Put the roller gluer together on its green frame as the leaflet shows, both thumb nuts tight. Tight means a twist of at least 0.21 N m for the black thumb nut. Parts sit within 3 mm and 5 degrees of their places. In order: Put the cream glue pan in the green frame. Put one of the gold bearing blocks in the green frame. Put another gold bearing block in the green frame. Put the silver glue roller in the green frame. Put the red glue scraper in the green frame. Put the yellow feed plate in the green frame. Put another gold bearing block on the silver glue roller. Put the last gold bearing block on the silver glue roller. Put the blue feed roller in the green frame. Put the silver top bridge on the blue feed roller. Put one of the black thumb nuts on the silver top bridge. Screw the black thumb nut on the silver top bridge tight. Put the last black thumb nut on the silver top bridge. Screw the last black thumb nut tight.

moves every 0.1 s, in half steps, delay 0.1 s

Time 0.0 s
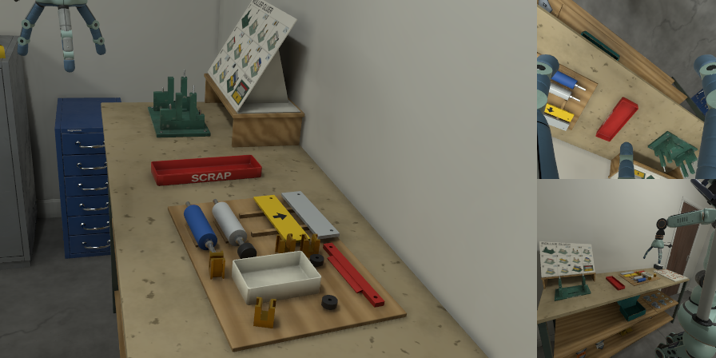C525 R409566518500600499461501592142t500418647i571541647m429541647e358489449

hold
R500502500
Re501486502
Re503474505
Re503468505
R503502501e503474505
Re502486504
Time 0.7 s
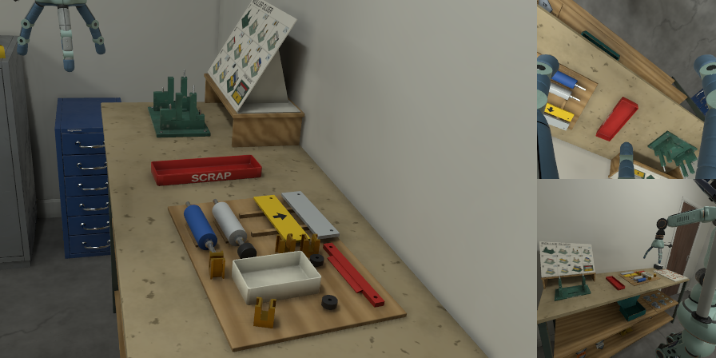C525 R410566518500600499461501592142t500418647i571541647m429541647e358483451

R497500499
hold
hold
hold
hold
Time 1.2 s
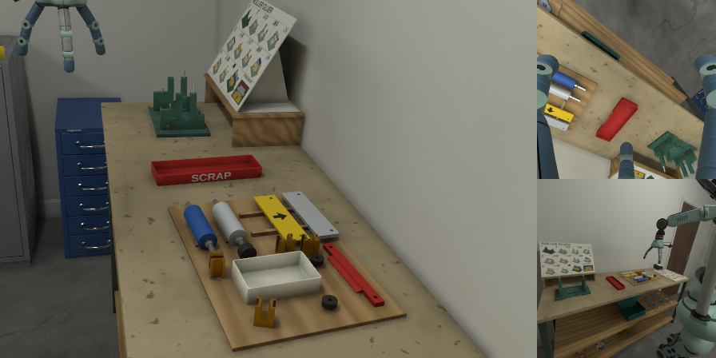C525 R409566518500600499461501592142t500418647i571541647m429541647e358483451

R531502486t500505500i496498500m504498500
R563504469
R589506459t500502500i499499500m501499500
R604510453t500506502i491495503m509495503
R612516447499502498500t500501500i499500500m501500500
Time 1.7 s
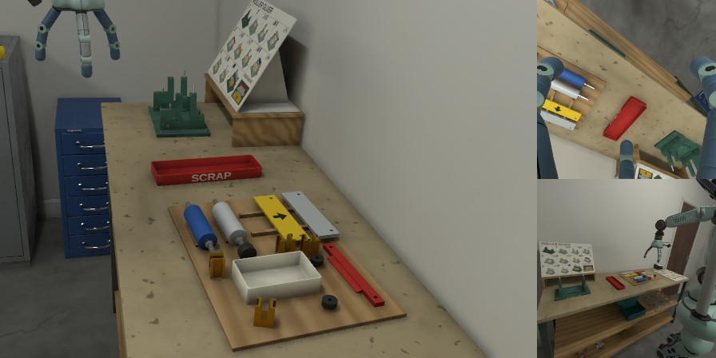C525 R424567511499600500461500592140t500422647i568539647m432539647e363483455

R612520447t500505501i492495502m508495502
R609528449t500510502i486492502m514492502
R609536449499502498500t500501500i500499500m500499500
R607542450t500495498i507504497m493504497
R603548451i511506497m489506497
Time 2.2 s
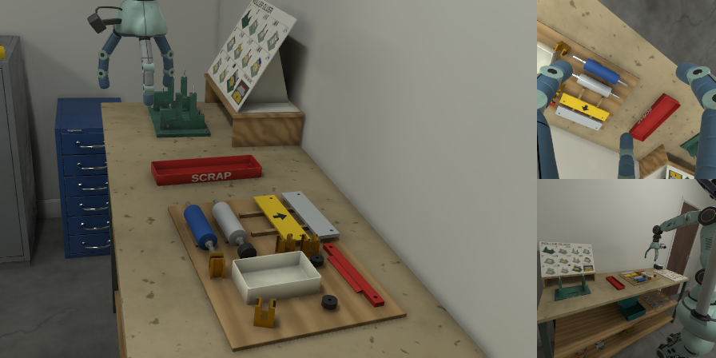C525 R454574496499600500463500593119t500430649i558533649m442533650e381488462

R600556453
R596562455
R592568455
R590574456501502497500
R589580459
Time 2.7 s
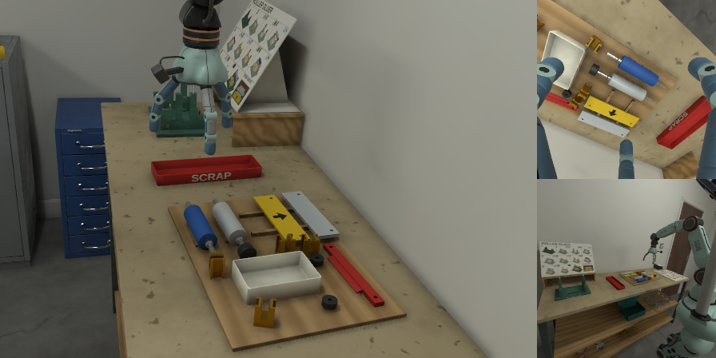C525 R480591483499600500463500593137t500423646i566538647m434538647e404500463

R587584460
R584588462
R579588465
R573588468
R568588470499502498500
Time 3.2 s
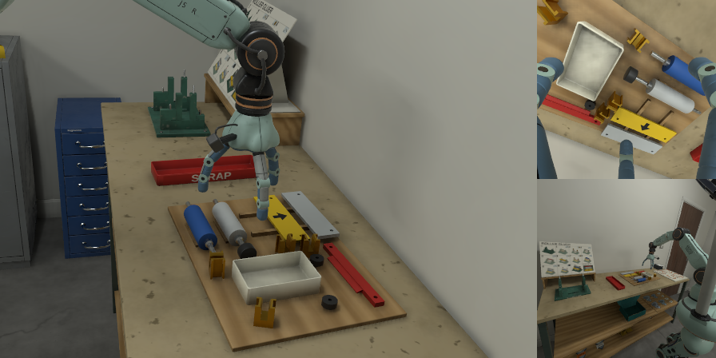C525 R502614472499600500464499593137t500423646i566538647m434538647e425520461

R556572477
R541554483
R520528491
hold
hold
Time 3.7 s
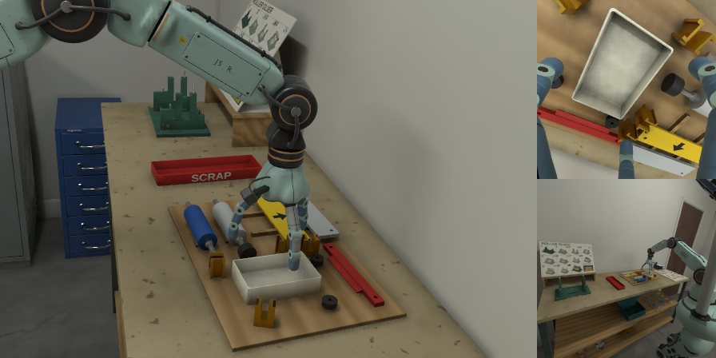C525 R513628467499600500465500593137t500423646i566538647m434538647e434532460

hold
hold
R497518504
R497536506501502497500
R498544505
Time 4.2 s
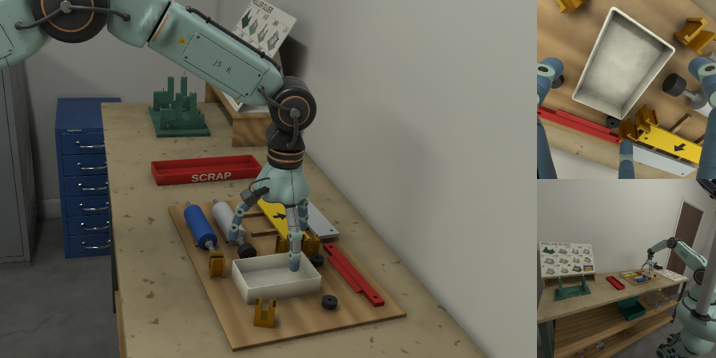C525 R513631468500600500465500594137t500423646i566538647m434538647e434533460

R499540503500502500500
R500540500
R500536500
R500522500
hold
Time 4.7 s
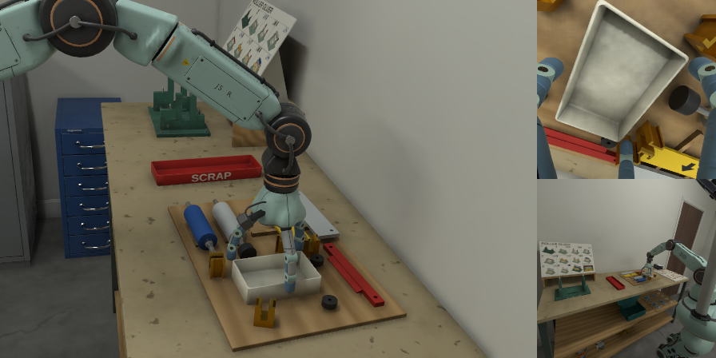C525 R513641468500600500466500594137t500423646i566538647m434538647e436537460

hold
Rt500507501i495498500m505498500
Rt500514501i490495500m510495500
Rt500513500i490495500m510495500
Ri491495500m509495500
Rt500494500i503500500m509493500
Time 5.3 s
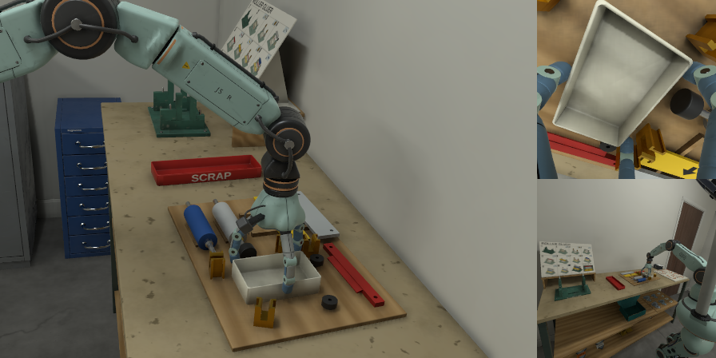C525 R513641468500600500466500594119t500432647i558535647m442535647e436537460

Rt500498501i498497501m502497501
Rt500504502i493494501m504495501
Rt500513502i485491501m506495501
Ri489492501
Rt500516501i490490500m510492500
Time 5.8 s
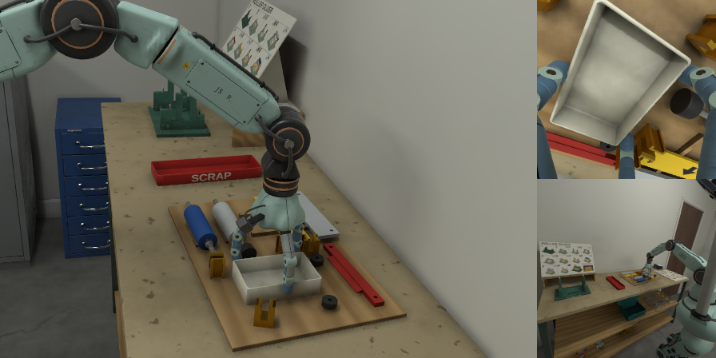C525 R513641468500600500466500594112t500430647i552532647m447532647e436537460

Ri494490500m509491500
Rt500513501i494489500m508490500
Ri494488500m506490500
hold
Ri495488500m505489500
R500496500
R500468500t500514501i496488500m504489500
R499438503
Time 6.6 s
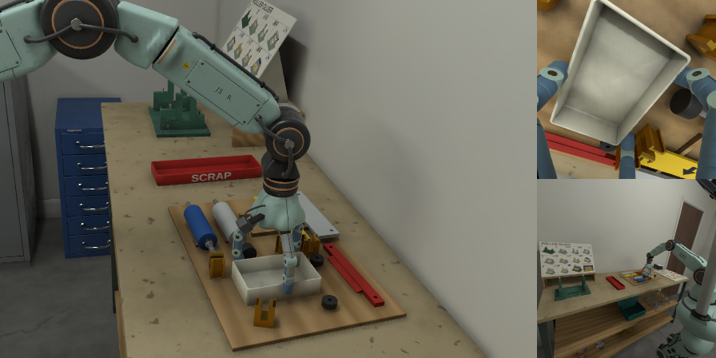C525 R513640468500600500466500594110t500429647i552530647m449531647e436536460

R490420512500504500500m503490500
R477420528500510500500
R459434554500520500500
R441448577500528500500
R432462589501532502500
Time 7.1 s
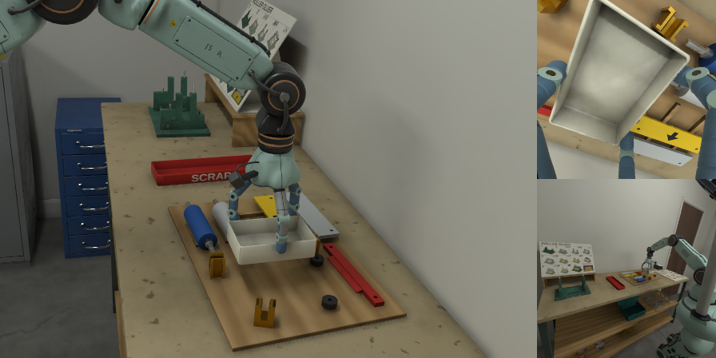C525 R506621477501600500476500597111t500429646i552529647m449530647e426521465

R430466594501534502500
R431470591501532502500
R429472592501532502500
R431474591501534502500
R430474594501534502500
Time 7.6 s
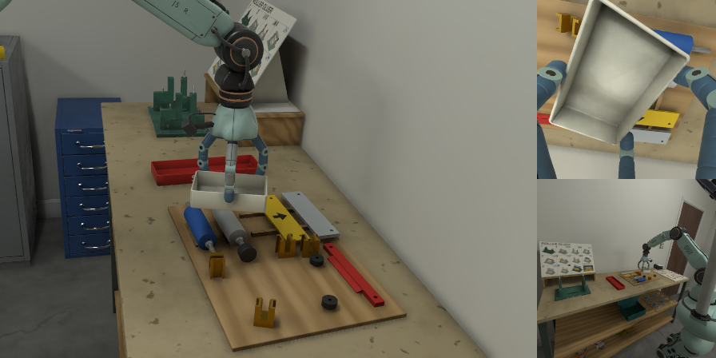C525 R487613502501600500508500600111t500429646i552529647m449530647e413510475

R428476595501534502500
R428480595501534502500
R429482592501534502500
R429482592501534502500
R427486593501534502500
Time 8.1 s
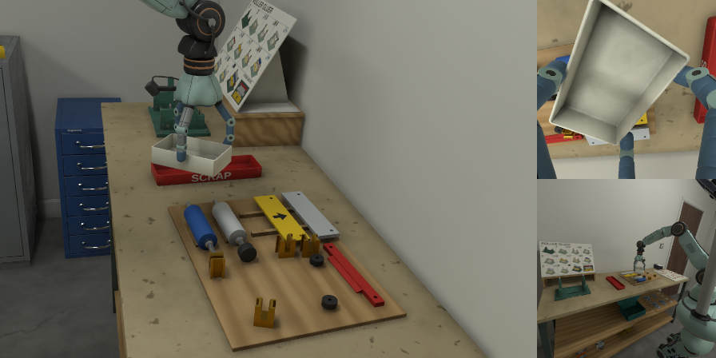C525 R468607528501600500539500592111t500429646i552529647m449530647e403506484

R428488595501534502500
R430488594501534502500
R428490595501536502500
R427494593501534502500
R428494595503534501500
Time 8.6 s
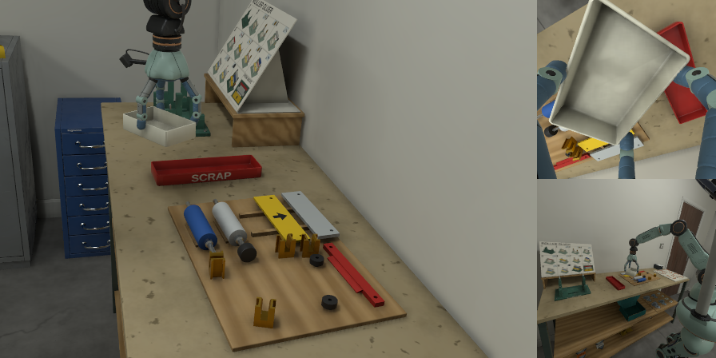C525 R449604554501600499567500574111t500429646i552529647m449530647e395507495

R427494596501536502500
R427496596501536502500
R432498589500532500500
R436496584502530499500
R448498569503526501500
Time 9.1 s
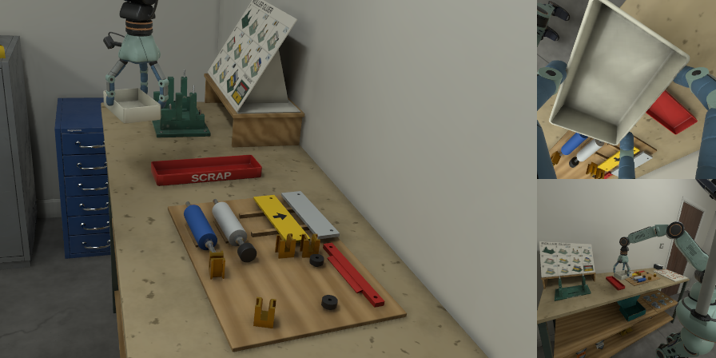C525 R429603580501600499587500549111t500429646i552529647m449530647e389514509

R461500550501518502500
R480500527501510502500
R495498507
hold
hold
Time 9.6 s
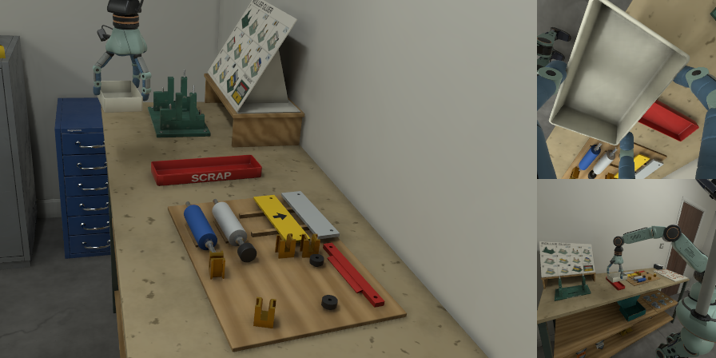C525 R423602589500600500592500538111t500429646i552529647m449530647e387517513

R500500500
B501502500
B502505499
B503509498
B504513497
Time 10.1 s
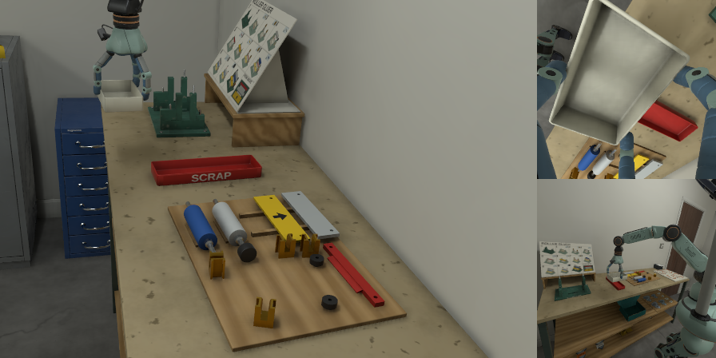C525 R423602590500600500592500538111t500429646i552529647m449530647e387517515

B506517497
B507520496
B508523495
B509525495
B509528494
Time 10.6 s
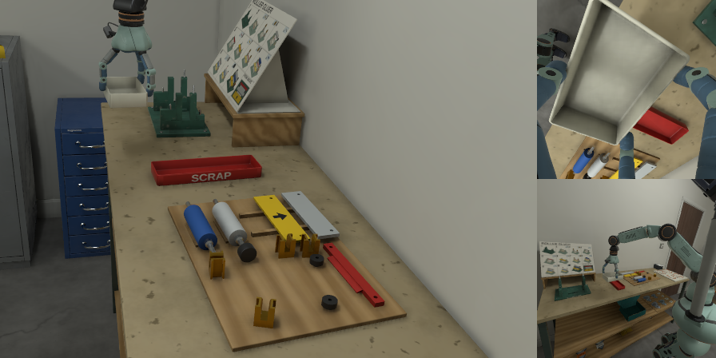C525 R424602600500600500593500537111t500429646i552529647m449530647e387517526

Rt500516502i496490500m502490500 B510531494
B512533493
B513535493
B513536492
B512537493
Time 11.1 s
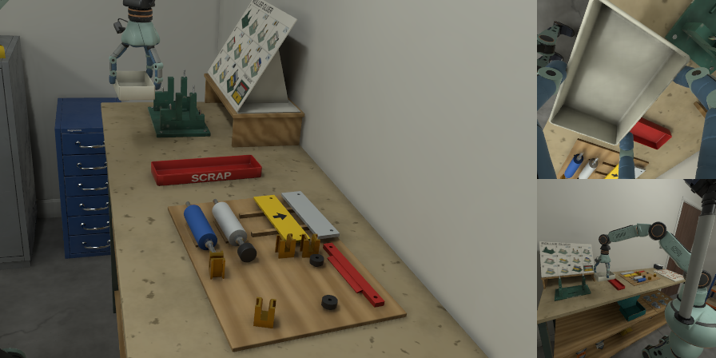C525 R427602618500600500594500534111t500429646i552529647m449530647e388517545

B513538493
B513538492
B514538492
B513538492
B513538492
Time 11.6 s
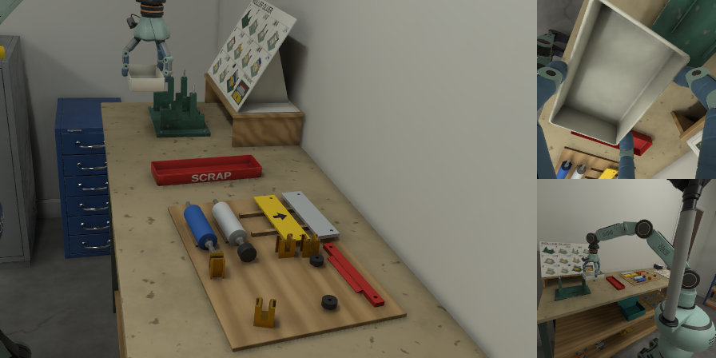C525 R431602637500600500595500532111t500429646i552529647m449530647e390517566

B512536493
B512534493
B512532493
B511531494
B510529494
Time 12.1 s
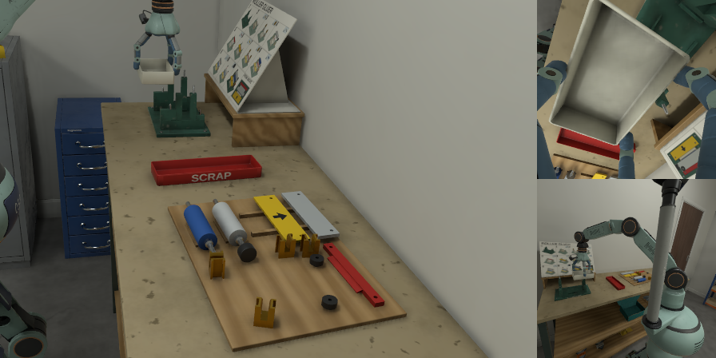C525 R435602655500600500596500529111t500429646i552529647m449530647e392517585

B509526495
B508523495
B507520496
B505516497
B504513497
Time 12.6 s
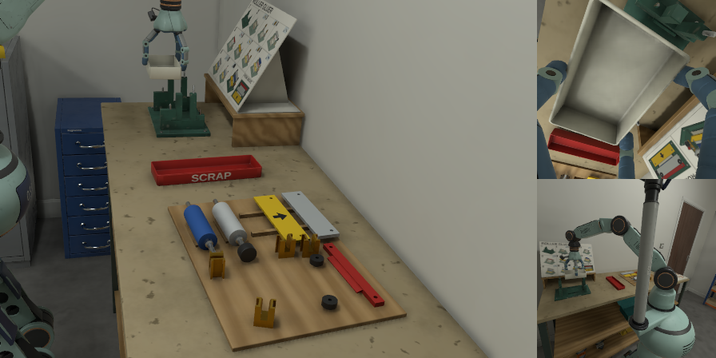C525 R437602668500600500596500527111t500429646i552529647m449530647e393517597

B503510498
B502506499
hold
hold
R504502498
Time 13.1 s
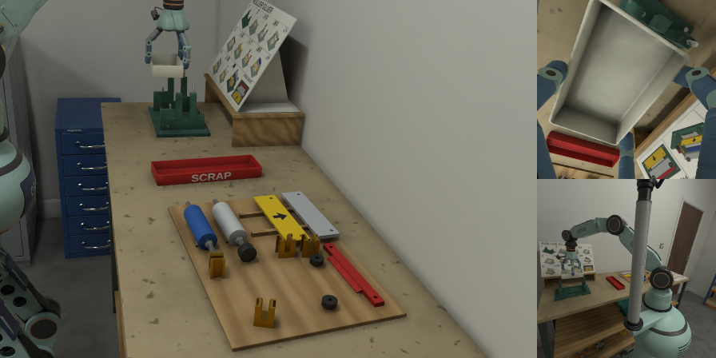C525 R438602671500600500596500527111t500429646i552529647m449530647e394517600

R519518506500498500500
R538538511499494498500
R549550515499492498500
R550556512499494498500
R537562510499496498500
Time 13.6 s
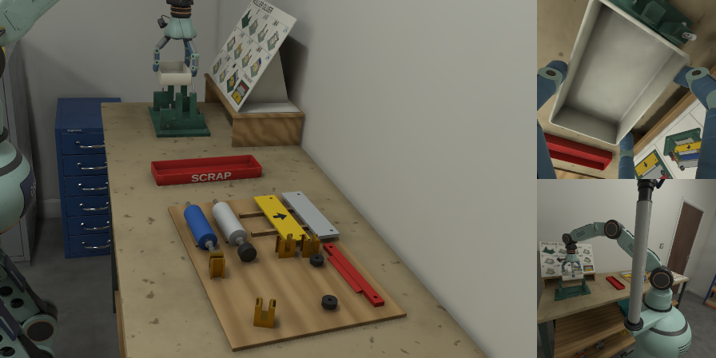C525 R446611673501600499595499531111t500429646i552529647m449530647e400528604

R523568506
R511572503
R503574501
R500564500
R500552500
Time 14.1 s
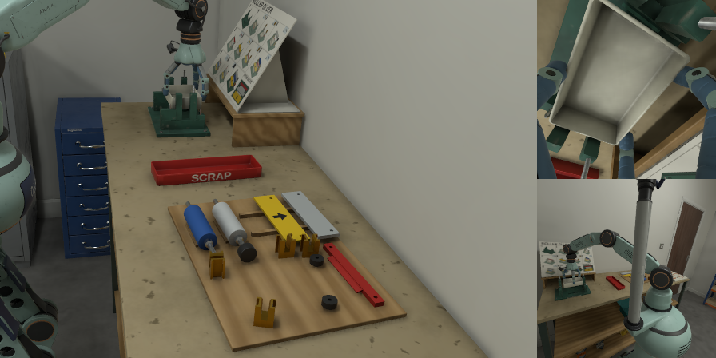C525 R451630674501600499595499532111t500429646i552529647m449530647e403538608

R500546500
R500538500
R499522498
hold
hold
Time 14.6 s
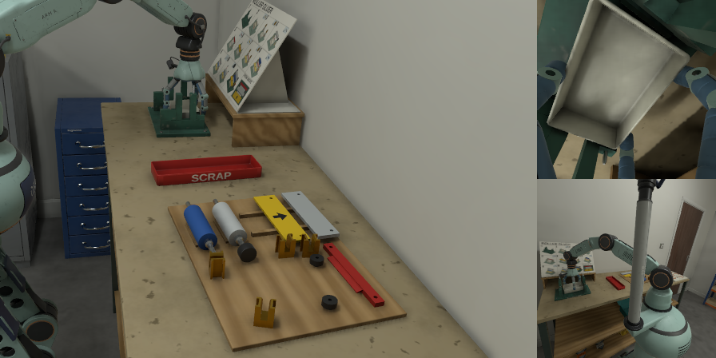C525 R451639674502600499595499532111t500428646i552529647m449530647e404541610

R499494498
R497486499500502500500
R496488500501506502500
R493498499501508502500
R495510498
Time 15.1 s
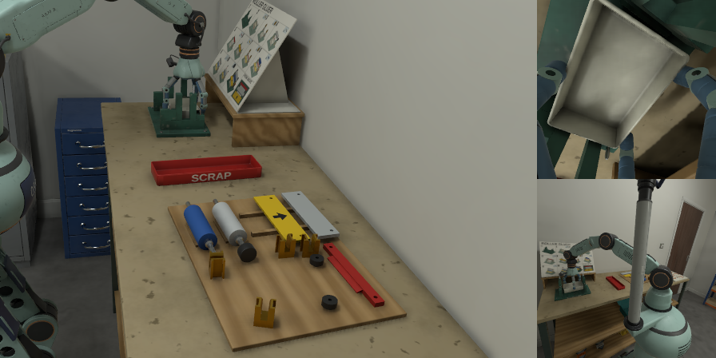C525 R450637674501600499596499529111t500428646i552529647m449530647e404540609

R497516499
R500512500
hold
hold
hold
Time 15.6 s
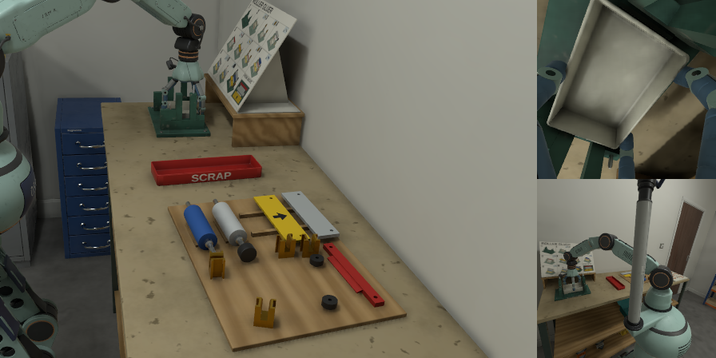C525 R450640674501600499596499528111t500428646i552529647m449530647e404541610

R502502499505500502500
R502504499508500502500
R501504497508500502500
hold
hold
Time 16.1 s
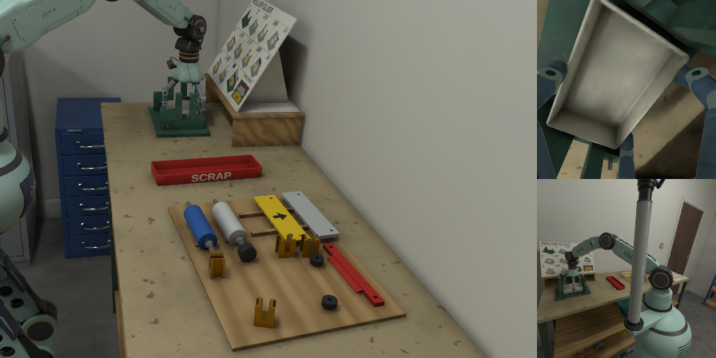C525 R450640674499600503596500527111t500428646i552529647m449530647e405539608

hold
R498504501
R499504503
hold
hold
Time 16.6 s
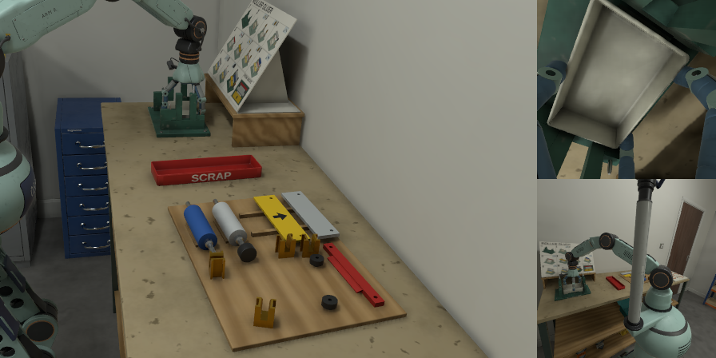C525 R450641674499600503596500528111t500428646i552529647m449530647e405540608

hold
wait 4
Rt500508501i498495500m501495500
Rt500501500i500500501m500500501
Rt500498500i502501500m498501500
Rt500496500i504502500m496502500
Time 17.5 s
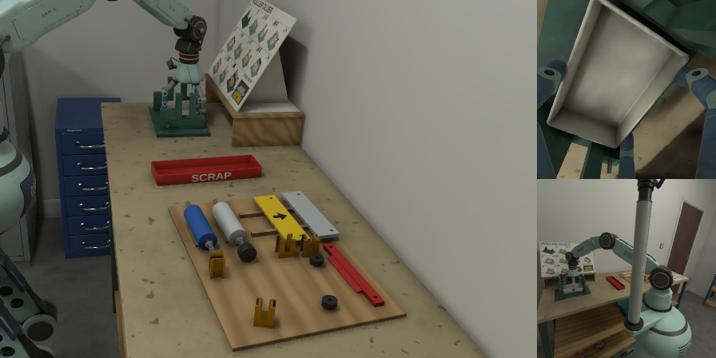C525 R450640674499600504596499528113t500427646i552531648m449531647e405540608

Rt500492500i511505500m488506500
Rt500495500i513506499m486507499
Rt500501501i508505499m491505499
Rt500505501i503502499m497501499
Rt500505501
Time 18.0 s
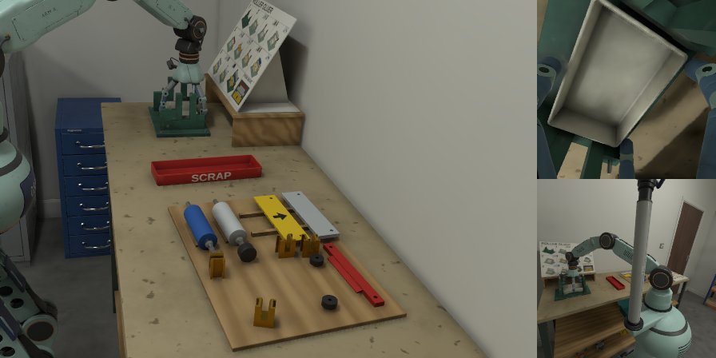C525 R450640674499600504596500528133t500424646i564537647m436537647e405540608

hold
R501490502
R501472502t500501500
R498450501
R497430499
R499420498
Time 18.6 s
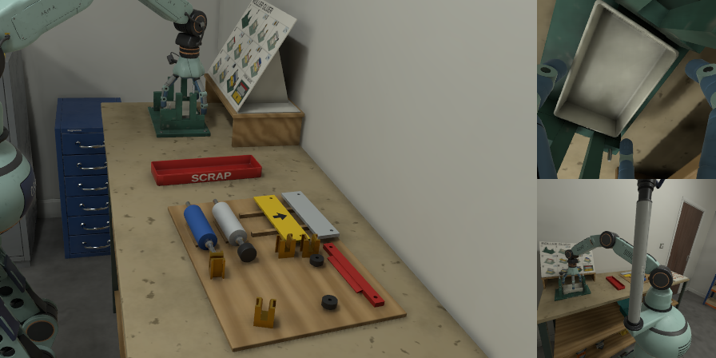C525 R450633675499600504596499528131t500427647i564537647m436537647e403535607

R500414500
R500422500t500511500i490494500m511494500
R500438500t500512500
R500460500i491495500m510494500
R500482500t500505500i491495500m510494500
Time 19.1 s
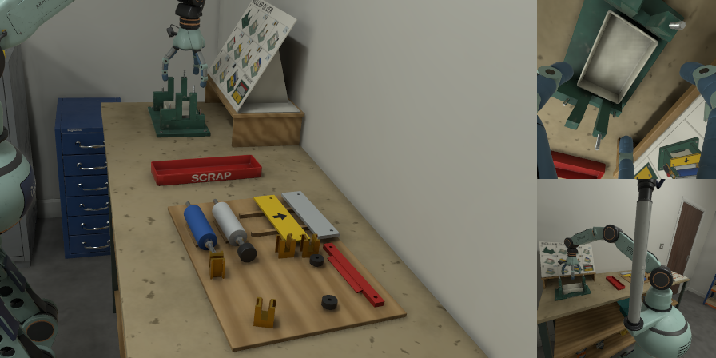C525 R450613675500600504596499528111t500436647i555532647m445532647e401528604

Rt500504500i490494500m511494500
Rt500504500i490494500m510494500
Rt500507500i490494500m510494500
Rt500508500i490494500m510494500
Rt500509500i491495500m504498500
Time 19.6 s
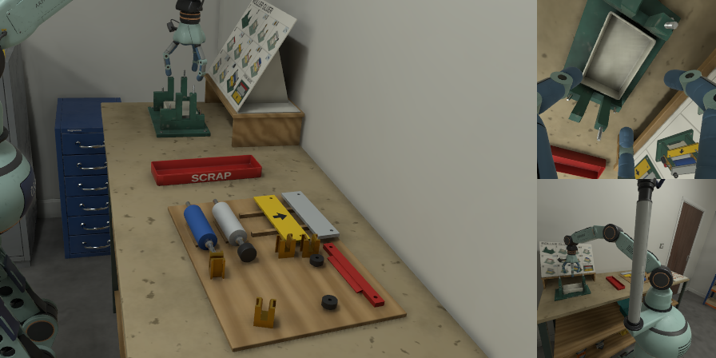C525 R450611675499600504596499528085t500444647i542524647m459523647e401528604

Rt500509500i496498500m504498500
Rt500510500i497498500m503499500 B500498500
Rt500503500i494497499m506497499 B501493500
Rt500511498i482490495m518490495 B501486500
Rt500504499i495497499m505497499 B502479500
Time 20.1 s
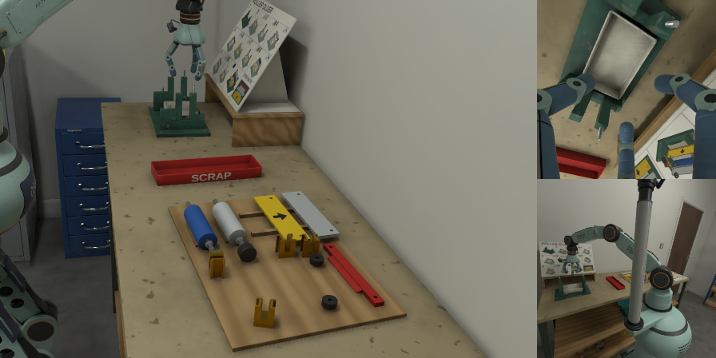C525 R450612673500600504596499528065t500456647i533519647m466520646e402528601

Rt500514498i489494497m511493497 B502473500
Rt500499501i509505502m491505502 B502469500
Ri509505502m491505502 B502468500
B502467500
B502469500
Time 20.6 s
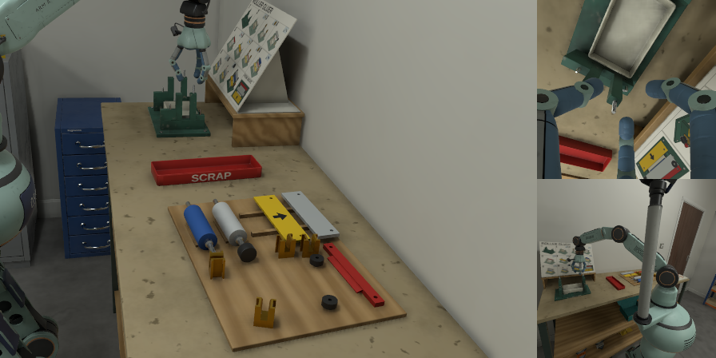C525 R456612658499600504596499528059t500461646i532518646m468518646e408528585

R500500500 B502473501
B502477501
B502482500
B501489500
hold
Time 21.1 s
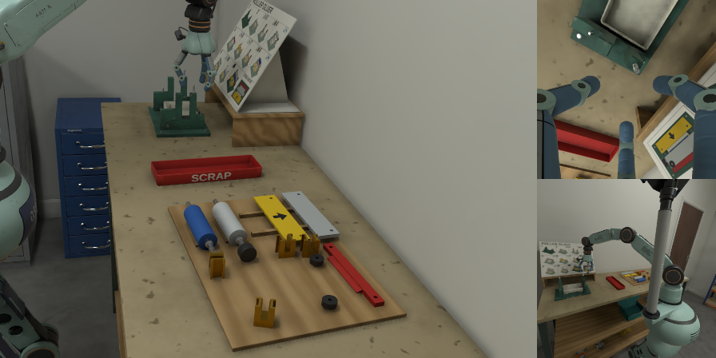C525 R460611646499600504596500528064t500460647i534520647m465520646e411528575

hold
hold
hold
hold
hold
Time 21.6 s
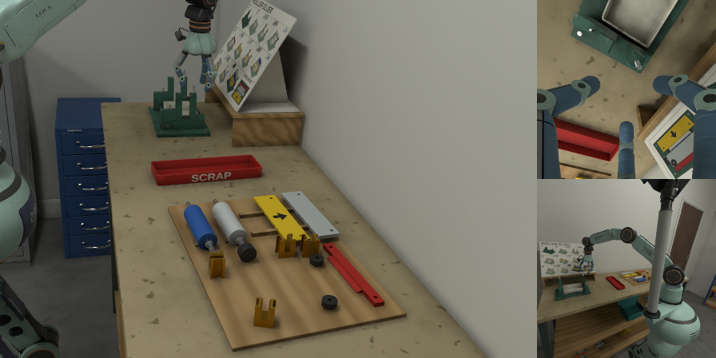C525 R460612646499600504596499528064t500460647i534520647m465520646e411528575

hold
R515500469500492500500
R533500435500482500500
R546500407500476500500
R551502396499472498500
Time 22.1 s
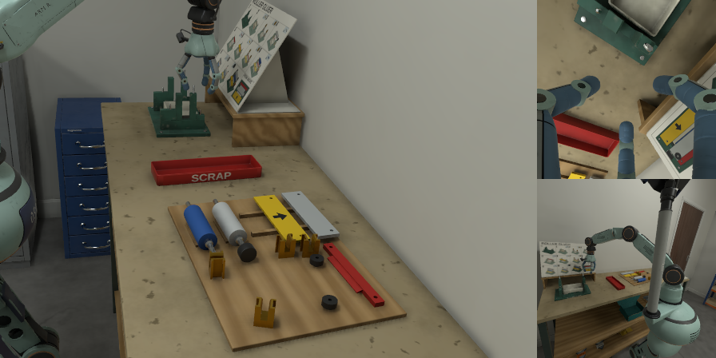C525 R464612637499600504593500536064t500460647i534520647m465520646e414522568

R554502389497470499500
R555502387497468499500
R557504386497468499500
R557504386497468499500
R556506388499470498500
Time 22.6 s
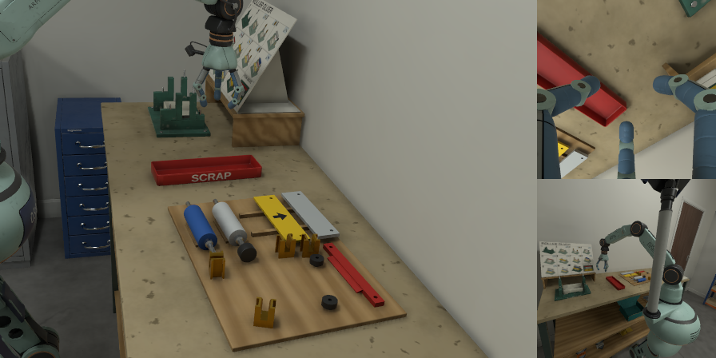C525 R479612606499600503579500562064t500460647i534520647m465520646e419514552

R556506388499470498500
R554508389497470499500
R555508387497468499500
R555510387497468499500
R557512386499468498500
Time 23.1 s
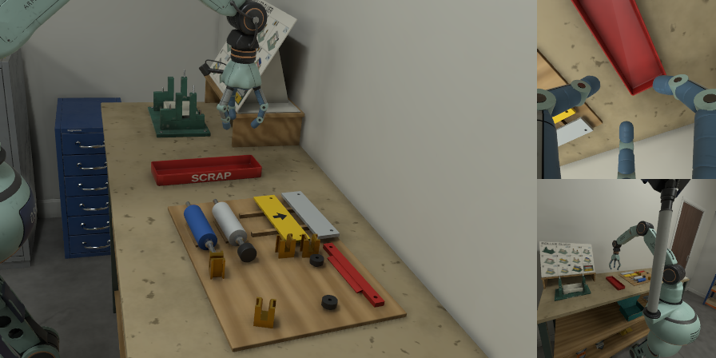C525 R494614574498600502557500582064t500460647i534520647m465520646e425513539

R556512388499470498500
R556514388497470499500
R555518387497470499500
R554518389499470498500
R552520390499468498500
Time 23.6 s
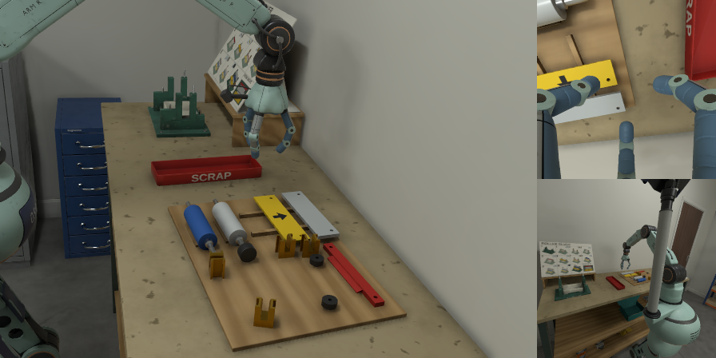C525 R509619543498600501531500595064t500460647i534520647m465520646e434519526

R552520390498468496500
R556522388498470496500
R555522391499470498500
R552524390499470498500
R549524397498472496500
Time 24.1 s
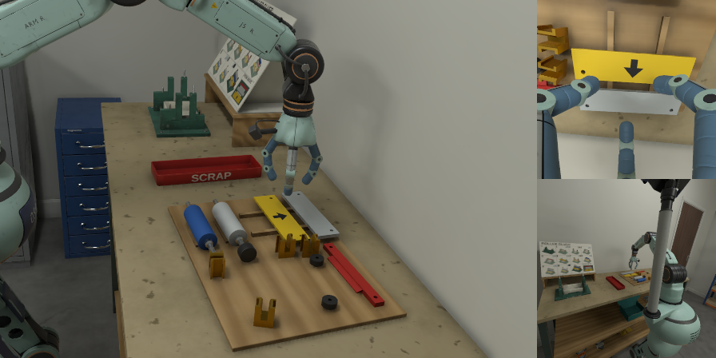C525 R523624513499600501502499600064t500460647i534520647m465520646e444532512

R540520417499478498500
R528516442499484498500
R515508469499490498500
hold
hold
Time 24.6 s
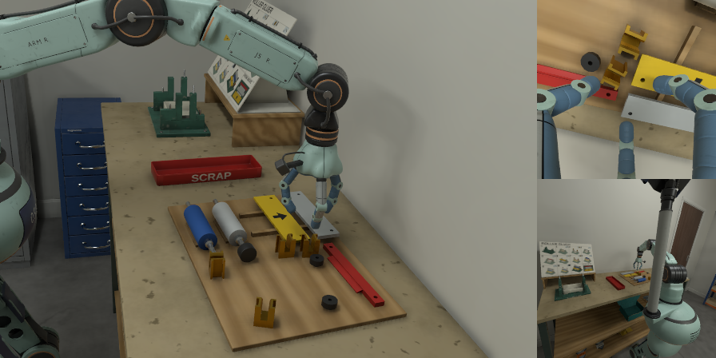C525 R531628496500600501486499599064t500460647i534520647m465520646e448542505

hold
hold
hold
R500520500
R501538502
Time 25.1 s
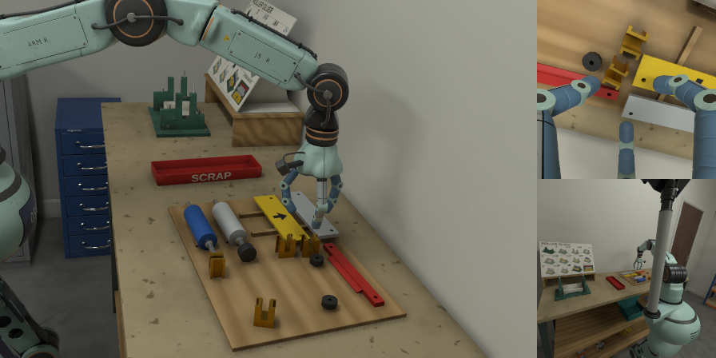C525 R531630496500600500486500599064t500460647i534520647m465520646e448542505

R501542502
R500538500499500498500
R500536500
R500532500
R500518500
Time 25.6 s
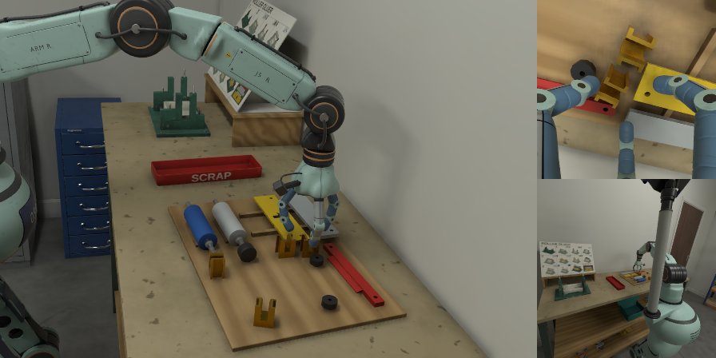C525 R531640496500600500486500599064t500460647i534520647m465520646e450547505

hold
hold
Rt500505500i496497500m504498500
hold
Rt500505500i495497500m504498500
Rt500505500i495498500m504498500
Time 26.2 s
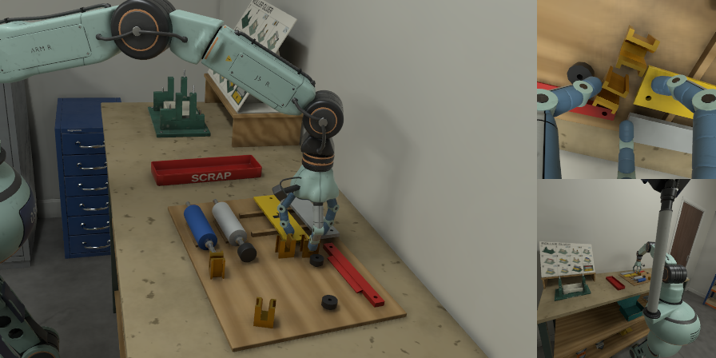C525 R531641496501600500486500599057t500464647i532518647m468518646e450547505

Rt500499500i495498500m504498500
Rt500499500i495498500m504498500
Ri496497500m504498500
Rt500499500i496497500m504498500
Ri496497500m504498500
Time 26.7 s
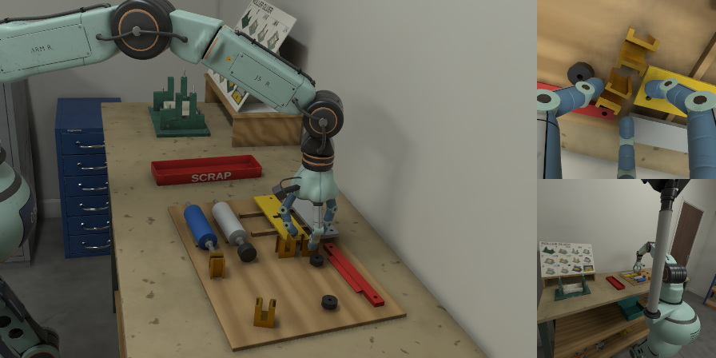C525 R531641496501600500486500599047t500465647i525515647m473516646e450547505

Ri495498500m504497500
Ri495498500m504497500
Ri495498500m504497500
Ri496497500m504498500
Ri496497500m504498500
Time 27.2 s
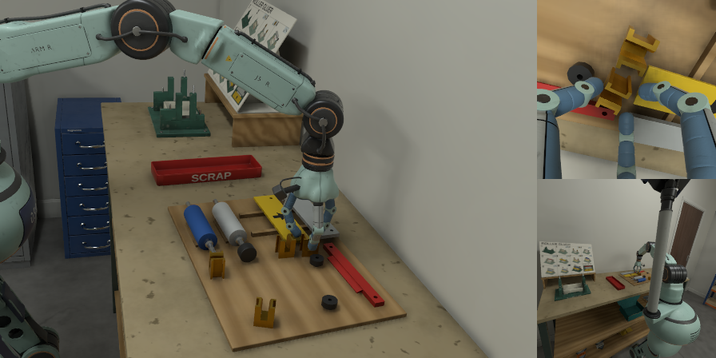C525 R531641496501600500486500599039t500464647i519511647m479512646e450547505

Ri496497500m504498500
Ri495497500m504498500
Ri495497500m504498500
Ri495497500m504498500
Ri495497500m504497500
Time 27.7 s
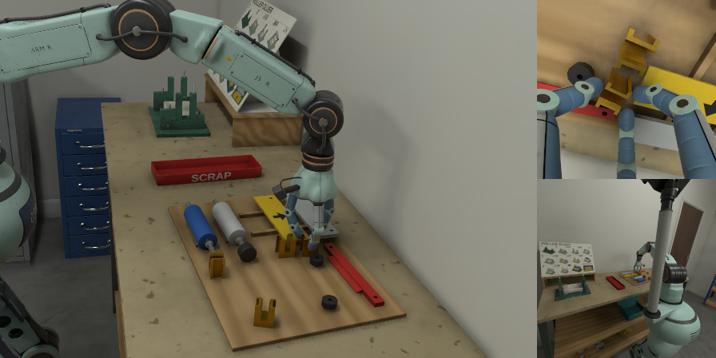C525 R531641496501600500486500599030t500464647i512507647m484509646e450547505

Ri495497500m504497500
Ri495497500m504497500
Ri495497500m504498500
Ri496498499m505498500
Ri499499499m505498500
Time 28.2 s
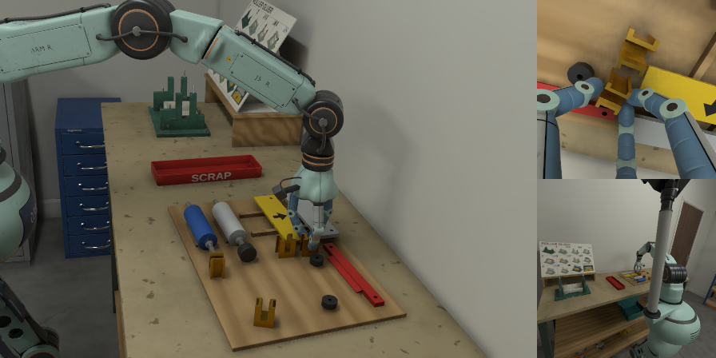C525 R531641496501600500486500599020t500464647i506504648m490506647e450547505

Rm505497500
Rm505497500
Rt500504499i494497497m504497497
Rt500505500i497499500m503498499
Rt500505500
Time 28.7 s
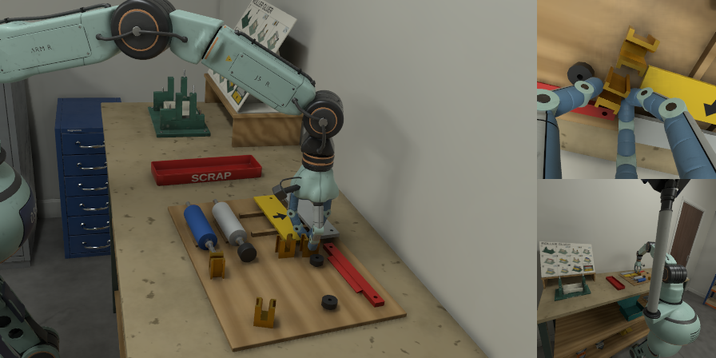C525 R531641496501600500486500599016t500465646i506502647m493503647e450547505

Rt500501500i496499498m505498498
Rt500504498i492496494m510495494
Rt500508497i488494492m513493492
Ri488494492
Rt500508498m513494492
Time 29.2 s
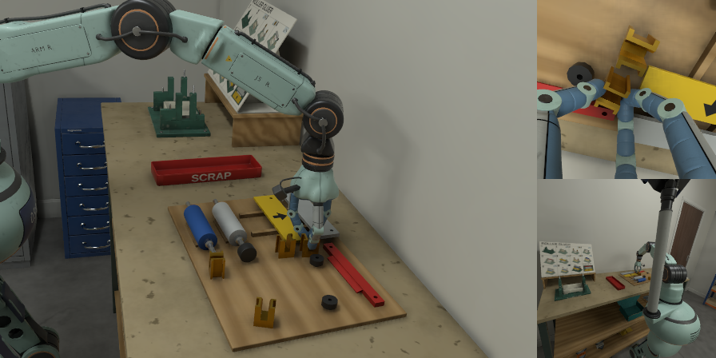C525 R531641496500600500486500599013t500468646i506501646m494502647e450547505

hold
Ri488495493m513494492
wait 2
R497468504m513494493
R493436513i488495494m512494493
R477428542i489495494
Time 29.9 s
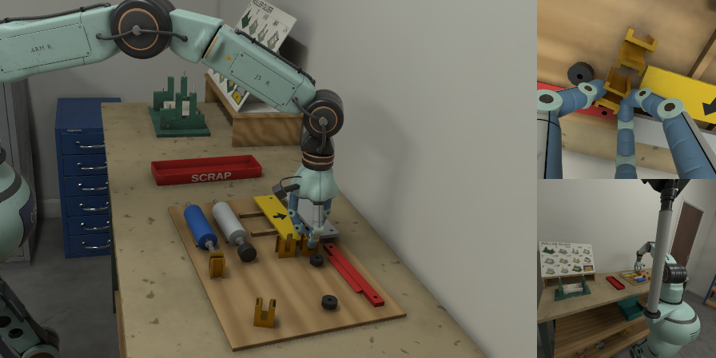C525 R531636497501600500486500599013t500468646i506501646m494502647e449542506

R462440573t500506498
R452450596498498501500
R447462604499496503500
R445466609
R444468607501498502500
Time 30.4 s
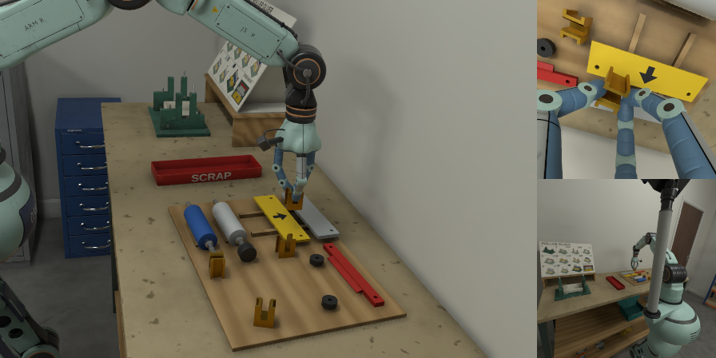C525 R519623519500600499485501599013t500468646i506501647m494502647e438523518

R445468609m512495494
R444470607500496500500i489496494
R443472610
R444474607501498502500
R446476606501498502500
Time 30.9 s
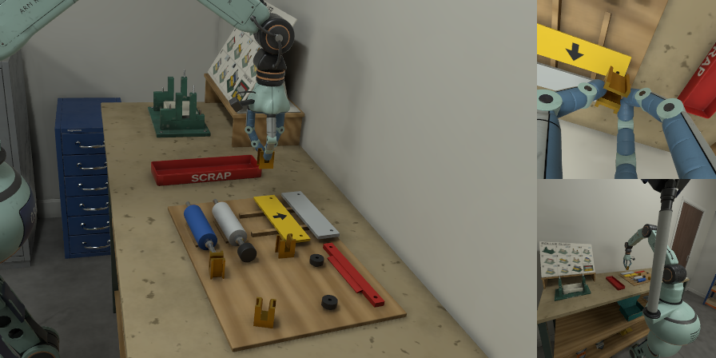C525 R504615549501600499482501598013t500468646i506501647m495502648e427513531

R445478609501496502500
R441482611501496502500
R443482610
R444484607501498502500
R443486610503496501500
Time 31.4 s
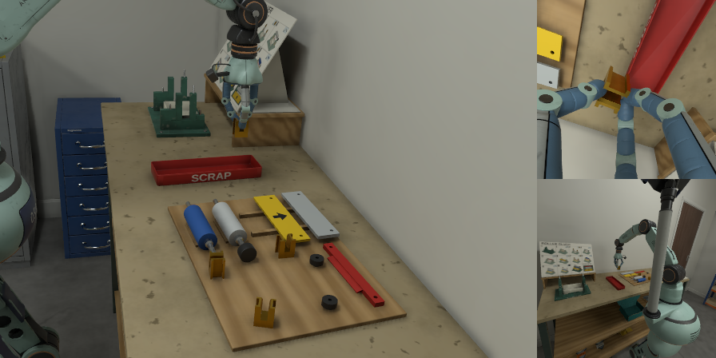C525 R489609579500600499480501598013t500468646i506501647m495502648e419510543

R443488610
R445488609500498500500
R445490609500496500500
R441492611501496502500
R443494610
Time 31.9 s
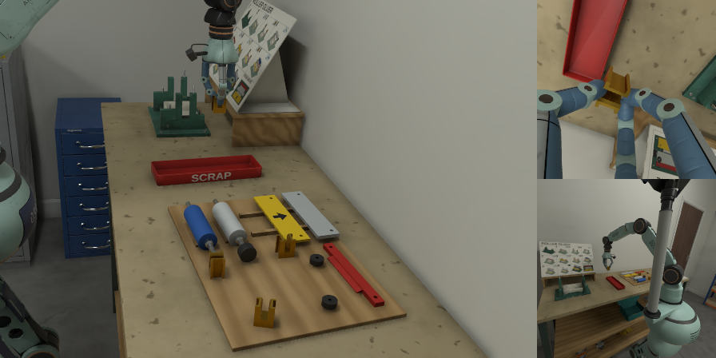C525 R474606610501600499477501597013t500468646i506501647m495502648e414513557

R441496611501496502500
R443496610
R443496610
R444496607502498499500
R448498598502496499500
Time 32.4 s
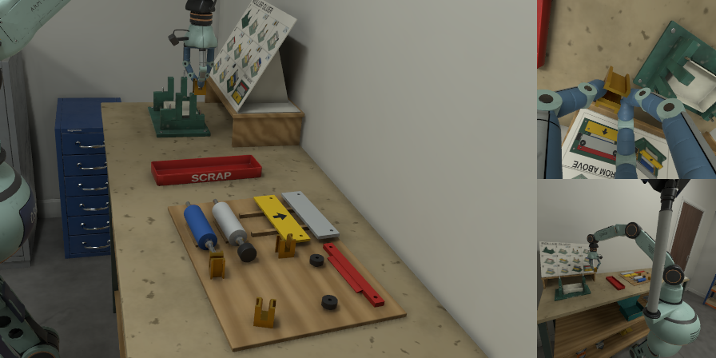C525 R458605640500600499475501597013t500468646i506501647m495502648e409524573

R456498583
R469500560501498502500
R485500531
hold
R499498498
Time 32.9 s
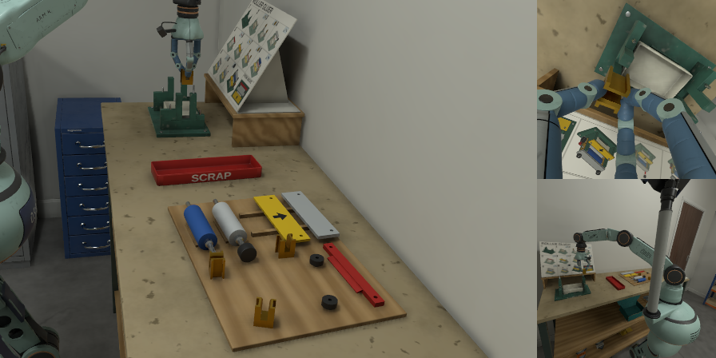C525 R450605657500600499473501596013t500468646i506501647m495502648e406534582

hold
hold
hold
R502516504504504498500
R503530505507508496500
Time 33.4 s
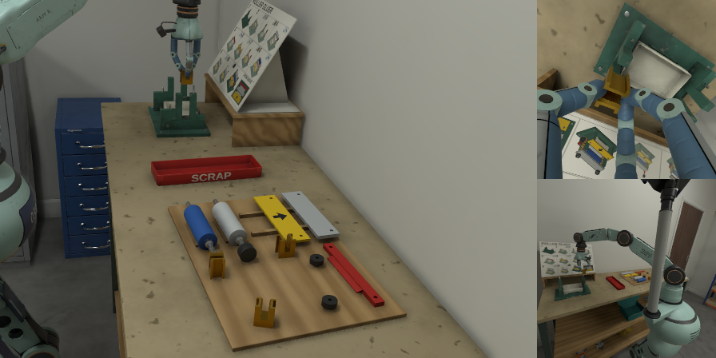C525 R450606657500600501474499597013t500468646i506501647m495502648e406533582

R502530504
R500524500502502499500
R500522500
R500516500
R500510500
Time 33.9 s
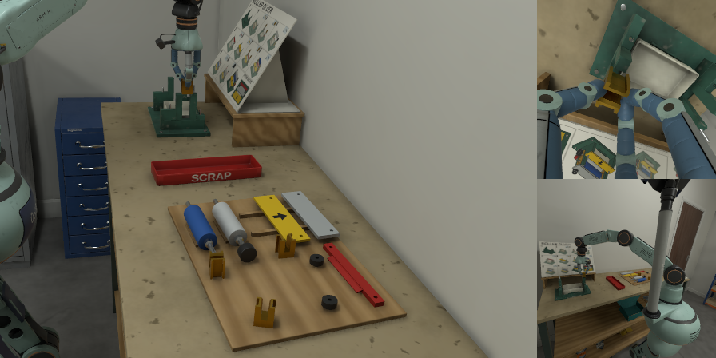C525 R450613657502600503476498597013t500468646i506501647m495502648e407533582

hold
hold
hold
R500526500
R500554500
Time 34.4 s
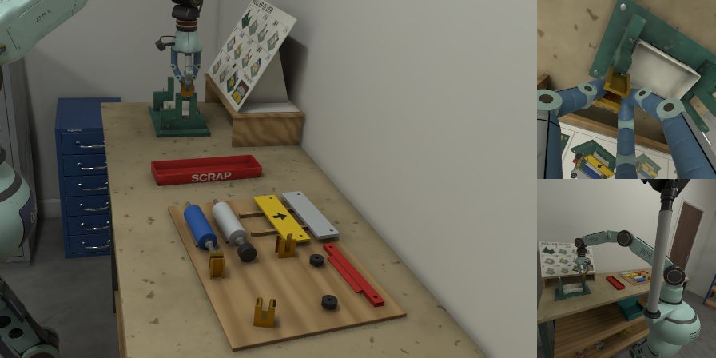C525 R450616657502600503476498597013t500468646i506501647m495502648e407534582

R501566502
R501564502
R502554499
R502538499
R501518502
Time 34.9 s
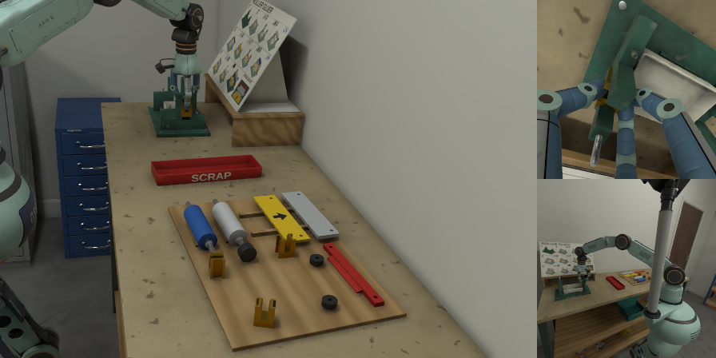C525 R450631657501600503477498597013t500468646i506501647m495502648e408540584

hold
R502500499
R502500499500500500500
Rm511495493
Rt500503499i498501497m501500496
Rt500497500i515511500m484510499
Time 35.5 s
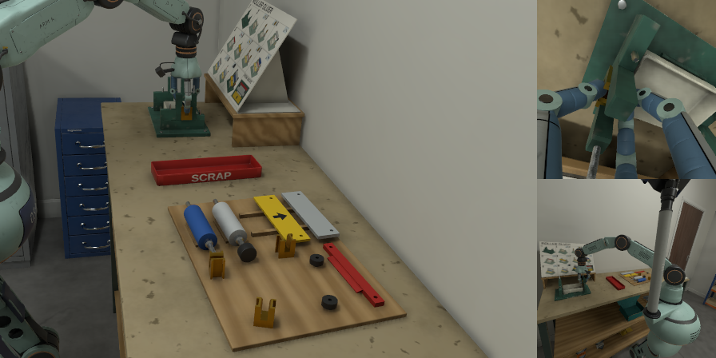C525 R450632657501600503477498597013t500468646i506502647m495502647e409540585

Rt500493501i523516500m475515500
Rt500493501i526516501m476514501
Rt500494500m482511500
Rt500498500
hold
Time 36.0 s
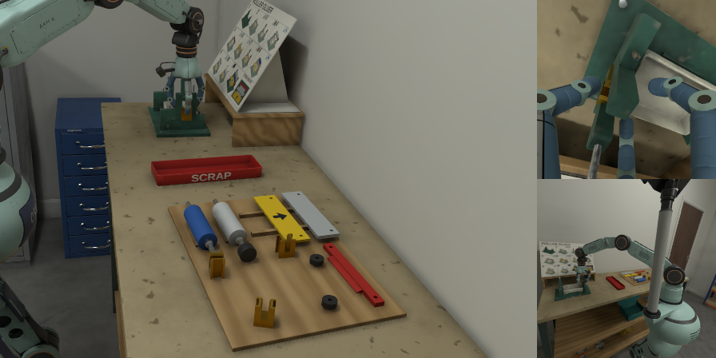C525 R450632657502600503477498597060t500460646i532519647m468518647e409540585

Rm498501500
hold
R500498500
R500486500
R500474500
R498480501
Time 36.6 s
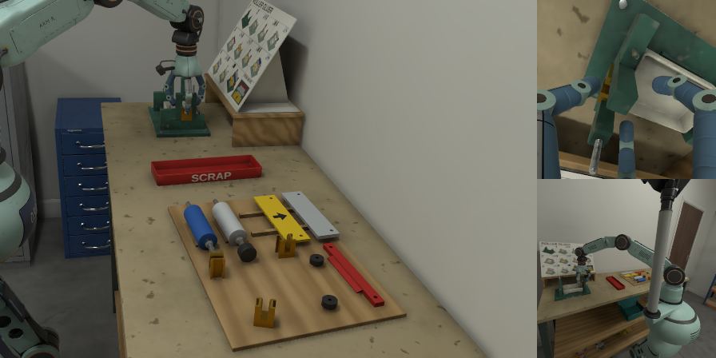C525 R450629657502600503477498597062t500461647i534520647m467519646e408539584

hold
hold
hold
R502466499
R501434497t500498500i502501500m497501500
R502414487
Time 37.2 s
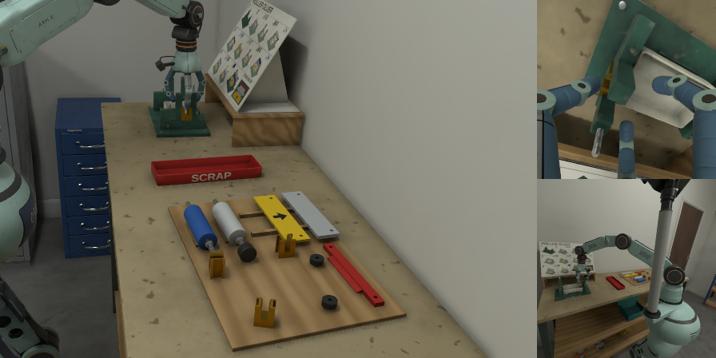C525 R451624657502600503477498597062t500461647i534520647m467519646e407536583

R506416474m498501500
R517444439500504500500
R529474405
R533490385498504501500
R534498382498506501500
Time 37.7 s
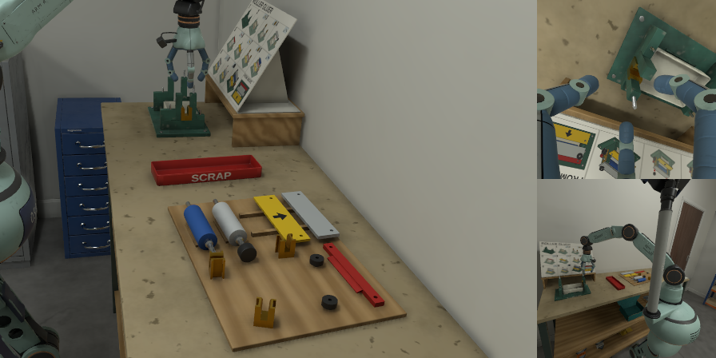C525 R455609641502600503479497598066t500459647i535520647m464520646e407518569

R535504379498506501500
R535504379498506501500
R534502382
R536502381497504499500
R534504382497506499500
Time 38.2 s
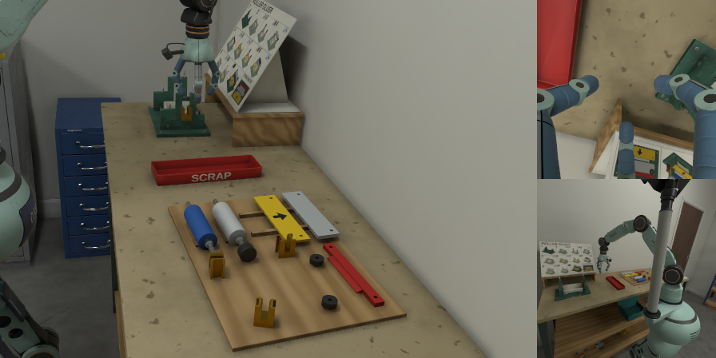C525 R464609608501600503483497599066t500459647i535520647m464520646e409505551

R532504383498506501500
R534504382498504501500
R535506384497504499500
R534508382497506499500
R534508382498506501500
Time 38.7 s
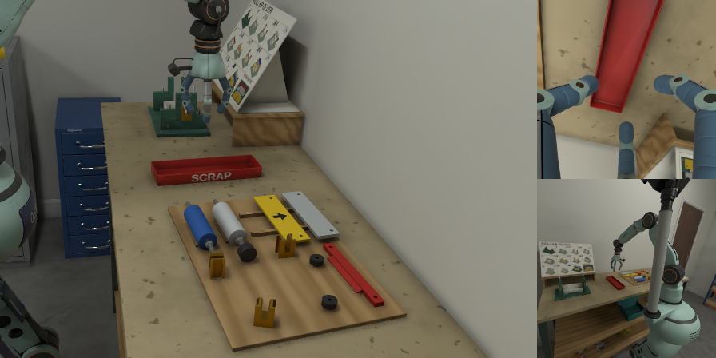C525 R473611576501600502488498599066t500459647i535520647m464520646e410500536

R536510381498504501500
R535512379497504499500
R533510385497506499500
R533510385
R534512382498504501500
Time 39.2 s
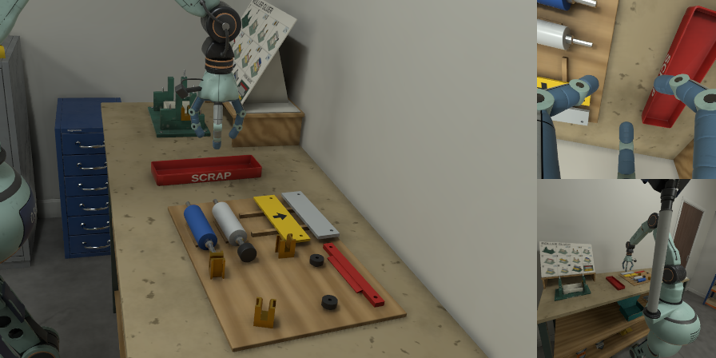C525 R482613543501600502493498600066t500459647i535520647m464520646e414500524

R534512382497506499500
R534514382497506499500
R532516383497504499500
R534518382497504499500
R535520384499506498500
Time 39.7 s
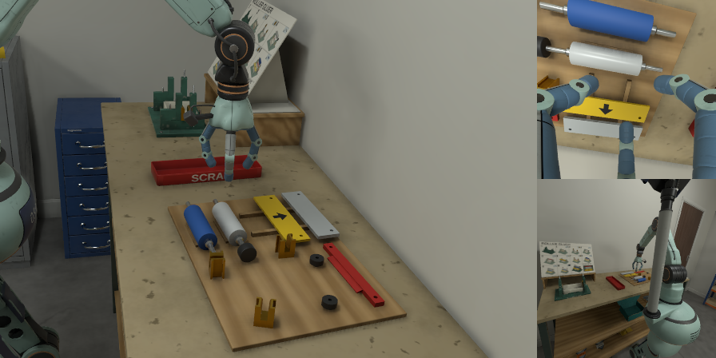C525 R490617510500600501497499600066t500459647i535520647m464520646e421504511

R533520385500506500500
R533520380498504501500
R534522382497504499500
R533522385497506499500
R533522385497506499500
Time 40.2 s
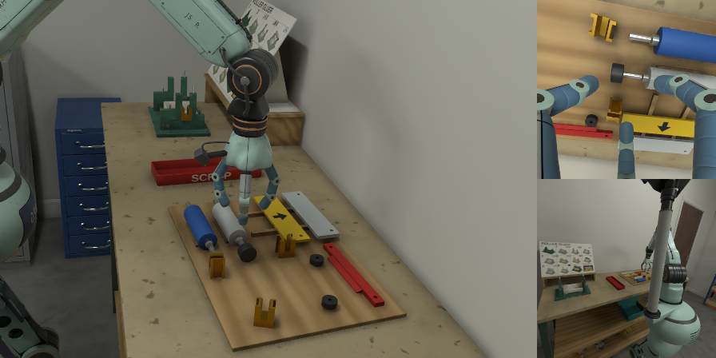C525 R499623478500600501502499600066t500459647i535520647m464520646e430515496

R532522385497504499500
R533522387499504498500
R532522394499504498500
R524520414497504499500
R516516437
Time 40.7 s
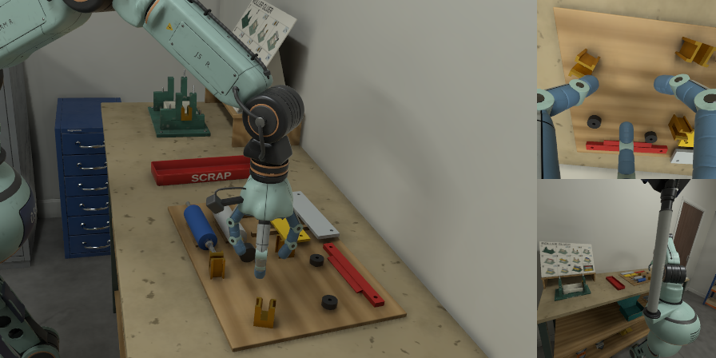C525 R508629448500600501506499600066t500459647i535520647m464520646e437531481

R510508468
R502502492500502500500
hold
hold
hold
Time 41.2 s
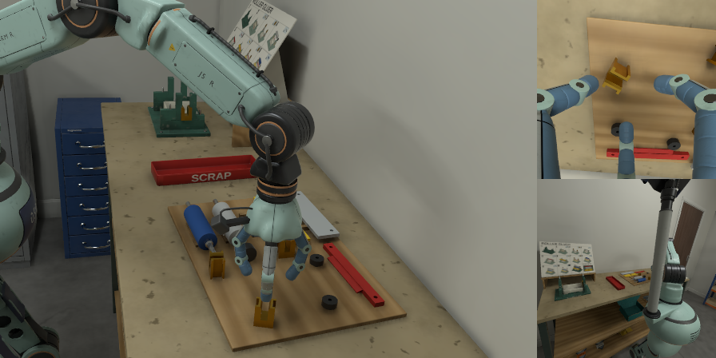C525 R509630442500600500508500600066t500459647i535520647m464520646e438534478

R502518504500502500500
R503534505499506498500
R502540504
R501538502500502500500
R500538500
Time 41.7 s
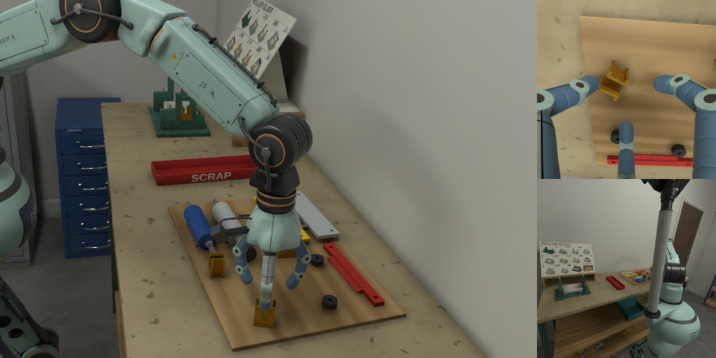C525 R510637443500600500510500599066t500459647i535520647m464520646e440538478

R500534500
R500518500
hold
hold
Rt500505500i495497500m504498500
hold
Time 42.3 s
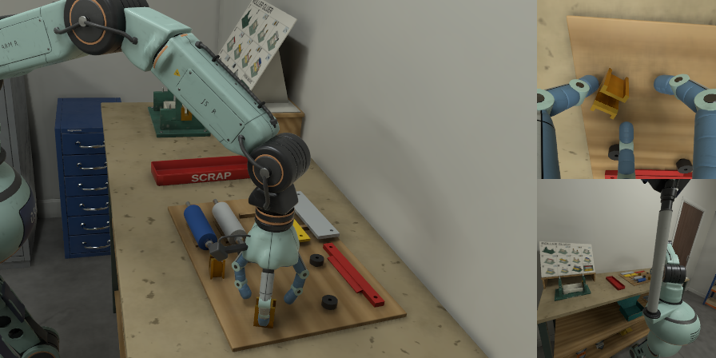C525 R510643443500600500510500599066t500459647i535520647m464520646e441540478

Rt500505500m504498500
Rt500505500i495497500m504498500
Rt500505500i495497500m504498500
Rt500499500i495497500m504498500
Rt500498500i495497500m504498500
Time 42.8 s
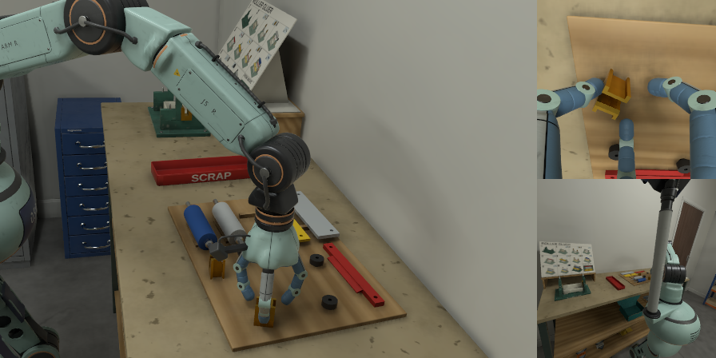C525 R510643443500600500510500599050t500467647i528516647m470517646e441540478

Ri495497500m504498500
Ri495497500m504498500
Ri495497500m504498500
Ri495497500m504497500
Ri495497500m504497500
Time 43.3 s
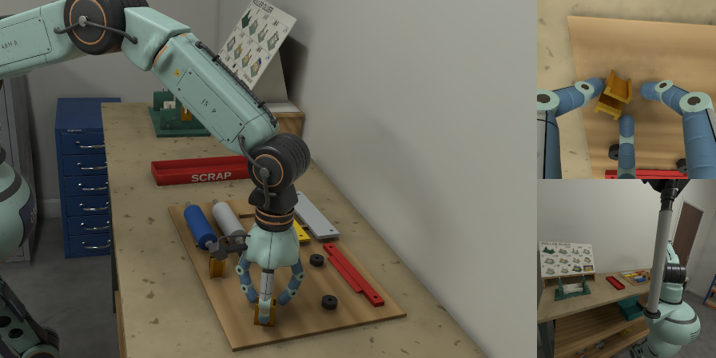C525 R510643443500600500510500599043t500464647i521512647m476514646e441540478

Ri495497500m504497500
Ri495497500m504498500
Ri495497499m504498500
Ri495497499m504498500
Ri495497500m504498500
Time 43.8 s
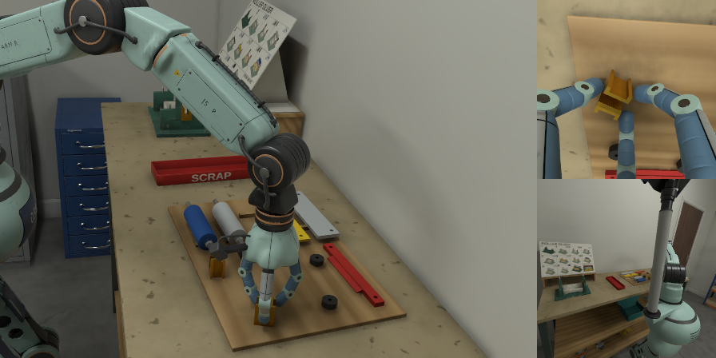C525 R510643443500600500510500599033t500464647i514508647m481511646e441540478

Rm504498500
Ri496498500m504498500
Ri495497500m504497500
Ri495497500m504497500
Ri495497500m504497500
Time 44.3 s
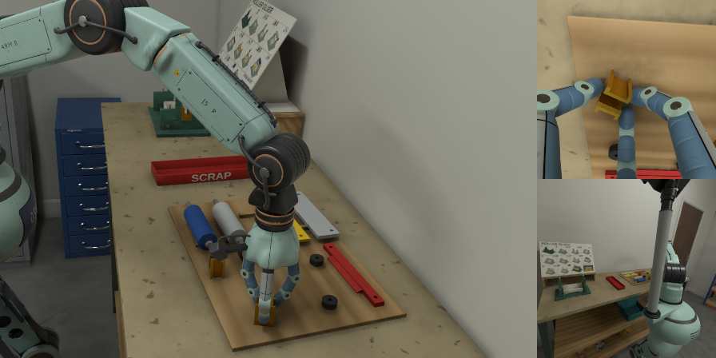C525 R510643443500600500510500599024t500464647i508505647m487508647e441540478

Rm505498500
Ri500500499m505498500
Ri501500499m505498500
Rm505497499
Rt500501500i497499499m502498499
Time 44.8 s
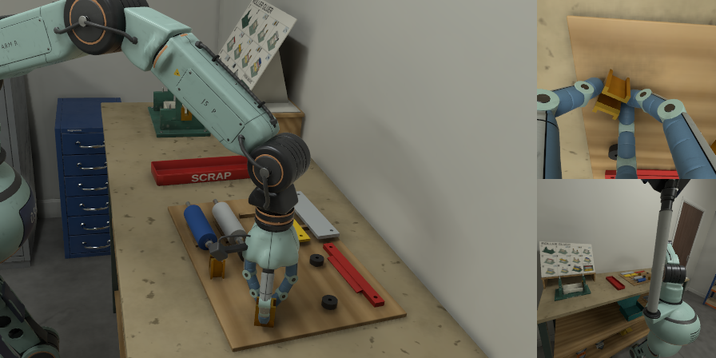C525 R510643443500600500510500599019t500464647i506503647m492505647e441540478

Rt500505499i492496496m506497496
Rt500505500i497499500m504498500
Rt500501500i499500500m502499500
Rt500503499i495498497m505498497
R500502500t500506498i490495494m510495493
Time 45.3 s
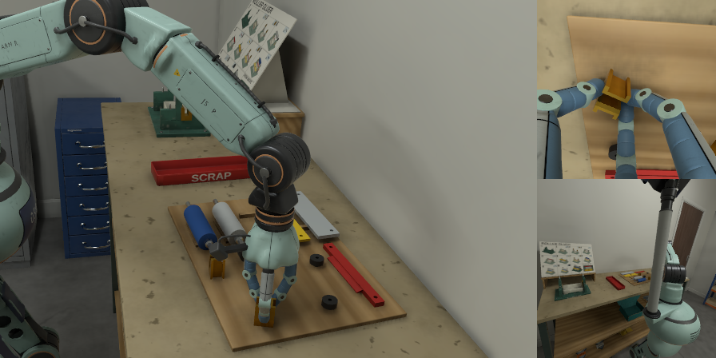C525 R510643443500600500510500599016t500466647i506502647m493503648e441540478

Rt500508498i489495493m511494493
Rt500508498i488495493m512494493
Ri488495493
hold
Rt500507498
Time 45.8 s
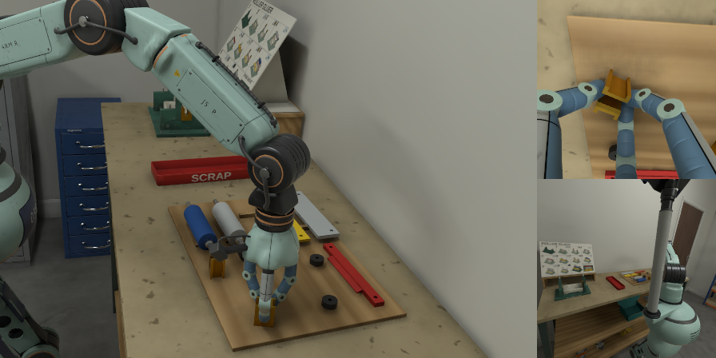C525 R510643443500600500510500599013t500468646i505501646m494503646e441540478

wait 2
R497468506i489495494
R494438519t500506498m511495494
R485432556500496500500
R475448593498494501500
R471460611498494501500
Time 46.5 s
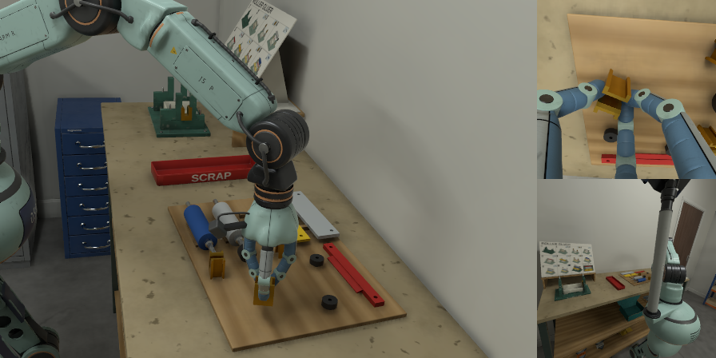C525 R507632451501600500509500600013t500468646i505501647m494503647e436527485

R468466615501494502500
R467470615501494502500
R467470615501494502500
R468470619501492502500
R468472619501492502500
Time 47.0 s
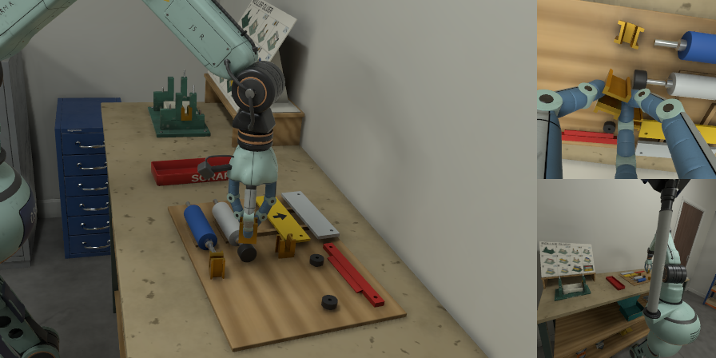C525 R499623483500600499503501600013t500468646i505501647m494503647e428511502

R468472617502494499500
R467472620502494499500
R468474617501494502500
R468478617501494502500
R468480619501494502500
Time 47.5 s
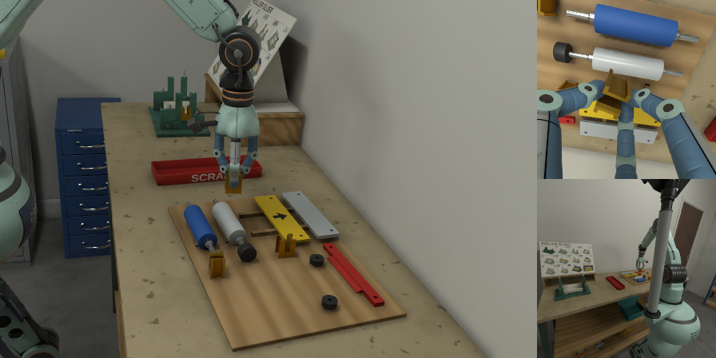C525 R490616515501600499497501600013t500468646i505501647m494503647e418502517

R468482619501492502500
R467484620503492501500
R466486618503494501500
R467484620501494502500
R467484620501494502500
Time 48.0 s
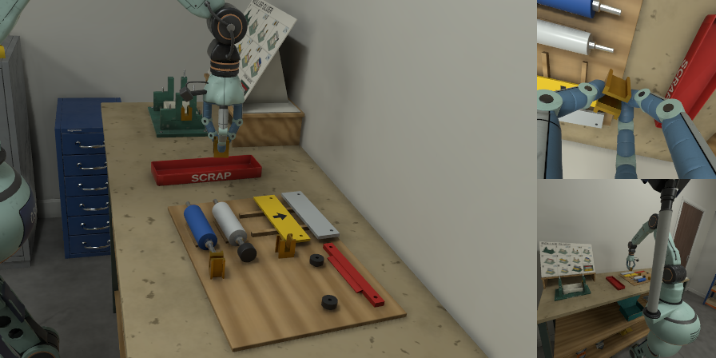C525 R481612548500600499490501600013t500468646i505501647m494503647e412499529

R467486620502492499500
R467488620502492499500
R467490620501494502500
R468492622501494502500
R468494622503492501500
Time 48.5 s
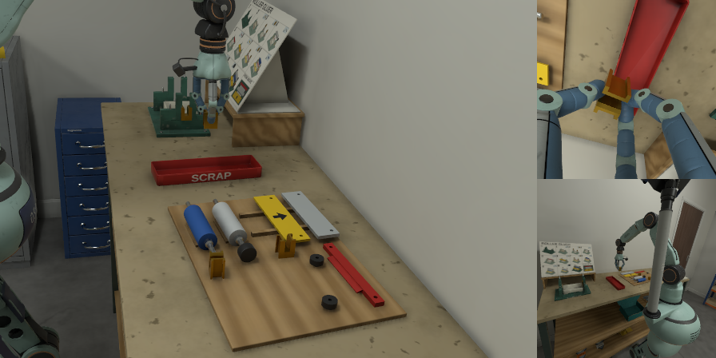C525 R472608581500600499484501599013t500468646i505501647m494503647e410502542

R467496620503492501500
R468496617500494500500
R466496618500494500500
R465496621503494501500
R467496620503494501500
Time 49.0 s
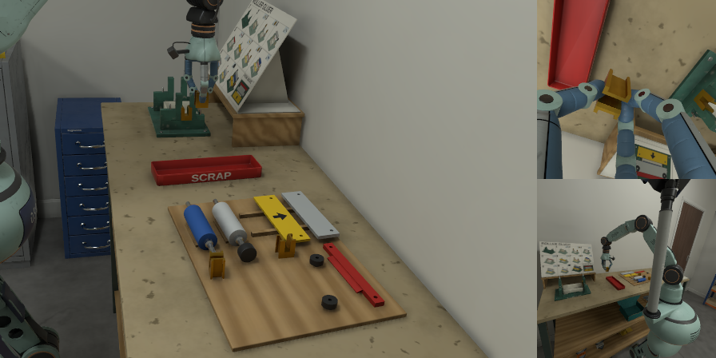C525 R464607614500600499478501598013t500468646i505501647m494503647e409510558

R467498615502492499500
R467498608502492499500
R475498588
R483500566501498502500
R491500534
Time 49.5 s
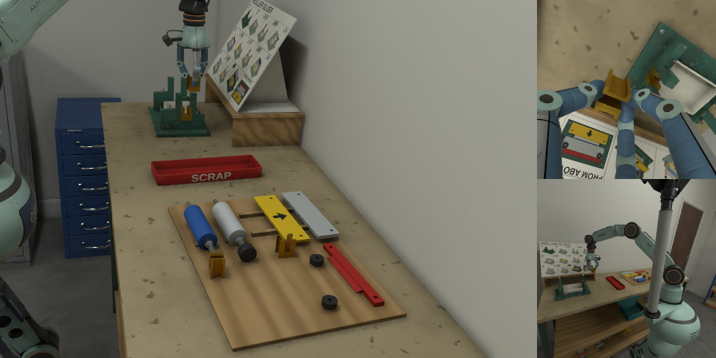C525 R456607642500600499473501596013t500469646i505501647m494503647e408524574

hold
hold
hold
hold
hold
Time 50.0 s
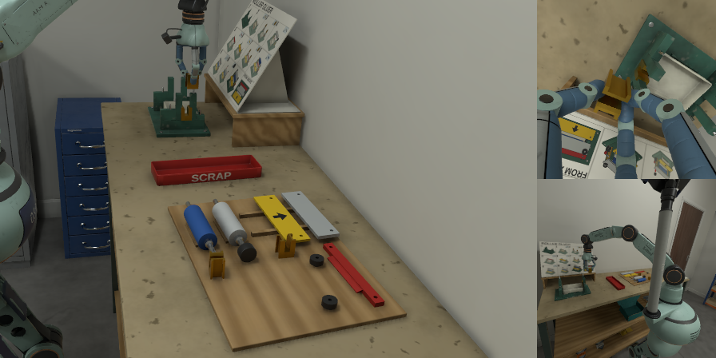C525 R455607645500600500472500596013t500469646i505501647m494503647e408525574

B500501500
B500505500
B499510500
B499515500
B499520500
B499524500
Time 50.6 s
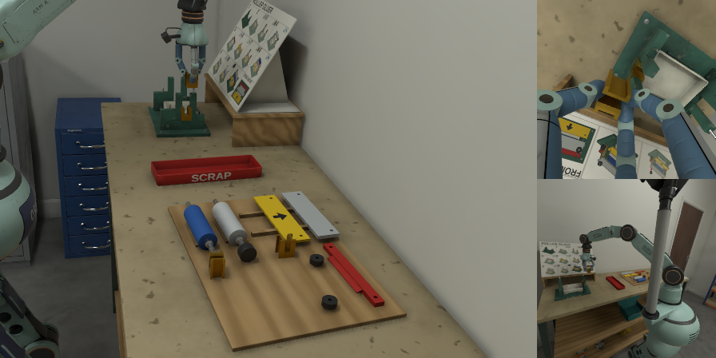C525 R454607649500600500472500596013t500469646i505501647m494503647e406525580

B499528499
B499530499
B498533500
B498535500
B498537500
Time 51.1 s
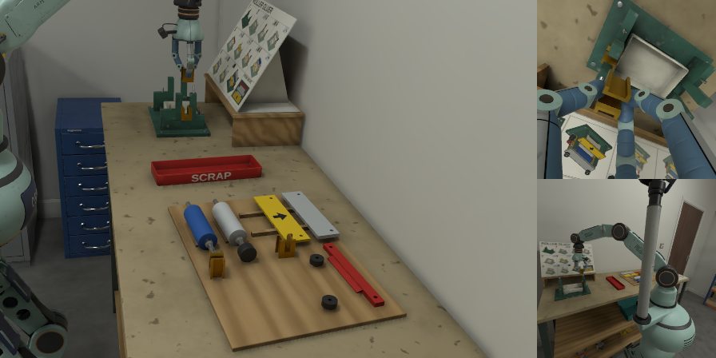C525 R449607665500600500472500596013t500469646i505501647m494503647e401525596

B498537499
B498536499
B498535500
B498533500
B499530500
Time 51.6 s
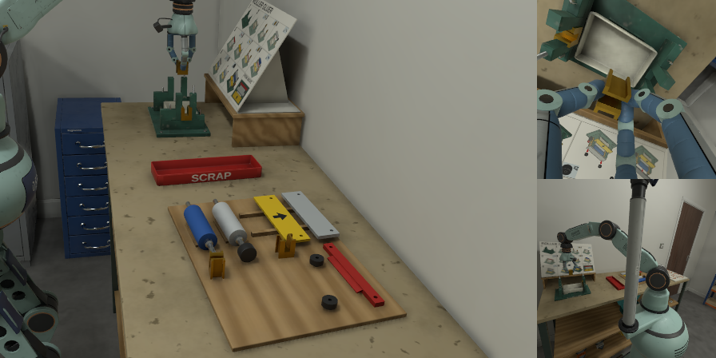C525 R442607683500600500473500596013t500469646i505501647m494503647e395525615

B499527500
B499523500
B499518499
B499514499
B499510500
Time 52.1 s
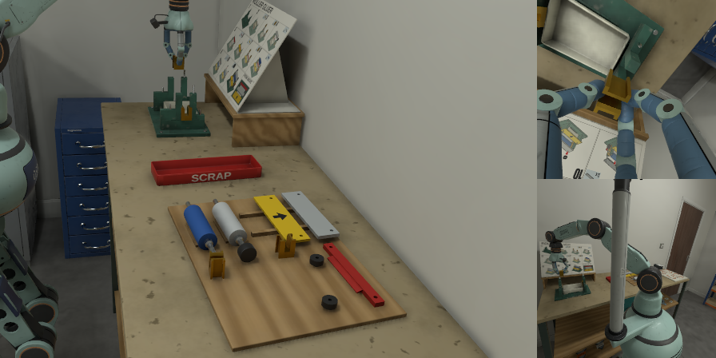C525 R438607696500600500473500596013t500469646i505501647m494503647e391525626

hold
hold
hold
hold
hold
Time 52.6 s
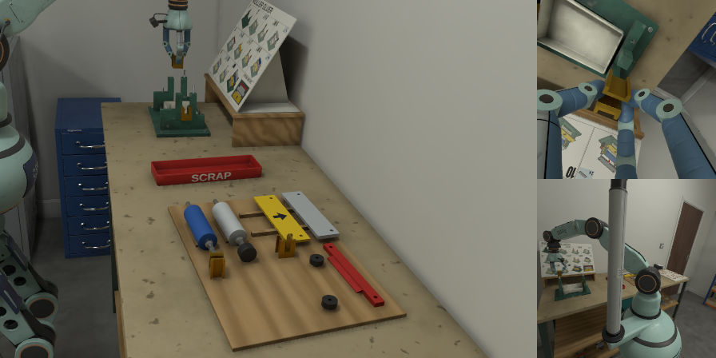C525 R438607697500600500473500596013t500468646i505501647m494503647e391525627

hold
hold
hold
hold
hold
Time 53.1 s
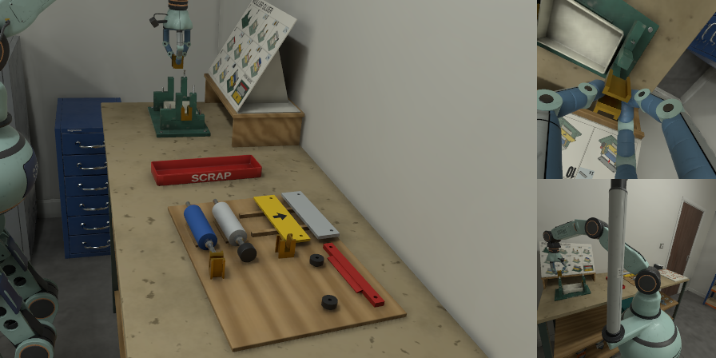C525 R438607697500600500473500596013t500469646i505501647m494503647e391525627

R501516502502506499500
R503532505502510499500
R502534504502506499500
R501526502
R500518500
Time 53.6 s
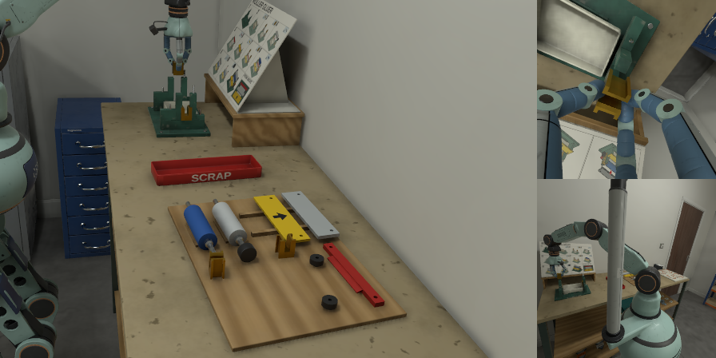C525 R438613698501600501477499597013t500469646i505501647m494503647e391526628

R500516500
R500510500
hold
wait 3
R499500498
hold
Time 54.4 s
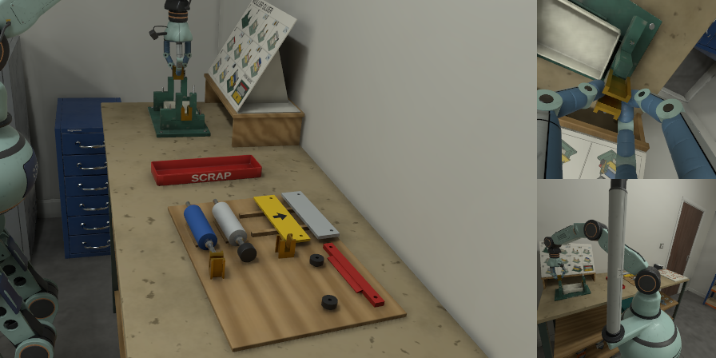C525 R438616698501600501477499597013t500469646i505501647m494503647e392527628

hold
hold
R500526500
R500554500
R500568500
R500564500500502500500
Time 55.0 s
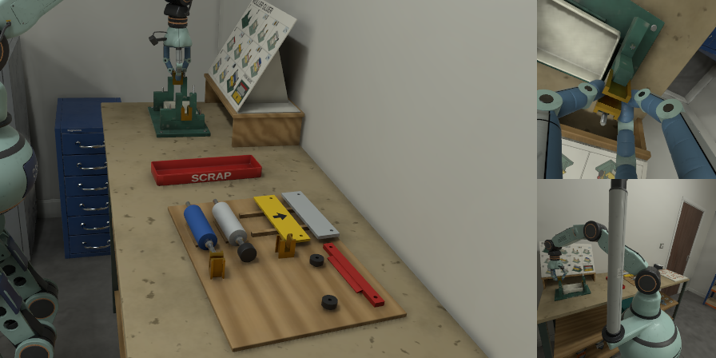C525 R438624698501600501477499597013t500469646i505501647m494503647e393531630

R500552500
R500536500
R499520498
hold
hold
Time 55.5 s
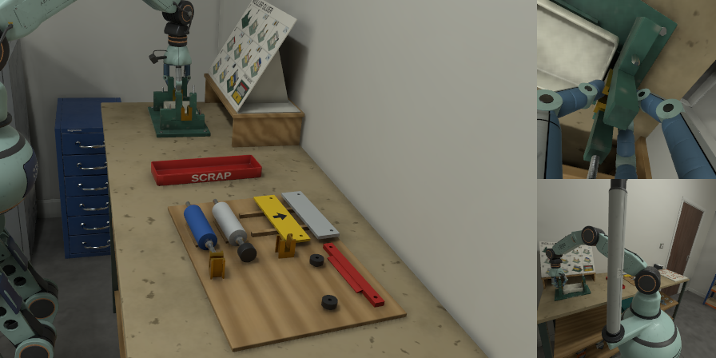C525 R438634698500600501478499597013t500469646i505501647m494503647e394534631

hold
Rt500504499i493498496m507497496
Rt500499500i507506500m493505500
Rt500494500i523515500m478514500
Rt500493501i528517500m475515500
Rt500493501m478513500
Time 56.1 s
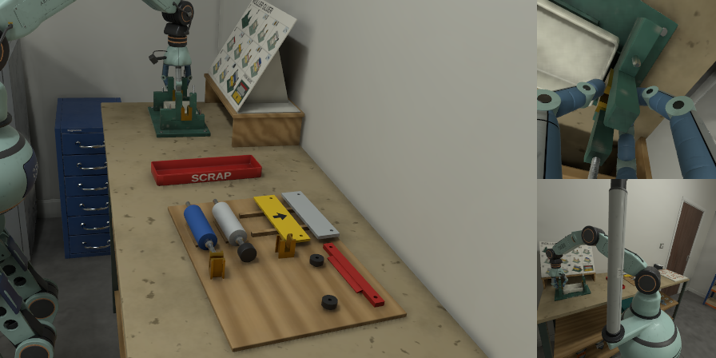C525 R438634697500600501478499597041t500464646i521512647m479512647e394534631

Rt500497501
Rt500499500
Rm498501500
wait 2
R500492500
R500478500
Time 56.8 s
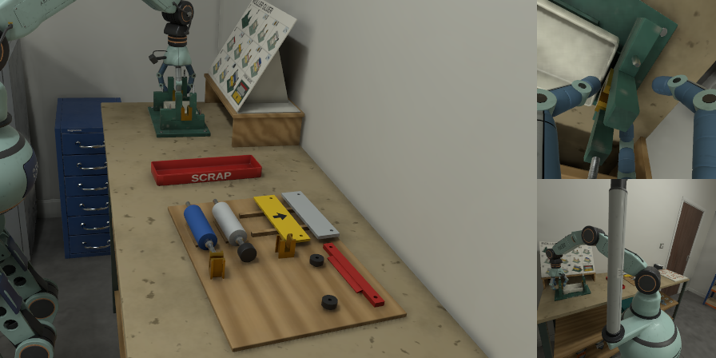C525 R438634697500600501478499597062t500461647i533519647m467519647e394534631

R500476500
R500488500
hold
hold
R500466500
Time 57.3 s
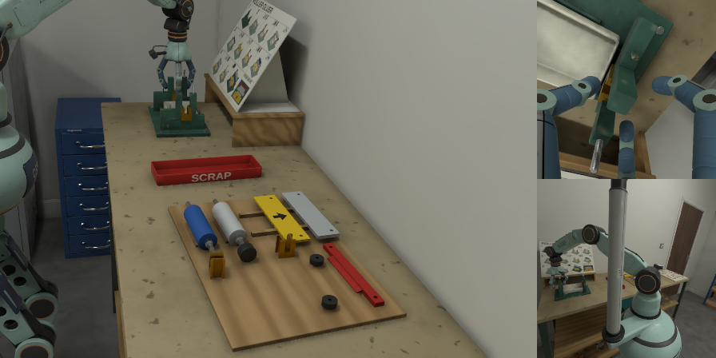C525 R438631698501600501478499597062t500461647i533519647m467519647e394533631

R502430499
R501410493
R506412481500504500500t500501500i499499500m501499500
R517436448500512500500
R529464410500520500500
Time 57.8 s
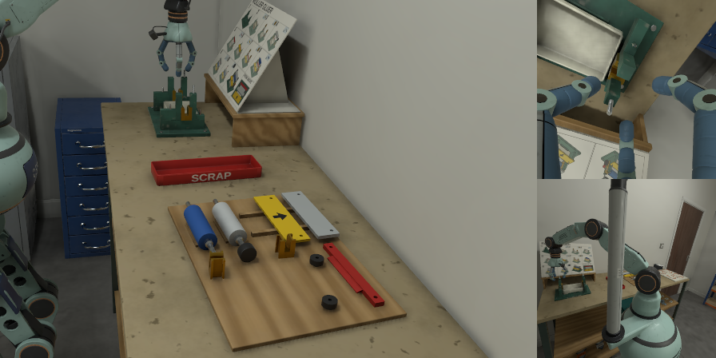C525 R439612694501600501480499598061t500461647i533519647m467519647e391521624

R537486387498524501500
R538498380498526501500
R538504380498526501500
R536504381498526501500
R538504380500528500500
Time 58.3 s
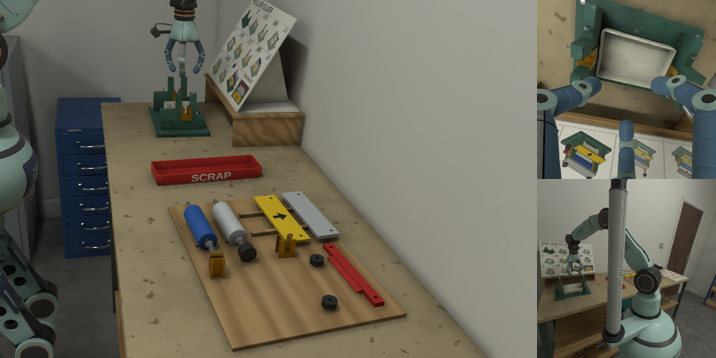C525 R448609663501600501503499600060t500462647i533519647m467519647e393508605

R539504377500528500500
R539504377498526501500
R538506380498526501500
R537510383497526499500
R538510380497526499500
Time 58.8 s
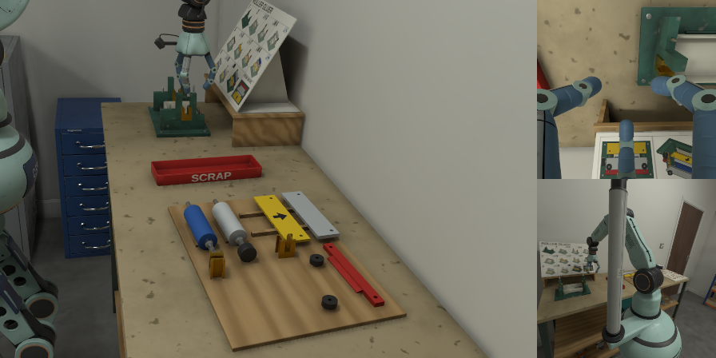C525 R458611630500600502529498596060t500462647i533519647m467519647e395502590

R538512380498526501500
R536514381498526501500
R537514383497526499500
R538514380497526499500
R537516378498526501500
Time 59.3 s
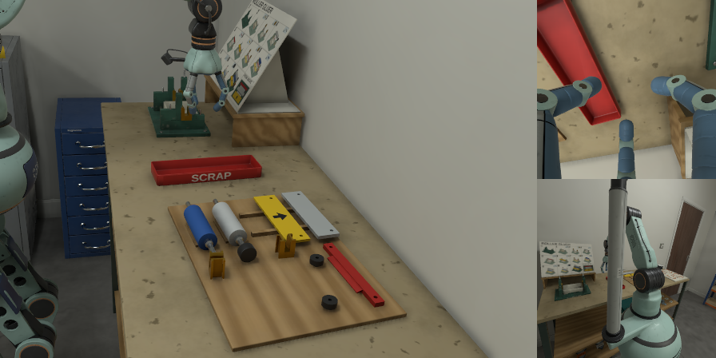C525 R468614597500600501551499586060t500462647i533519647m467519647e399502578

R536516381500526500500
R538518380499526498500
R537522383497526499500
R537524383498526501500
R536526381498526501500
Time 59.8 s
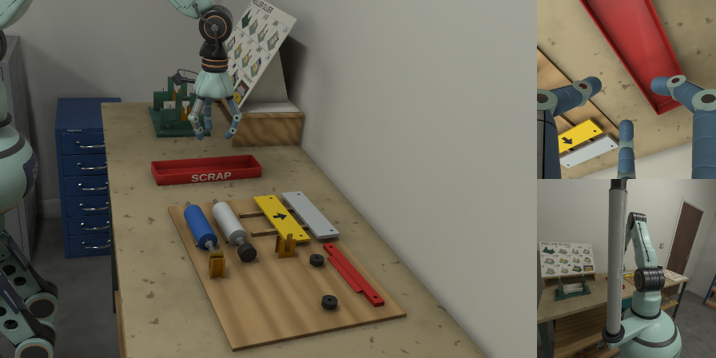C525 R478619564500600501571500570060t500462647i533519647m467519647e408508564

R538528380497526499500
R536528381499526498500
R535526384499526498500
R535528384497526499500
R536530385498526501500
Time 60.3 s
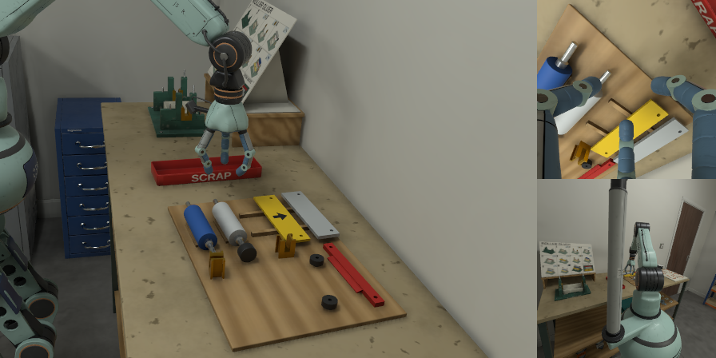C525 R487627531500600500586500551060t500462647i533519647m467519647e417520549

R534530393500524500500
R526524413499518498500
R518518436499514498500
R508510468
R504504491
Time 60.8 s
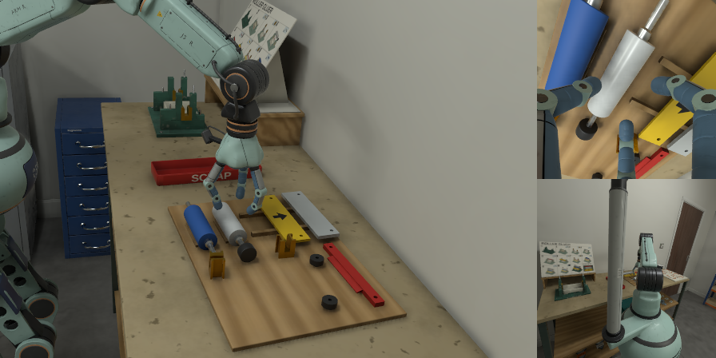C525 R494633508499600501594500534060t500462647i533519647m467519647e422534537

hold
hold
hold
R495516498
R491532496497500499500
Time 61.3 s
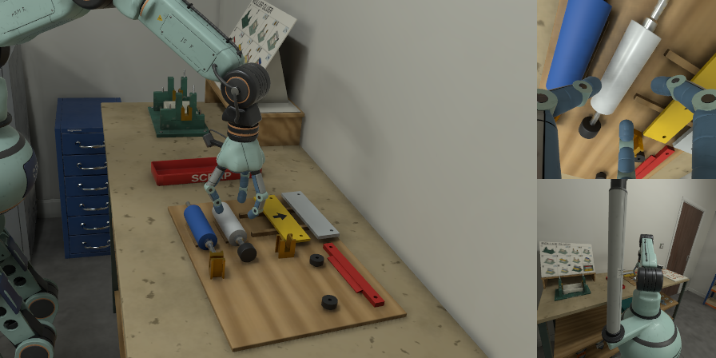C525 R495634507500600500594500534060t500462647i533519647m467519647e422534537

R494538497
R497538499
R500536500
R502532499
R500520500m499500500
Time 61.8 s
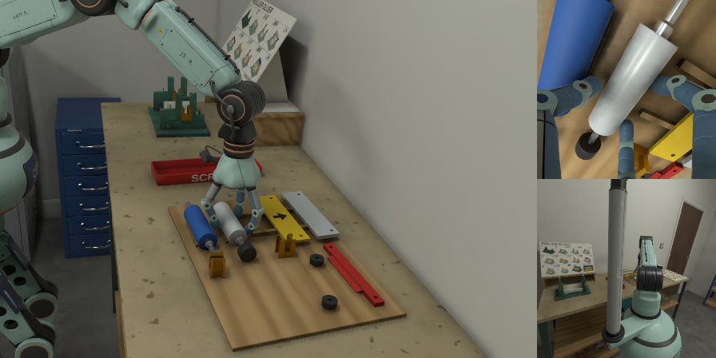C525 R493644507500600499594500534060t500462647i533519647m468519647e424538536

hold
Rt500499500
Rt500506500i495497500m505497500
Rt500512500i490494500m511494500
Rt500512500i490494500
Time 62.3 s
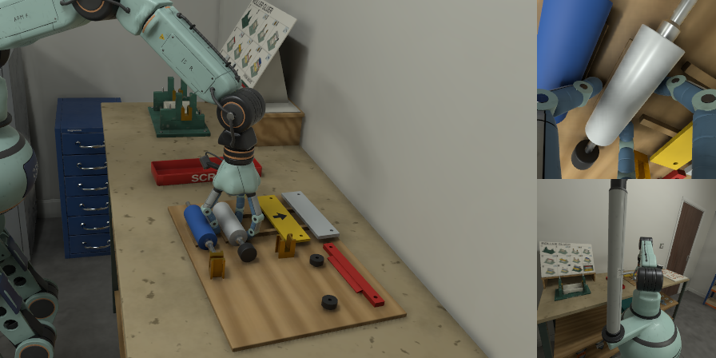C525 R493646507500600499594500534055t500465647i531518647m469518647e424539536

Rt500499500i489494500m511493500
Rt500503498i498497498m502497498
Rt500507497i495495497m505494497
Rt500513496i493493495m507493495
Rm508492496
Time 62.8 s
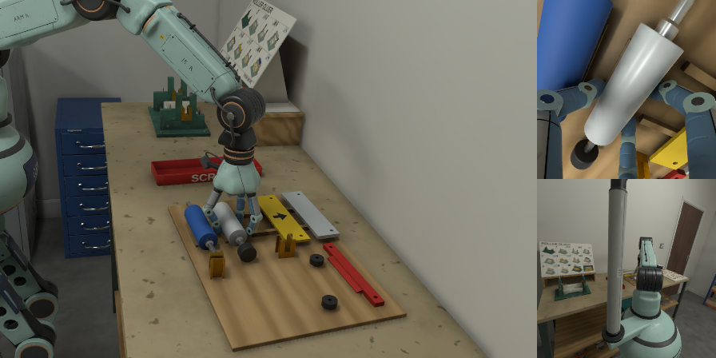C525 R494646507500600499594500534044t500468647i524517646m476517647e424539536

Ri493492496m508491496
Ri494491497
Rm506491497
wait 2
R497466506i495490497m505490497
R493436520
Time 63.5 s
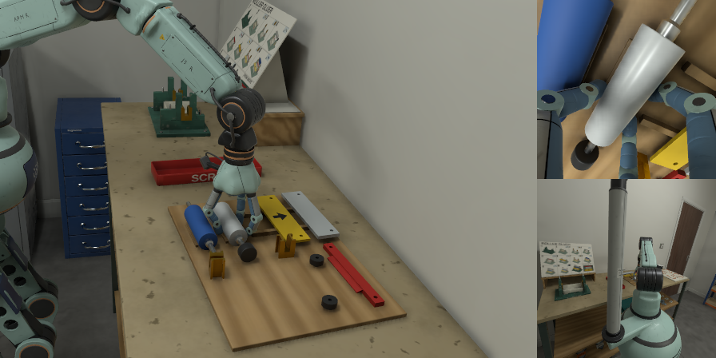C525 R493645507500600499594500534042t500469647i522517646m478517646e424537537

R479428554i493492497m507492497
R466438589
R460448608500502500500
R458456613
R458460616501502502500
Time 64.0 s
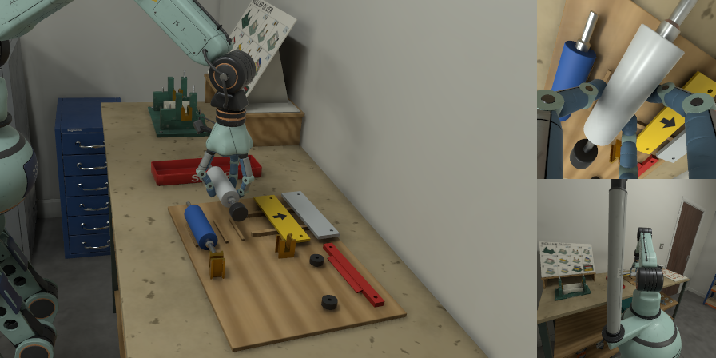C525 R486629527501600499594499534039t500468647i520516645m480516646e415517550

R458462616
R458464616
R457464618503502501500
R458466616
R456470617501502502500
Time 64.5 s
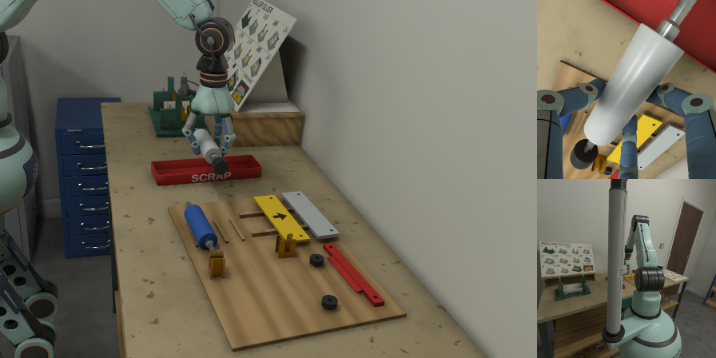C525 R475620559501600499595499532039t500468647i520516645m480516645e403504566

R458474616
R457476618
R456478621501502502500
R457480618
R457480618503502501500
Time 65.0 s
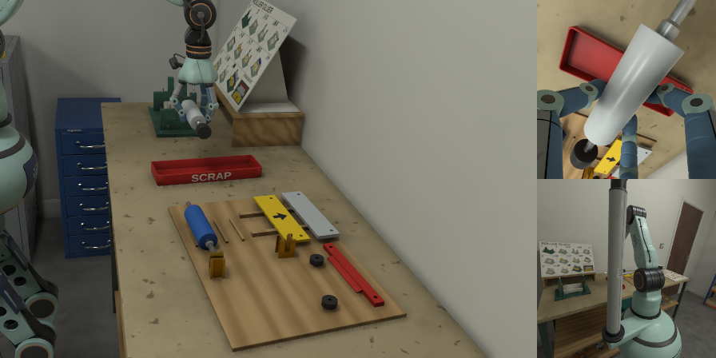C525 R463614591501600499595500531039t500468647i520516645m480516645e394499578

R455482619
R455484619501502502500
R457488618
R458490620
R456490621503502501500
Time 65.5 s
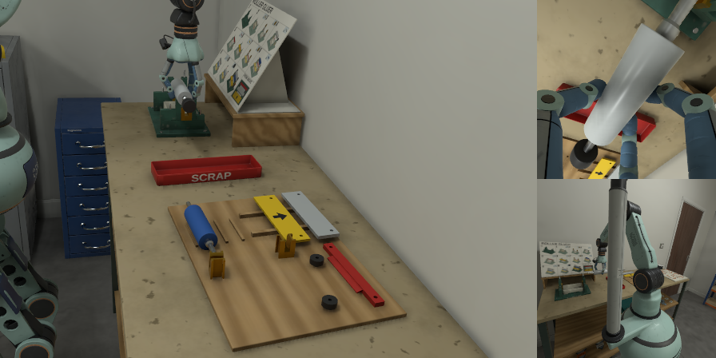C525 R451611624501600499596500529039t500468647i520516645m480516645e389499590

R456492617
R455494619
R457494618
R459496610501502502500
R467496590
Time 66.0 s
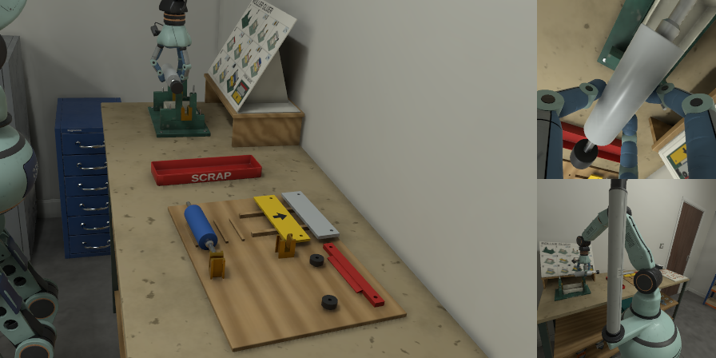C525 R440609656501600499596500528039t500468647i520516645m480516645e387503604

R476496565
R488496533
hold
hold
R499496498
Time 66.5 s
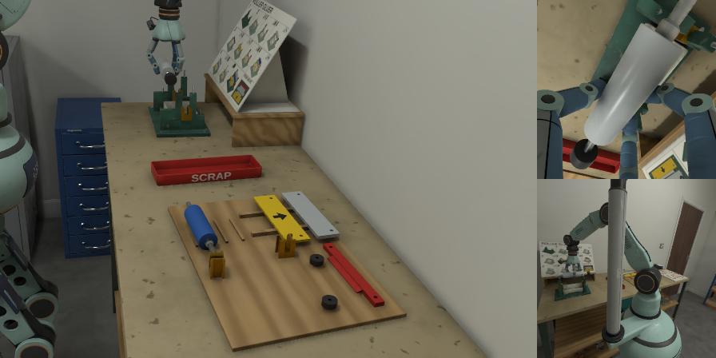C525 R436609668500600499596500528039t500468647i520516645m480516645e387506609

hold
hold
R518520504
R536542508
R547556511
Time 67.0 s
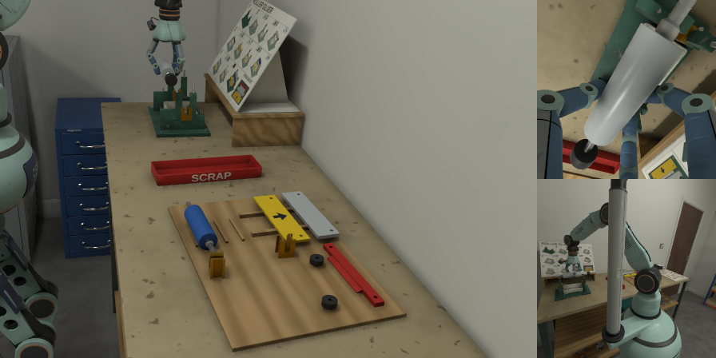C525 R438613668500600499596500528039t500468647i520516645m480516645e390509611

R548558513497500499500
R535556511
R522552507
R510546502
R504540500
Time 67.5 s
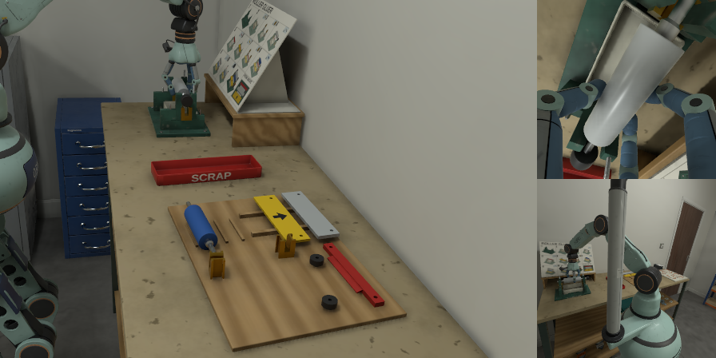C525 R448628671500600498596500528038t500468647i519515645m481516645e398521617

R500538500
R500534500
R499522498
hold
hold
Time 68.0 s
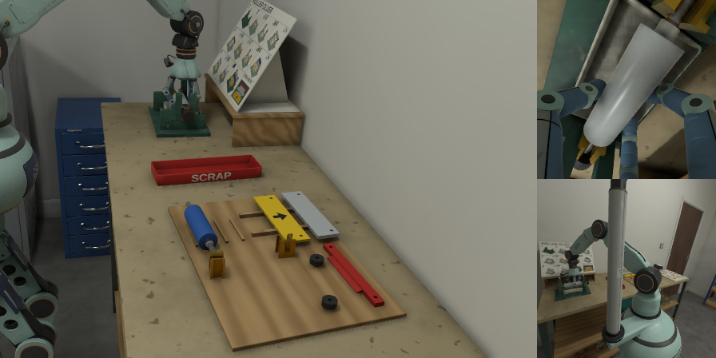C525 R448637671500600498596500528038t500468647i519515645m481516645e400525619

hold
R499496503
R498496505
hold
hold
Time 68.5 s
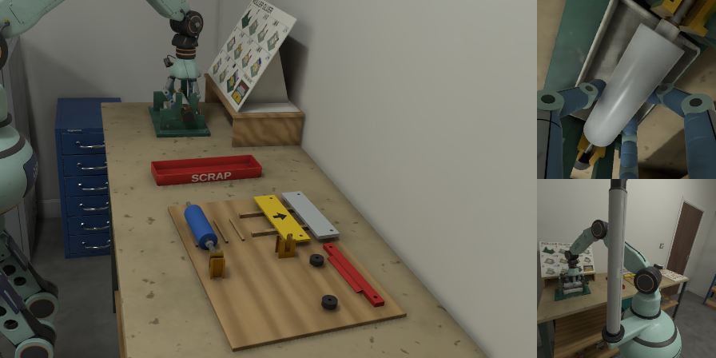C525 R448637672500600498596500528038t500468647i519515645m481516645e400525619

hold
R499500498t500510497i497495498m503495498
Rt500504499i504498500m496498500
Rt500497499i511502501m489502501
Rt500495499i513504501m487504501
Rt500495499i513503501m487503501
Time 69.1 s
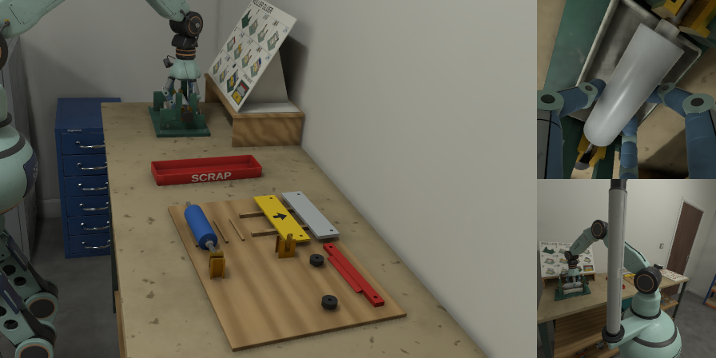C525 R447637671501600498596500528046t500466647i525517646m476517646e400525619

Rt500496500i509502501m490502501
Rt500499500i503501500m497500500
hold
R500490500i498500500m502500500
R500472500
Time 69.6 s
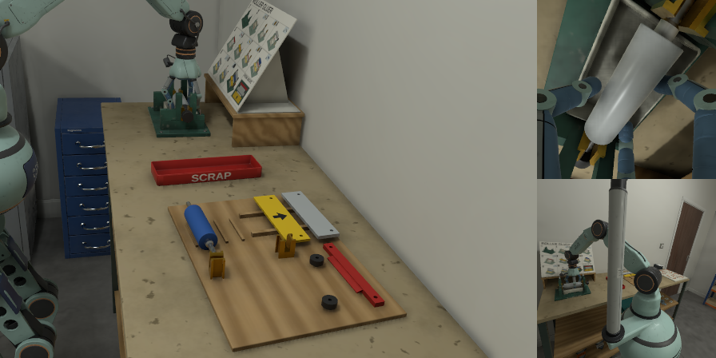C525 R447637671500600498596500528061t500462646i534519646m466519646e399524619

R500450500m501500500
R500432500
R500420500
R500416500
R500422500
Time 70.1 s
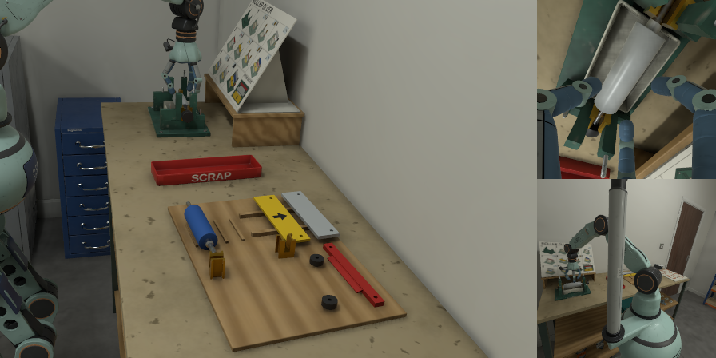C525 R448620671501600498596500528060t500462646i533519647m467519646e395516615

R500438500
R500460500
R500482500
hold
hold
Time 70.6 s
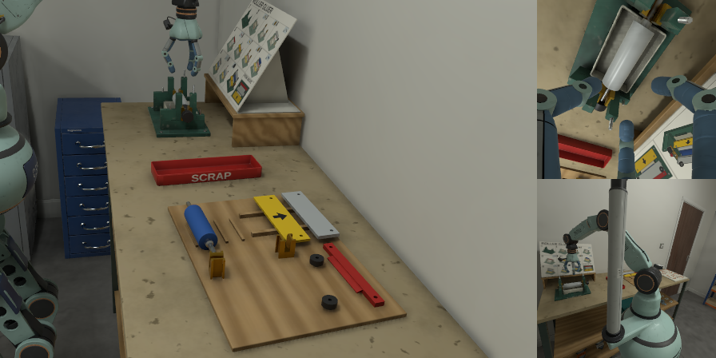C525 R447608671500600498596500528060t500462646i533519647m467519646e393513613

hold
Rt500494502i506503502m495503502
Rt500483504i518510504m482510504
Rt500465502i527516502m473515502
Rt500463499i529517499m468519498
Rt500475497i523514496m477514496
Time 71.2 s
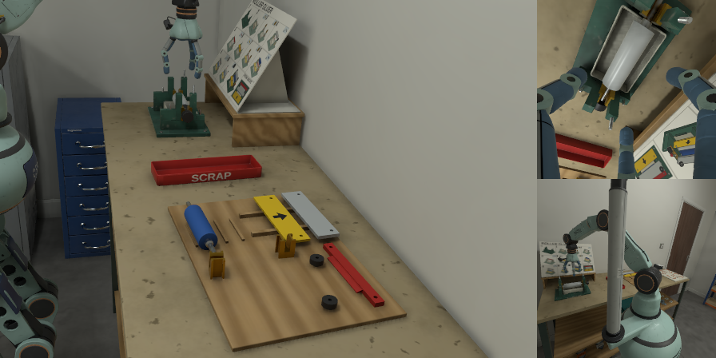C525 R447608671500600498596500528118t500431650i557533650m443533650e393513613

Rt500487497
Rt500494498
Ri503501499
Rm499500500
Rt500501500
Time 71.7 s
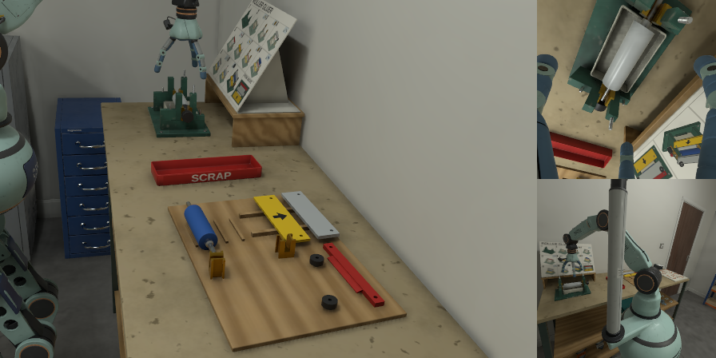C525 R447608671500600498596500528142t500417646i571541647m430541646e393513613

B500498500
B500495500
B500493500
B500491500
B500488500
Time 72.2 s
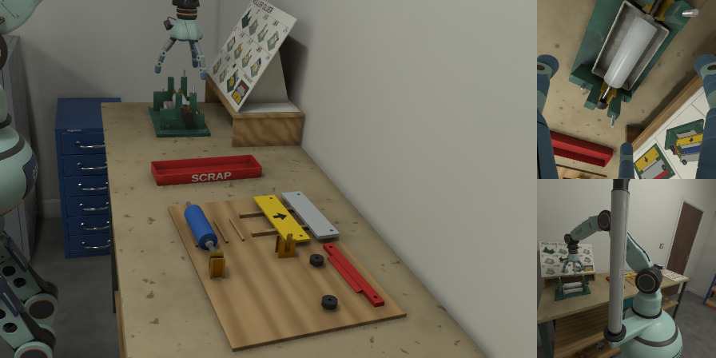C525 R448608669500600498596500528142t500418646i571541646m429541647e394513610

B501485500
B501483500
B500481500
B500479500
B501477500
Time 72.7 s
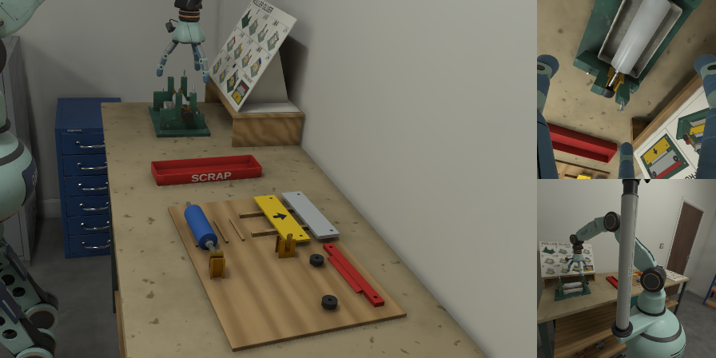C525 R451609660500600498596500528142t500418646i571541646m429541647e397513601

B501475500
B501473500
B500471500
B500469500
B501468500
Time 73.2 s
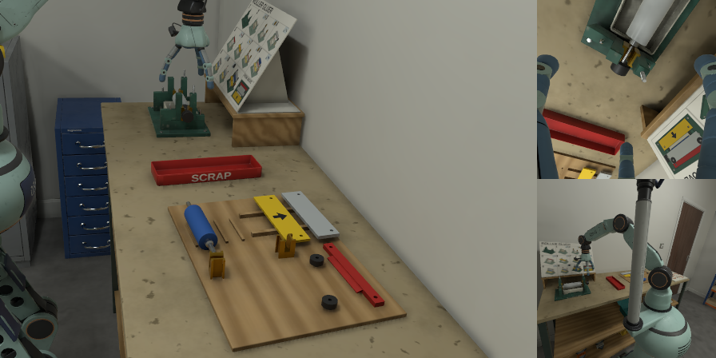C525 R455609645500600498596500528142t500418646i571541646m429541647e401513586

B501467500
B501466500
B501464500
B501463500
B501462500
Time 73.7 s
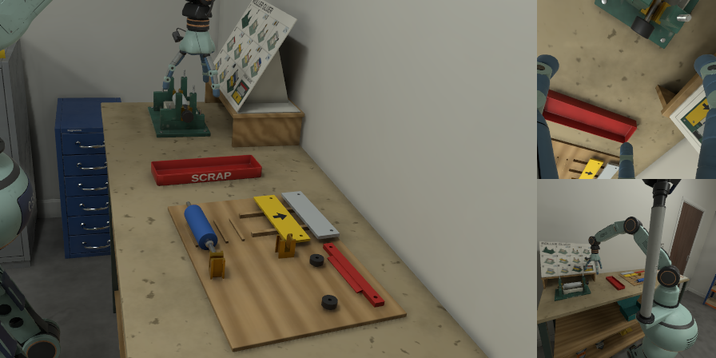C525 R461609627500600498596500528142t500418646i571541646m429541647e407513568

B501462500
B501461500
B500460500
B500460500
B501460500
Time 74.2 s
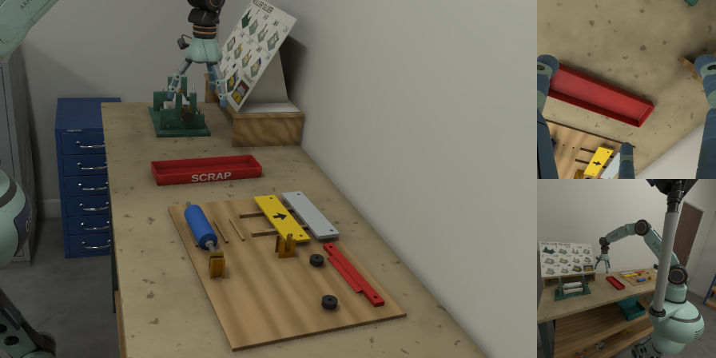C525 R467608606500600498596500528142t500418646i571541646m429541647e413513547

B501460500
B501461500
B501461500
B501462500
B501462500
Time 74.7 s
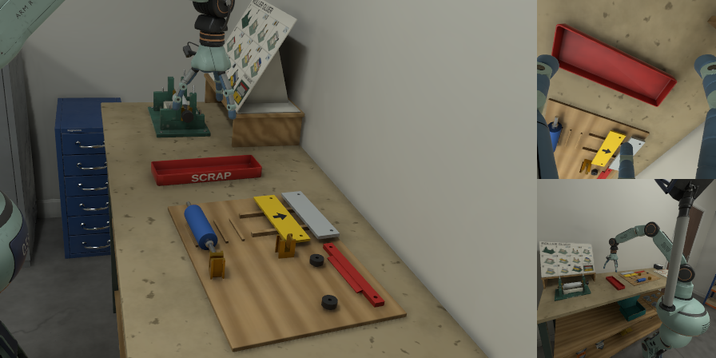C525 R474608585500600498596500528142t500418646i571541646m429541647e420513526

B501464499
R500500500 B501464499
B501465500
B501467501
B500469500
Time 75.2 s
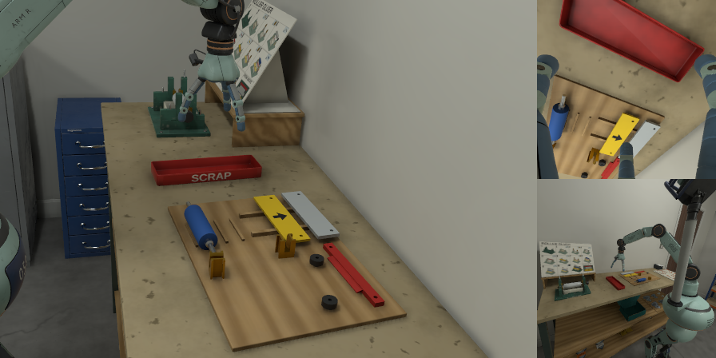C525 R480608566500600498596500528142t500418646i571541646m429541647e425513508

B500470500
B501471500
B501473500
B501475500
B500478500
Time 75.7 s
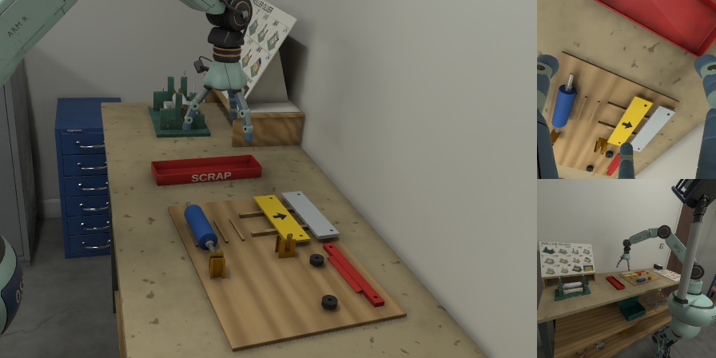C525 R484608552500600498596500528142t500418646i571541646m429541647e430513493

B500480500
B500482500
B501484500
B501487500
B500489500
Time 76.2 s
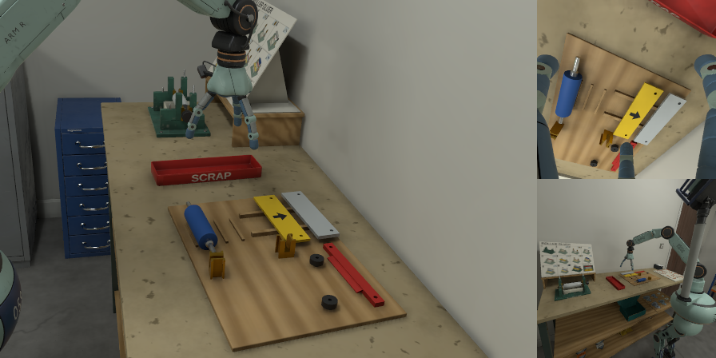C525 R487608543500600498596500528142t500418646i571541646m429541647e433513484

B500491500
B500494500
B500497500
hold
hold
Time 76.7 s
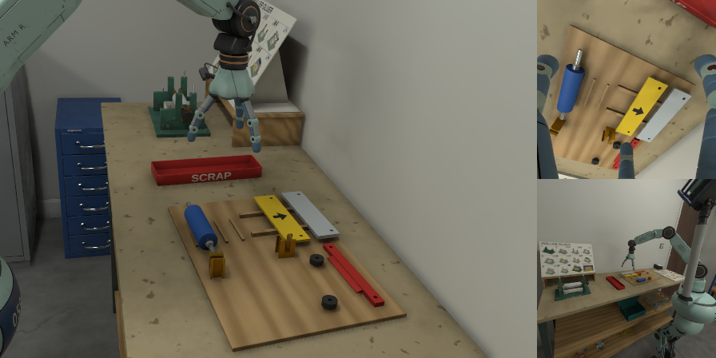C525 R488608540500600498596500528142t500418646i571541646m429541647e433513481

hold
hold
R523500476t500502500i498499500m502499500
R548502454501498502500t500513500i489494500m510494500
R558504444m510494500
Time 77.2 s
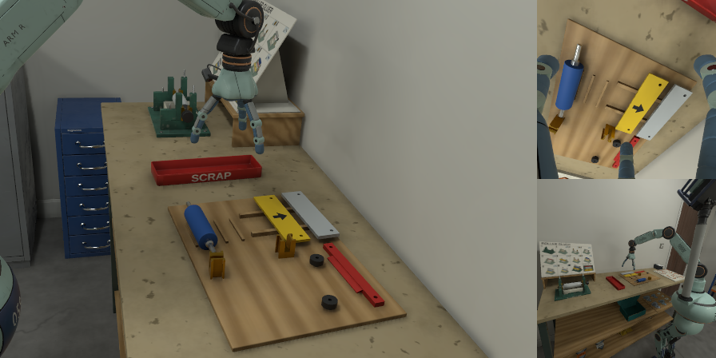C525 R492609535500600498596500528140t500422647i568539647m432539647e435513479

R560504443499498503500t500511500i490494500m509494500
R555506446498496501500t500506500i490494500m509495500
R551506452t500505500i490494500m510495500
R548506454500498500500t500505500i490494500m510495500
R548508454t500506500i490494500m509495500
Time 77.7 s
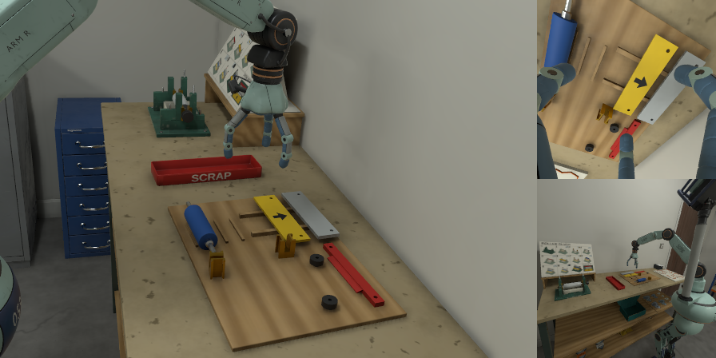C525 R507610521498600498595502530106t500436647i551529647m448530647e443516474

R546512455499498503500t500507500i490494500m509494500
R546514455t500508500i490494500m510494500
R547514457t500508500i490494496m510494499
R546516455500498500500t500508500i490494492m510494494
R546516455t500508500i489494488m510494490
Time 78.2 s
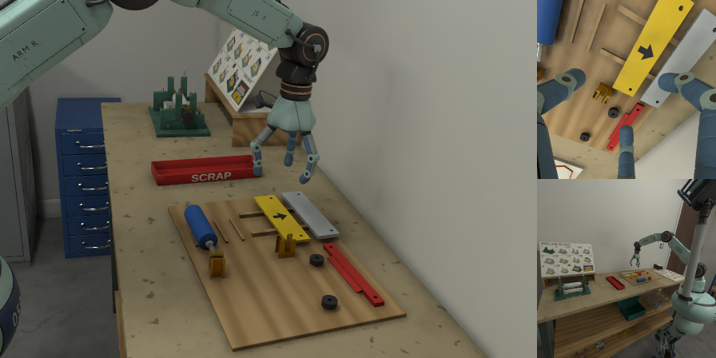C525 R519614508497600498595504532076t500447647i536520643m462522645e450522469

R546520455500498500500t500508500i490494489m511494487
R544522456498498501500t500512494i491495493m510494491
R544524456498498501500t500512490i497498497m503498495
R545524458500498500500t500512488i497498499m503498498
R544526459500498500500t500512491m503499500
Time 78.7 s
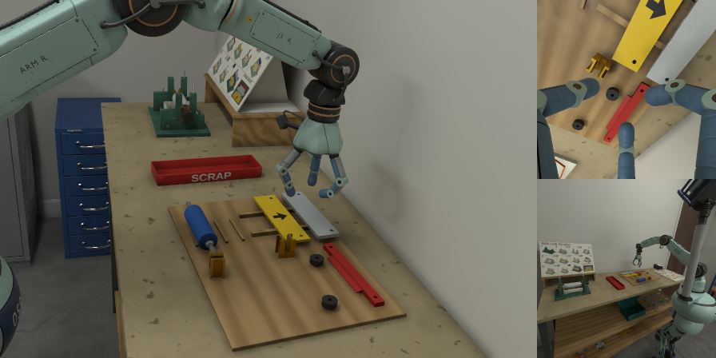C525 R532620496495600498594505534047t500464638i525514633m474515633e459530465

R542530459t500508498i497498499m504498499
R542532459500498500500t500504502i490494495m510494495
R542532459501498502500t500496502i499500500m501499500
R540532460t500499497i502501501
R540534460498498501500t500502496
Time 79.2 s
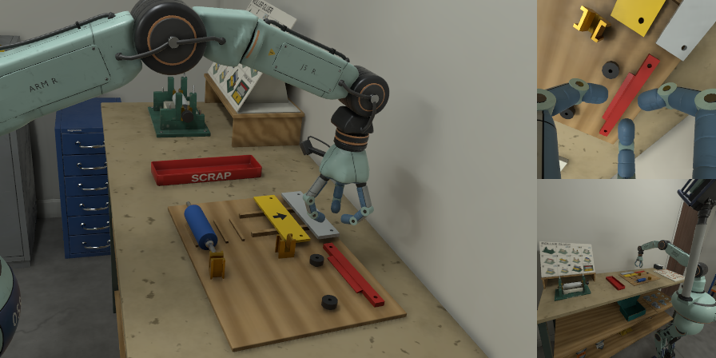C525 R543628485494600498593506535037t500469636i521512631m479512632e467543460

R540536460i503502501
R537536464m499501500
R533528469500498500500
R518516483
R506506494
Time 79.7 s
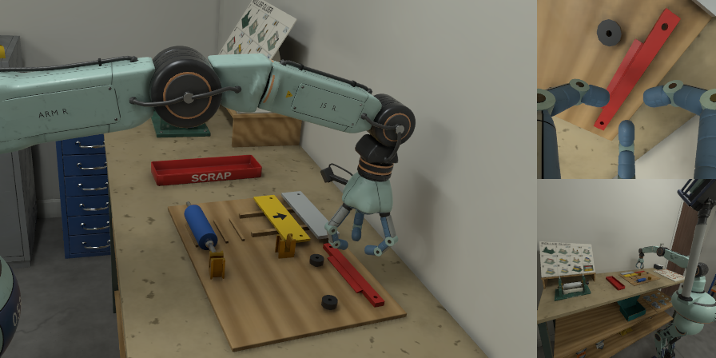C525 R552636476493600497593507536038t500473632i523514632m477513632e473560456

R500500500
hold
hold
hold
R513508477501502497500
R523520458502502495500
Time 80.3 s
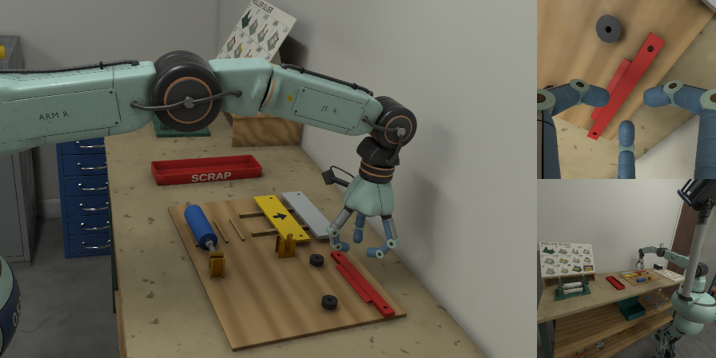C525 R552636476494600497593507536038t500473632i524514632m477514632e473560455

R518532465503500496500
R509542484
R504548495501500497500
R502544499
R500528500
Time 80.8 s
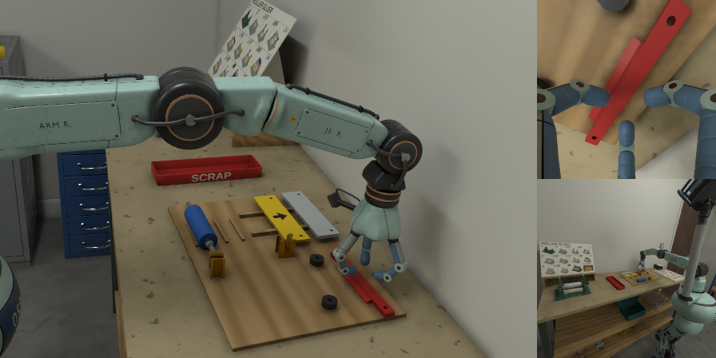C525 R556646470497600499593503536038t500473632i524514632m477514632e475566453

hold
hold
Rt500506500i495497500m505497500
Rt500512500i490494500m510494500
Ri490494500m510494500
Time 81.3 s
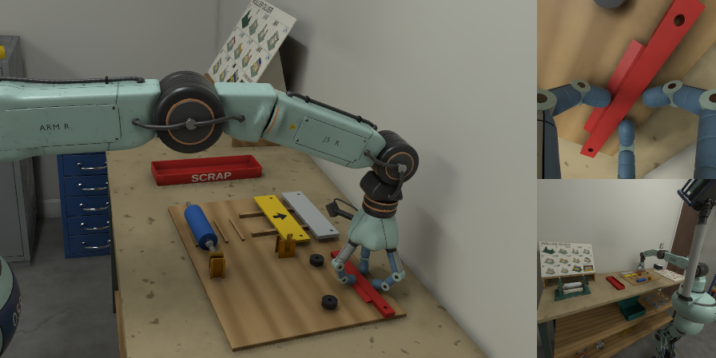C525 R556649470497600499593503536030t500478632i520512633m480512633e475566453

Rt500509500i501500500m506496500
Rt500497499i504501499m505496499
Rt500499498i497496497m502496497
Rt500500497i492494496m505494495
Rt500503498
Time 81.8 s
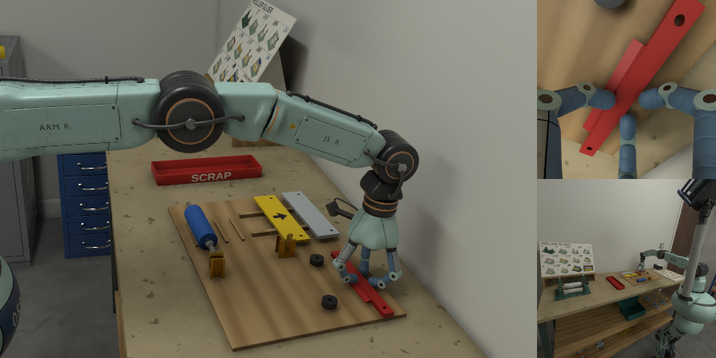C525 R556649470497600499593503536023t500478632i516510632m486510633e475566453

Ri495496498
Ri498497499m502497498
Ri500496499m501496499
hold
hold
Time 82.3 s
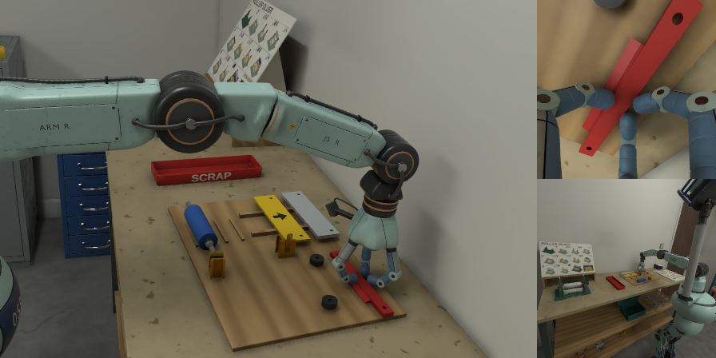C525 R556648470497600499593503536019t500478632i513509631m488509631e475566453

R500484500i497497498m502496498
R500466500
R500458500
R500462500
R500476500t500506497i498497499m503496498
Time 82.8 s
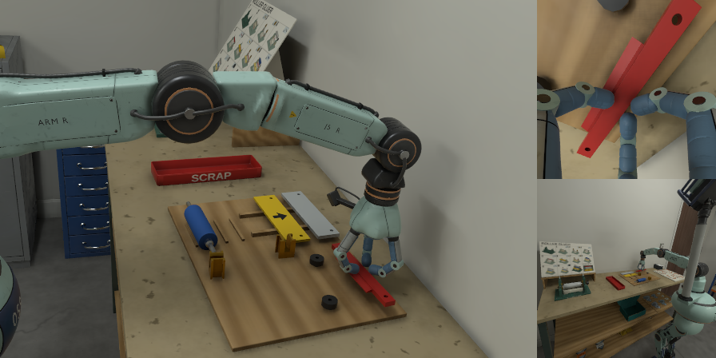C525 R556641470497600499593503536017t500478633i510507629m489509631e474561453

hold
Rt500503499m503498499
Rt500503502i502501503m498501503
hold
Rt500501502i503502503
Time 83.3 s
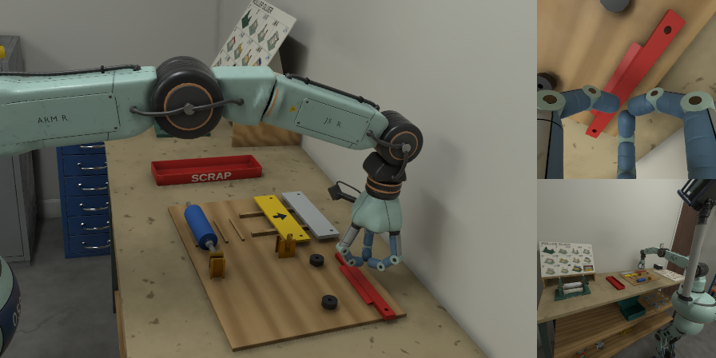C525 R556640470497600499593503536010t500485632i510506631m490506631e474561453

Ri499500500m501500500
Rt500498500i501501500m499501500
Rt500493500i506504500m493504500
Rt500489500i512507501m488507501
Rt500490500i512507501m488506501
hold
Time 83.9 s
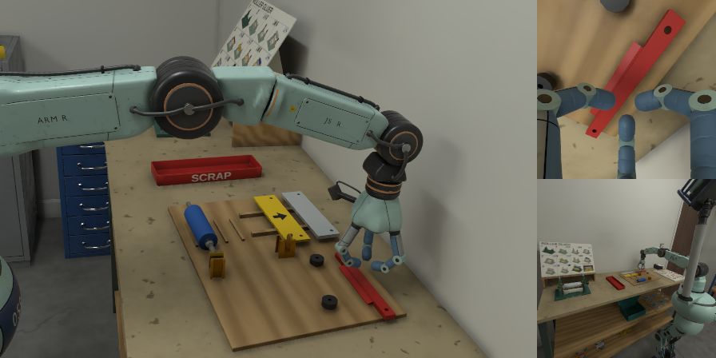C525 R556640470497600499593503536031t500475632i520512632m480512632e474561453

Rm496502500
hold
hold
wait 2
R505514497500504500500
R508530494501510497500
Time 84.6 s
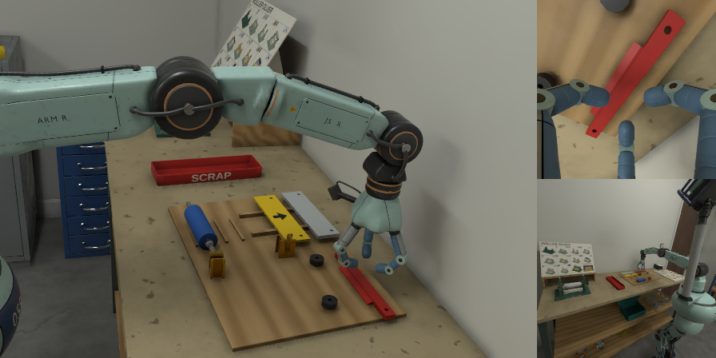C525 R556641469497600499594503535039t500473632i524514633m477513633e474563453

R506540494501508497500
R503536496
R493526495499504503500
R482510492498508508500
R477500492496510509500
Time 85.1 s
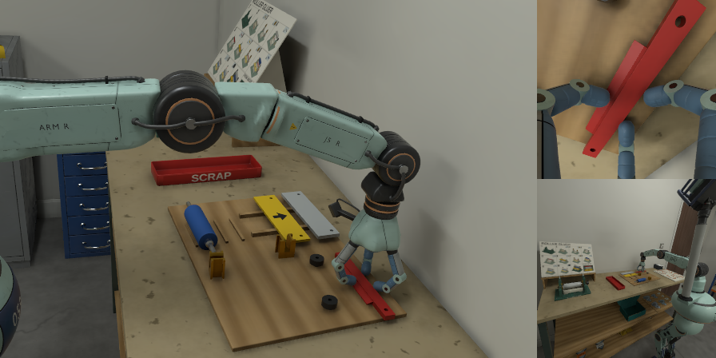C525 R555649468495600499596505529039t500473632i524514633m477514633e475566452

R477500492497512511500
R478500493498512510500
R480502493498510510500
R480500493497510511500
R482502492497510511500
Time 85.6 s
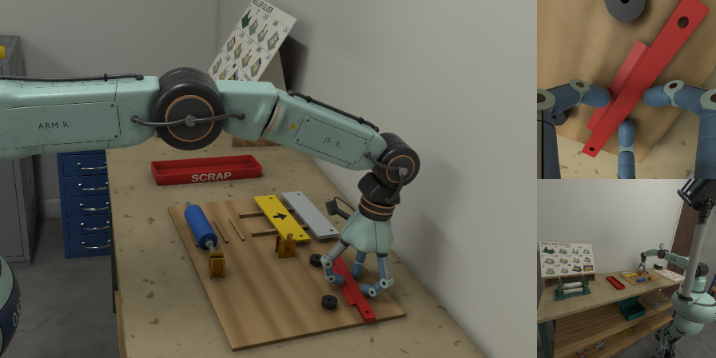C525 R549649466486599497597514518039t500473632i524514633m477514633e475565451

R487500493499508507500
hold
hold
hold
hold
R502502504
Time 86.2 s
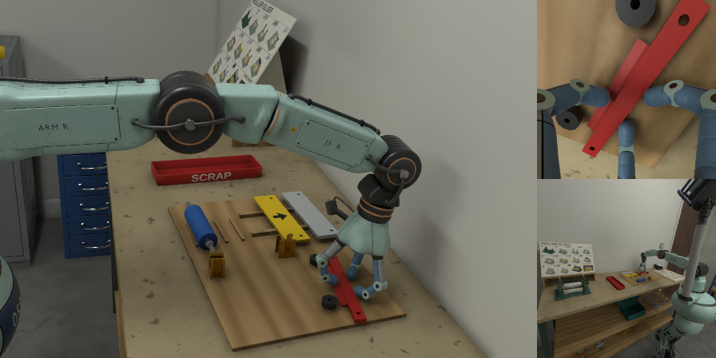C525 R547649465483598497597518515039t500473632i524514633m477514633e475566451

R501504506500502500500t500507500i495497500m505497500
Rt500513500i490494500m510494500
Ri490494500m510494500
Rt500501500i497498499m502499499
Rt500499498i499498497m501498497
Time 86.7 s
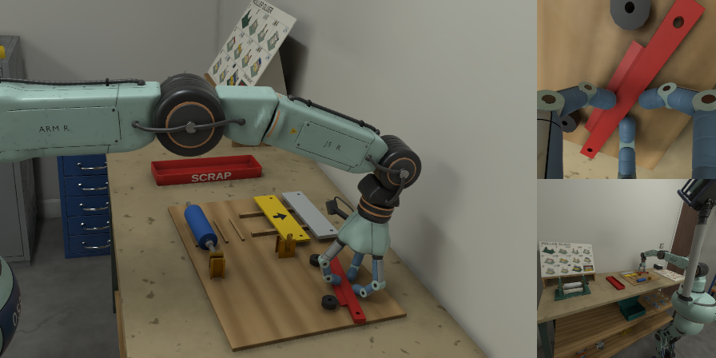C525 R547649466483598498597517514025t500480634i517512634m483512634e475567451

Rt500500497i499497496m501497496
Rt500503498i496496497m504496497
hold
Rt500505498
Rm503497499
hold
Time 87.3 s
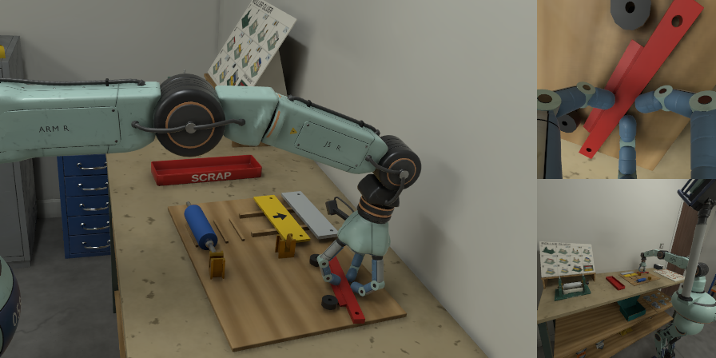C525 R547649466483598497597518514021t500478633i514510631m487510631e475567451

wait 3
R500502500
hold
hold
R501486502
R501468502
R500458500
R500462500
R502478499
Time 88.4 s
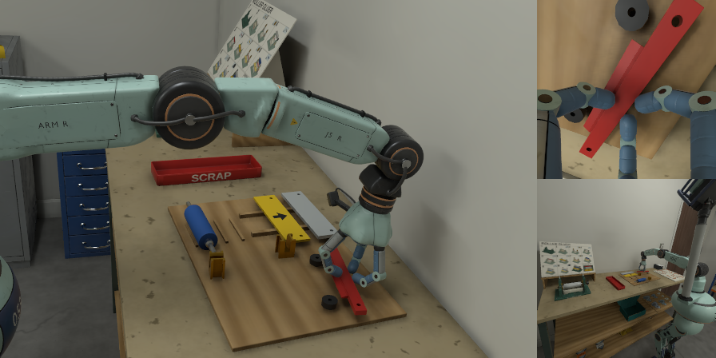C525 R547642466483598498597517514021t500478633i514510631m487510631e474562451

hold
R500500500
hold
R497496504
R484484520
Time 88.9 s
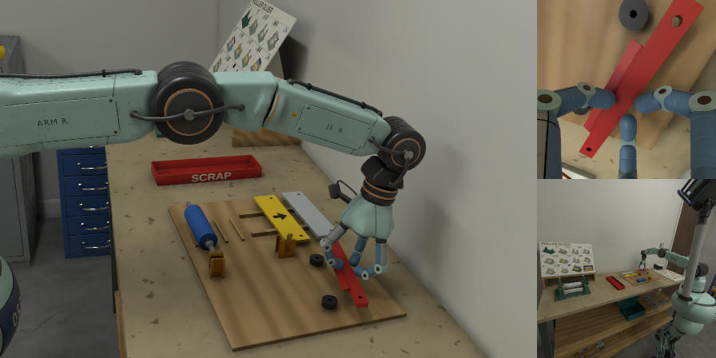C525 R547640466483598498597518514021t500478633i514510631m487510631e474562451

R467468540500498500500
R453456557500496500500
R446454565
R444454569500498500500
R444456569501496502500
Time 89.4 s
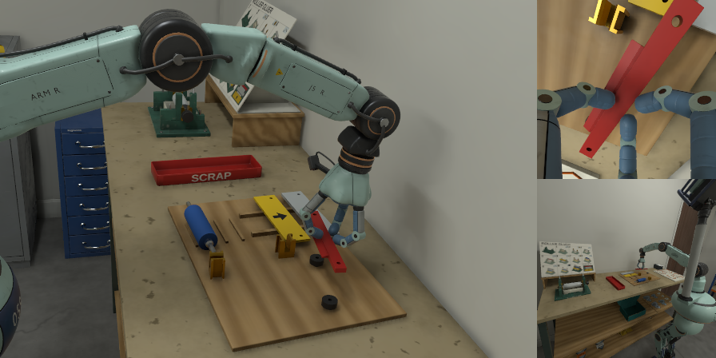C525 R535630481483599497597517516021t500479633i514510631m487510631e467541459

R441458572501496502500
R442462570
R441464572501496502500
R440468575
R439472576500496500500
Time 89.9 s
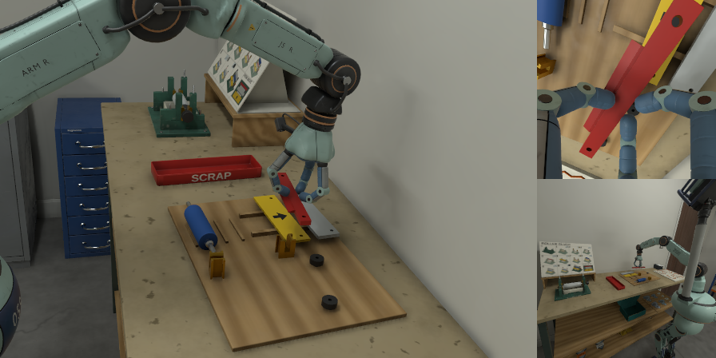C525 R519620501483598497596517520021t500479633i514510631m487510631e456528467

R439474573500496500500
R439476576501496502500
R439482576
R439486576501498502500
R437488577501496502500
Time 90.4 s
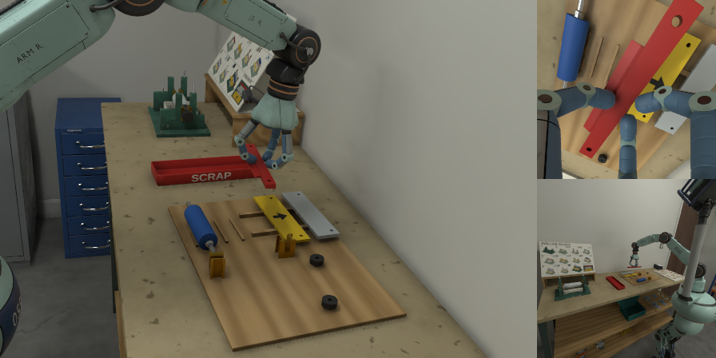C525 R502614522483598496596518523021t500479633i514510631m487510631e447523476

R438490574500496500500
R439490576500496500500
R437492577501496502500
R441496572501496502500
R449498561
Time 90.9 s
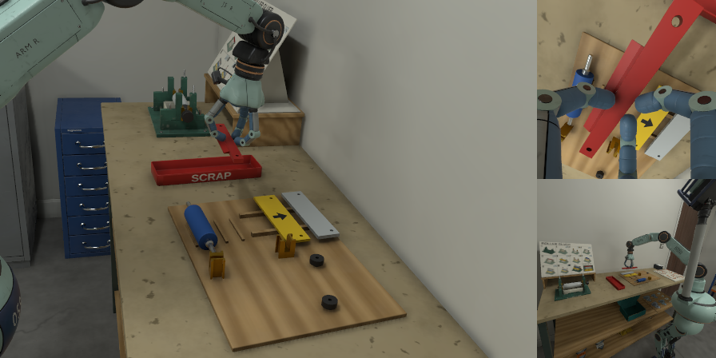C525 R485612543483598496595518527021t500479633i514510631m487510631e439523486

R465500544
R481500524
R493498508
hold
hold
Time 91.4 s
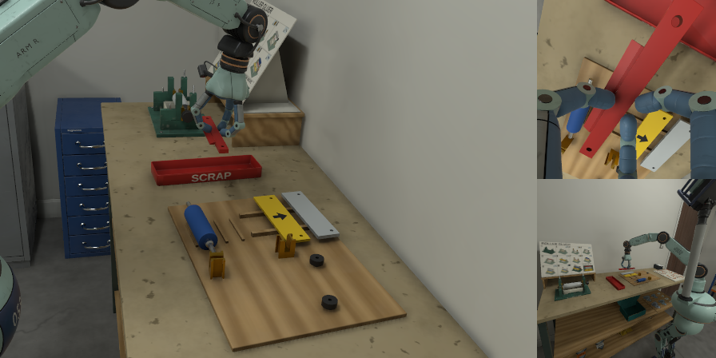C525 R480612549483598496595518527021t500479633i514510631m487510631e437524489

R502500499500498500500
B500502500
B500504500
B500506500
B500509500
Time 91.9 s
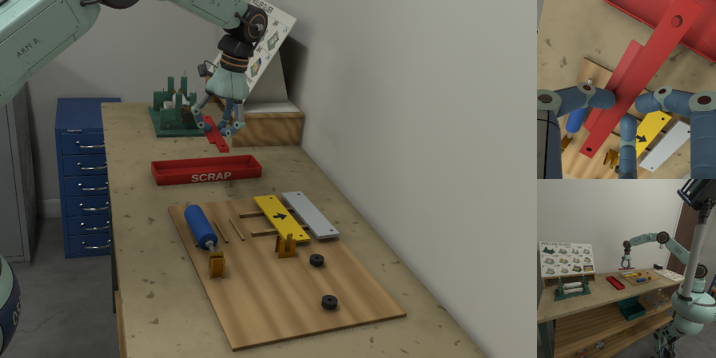C525 R480612551483598496594518528021t500479633i514510631m487510631e437524491

B500512500
B500515500
B500517500
B500519500
B499521500
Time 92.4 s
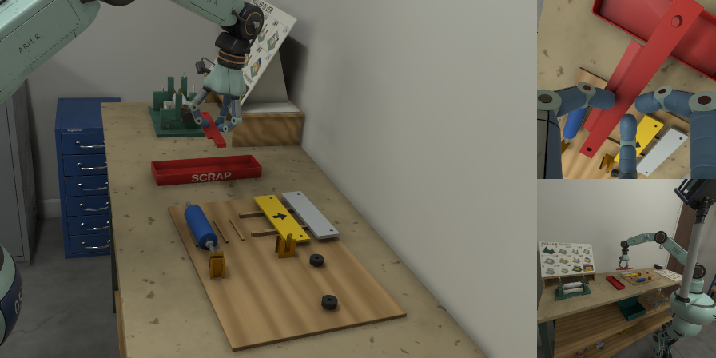C525 R478612559483598496594518528021t500479633i514510631m487510631e435524499

B499523501
R498500501 B500526501
B500528500
B500529500
B500531500
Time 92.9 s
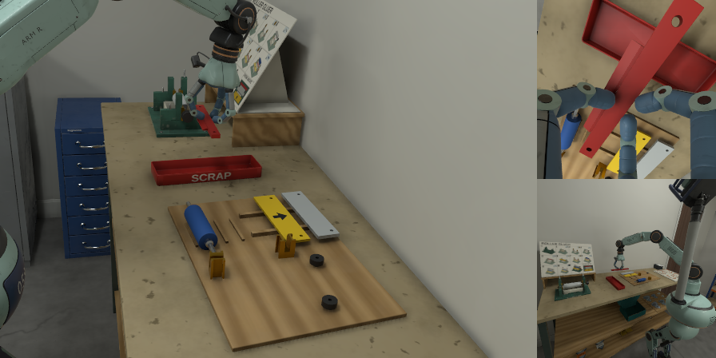C525 R474612573483598495594518528021t500479633i514510631m487510631e430524513

B500533500
B499535500
B499536501
B500536501
B500538500
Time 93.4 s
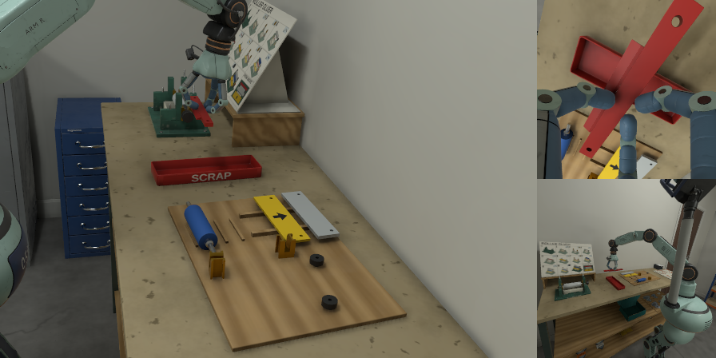C525 R468612591483598496594518528021t500479633i514510631m487510631e425524531

B500538500
B500540500
B499539500
B499540500
B500539501
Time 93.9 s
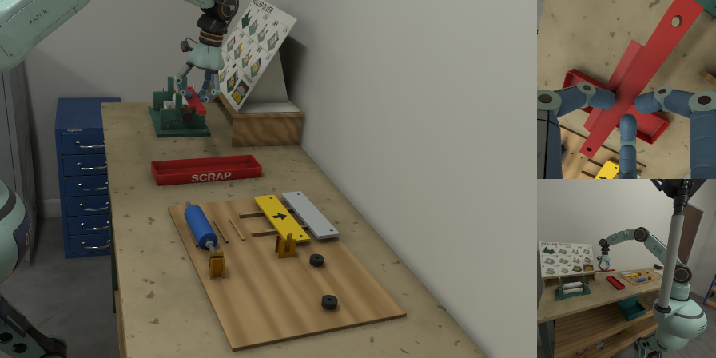C525 R462612612483598496594518528021t500479633i514510631m487510631e419524552

B500539501
B500540500
B499538500
B499538500
B500537500
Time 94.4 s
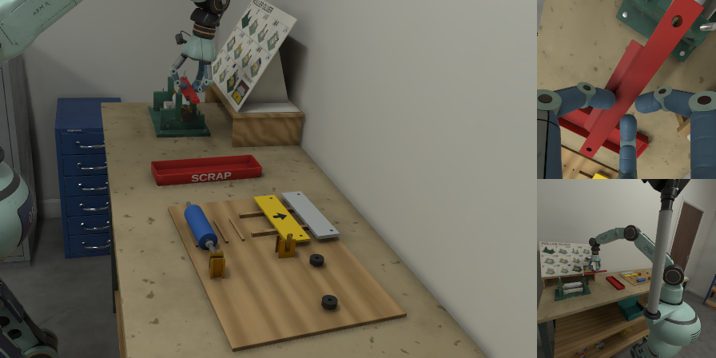C525 R456612633483598495594518528021t500479633i514510631m487510631e413524572

B500536500
B500535501
B500533501
B499532500
B499531500
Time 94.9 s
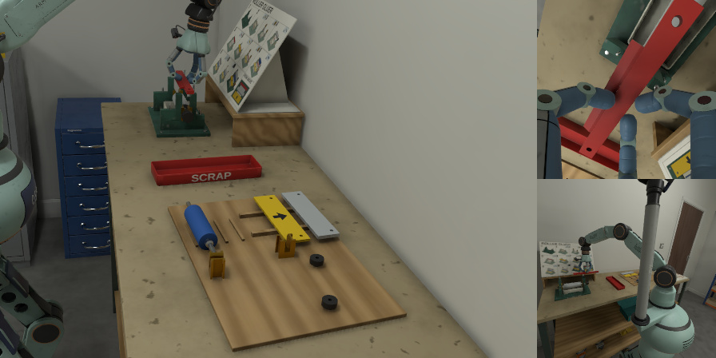C525 R450612651483598495594518528021t500479633i514510631m487510631e407524591

B500528500
B500527500
B500525500
B500522501
B500519501
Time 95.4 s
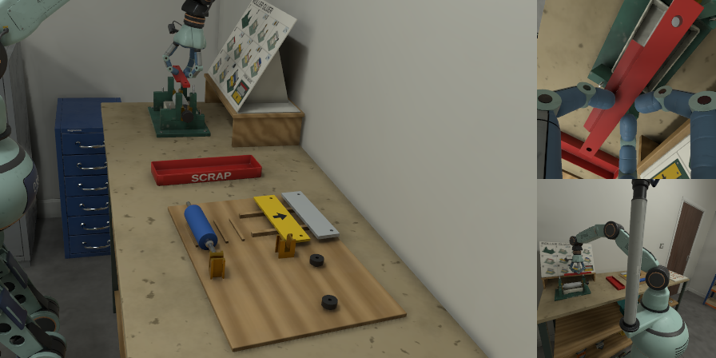C525 R446612665483598495594518528021t500479633i514510631m487510631e403524604

B500518500
B500516500
B500513500
B499510500
B499508500
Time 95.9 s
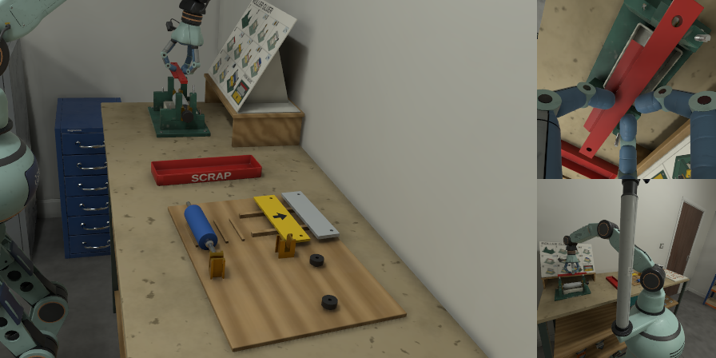C525 R444612672483598495594518528021t500479633i514510631m487510631e401524612

B500505500
hold
hold
hold
hold
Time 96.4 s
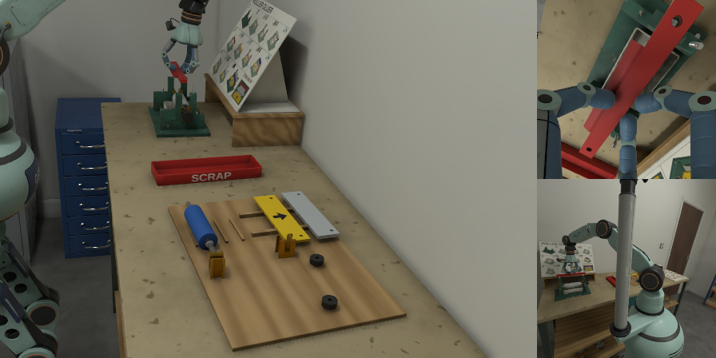C525 R444612673483598495594518528021t500479633i514510631m487510631e401524613

hold
hold
hold
hold
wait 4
R532500508498500501500
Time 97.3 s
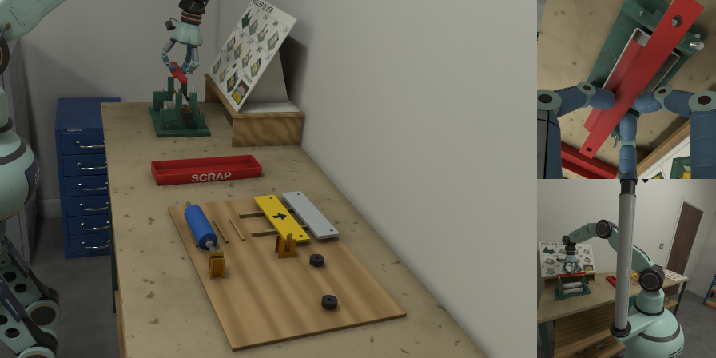C525 R443612673483598495594518528021t500479633i514510631m487510631e401524613

R562504514497500504500
R566526517497502504500
R555548514499502503500
R532566508
R510574502
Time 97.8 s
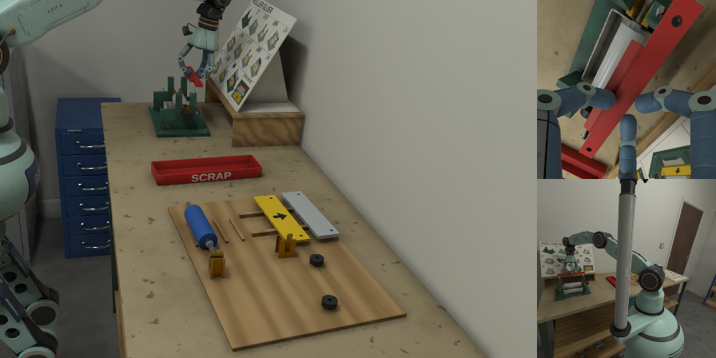C525 R457619677480598494594521527021t500479633i514510631m487510631e410545619

R497564499
R495552498
R497536499
R498528501
R500514500
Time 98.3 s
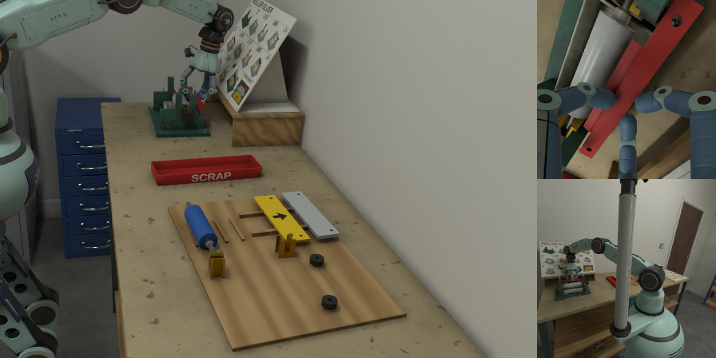C525 R457633677480598494594521527021t500478633i514510631m487510631e411549620

hold
hold
hold
R500506500
R500512500
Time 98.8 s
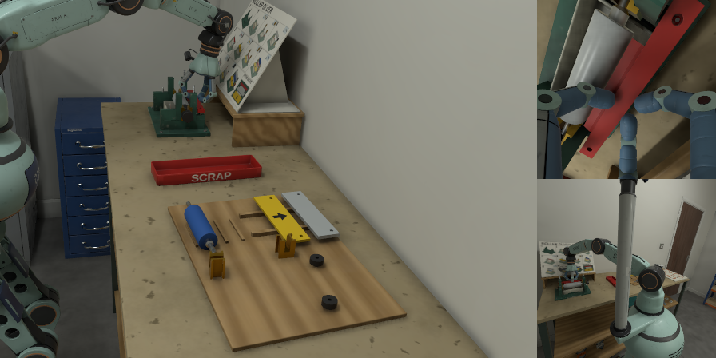C525 R457635677480598494594521527020t500478633i514510631m488510631e411549620

R500510500
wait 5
R500498500
hold
hold
hold
Rt500504498m500497499
Rt500501498i503500500m496500500
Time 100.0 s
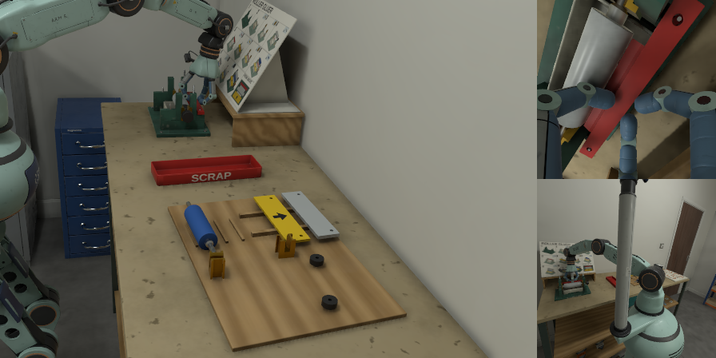C525 R457636677480598494594521527020t500478633i514510631m488510631e411550620

Rt500497500i507502502m492502502
Rt500496500i509503502m490503502
Rt500495501
Rt500497500
Rt500499500
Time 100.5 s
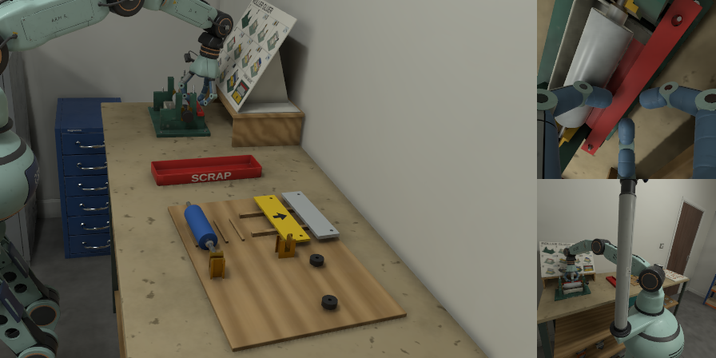C525 R457636677480598494594521527035t500474633i522513633m478512633e411550620

hold
R500492500
R500478500
R500464500
R499454498
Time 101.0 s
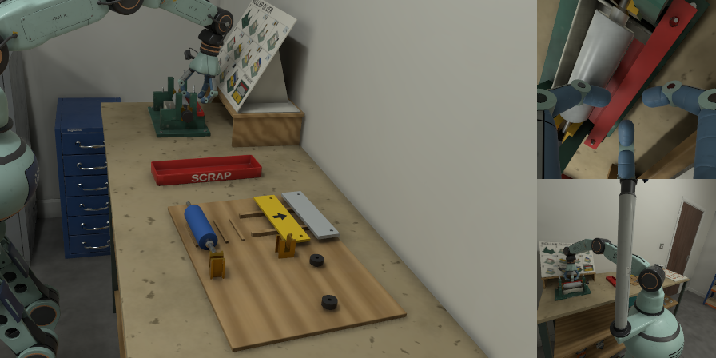C525 R457632677480598494594520527036t500474633i523513633m477513633e411548620

R499452498
R500456500
R500470500
R500486500
hold
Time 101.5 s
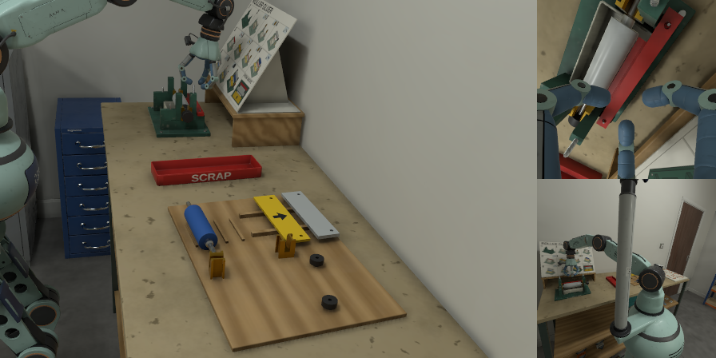C525 R457622677480598494594520527036t500474633i523513633m477513633e410544619

hold
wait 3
Rt500494506i506503506m494503506
Rt500478513i521512514m480512514
Rt500463515i533519515m467519515
Rt500455508i538522508m462522508
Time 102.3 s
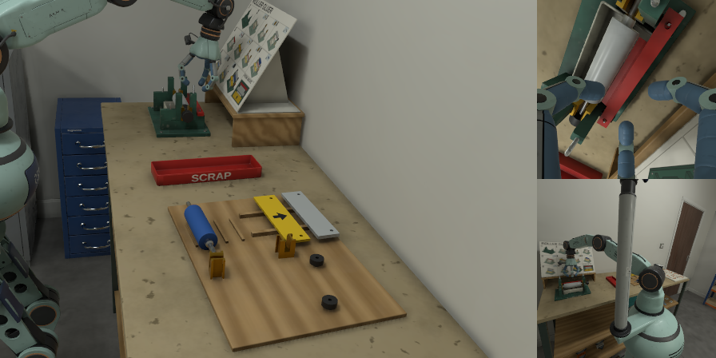C525 R457622677480598494594521527076t500454646i540523646m460523646e410544619

Rm473516502
Rt500479498i518511498m481511498
Rm491505498
hold
hold
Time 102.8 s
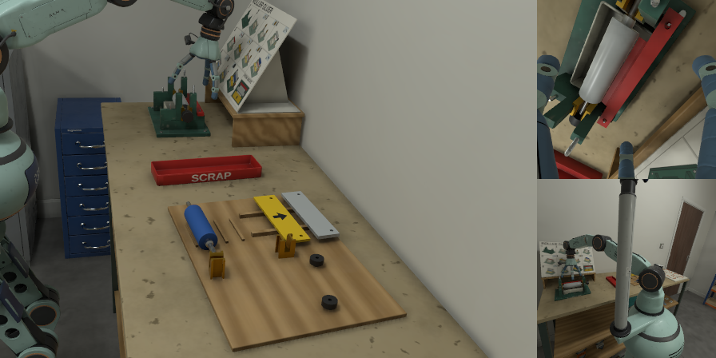C525 R457622677480598494594521527142t500418647i571541647m430541647e410544619

R501468493500504500500t500506500i495497500m505497500
R500440479500510500500t500513500i490494500m511494500
R500448441499528498500i490494500
R501474400500548496500t500509499i491495499m509495499
R503488378500560496500t500506500i491495500m510495500
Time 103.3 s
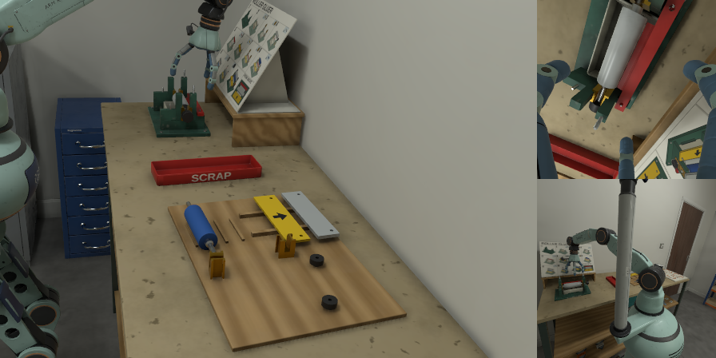C525 R457613664481598498598519507122t500431647i560535647m441534647e407526609

R509496373498564496500t500505500i491495500m510494500
R513500375498562496500t500505500i490494500m511494500
R515500372498564496500t500507500i490494500m510494500
R514500374496564497500t500508500i490494500m504497500
R518500372496564497500t500508500i496498500m504497500
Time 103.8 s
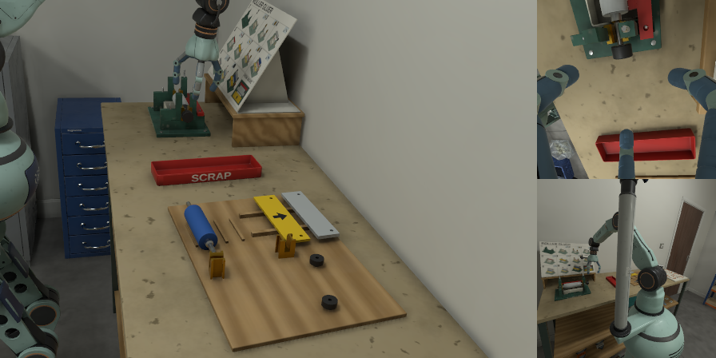C525 R460612630487599508585515449094t500441647i546526647m455526647e403507587

R523500374496564497500t500508500i496498500m504498500
R528500378496564497500t500508500
R533500380495562498500t500503500i491494499m509495499
R539500382495562498500i499499500m501499500
R543500382495564498500t500506499i493496499m507496499
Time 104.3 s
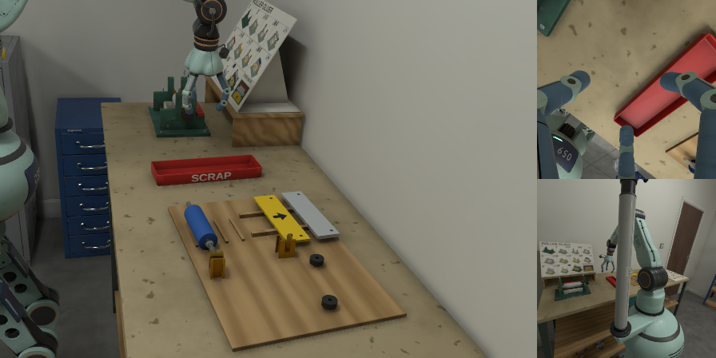C525 R468612596495599510540512409077t500449647i538522646m461522646e401501571

R546500382495564498500t500503499i503502500m497502500
R549502383493564499500t500502500i503502500
R552502386493564499500
R559500389496564500500
R563500394496562500500
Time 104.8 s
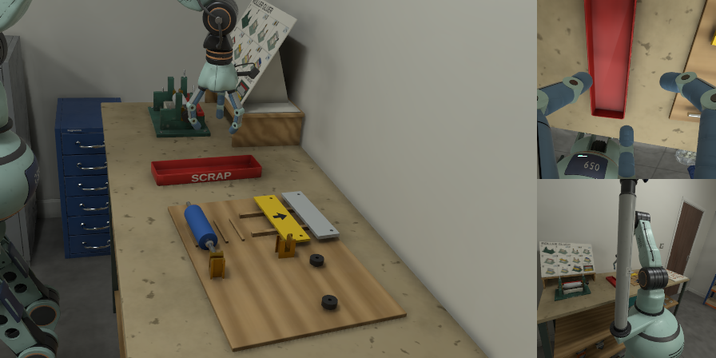C525 R481612564501600508480508402080t500452647i541524647m459524646e407504560

R568502393494562501500
R569502395494560501500
R571502396494560501500
R571502396496562502500
R573502400496560502500
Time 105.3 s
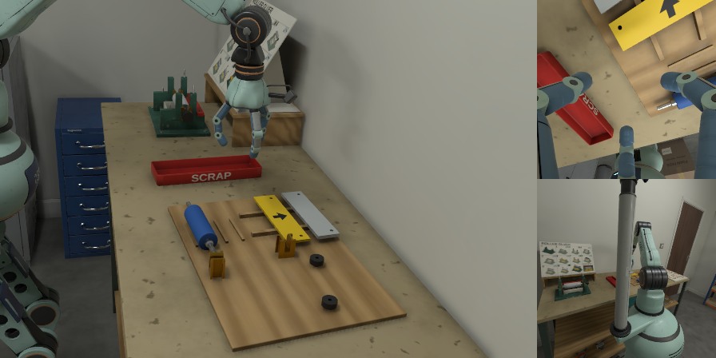C525 R500612535501600503429503430080t500452647i542524647m459524646e420518548

R575504403496558502500
R567520418496550502500
R555538437496538502500
R534558466497522499500
R514572488
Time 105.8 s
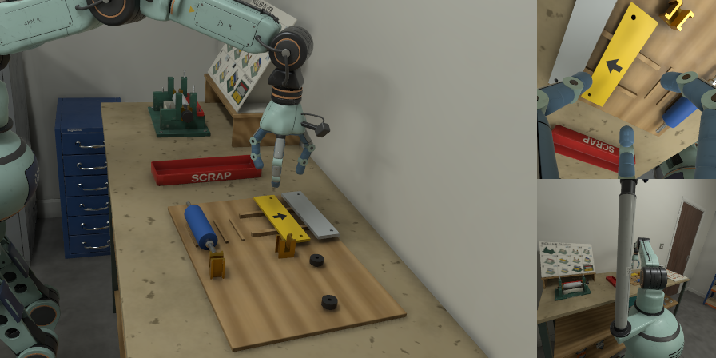C525 R516621515499600500407499464080t500452647i542524647m459524646e433544537

R504570498499502498500
R501560502
R501534502
R500512500
hold
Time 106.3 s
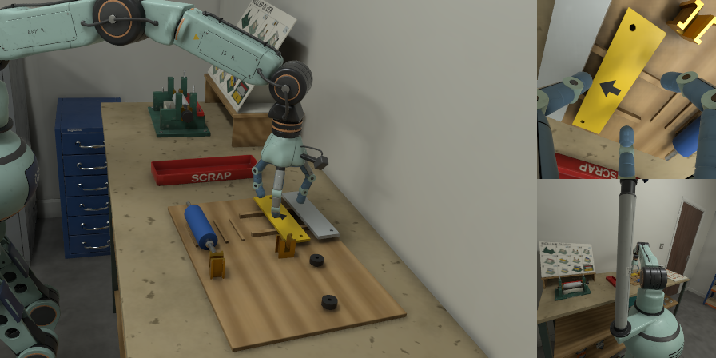C525 R516633515500600500406500465080t500452647i542524647m459524646e435549536

hold
hold
R503520501
R503538501
R503542501
R502538499
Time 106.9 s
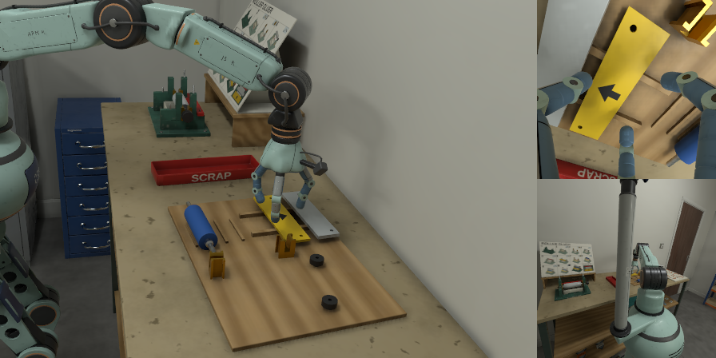C525 R516638515500600500406500465080t500452647i542524647m459524646e436553536

R500538500
R500530500
R500518500
hold
R500500500
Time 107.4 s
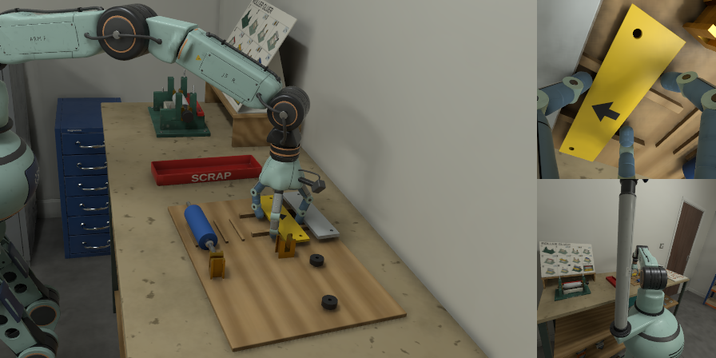C525 R516646515500600500406500465080t500452647i542524647m459524646e436556536

Rt500506500i495497500m505497500
Rt500512500i490494500m510494500
Rt500512500i490494500m510494501
Rt500499500i490494500m510494501
Rt500503499i499497500m501498500
Rt500508498i496495498m504495498
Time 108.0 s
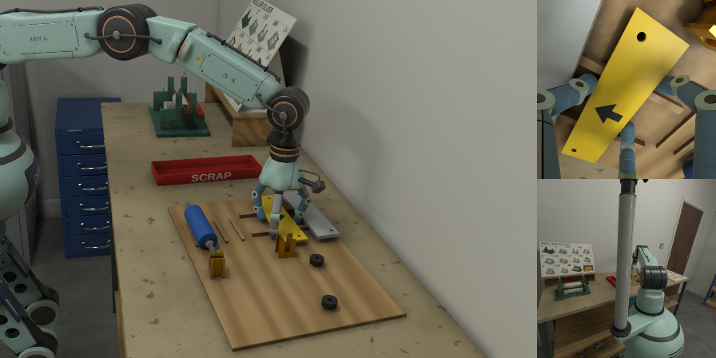C525 R516646515500600500406500465065t500456647i533521647m467521647e436556536

Rt500515497i494494498m506493497
Rt500515497i492493497m508492497
Ri493492498
Rt500512497i491492497m509493497
Ri492492497
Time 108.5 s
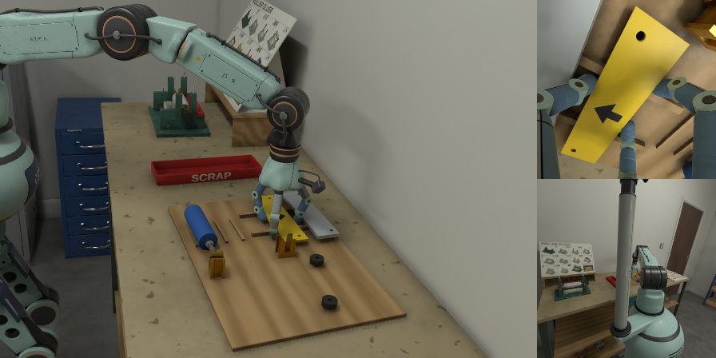C525 R516646515500600500406500465062t500457647i531521646m469521646e436556536

hold
Rt500512498i494492498m505492498
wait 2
R497468506500494500500
R490438515500482500500
R478438530500460500500
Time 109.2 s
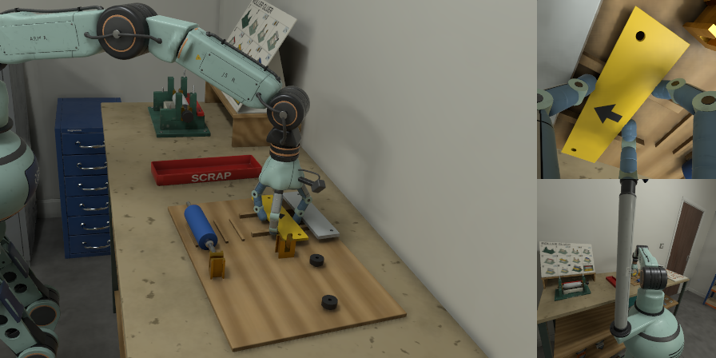C525 R516641516500600500408500461060t500457647i529520645m471520645e435550537

R467458545501440502500
R467468552500430500500
R465472553500428500500
R462476552500428500500
R463478554501428502500
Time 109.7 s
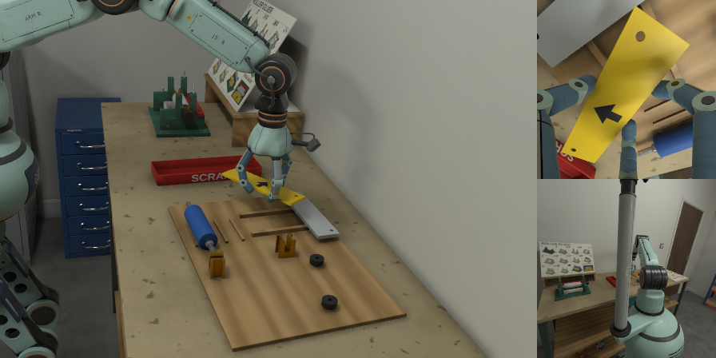C525 R507631528501600500445500417060t500457647i529520645m471520645e428531545

R465480553501428502500
R465480553500428500500
R465480553500428500500
R467480552500430500500
R467480552500428500500
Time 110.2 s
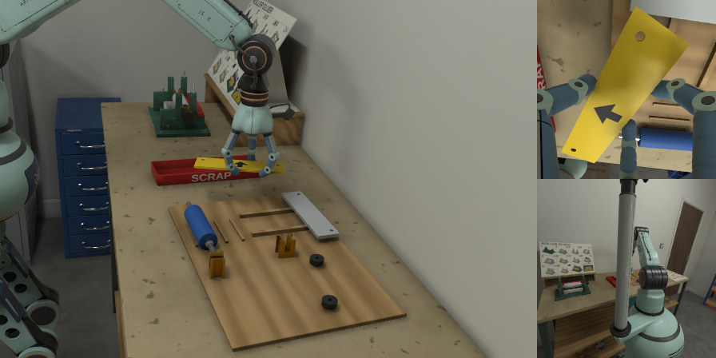C525 R498625543501600500510500401060t500457647i529520645m471520645e421519553

R467482552499430503500
R466482555499428503500
R465482553500430500500
R466482555500428500500
R466484555501428502500
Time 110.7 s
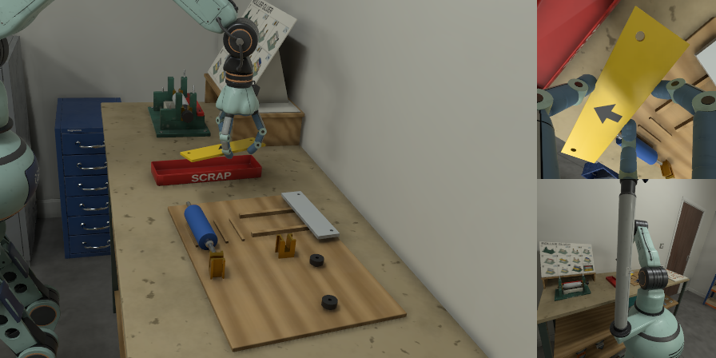C525 R488620557501600500570499429060t500457647i529520645m471520645e414511560

R468484554501430502500
R468486554500428500500
R467486552500428500500
R467488552501430502500
R468488554501428502500
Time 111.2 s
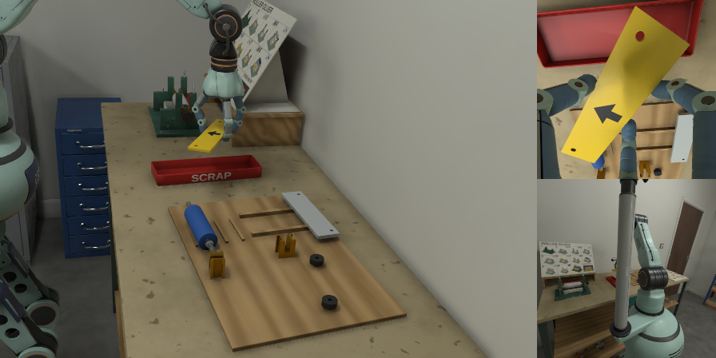C525 R479617572500600500599500489060t500457647i529520645m471520645e407505566

R470490555500428500500
R470490555500428500500
R468490554500430500500
R469490553500430500500
R469490553500430500500
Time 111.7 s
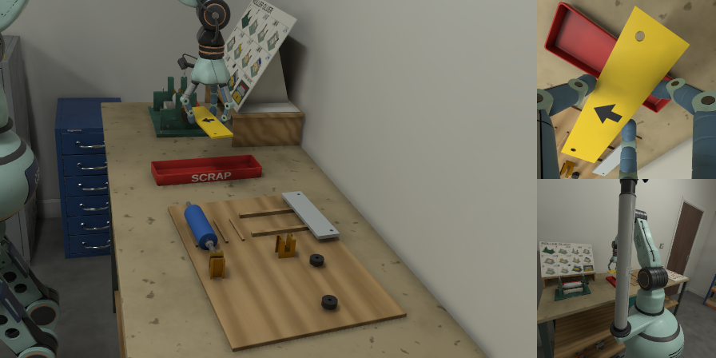C525 R471614587500600500584500554060t500457647i529520645m471520645e401501571

R468490555500428500500
R468492554500430500500
R469494553500430500500
R472494554500430500500
R472494554501430502500
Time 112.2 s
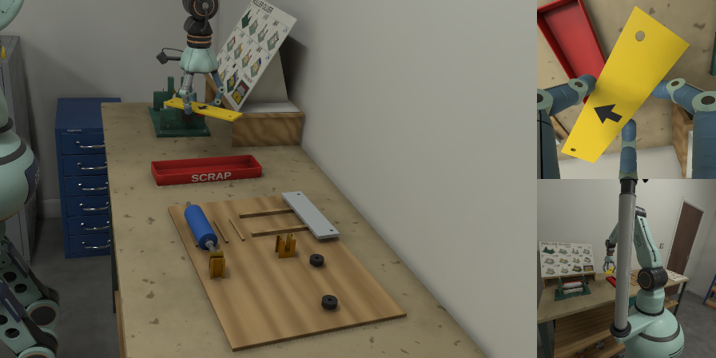C525 R463612602501600500532500595060t500457647i529520645m471520645e396499576

R470494555501428502500
R470496555500428500500
R472496554500430500500
R472496554500430500500
R470496555500430500500
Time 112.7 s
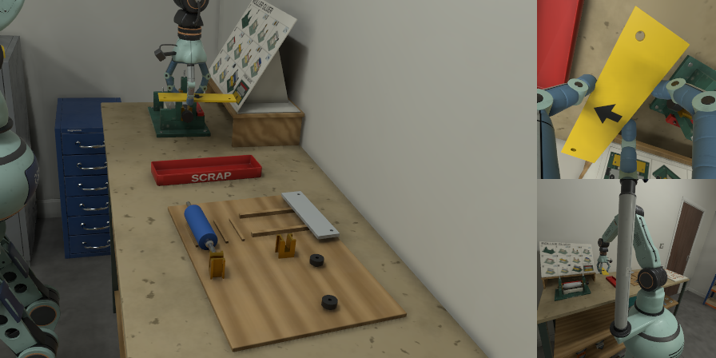C525 R455610617500600500465500594060t500457647i529520645m471520645e393498581

R470496555502428499500
R472496554502430499500
R471498556500428500500
R473498555500430500500i496492498
R472498554500430500500
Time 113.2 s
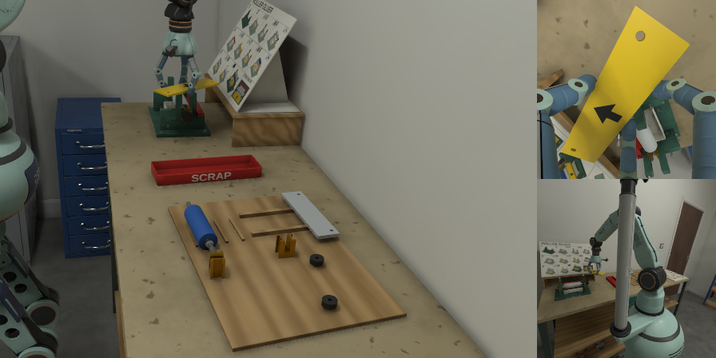C525 R447610632500600500414500551060t500457647i529520645m471520645e391499587

R472498554502430499500
R475498554502430499500
R476498552500432500500
R478498544500442500500
R482498535500456500500
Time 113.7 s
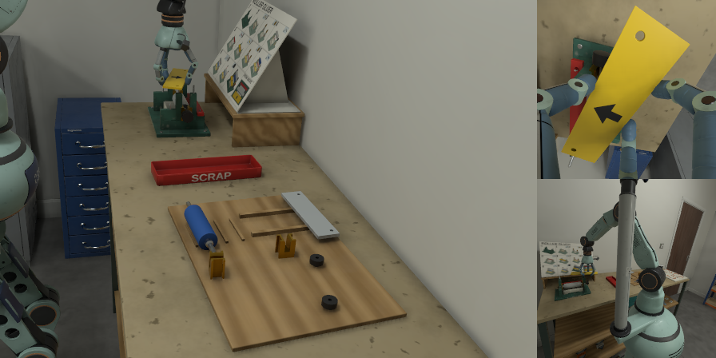C525 R440609647500600499401500487060t500457647i529520645m471520645e389501594

R492500518503476501500i494493498m506493498
R497500506
hold
hold
hold
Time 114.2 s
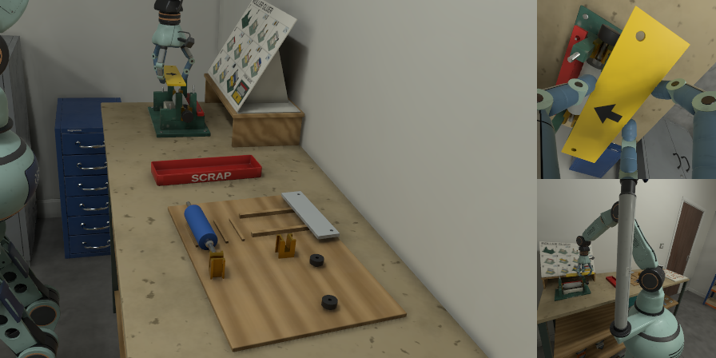C525 R438609650500600501404500473059t500457647i529520645m472520645e389501595

R485512519499500498500
R469524539
R459534551501500497500
R460538553503500496500
R473548535
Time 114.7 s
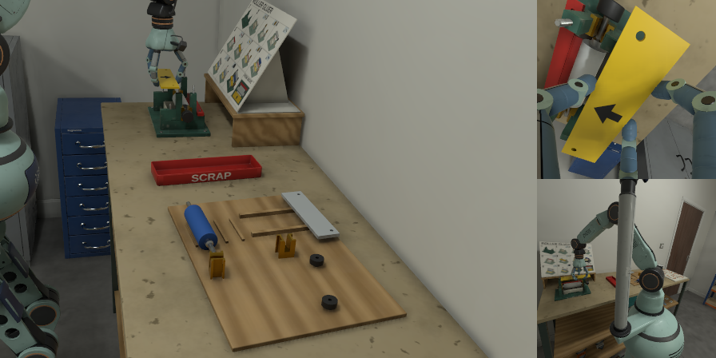C525 R431616660502600500404502472059t500457647i529520645m472520645e388505602

R487556518
R498552508
R504538503
R504528500
R502522499
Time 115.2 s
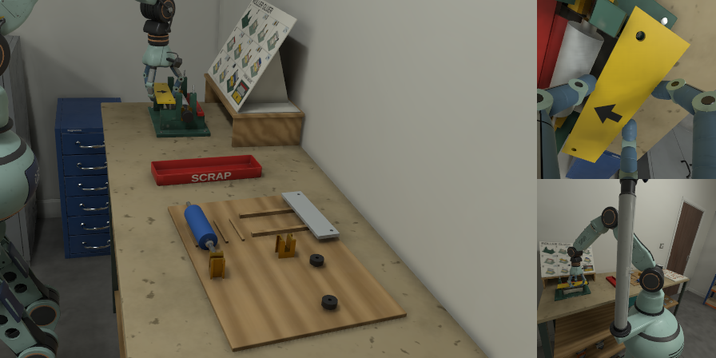C525 R430628663502600501404502472059t500457647i529520645m472520645e391510607

hold
hold
R500500500
hold
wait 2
R500506500
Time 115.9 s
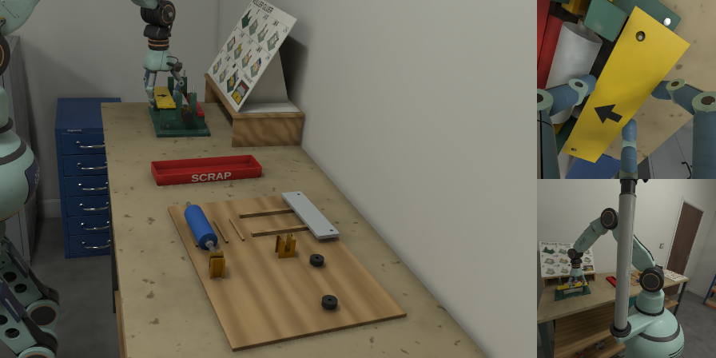C525 R430630663502600501404502472059t500457647i529520645m472521645e391511608

R500510500
R500508500
hold
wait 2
R500500500t500506499i497496499m503496499
Rt500501500i499500500m501500500
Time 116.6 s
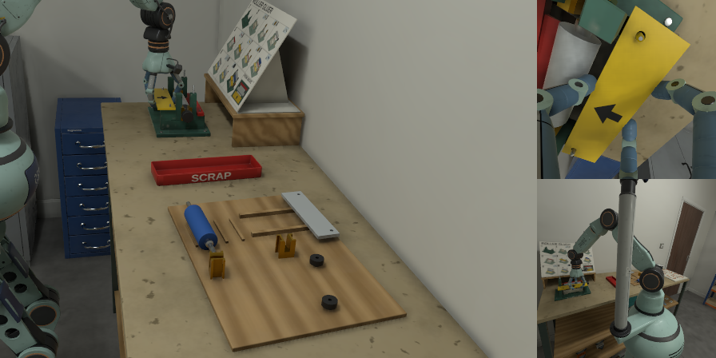C525 R430632663502600501404502472059t500457647i529521645m472521645e391512608

Rt500498500i502501500m498501500
Rt500496500i504502500m496502500
Rt500493500i511504501m489504501
Rt500493500i511503501m488503501
Rt500499500m491502501
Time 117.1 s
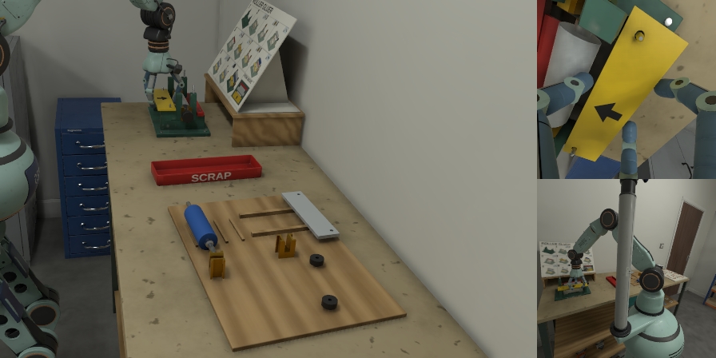C525 R430632663502600501404502472075t500451647i537524646m464524646e391512608

Ri504500500m495500500
R500492500
R500478500t500501500
R500476500i501500500
hold
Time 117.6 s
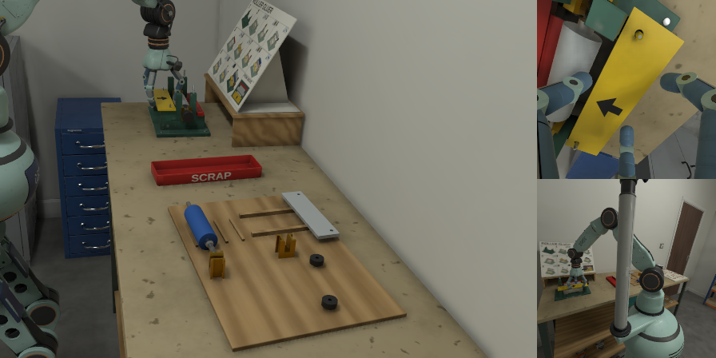C525 R430628663502600501404502472080t500452647i541524646m459524646e390510607

hold
hold
hold
R501466497
R502436492500504500500t500505500i496497500m504497500
R511434465500516500500
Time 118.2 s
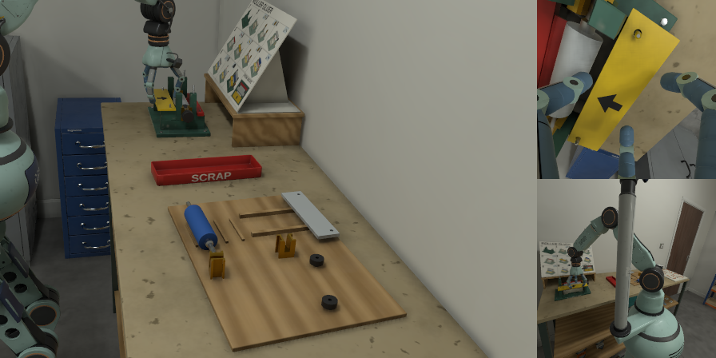C525 R430623663502600501404502473080t500452647i541524646m459524646e388507604

R521448434498532501500t500505500m504497500
R532470408498544501500i496498500m504498500
R539490391500552500500t500509498i489494498m511494498
R541500383500556500500t500504499i496498499m504498499
R540500383498556501500t500499500i501501500m499501500
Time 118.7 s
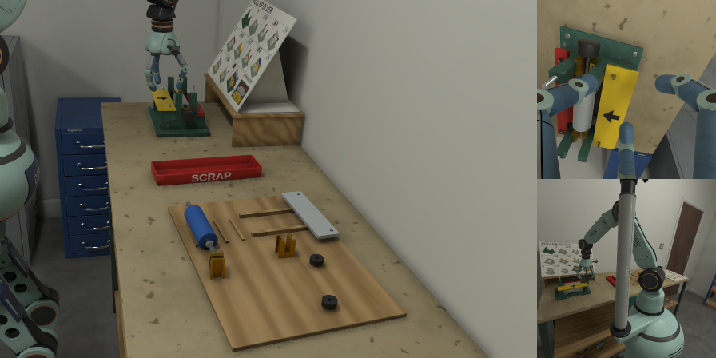C525 R437614640502600501400502510060t500461646i532519646m468519646e387498589

R540500383498558501500t500496501i505503501
R538500384498556501500
R540500383497556499500
R540500383497556499500
R538500384498556501500
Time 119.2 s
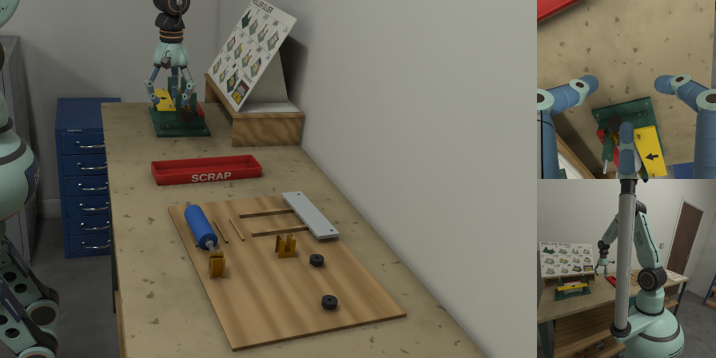C525 R447614608502600499420502560067t500459647i536521646m465521646e389494576

R540500383500556500500
R540502383500556500500
R540502383497556499500
R541500385497554499500
R540500383498556501500
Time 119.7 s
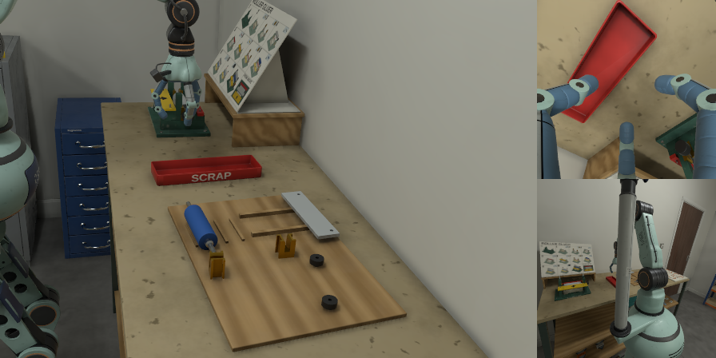C525 R458614576501600499461501592067t500459647i536521646m464521646e393495565

R541500383500556500500
R541502383499556498500
R540502383498556501500
R538502384498556501500
R538502384499556498500
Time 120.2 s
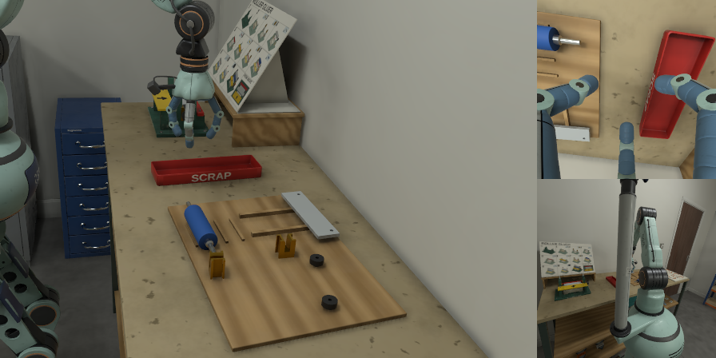C525 R468614544500600499514501599067t500459647i536521646m464521646e401500553

R540502383499556498500
R539502386500554500500
R540502383500556500500
R538502384497556499500
R539502382497556499500
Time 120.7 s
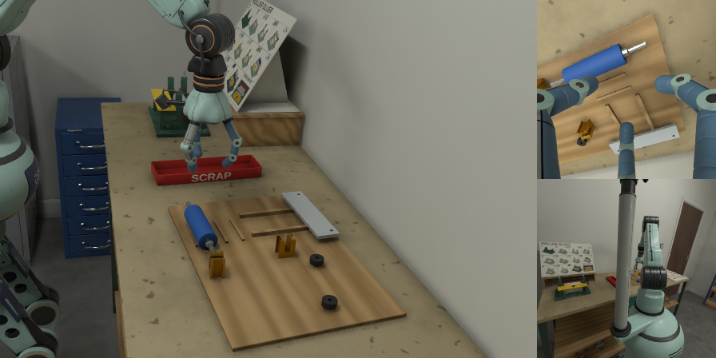C525 R479614512500600500563500578067t500459647i536521646m464521646e410509538

R539502386499554498500
R539504386499556498500
R538506389499554498500
R535512395499550498500
R527532420499538498500
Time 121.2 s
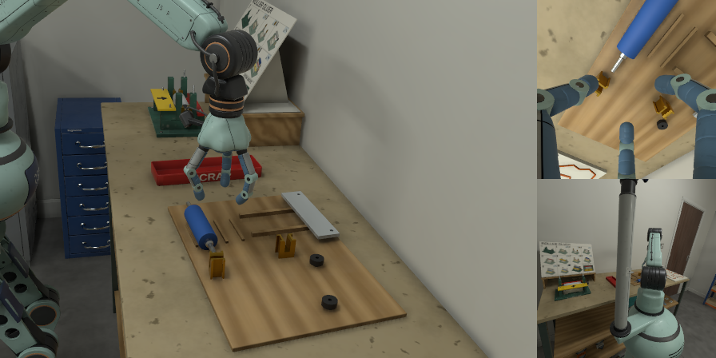C525 R489616481500600500594500535067t500459647i536521646m464521646e419528520

R518552449499524498500
R510560476499512498500
R503556494
R500534500
hold
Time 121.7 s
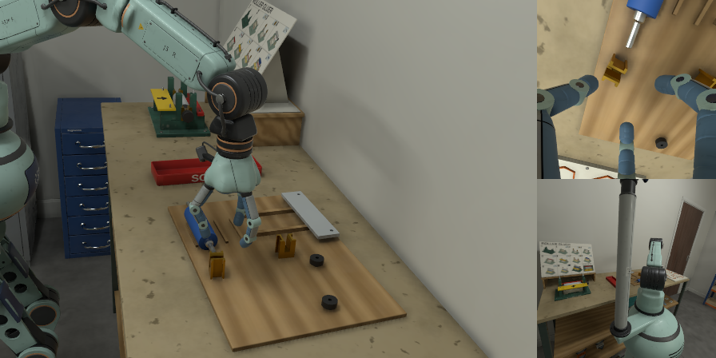C525 R492629471500600500598500519067t500459647i536521646m464521646e422539515

hold
hold
hold
R500522500
R498542501501500502500
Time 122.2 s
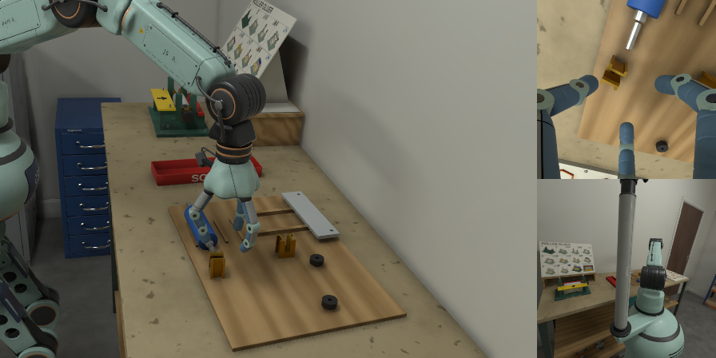C525 R492631471500600499598500520067t500459647i536521646m464521646e423540515

R498546501
R500540500
R500538500
R500534500
R500520500
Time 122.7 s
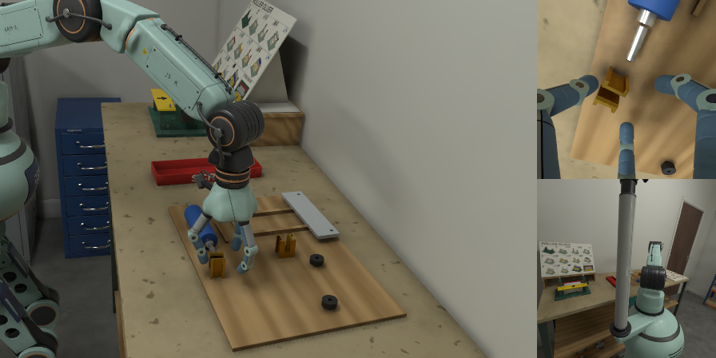C525 R492642471500600500598500520067t500459647i536521646m464521646e424545514

hold
hold
Rt500505500i496498500m504498500
hold
Rt500505500i496498500m504498500
Rt500505500i496498500m503498500
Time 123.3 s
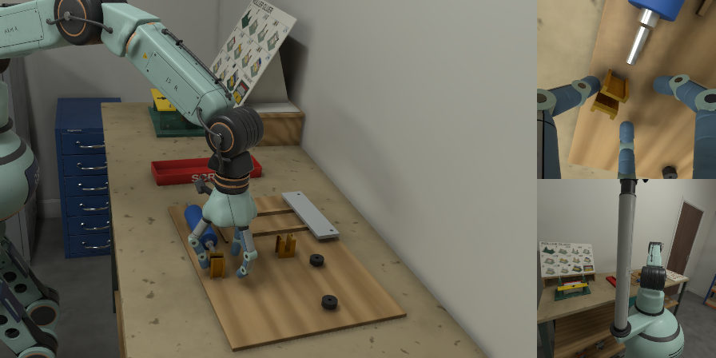C525 R492643471500600500598500520060t500463647i533519646m467519646e425546514

Rt500505500i496498500m503497500
Rt500505500i496498500m503498500
Rt500499500i497497501m503498501
Ri497498501m504498501
Ri496497500m504498500
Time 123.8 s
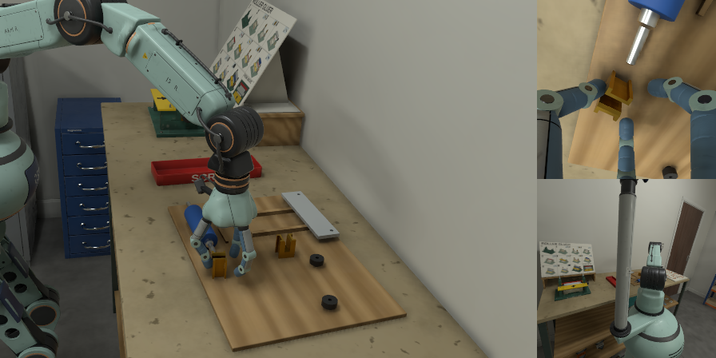C525 R492643471500600500598500520050t500467647i528516647m471517647e425546514

Ri495497500m505497500
Ri495497500m505497500
Ri495497500m505497500
Ri495497500m505497500
Ri495497500m505497500
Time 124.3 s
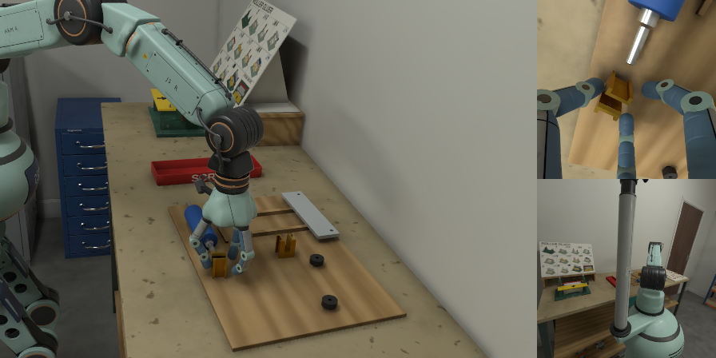C525 R492643471500600500598500520041t500465647i522513647m478513647e425546514

Ri495497500m505497500
Ri495497500m505497500
Ri495497500m505497500
Ri495497500m505497500
Ri495497500m505497500
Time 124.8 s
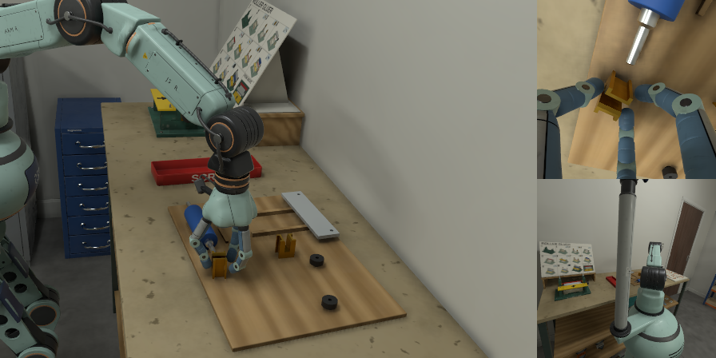C525 R492643471500600500598500520031t500465647i515509647m485509647e425546514

Ri495497500m505497500
Ri495497500m505497500
Ri494497500m505497500
Ri494497499m505497499
Ri494497499m506497499
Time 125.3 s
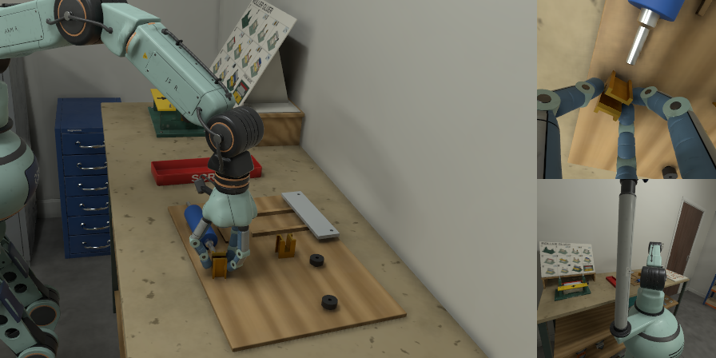C525 R492643471500600500598500520020t500465647i508505648m492505647e425546514

Rt500505499i495497497m505497497
Rt500509498i491495494m509495494
Rt500505500i497499499m503499499
Rt500502500i495497498m505498498
Rt500504498i491495495m509496495
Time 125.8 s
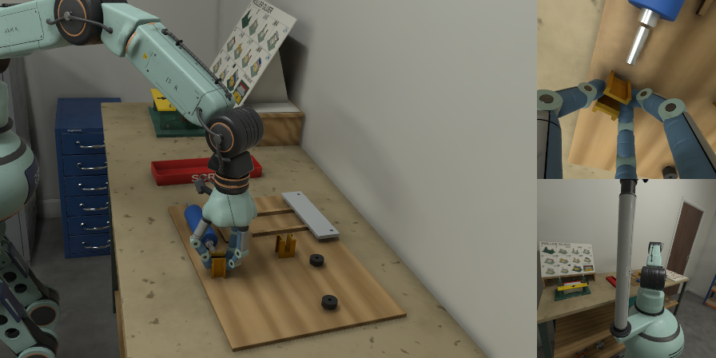C525 R492643471500600500598500520015t500468647i506503647m493503647e425546514

Rt500507497i488493492m512494493
hold
Rt500508498i487494493m512494493
Ri487494493
Rm512494493
Rt500508498m513494493
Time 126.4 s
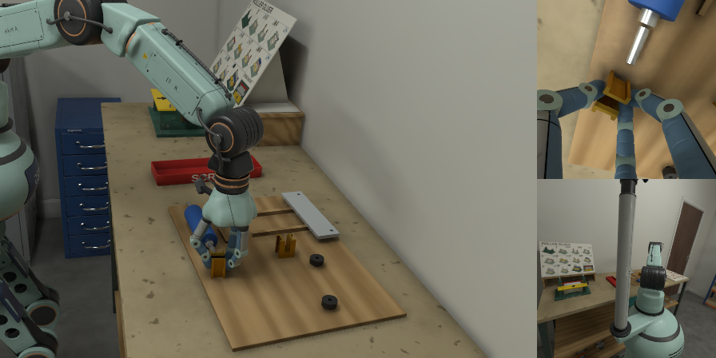C525 R492643471500600500598500520013t500469646i505502647m494502646e425546514

R500494500
R499468507t500507498m512495493
R495442521500496500500i488494493m512495493
R486438558500488500500
R477450592500480500500
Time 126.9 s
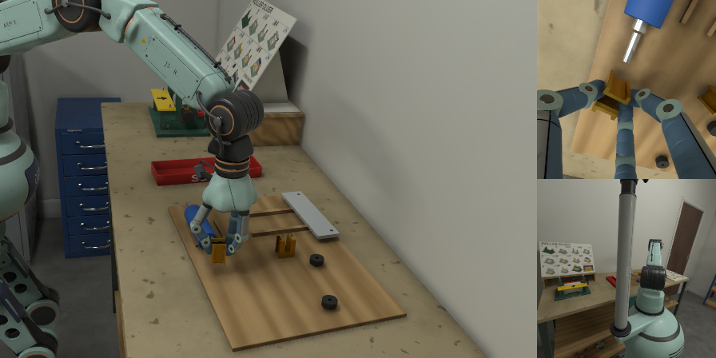C525 R490633477500600500597500524013t500469646i505502647m494502647e422536518

R474460612500476500500m512495494
R472466617501474502500
R472470617501474502500
R470472618501474502500
R471472620501474502500i488495493
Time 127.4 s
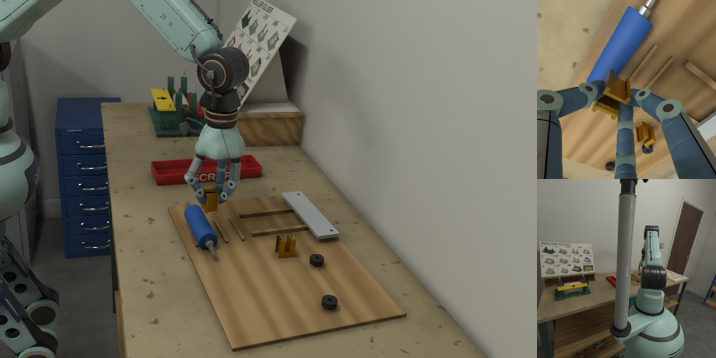C525 R483624508500600500589500546013t500469646i506502647m494502647e415515536

R471472620501474502500
R472474617501476502500
R472474617501474502500
R471474620503474501500
R471476620503474501500
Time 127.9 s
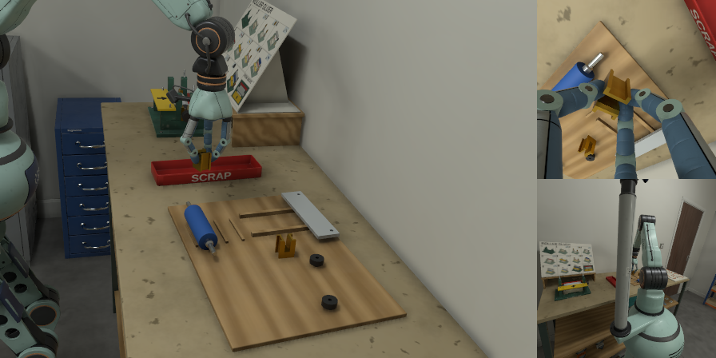C525 R475617541500600500575500567013t500469646i506502647m494502647e406503552

R471478620501474502500
R471480620500474500500
R473482623500474500500
R472484622503474501500
R471486620503474501500
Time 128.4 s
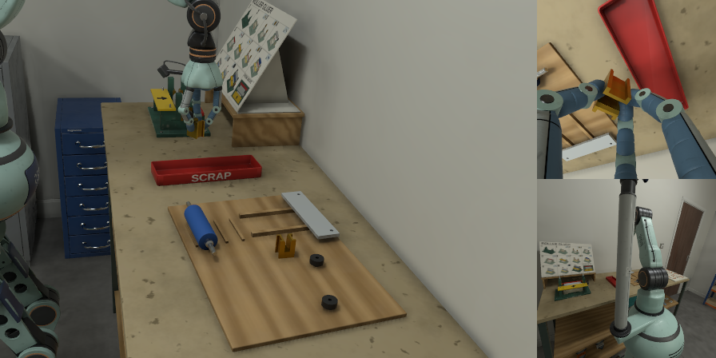C525 R467612575500600499556500583013t500469646i506502647m494502647e398498565

R469486621501474502500
R471486620501474502500
R471486620503474501500
R470488623503474501500
R469490621501474502500
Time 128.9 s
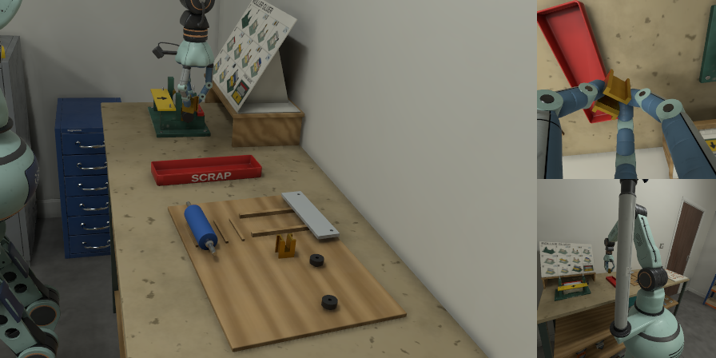C525 R459608608500600500534500594013t500469646i506502647m494502647e394498577

R470492623500472500500
R471494620502474499500
R471494620503474501500
R470494623503474501500
R470496623502474499500
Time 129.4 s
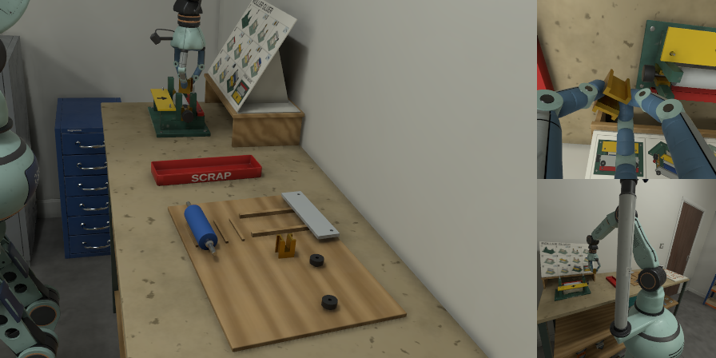C525 R452607642500600500509500600013t500469646i506502647m494502647e394503592

R469496621500474500500
R470496618501474502500
R470496618503474501500
R472496617502474499500
R473498610502476499500
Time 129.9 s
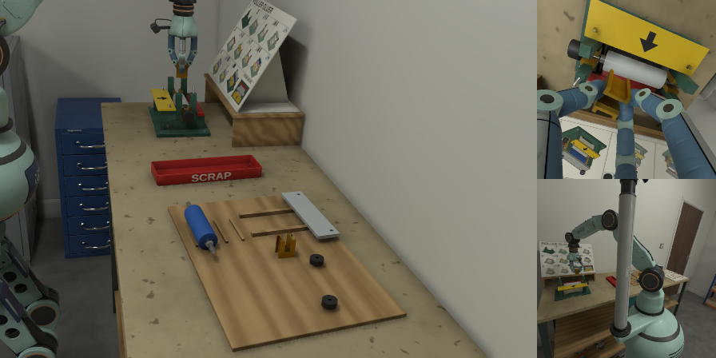C525 R444606675500600499484501599013t500469646i506502647m494502647e394515610

R477500589503480501500
R483500566503486501500
R491498534500492500500
hold
hold
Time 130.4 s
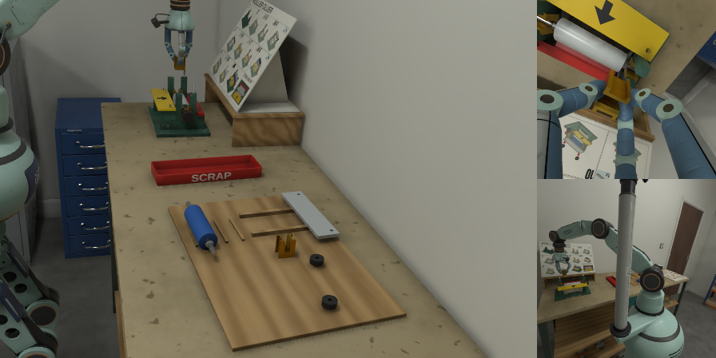C525 R440606690500600499472501596013t500469646i506502647m494502647e394524619

hold
hold
hold
R490506528505496497500
R481514553510492497500
R486530542505494497500
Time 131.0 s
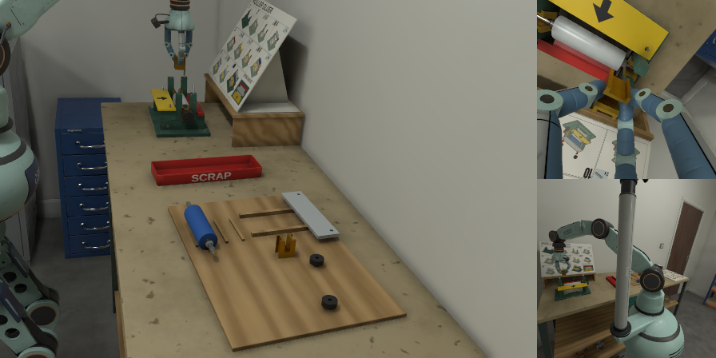C525 R439607694501600502471498596013t500469646i506502647m494502647e393526622

R493542517
R499538503
R502526499
R500514500
hold
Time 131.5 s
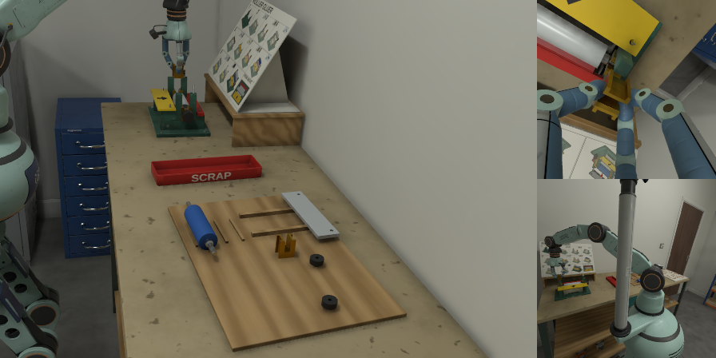C525 R438616698501600504469497595013t500469646i506502647m494502647e393530624

hold
hold
R502520499
R500542500
R500544500
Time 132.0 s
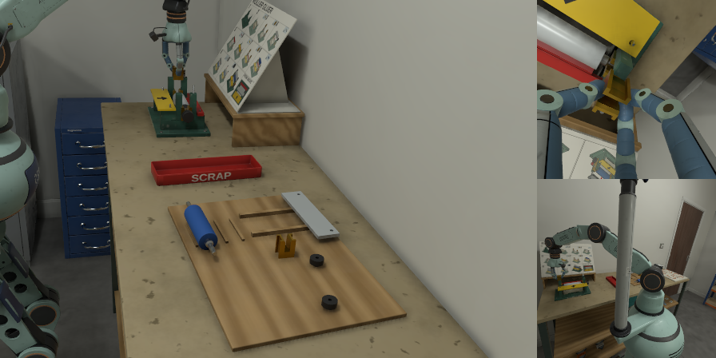C525 R438619698501600504469497595013t500469646i506502647m494502647e394531625

R500530500
R500514500
hold
hold
R500500500i489495493m511495493
Rt500503499i498500497m502501497
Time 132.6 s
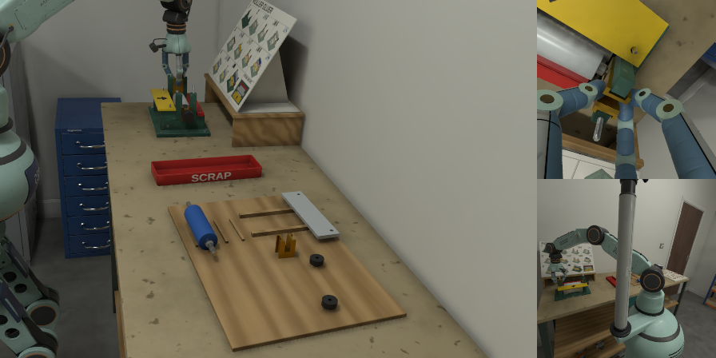C525 R438624698501600504469497595013t500469646i506502647m494502647e394533625

Rt500497500i515510500m485510500
Rt500493501i522514500m477514500
Rt500492500i523513500m474516500
Rt500494500i519511500
Rt500498500
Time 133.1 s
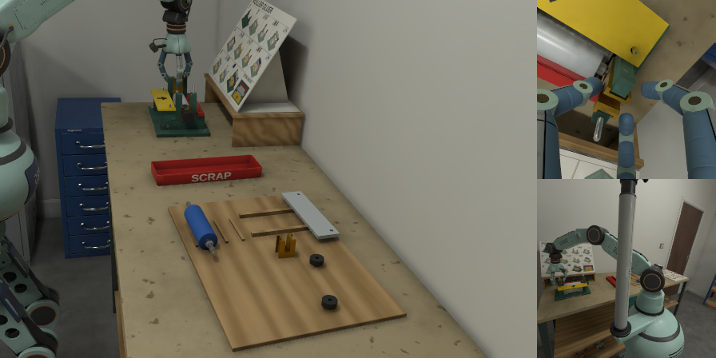C525 R438624698502600504469497595054t500461646i528516647m471517647e394533625

hold
hold
hold
R500498500
R500486500
R500470500
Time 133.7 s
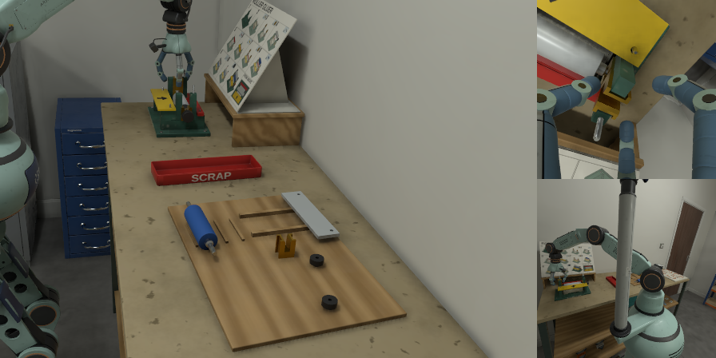C525 R438623698502600504469497595062t500461647i534519647m467520646e394532625

R500456500
R500450500t500498500i502501500m497501500
R499454498
R499464498t500498500
R500480500
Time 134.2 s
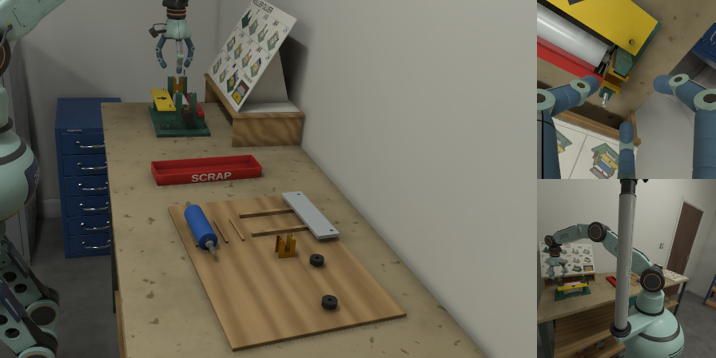C525 R437612698502600504469497595066t500459647i535520647m464520646e393528623

hold
hold
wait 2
B500498500
B501493500
B501486500
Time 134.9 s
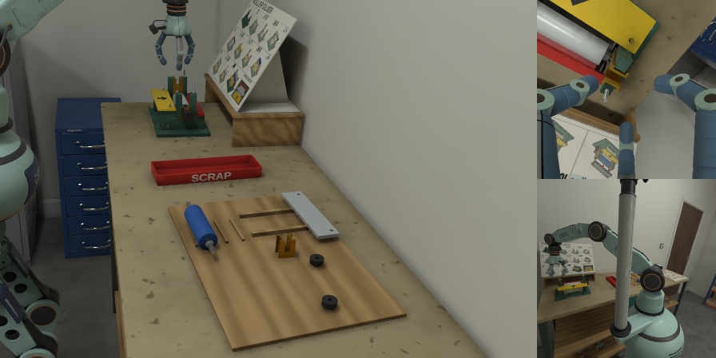C525 R438611697502600503469497595066t500459647i536520647m464521646e393528622

R503498496 B501479500
B502473500
B503469500
B503468500
B502468500
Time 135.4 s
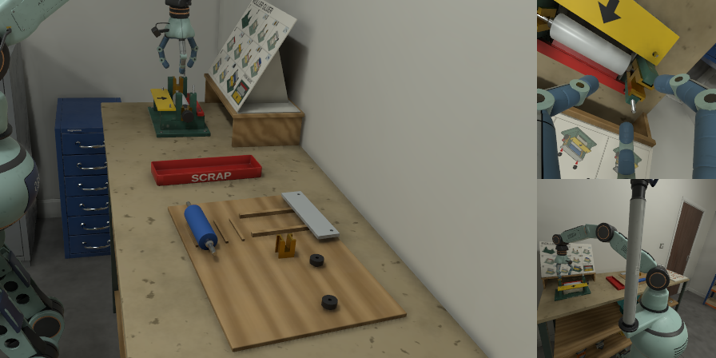C525 R443611685502600504469497595066t500459647i536520647m464521646e398528608

B502470500
B502475500
B501481500
B501487500
hold
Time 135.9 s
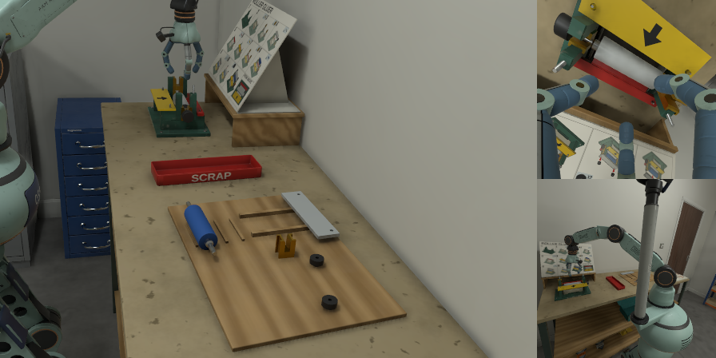C525 R448611671501600504469497595066t500459647i536520647m464521646e403528596

hold
hold
hold
hold
hold
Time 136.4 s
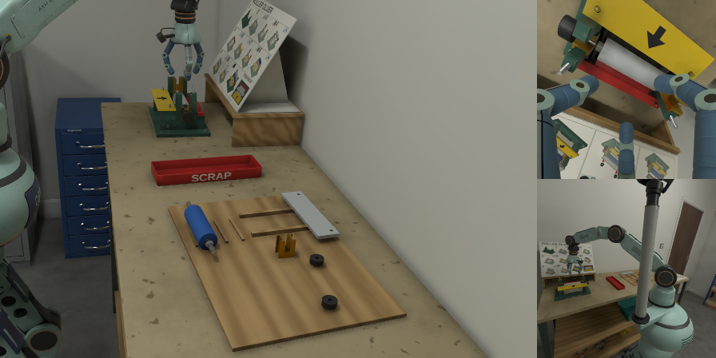C525 R447611671502600504469497595066t500459647i536520647m464521646e403528596

hold
hold
R511492474
R524486444
R536488415
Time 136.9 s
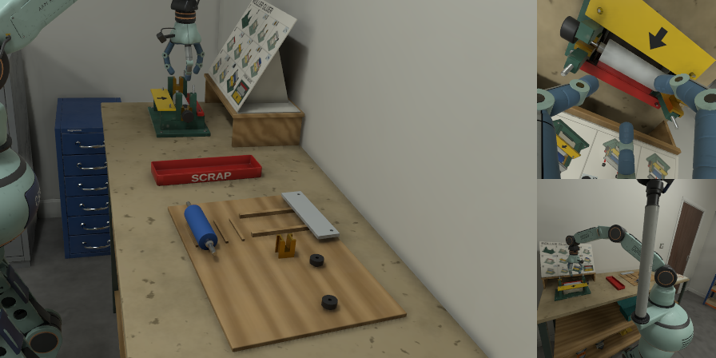C525 R449610667502600504469497595066t500459647i536520647m464521646e403524593

R544498395
R547502384498502501500
R549502383
R548504386
R547504384
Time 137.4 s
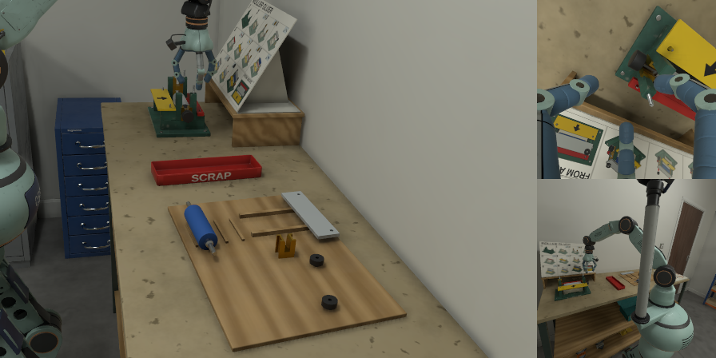C525 R461609638501600504470497595066t500459647i536520647m464521646e407511575

R548504386
R550504385497502499500
R548506386
R549508383
R547510384
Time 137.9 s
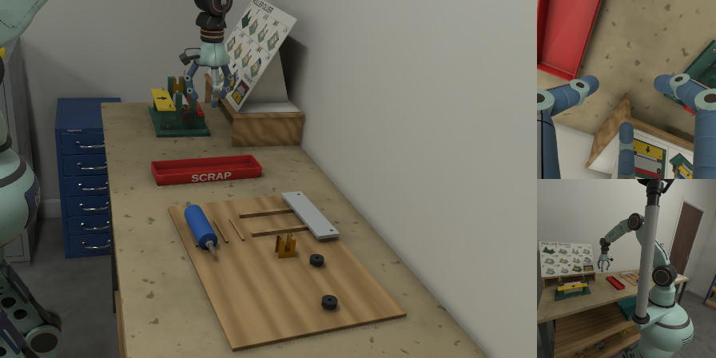C525 R474611606501600503470497595066t500459647i536520647m464521646e410505560

R548512386
R550512385496502500500
R547512384
R546514387
R547516384
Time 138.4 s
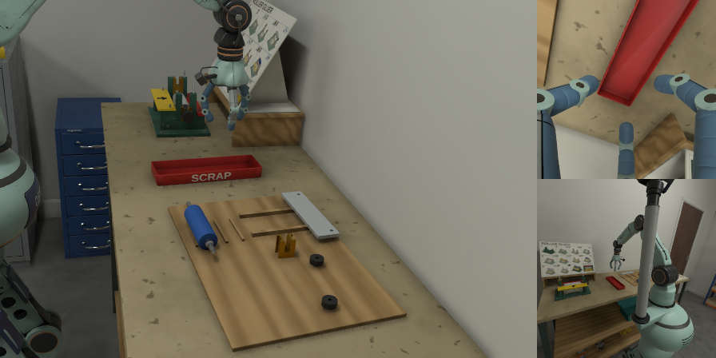C525 R486614574501600502471498596066t500459647i536520647m464521646e417506548

R548518386
R550518385
R546520387497502499500
R546522387
R546524387
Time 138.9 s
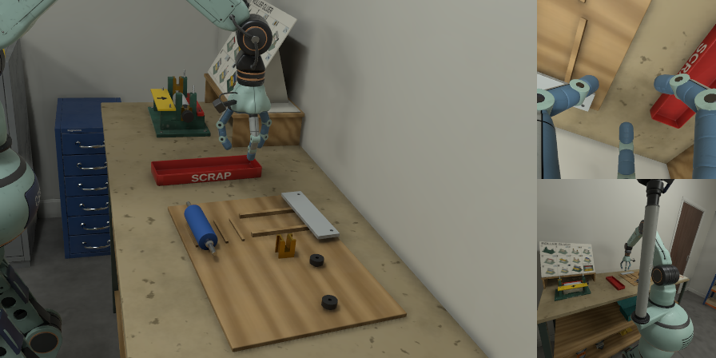C525 R499619542500600501472499596066t500459647i536520647m464521646e426513535

R547524389
R548526386
R547526389497502499500
R544526392
R542526396
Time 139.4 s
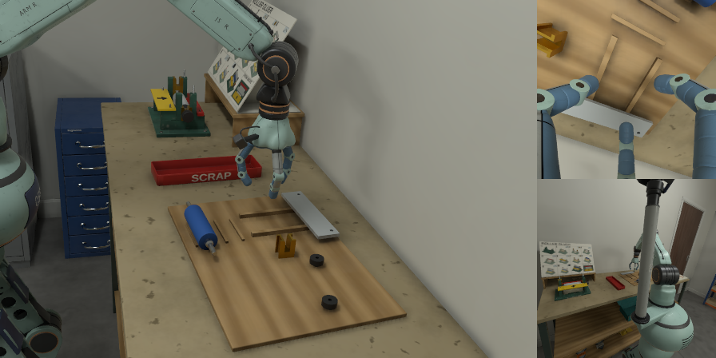C525 R512626511500600501473499596066t500459647i536520647m464521646e436526521

R536524415
R526518438
R513508468
hold
hold
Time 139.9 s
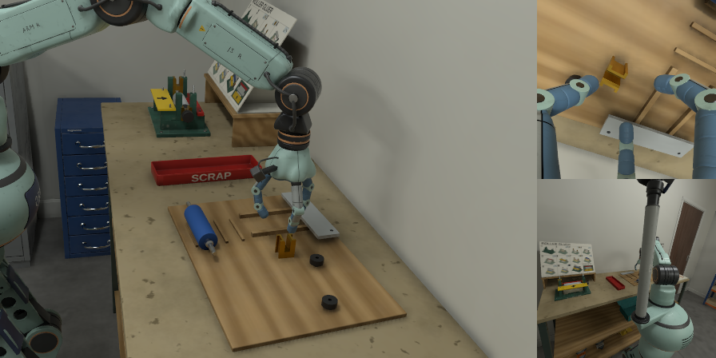C525 R518630494500600501473499596066t500459647i536520647m464521646e440535513

hold
hold
R500520500498500501500
R500538500
R500542500
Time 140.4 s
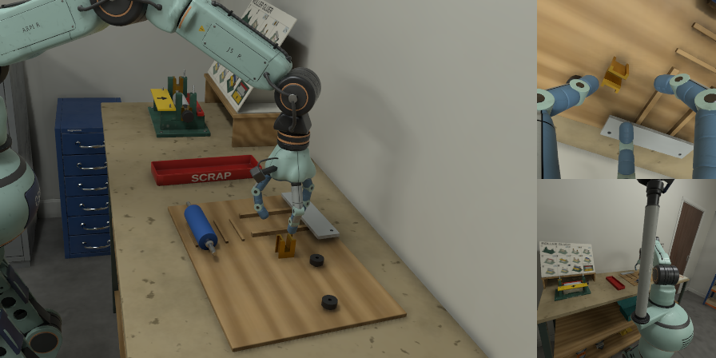C525 R518633494500600500473500596066t500459647i536520647m464521646e441537513

R500536500
R498536501
R498532501
R500520500
hold
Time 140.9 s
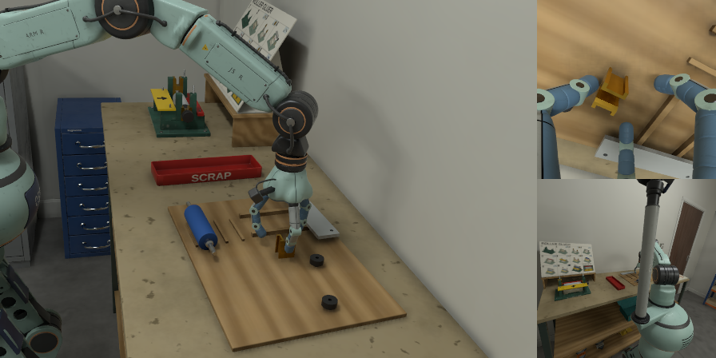C525 R518643494500600500473500596066t500459647i536520647m464521646e443542513

hold
Rt500505500i495498500m504498500
hold
Rt500505500i495497500
Rt500505500i495497500m504498500
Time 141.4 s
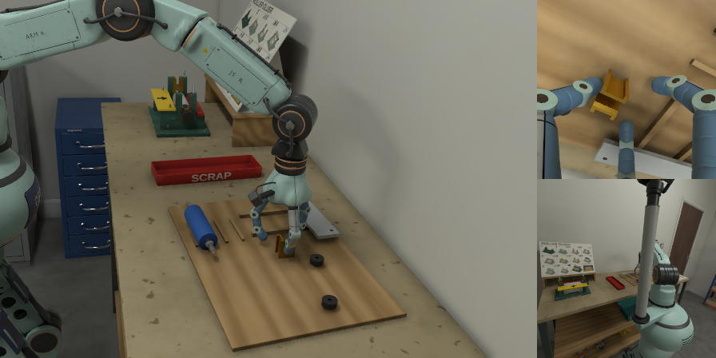C525 R518643494500600500473500596058t500463647i532519647m467519646e443542513

Rt500505500i495497500m504498500
Rt500501500i495497500m504498500
Rt500499500i495497500m504498500
Rt500498500i495497500m504498500
Ri495497500m504498500
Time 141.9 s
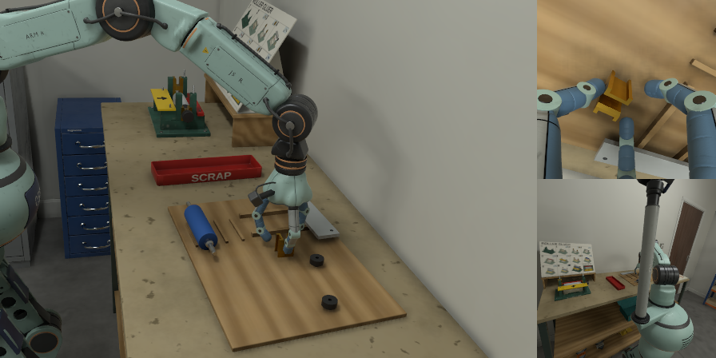C525 R518643494500600500473500596047t500465647i525514647m472516646e443542513

Ri495497500m504498500
Ri495497500m504498501
Ri495497500m504498501
Ri495497500m504497500
Ri495497500m505497500
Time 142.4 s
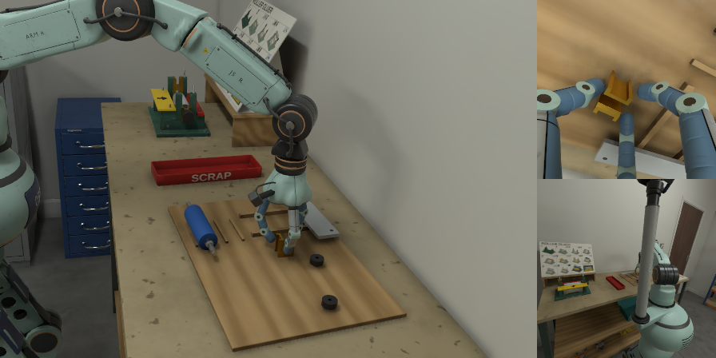C525 R518643494500600500473500596038t500465647i518510647m478513647e443542513

Ri495497500m505497500
Ri495497500m505497500
Ri495497500m505497500
Ri495497500m505497500
Ri495497500m505497500
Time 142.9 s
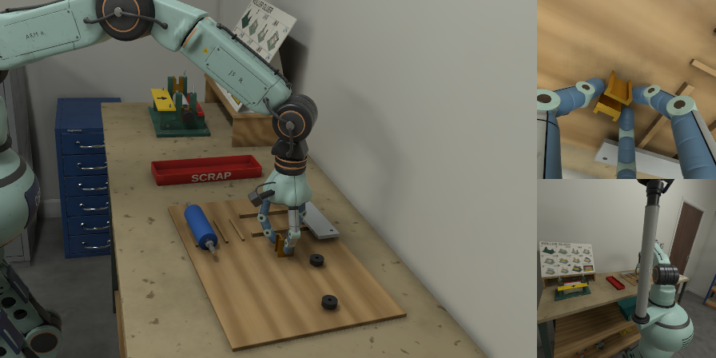C525 R518643494500600500473500596027t500465647i511506647m485509647e443542513

Ri494497499m505497499
Ri494497499m505497499
Rm505497499
Rm504497500
Rm504498500
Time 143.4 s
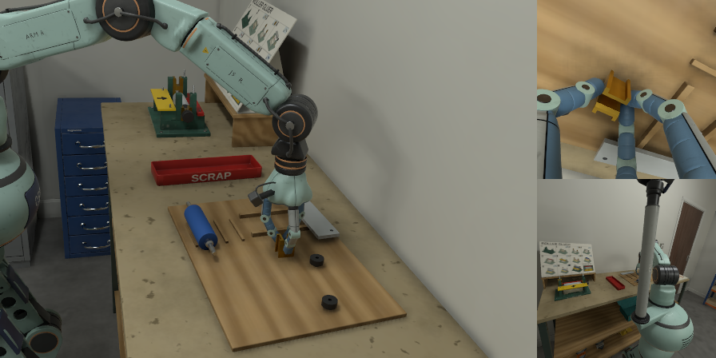C525 R518643494500600500473500596018t500465647i505503647m491505647e443542513

Rm505498500
Rt500501500m504498499
Rt500505499i494497497m505497497
Rt500507498i492496495m507496495
Rt500505499i493497496m506497496
Ri493497496
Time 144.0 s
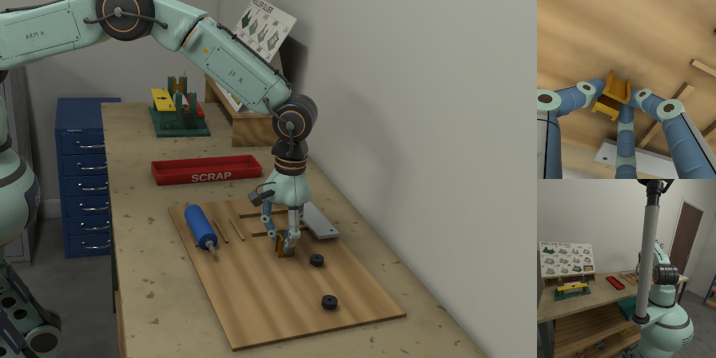C525 R518643494500600500473500596015t500467646i505502647m493503647e443542513

Rt500504499i492496496
Rt500505499m508497496
Rt500506499i490495495
Rt500506498m509496495
Rt500506498i490495494
Rt500507498m510496495
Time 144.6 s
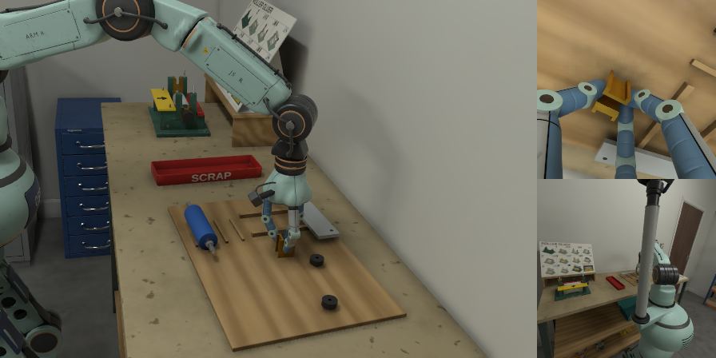C525 R518643494500600500473500596014t500468646i504502647m493503646e443542513

Ri490494494
R500494500
R498468505
R493442517
R479436550i489494493
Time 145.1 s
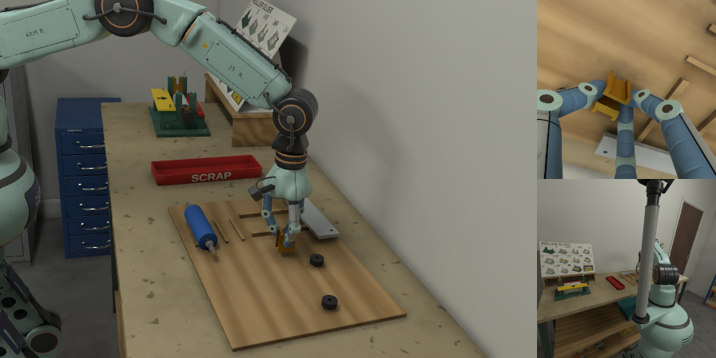C525 R518637496500600500473500596013t500468646i504502647m493502647e441537514

R464446581t500507498i488494493m511495494
R458454600
R455462603
R455466606i489494493
R455468606
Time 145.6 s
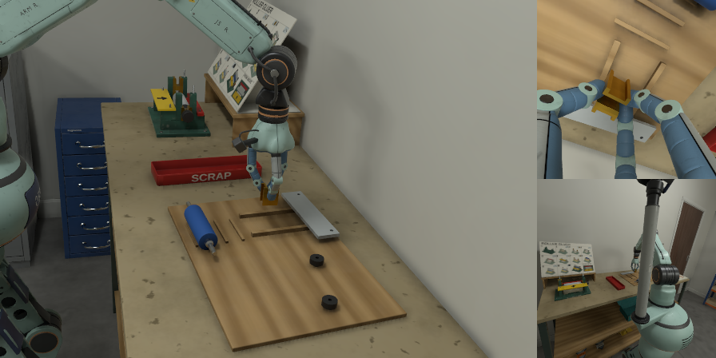C525 R507625522500600499473501596013t500468646i504502647m493502647e431519528

R454466609
R452468610
R454470609501500502500
R454472609
R452474610
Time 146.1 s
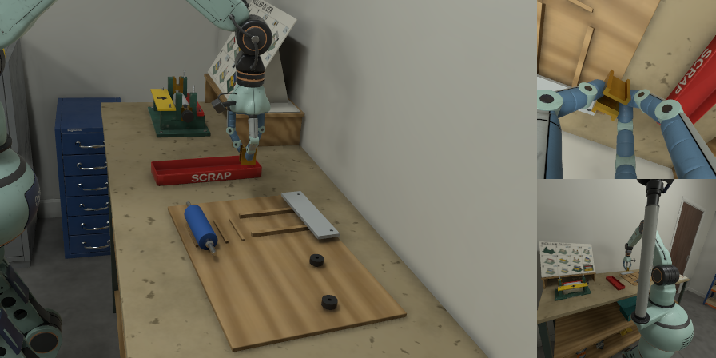C525 R494616552500600499473501596013t500468646i504502647m493502647e421508541

R452476610
R453480611
R453482611
R454484609
R452484610
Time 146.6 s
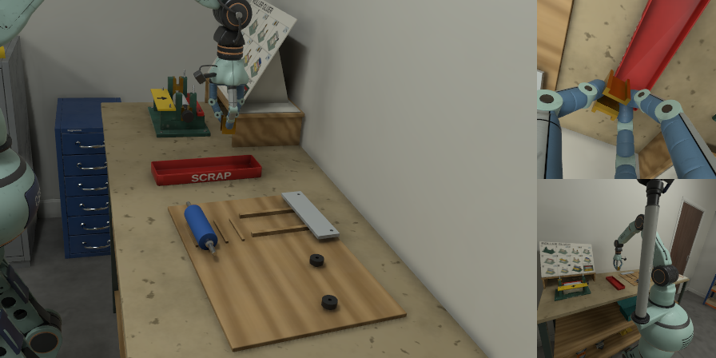C525 R481611582500600499473501596013t500468646i504502647m493502647e413504553

R452484610
R452486610
R452490610
R452494610
R453494611
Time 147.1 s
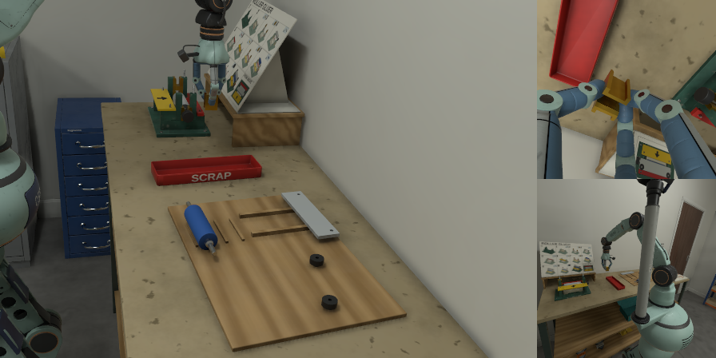C525 R468608613500600499473501596013t500468646i504502647m493502647e408506565

R452494610
R450494611
R450496611501500502500
R454496609
R458498600
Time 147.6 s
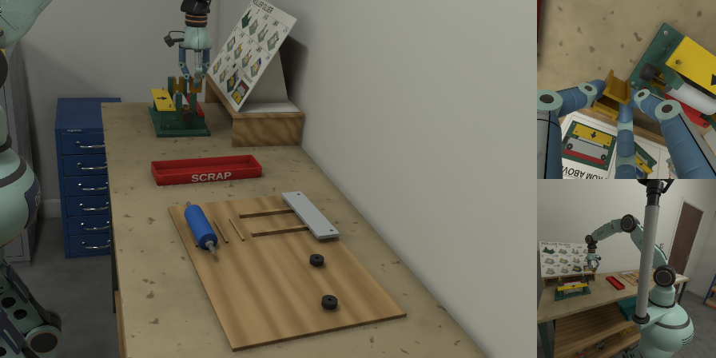C525 R455607643500600499473501596013t500468646i504502647m493502647e405513581

R466498580
R474500557
R487500530
hold
R500498500
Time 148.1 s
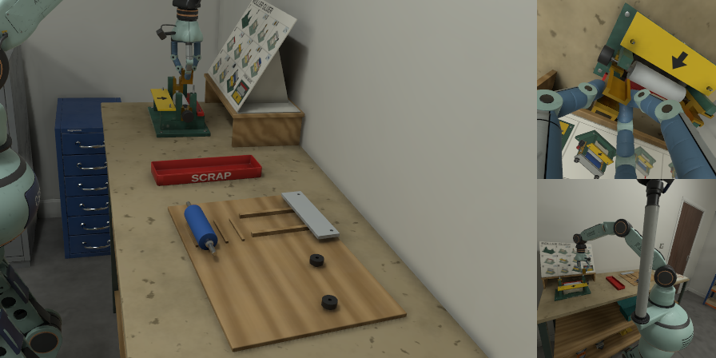C525 R450607656500600499473501596013t500468646i504502647m493502647e403519588

hold
hold
R498516501504494498500
R496532502505490497500
R496532502504492498500
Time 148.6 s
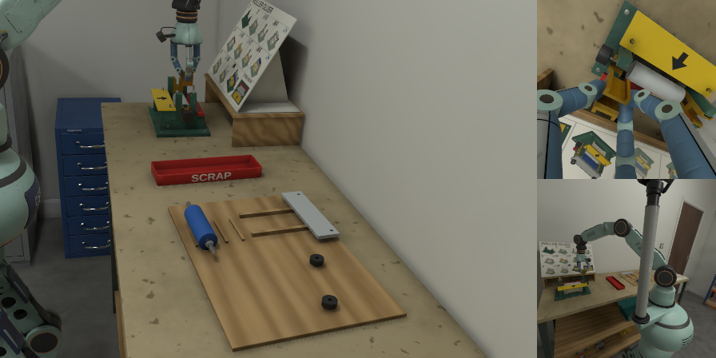C525 R449610657501600501469499595013t500468646i504502647m493502647e403519588

R498526501
R500522500
R500518500
R500510500
hold
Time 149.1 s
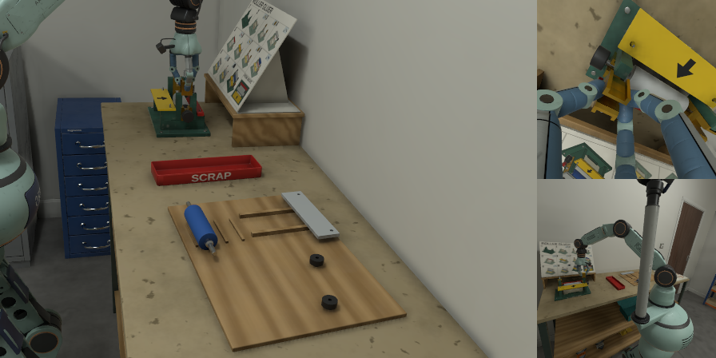C525 R449616657501600502468499595013t500468646i504502647m493502647e404520589

hold
hold
R500520500
R500542500
R500542500
R500528500
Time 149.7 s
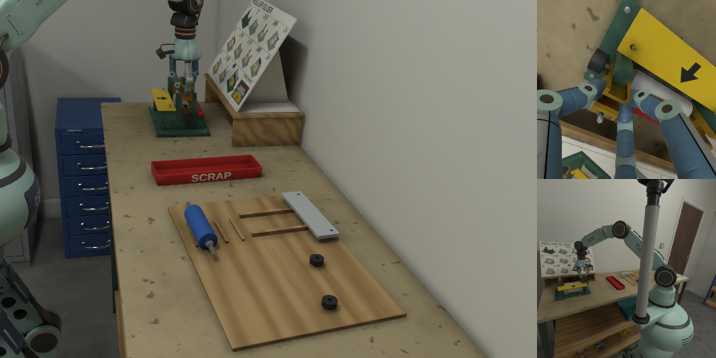C525 R449622657501600502468499595013t500468646i504502647m493502647e405523591

R500514500
hold
R500500500
hold
Rm510496494
Rt500503499i499500497m501501498
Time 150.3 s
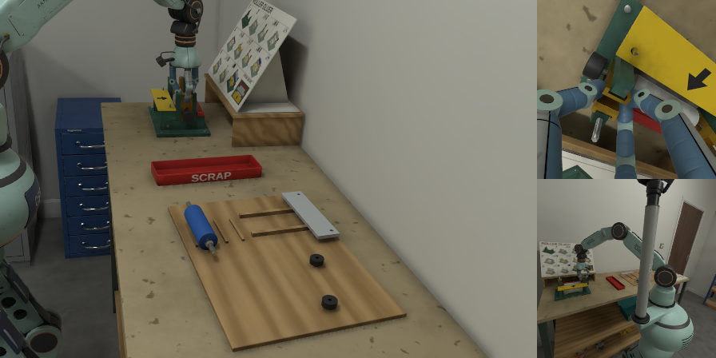C525 R449625657501600502468499595013t500468646i504502647m493502647e405524591

Rt500497500i516510500m485510500
Rt500493500i526516500m475516500
Rt500493500i525515500m475515500
Rt500494500i520511500m483510500
Rt500498500i510506500
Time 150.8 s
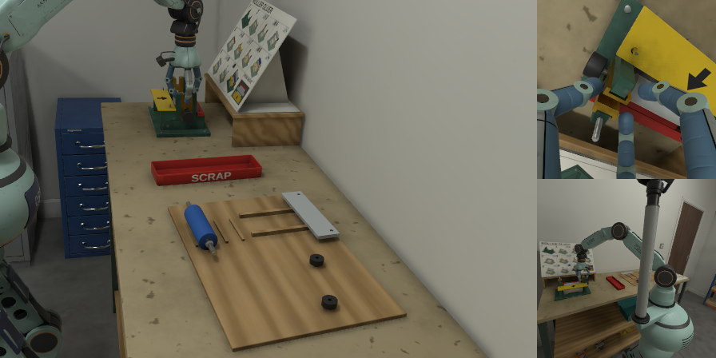C525 R449625657501600502468499595052t500462646i527516647m471516646e405524591

hold
hold
hold
R500498500
R500486500
R500474500
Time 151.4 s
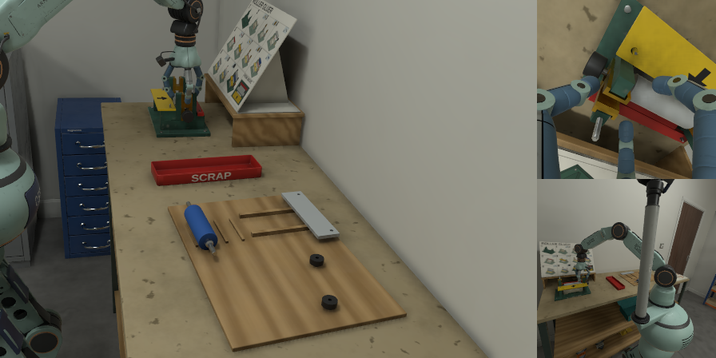C525 R449623657501600502468499595062t500460646i534520647m466519646e405523591

R500480500
R500494500
R500500500
hold
R500494500
R501468497
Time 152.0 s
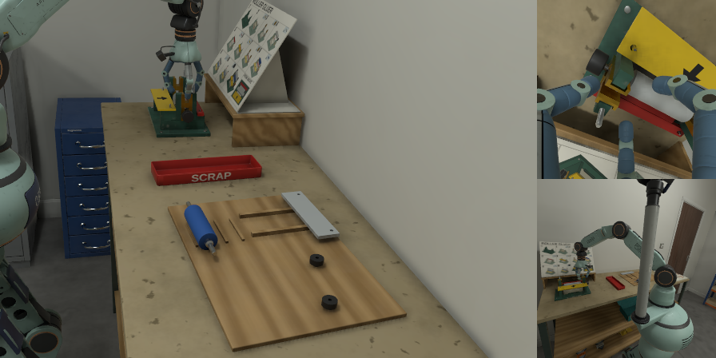C525 R449620657501600502468499595062t500460646i534520647m466519646e404522590

R501442493500502500500t500499500i501501500m499501500
R506436465500510500500
R512446434500520500500
R520470405500528500500
R523492390498532501500
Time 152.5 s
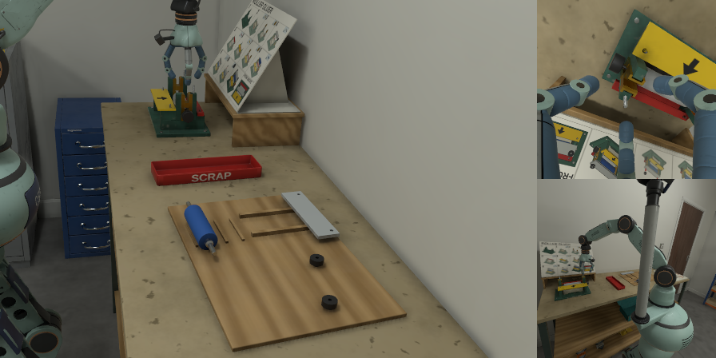C525 R452607644502600502481498598064t500460646i534520647m465520646e402510579

R524504383498534501500
R524506383498534501500
R524506383498534501500
R524506383498534501500
R524508383498534501500
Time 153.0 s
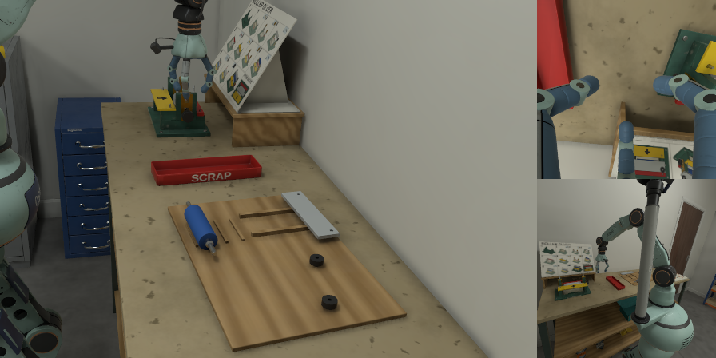C525 R458609612501600502513498599064t500460646i534520647m465520646e401500562

R525510382498534501500
R524512385498532501500
R524514383497534499500
R523516386499534498500
R523518386500532500500
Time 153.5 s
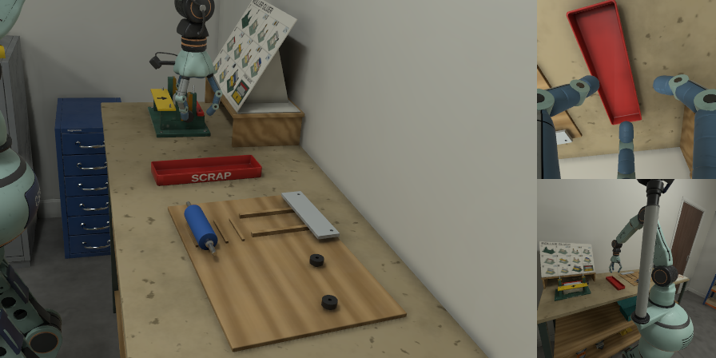C525 R464612580502600501544498590064t500460646i534520647m465520646e401496549

R524520385498532501500
R524522387498534501500
R523526386498534501500
R522530384498532501500
R523532386497532499500
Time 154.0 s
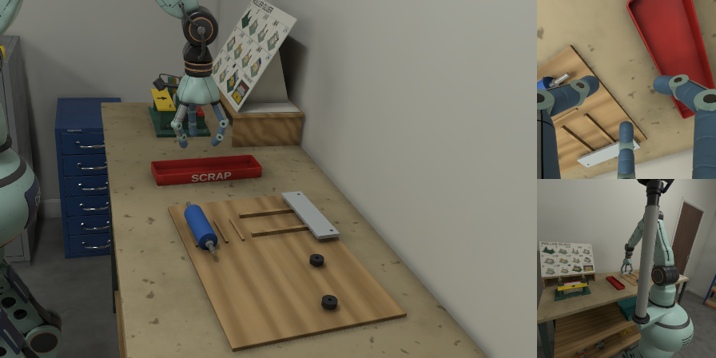C525 R470619548501600501570499572064t500460646i534520647m465520646e406497538

R525532389497532499500
R524532387498532501500
R522534388500532500500
R521536391499532498500
R521536400497530499500
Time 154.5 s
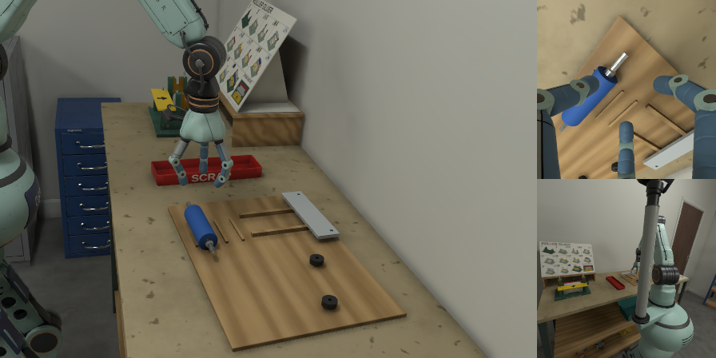C525 R475628517501600501588499547064t500460646i534520647m465520646e415503526

R518530420498524501500
R512522442498518501500
R505512468
R502504490499502498500
hold
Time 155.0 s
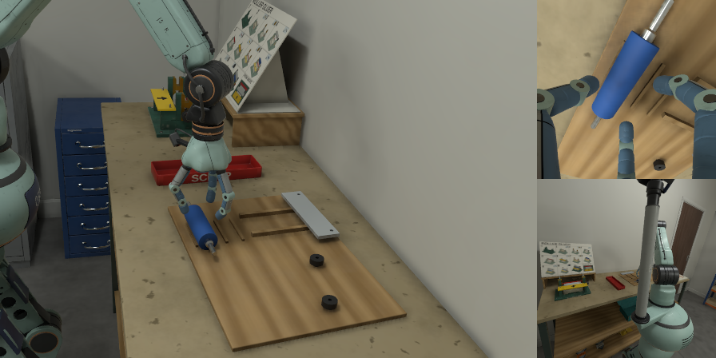C525 R478633504500600500594499535064t500460646i534520647m465520646e420508520

hold
hold
R501518502
R499536503499500503500
R501542502
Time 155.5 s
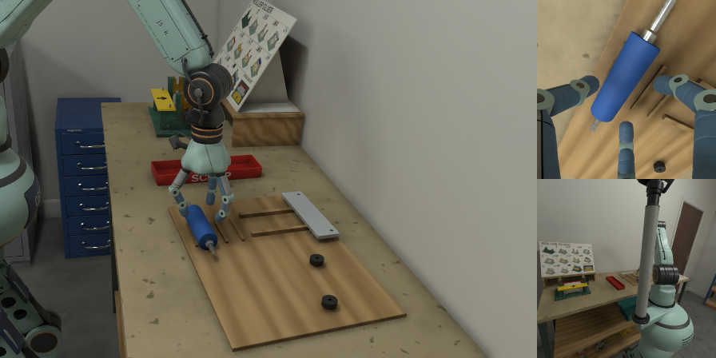C525 R478637504500600500594500535064t500460646i534520647m465520646e422510519

R501538502
R500536500
R500532500
R500518500
hold
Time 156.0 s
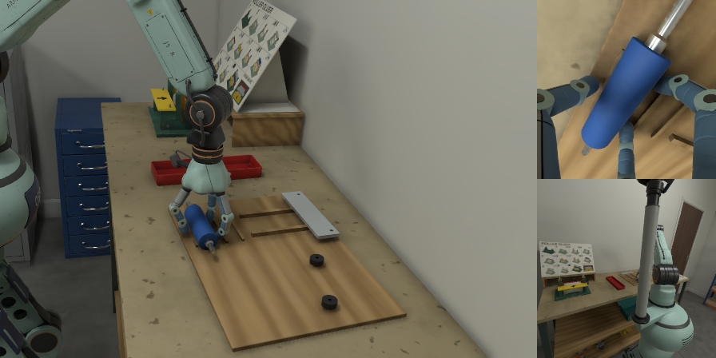C525 R478645504499600500594501535064t500460646i534520647m465520646e427514519

hold
Rt500505500i495497500m505497500
R500500500t500511500i490494500m510494500
Rt500511500i489494500
Rt500511500i489493500m510494500
Rt500499500i491494500m510494500
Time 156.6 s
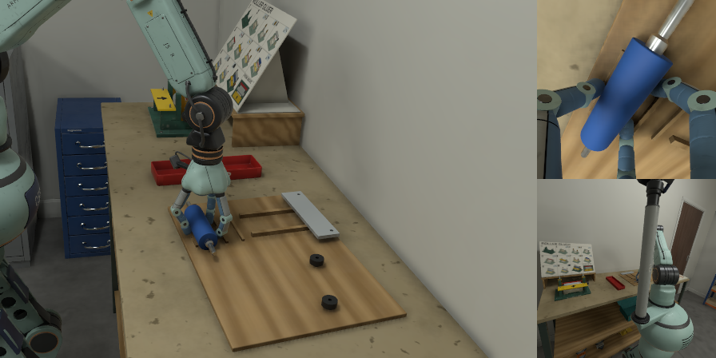C525 R478645504500600500594501535048t500467647i526516647m473516647e427514519

Rt500504499i497497498m503497499
Rt500507497i494495496m506495496
Rt500512496i492493494m508494495
hold
Rt500512497i492492496m507492497
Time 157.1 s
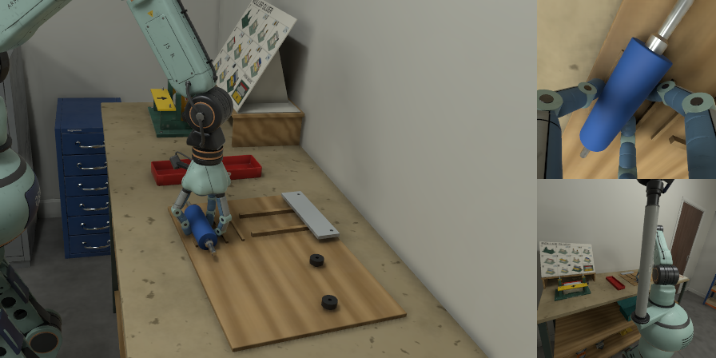C525 R478646504500600500594501535041t500467647i521516646m478516646e427515519

hold
Ri494491497
hold
hold
R500466500
R499432503500498500500
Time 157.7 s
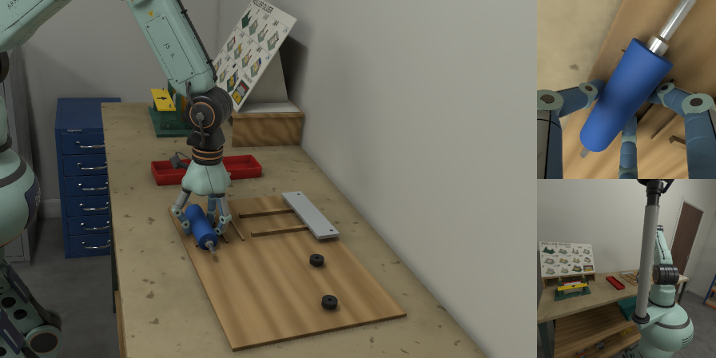C525 R478643504499600500594501535039t500468647i520515645m480515645e425513519

R495414512500492500500i493492497m506493497
R493412529500482500500
R488428566500464500500
R480450599500446500500
R476464615500436500500
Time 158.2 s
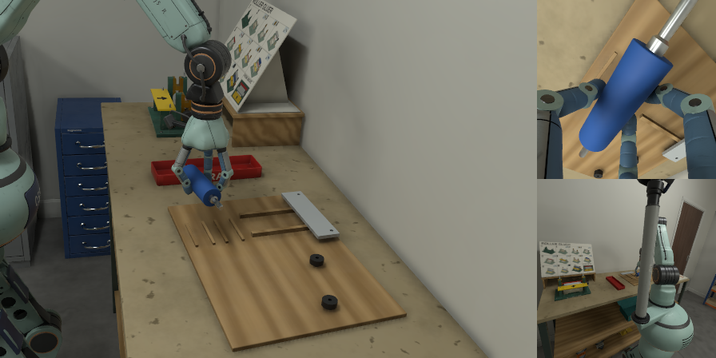C525 R475623518500600500581500558038t500468647i519515645m480515645e413501527

R475472618501432502500
R474474621501430502500
R475476622501430502500
R475476622502432499500
R474478621502432499500
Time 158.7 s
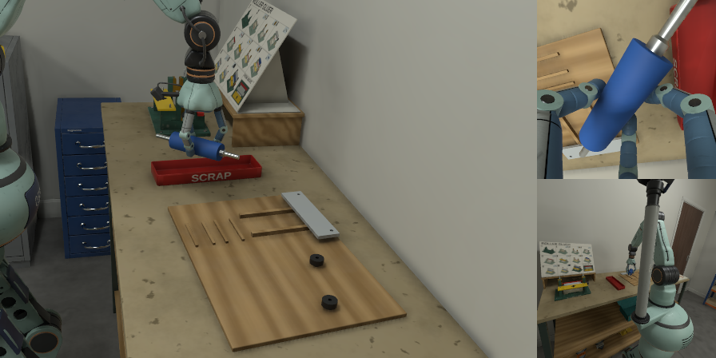C525 R469617550500600499530501596038t500467647i519515645m480515645e405496540

R472480622501430502500
R473482619501432502500
R477484621503432501500
R475486622503430501500
R474488621500430500500
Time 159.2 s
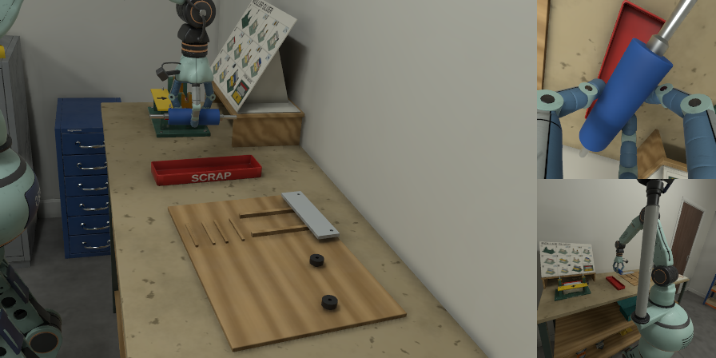C525 R462612584500600500464500593038t500467647i519515645m481515645e401497551

R473488619500432500500
R474490621503432501500
R476490620503432501500
R475492618502432499500
R476494620502432499500
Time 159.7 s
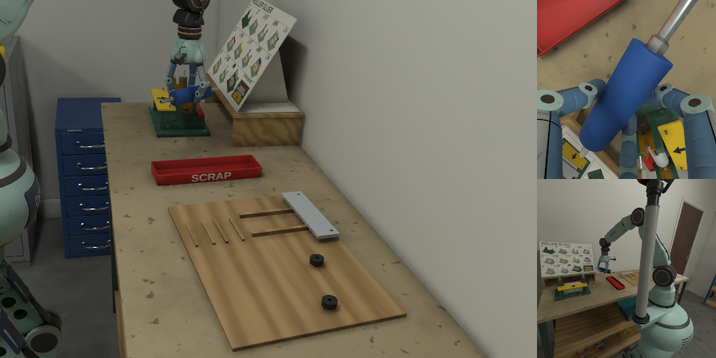C525 R455610617500600499414500552038t500467647i519515645m481515645e401502566

R475496622502430499500
R474496621501432502500
R473496619501432502500
R475496611502438499500
R480498590502448499500
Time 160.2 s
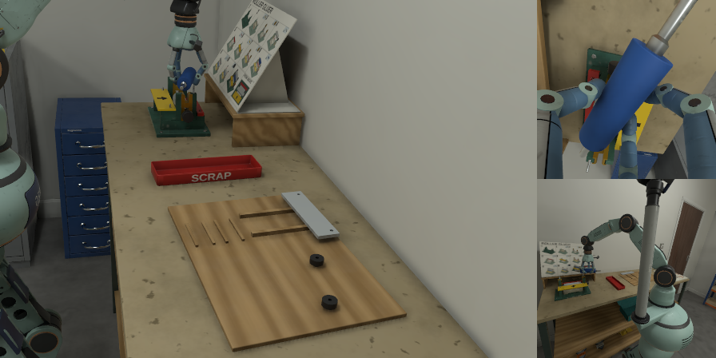C525 R449609650500600499400500490038t500467647i519515645m481515645e402514584

R487498564502462499500
R493498533503480501500
hold
hold
hold
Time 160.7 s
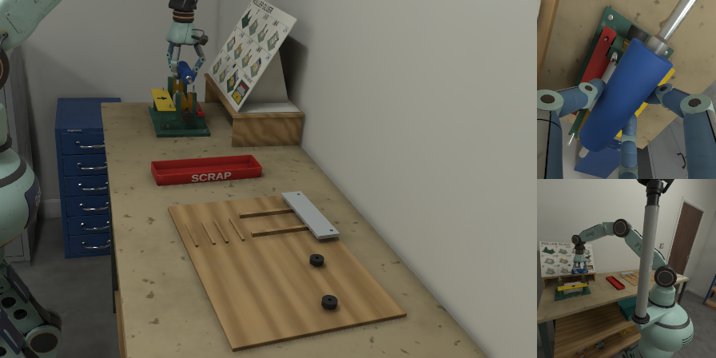C525 R447609658499600500404499472038t500467647i518515645m481515645e402519589

hold
R494506523
R487514548502498499500
R481522562
R480526561
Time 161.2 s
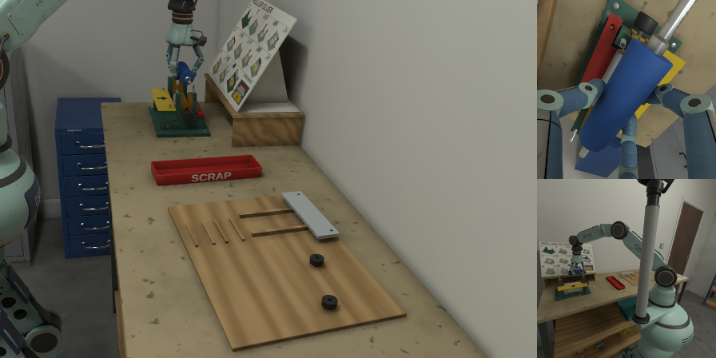C525 R444612667500600500404500472038t500467647i518515645m481515645e402526595

R489534538
R495542516
R499542503
R500540500
R500536500
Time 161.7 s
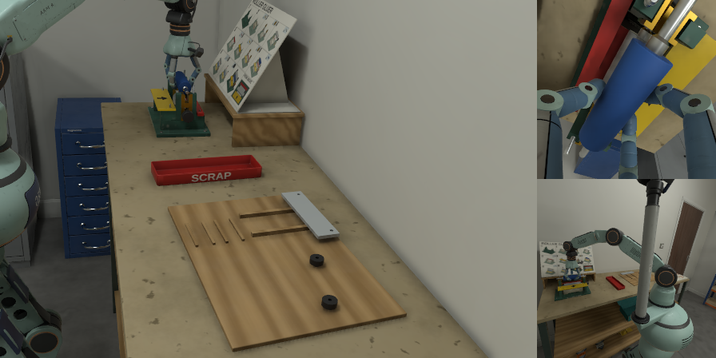C525 R443623672500600500404500472038t500467647i518515645m481515645e402534600

R500532500
R500520500
hold
hold
R500498500i495493497
Rt500507498i499496499m500496499
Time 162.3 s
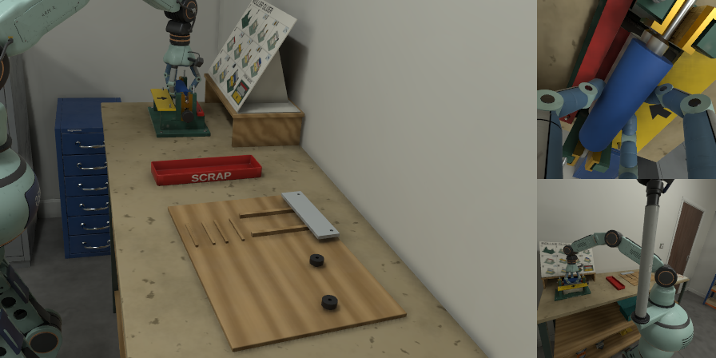C525 R443628673500600501404500472038t500467647i519515645m480515645e403535601

Rt500500499i507501501m493500501
Rt500496499i513504501m488503501
Rt500495499i514504501m487504501
Rt500496500i513503501m488504501
Ri505501500m494502500
Ri501500500m499500500
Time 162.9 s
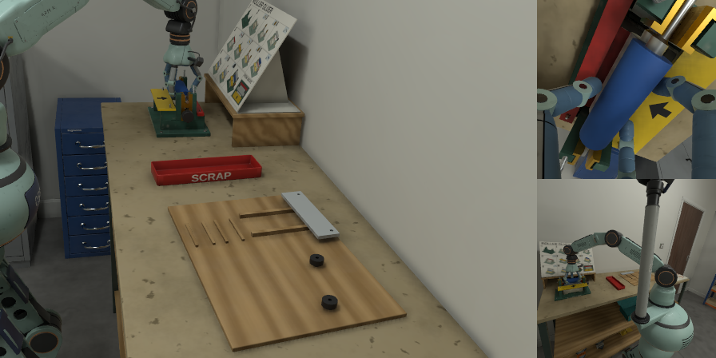C525 R443627673500600501404500472062t500462646i534519647m466519647e403535601

R500498500t500501500
R500486500t500501500
R500476500
R499482498
R499494498
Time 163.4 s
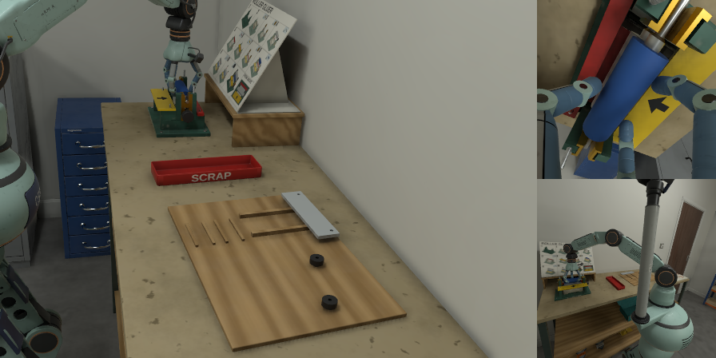C525 R443624672500600501404500472060t500462647i533519647m467519646e402534600

hold
hold
R502466499
R503434494500508500500t500494500i505503500m495503500
R514432472499534498500t500490500i508505500m492505500
R528450446497560499500i508505500m492505500
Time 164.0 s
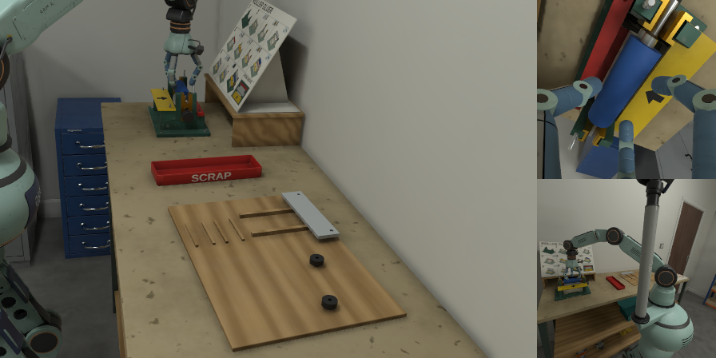C525 R443615671500600501403500477064t500460647i535520647m465520647e402528597

R537470430498578501500
R541490424500586500500t500498500
R542500425500588500500
R540500426497588499500
R542500425497588499500
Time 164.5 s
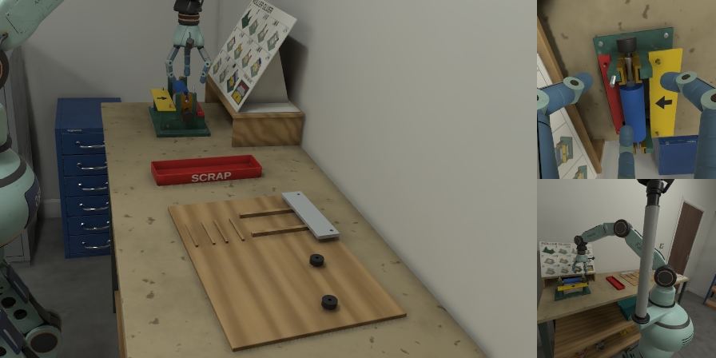C525 R454610652501600500414501551079t500453647i541524647m459524646e405517585

R542500425498588501500
R543498423498590501500
R542500425497586499500
R543500427497588499500
R544500426498588501500
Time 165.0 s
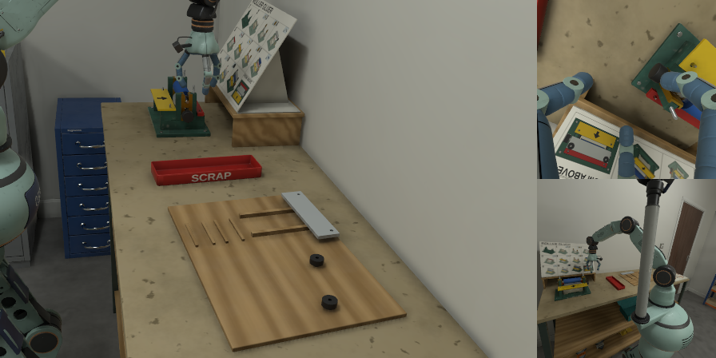C525 R465610631501600498480502598079t500452647i541524647m459524646e409512575

R544500425500588500500
R544500425500590500500
R544500426498588501500
R546500425498588501500
R546500425498588501500
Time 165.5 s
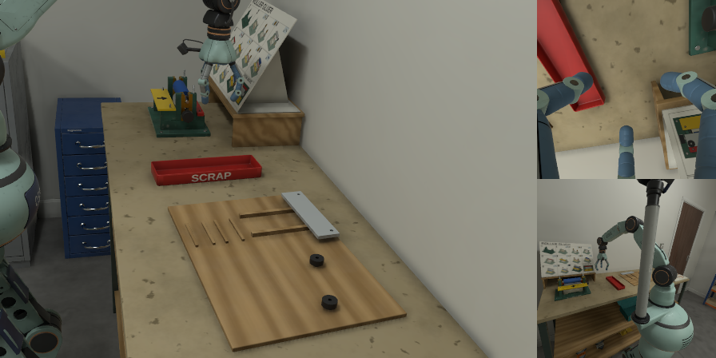C525 R477610611498600498560503580079t500452647i541524647m459524646e414511565

R544498426498588501500
R546500425500588500500
R546500425500588500500
R546500425498586501500
R547500427501588502500
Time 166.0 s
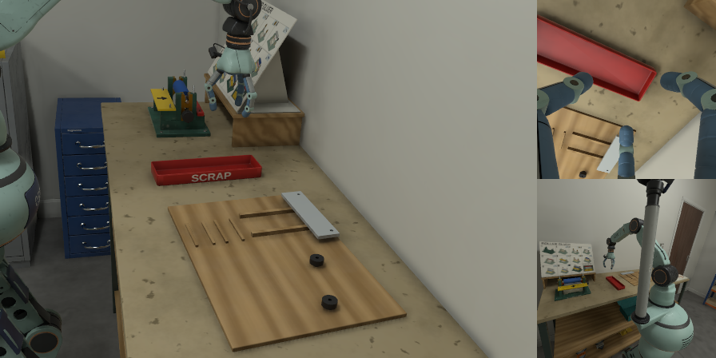C525 R489610590497600500600503509079t500452647i541524647m459524646e420512556

R547500427501588502500
R546500425500588500500
R545502428500586500500
R549500426500588500500
R547500427500586500500
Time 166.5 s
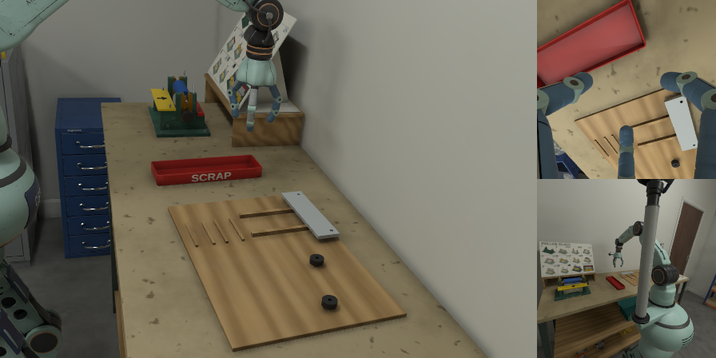C525 R502610570497600504573505432079t500452647i541524647m459524646e426515547

R550500428500588500500
R548500429502588499500
R548502429502588499500
R548500429500586500500
R548502429500586500500
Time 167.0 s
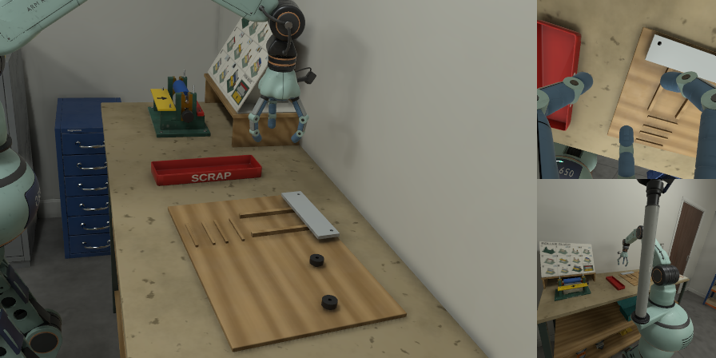C525 R515610550501600506498506400079t500452647i541524647m459524646e433522538

R549502426502588499500
R552500427501588497500
R550502428499588498500
R549508431500586500500
R543526441502574499500
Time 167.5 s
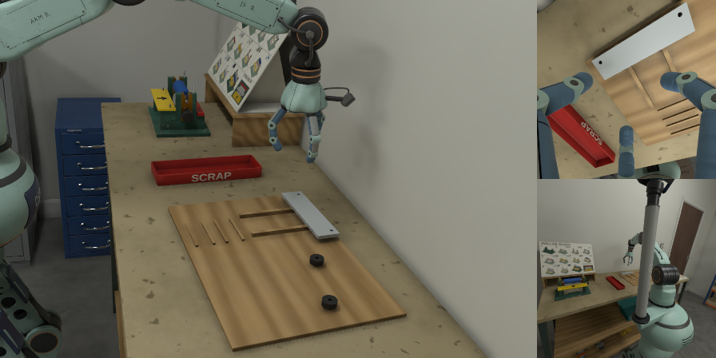C525 R529610529505600503424506435079t500452647i541524647m459524646e441534529

R533548455501556497500
R518566474499532498500
R509576491
R502572499
R500562500
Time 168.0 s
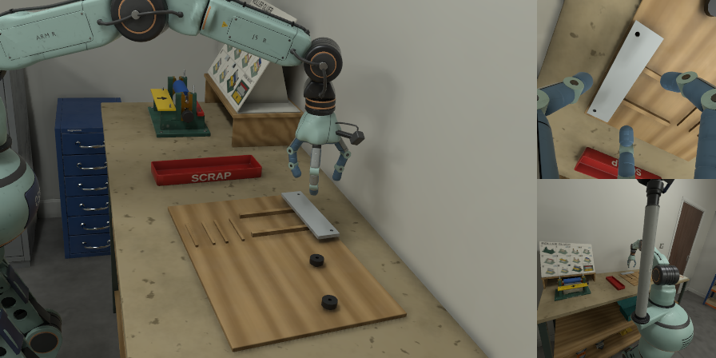C525 R535626521507600502406507465079t500452647i541524647m459524646e446546526

R500532500
R498512501
hold
hold
hold
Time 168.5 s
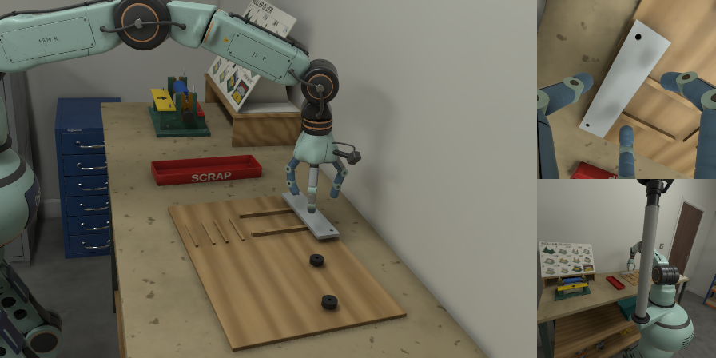C525 R535632521507600502407507465079t500452647i541524647m459524646e446548526

R497520499
R496540500500502500500
R496546500
R497542499
R499538498
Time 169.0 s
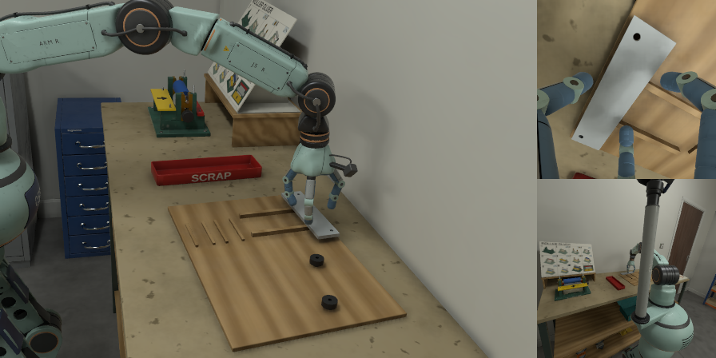C525 R534641521507600502406507466079t500452647i541524647m459524646e447551526

R502536499
R500520500
R500506500
hold
Rt500506500i495497500m505497500
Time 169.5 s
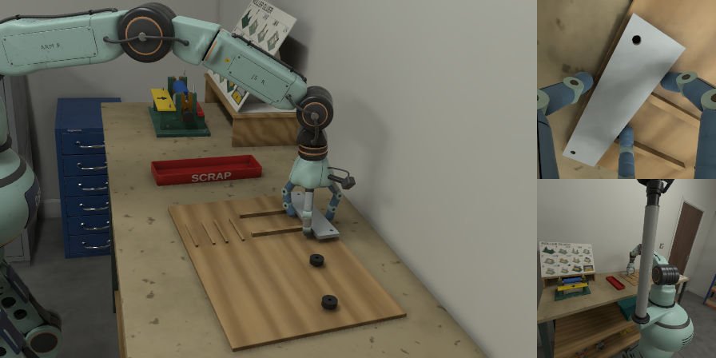C525 R534646521507600502406507466079t500452647i541524647m459524646e448554526

R500500500t500512500i490494500m510494500
Rt500512500i490494500m510494500
Rt500505500i490494500m510494500
Rt500503499i499498499m501498499
Rt500507498i496495498m504495498
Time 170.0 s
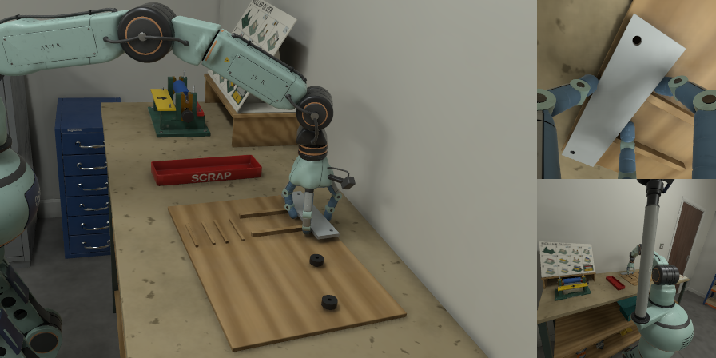C525 R534646521507600502406507466064t500458647i533521646m467521646e448553526

Rt500512497i493493497m507493497
Rt500513497i491491497m509491497
Rt500513497
Rt500512497i494491498m506491498
Rm504491498
hold
Ri497491498
hold
Ri493493498m508493498
R498494501500498500500
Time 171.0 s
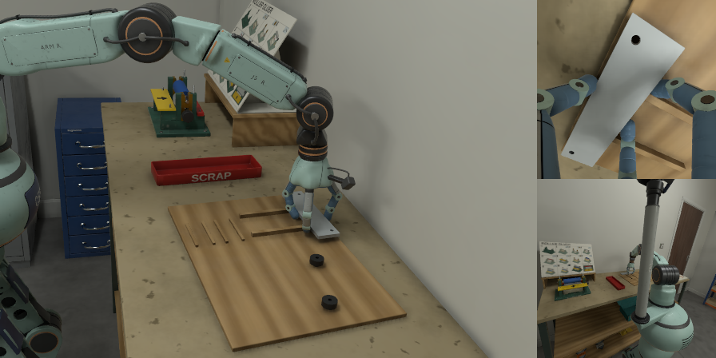C525 R534646521507600501406507466059t500458647i529519646m470519645e448554526

R494468506500494500500
R486442512500484500500
R467440527500462500500m503494499
R447454540500440500500
R438466549501430502500t500514497i492490497m504495498
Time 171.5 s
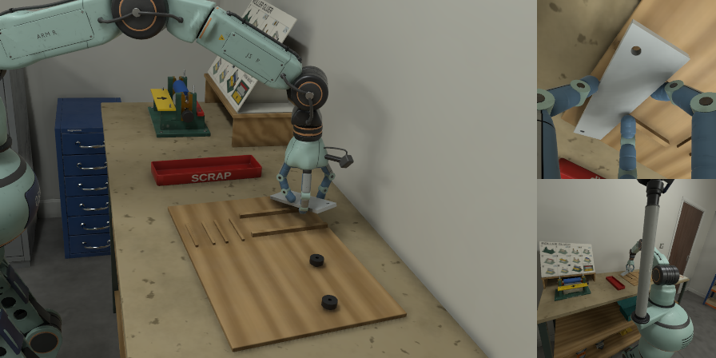C525 R527634526507600503420507441050t500463646i527520645m477514644e443538528

R439472551501430502500i490490496m505497498
R442478552500428500500t500509499i492494498m506497499
R444480553498428501500t500506500i495497499m505497499
R455484542499442503500t500495503i506503504m495503503
R479492520501472502500t500494503i509505504m492504504
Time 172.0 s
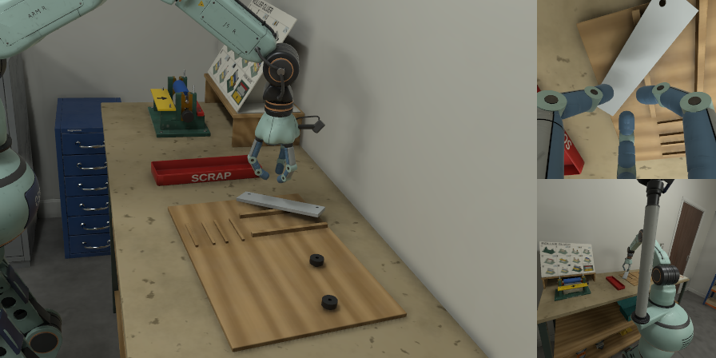C525 R512628540503600506471506405028t500476644i518511643m482510643e434523534

hold
hold
R512506489489512497500t500492500i508505500m491505500
R525512480478522496500t500482500i516509500m484510500
R528522480476524497500m485509500
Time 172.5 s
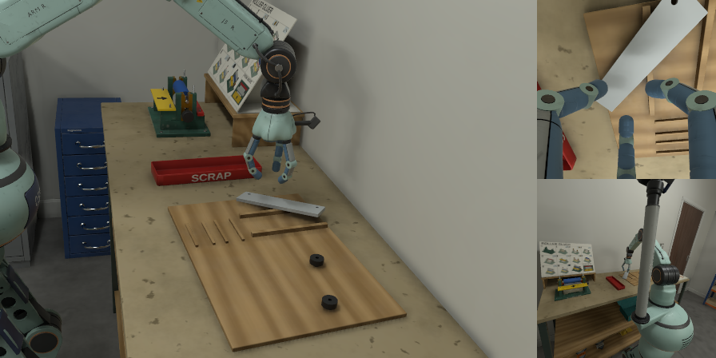C525 R514629538504600498466500406057t500463647i531518646m469518647e435525536

R525528482480520497500
R512520489488510499500
R504506495
hold
hold
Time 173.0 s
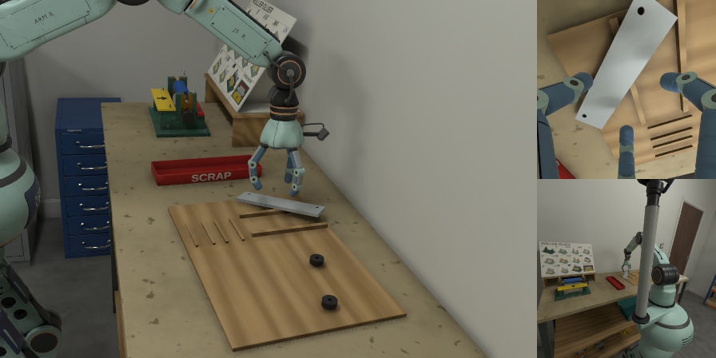C525 R517633535504599488458491410079t500453646i541524646m459524647e438530537

hold
R499518503500502500500
R499536503497502499500
R499542503
R499538503498500501500
R500534500
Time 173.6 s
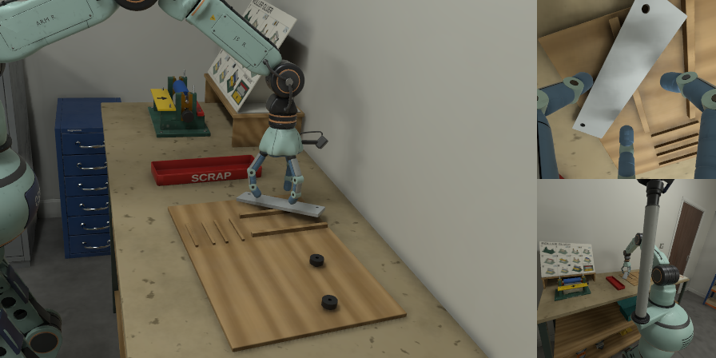C525 R517640536504599487457490410079t500453646i541524646m459524647e440534538

R500532500
R500520500
hold
hold
Rt500506500i495497500m505497500
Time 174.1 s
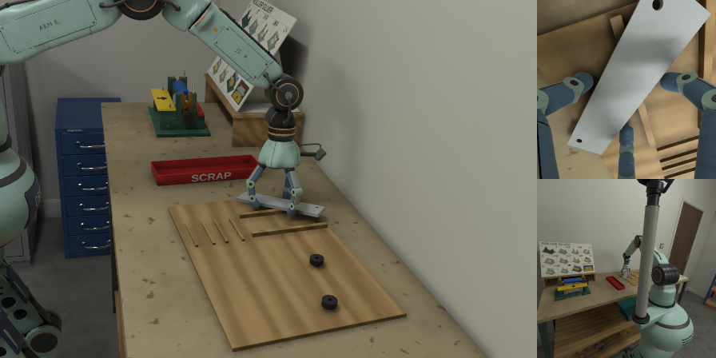C525 R517645536504599487457490410079t500453646i541524646m459524647e442536538

Rt500512500i490494500m510494500
Rt500512500i490494500m510494500
Rt500504500i490494500m510494500
Ri499498500m501498499
Rt500507498i496495498m504495498
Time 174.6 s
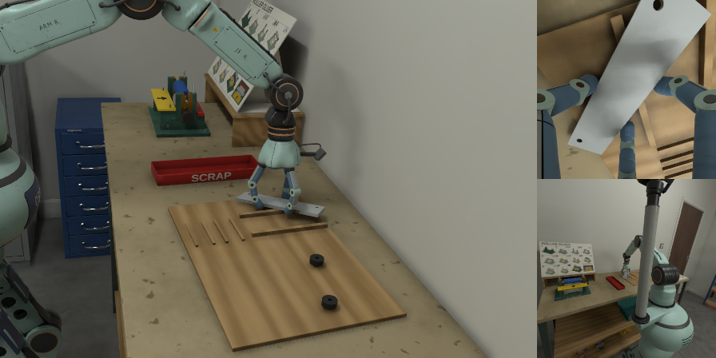C525 R517645536504599487457490410063t500458647i532520647m468520647e441536538

Rt500512497i493493497m507493497
Rt500513497i492492497m508492497
Rt500513497i492491497m509491497
Ri494491498m507491498
Ri495490498m505491498
hold
Ri496490498m503490498
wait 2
R496468505500494500500
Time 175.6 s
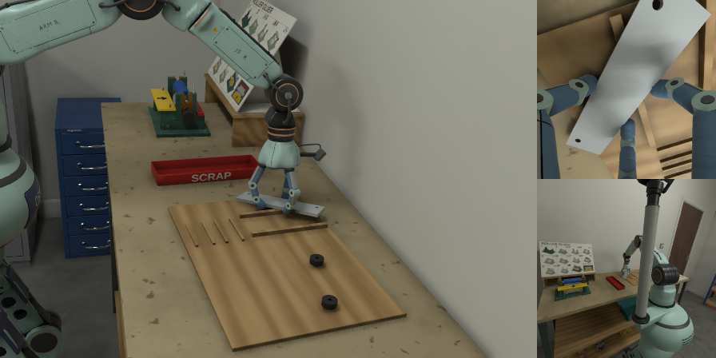C525 R517645536504599487457490410058t500458646i529519645m471519646e442536538

R489440513500482500500i497490498m502490498
R473436530500460500500
R460450544500440500500i498489499m502491499
R455462551501430502500
R453470552501428502500
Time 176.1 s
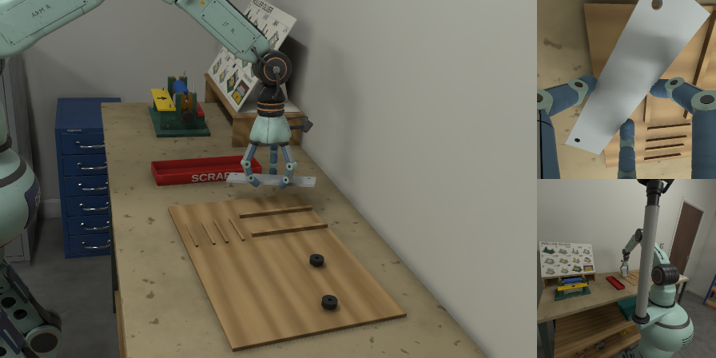C525 R509632545508599490497490401059t500457646i530518646m471518646e432522542

R455474551501428502500
R456474553501428502500
R458476552501428502500
R458476552499428503500
R459478554500428504500
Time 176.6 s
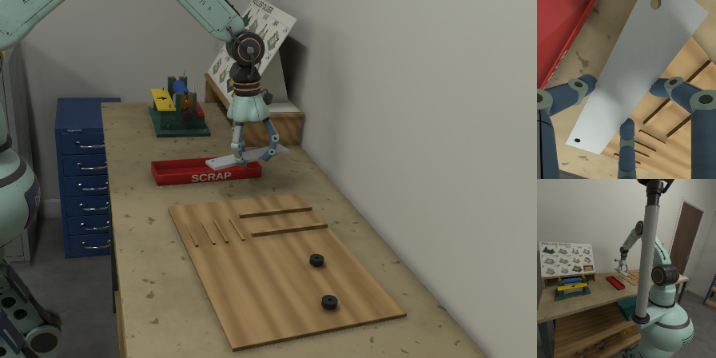C525 R497625559512599497561490422059t500457646i530518646m471518646e422511546

R460478553500428504500
R459480551499428503500
R459478554501428502500
R459480554501428502500i491494497m509494497
R460480553499426503500
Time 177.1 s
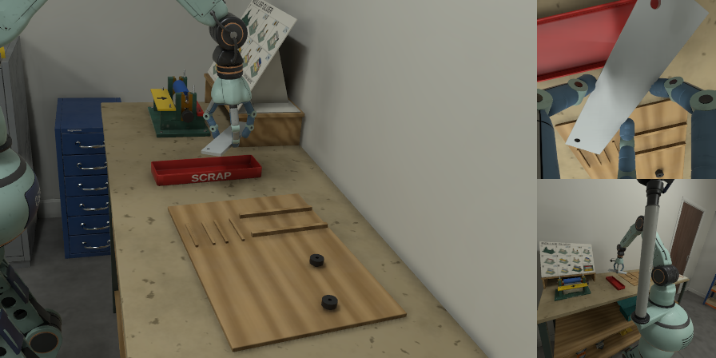C525 R486620574509599504597492478058t500457646i530518646m471518646e415505549

R463482554499428503500
R464484556498428501500i495493498m505492498
R463486554498430501500
R463486554498428501500i497492498m503491498
R466486555498428501500
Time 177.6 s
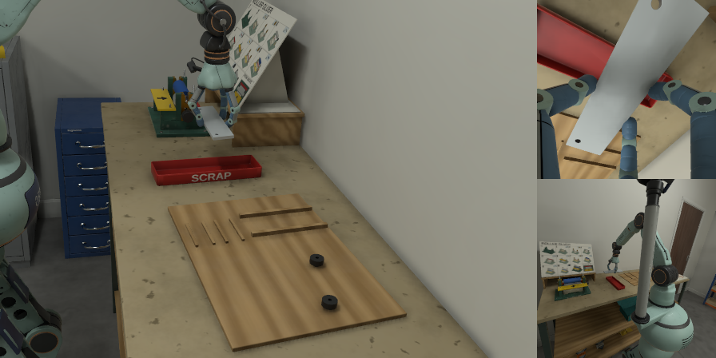C525 R476616589504600507589493545055t500458646i526519645m474519645e410503554

R467488556498428501500
R465488557498426501500i498491498m503491498
R467488556498428501500
R467490556498428501500
R467490556498428501500
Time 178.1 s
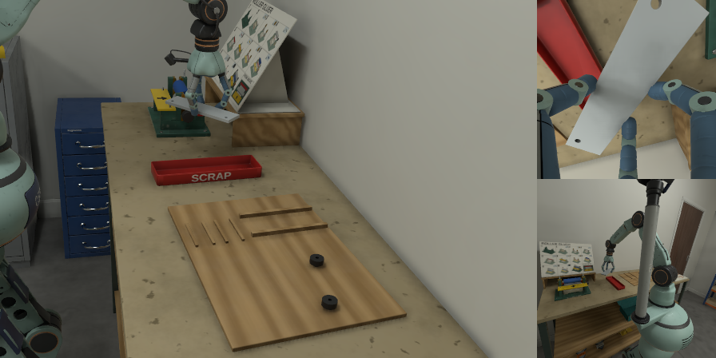C525 R467613605499600505540495592055t500458646i526518645m474519645e407503560

R468490555499430498500i498491498m502491498
R468492555499428498500
R471494556499428498500
R471494556499430498500
R472494558499430498500i499491499m501490499
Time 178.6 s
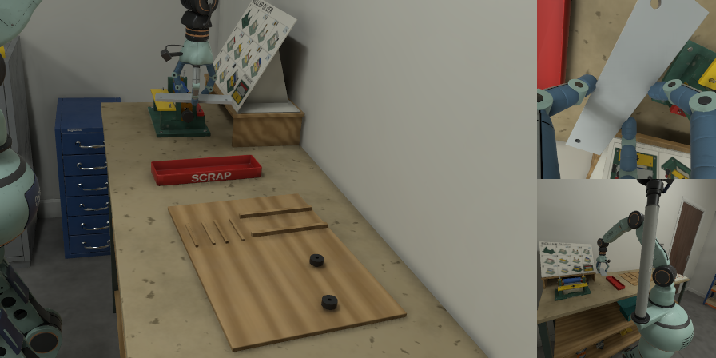C525 R459611621498600503473497596055t500458646i526518645m474518645e405505568

R471494556499430498500
R471496556499428498500
R471494556499428498500
R474496557501430497500
R472496558501428497500i500490498m500490498
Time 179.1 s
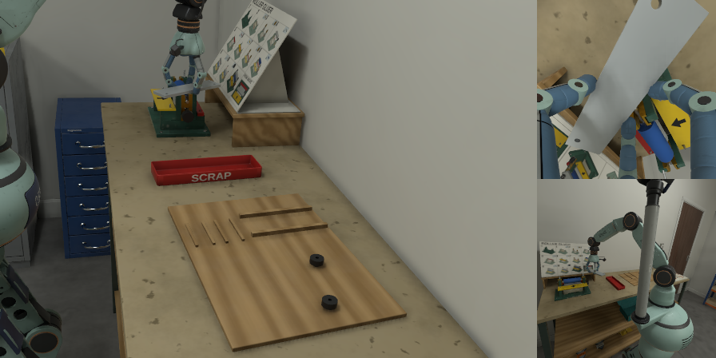C525 R451610636498600500418498557055t500457646i527518646m474518646e402509576

R474496557501428497500
R474498557501430497500
R477498558502430499500
R477498555502432499500
R480496547501440497500
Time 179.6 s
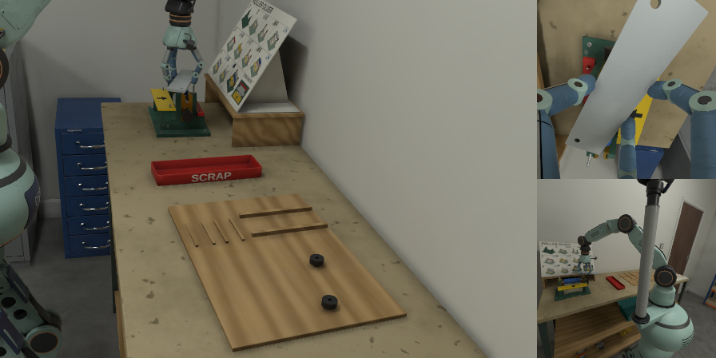C525 R444610652499600500400499494055t500457647i527518645m474518645e400514585

R485498535501454497500
R493498520502476499500
hold
R500498500
R499498498500500500500
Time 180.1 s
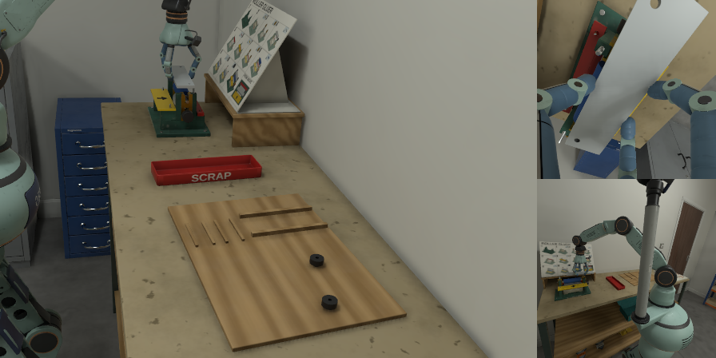C525 R443609657500600500404500473055t500457647i527518645m474518645e400516588

hold
hold
R503500526
R503500553498500501500
R505504568496500500500
R505504565i501491499
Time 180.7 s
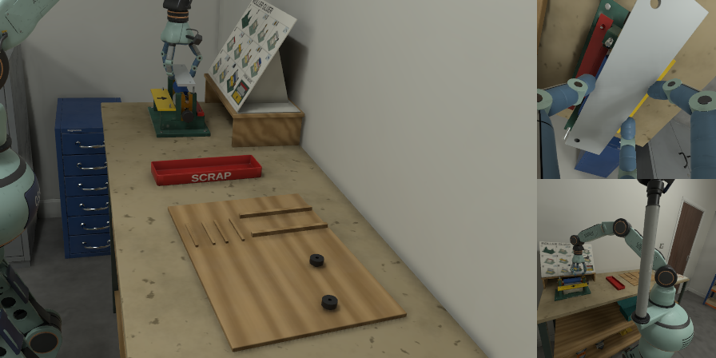C525 R443609664500600499404500473055t500457647i527518645m474518645e401524595

R504510546500498500500
R502516524500498500500
R501518511
R500518504
R500510500
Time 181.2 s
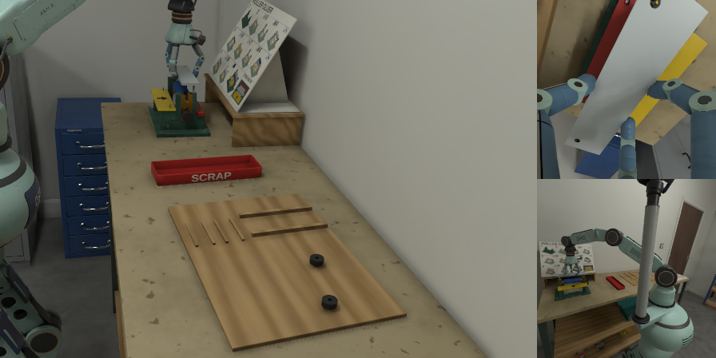C525 R444613673500600498404499472055t500457647i527517645m474518645e402534601

hold
hold
R500500500
hold
R500508500
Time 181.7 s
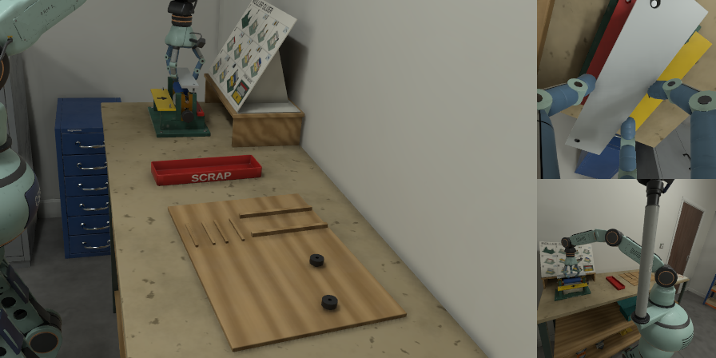C525 R444615673500600498404499472055t500457647i527517645m474518645e402534601

R500516500
R500520500
R500518500
hold
hold
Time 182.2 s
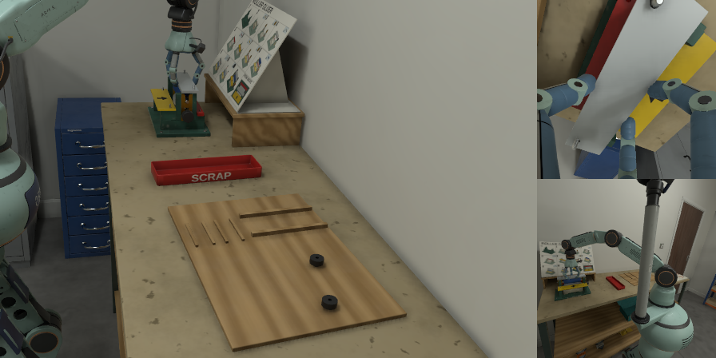C525 R444619673500600498404499472055t500457647i527517645m474518645e402535601

R500498500
hold
R500500500t500511498i499496499m501496499
Rt500504500i500498500m500498500
Rt500499500i501500500m499500500
Rt500497500i503501500m497501500
Rt500495500i505502500m495502500
Rt500493500i513505501m486506501
Rt500496500m488505501
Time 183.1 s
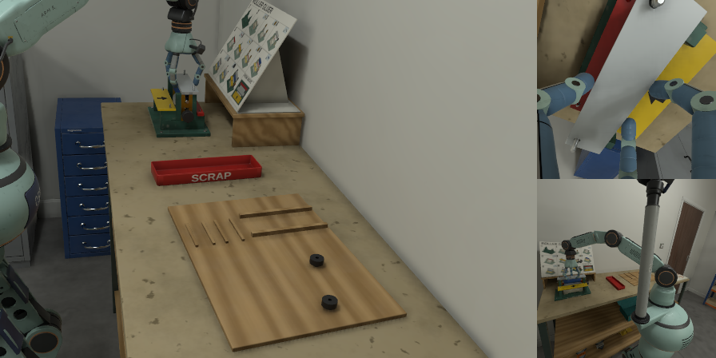C525 R444619673500600498404499472063t500452647i530520646m471520645e402535601

Rt500501500i508503501m491503501
R500498500t500504500
R500482500
R500464500t500505500i495497500m505497500
R500454500t500512500i490494500m510494500
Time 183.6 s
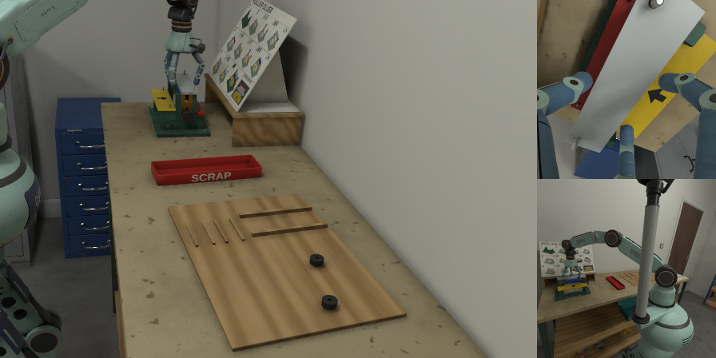C525 R444616673500600498404500472077t500453647i540523647m460523647e402534601

R500458500t500512500i490494500m510494500
R500474500t500513500i490494500m510494500
Rt500506500i496498500m504497500
Rt500508498i490494497m510494497
Rt500505500i496497500m504498500
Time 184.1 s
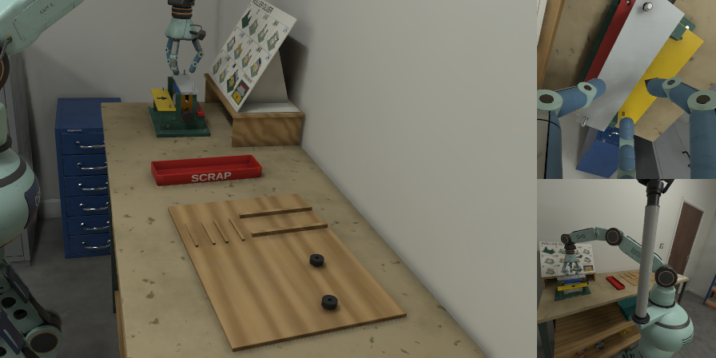C525 R444609674500600498404499472049t500468647i528516647m472516647e401533600

Rt500503500i498499500m502499500
Rt500510497i490494496m511494496
Rt500501500i500500501m500500501
Rt500505498i494497498m506497498 B500499500
Rt500496502i504502503m496502503 B500495500
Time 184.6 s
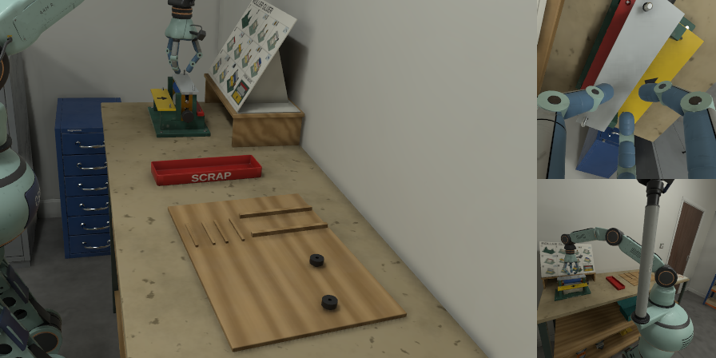C525 R444609673500600498404499472031t500476645i520512645m480512645e402533600

Ri503502501m497501501 B499490500
B499484500
R500498496 B499479499
B498475499
B498472500
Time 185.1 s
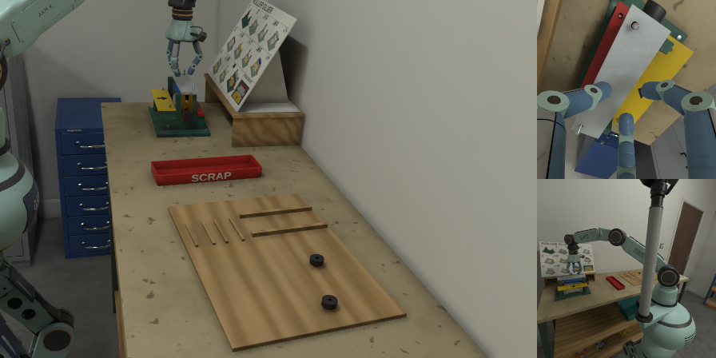C525 R446609666500600498404499472037t500473647i523514646m477513646e404532591

B498470500
B498467499
B498465499
B497463499
B497463500
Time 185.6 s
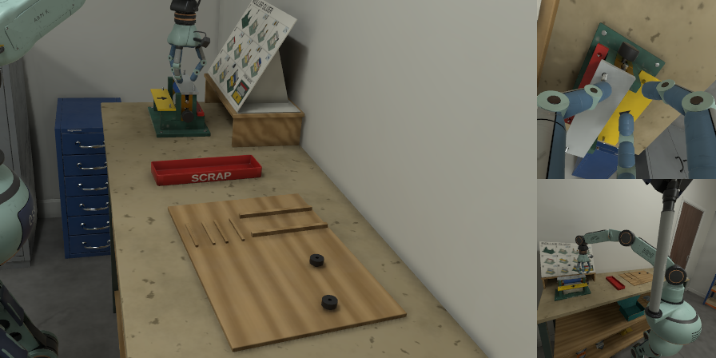C525 R450609648500600498404499472038t500473647i523514646m477513646e408532573

B498464500
B498466499
B498468499
B498470499
B498473500
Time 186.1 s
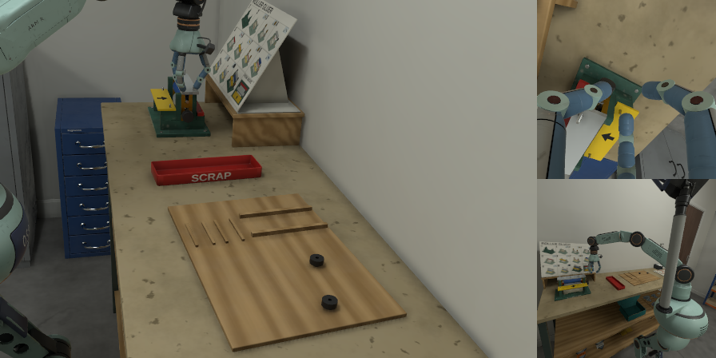C525 R454609629500600498404499473038t500473647i523514646m477513646e412532555

B498477500
B499481500
B499486499
B499491500
hold
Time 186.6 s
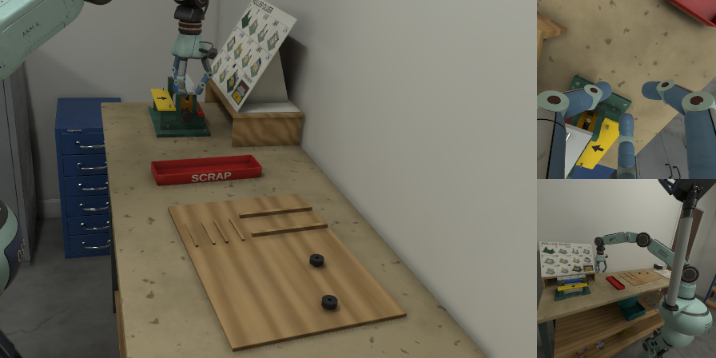C525 R457609618500600498404499473038t500473647i523514646m477513646e414532545

hold
hold
hold
hold
hold
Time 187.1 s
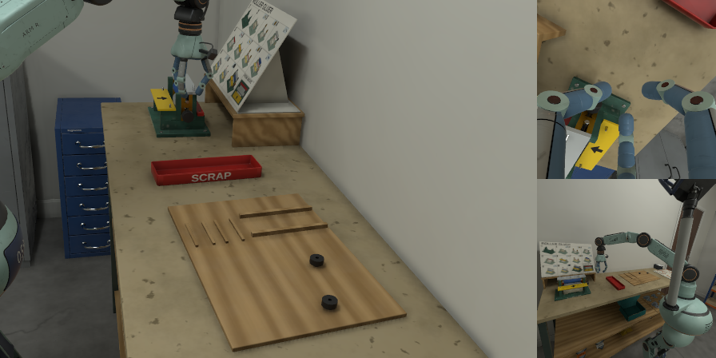C525 R456609618500600498404499473038t500473647i523514646m477513646e413532545

hold
R514500472500506500500
R532500437500512500500
R544500413500516500500
R550502398500520500500
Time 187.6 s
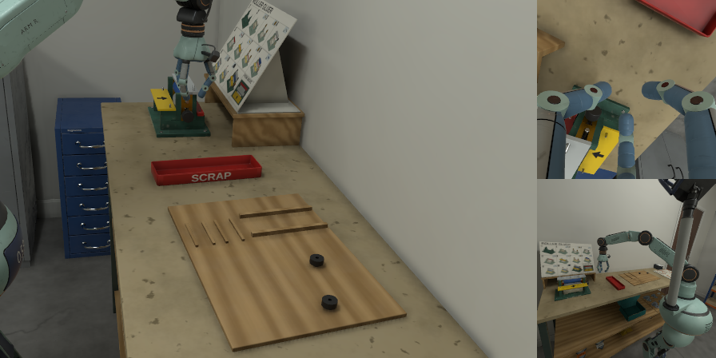C525 R461609610500600498402500478038t500473647i523514646m477513646e416524538

R553502392500522500500
R554502389500522500500
R556504388500522500500
R556504388500522500500
R553504392500520500500
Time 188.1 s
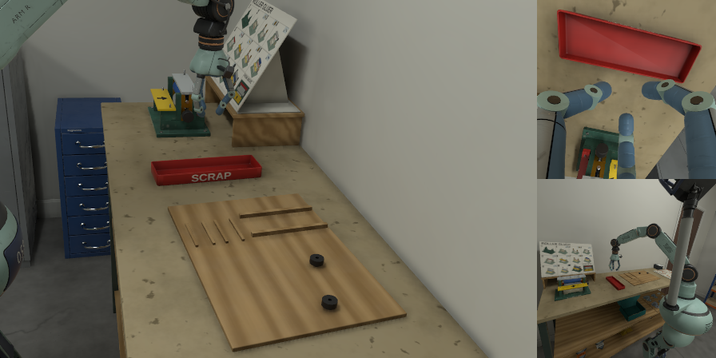C525 R475610579499600499400499499038t500473647i523514646m477513646e420513521

R553504392497520499500
R553506392497520499500
R555508391500522500500
R555512391500522500500
R553514392499520498500
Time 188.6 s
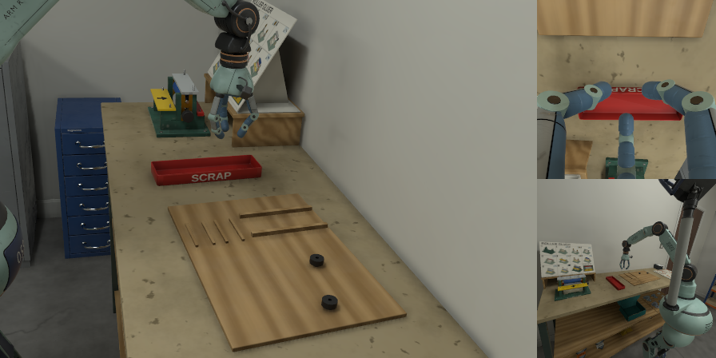C525 R490612549499600500402499519038t500473647i523514646m477513646e426509507

R553514392499520498500
R553512392497522499500
R555514391498522501500
R555516391500520500500
R553520392499520498500
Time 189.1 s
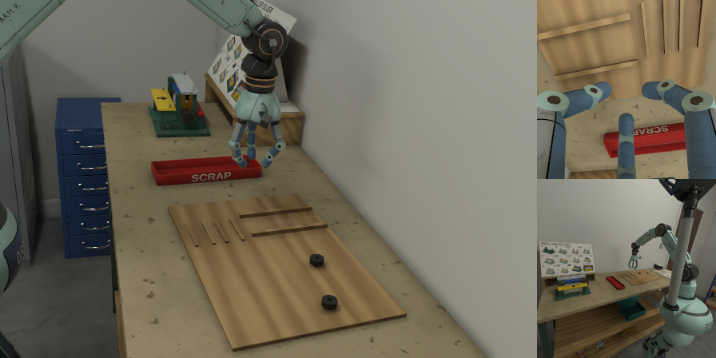C525 R504616519499600500408499538038t500473647i523514646m477513646e433511495

R553522392499522498500
R553524392499522498500
R552524393499520498500
R552526393499520498500
R553528392499520498500
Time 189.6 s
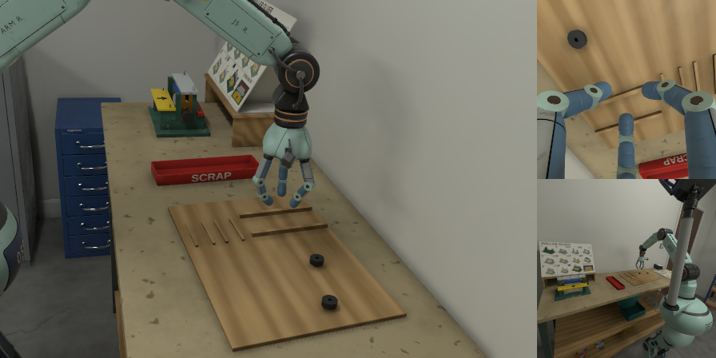C525 R518622489499600500417500556038t500473647i523514646m477513646e443520482

R554528394500520500500
R553528395500520500500
R550528398499520498500
R546528403499520498500
R539526420499516498500
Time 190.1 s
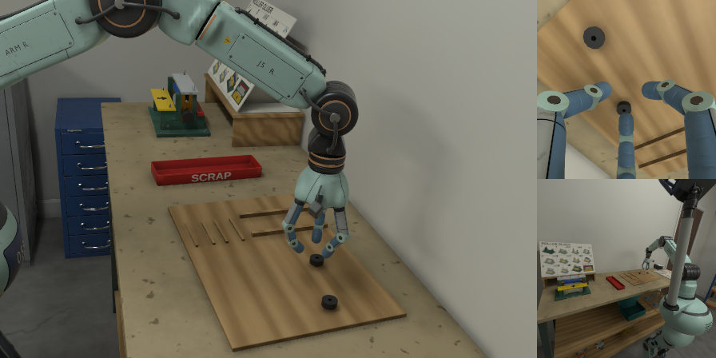C525 R532630460499600500429499571038t500473647i523514646m477513646e453537468

R529520444499510498500
R513510470499506498500
R503502494
R500500500
hold
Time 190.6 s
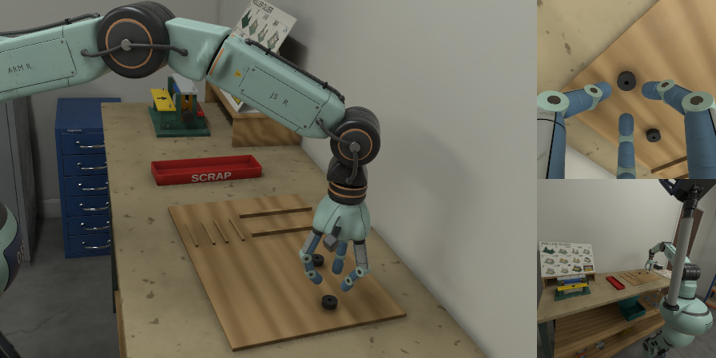C525 R537633450500600500435500576038t500473647i523514646m477513646e456544464

hold
hold
R499518503498506501500
R500536504498510501500
R501542502500506500500
R500538500
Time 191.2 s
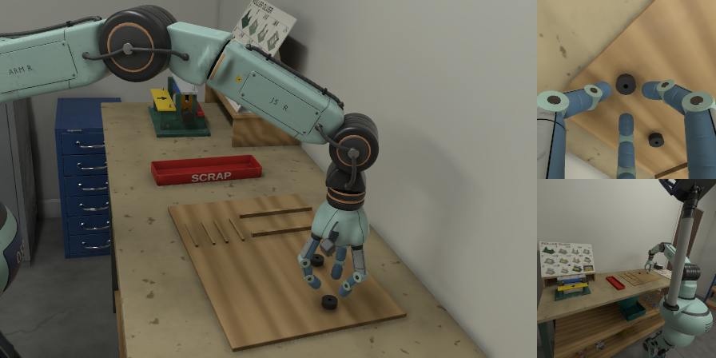C525 R537638451500600499438500578038t500473647i523514646m477513646e457547464

R500538500500502500500
R500534500
R500518500
R500506500
hold
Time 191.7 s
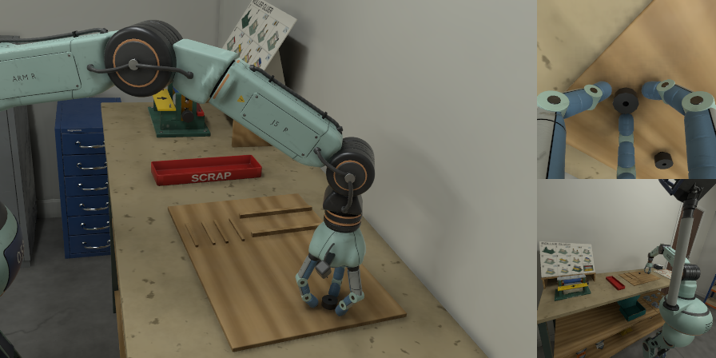C525 R537646450500600500439500579038t500473647i523514646m477513646e458550464

Rt500511500i491494500m510495500
Rt500504499i497498499m504498499
Rt500504500i497498500m503499500
Rt500504500i496498500m504498500
Ri497498500m503498500
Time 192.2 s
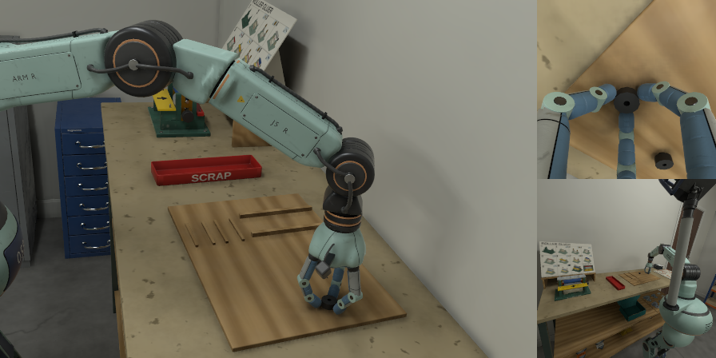C525 R537646450500600500439500579026t500479647i519511646m482511646e458550464

Ri496498500m504498500
Rt500503498i496498498m503498498
Rt500507496i491495495m509495495
Rt500511494i486492492m513492492
Rm513492493
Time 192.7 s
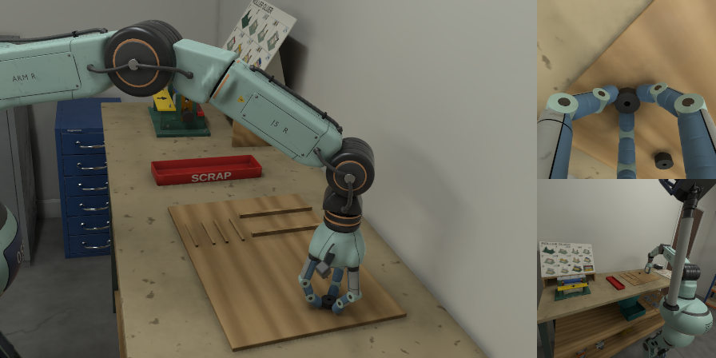C525 R537646450500600500439500579022t500482646i517510646m484510646e458550464

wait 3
Ri488492494
hold
hold
R497466506500498500500
R493436520500494500500
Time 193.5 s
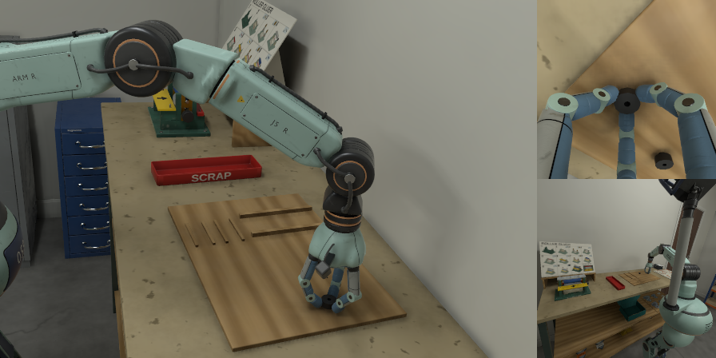C525 R537645451500600500439500579022t500482646i517510646m484510646e457548464

R476430553500484500500
R462442586501474502500
R455450603500470500500
R452456610500468500500
R449458612501468502500
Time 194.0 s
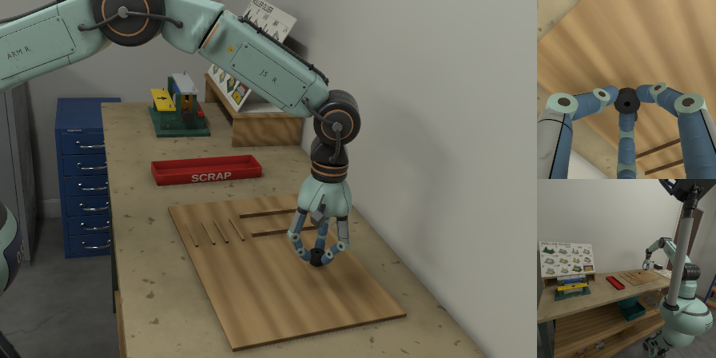C525 R529629470501600499424501565022t500482646i517510646m484510646e449528476

R450462611501468502500
R450464611501468502500
R450464611501468502500
R450464613501468502500
R451470612501468502500
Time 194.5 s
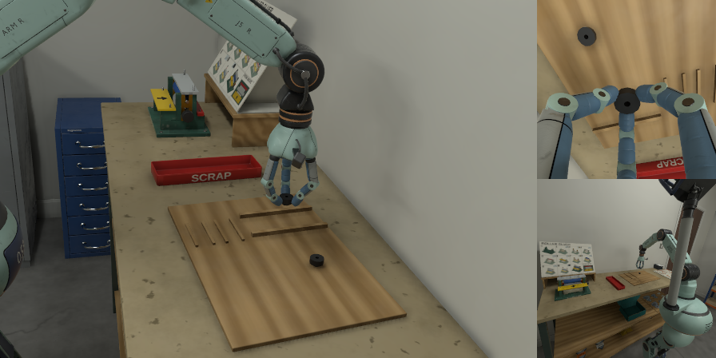C525 R515618501500600500408500539022t500482646i517510646m484510646e438515490

R450474613501466502500
R450476613500466500500
R450478613500468500500
R449480616501468502500
R449482616501466502500
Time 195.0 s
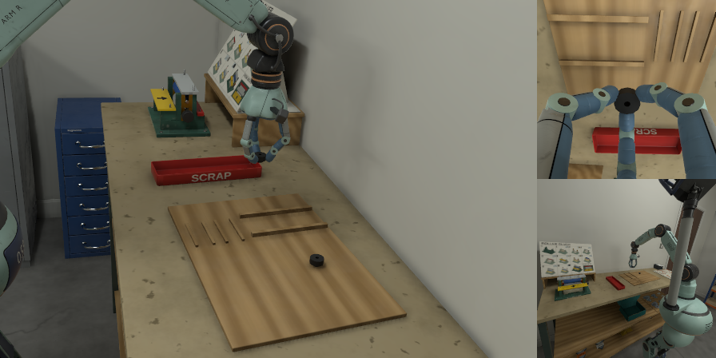C525 R502612532500600499400500508022t500482646i517510646m484510646e430511503

R450484615503466501500
R448486614503466501500
R448490614501466502500
R448492614500466500500
R450494613500468500500
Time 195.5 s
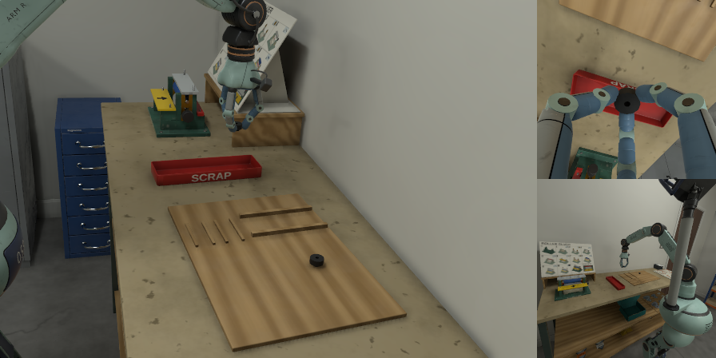C525 R488608564500600499403499475022t500482646i517510646m484510646e424513517

R449492616503466501500
R449494616503466501500
R450496613500468500500
R454498604500470500500
R460500587503474501500
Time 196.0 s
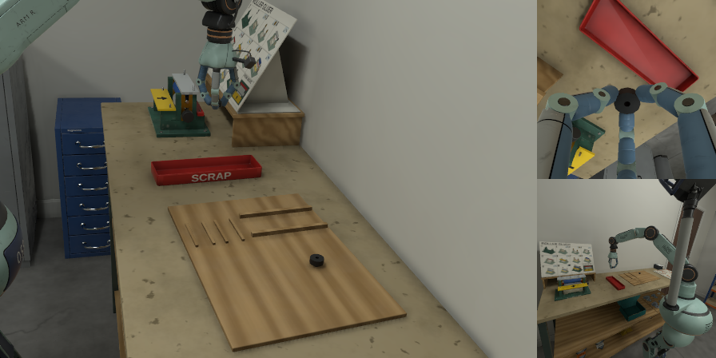C525 R474606596500600499416499446022t500482646i517510646m484510646e420523533

R471500561503482501500
R485500531
hold
R501500502
Ri487491493m512493494
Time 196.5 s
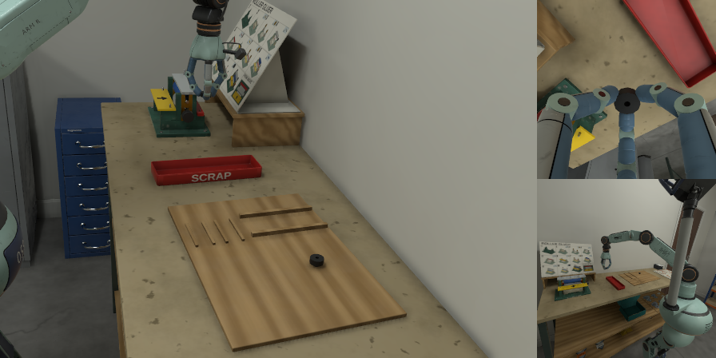C525 R469606607500600500422500438022t500482646i517510646m484510646e419528538

R500500500500498500500
hold
hold
hold
B500503500
B500508500
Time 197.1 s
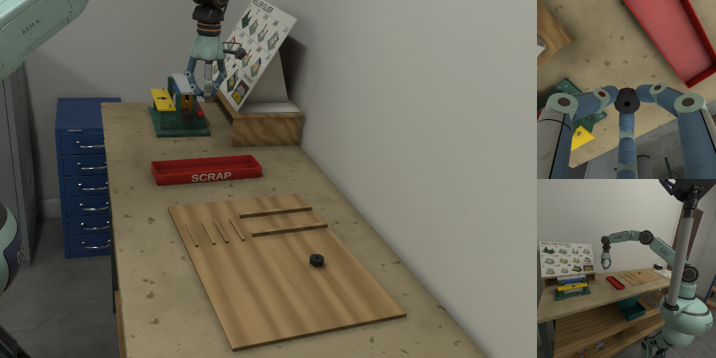C525 R469606607500600500422500437022t500482646i517510646m484510646e419528539

B500514500
B499519500
B499523500
B499527500
B500531500
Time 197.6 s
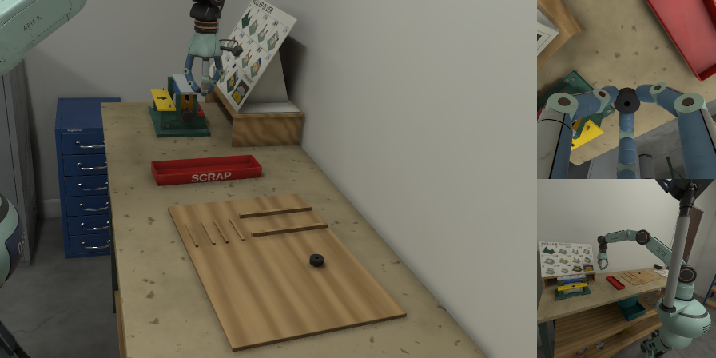C525 R466606618500600500422500437022t500482646i517510646m484510646e416528549

B500534500
B499535500
R500500500 B499535500
B499536500
B499535500
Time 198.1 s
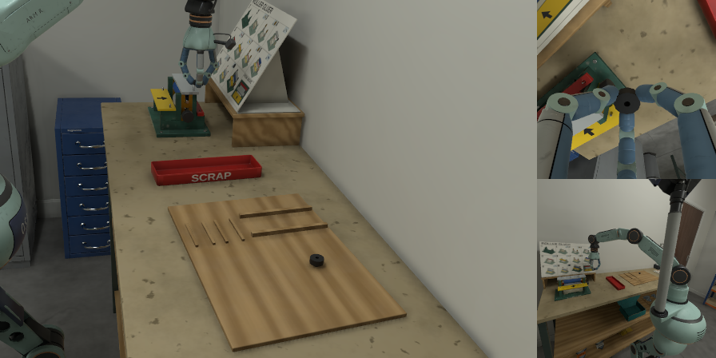C525 R460606636500600500422500437022t500482646i517510646m484510646e410528567

B499533500
B499530500
B499526501
B500522501
B500517500
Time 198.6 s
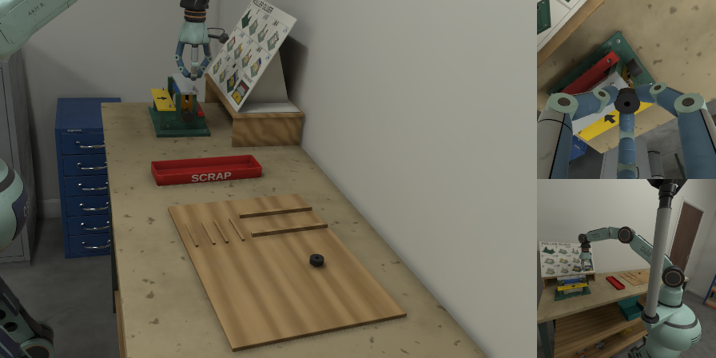C525 R455606652500600499423500437022t500482646i517510646m484510646e405528582

B500513499
B500508500
hold
hold
hold
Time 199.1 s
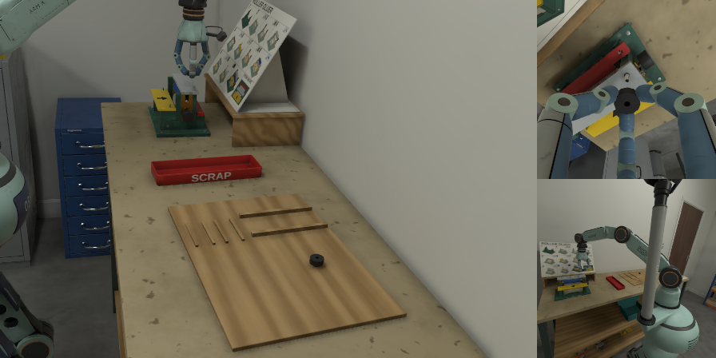C525 R454606655500600500422500437022t500482646i517510646m484510646e404528586

hold
hold
hold
hold
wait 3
R508516498500498500500
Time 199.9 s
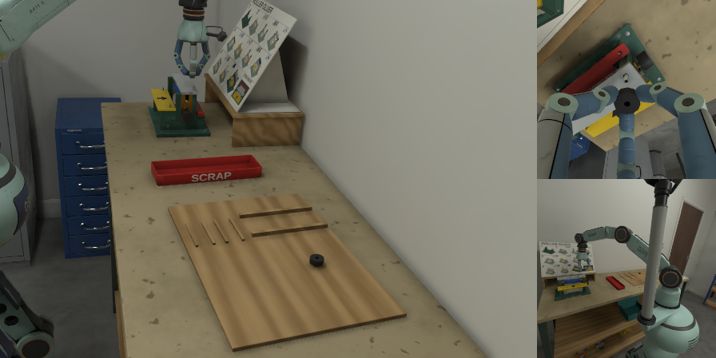C525 R454606655500600500422500437022t500482646i517510646m484510646e404528586

R514532497500496500500
R510534497
R502526499
R500514500
hold
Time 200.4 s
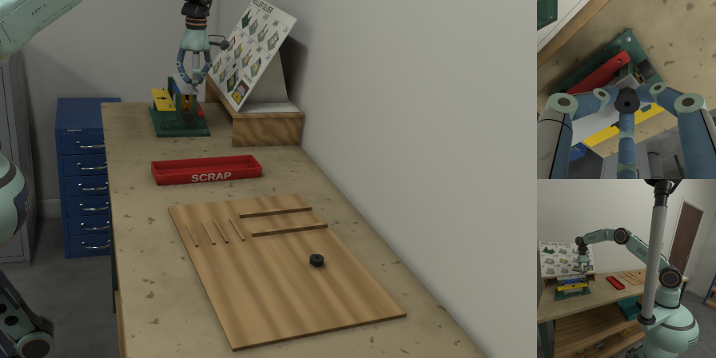C525 R456613655500600500424499435022t500482646i517510646m484510646e406531587

hold
hold
R500508500
R500514500502508499500
R500510500500550500500
R502502499500594500500
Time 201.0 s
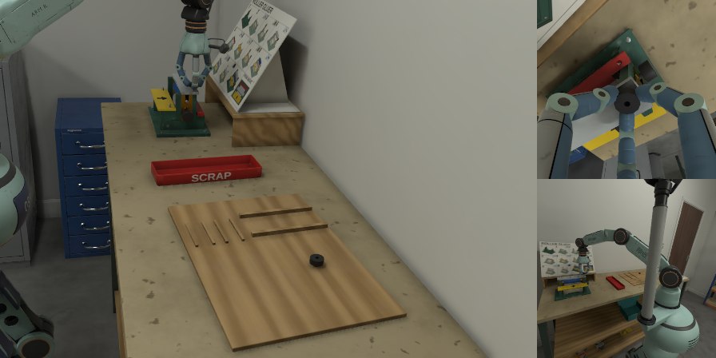C525 R456615655500600500419500441022t500482646i517509646m484510646e406531587

R502500499500614500500
R502500499501616502500
R502500499499620503500
R501500497498620501500
R501500497500618500500i486493493m511491495
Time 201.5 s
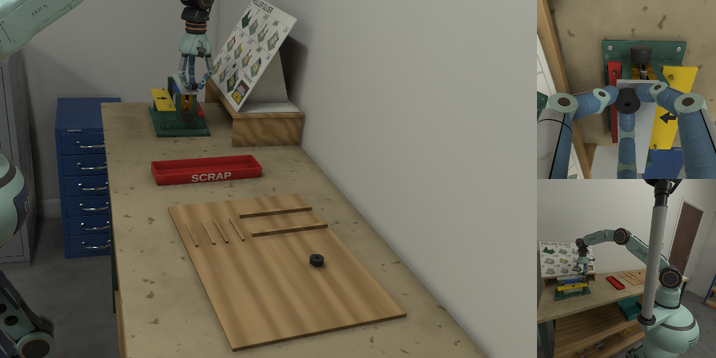C525 R456615655500600500410500543022t500482646i517509646m484510646e406531587

R501500497500618500500
R499500498501618502500
R499500498501618502500
R499500498499618503500
R499500498498618501500
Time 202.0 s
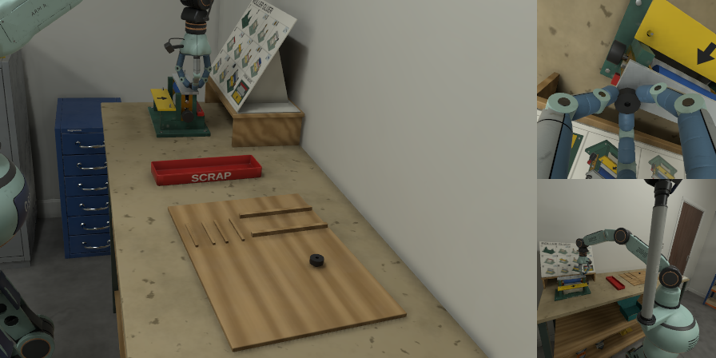C525 R456615654500600500499500600022t500482646i517510646m483510646e406530587

R500500500498620501500
R500500500500620500500
R499500498501618502500
R500500500501618502500
R500500500500620500500
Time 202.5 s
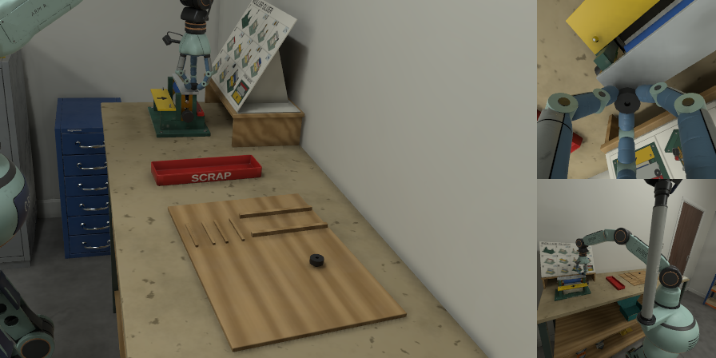C525 R456615654500600500590500544021t500482646i517510646m484509646e406531587

R498500501500618500500
R498500501501616502500
R500500500501618502500
R500500500500620500500m512493494
R501500502500620500500
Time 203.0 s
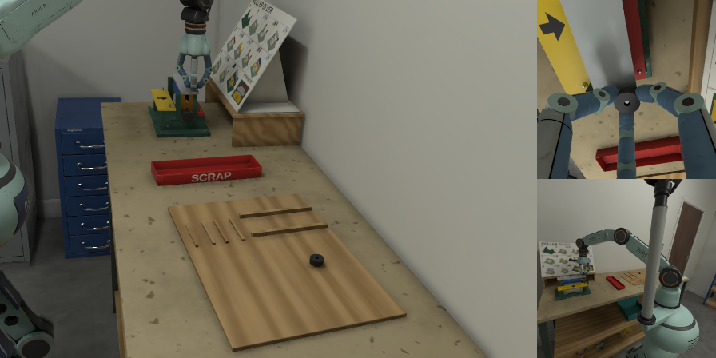C525 R456615654500600500579500439022t500482646i517509646m484509646e406530587

R501500502501620502500
R501500502501618502500
R501500502498618501500
R501500502498610501500t500508497i490494495m509494495
R503500501500572500500t500503499i496498499m503498499
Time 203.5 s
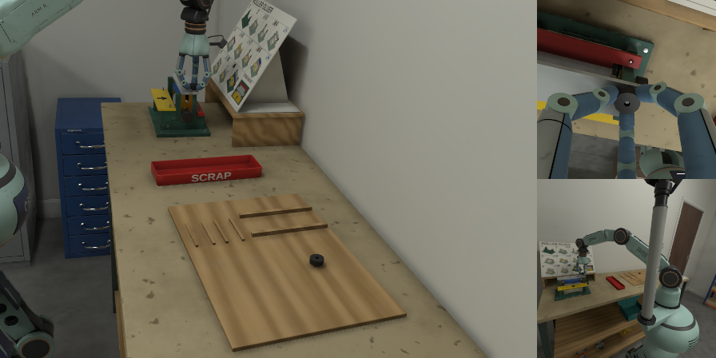C525 R456615655500600500479500402022t500482646i517510646m484510646e406531587

R502500499500528500500t500499500i501500500m499500500
R502500499500508500500t500497500i503502500m498501500
Rt500496500i503502500m497502500
hold
Ri501500500
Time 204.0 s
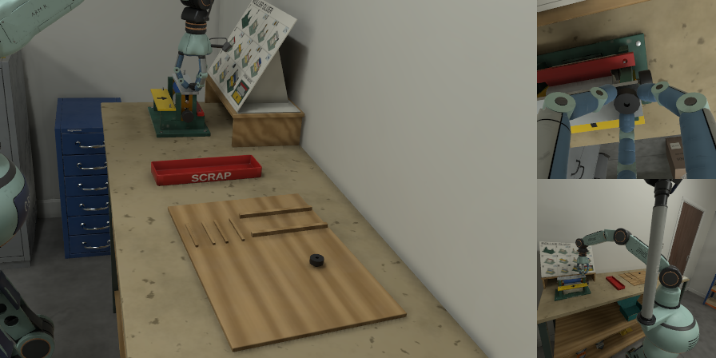C525 R456615655500600500458500409029t500478646i520511646m481512647e406531587

R498500501500492500500m499501500
R498500501500450500500t500499500i501500500m499500500
R500500500500406500500
R500500500502384499500t500499500i501501500m499500500
R500500500502380499500t500499500
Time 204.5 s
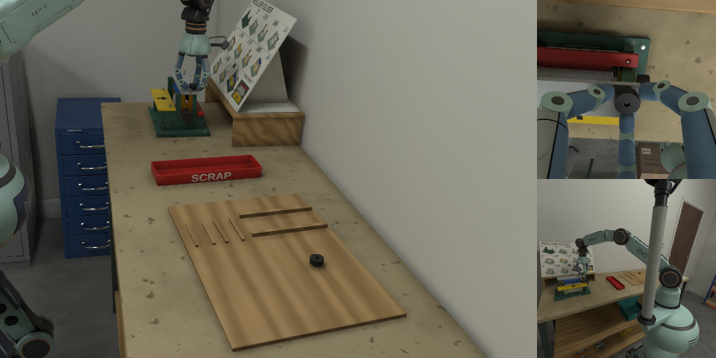C525 R456615655500600500505500400032t500476646i521511646m479512647e406531587

R499500498499382498500
R500500500499384498500
R500500500500380500500
R500500500500382500500
R500500500502382499500
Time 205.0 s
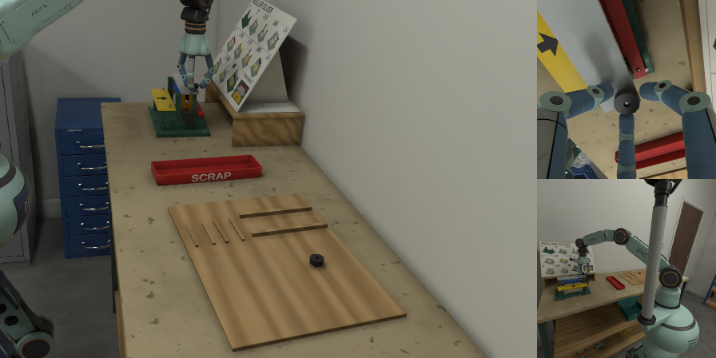C525 R456615655500600500592500461033t500476647i521512646m479512647e406531587

R500500500502382499500
R500500500500380500500
R500500500500382500500
R500500500500382500500
R502500499499380498500
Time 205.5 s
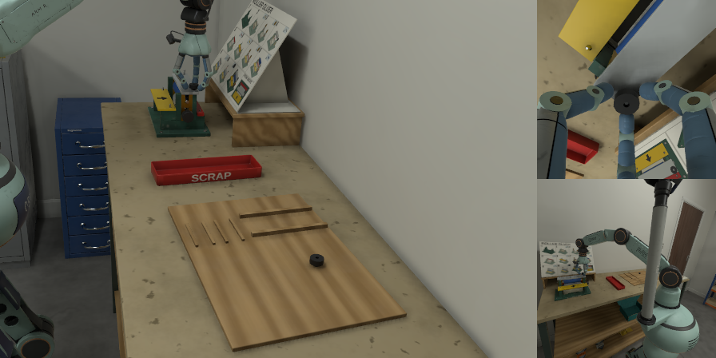C525 R456615655500600500575500566033t500476647i521512646m479512647e406531587

R500500500499382498500
R500500500500378500500
R500500500500380500500
R500500500500380500500
R500500500500382500500
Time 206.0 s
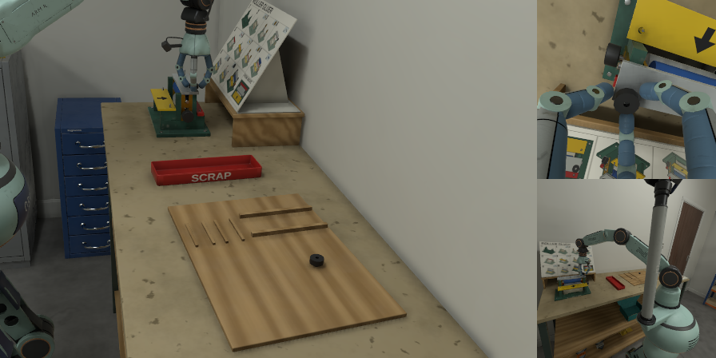C525 R456615654500600500473500596033t500476647i521512646m479512647e406531587

R500500500502380499500
R500500500502382499500
R500500500499382498500
R500500500499382498500
R500500500502382499500t500505500i495498500m505497500
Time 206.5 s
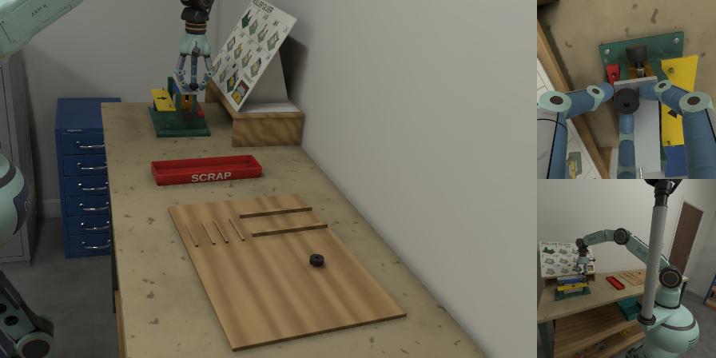C525 R456615655500600500401500517033t500476647i521512646m479512647e406531587

R500500500502382499500i492495500
R500500500500398500500t500505500i496498500
R500500500500482500500t500505500i496498500m501499500
R500500500500568500500t500502499i497497498m504498498
R500500500500610500500t500506497i492494496m509494496
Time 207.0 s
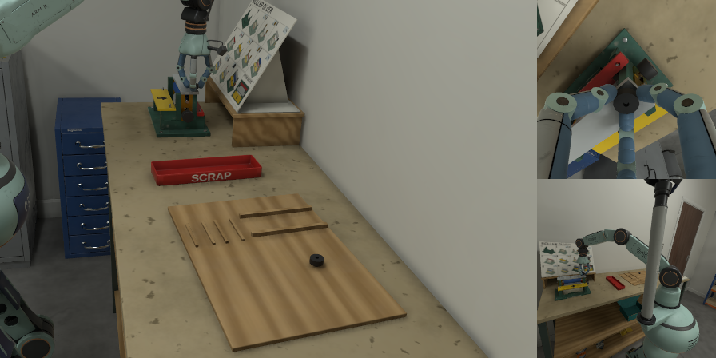C525 R456615655500600500409500458024t500481647i517510647m483511647e406531587

R500500500500618500500t500509495i487492493m513491493
R500500500498618501500t500511495i486492493m514491493
R500500500499618503500i486492493m513491493
R500500500501616502500m512491493
R502498499500618500500
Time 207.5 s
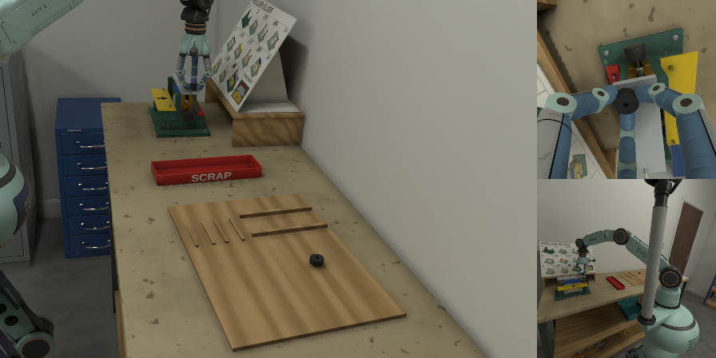C525 R456615655500600500422500562021t500481646i516509646m485510646e406531587

R500498500498618501500
R500500500498616501500
R500500500500618500500
R499498498500620500500
R499498498501618502500
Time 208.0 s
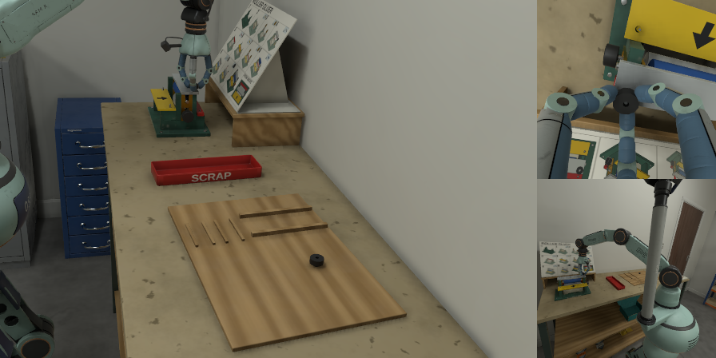C525 R456615655500600500521500598021t500481646i516509646m484510646e406531587

R500500500501620502500
R500500500500618500500
R500498500500620500500
R500498500501620502500m511490493
R500500500501620502500
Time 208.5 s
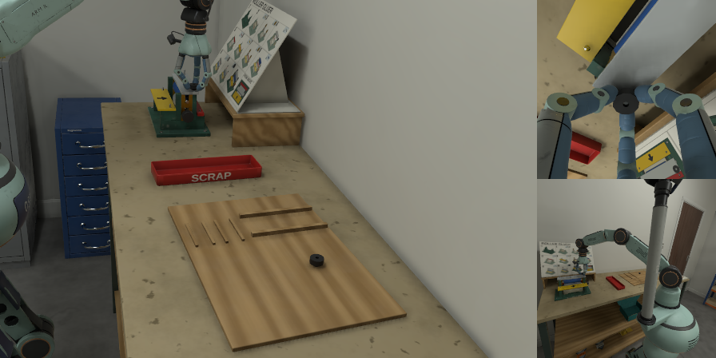C525 R456615655500600500597500523021t500481646i516509646m484510646e406531587

R500500500498618501500
R498498501498616501500
R498498501500620500500
R498500501500618500500
R498500501500618500500
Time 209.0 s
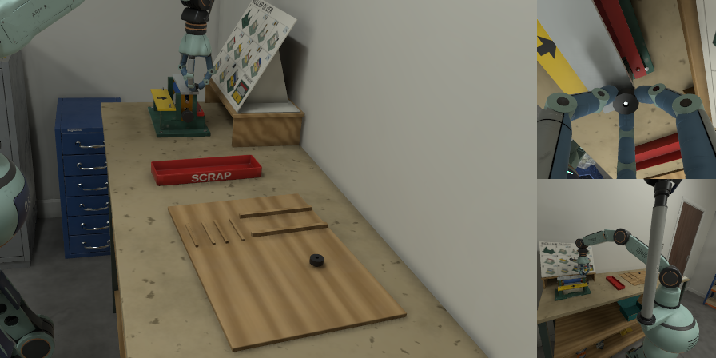C525 R456615654500600500563500422021t500481646i515510646m484510646e406531587

R498498501500618500500
R498498501500618500500
R500500500500610500500t500508496i491493495m509493495
R501498502500572500500t500503499i497498499m503497499
R501498502500530500500t500499500i501501500m499501500
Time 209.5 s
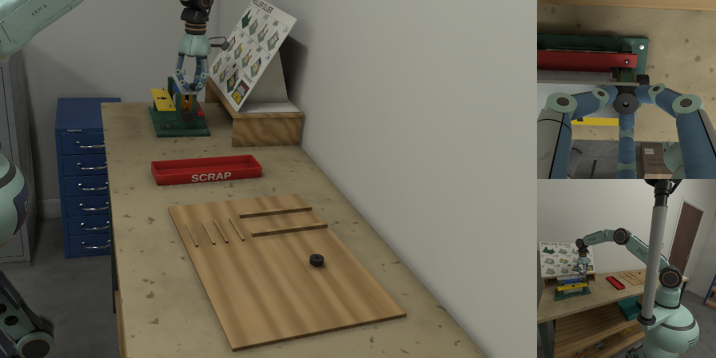C525 R456615654500600500464500407022t500481646i516509646m484510646e406531587

Rt500497500i502502500m497501500
Rt500496500i503502500m496501500
hold
hold
R500500500500450500500i502501500
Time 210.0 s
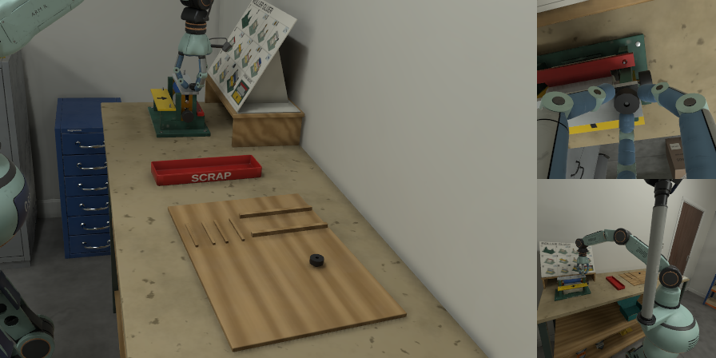C525 R456615655500600500458500409030t500477646i519512647m480512647e406531587

R500500500500400500500t500499500i502500500
R500500500500384500500
R499500498500382500500
R499500498502384499500
R500500500502382499500
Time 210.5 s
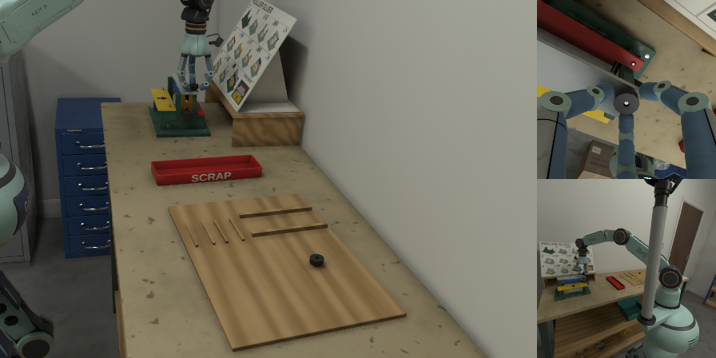C525 R456615654500600500547500412032t500476646i521512647m479512647e406531587

R500500500500380500500
R500502500500382500500
R501500502500380500500
R500500500500380500500
R500500500502382499500
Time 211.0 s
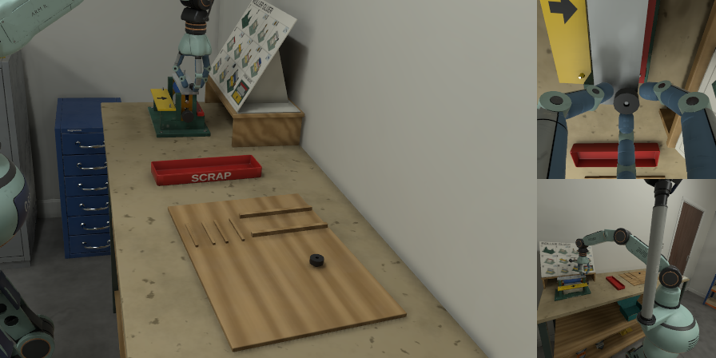C525 R456615655500600500600500504032t500476646i521512647m479512647e406531587

R500500500502380499500
R502500499499380498500
R500500500499380498500
R500500500500380500500
R500500500500380500500
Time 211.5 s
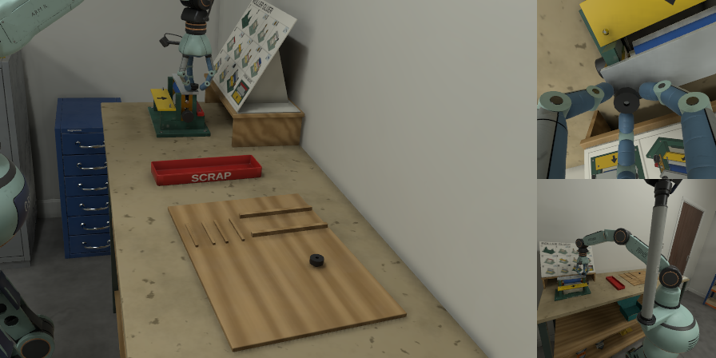C525 R456615655500600500540500592032t500476646i521512647m479512647e406531587

R500500500500380500500
R500500500502382499500
R500500500502382499500
R500500500499382498500
R500500500499380498500
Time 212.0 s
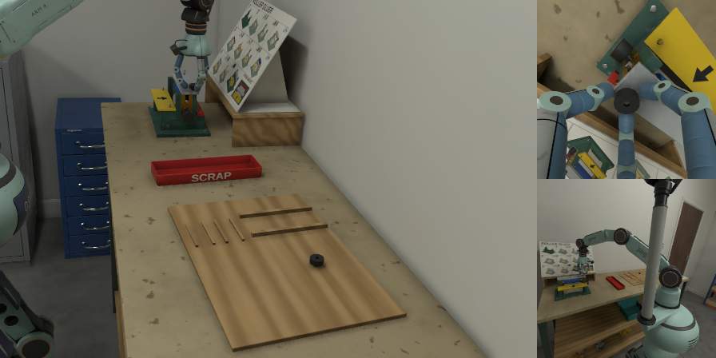C525 R456615654500600500435500576032t500476646i521512647m479512647e406531587

R500500500500380500500
R500500500502382499500
R500500500502380499500t500505500i495497500m505497500
R500498500499380498500
R500500500499398498500t500505500i495497500m505497500
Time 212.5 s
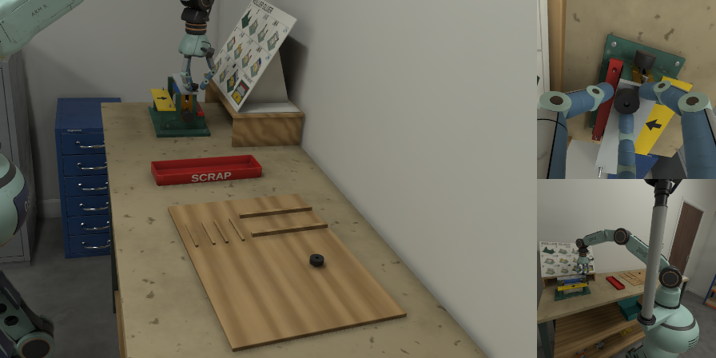C525 R456615654500600500404500473028t500478647i519511647m481511647e406531587

R500500500500482500500t500505500m501500499
R500500500501568502500t500501500i497498499m503499499
R500502500500610500500t500505498i492495496m508495496
R500500500500620500500t500508496i486493493m513491494
R500500500500620500500t500511495i484492492m515489492
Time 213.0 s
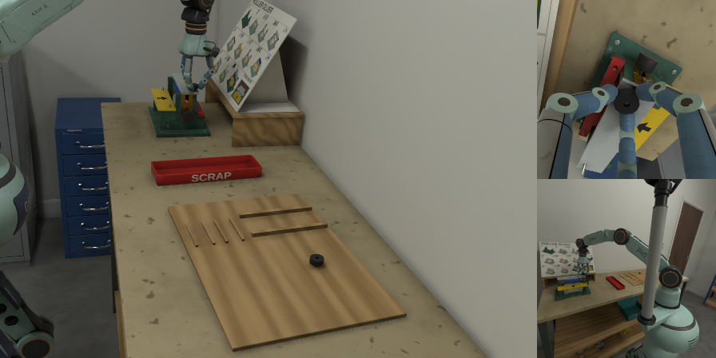C525 R456615654500600500400500500023t500481647i517509647m483511647e406531587

R500500500500618500500i485493492
R500500500501618502500t500510495m513489492
R502500499501620502500
R502500499499620503500i486494493
R500498500498618501500
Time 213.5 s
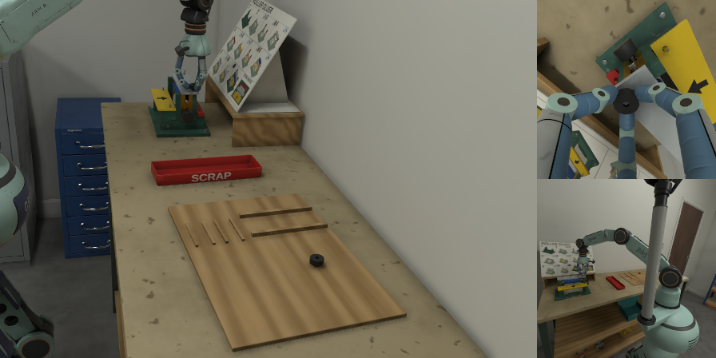C525 R456615655500600500456500590021t500481646i516509647m484510647e406531587

R502498499498620501500
R502500499500618500500
R500498500500618500500
R500498500501620502500
R500500500501618502500m512489493
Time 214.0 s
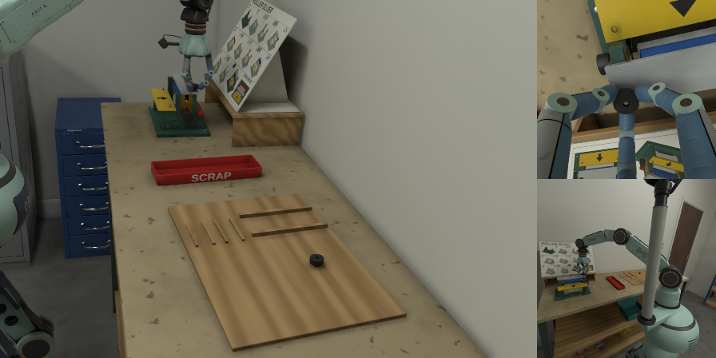C525 R456615655500600500562500579021t500481646i516509647m484510646e406531587

R499498498500620500500
R500498500500618500500
R500500500501618502500
R499498498501618502500
R500498500498618501500
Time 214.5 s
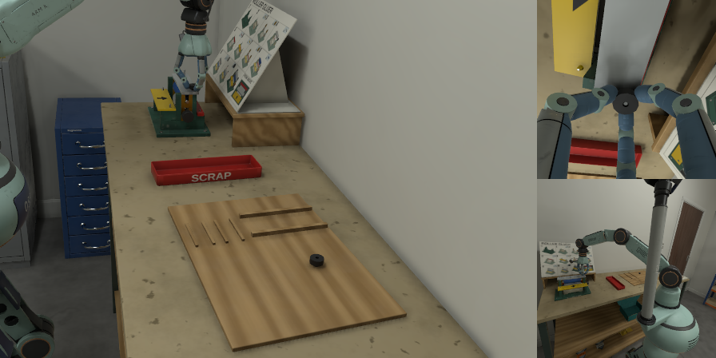C525 R456615655500600500598500479021t500481646i516509646m484509647e406531587

R500500500498620501500
R500498500500618500500
R500498500500616500500
R498500501500616500500
R498498501500620500500
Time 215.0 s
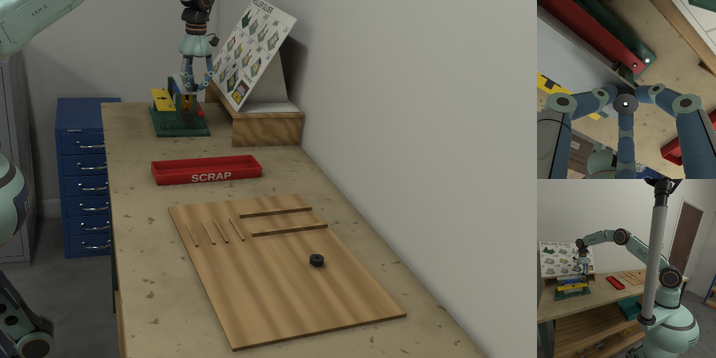C525 R456616654500600500524500403021t500481646i515509646m483509647e406531587

R500498500500612500500t500508496i490495495m509491495
R500498500500570500500t500503499i497498499m503497499
R501498502500530500500t500499500i501501500m499501500
Rt500497500i503502500m497502500
Rt500495500i503502500m496501500
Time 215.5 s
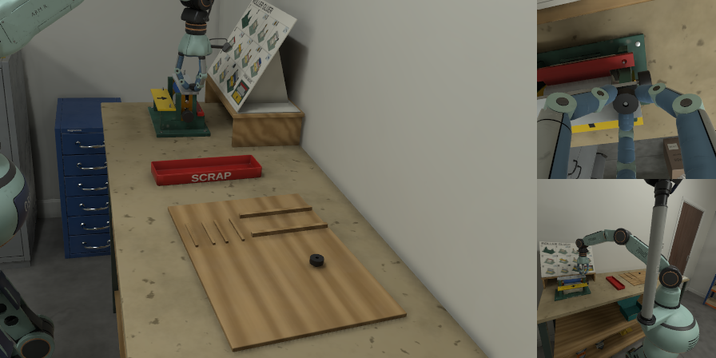C525 R456615654500600500458500409025t500480646i517510647m482511647e406531587

R500500500500500500500t500496500
Rt500499500i502501500
Rt500499500i502501500m499501500
Rm500501499
R500502500500474500500
R500502500500426500500
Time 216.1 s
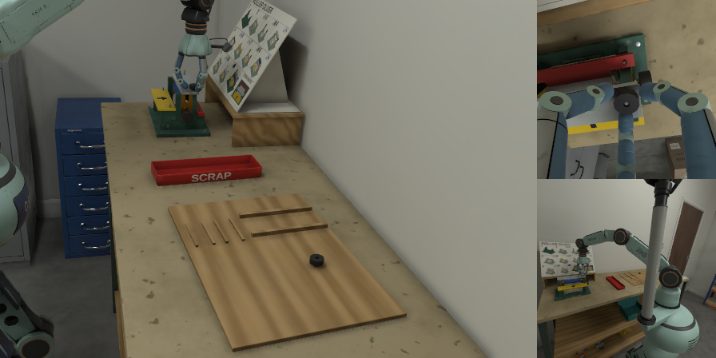C525 R456615655500600500460500408032t500476646i520513647m479512647e406531587

R500500500502392499500
R499500498502384499500
R499500498500382500500
R500500500499382498500
R501500502502382499500
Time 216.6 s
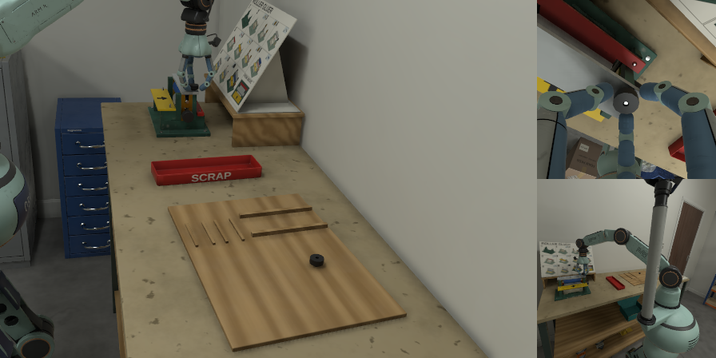C525 R456615654500600500557500418033t500475646i521513647m479512646e406531587

R500498500502380499500
R500500500500380500500
R500500500500380500500
R500500500500382500500
R500500500501382497500
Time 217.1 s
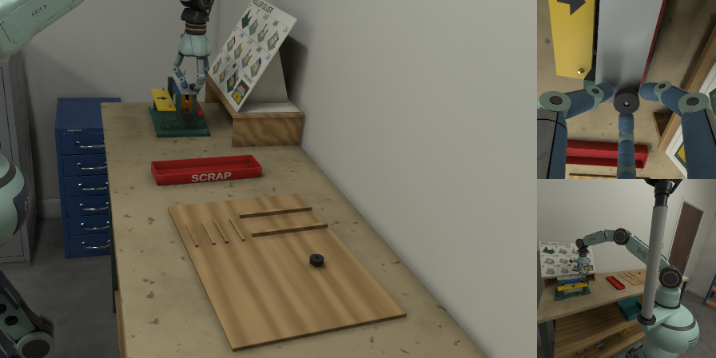C525 R456615654500600500599500517033t500475646i521513647m479512646e406531587

R500500500502384499500
R500500500500380500500
R500500500499382498500
R500500500499380498500
R500500500500380500500
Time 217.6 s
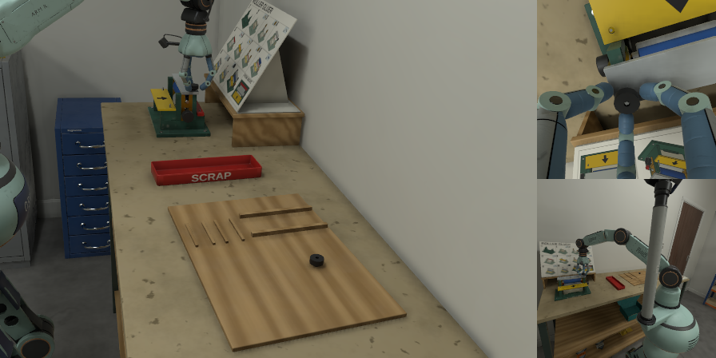C525 R456615654500600500528500596033t500475646i521513647m479512646e406531587

R500500500500382500500
R500500500500380500500
R500500500502380499500
R500500500502382499500
R500500500499382498500
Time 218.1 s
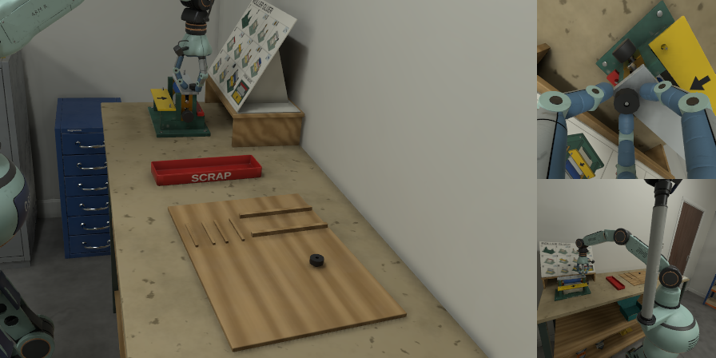C525 R456615654500600500426499567033t500475646i521513647m479512646e406531587

R500500500499382498500
R500500500500380500500
R500500500502380499500t500505500i495497500m504498500
R500500500502380499500
R500498500500434500500t500505500i495497500m504498500
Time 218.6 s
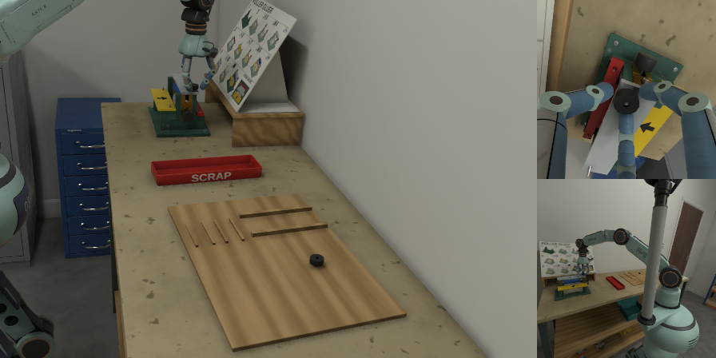C525 R456615654500600500407500462029t500478647i519512647m480511646e406531587

R500500500500530500500t500505500i495496499m504498500
R500500500500596500500t500499500i500499499m504498500
R500500500500616500500t500503499i494497497m504497498
R501502502498620501500t500507496i488495494m509493494
R501500502498618501500t500512494i484493492m512489492
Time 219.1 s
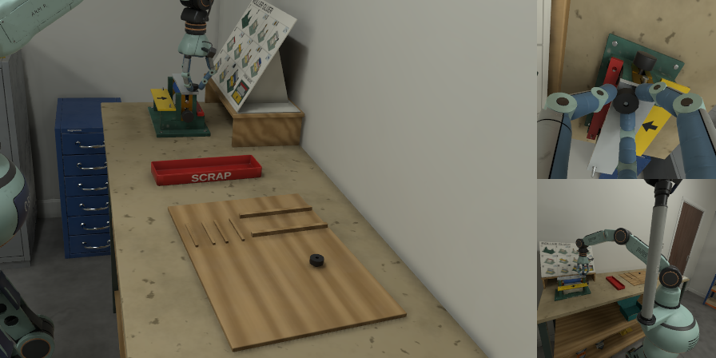C525 R456615654500600500401500512023t500480647i517509647m484511647e406531587

R502500499500618500500t500511495i485493493
R502500499500618500500
R502498499501618502500
R502498499501618502500
R502500499500620500500m511489493
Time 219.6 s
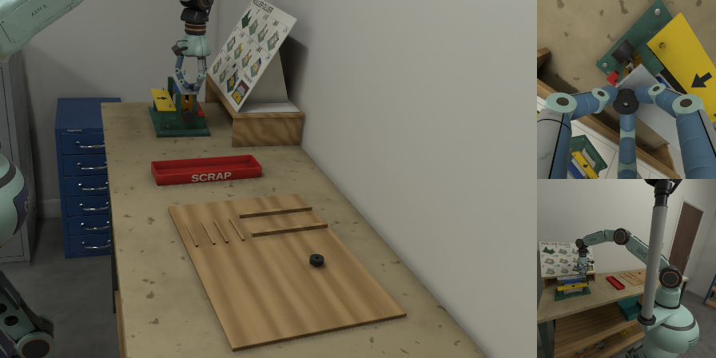C525 R456616655500600500466500594021t500481646i515510646m484511646e406531587

R502500499498620501500
R502498499498620501500
R502498499500620500500
R501500497500618500500
R501500497500620500500
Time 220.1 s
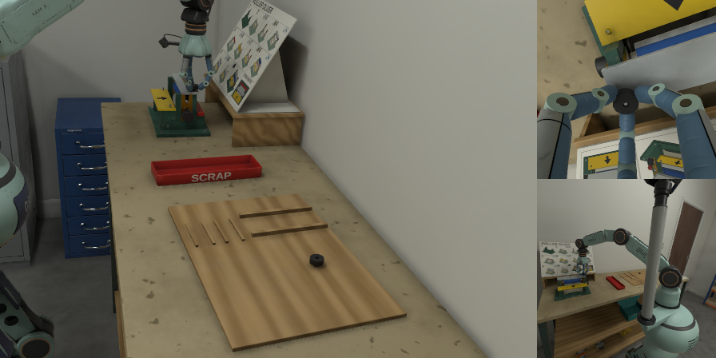C525 R456616655500600500571500571021t500481646i515509646m484510646e406531587

R501498497501618502500
R501498497501620502500
R499500498498618501500m510489493
R499500498498618501500
R499498498500618500500
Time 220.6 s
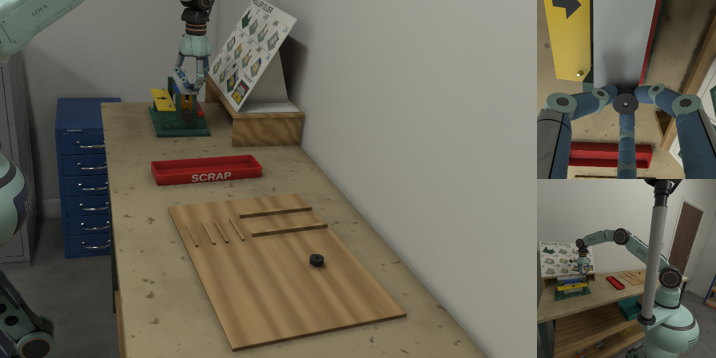C525 R456616655500600500595500468021t500481646i515509646m484510646e406531587

R499498498500620500500
R499500498500618500500i488494494m510489494
R498500501501620502500
R498498501501618502500
R498498501498620501500
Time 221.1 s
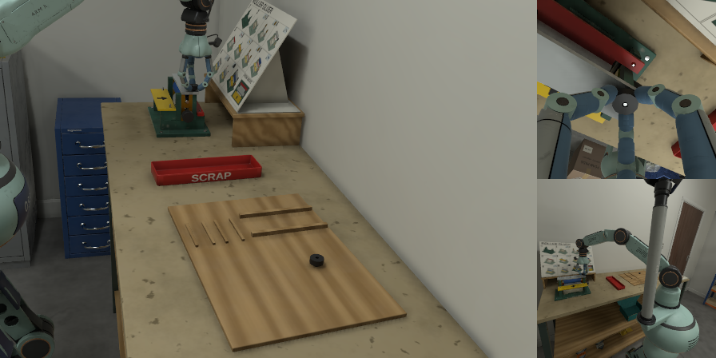C525 R456616654500600500512500401021t500481646i514510646m483509646e406531587

R498500501498594501500t500506498i494496497m506494497
R498500501500548500500t500501500i500499500m501500500
R498498501500516500500t500498500i502501500m498501500
Rt500496500i503502500m496502500
R501500502
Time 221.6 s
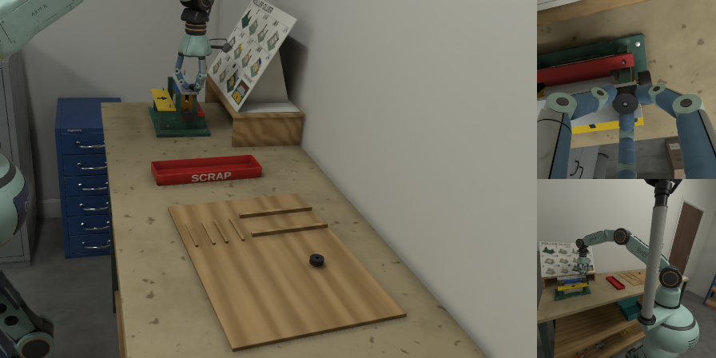C525 R456616654500600500458500409025t500479647i517511647m482511647e406531587

hold
Rm499500500
Ri502501500
R500500500500492500500i503501500
R500500500500450500500m500501500
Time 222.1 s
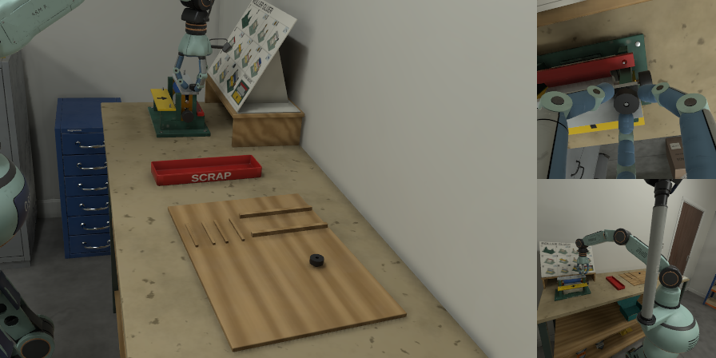C525 R456615655500600500460500408031t500476647i519512646m479511646e406531587

R500500500502406499500t500499500i502500500
R500500500502384499500
R502500499500380500500
R500500500500382500500
R500500500502380499500
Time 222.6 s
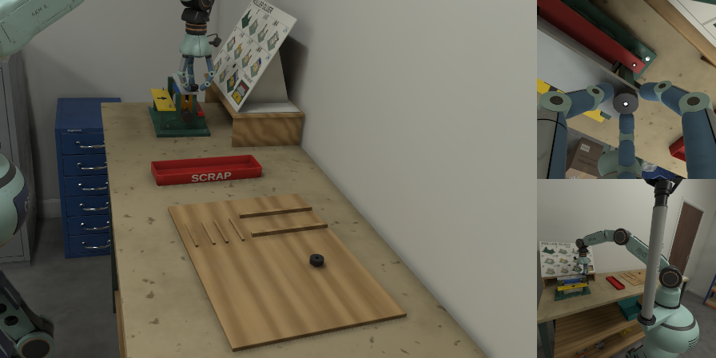C525 R456616655500600500557500418033t500475647i521512647m479512646e406531587

R500500500502382499500
R500500500499380498500
R500500500499380498500
R500500500500380500500
R500500500500382500500
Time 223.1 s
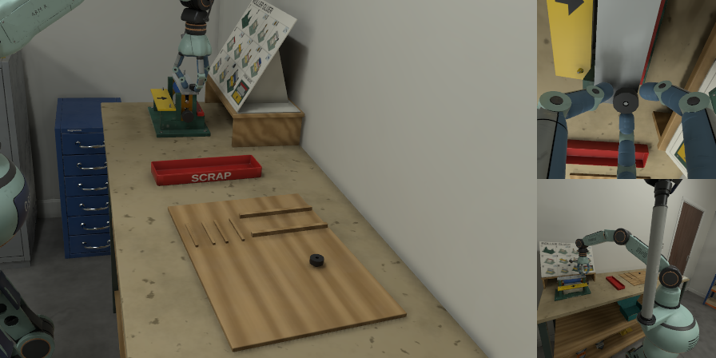C525 R456616655500600500599500515033t500475647i521512647m479512647e406531587

R500500500500380500500
R500500500500382500500
R500500500502382499500
R500500500502380499500
R500500500500382500500
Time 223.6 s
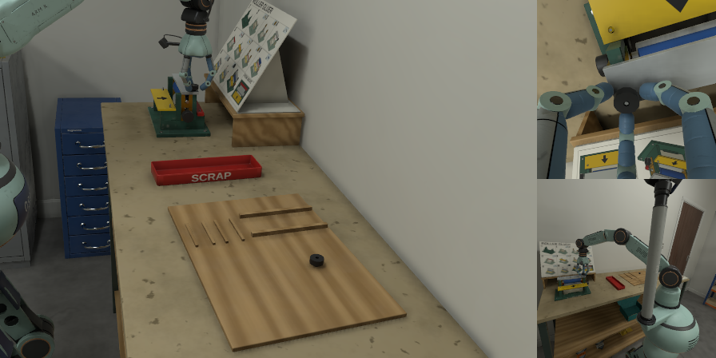C525 R456615655500600500529500596033t500475647i521512647m479512647e406531587

R500500500499382498500
R500500500499382498500
R500500500500380500500
R500500500500382500500
R500500500502382499500
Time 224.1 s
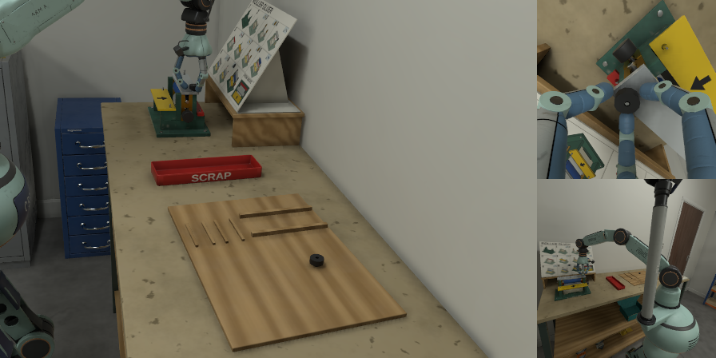C525 R456616654500600500426500568033t500475647i521512647m479512647e406531587

R500500500502380499500
R500500500499382498500
R500500500499380498500t500505500i496497500m504497500
R500500500500382500500
R500500500502396499500t500505500
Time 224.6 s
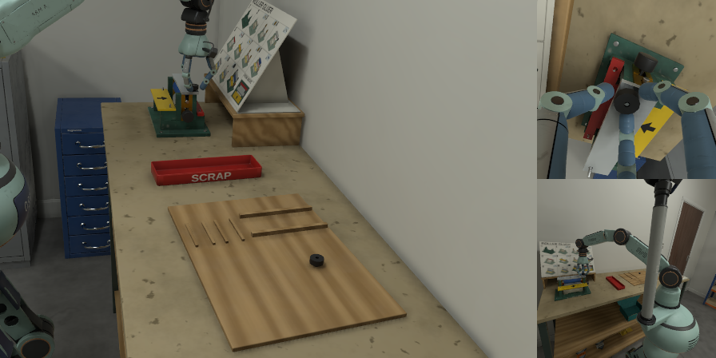C525 R456616655500600500407500463027t500479647i519511647m481511647e406531587

R500500500500476500500t500505500i496498500m501500500
R500500500500562500500t500501499i498499499m502499499
R500500500500604500500t500507496i490495495m510494495
R500500500500610500500t500513493i481491489m518488489
R500500500500610500500t500517491i477489486m523485485
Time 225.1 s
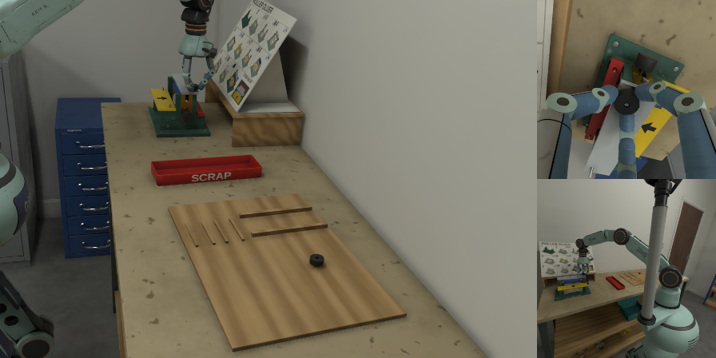C525 R456616654500600500400500505022t500482646i517509646m483510646e406531587

R500498500501612502500m522486486
R501498502501608502500t500516492
R501498502498610501500m521486487
R501498502498612501500i477491487
R501498502500610500500m520485487
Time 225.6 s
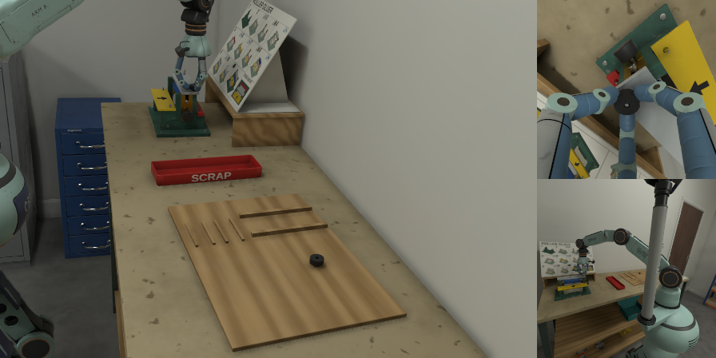C525 R456616654500600500455500589021t500483645i517508646m484510646e406531587

R502498499500610500500
R503498501500610500500
R503498501500612500500
R503498501500612500500
R502498499501612502500
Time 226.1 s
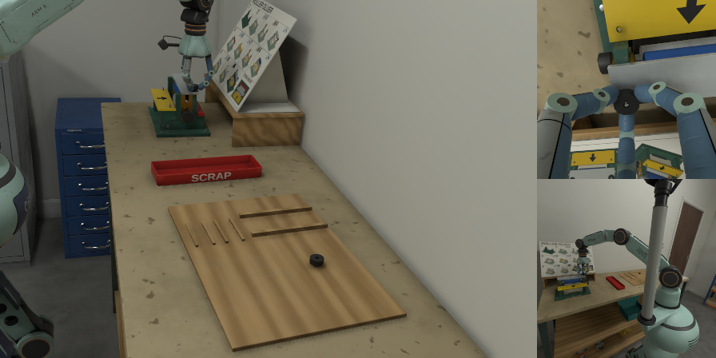C525 R456616655500600500554500584021t500482645i517508646m484510646e406531587

R502498499501610502500
R502498499500610500500
R502498499500610500500i476492487m520485487
R502498499500612500500
R502498499500610500500
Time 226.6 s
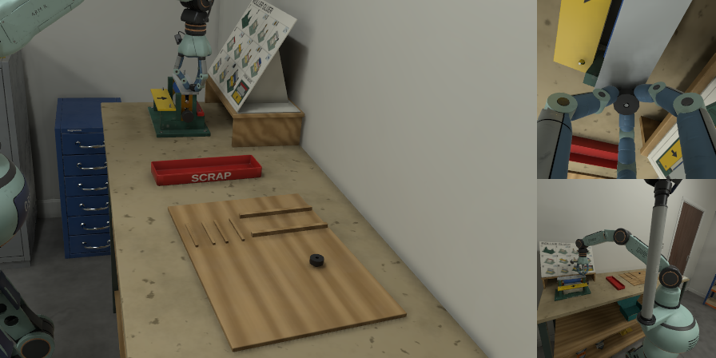C525 R456616655500600500600500496021t500482646i517508646m484510646e406531587

R502498499500610500500
R502498499500604500500
R502498499500564500500i477492487m518483487
R502498499500524500500
Ri476494487m516481488
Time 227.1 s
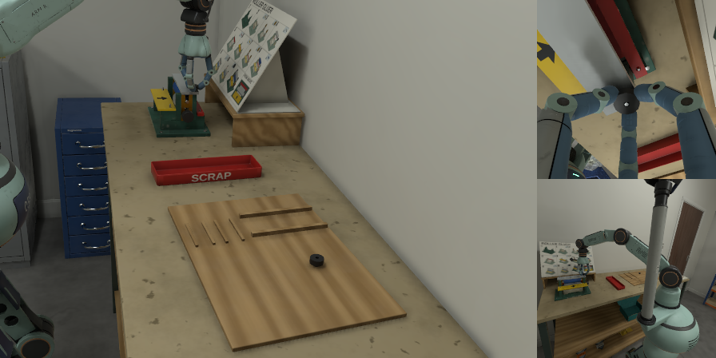C525 R456616654500600500574500432021t500482646i517508646m486512645e406531587

hold
R503498501500504500500m515480487
R503498501500526500500
R503498501500548500500
R503498501500558500500i475495487m515479487
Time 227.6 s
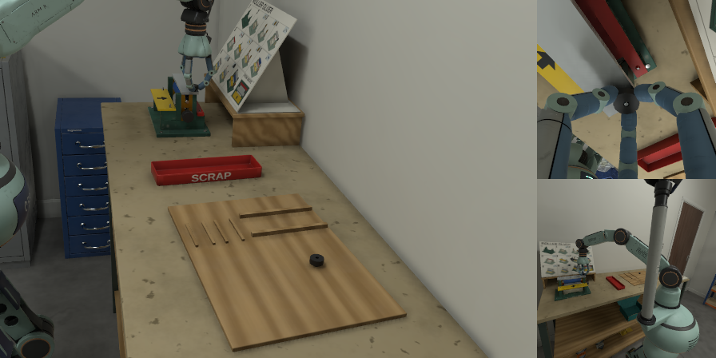C525 R456616654500600500560500420021t500482646i517508646m486512646e406531587

R503498501500556500500
R503498501500538500500m514477487
hold
hold
Rm517487489
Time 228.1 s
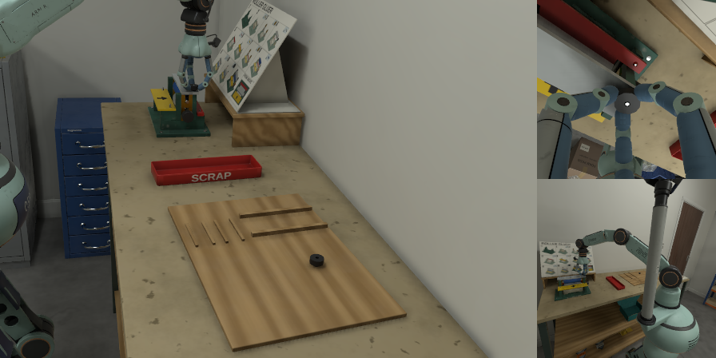C525 R456616655500600500537500407020t500482646i517508646m483505645e406531587

Rt500513494i480496491m514491492
Rt500504498i493499497m505497497
Rt500499500i501500500m499500500
Rt500497500i502502500m497501500
Rt500495500i504503500m496502500
Rt500491500i507506500m493507500
Rt500492500m494508500
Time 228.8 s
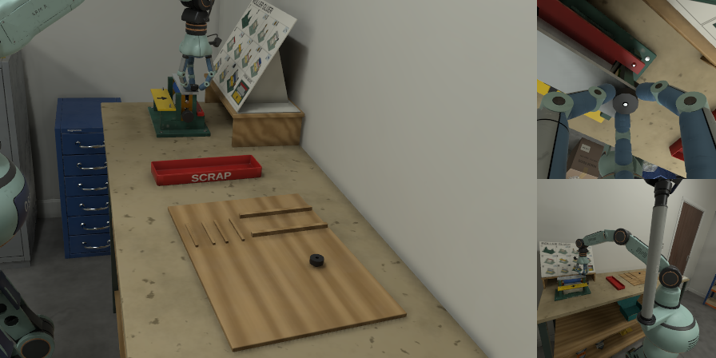C525 R456616654500600500536500407032t500475646i521511646m478508646e406531587

Rt500495500m496506500
R500498500t500499500m499503500
R500486500m500501501
R500472500m500501500
R497466499t500504499i494497499m506498499
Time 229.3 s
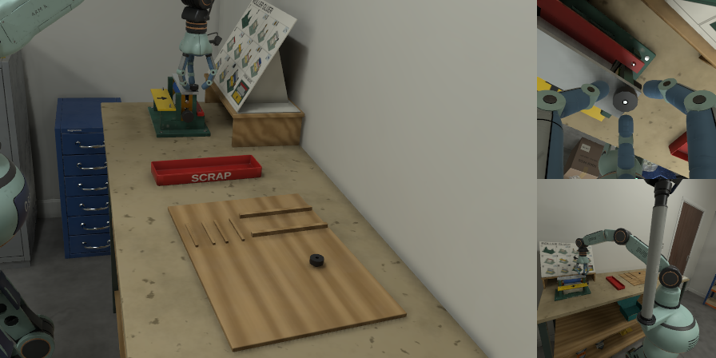C525 R456612654500600500536500407042t500471646i525514646m474514646e406530587

R497470499t500502500i498500500m502499500
R500480500t500506499i493497498m507496498
Rt500499501i501501501m499501501
Rt500499501m499501501
hold
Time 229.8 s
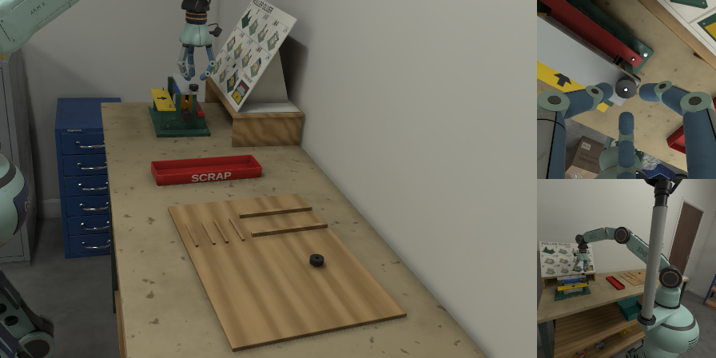C525 R456608654500600500536500407036t500474646i522513646m478513646e405529586

hold
B500496500
B500490500
B501484500
B501478500
B501473500
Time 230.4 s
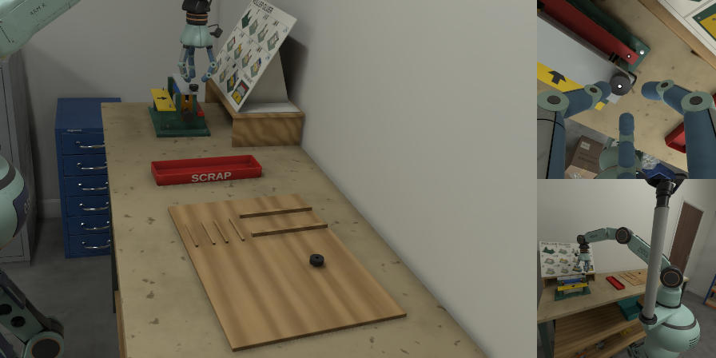C525 R458608650500600500536500407038t500473647i523514647m477513647e407529580

B501470500
B502467500
B502466500
B502467500
B501468500
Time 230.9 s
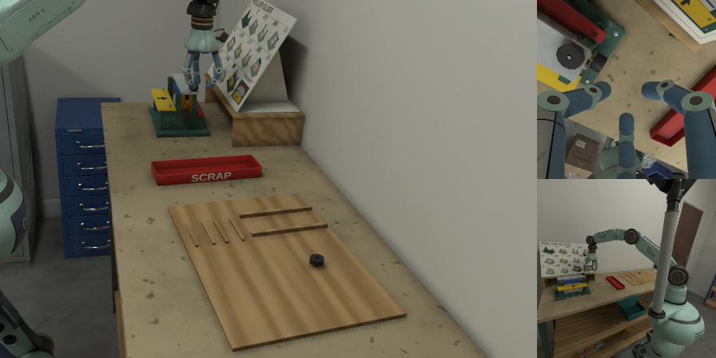C525 R464608633500600500536500407038t500473647i523514647m477513647e413529563

B501471500
B501475500
B501480500
B501485500
B500492500
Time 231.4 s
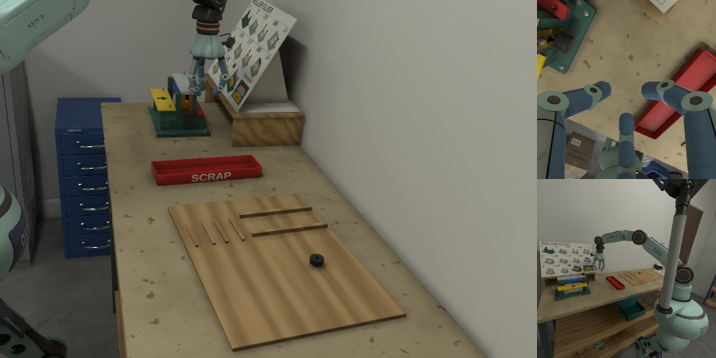C525 R468608620500600500536500407038t500473647i523514647m477513647e417529551

hold
hold
hold
hold
hold
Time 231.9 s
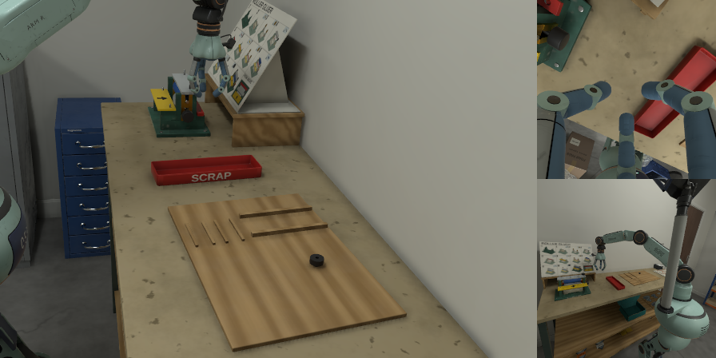C525 R468608619500600500536500407038t500473647i523514647m477513647e417529550

hold
hold
R515500469500490500500
R533500435500480500500
R547500406500472500500
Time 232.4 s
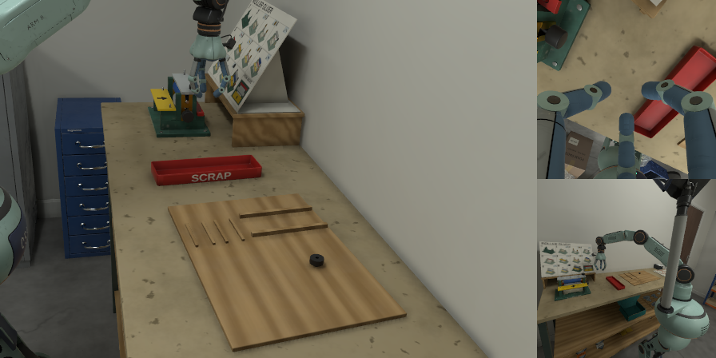C525 R470608614500600500541500409038t500473647i523514647m477513647e418525546

R554502394500466500500
R557504390500464500500
R558506387499464498500
R558506387499464498500
R558508387500464500500
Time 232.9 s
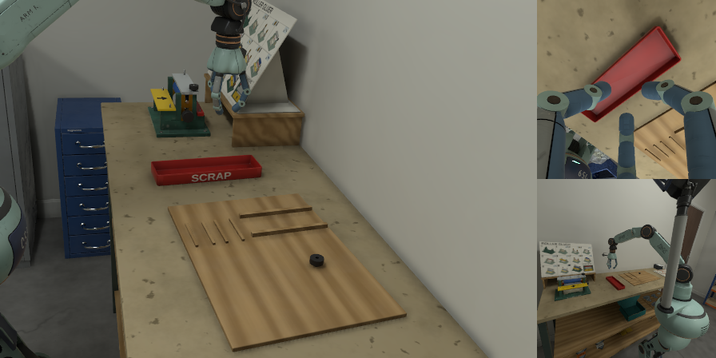C525 R485609585500600500568500427038t500473647i523514647m477513647e423516530

R558510387500462500500
R558512387499462498500
R557514386497462499500
R557518386497464499500
R558520387499464498500
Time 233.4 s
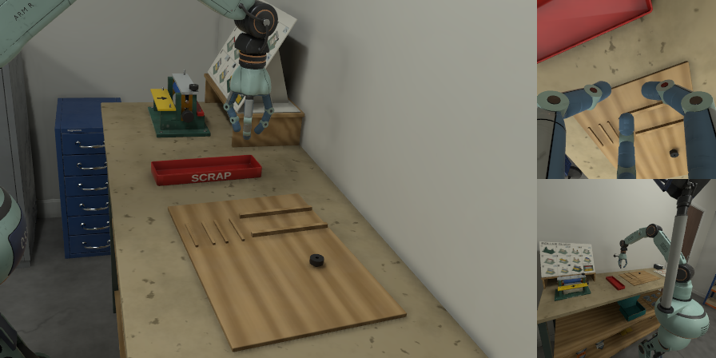C525 R500613554500600500589500454038t500473647i523514647m477513647e430515517

R558522387499464498500
R556524388500464500500
R556526388500464500500
R555530391497464499500
R555532391497464499500
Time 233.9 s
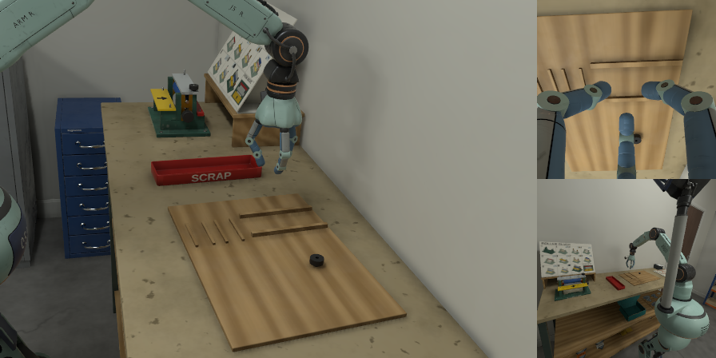C525 R515619522500600501599501487038t500473647i523514647m477513647e440521504

R553534392499464498500
R554536394499466498500
R553538395499466498500
R548538404499468498500
R540532422499474498500
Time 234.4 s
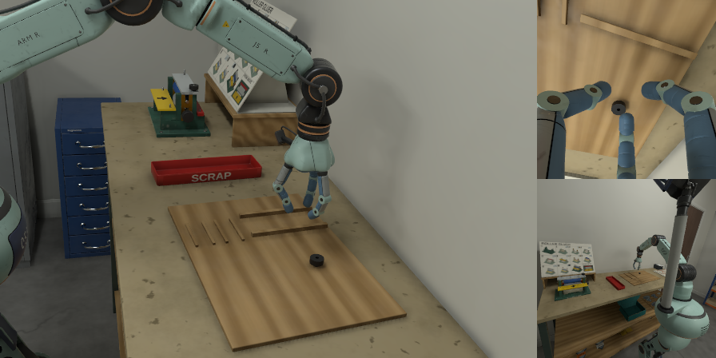C525 R530629493499600500598501520038t500473647i523514647m477513647e450536490

R530524441499482498500
R515512469499490498500
R504504491
hold
hold
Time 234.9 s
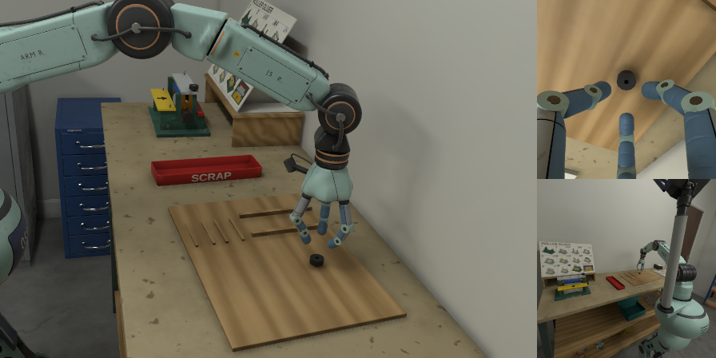C525 R535633483500600500595500531038t500473647i523514647m477513647e453542486

hold
R500518500
R498536501
R498544501500498500500
R501538502
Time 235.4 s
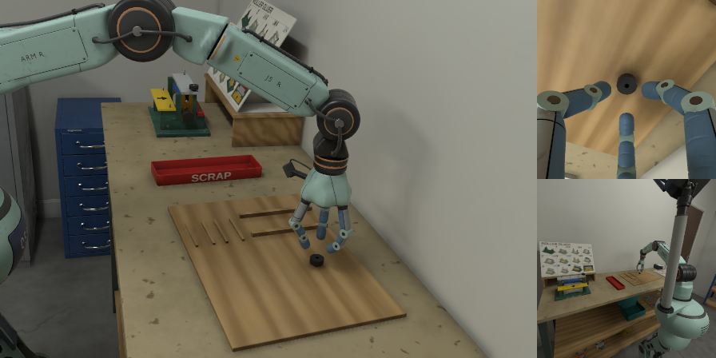C525 R535638483500600500595500531038t500473647i523514647m477513647e454545486

R500534500
R500530500
R500518500
R500506500
hold
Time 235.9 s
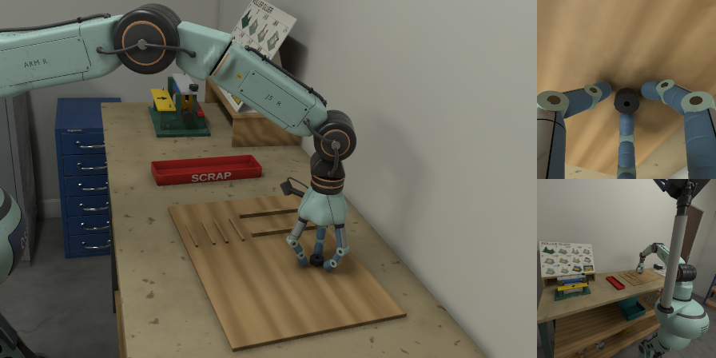C525 R535646483500600500595500532038t500473647i523514647m477513647e455548486

Rt500507500i495497500m505497500
Rt500502499i498499499m502499499
Rt500506498i493496498m507496498
Rt500505500i496497500m504497500
Rt500504501i497498501m503498501
Rt500500501i501500501m500500501
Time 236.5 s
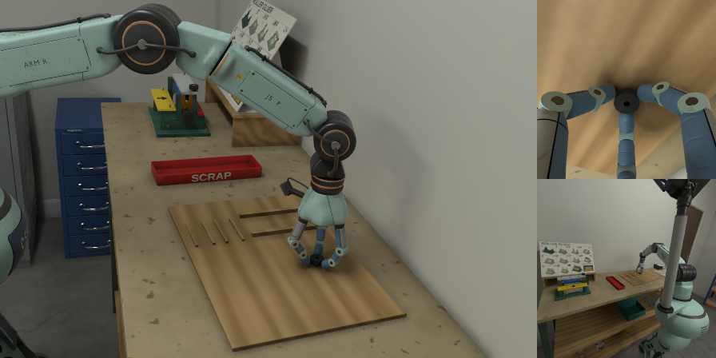C525 R535646483500600500595500532025t500480646i518510646m482510646e455548486

Rt500501499i496498498m504498498
Rt500506497i491495495m509495495
Rt500510495i487493493m513493493
Rm512494494
Rt500508496
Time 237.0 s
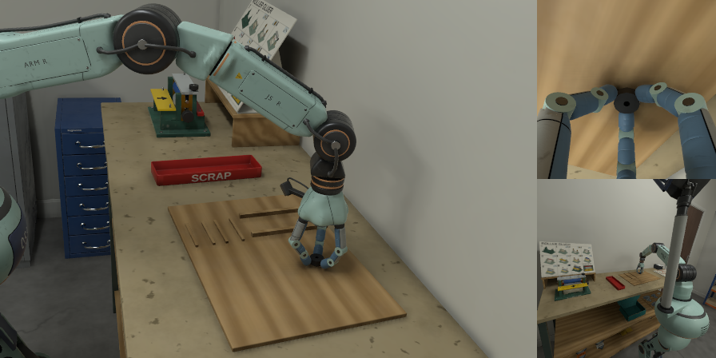C525 R535646483500600500595500532022t500481646i516510645m484509645e455548486

hold
hold
R498468505500496500500
R492436518500488500500
R474430548500466500500
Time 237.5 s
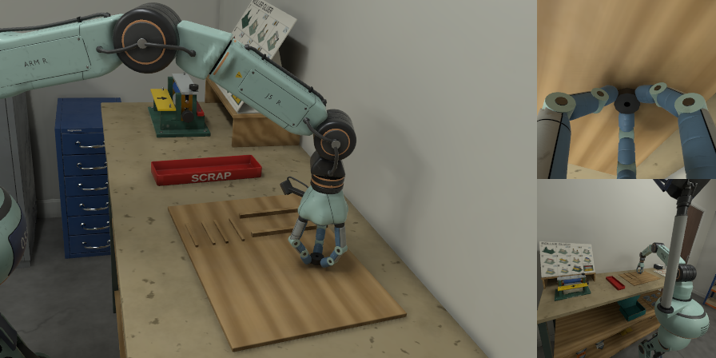C525 R534641484500600500594500534022t500481645i516510645m484509645e453543487

R459442576500444500500
R451448594500432500500
R450454597498428501500
R448458598498426501500
R450462597501428502500
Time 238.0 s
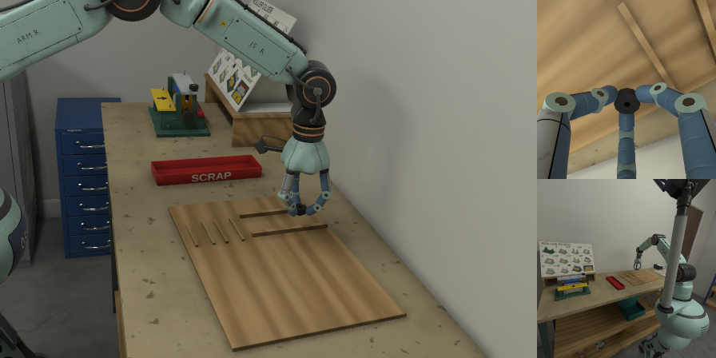C525 R523626506501600500561500580022t500481645i516510645m484509645e443525499

R448462598501428502500
R448464598500426500500
R448468598500426500500
R448470598501428502500
R449472600501428502500
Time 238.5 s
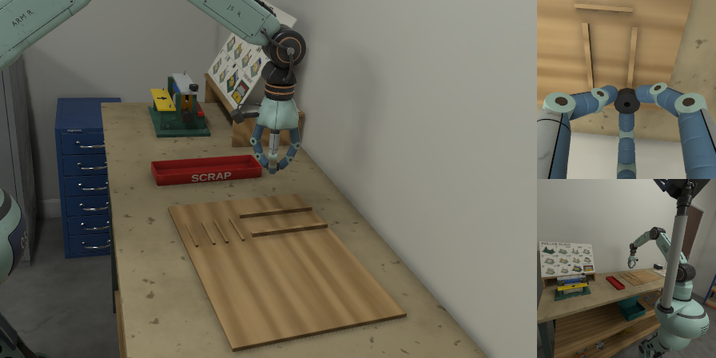C525 R509617533501600500495500600022t500481645i516510645m484509645e433515510

R449476595500430500500
R449480595500428500500
R448480598500426500500
R450482597501428502500
R450484597501428502500
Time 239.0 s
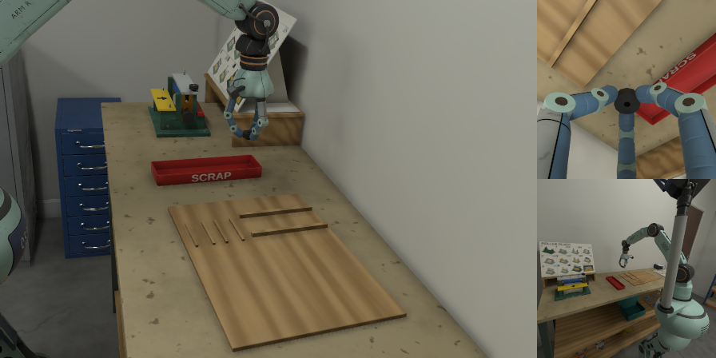C525 R495610560501600500433501574022t500481645i516510645m484509645e426512521

R450488597500428500500
R448490598500428500500
R448492598500428500500
R449494595500428500500
R449494595503428501500
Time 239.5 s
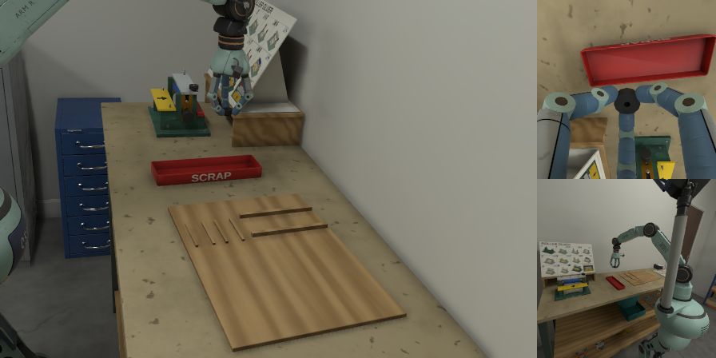C525 R481607587500600499401500514022t500481645i516510645m484509645e420515534

R448494598503426501500
R449496595500428500500
R451498594500430500500
R458498579503442501500
R468498558503456501500
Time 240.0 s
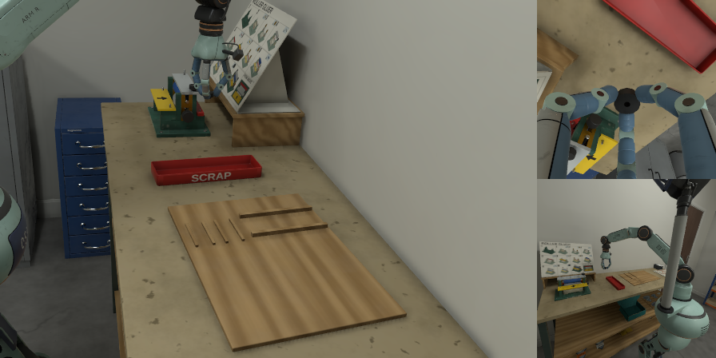C525 R468606613500600499414500449022t500481645i516510645m484509645e416524547

R485500531500476500500
hold
R500500500
hold
hold
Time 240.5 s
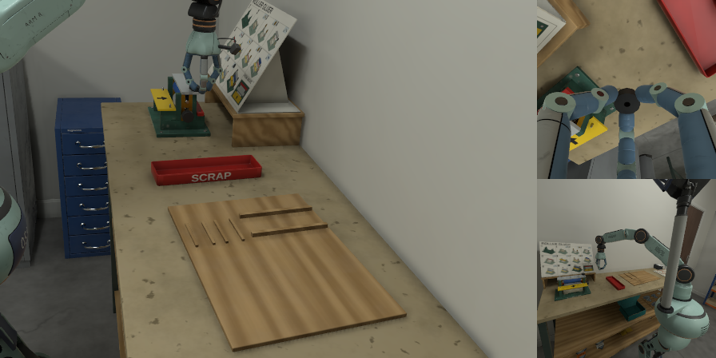C525 R465606619500600499423500437022t500481645i516510645m484509645e415526550

Ri488495495 B500502500
B500506500
B500510500
B500513500
B500517500
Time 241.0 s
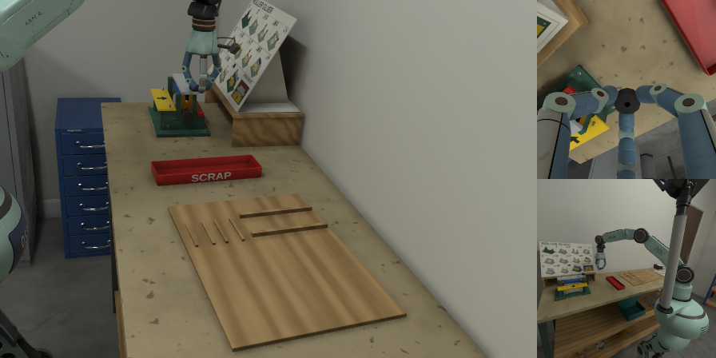C525 R464606621500600500422500437022t500481645i516510646m484509645e414526553

B500521500
B500524500
B500526500
B500529500
B500532500
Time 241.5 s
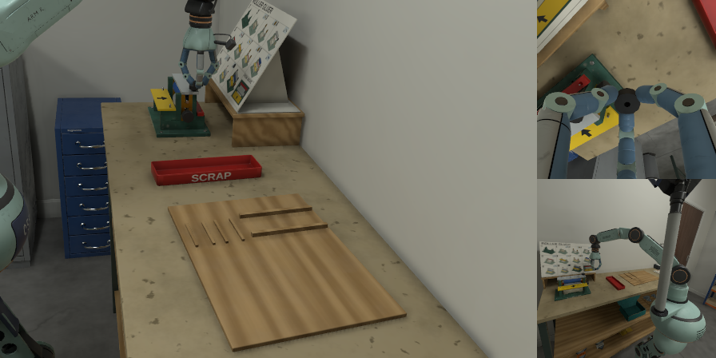C525 R461606634500600500422500437022t500481645i516510646m484509645e411526566

B500534500
B500536500
B500537500
B500537500
B500538500
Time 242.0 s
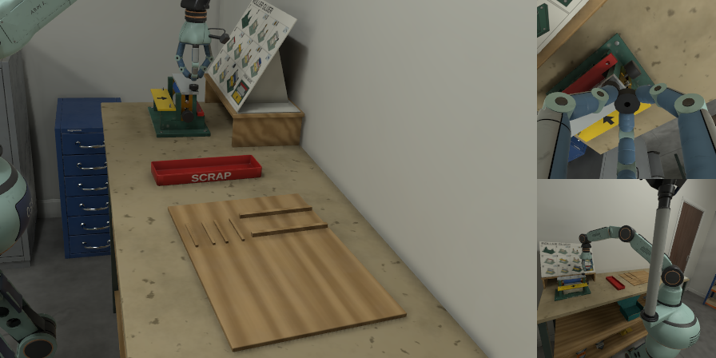C525 R455606652500600500422500437022t500481645i516510646m484509645e405526585

B500538500
B500538500
B499538500
Rt500507497i488494494m512495494 B499536500
B500534500
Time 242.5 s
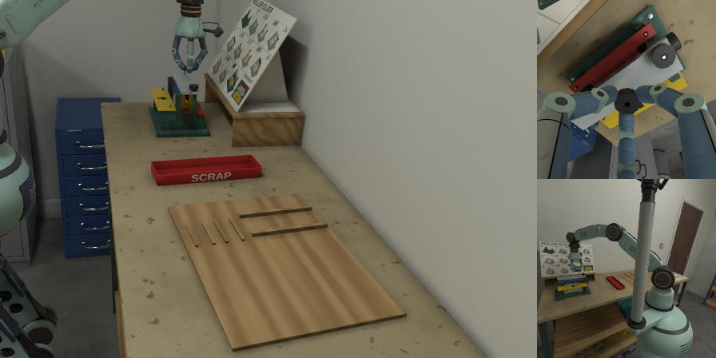C525 R450606672500600499422500437022t500481645i516510646m484509645e399526605

B500532500
B500530500
B500527500
B500525500
B500521500
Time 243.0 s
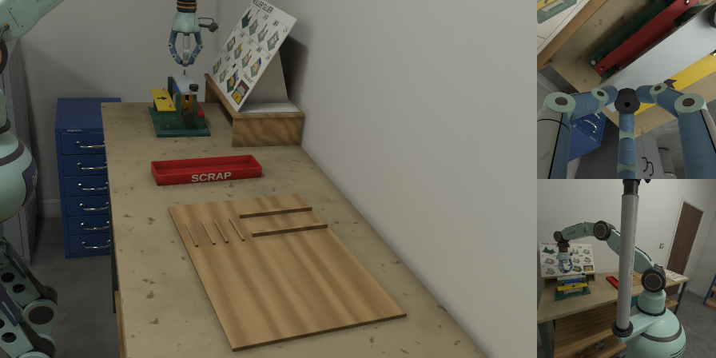C525 R445606688500600499422500437022t500481645i516510646m484510645e395526620

B500518500
B500514500
B500510500
B500506500
hold
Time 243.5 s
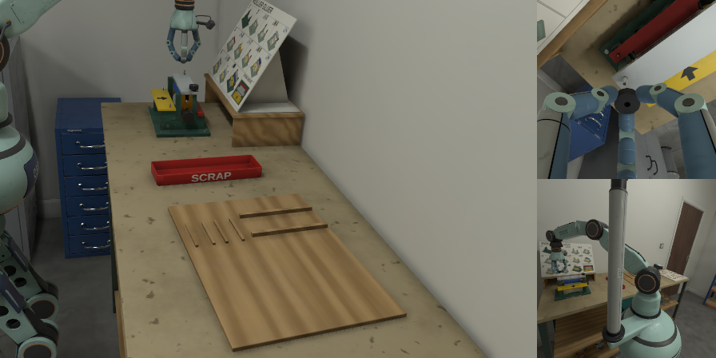C525 R443606696500600499422500437022t500481645i516510646m484510645e393526627

hold
hold
hold
hold
hold
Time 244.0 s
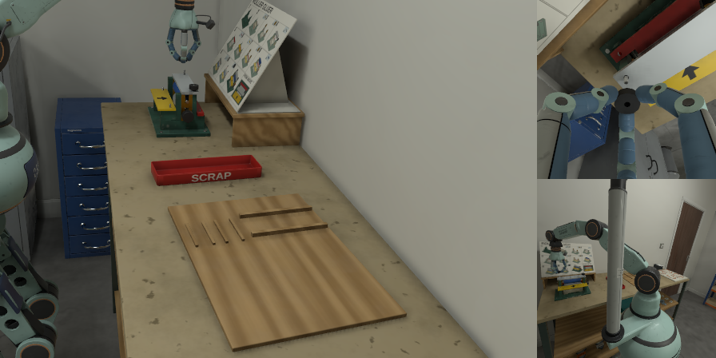C525 R443606696500600500422500437022t500481645i516510646m484510645e393526627

hold
hold
R506516499500498500500
R512532496500494500500
R510536497
R502526499
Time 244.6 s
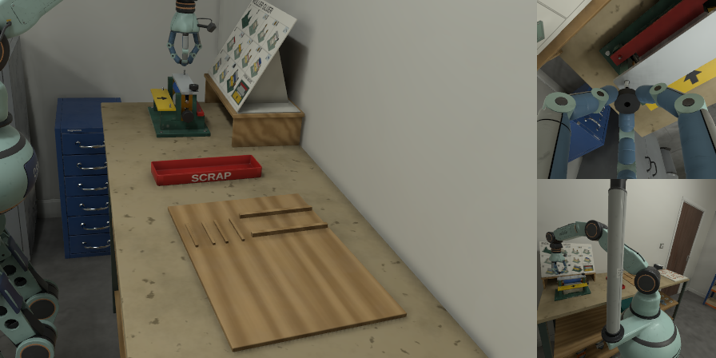C525 R444610695500600500424500435022t500481645i516510646m484510645e395528628

R500514500
hold
hold
hold
R500506500
R500514500500508500500
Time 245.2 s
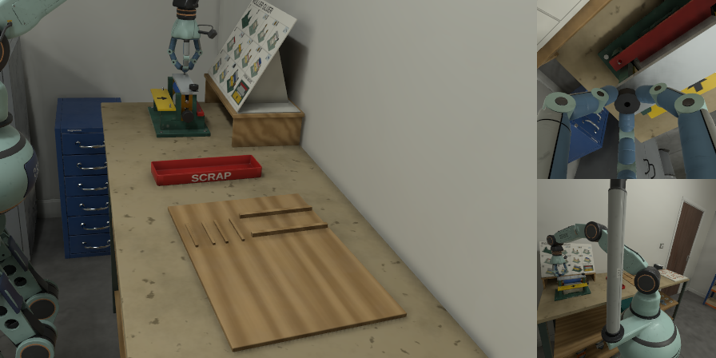C525 R444613695500600500424500435022t500481645i516510645m484510645e395529628

R500512500500550500500
R500504500500594500500
R501500497500614500500
R501500497500620500500
R499502498500620500500
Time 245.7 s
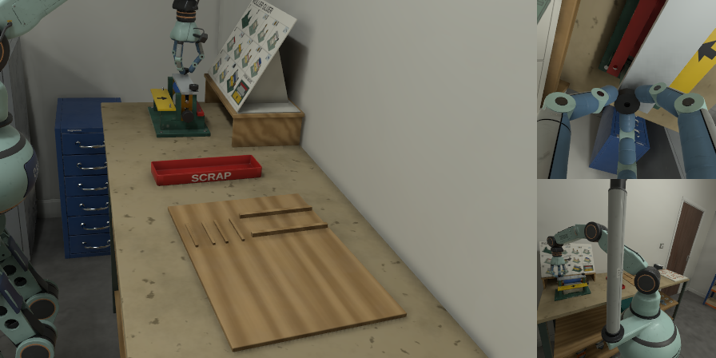C525 R444615695500600500400500499022t500481645i516509645m484510645e395529628

R499500498500620500500
R499500498501618502500
R499500498501618502500
R499500498500618500500
R500500500498620501500
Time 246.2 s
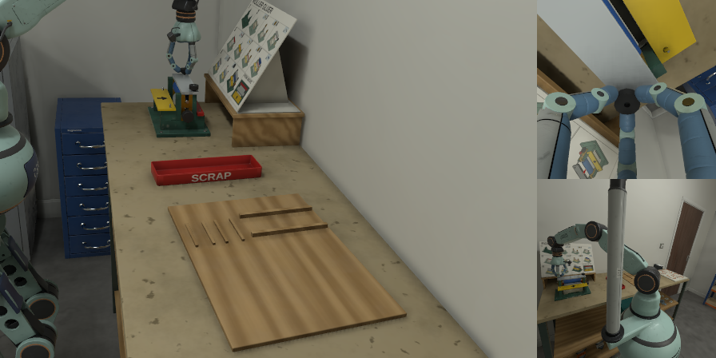C525 R444615695500600500456500590022t500481645i516509645m484511645e395528627

R500500500501618502500
R500500500501620502500
R500500500500620500500
R500500500500618500500
R500500500501618502500t500506497i486496493m511493494
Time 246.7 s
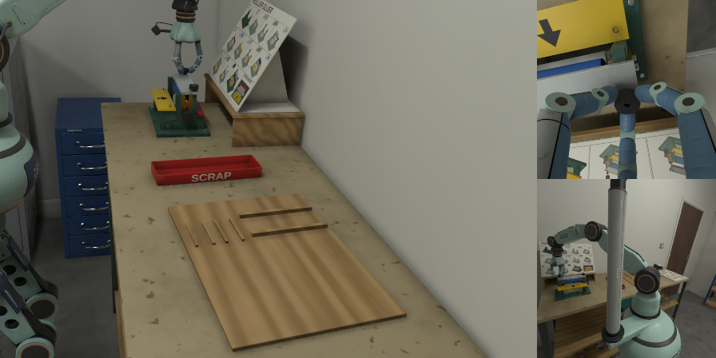C525 R444615695500600500562500579022t500481645i517509645m484511645e395528628

R500500500501618502500
R500500500500618500500
R500500500500618500500
R500500500501618502500
R500500500501618502500i487497494
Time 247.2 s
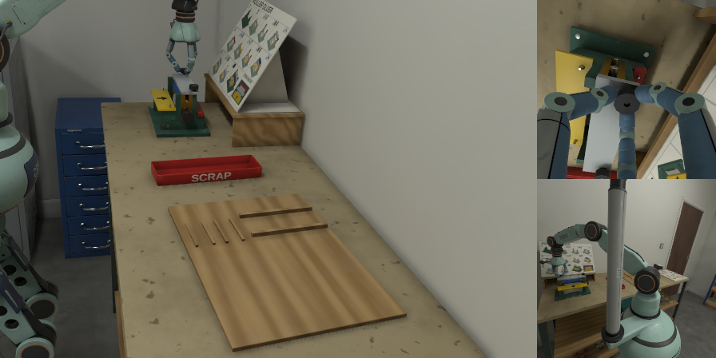C525 R444615695500600500598500479022t500481645i516509645m484510645e395529628

R500500500498618501500
R500500500498618501500
R500500500500620500500
R500500500500618500500
R502500499500618500500
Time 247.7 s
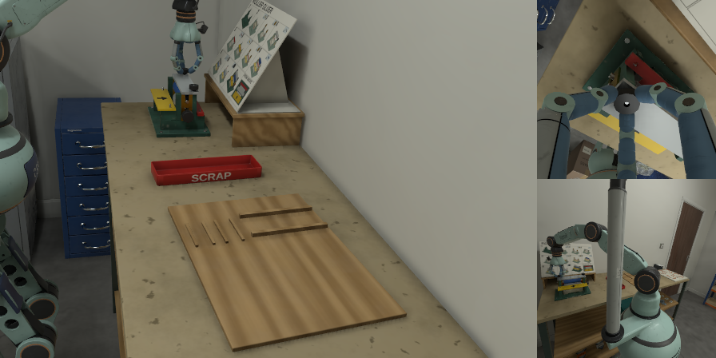C525 R444615695500600500524500403022t500481645i516509645m484510645e395529628

R502500499500612500500t500505498i490498496m508495496
R500500500500572500500t500502500i497499499m503498499
R500500500500530500500t500499500i501500500m499501500
Rt500498500i502501500m499501500
hold
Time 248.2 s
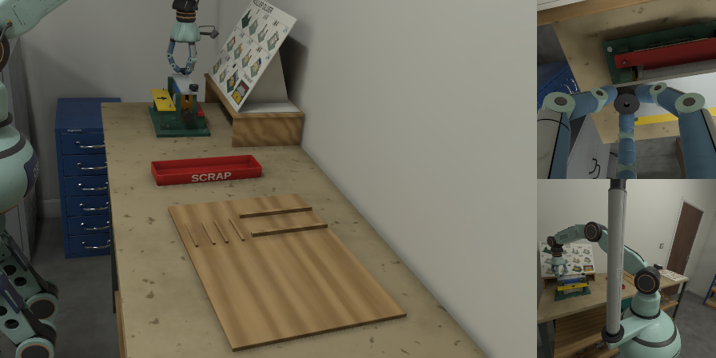C525 R444615695500600500458500409025t500480646i517509645m483511646e395529628

hold
hold
R500500500500450500500
R500500500500400500500
R500500500500382500500
R502500499500382500500
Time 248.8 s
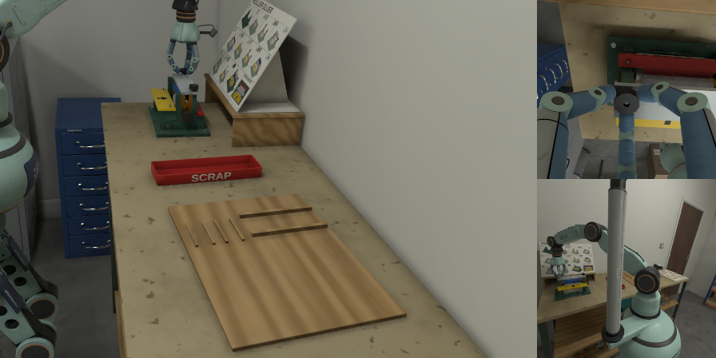C525 R444615695500600500505500400027t500479645i518511645m482511645e395529628

R502500499502382499500
R500500500502380499500
R500498500500378500500
R500500500500382500500
R500500500500382500500i501500500m499500500
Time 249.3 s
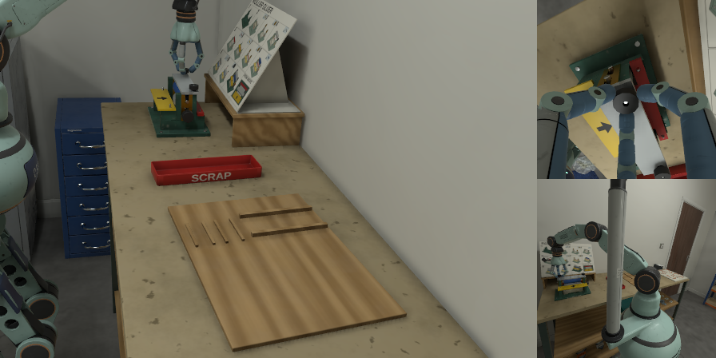C525 R444615695500600500592500461027t500478646i518511645m482511645e395529628

R500500500499382498500
R500500500499380498500
R500500500500382500500t500499501i501501501m499501501
R500500500500380500500
R500500500500380500500
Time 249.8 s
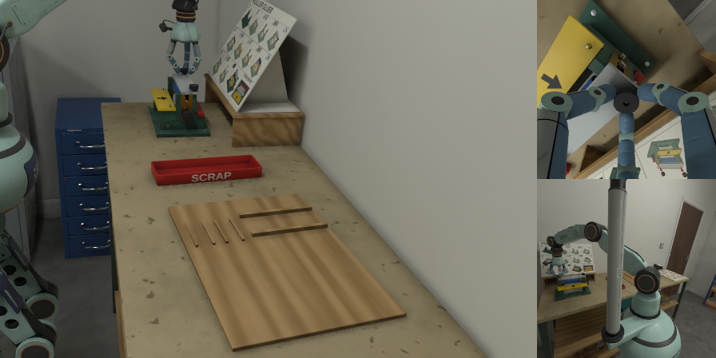C525 R444615695500600500575500566029t500478646i520511646m481511646e395529628

R500500500500380500500t500499500i501501500m499500500
R500500500500380500500t500499500m499500500
R500500500500382500500i501501500
R500500500500380500500t500499500
R500500500502380499500
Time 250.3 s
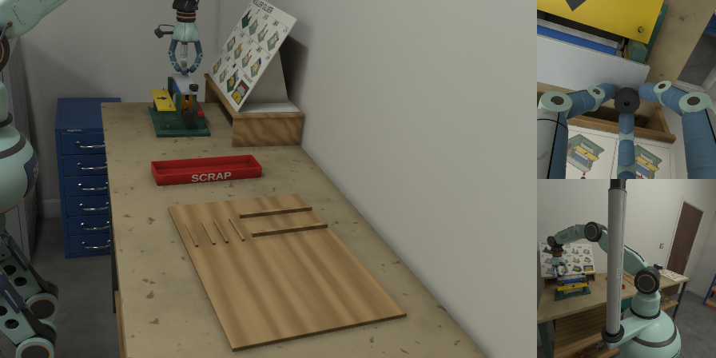C525 R444615695500600500473500596032t500476646i521512646m480512646e395529628

R500500500502380499500
R500500500499380498500
R500500500499382498500
R500500500500382500500
R500500500500380500500t500505500i496497500m504498500
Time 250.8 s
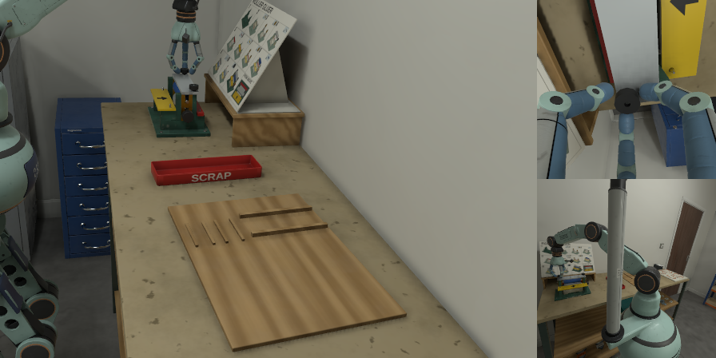C525 R444615695500600500401500517032t500476646i521512646m480512646e395529628

R500500500502382499500i492495500
R500500500502396499500i495497500
R500500500500480500500t500505500i496498500m504498500
R500500500500568500500t500503499i498498498m504498498
R500500500500610500500t500506497i492495496m509495496
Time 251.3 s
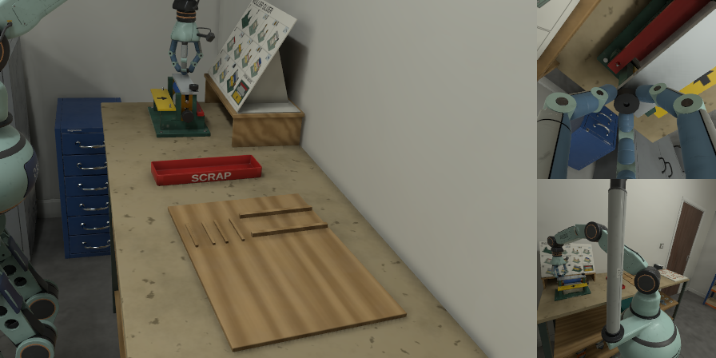C525 R444615695500600500410500457024t500480647i517510647m482510647e395529628

R500500500498618501500t500510495i486492493m513492493
R500500500498620501500i486493493
R500500500500620500500
R500500500500620500500
R500500500500618500500
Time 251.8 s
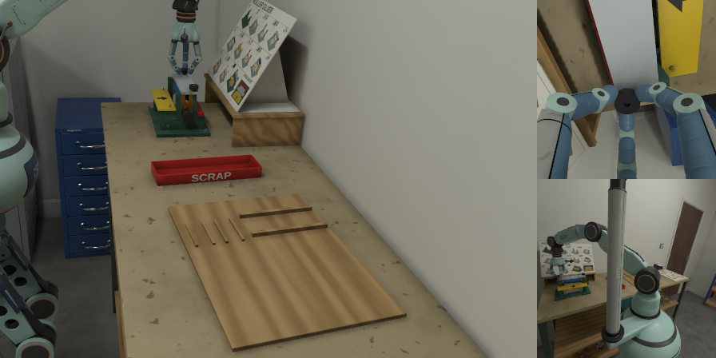C525 R444615695500600500422500562022t500481646i517509646m484510646e395529628

R500500500500618500500
R500500500501618502500
R501500502501618502500
R501500502500618500500
R501500502500620500500
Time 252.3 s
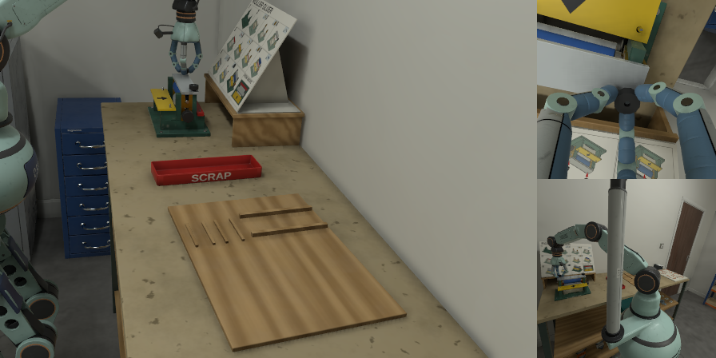C525 R444615695500600500522500598022t500481646i517509646m484509646e395529628

R501500502501618502500
R501500502501618502500
R501500502500618500500
R501500502500616500500
R501500502500620500500
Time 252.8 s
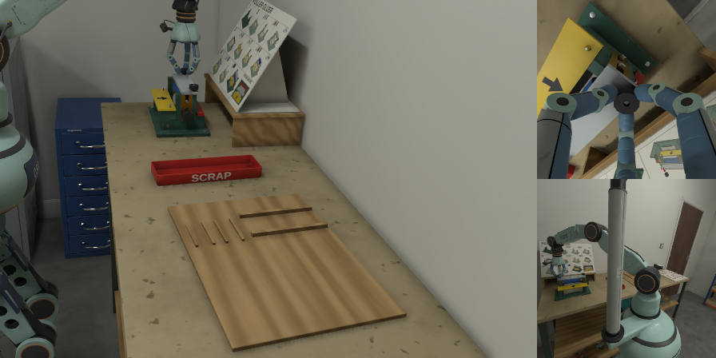C525 R444615695500600500597500524022t500481646i517509646m484509646e395529628

R503500501500620500500
R503500501500618500500
R502500499500620500500
R502500499500618500500
R503500501500618500500
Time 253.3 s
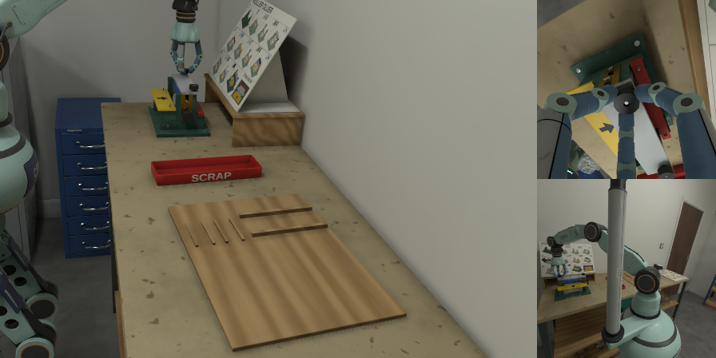C525 R444615695500600500563500423022t500481646i516509646m484509646e395529628

R502500499500616500500
R502500499500616500500
R502500499500610500500t500508497i490496496m509494496
R502500499500574500500t500503499i496499499m503498499
R500500500500530500500t500499500i501500500m499500500
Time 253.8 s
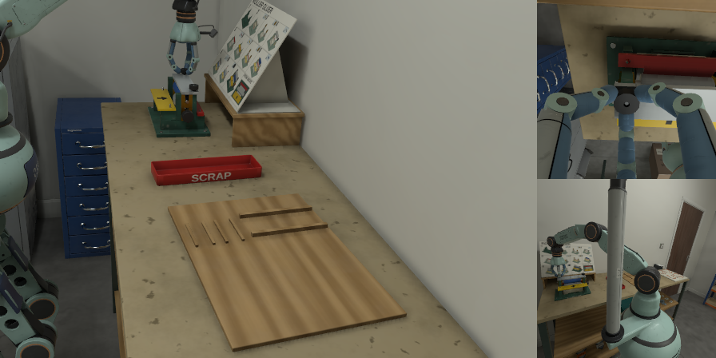C525 R444615695500600500465500406022t500481646i516509646m483509646e395529628

R500500500t500497500i503501500m498502500
Rt500496500i503502500m497502500
hold
R500500500
R500500500500492500500i502501500
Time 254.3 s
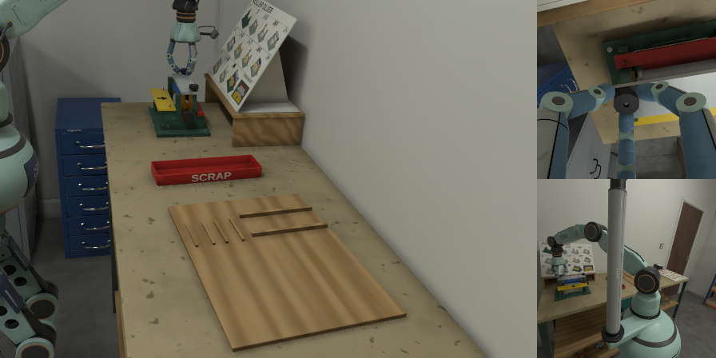C525 R444615695500600500459500409030t500476647i519511646m480511647e395529628

R500500500500450500500
R500500500500406500500
R500500500500386500500m499501500
R500500500502382499500t500499500
R500500500502380499500
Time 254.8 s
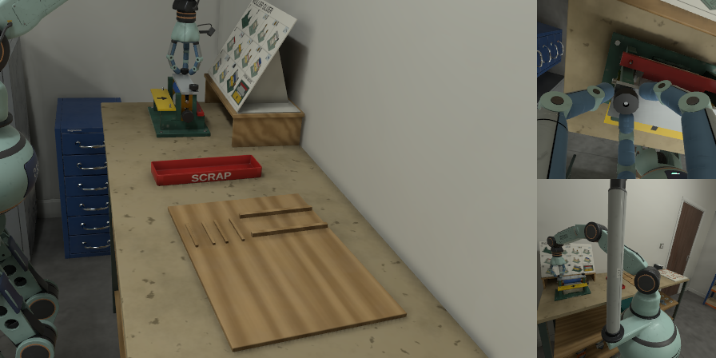C525 R444615695500600500527500404032t500476647i521512646m479512647e395529628

R500500500499382498500
R500500500499382498500
R500500500500380500500
R500500500500380500500
R500500500500382500500
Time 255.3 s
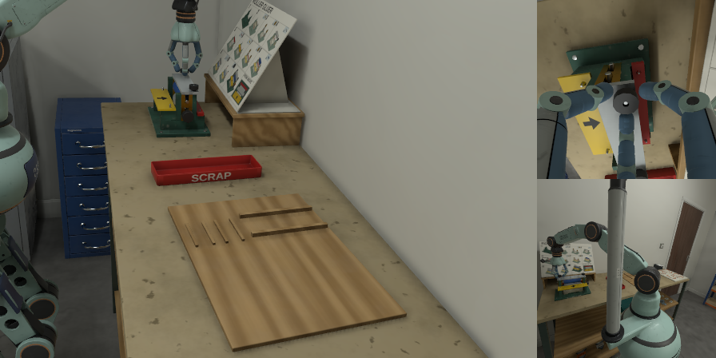C525 R444615695500600500599500483033t500475647i521512646m479512647e395529628

R500500500500380500500
R500500500500382500500
R500500500500382500500
R500500500500382500500
R500500500499380498500
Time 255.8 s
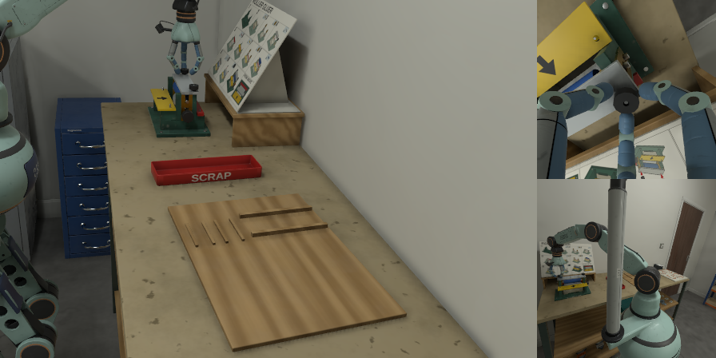C525 R444615695500600500558500581033t500475647i521512646m479512647e395529628

R500500500501380497500
R498500501500380500500
R500500500500382500500
R500500500500382500500
R500500500500380500500
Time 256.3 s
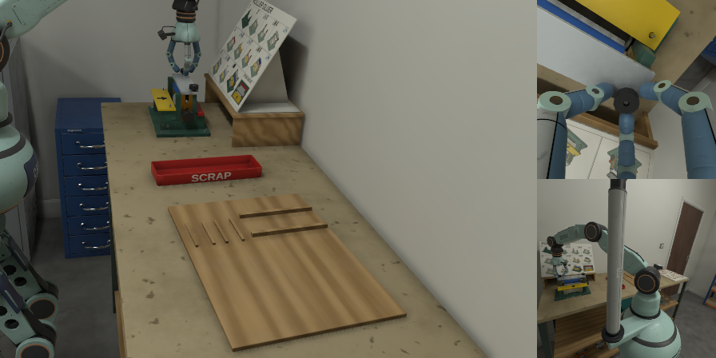C525 R444615695500600500452500588033t500475647i521512646m479512647e395529628

R500500500499380498500
R500500500501382497500
R500500500502380499500
R500500500500382500500t500505500i496498500m505497500
R500500500499380498500
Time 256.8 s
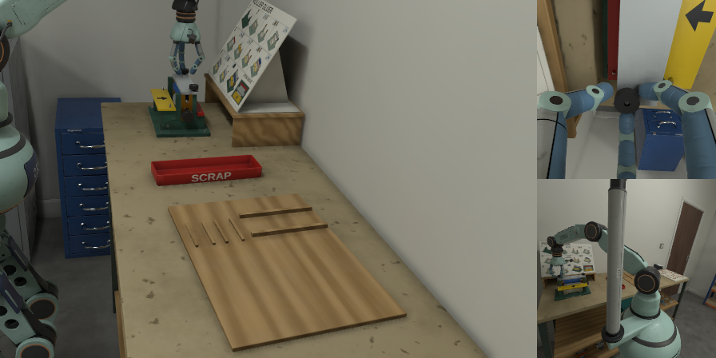C525 R444615695500600500400500495033t500475647i521512646m479512647e395529628

R500500500499396498500t500505500i496498500
R500500500500482500500t500505500i496498500m505497500
R500500500501570502500t500505500i499500500m501500500
R500500500500610500500t500504498i495497497m506497497
R499500498500618500500t500507496i489494494m511493494
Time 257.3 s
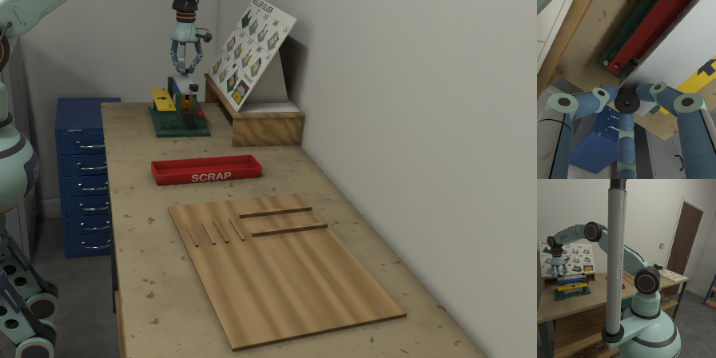C525 R444615696500600500403500477024t500481647i518510647m482510648e395529628

R499500498501618502500t500510494i485492492m515491491
R500500500501618502500m513492493
R500498500498618501500i486494493
R500498500498618501500
R500498500500618500500
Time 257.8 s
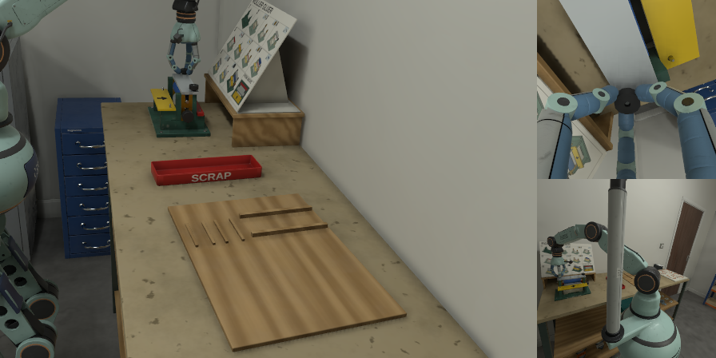C525 R444615695500600500438500578021t500482646i517509646m484509646e395529628

R500498500500618500500
R498498501501616502500
R498498501501618502500
R500498500500618500500
R500498500500620500500
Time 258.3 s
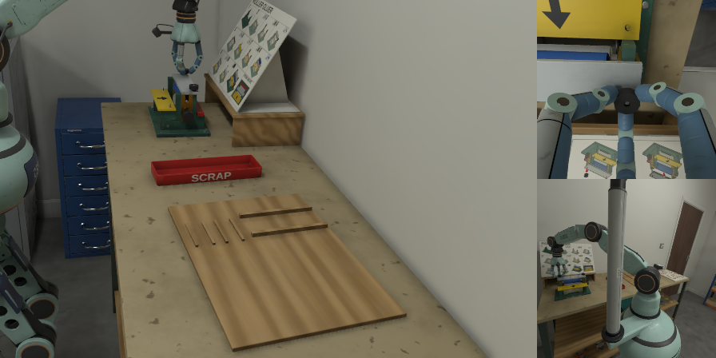C525 R444615695500600500542500591021t500482646i517509646m484508646e395529628

R501498502500620500500
R501498502500618500500
R501498502500618500500
R501498502501618502500
R501498502501618502500
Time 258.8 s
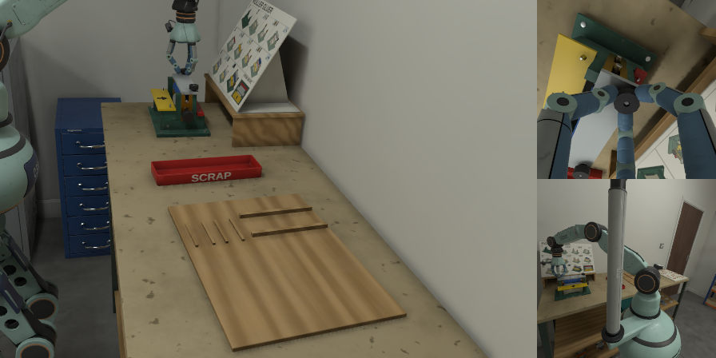C525 R444615695500600499600500502021t500481646i517509646m483508646e395529628

R501498502500620500500
R501498502500620500500
R500498500500618500500
R502498499500616500500
R502498499500620500500
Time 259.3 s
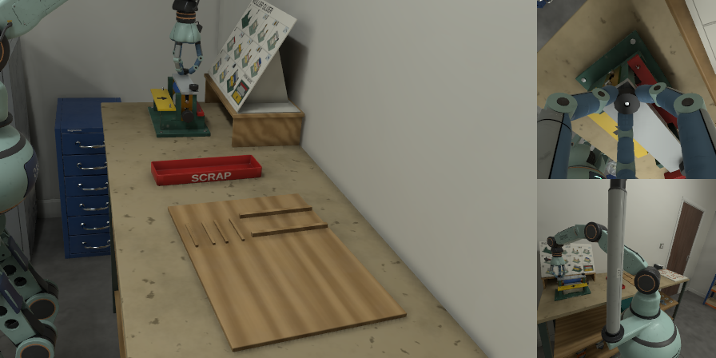C525 R444616695500600500546500411021t500482646i516509646m483508646e395529628

R502498499500622500500
R502498499500610500500t500508497i490495496m510495496
R502498499500572500500t500503499i497498499m504498499
R500498500500530500500t500499500i501501500m499500500
Rt500497500i503502500m497501500
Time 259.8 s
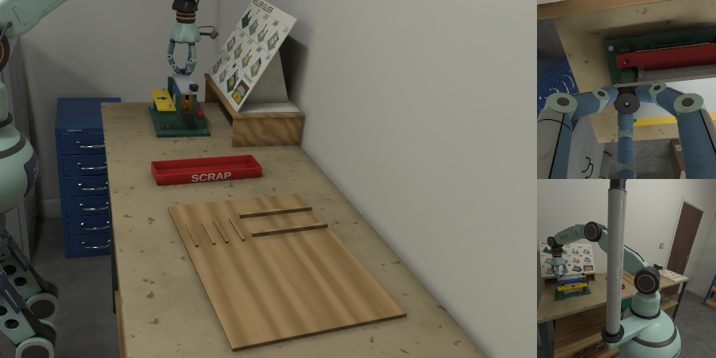C525 R444615695500600500460500408023t500481646i517510646m483509647e395529628

Rt500496499m497502499
Rt500497500
Rm498501500
Ri501501500m499501500
Rt500499500i501501500m499501500
Rt500499500m499502500
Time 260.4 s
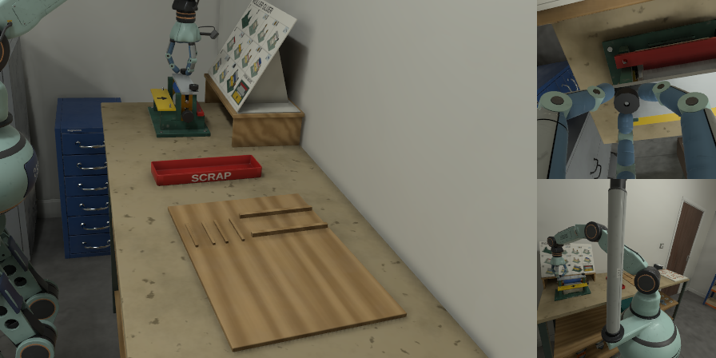C525 R444615695500600500459500409032t500476646i520512646m479512646e395529628

hold
Ri501500500
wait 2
R500502500500452500500
R500502500499402498500
R502500499499382498500
R500498500500382500500
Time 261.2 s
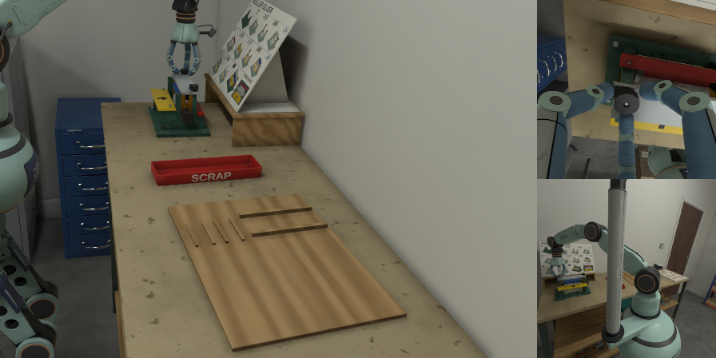C525 R444615695500600500516500401033t500476646i521512646m478512646e395529628

R500500500500380500500
R500500500500380500500
R500500500500380500500
R500500500500382500500
R500500500500382500500
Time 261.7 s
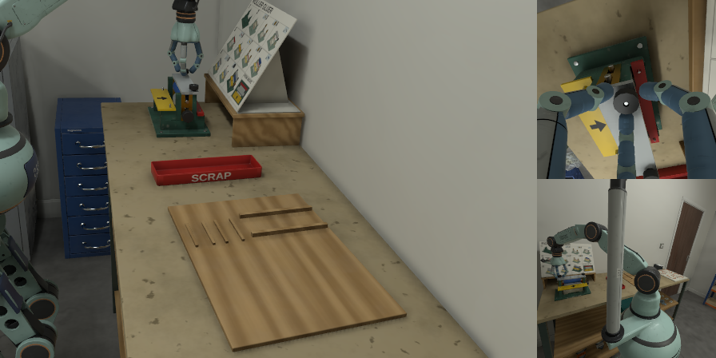C525 R444615695500600500596500472033t500476646i521512646m478512646e395529628

R500500500500382500500
R500500500500384500500
R500500500502382499500
R500500500502382499500
R500500500499380498500
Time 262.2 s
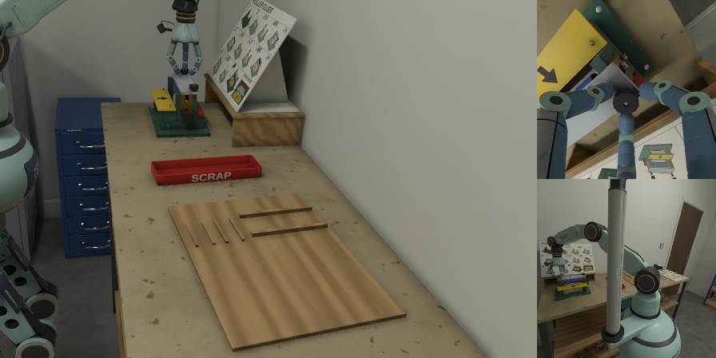C525 R444615695500600500567500574033t500476646i521512646m478512646e395529628

R500500500499380498500
R500500500500382500500
R500500500500382500500
R500500500500380500500
R500500500499380498500
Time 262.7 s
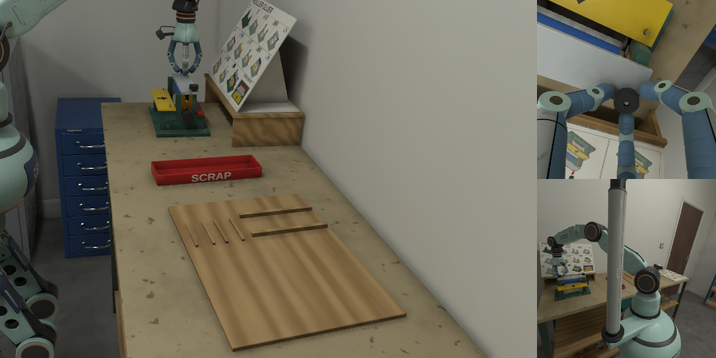C525 R444615695500600500463500593033t500476646i521512646m478512646e395529628

R500500500499380498500
R500500500500380500500
R500500500500380500500
R500500500500382500500
R500500500502380499500t500504500i495498500m505497500
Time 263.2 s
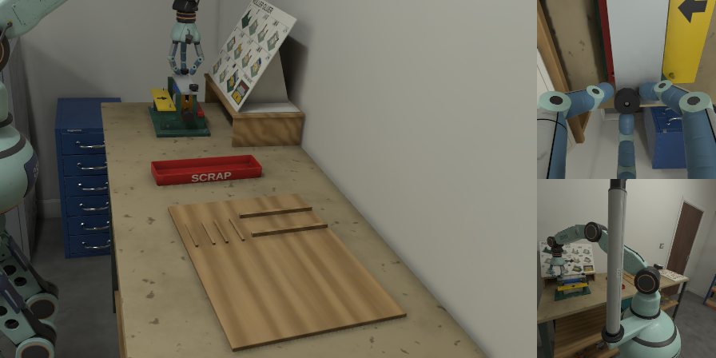C525 R444615695500600500400500506033t500476646i521512646m478512646e395529628

R500500500502382499500i492496500m509495500
R500500500499398498500t500504500i496498500m504498500
R500500500499480498500t500504500i496497500
R500502500500570500500t500504500i501499499m500501499
R502500499501610502500t500501499i497498498m504498498
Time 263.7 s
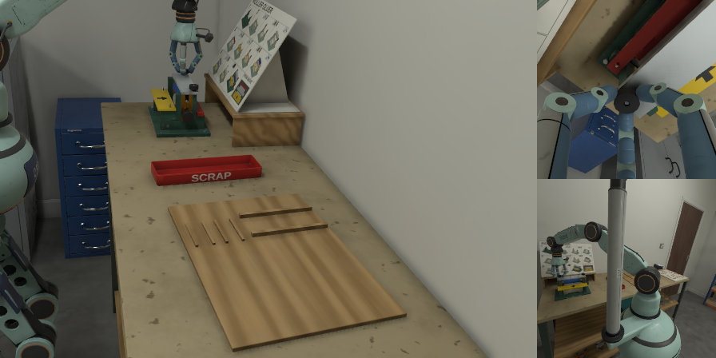C525 R444615695500600500405500468024t500480647i518510647m482510647e395529628

R500500500501616502500t500505497i491496496m509494496
R500500500500620500500t500509495i485493493m514491493
R500500500500620500500t500510496i484494493m514491493
R500500500500618500500
R500500500501618502500
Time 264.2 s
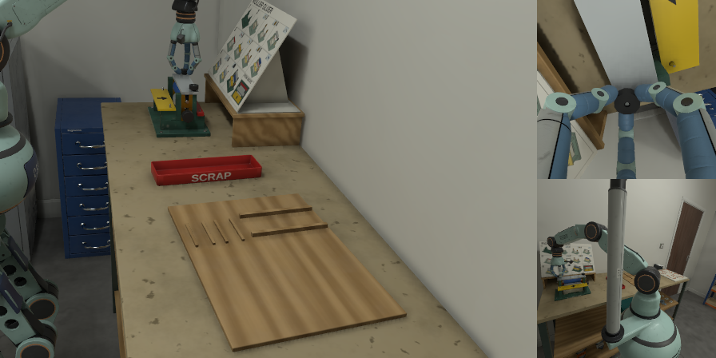C525 R444616695501600500429500571021t500481646i517509646m484509646e395529628

R500500500501618502500
R500500500499620503500
R501500502498620501500
R501500502500618500500
R500500500500620500500
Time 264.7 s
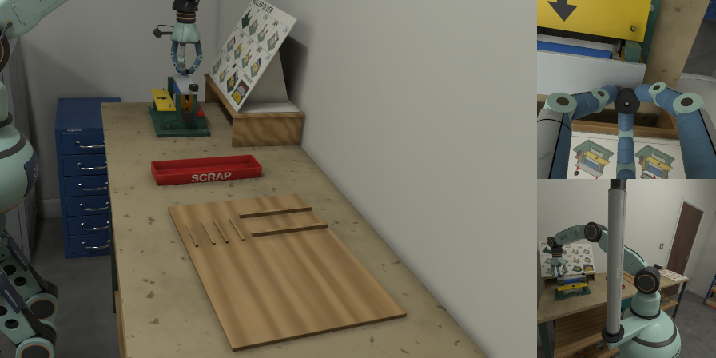C525 R444616695500600500532500595021t500481646i517509646m484508646e395529628

R500500500501620502500t500510495i484496493m513493494
R501500502500618500500
R501500502500618500500
R501500502500618500500
R502500499501618502500
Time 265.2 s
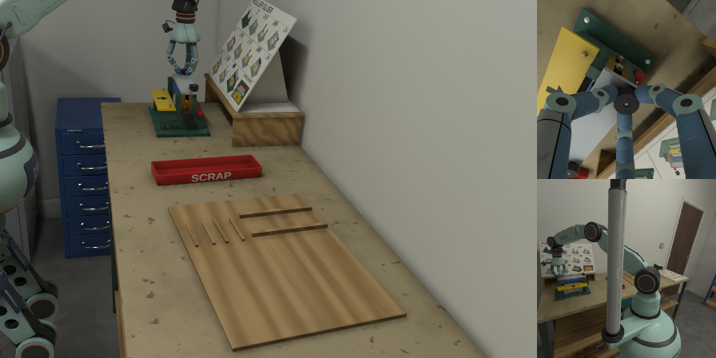C525 R444616695500600500599500512021t500481646i515510646m483507646e395529628

R502500499501618502500
R502500499500620500500
R500500500500616500500
R500500500500618500500i486494493m515495493
R502500499500620500500
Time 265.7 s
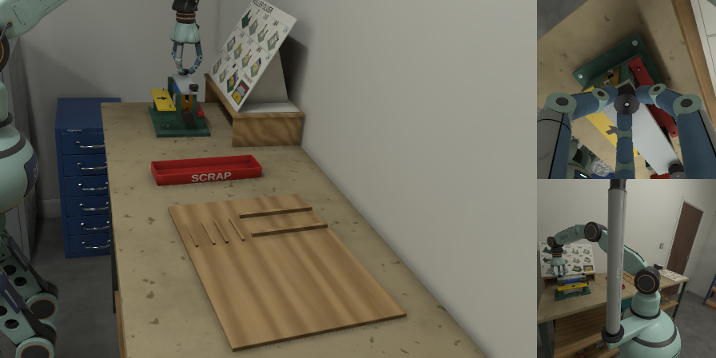C525 R444616695500600500554500416021t500481646i515510646m483507646e395529628

R500500500500618500500
R500500500500620500500
R500500500501612502500t500507497i489496495m511496495
R500500500500570500500t500502499i496498499m504498499
R500500500500528500500t500499500i501500500m499500500
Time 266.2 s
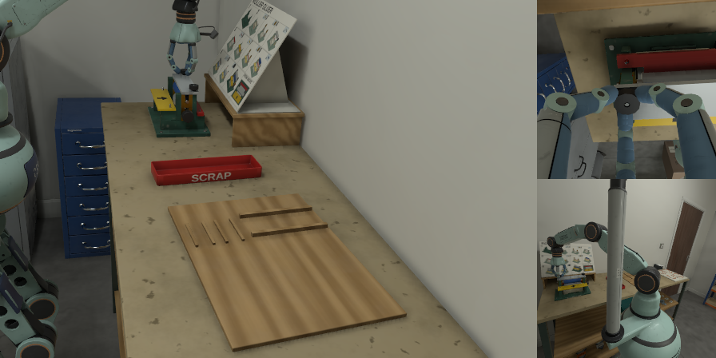C525 R444616695500600500461500408022t500481646i516510646m483508646e395529628

R500500500500508500500t500497500i503502500m497501500
Rt500497500m497501500
hold
Ri502501500m498502500
R500500500500492500500t500499500i502501500
R499500498500450500500m499502500
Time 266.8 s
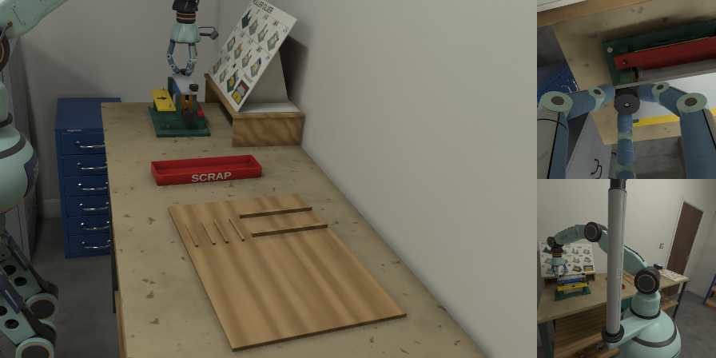C525 R444616695500600500459500409030t500477646i519512646m479510647e395529628

R499500498500406500500t500499501
R500498500500386500500t500499501i501500500m500501500
R500500500500384500500m500501500
R500500500502380499500
R500500500502382499500
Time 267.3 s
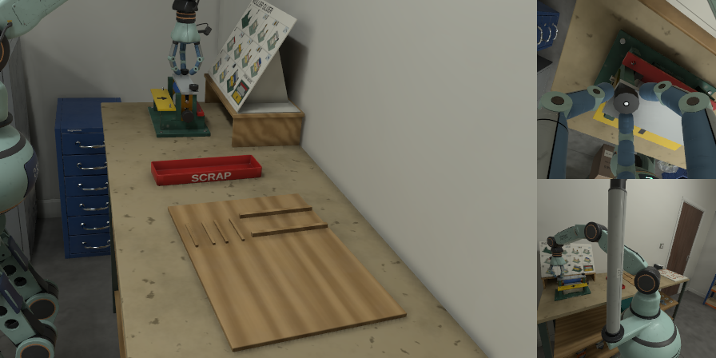C525 R444616695500600500547500412032t500476647i521512646m479512647e395529628

R500500500499382498500
R500500500499380498500
R500500500500382500500
R500500500500380500500
R500500500500380500500
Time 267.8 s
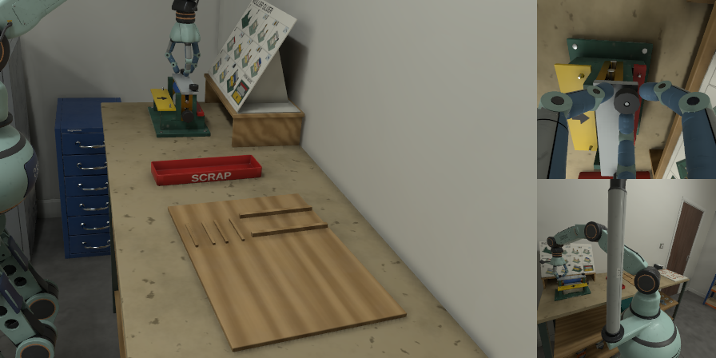C525 R444616695500600500600500504033t500476647i521512646m479512647e395529628

R500500500500382500500
R500500500500382500500
R500500500500380500500
R500500500500380500500
R500500500500382500500
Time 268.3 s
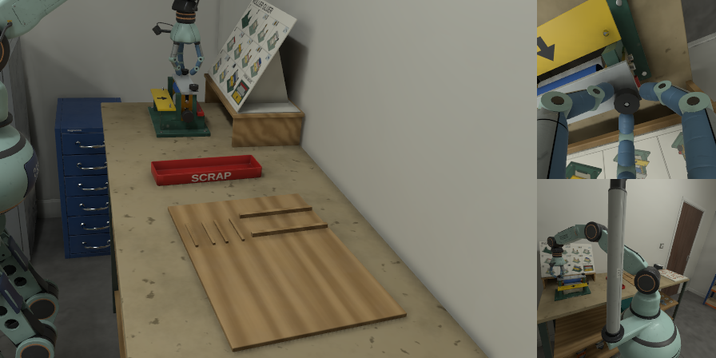C525 R444616695500600500540500592033t500476647i521512646m479512647e395529628

R500500500499380498500
R500500500501378497500
R500500500500380500500
R500500500500382500500
R500500500500380500500
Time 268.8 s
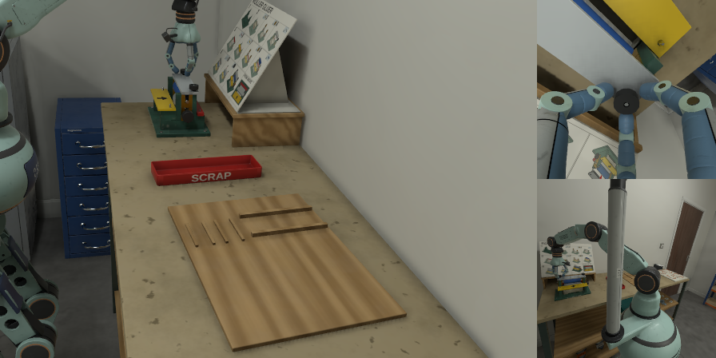C525 R444616695500600500434500575033t500476647i521512646m479512647e395529628

R500500500500380500500
R500500500500382500500
R500500500501382497500t500506500i496498500m505497500
R500500500501382497500
R500500500500396500500t500506500i496498500
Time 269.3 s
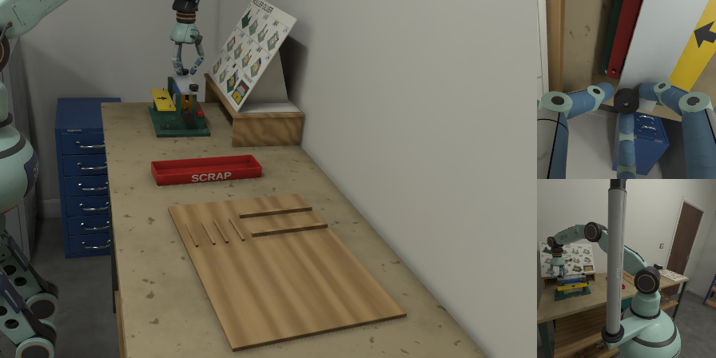C525 R444616695500600500404500473029t500478647i520512647m480511647e395529628

R500500500500478500500t500500499i496497500
R500500500500562500500i498499500m501500499
R500500500500602500500t500508496i492495496m510495495
R500500500500610500500t500517493i484492491m518490490
R500500500501610502500t500521491i477489486m523486486
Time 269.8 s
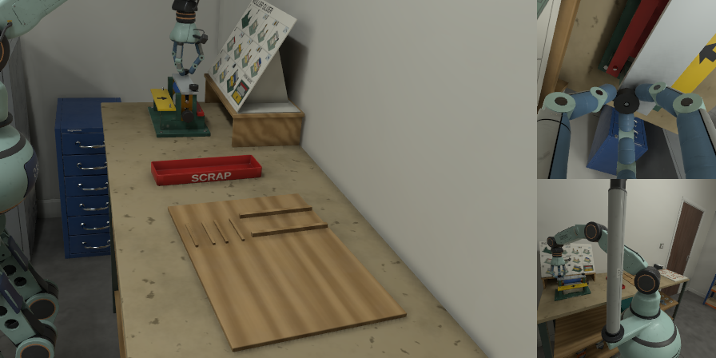C525 R444616695500600500400500495022t500481646i517509646m483510646e395529628

R498500501501608502500m522485486
R498498501500608500500
R498498501500610500500t500517491m521484486
R498500501501612502500i477491486
R499498503501610502500
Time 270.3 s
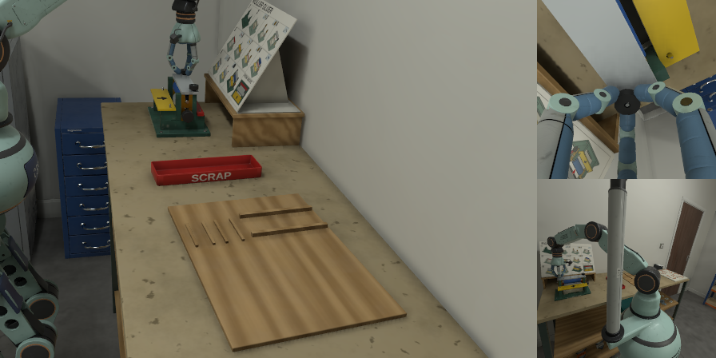C525 R444616695500600500445500583020t500483646i516508646m484510646e395529628

R501498502500608500500
R501500502500608500500
R501498502501608502500m521483486
R501498502501608502500
R501500502500610500500i477492486m521483486
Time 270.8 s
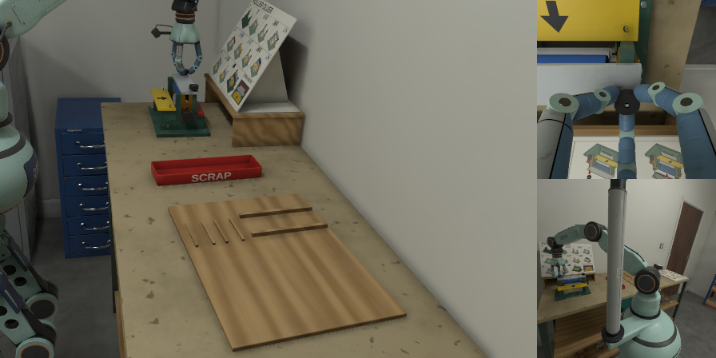C525 R444616695500600500543500590020t500483646i516508646m484510646e395529628

R503498501500610500500
R503498501501610502500
R502500499501610502500
R502500499500612500500
R502498499500608500500
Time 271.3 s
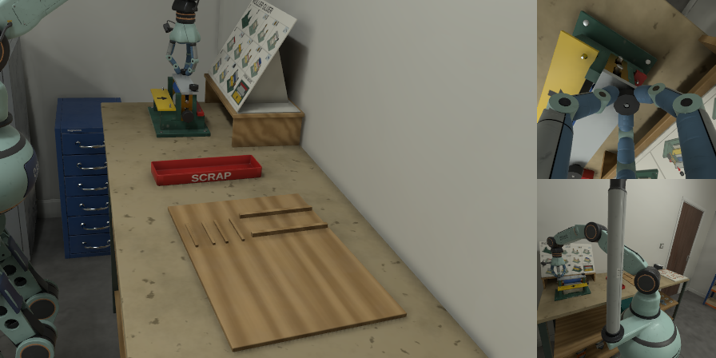C525 R444616696500600500600500509020t500483646i516509646m483509646e395529628

R501498497500610500500
R501500497500602500500t500515493i480494490m518485489
R501498497500564500500t500517492i478493488m519484487
Rt500518491i476493487m520482486
Ri475494486
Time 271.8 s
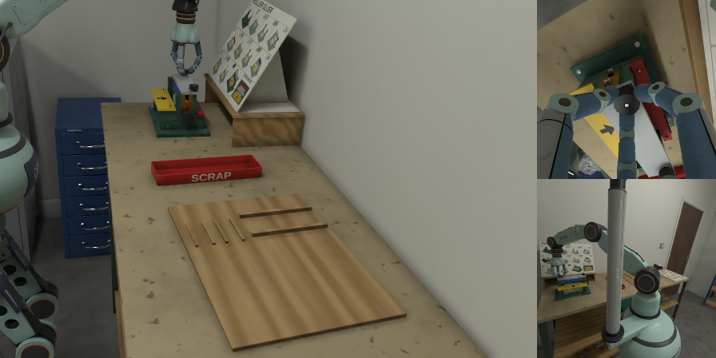C525 R444616696500600500576500435020t500483646i517508646m484510646e395529628

hold
R501500497500504500500
R501500497500526500500
R501498497500548500500
R501498497500558500500i474495486m519481486
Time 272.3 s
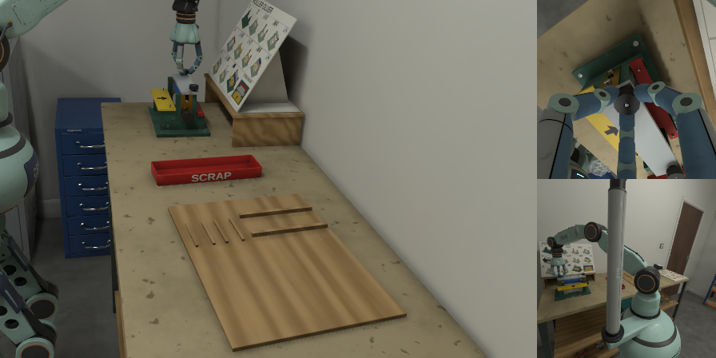C525 R444616696500600500567500426020t500483646i517508646m484510646e395529628

R501500497500556500500
R499498498500536500500
Ri473498486m517479486
hold
Ri472499486m516477486
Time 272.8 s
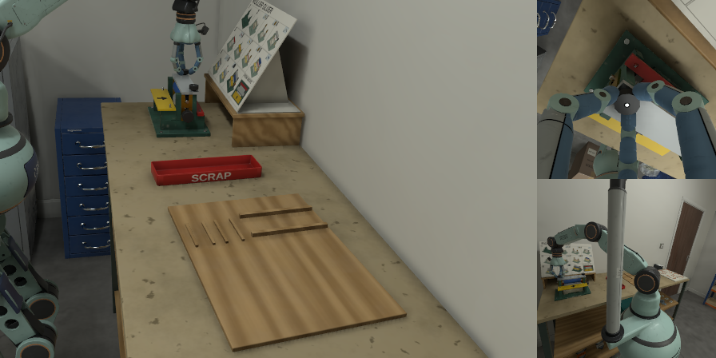C525 R444616696500600500541500409020t500483646i517506646m485511646e395529628

R501498497499508498500
R501498497500536500500
R499498498500560500500i472500486m516477486
R499498498500546500500
R499498498500520500500i472502486m516476486
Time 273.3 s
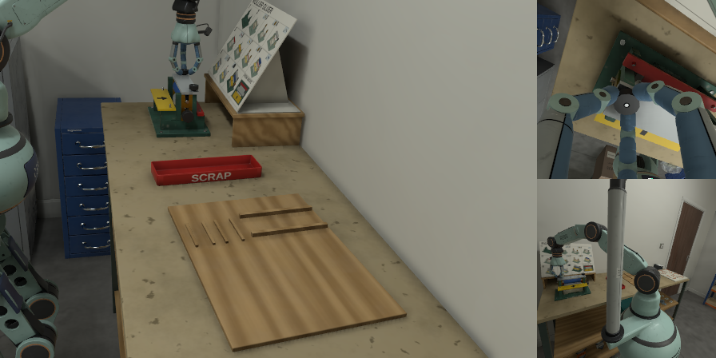C525 R444616695500600500514500401020t500483646i517506646m485511646e395529628

hold
Rm515474486
Rt501513494i478498489m515482489
Rt500505498i493500497m505494497
Rt500499500i501501500m499500500
Rt500497500i502503500m497501500
Rt500495500i503504500m495501500
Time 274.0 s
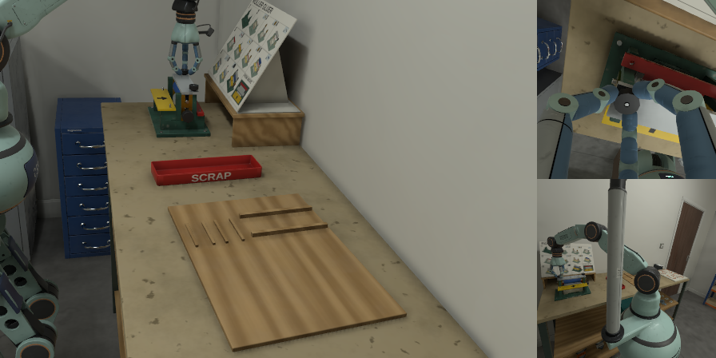C525 R444616695500600500510500401025t500480647i520506646m484513646e395529628

Rt500490500i507508500m490503500
Rt500490499i507508500m492502500
Rt500494500i504505501
Rm498500500
hold
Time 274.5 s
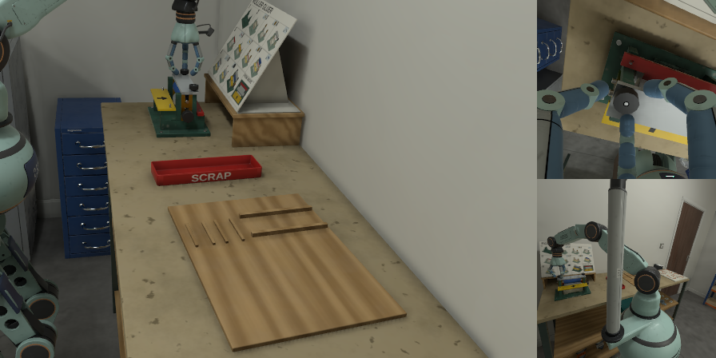C525 R444616695500600500510500401043t500470647i526514647m475515646e395529628

R500496500t500501500i499500500
R500476500
R500450500
R500422500
R499410498t500494500i505503500m494503500
R497414499t500482500i515509500m484509500
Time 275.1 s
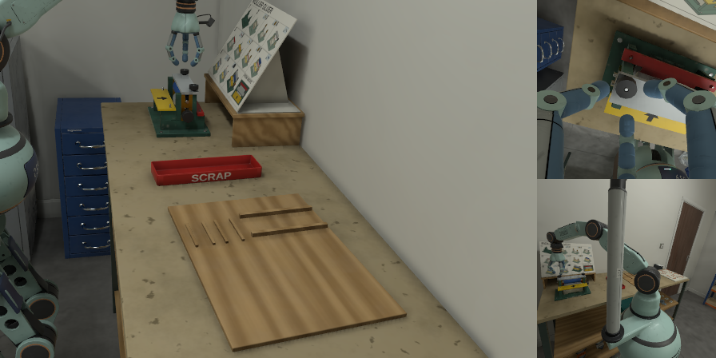C525 R444603695500600500510500400042t500471646i526514647m475515646e393525626

R498434501t500477500i520512500m480511500
R500462500m484509500
hold
hold
hold
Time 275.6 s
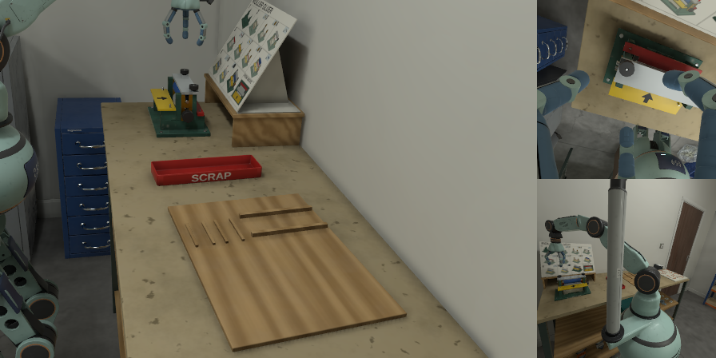C525 R444591695500600500510500400088t500448647i545526647m455526647e392523625

hold
hold
hold
hold
hold
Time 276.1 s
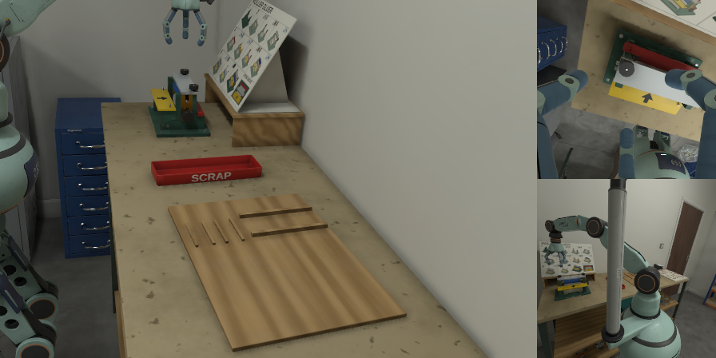C525 R444591695500600500510500400089t500447646i546526647m455526647e392523625

hold
hold
hold
hold
hold
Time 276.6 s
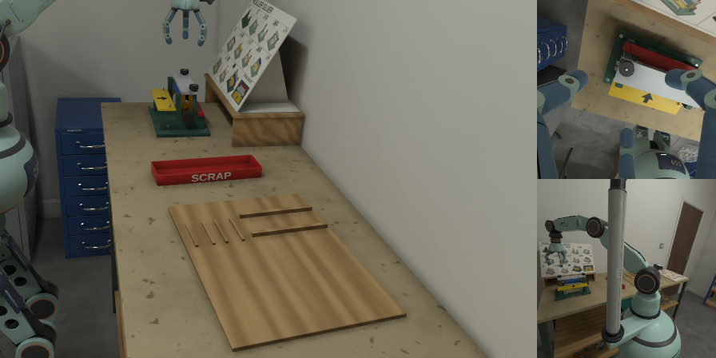C525 R444591695500600500510500400089t500447646i546526647m455526647e392523625

done
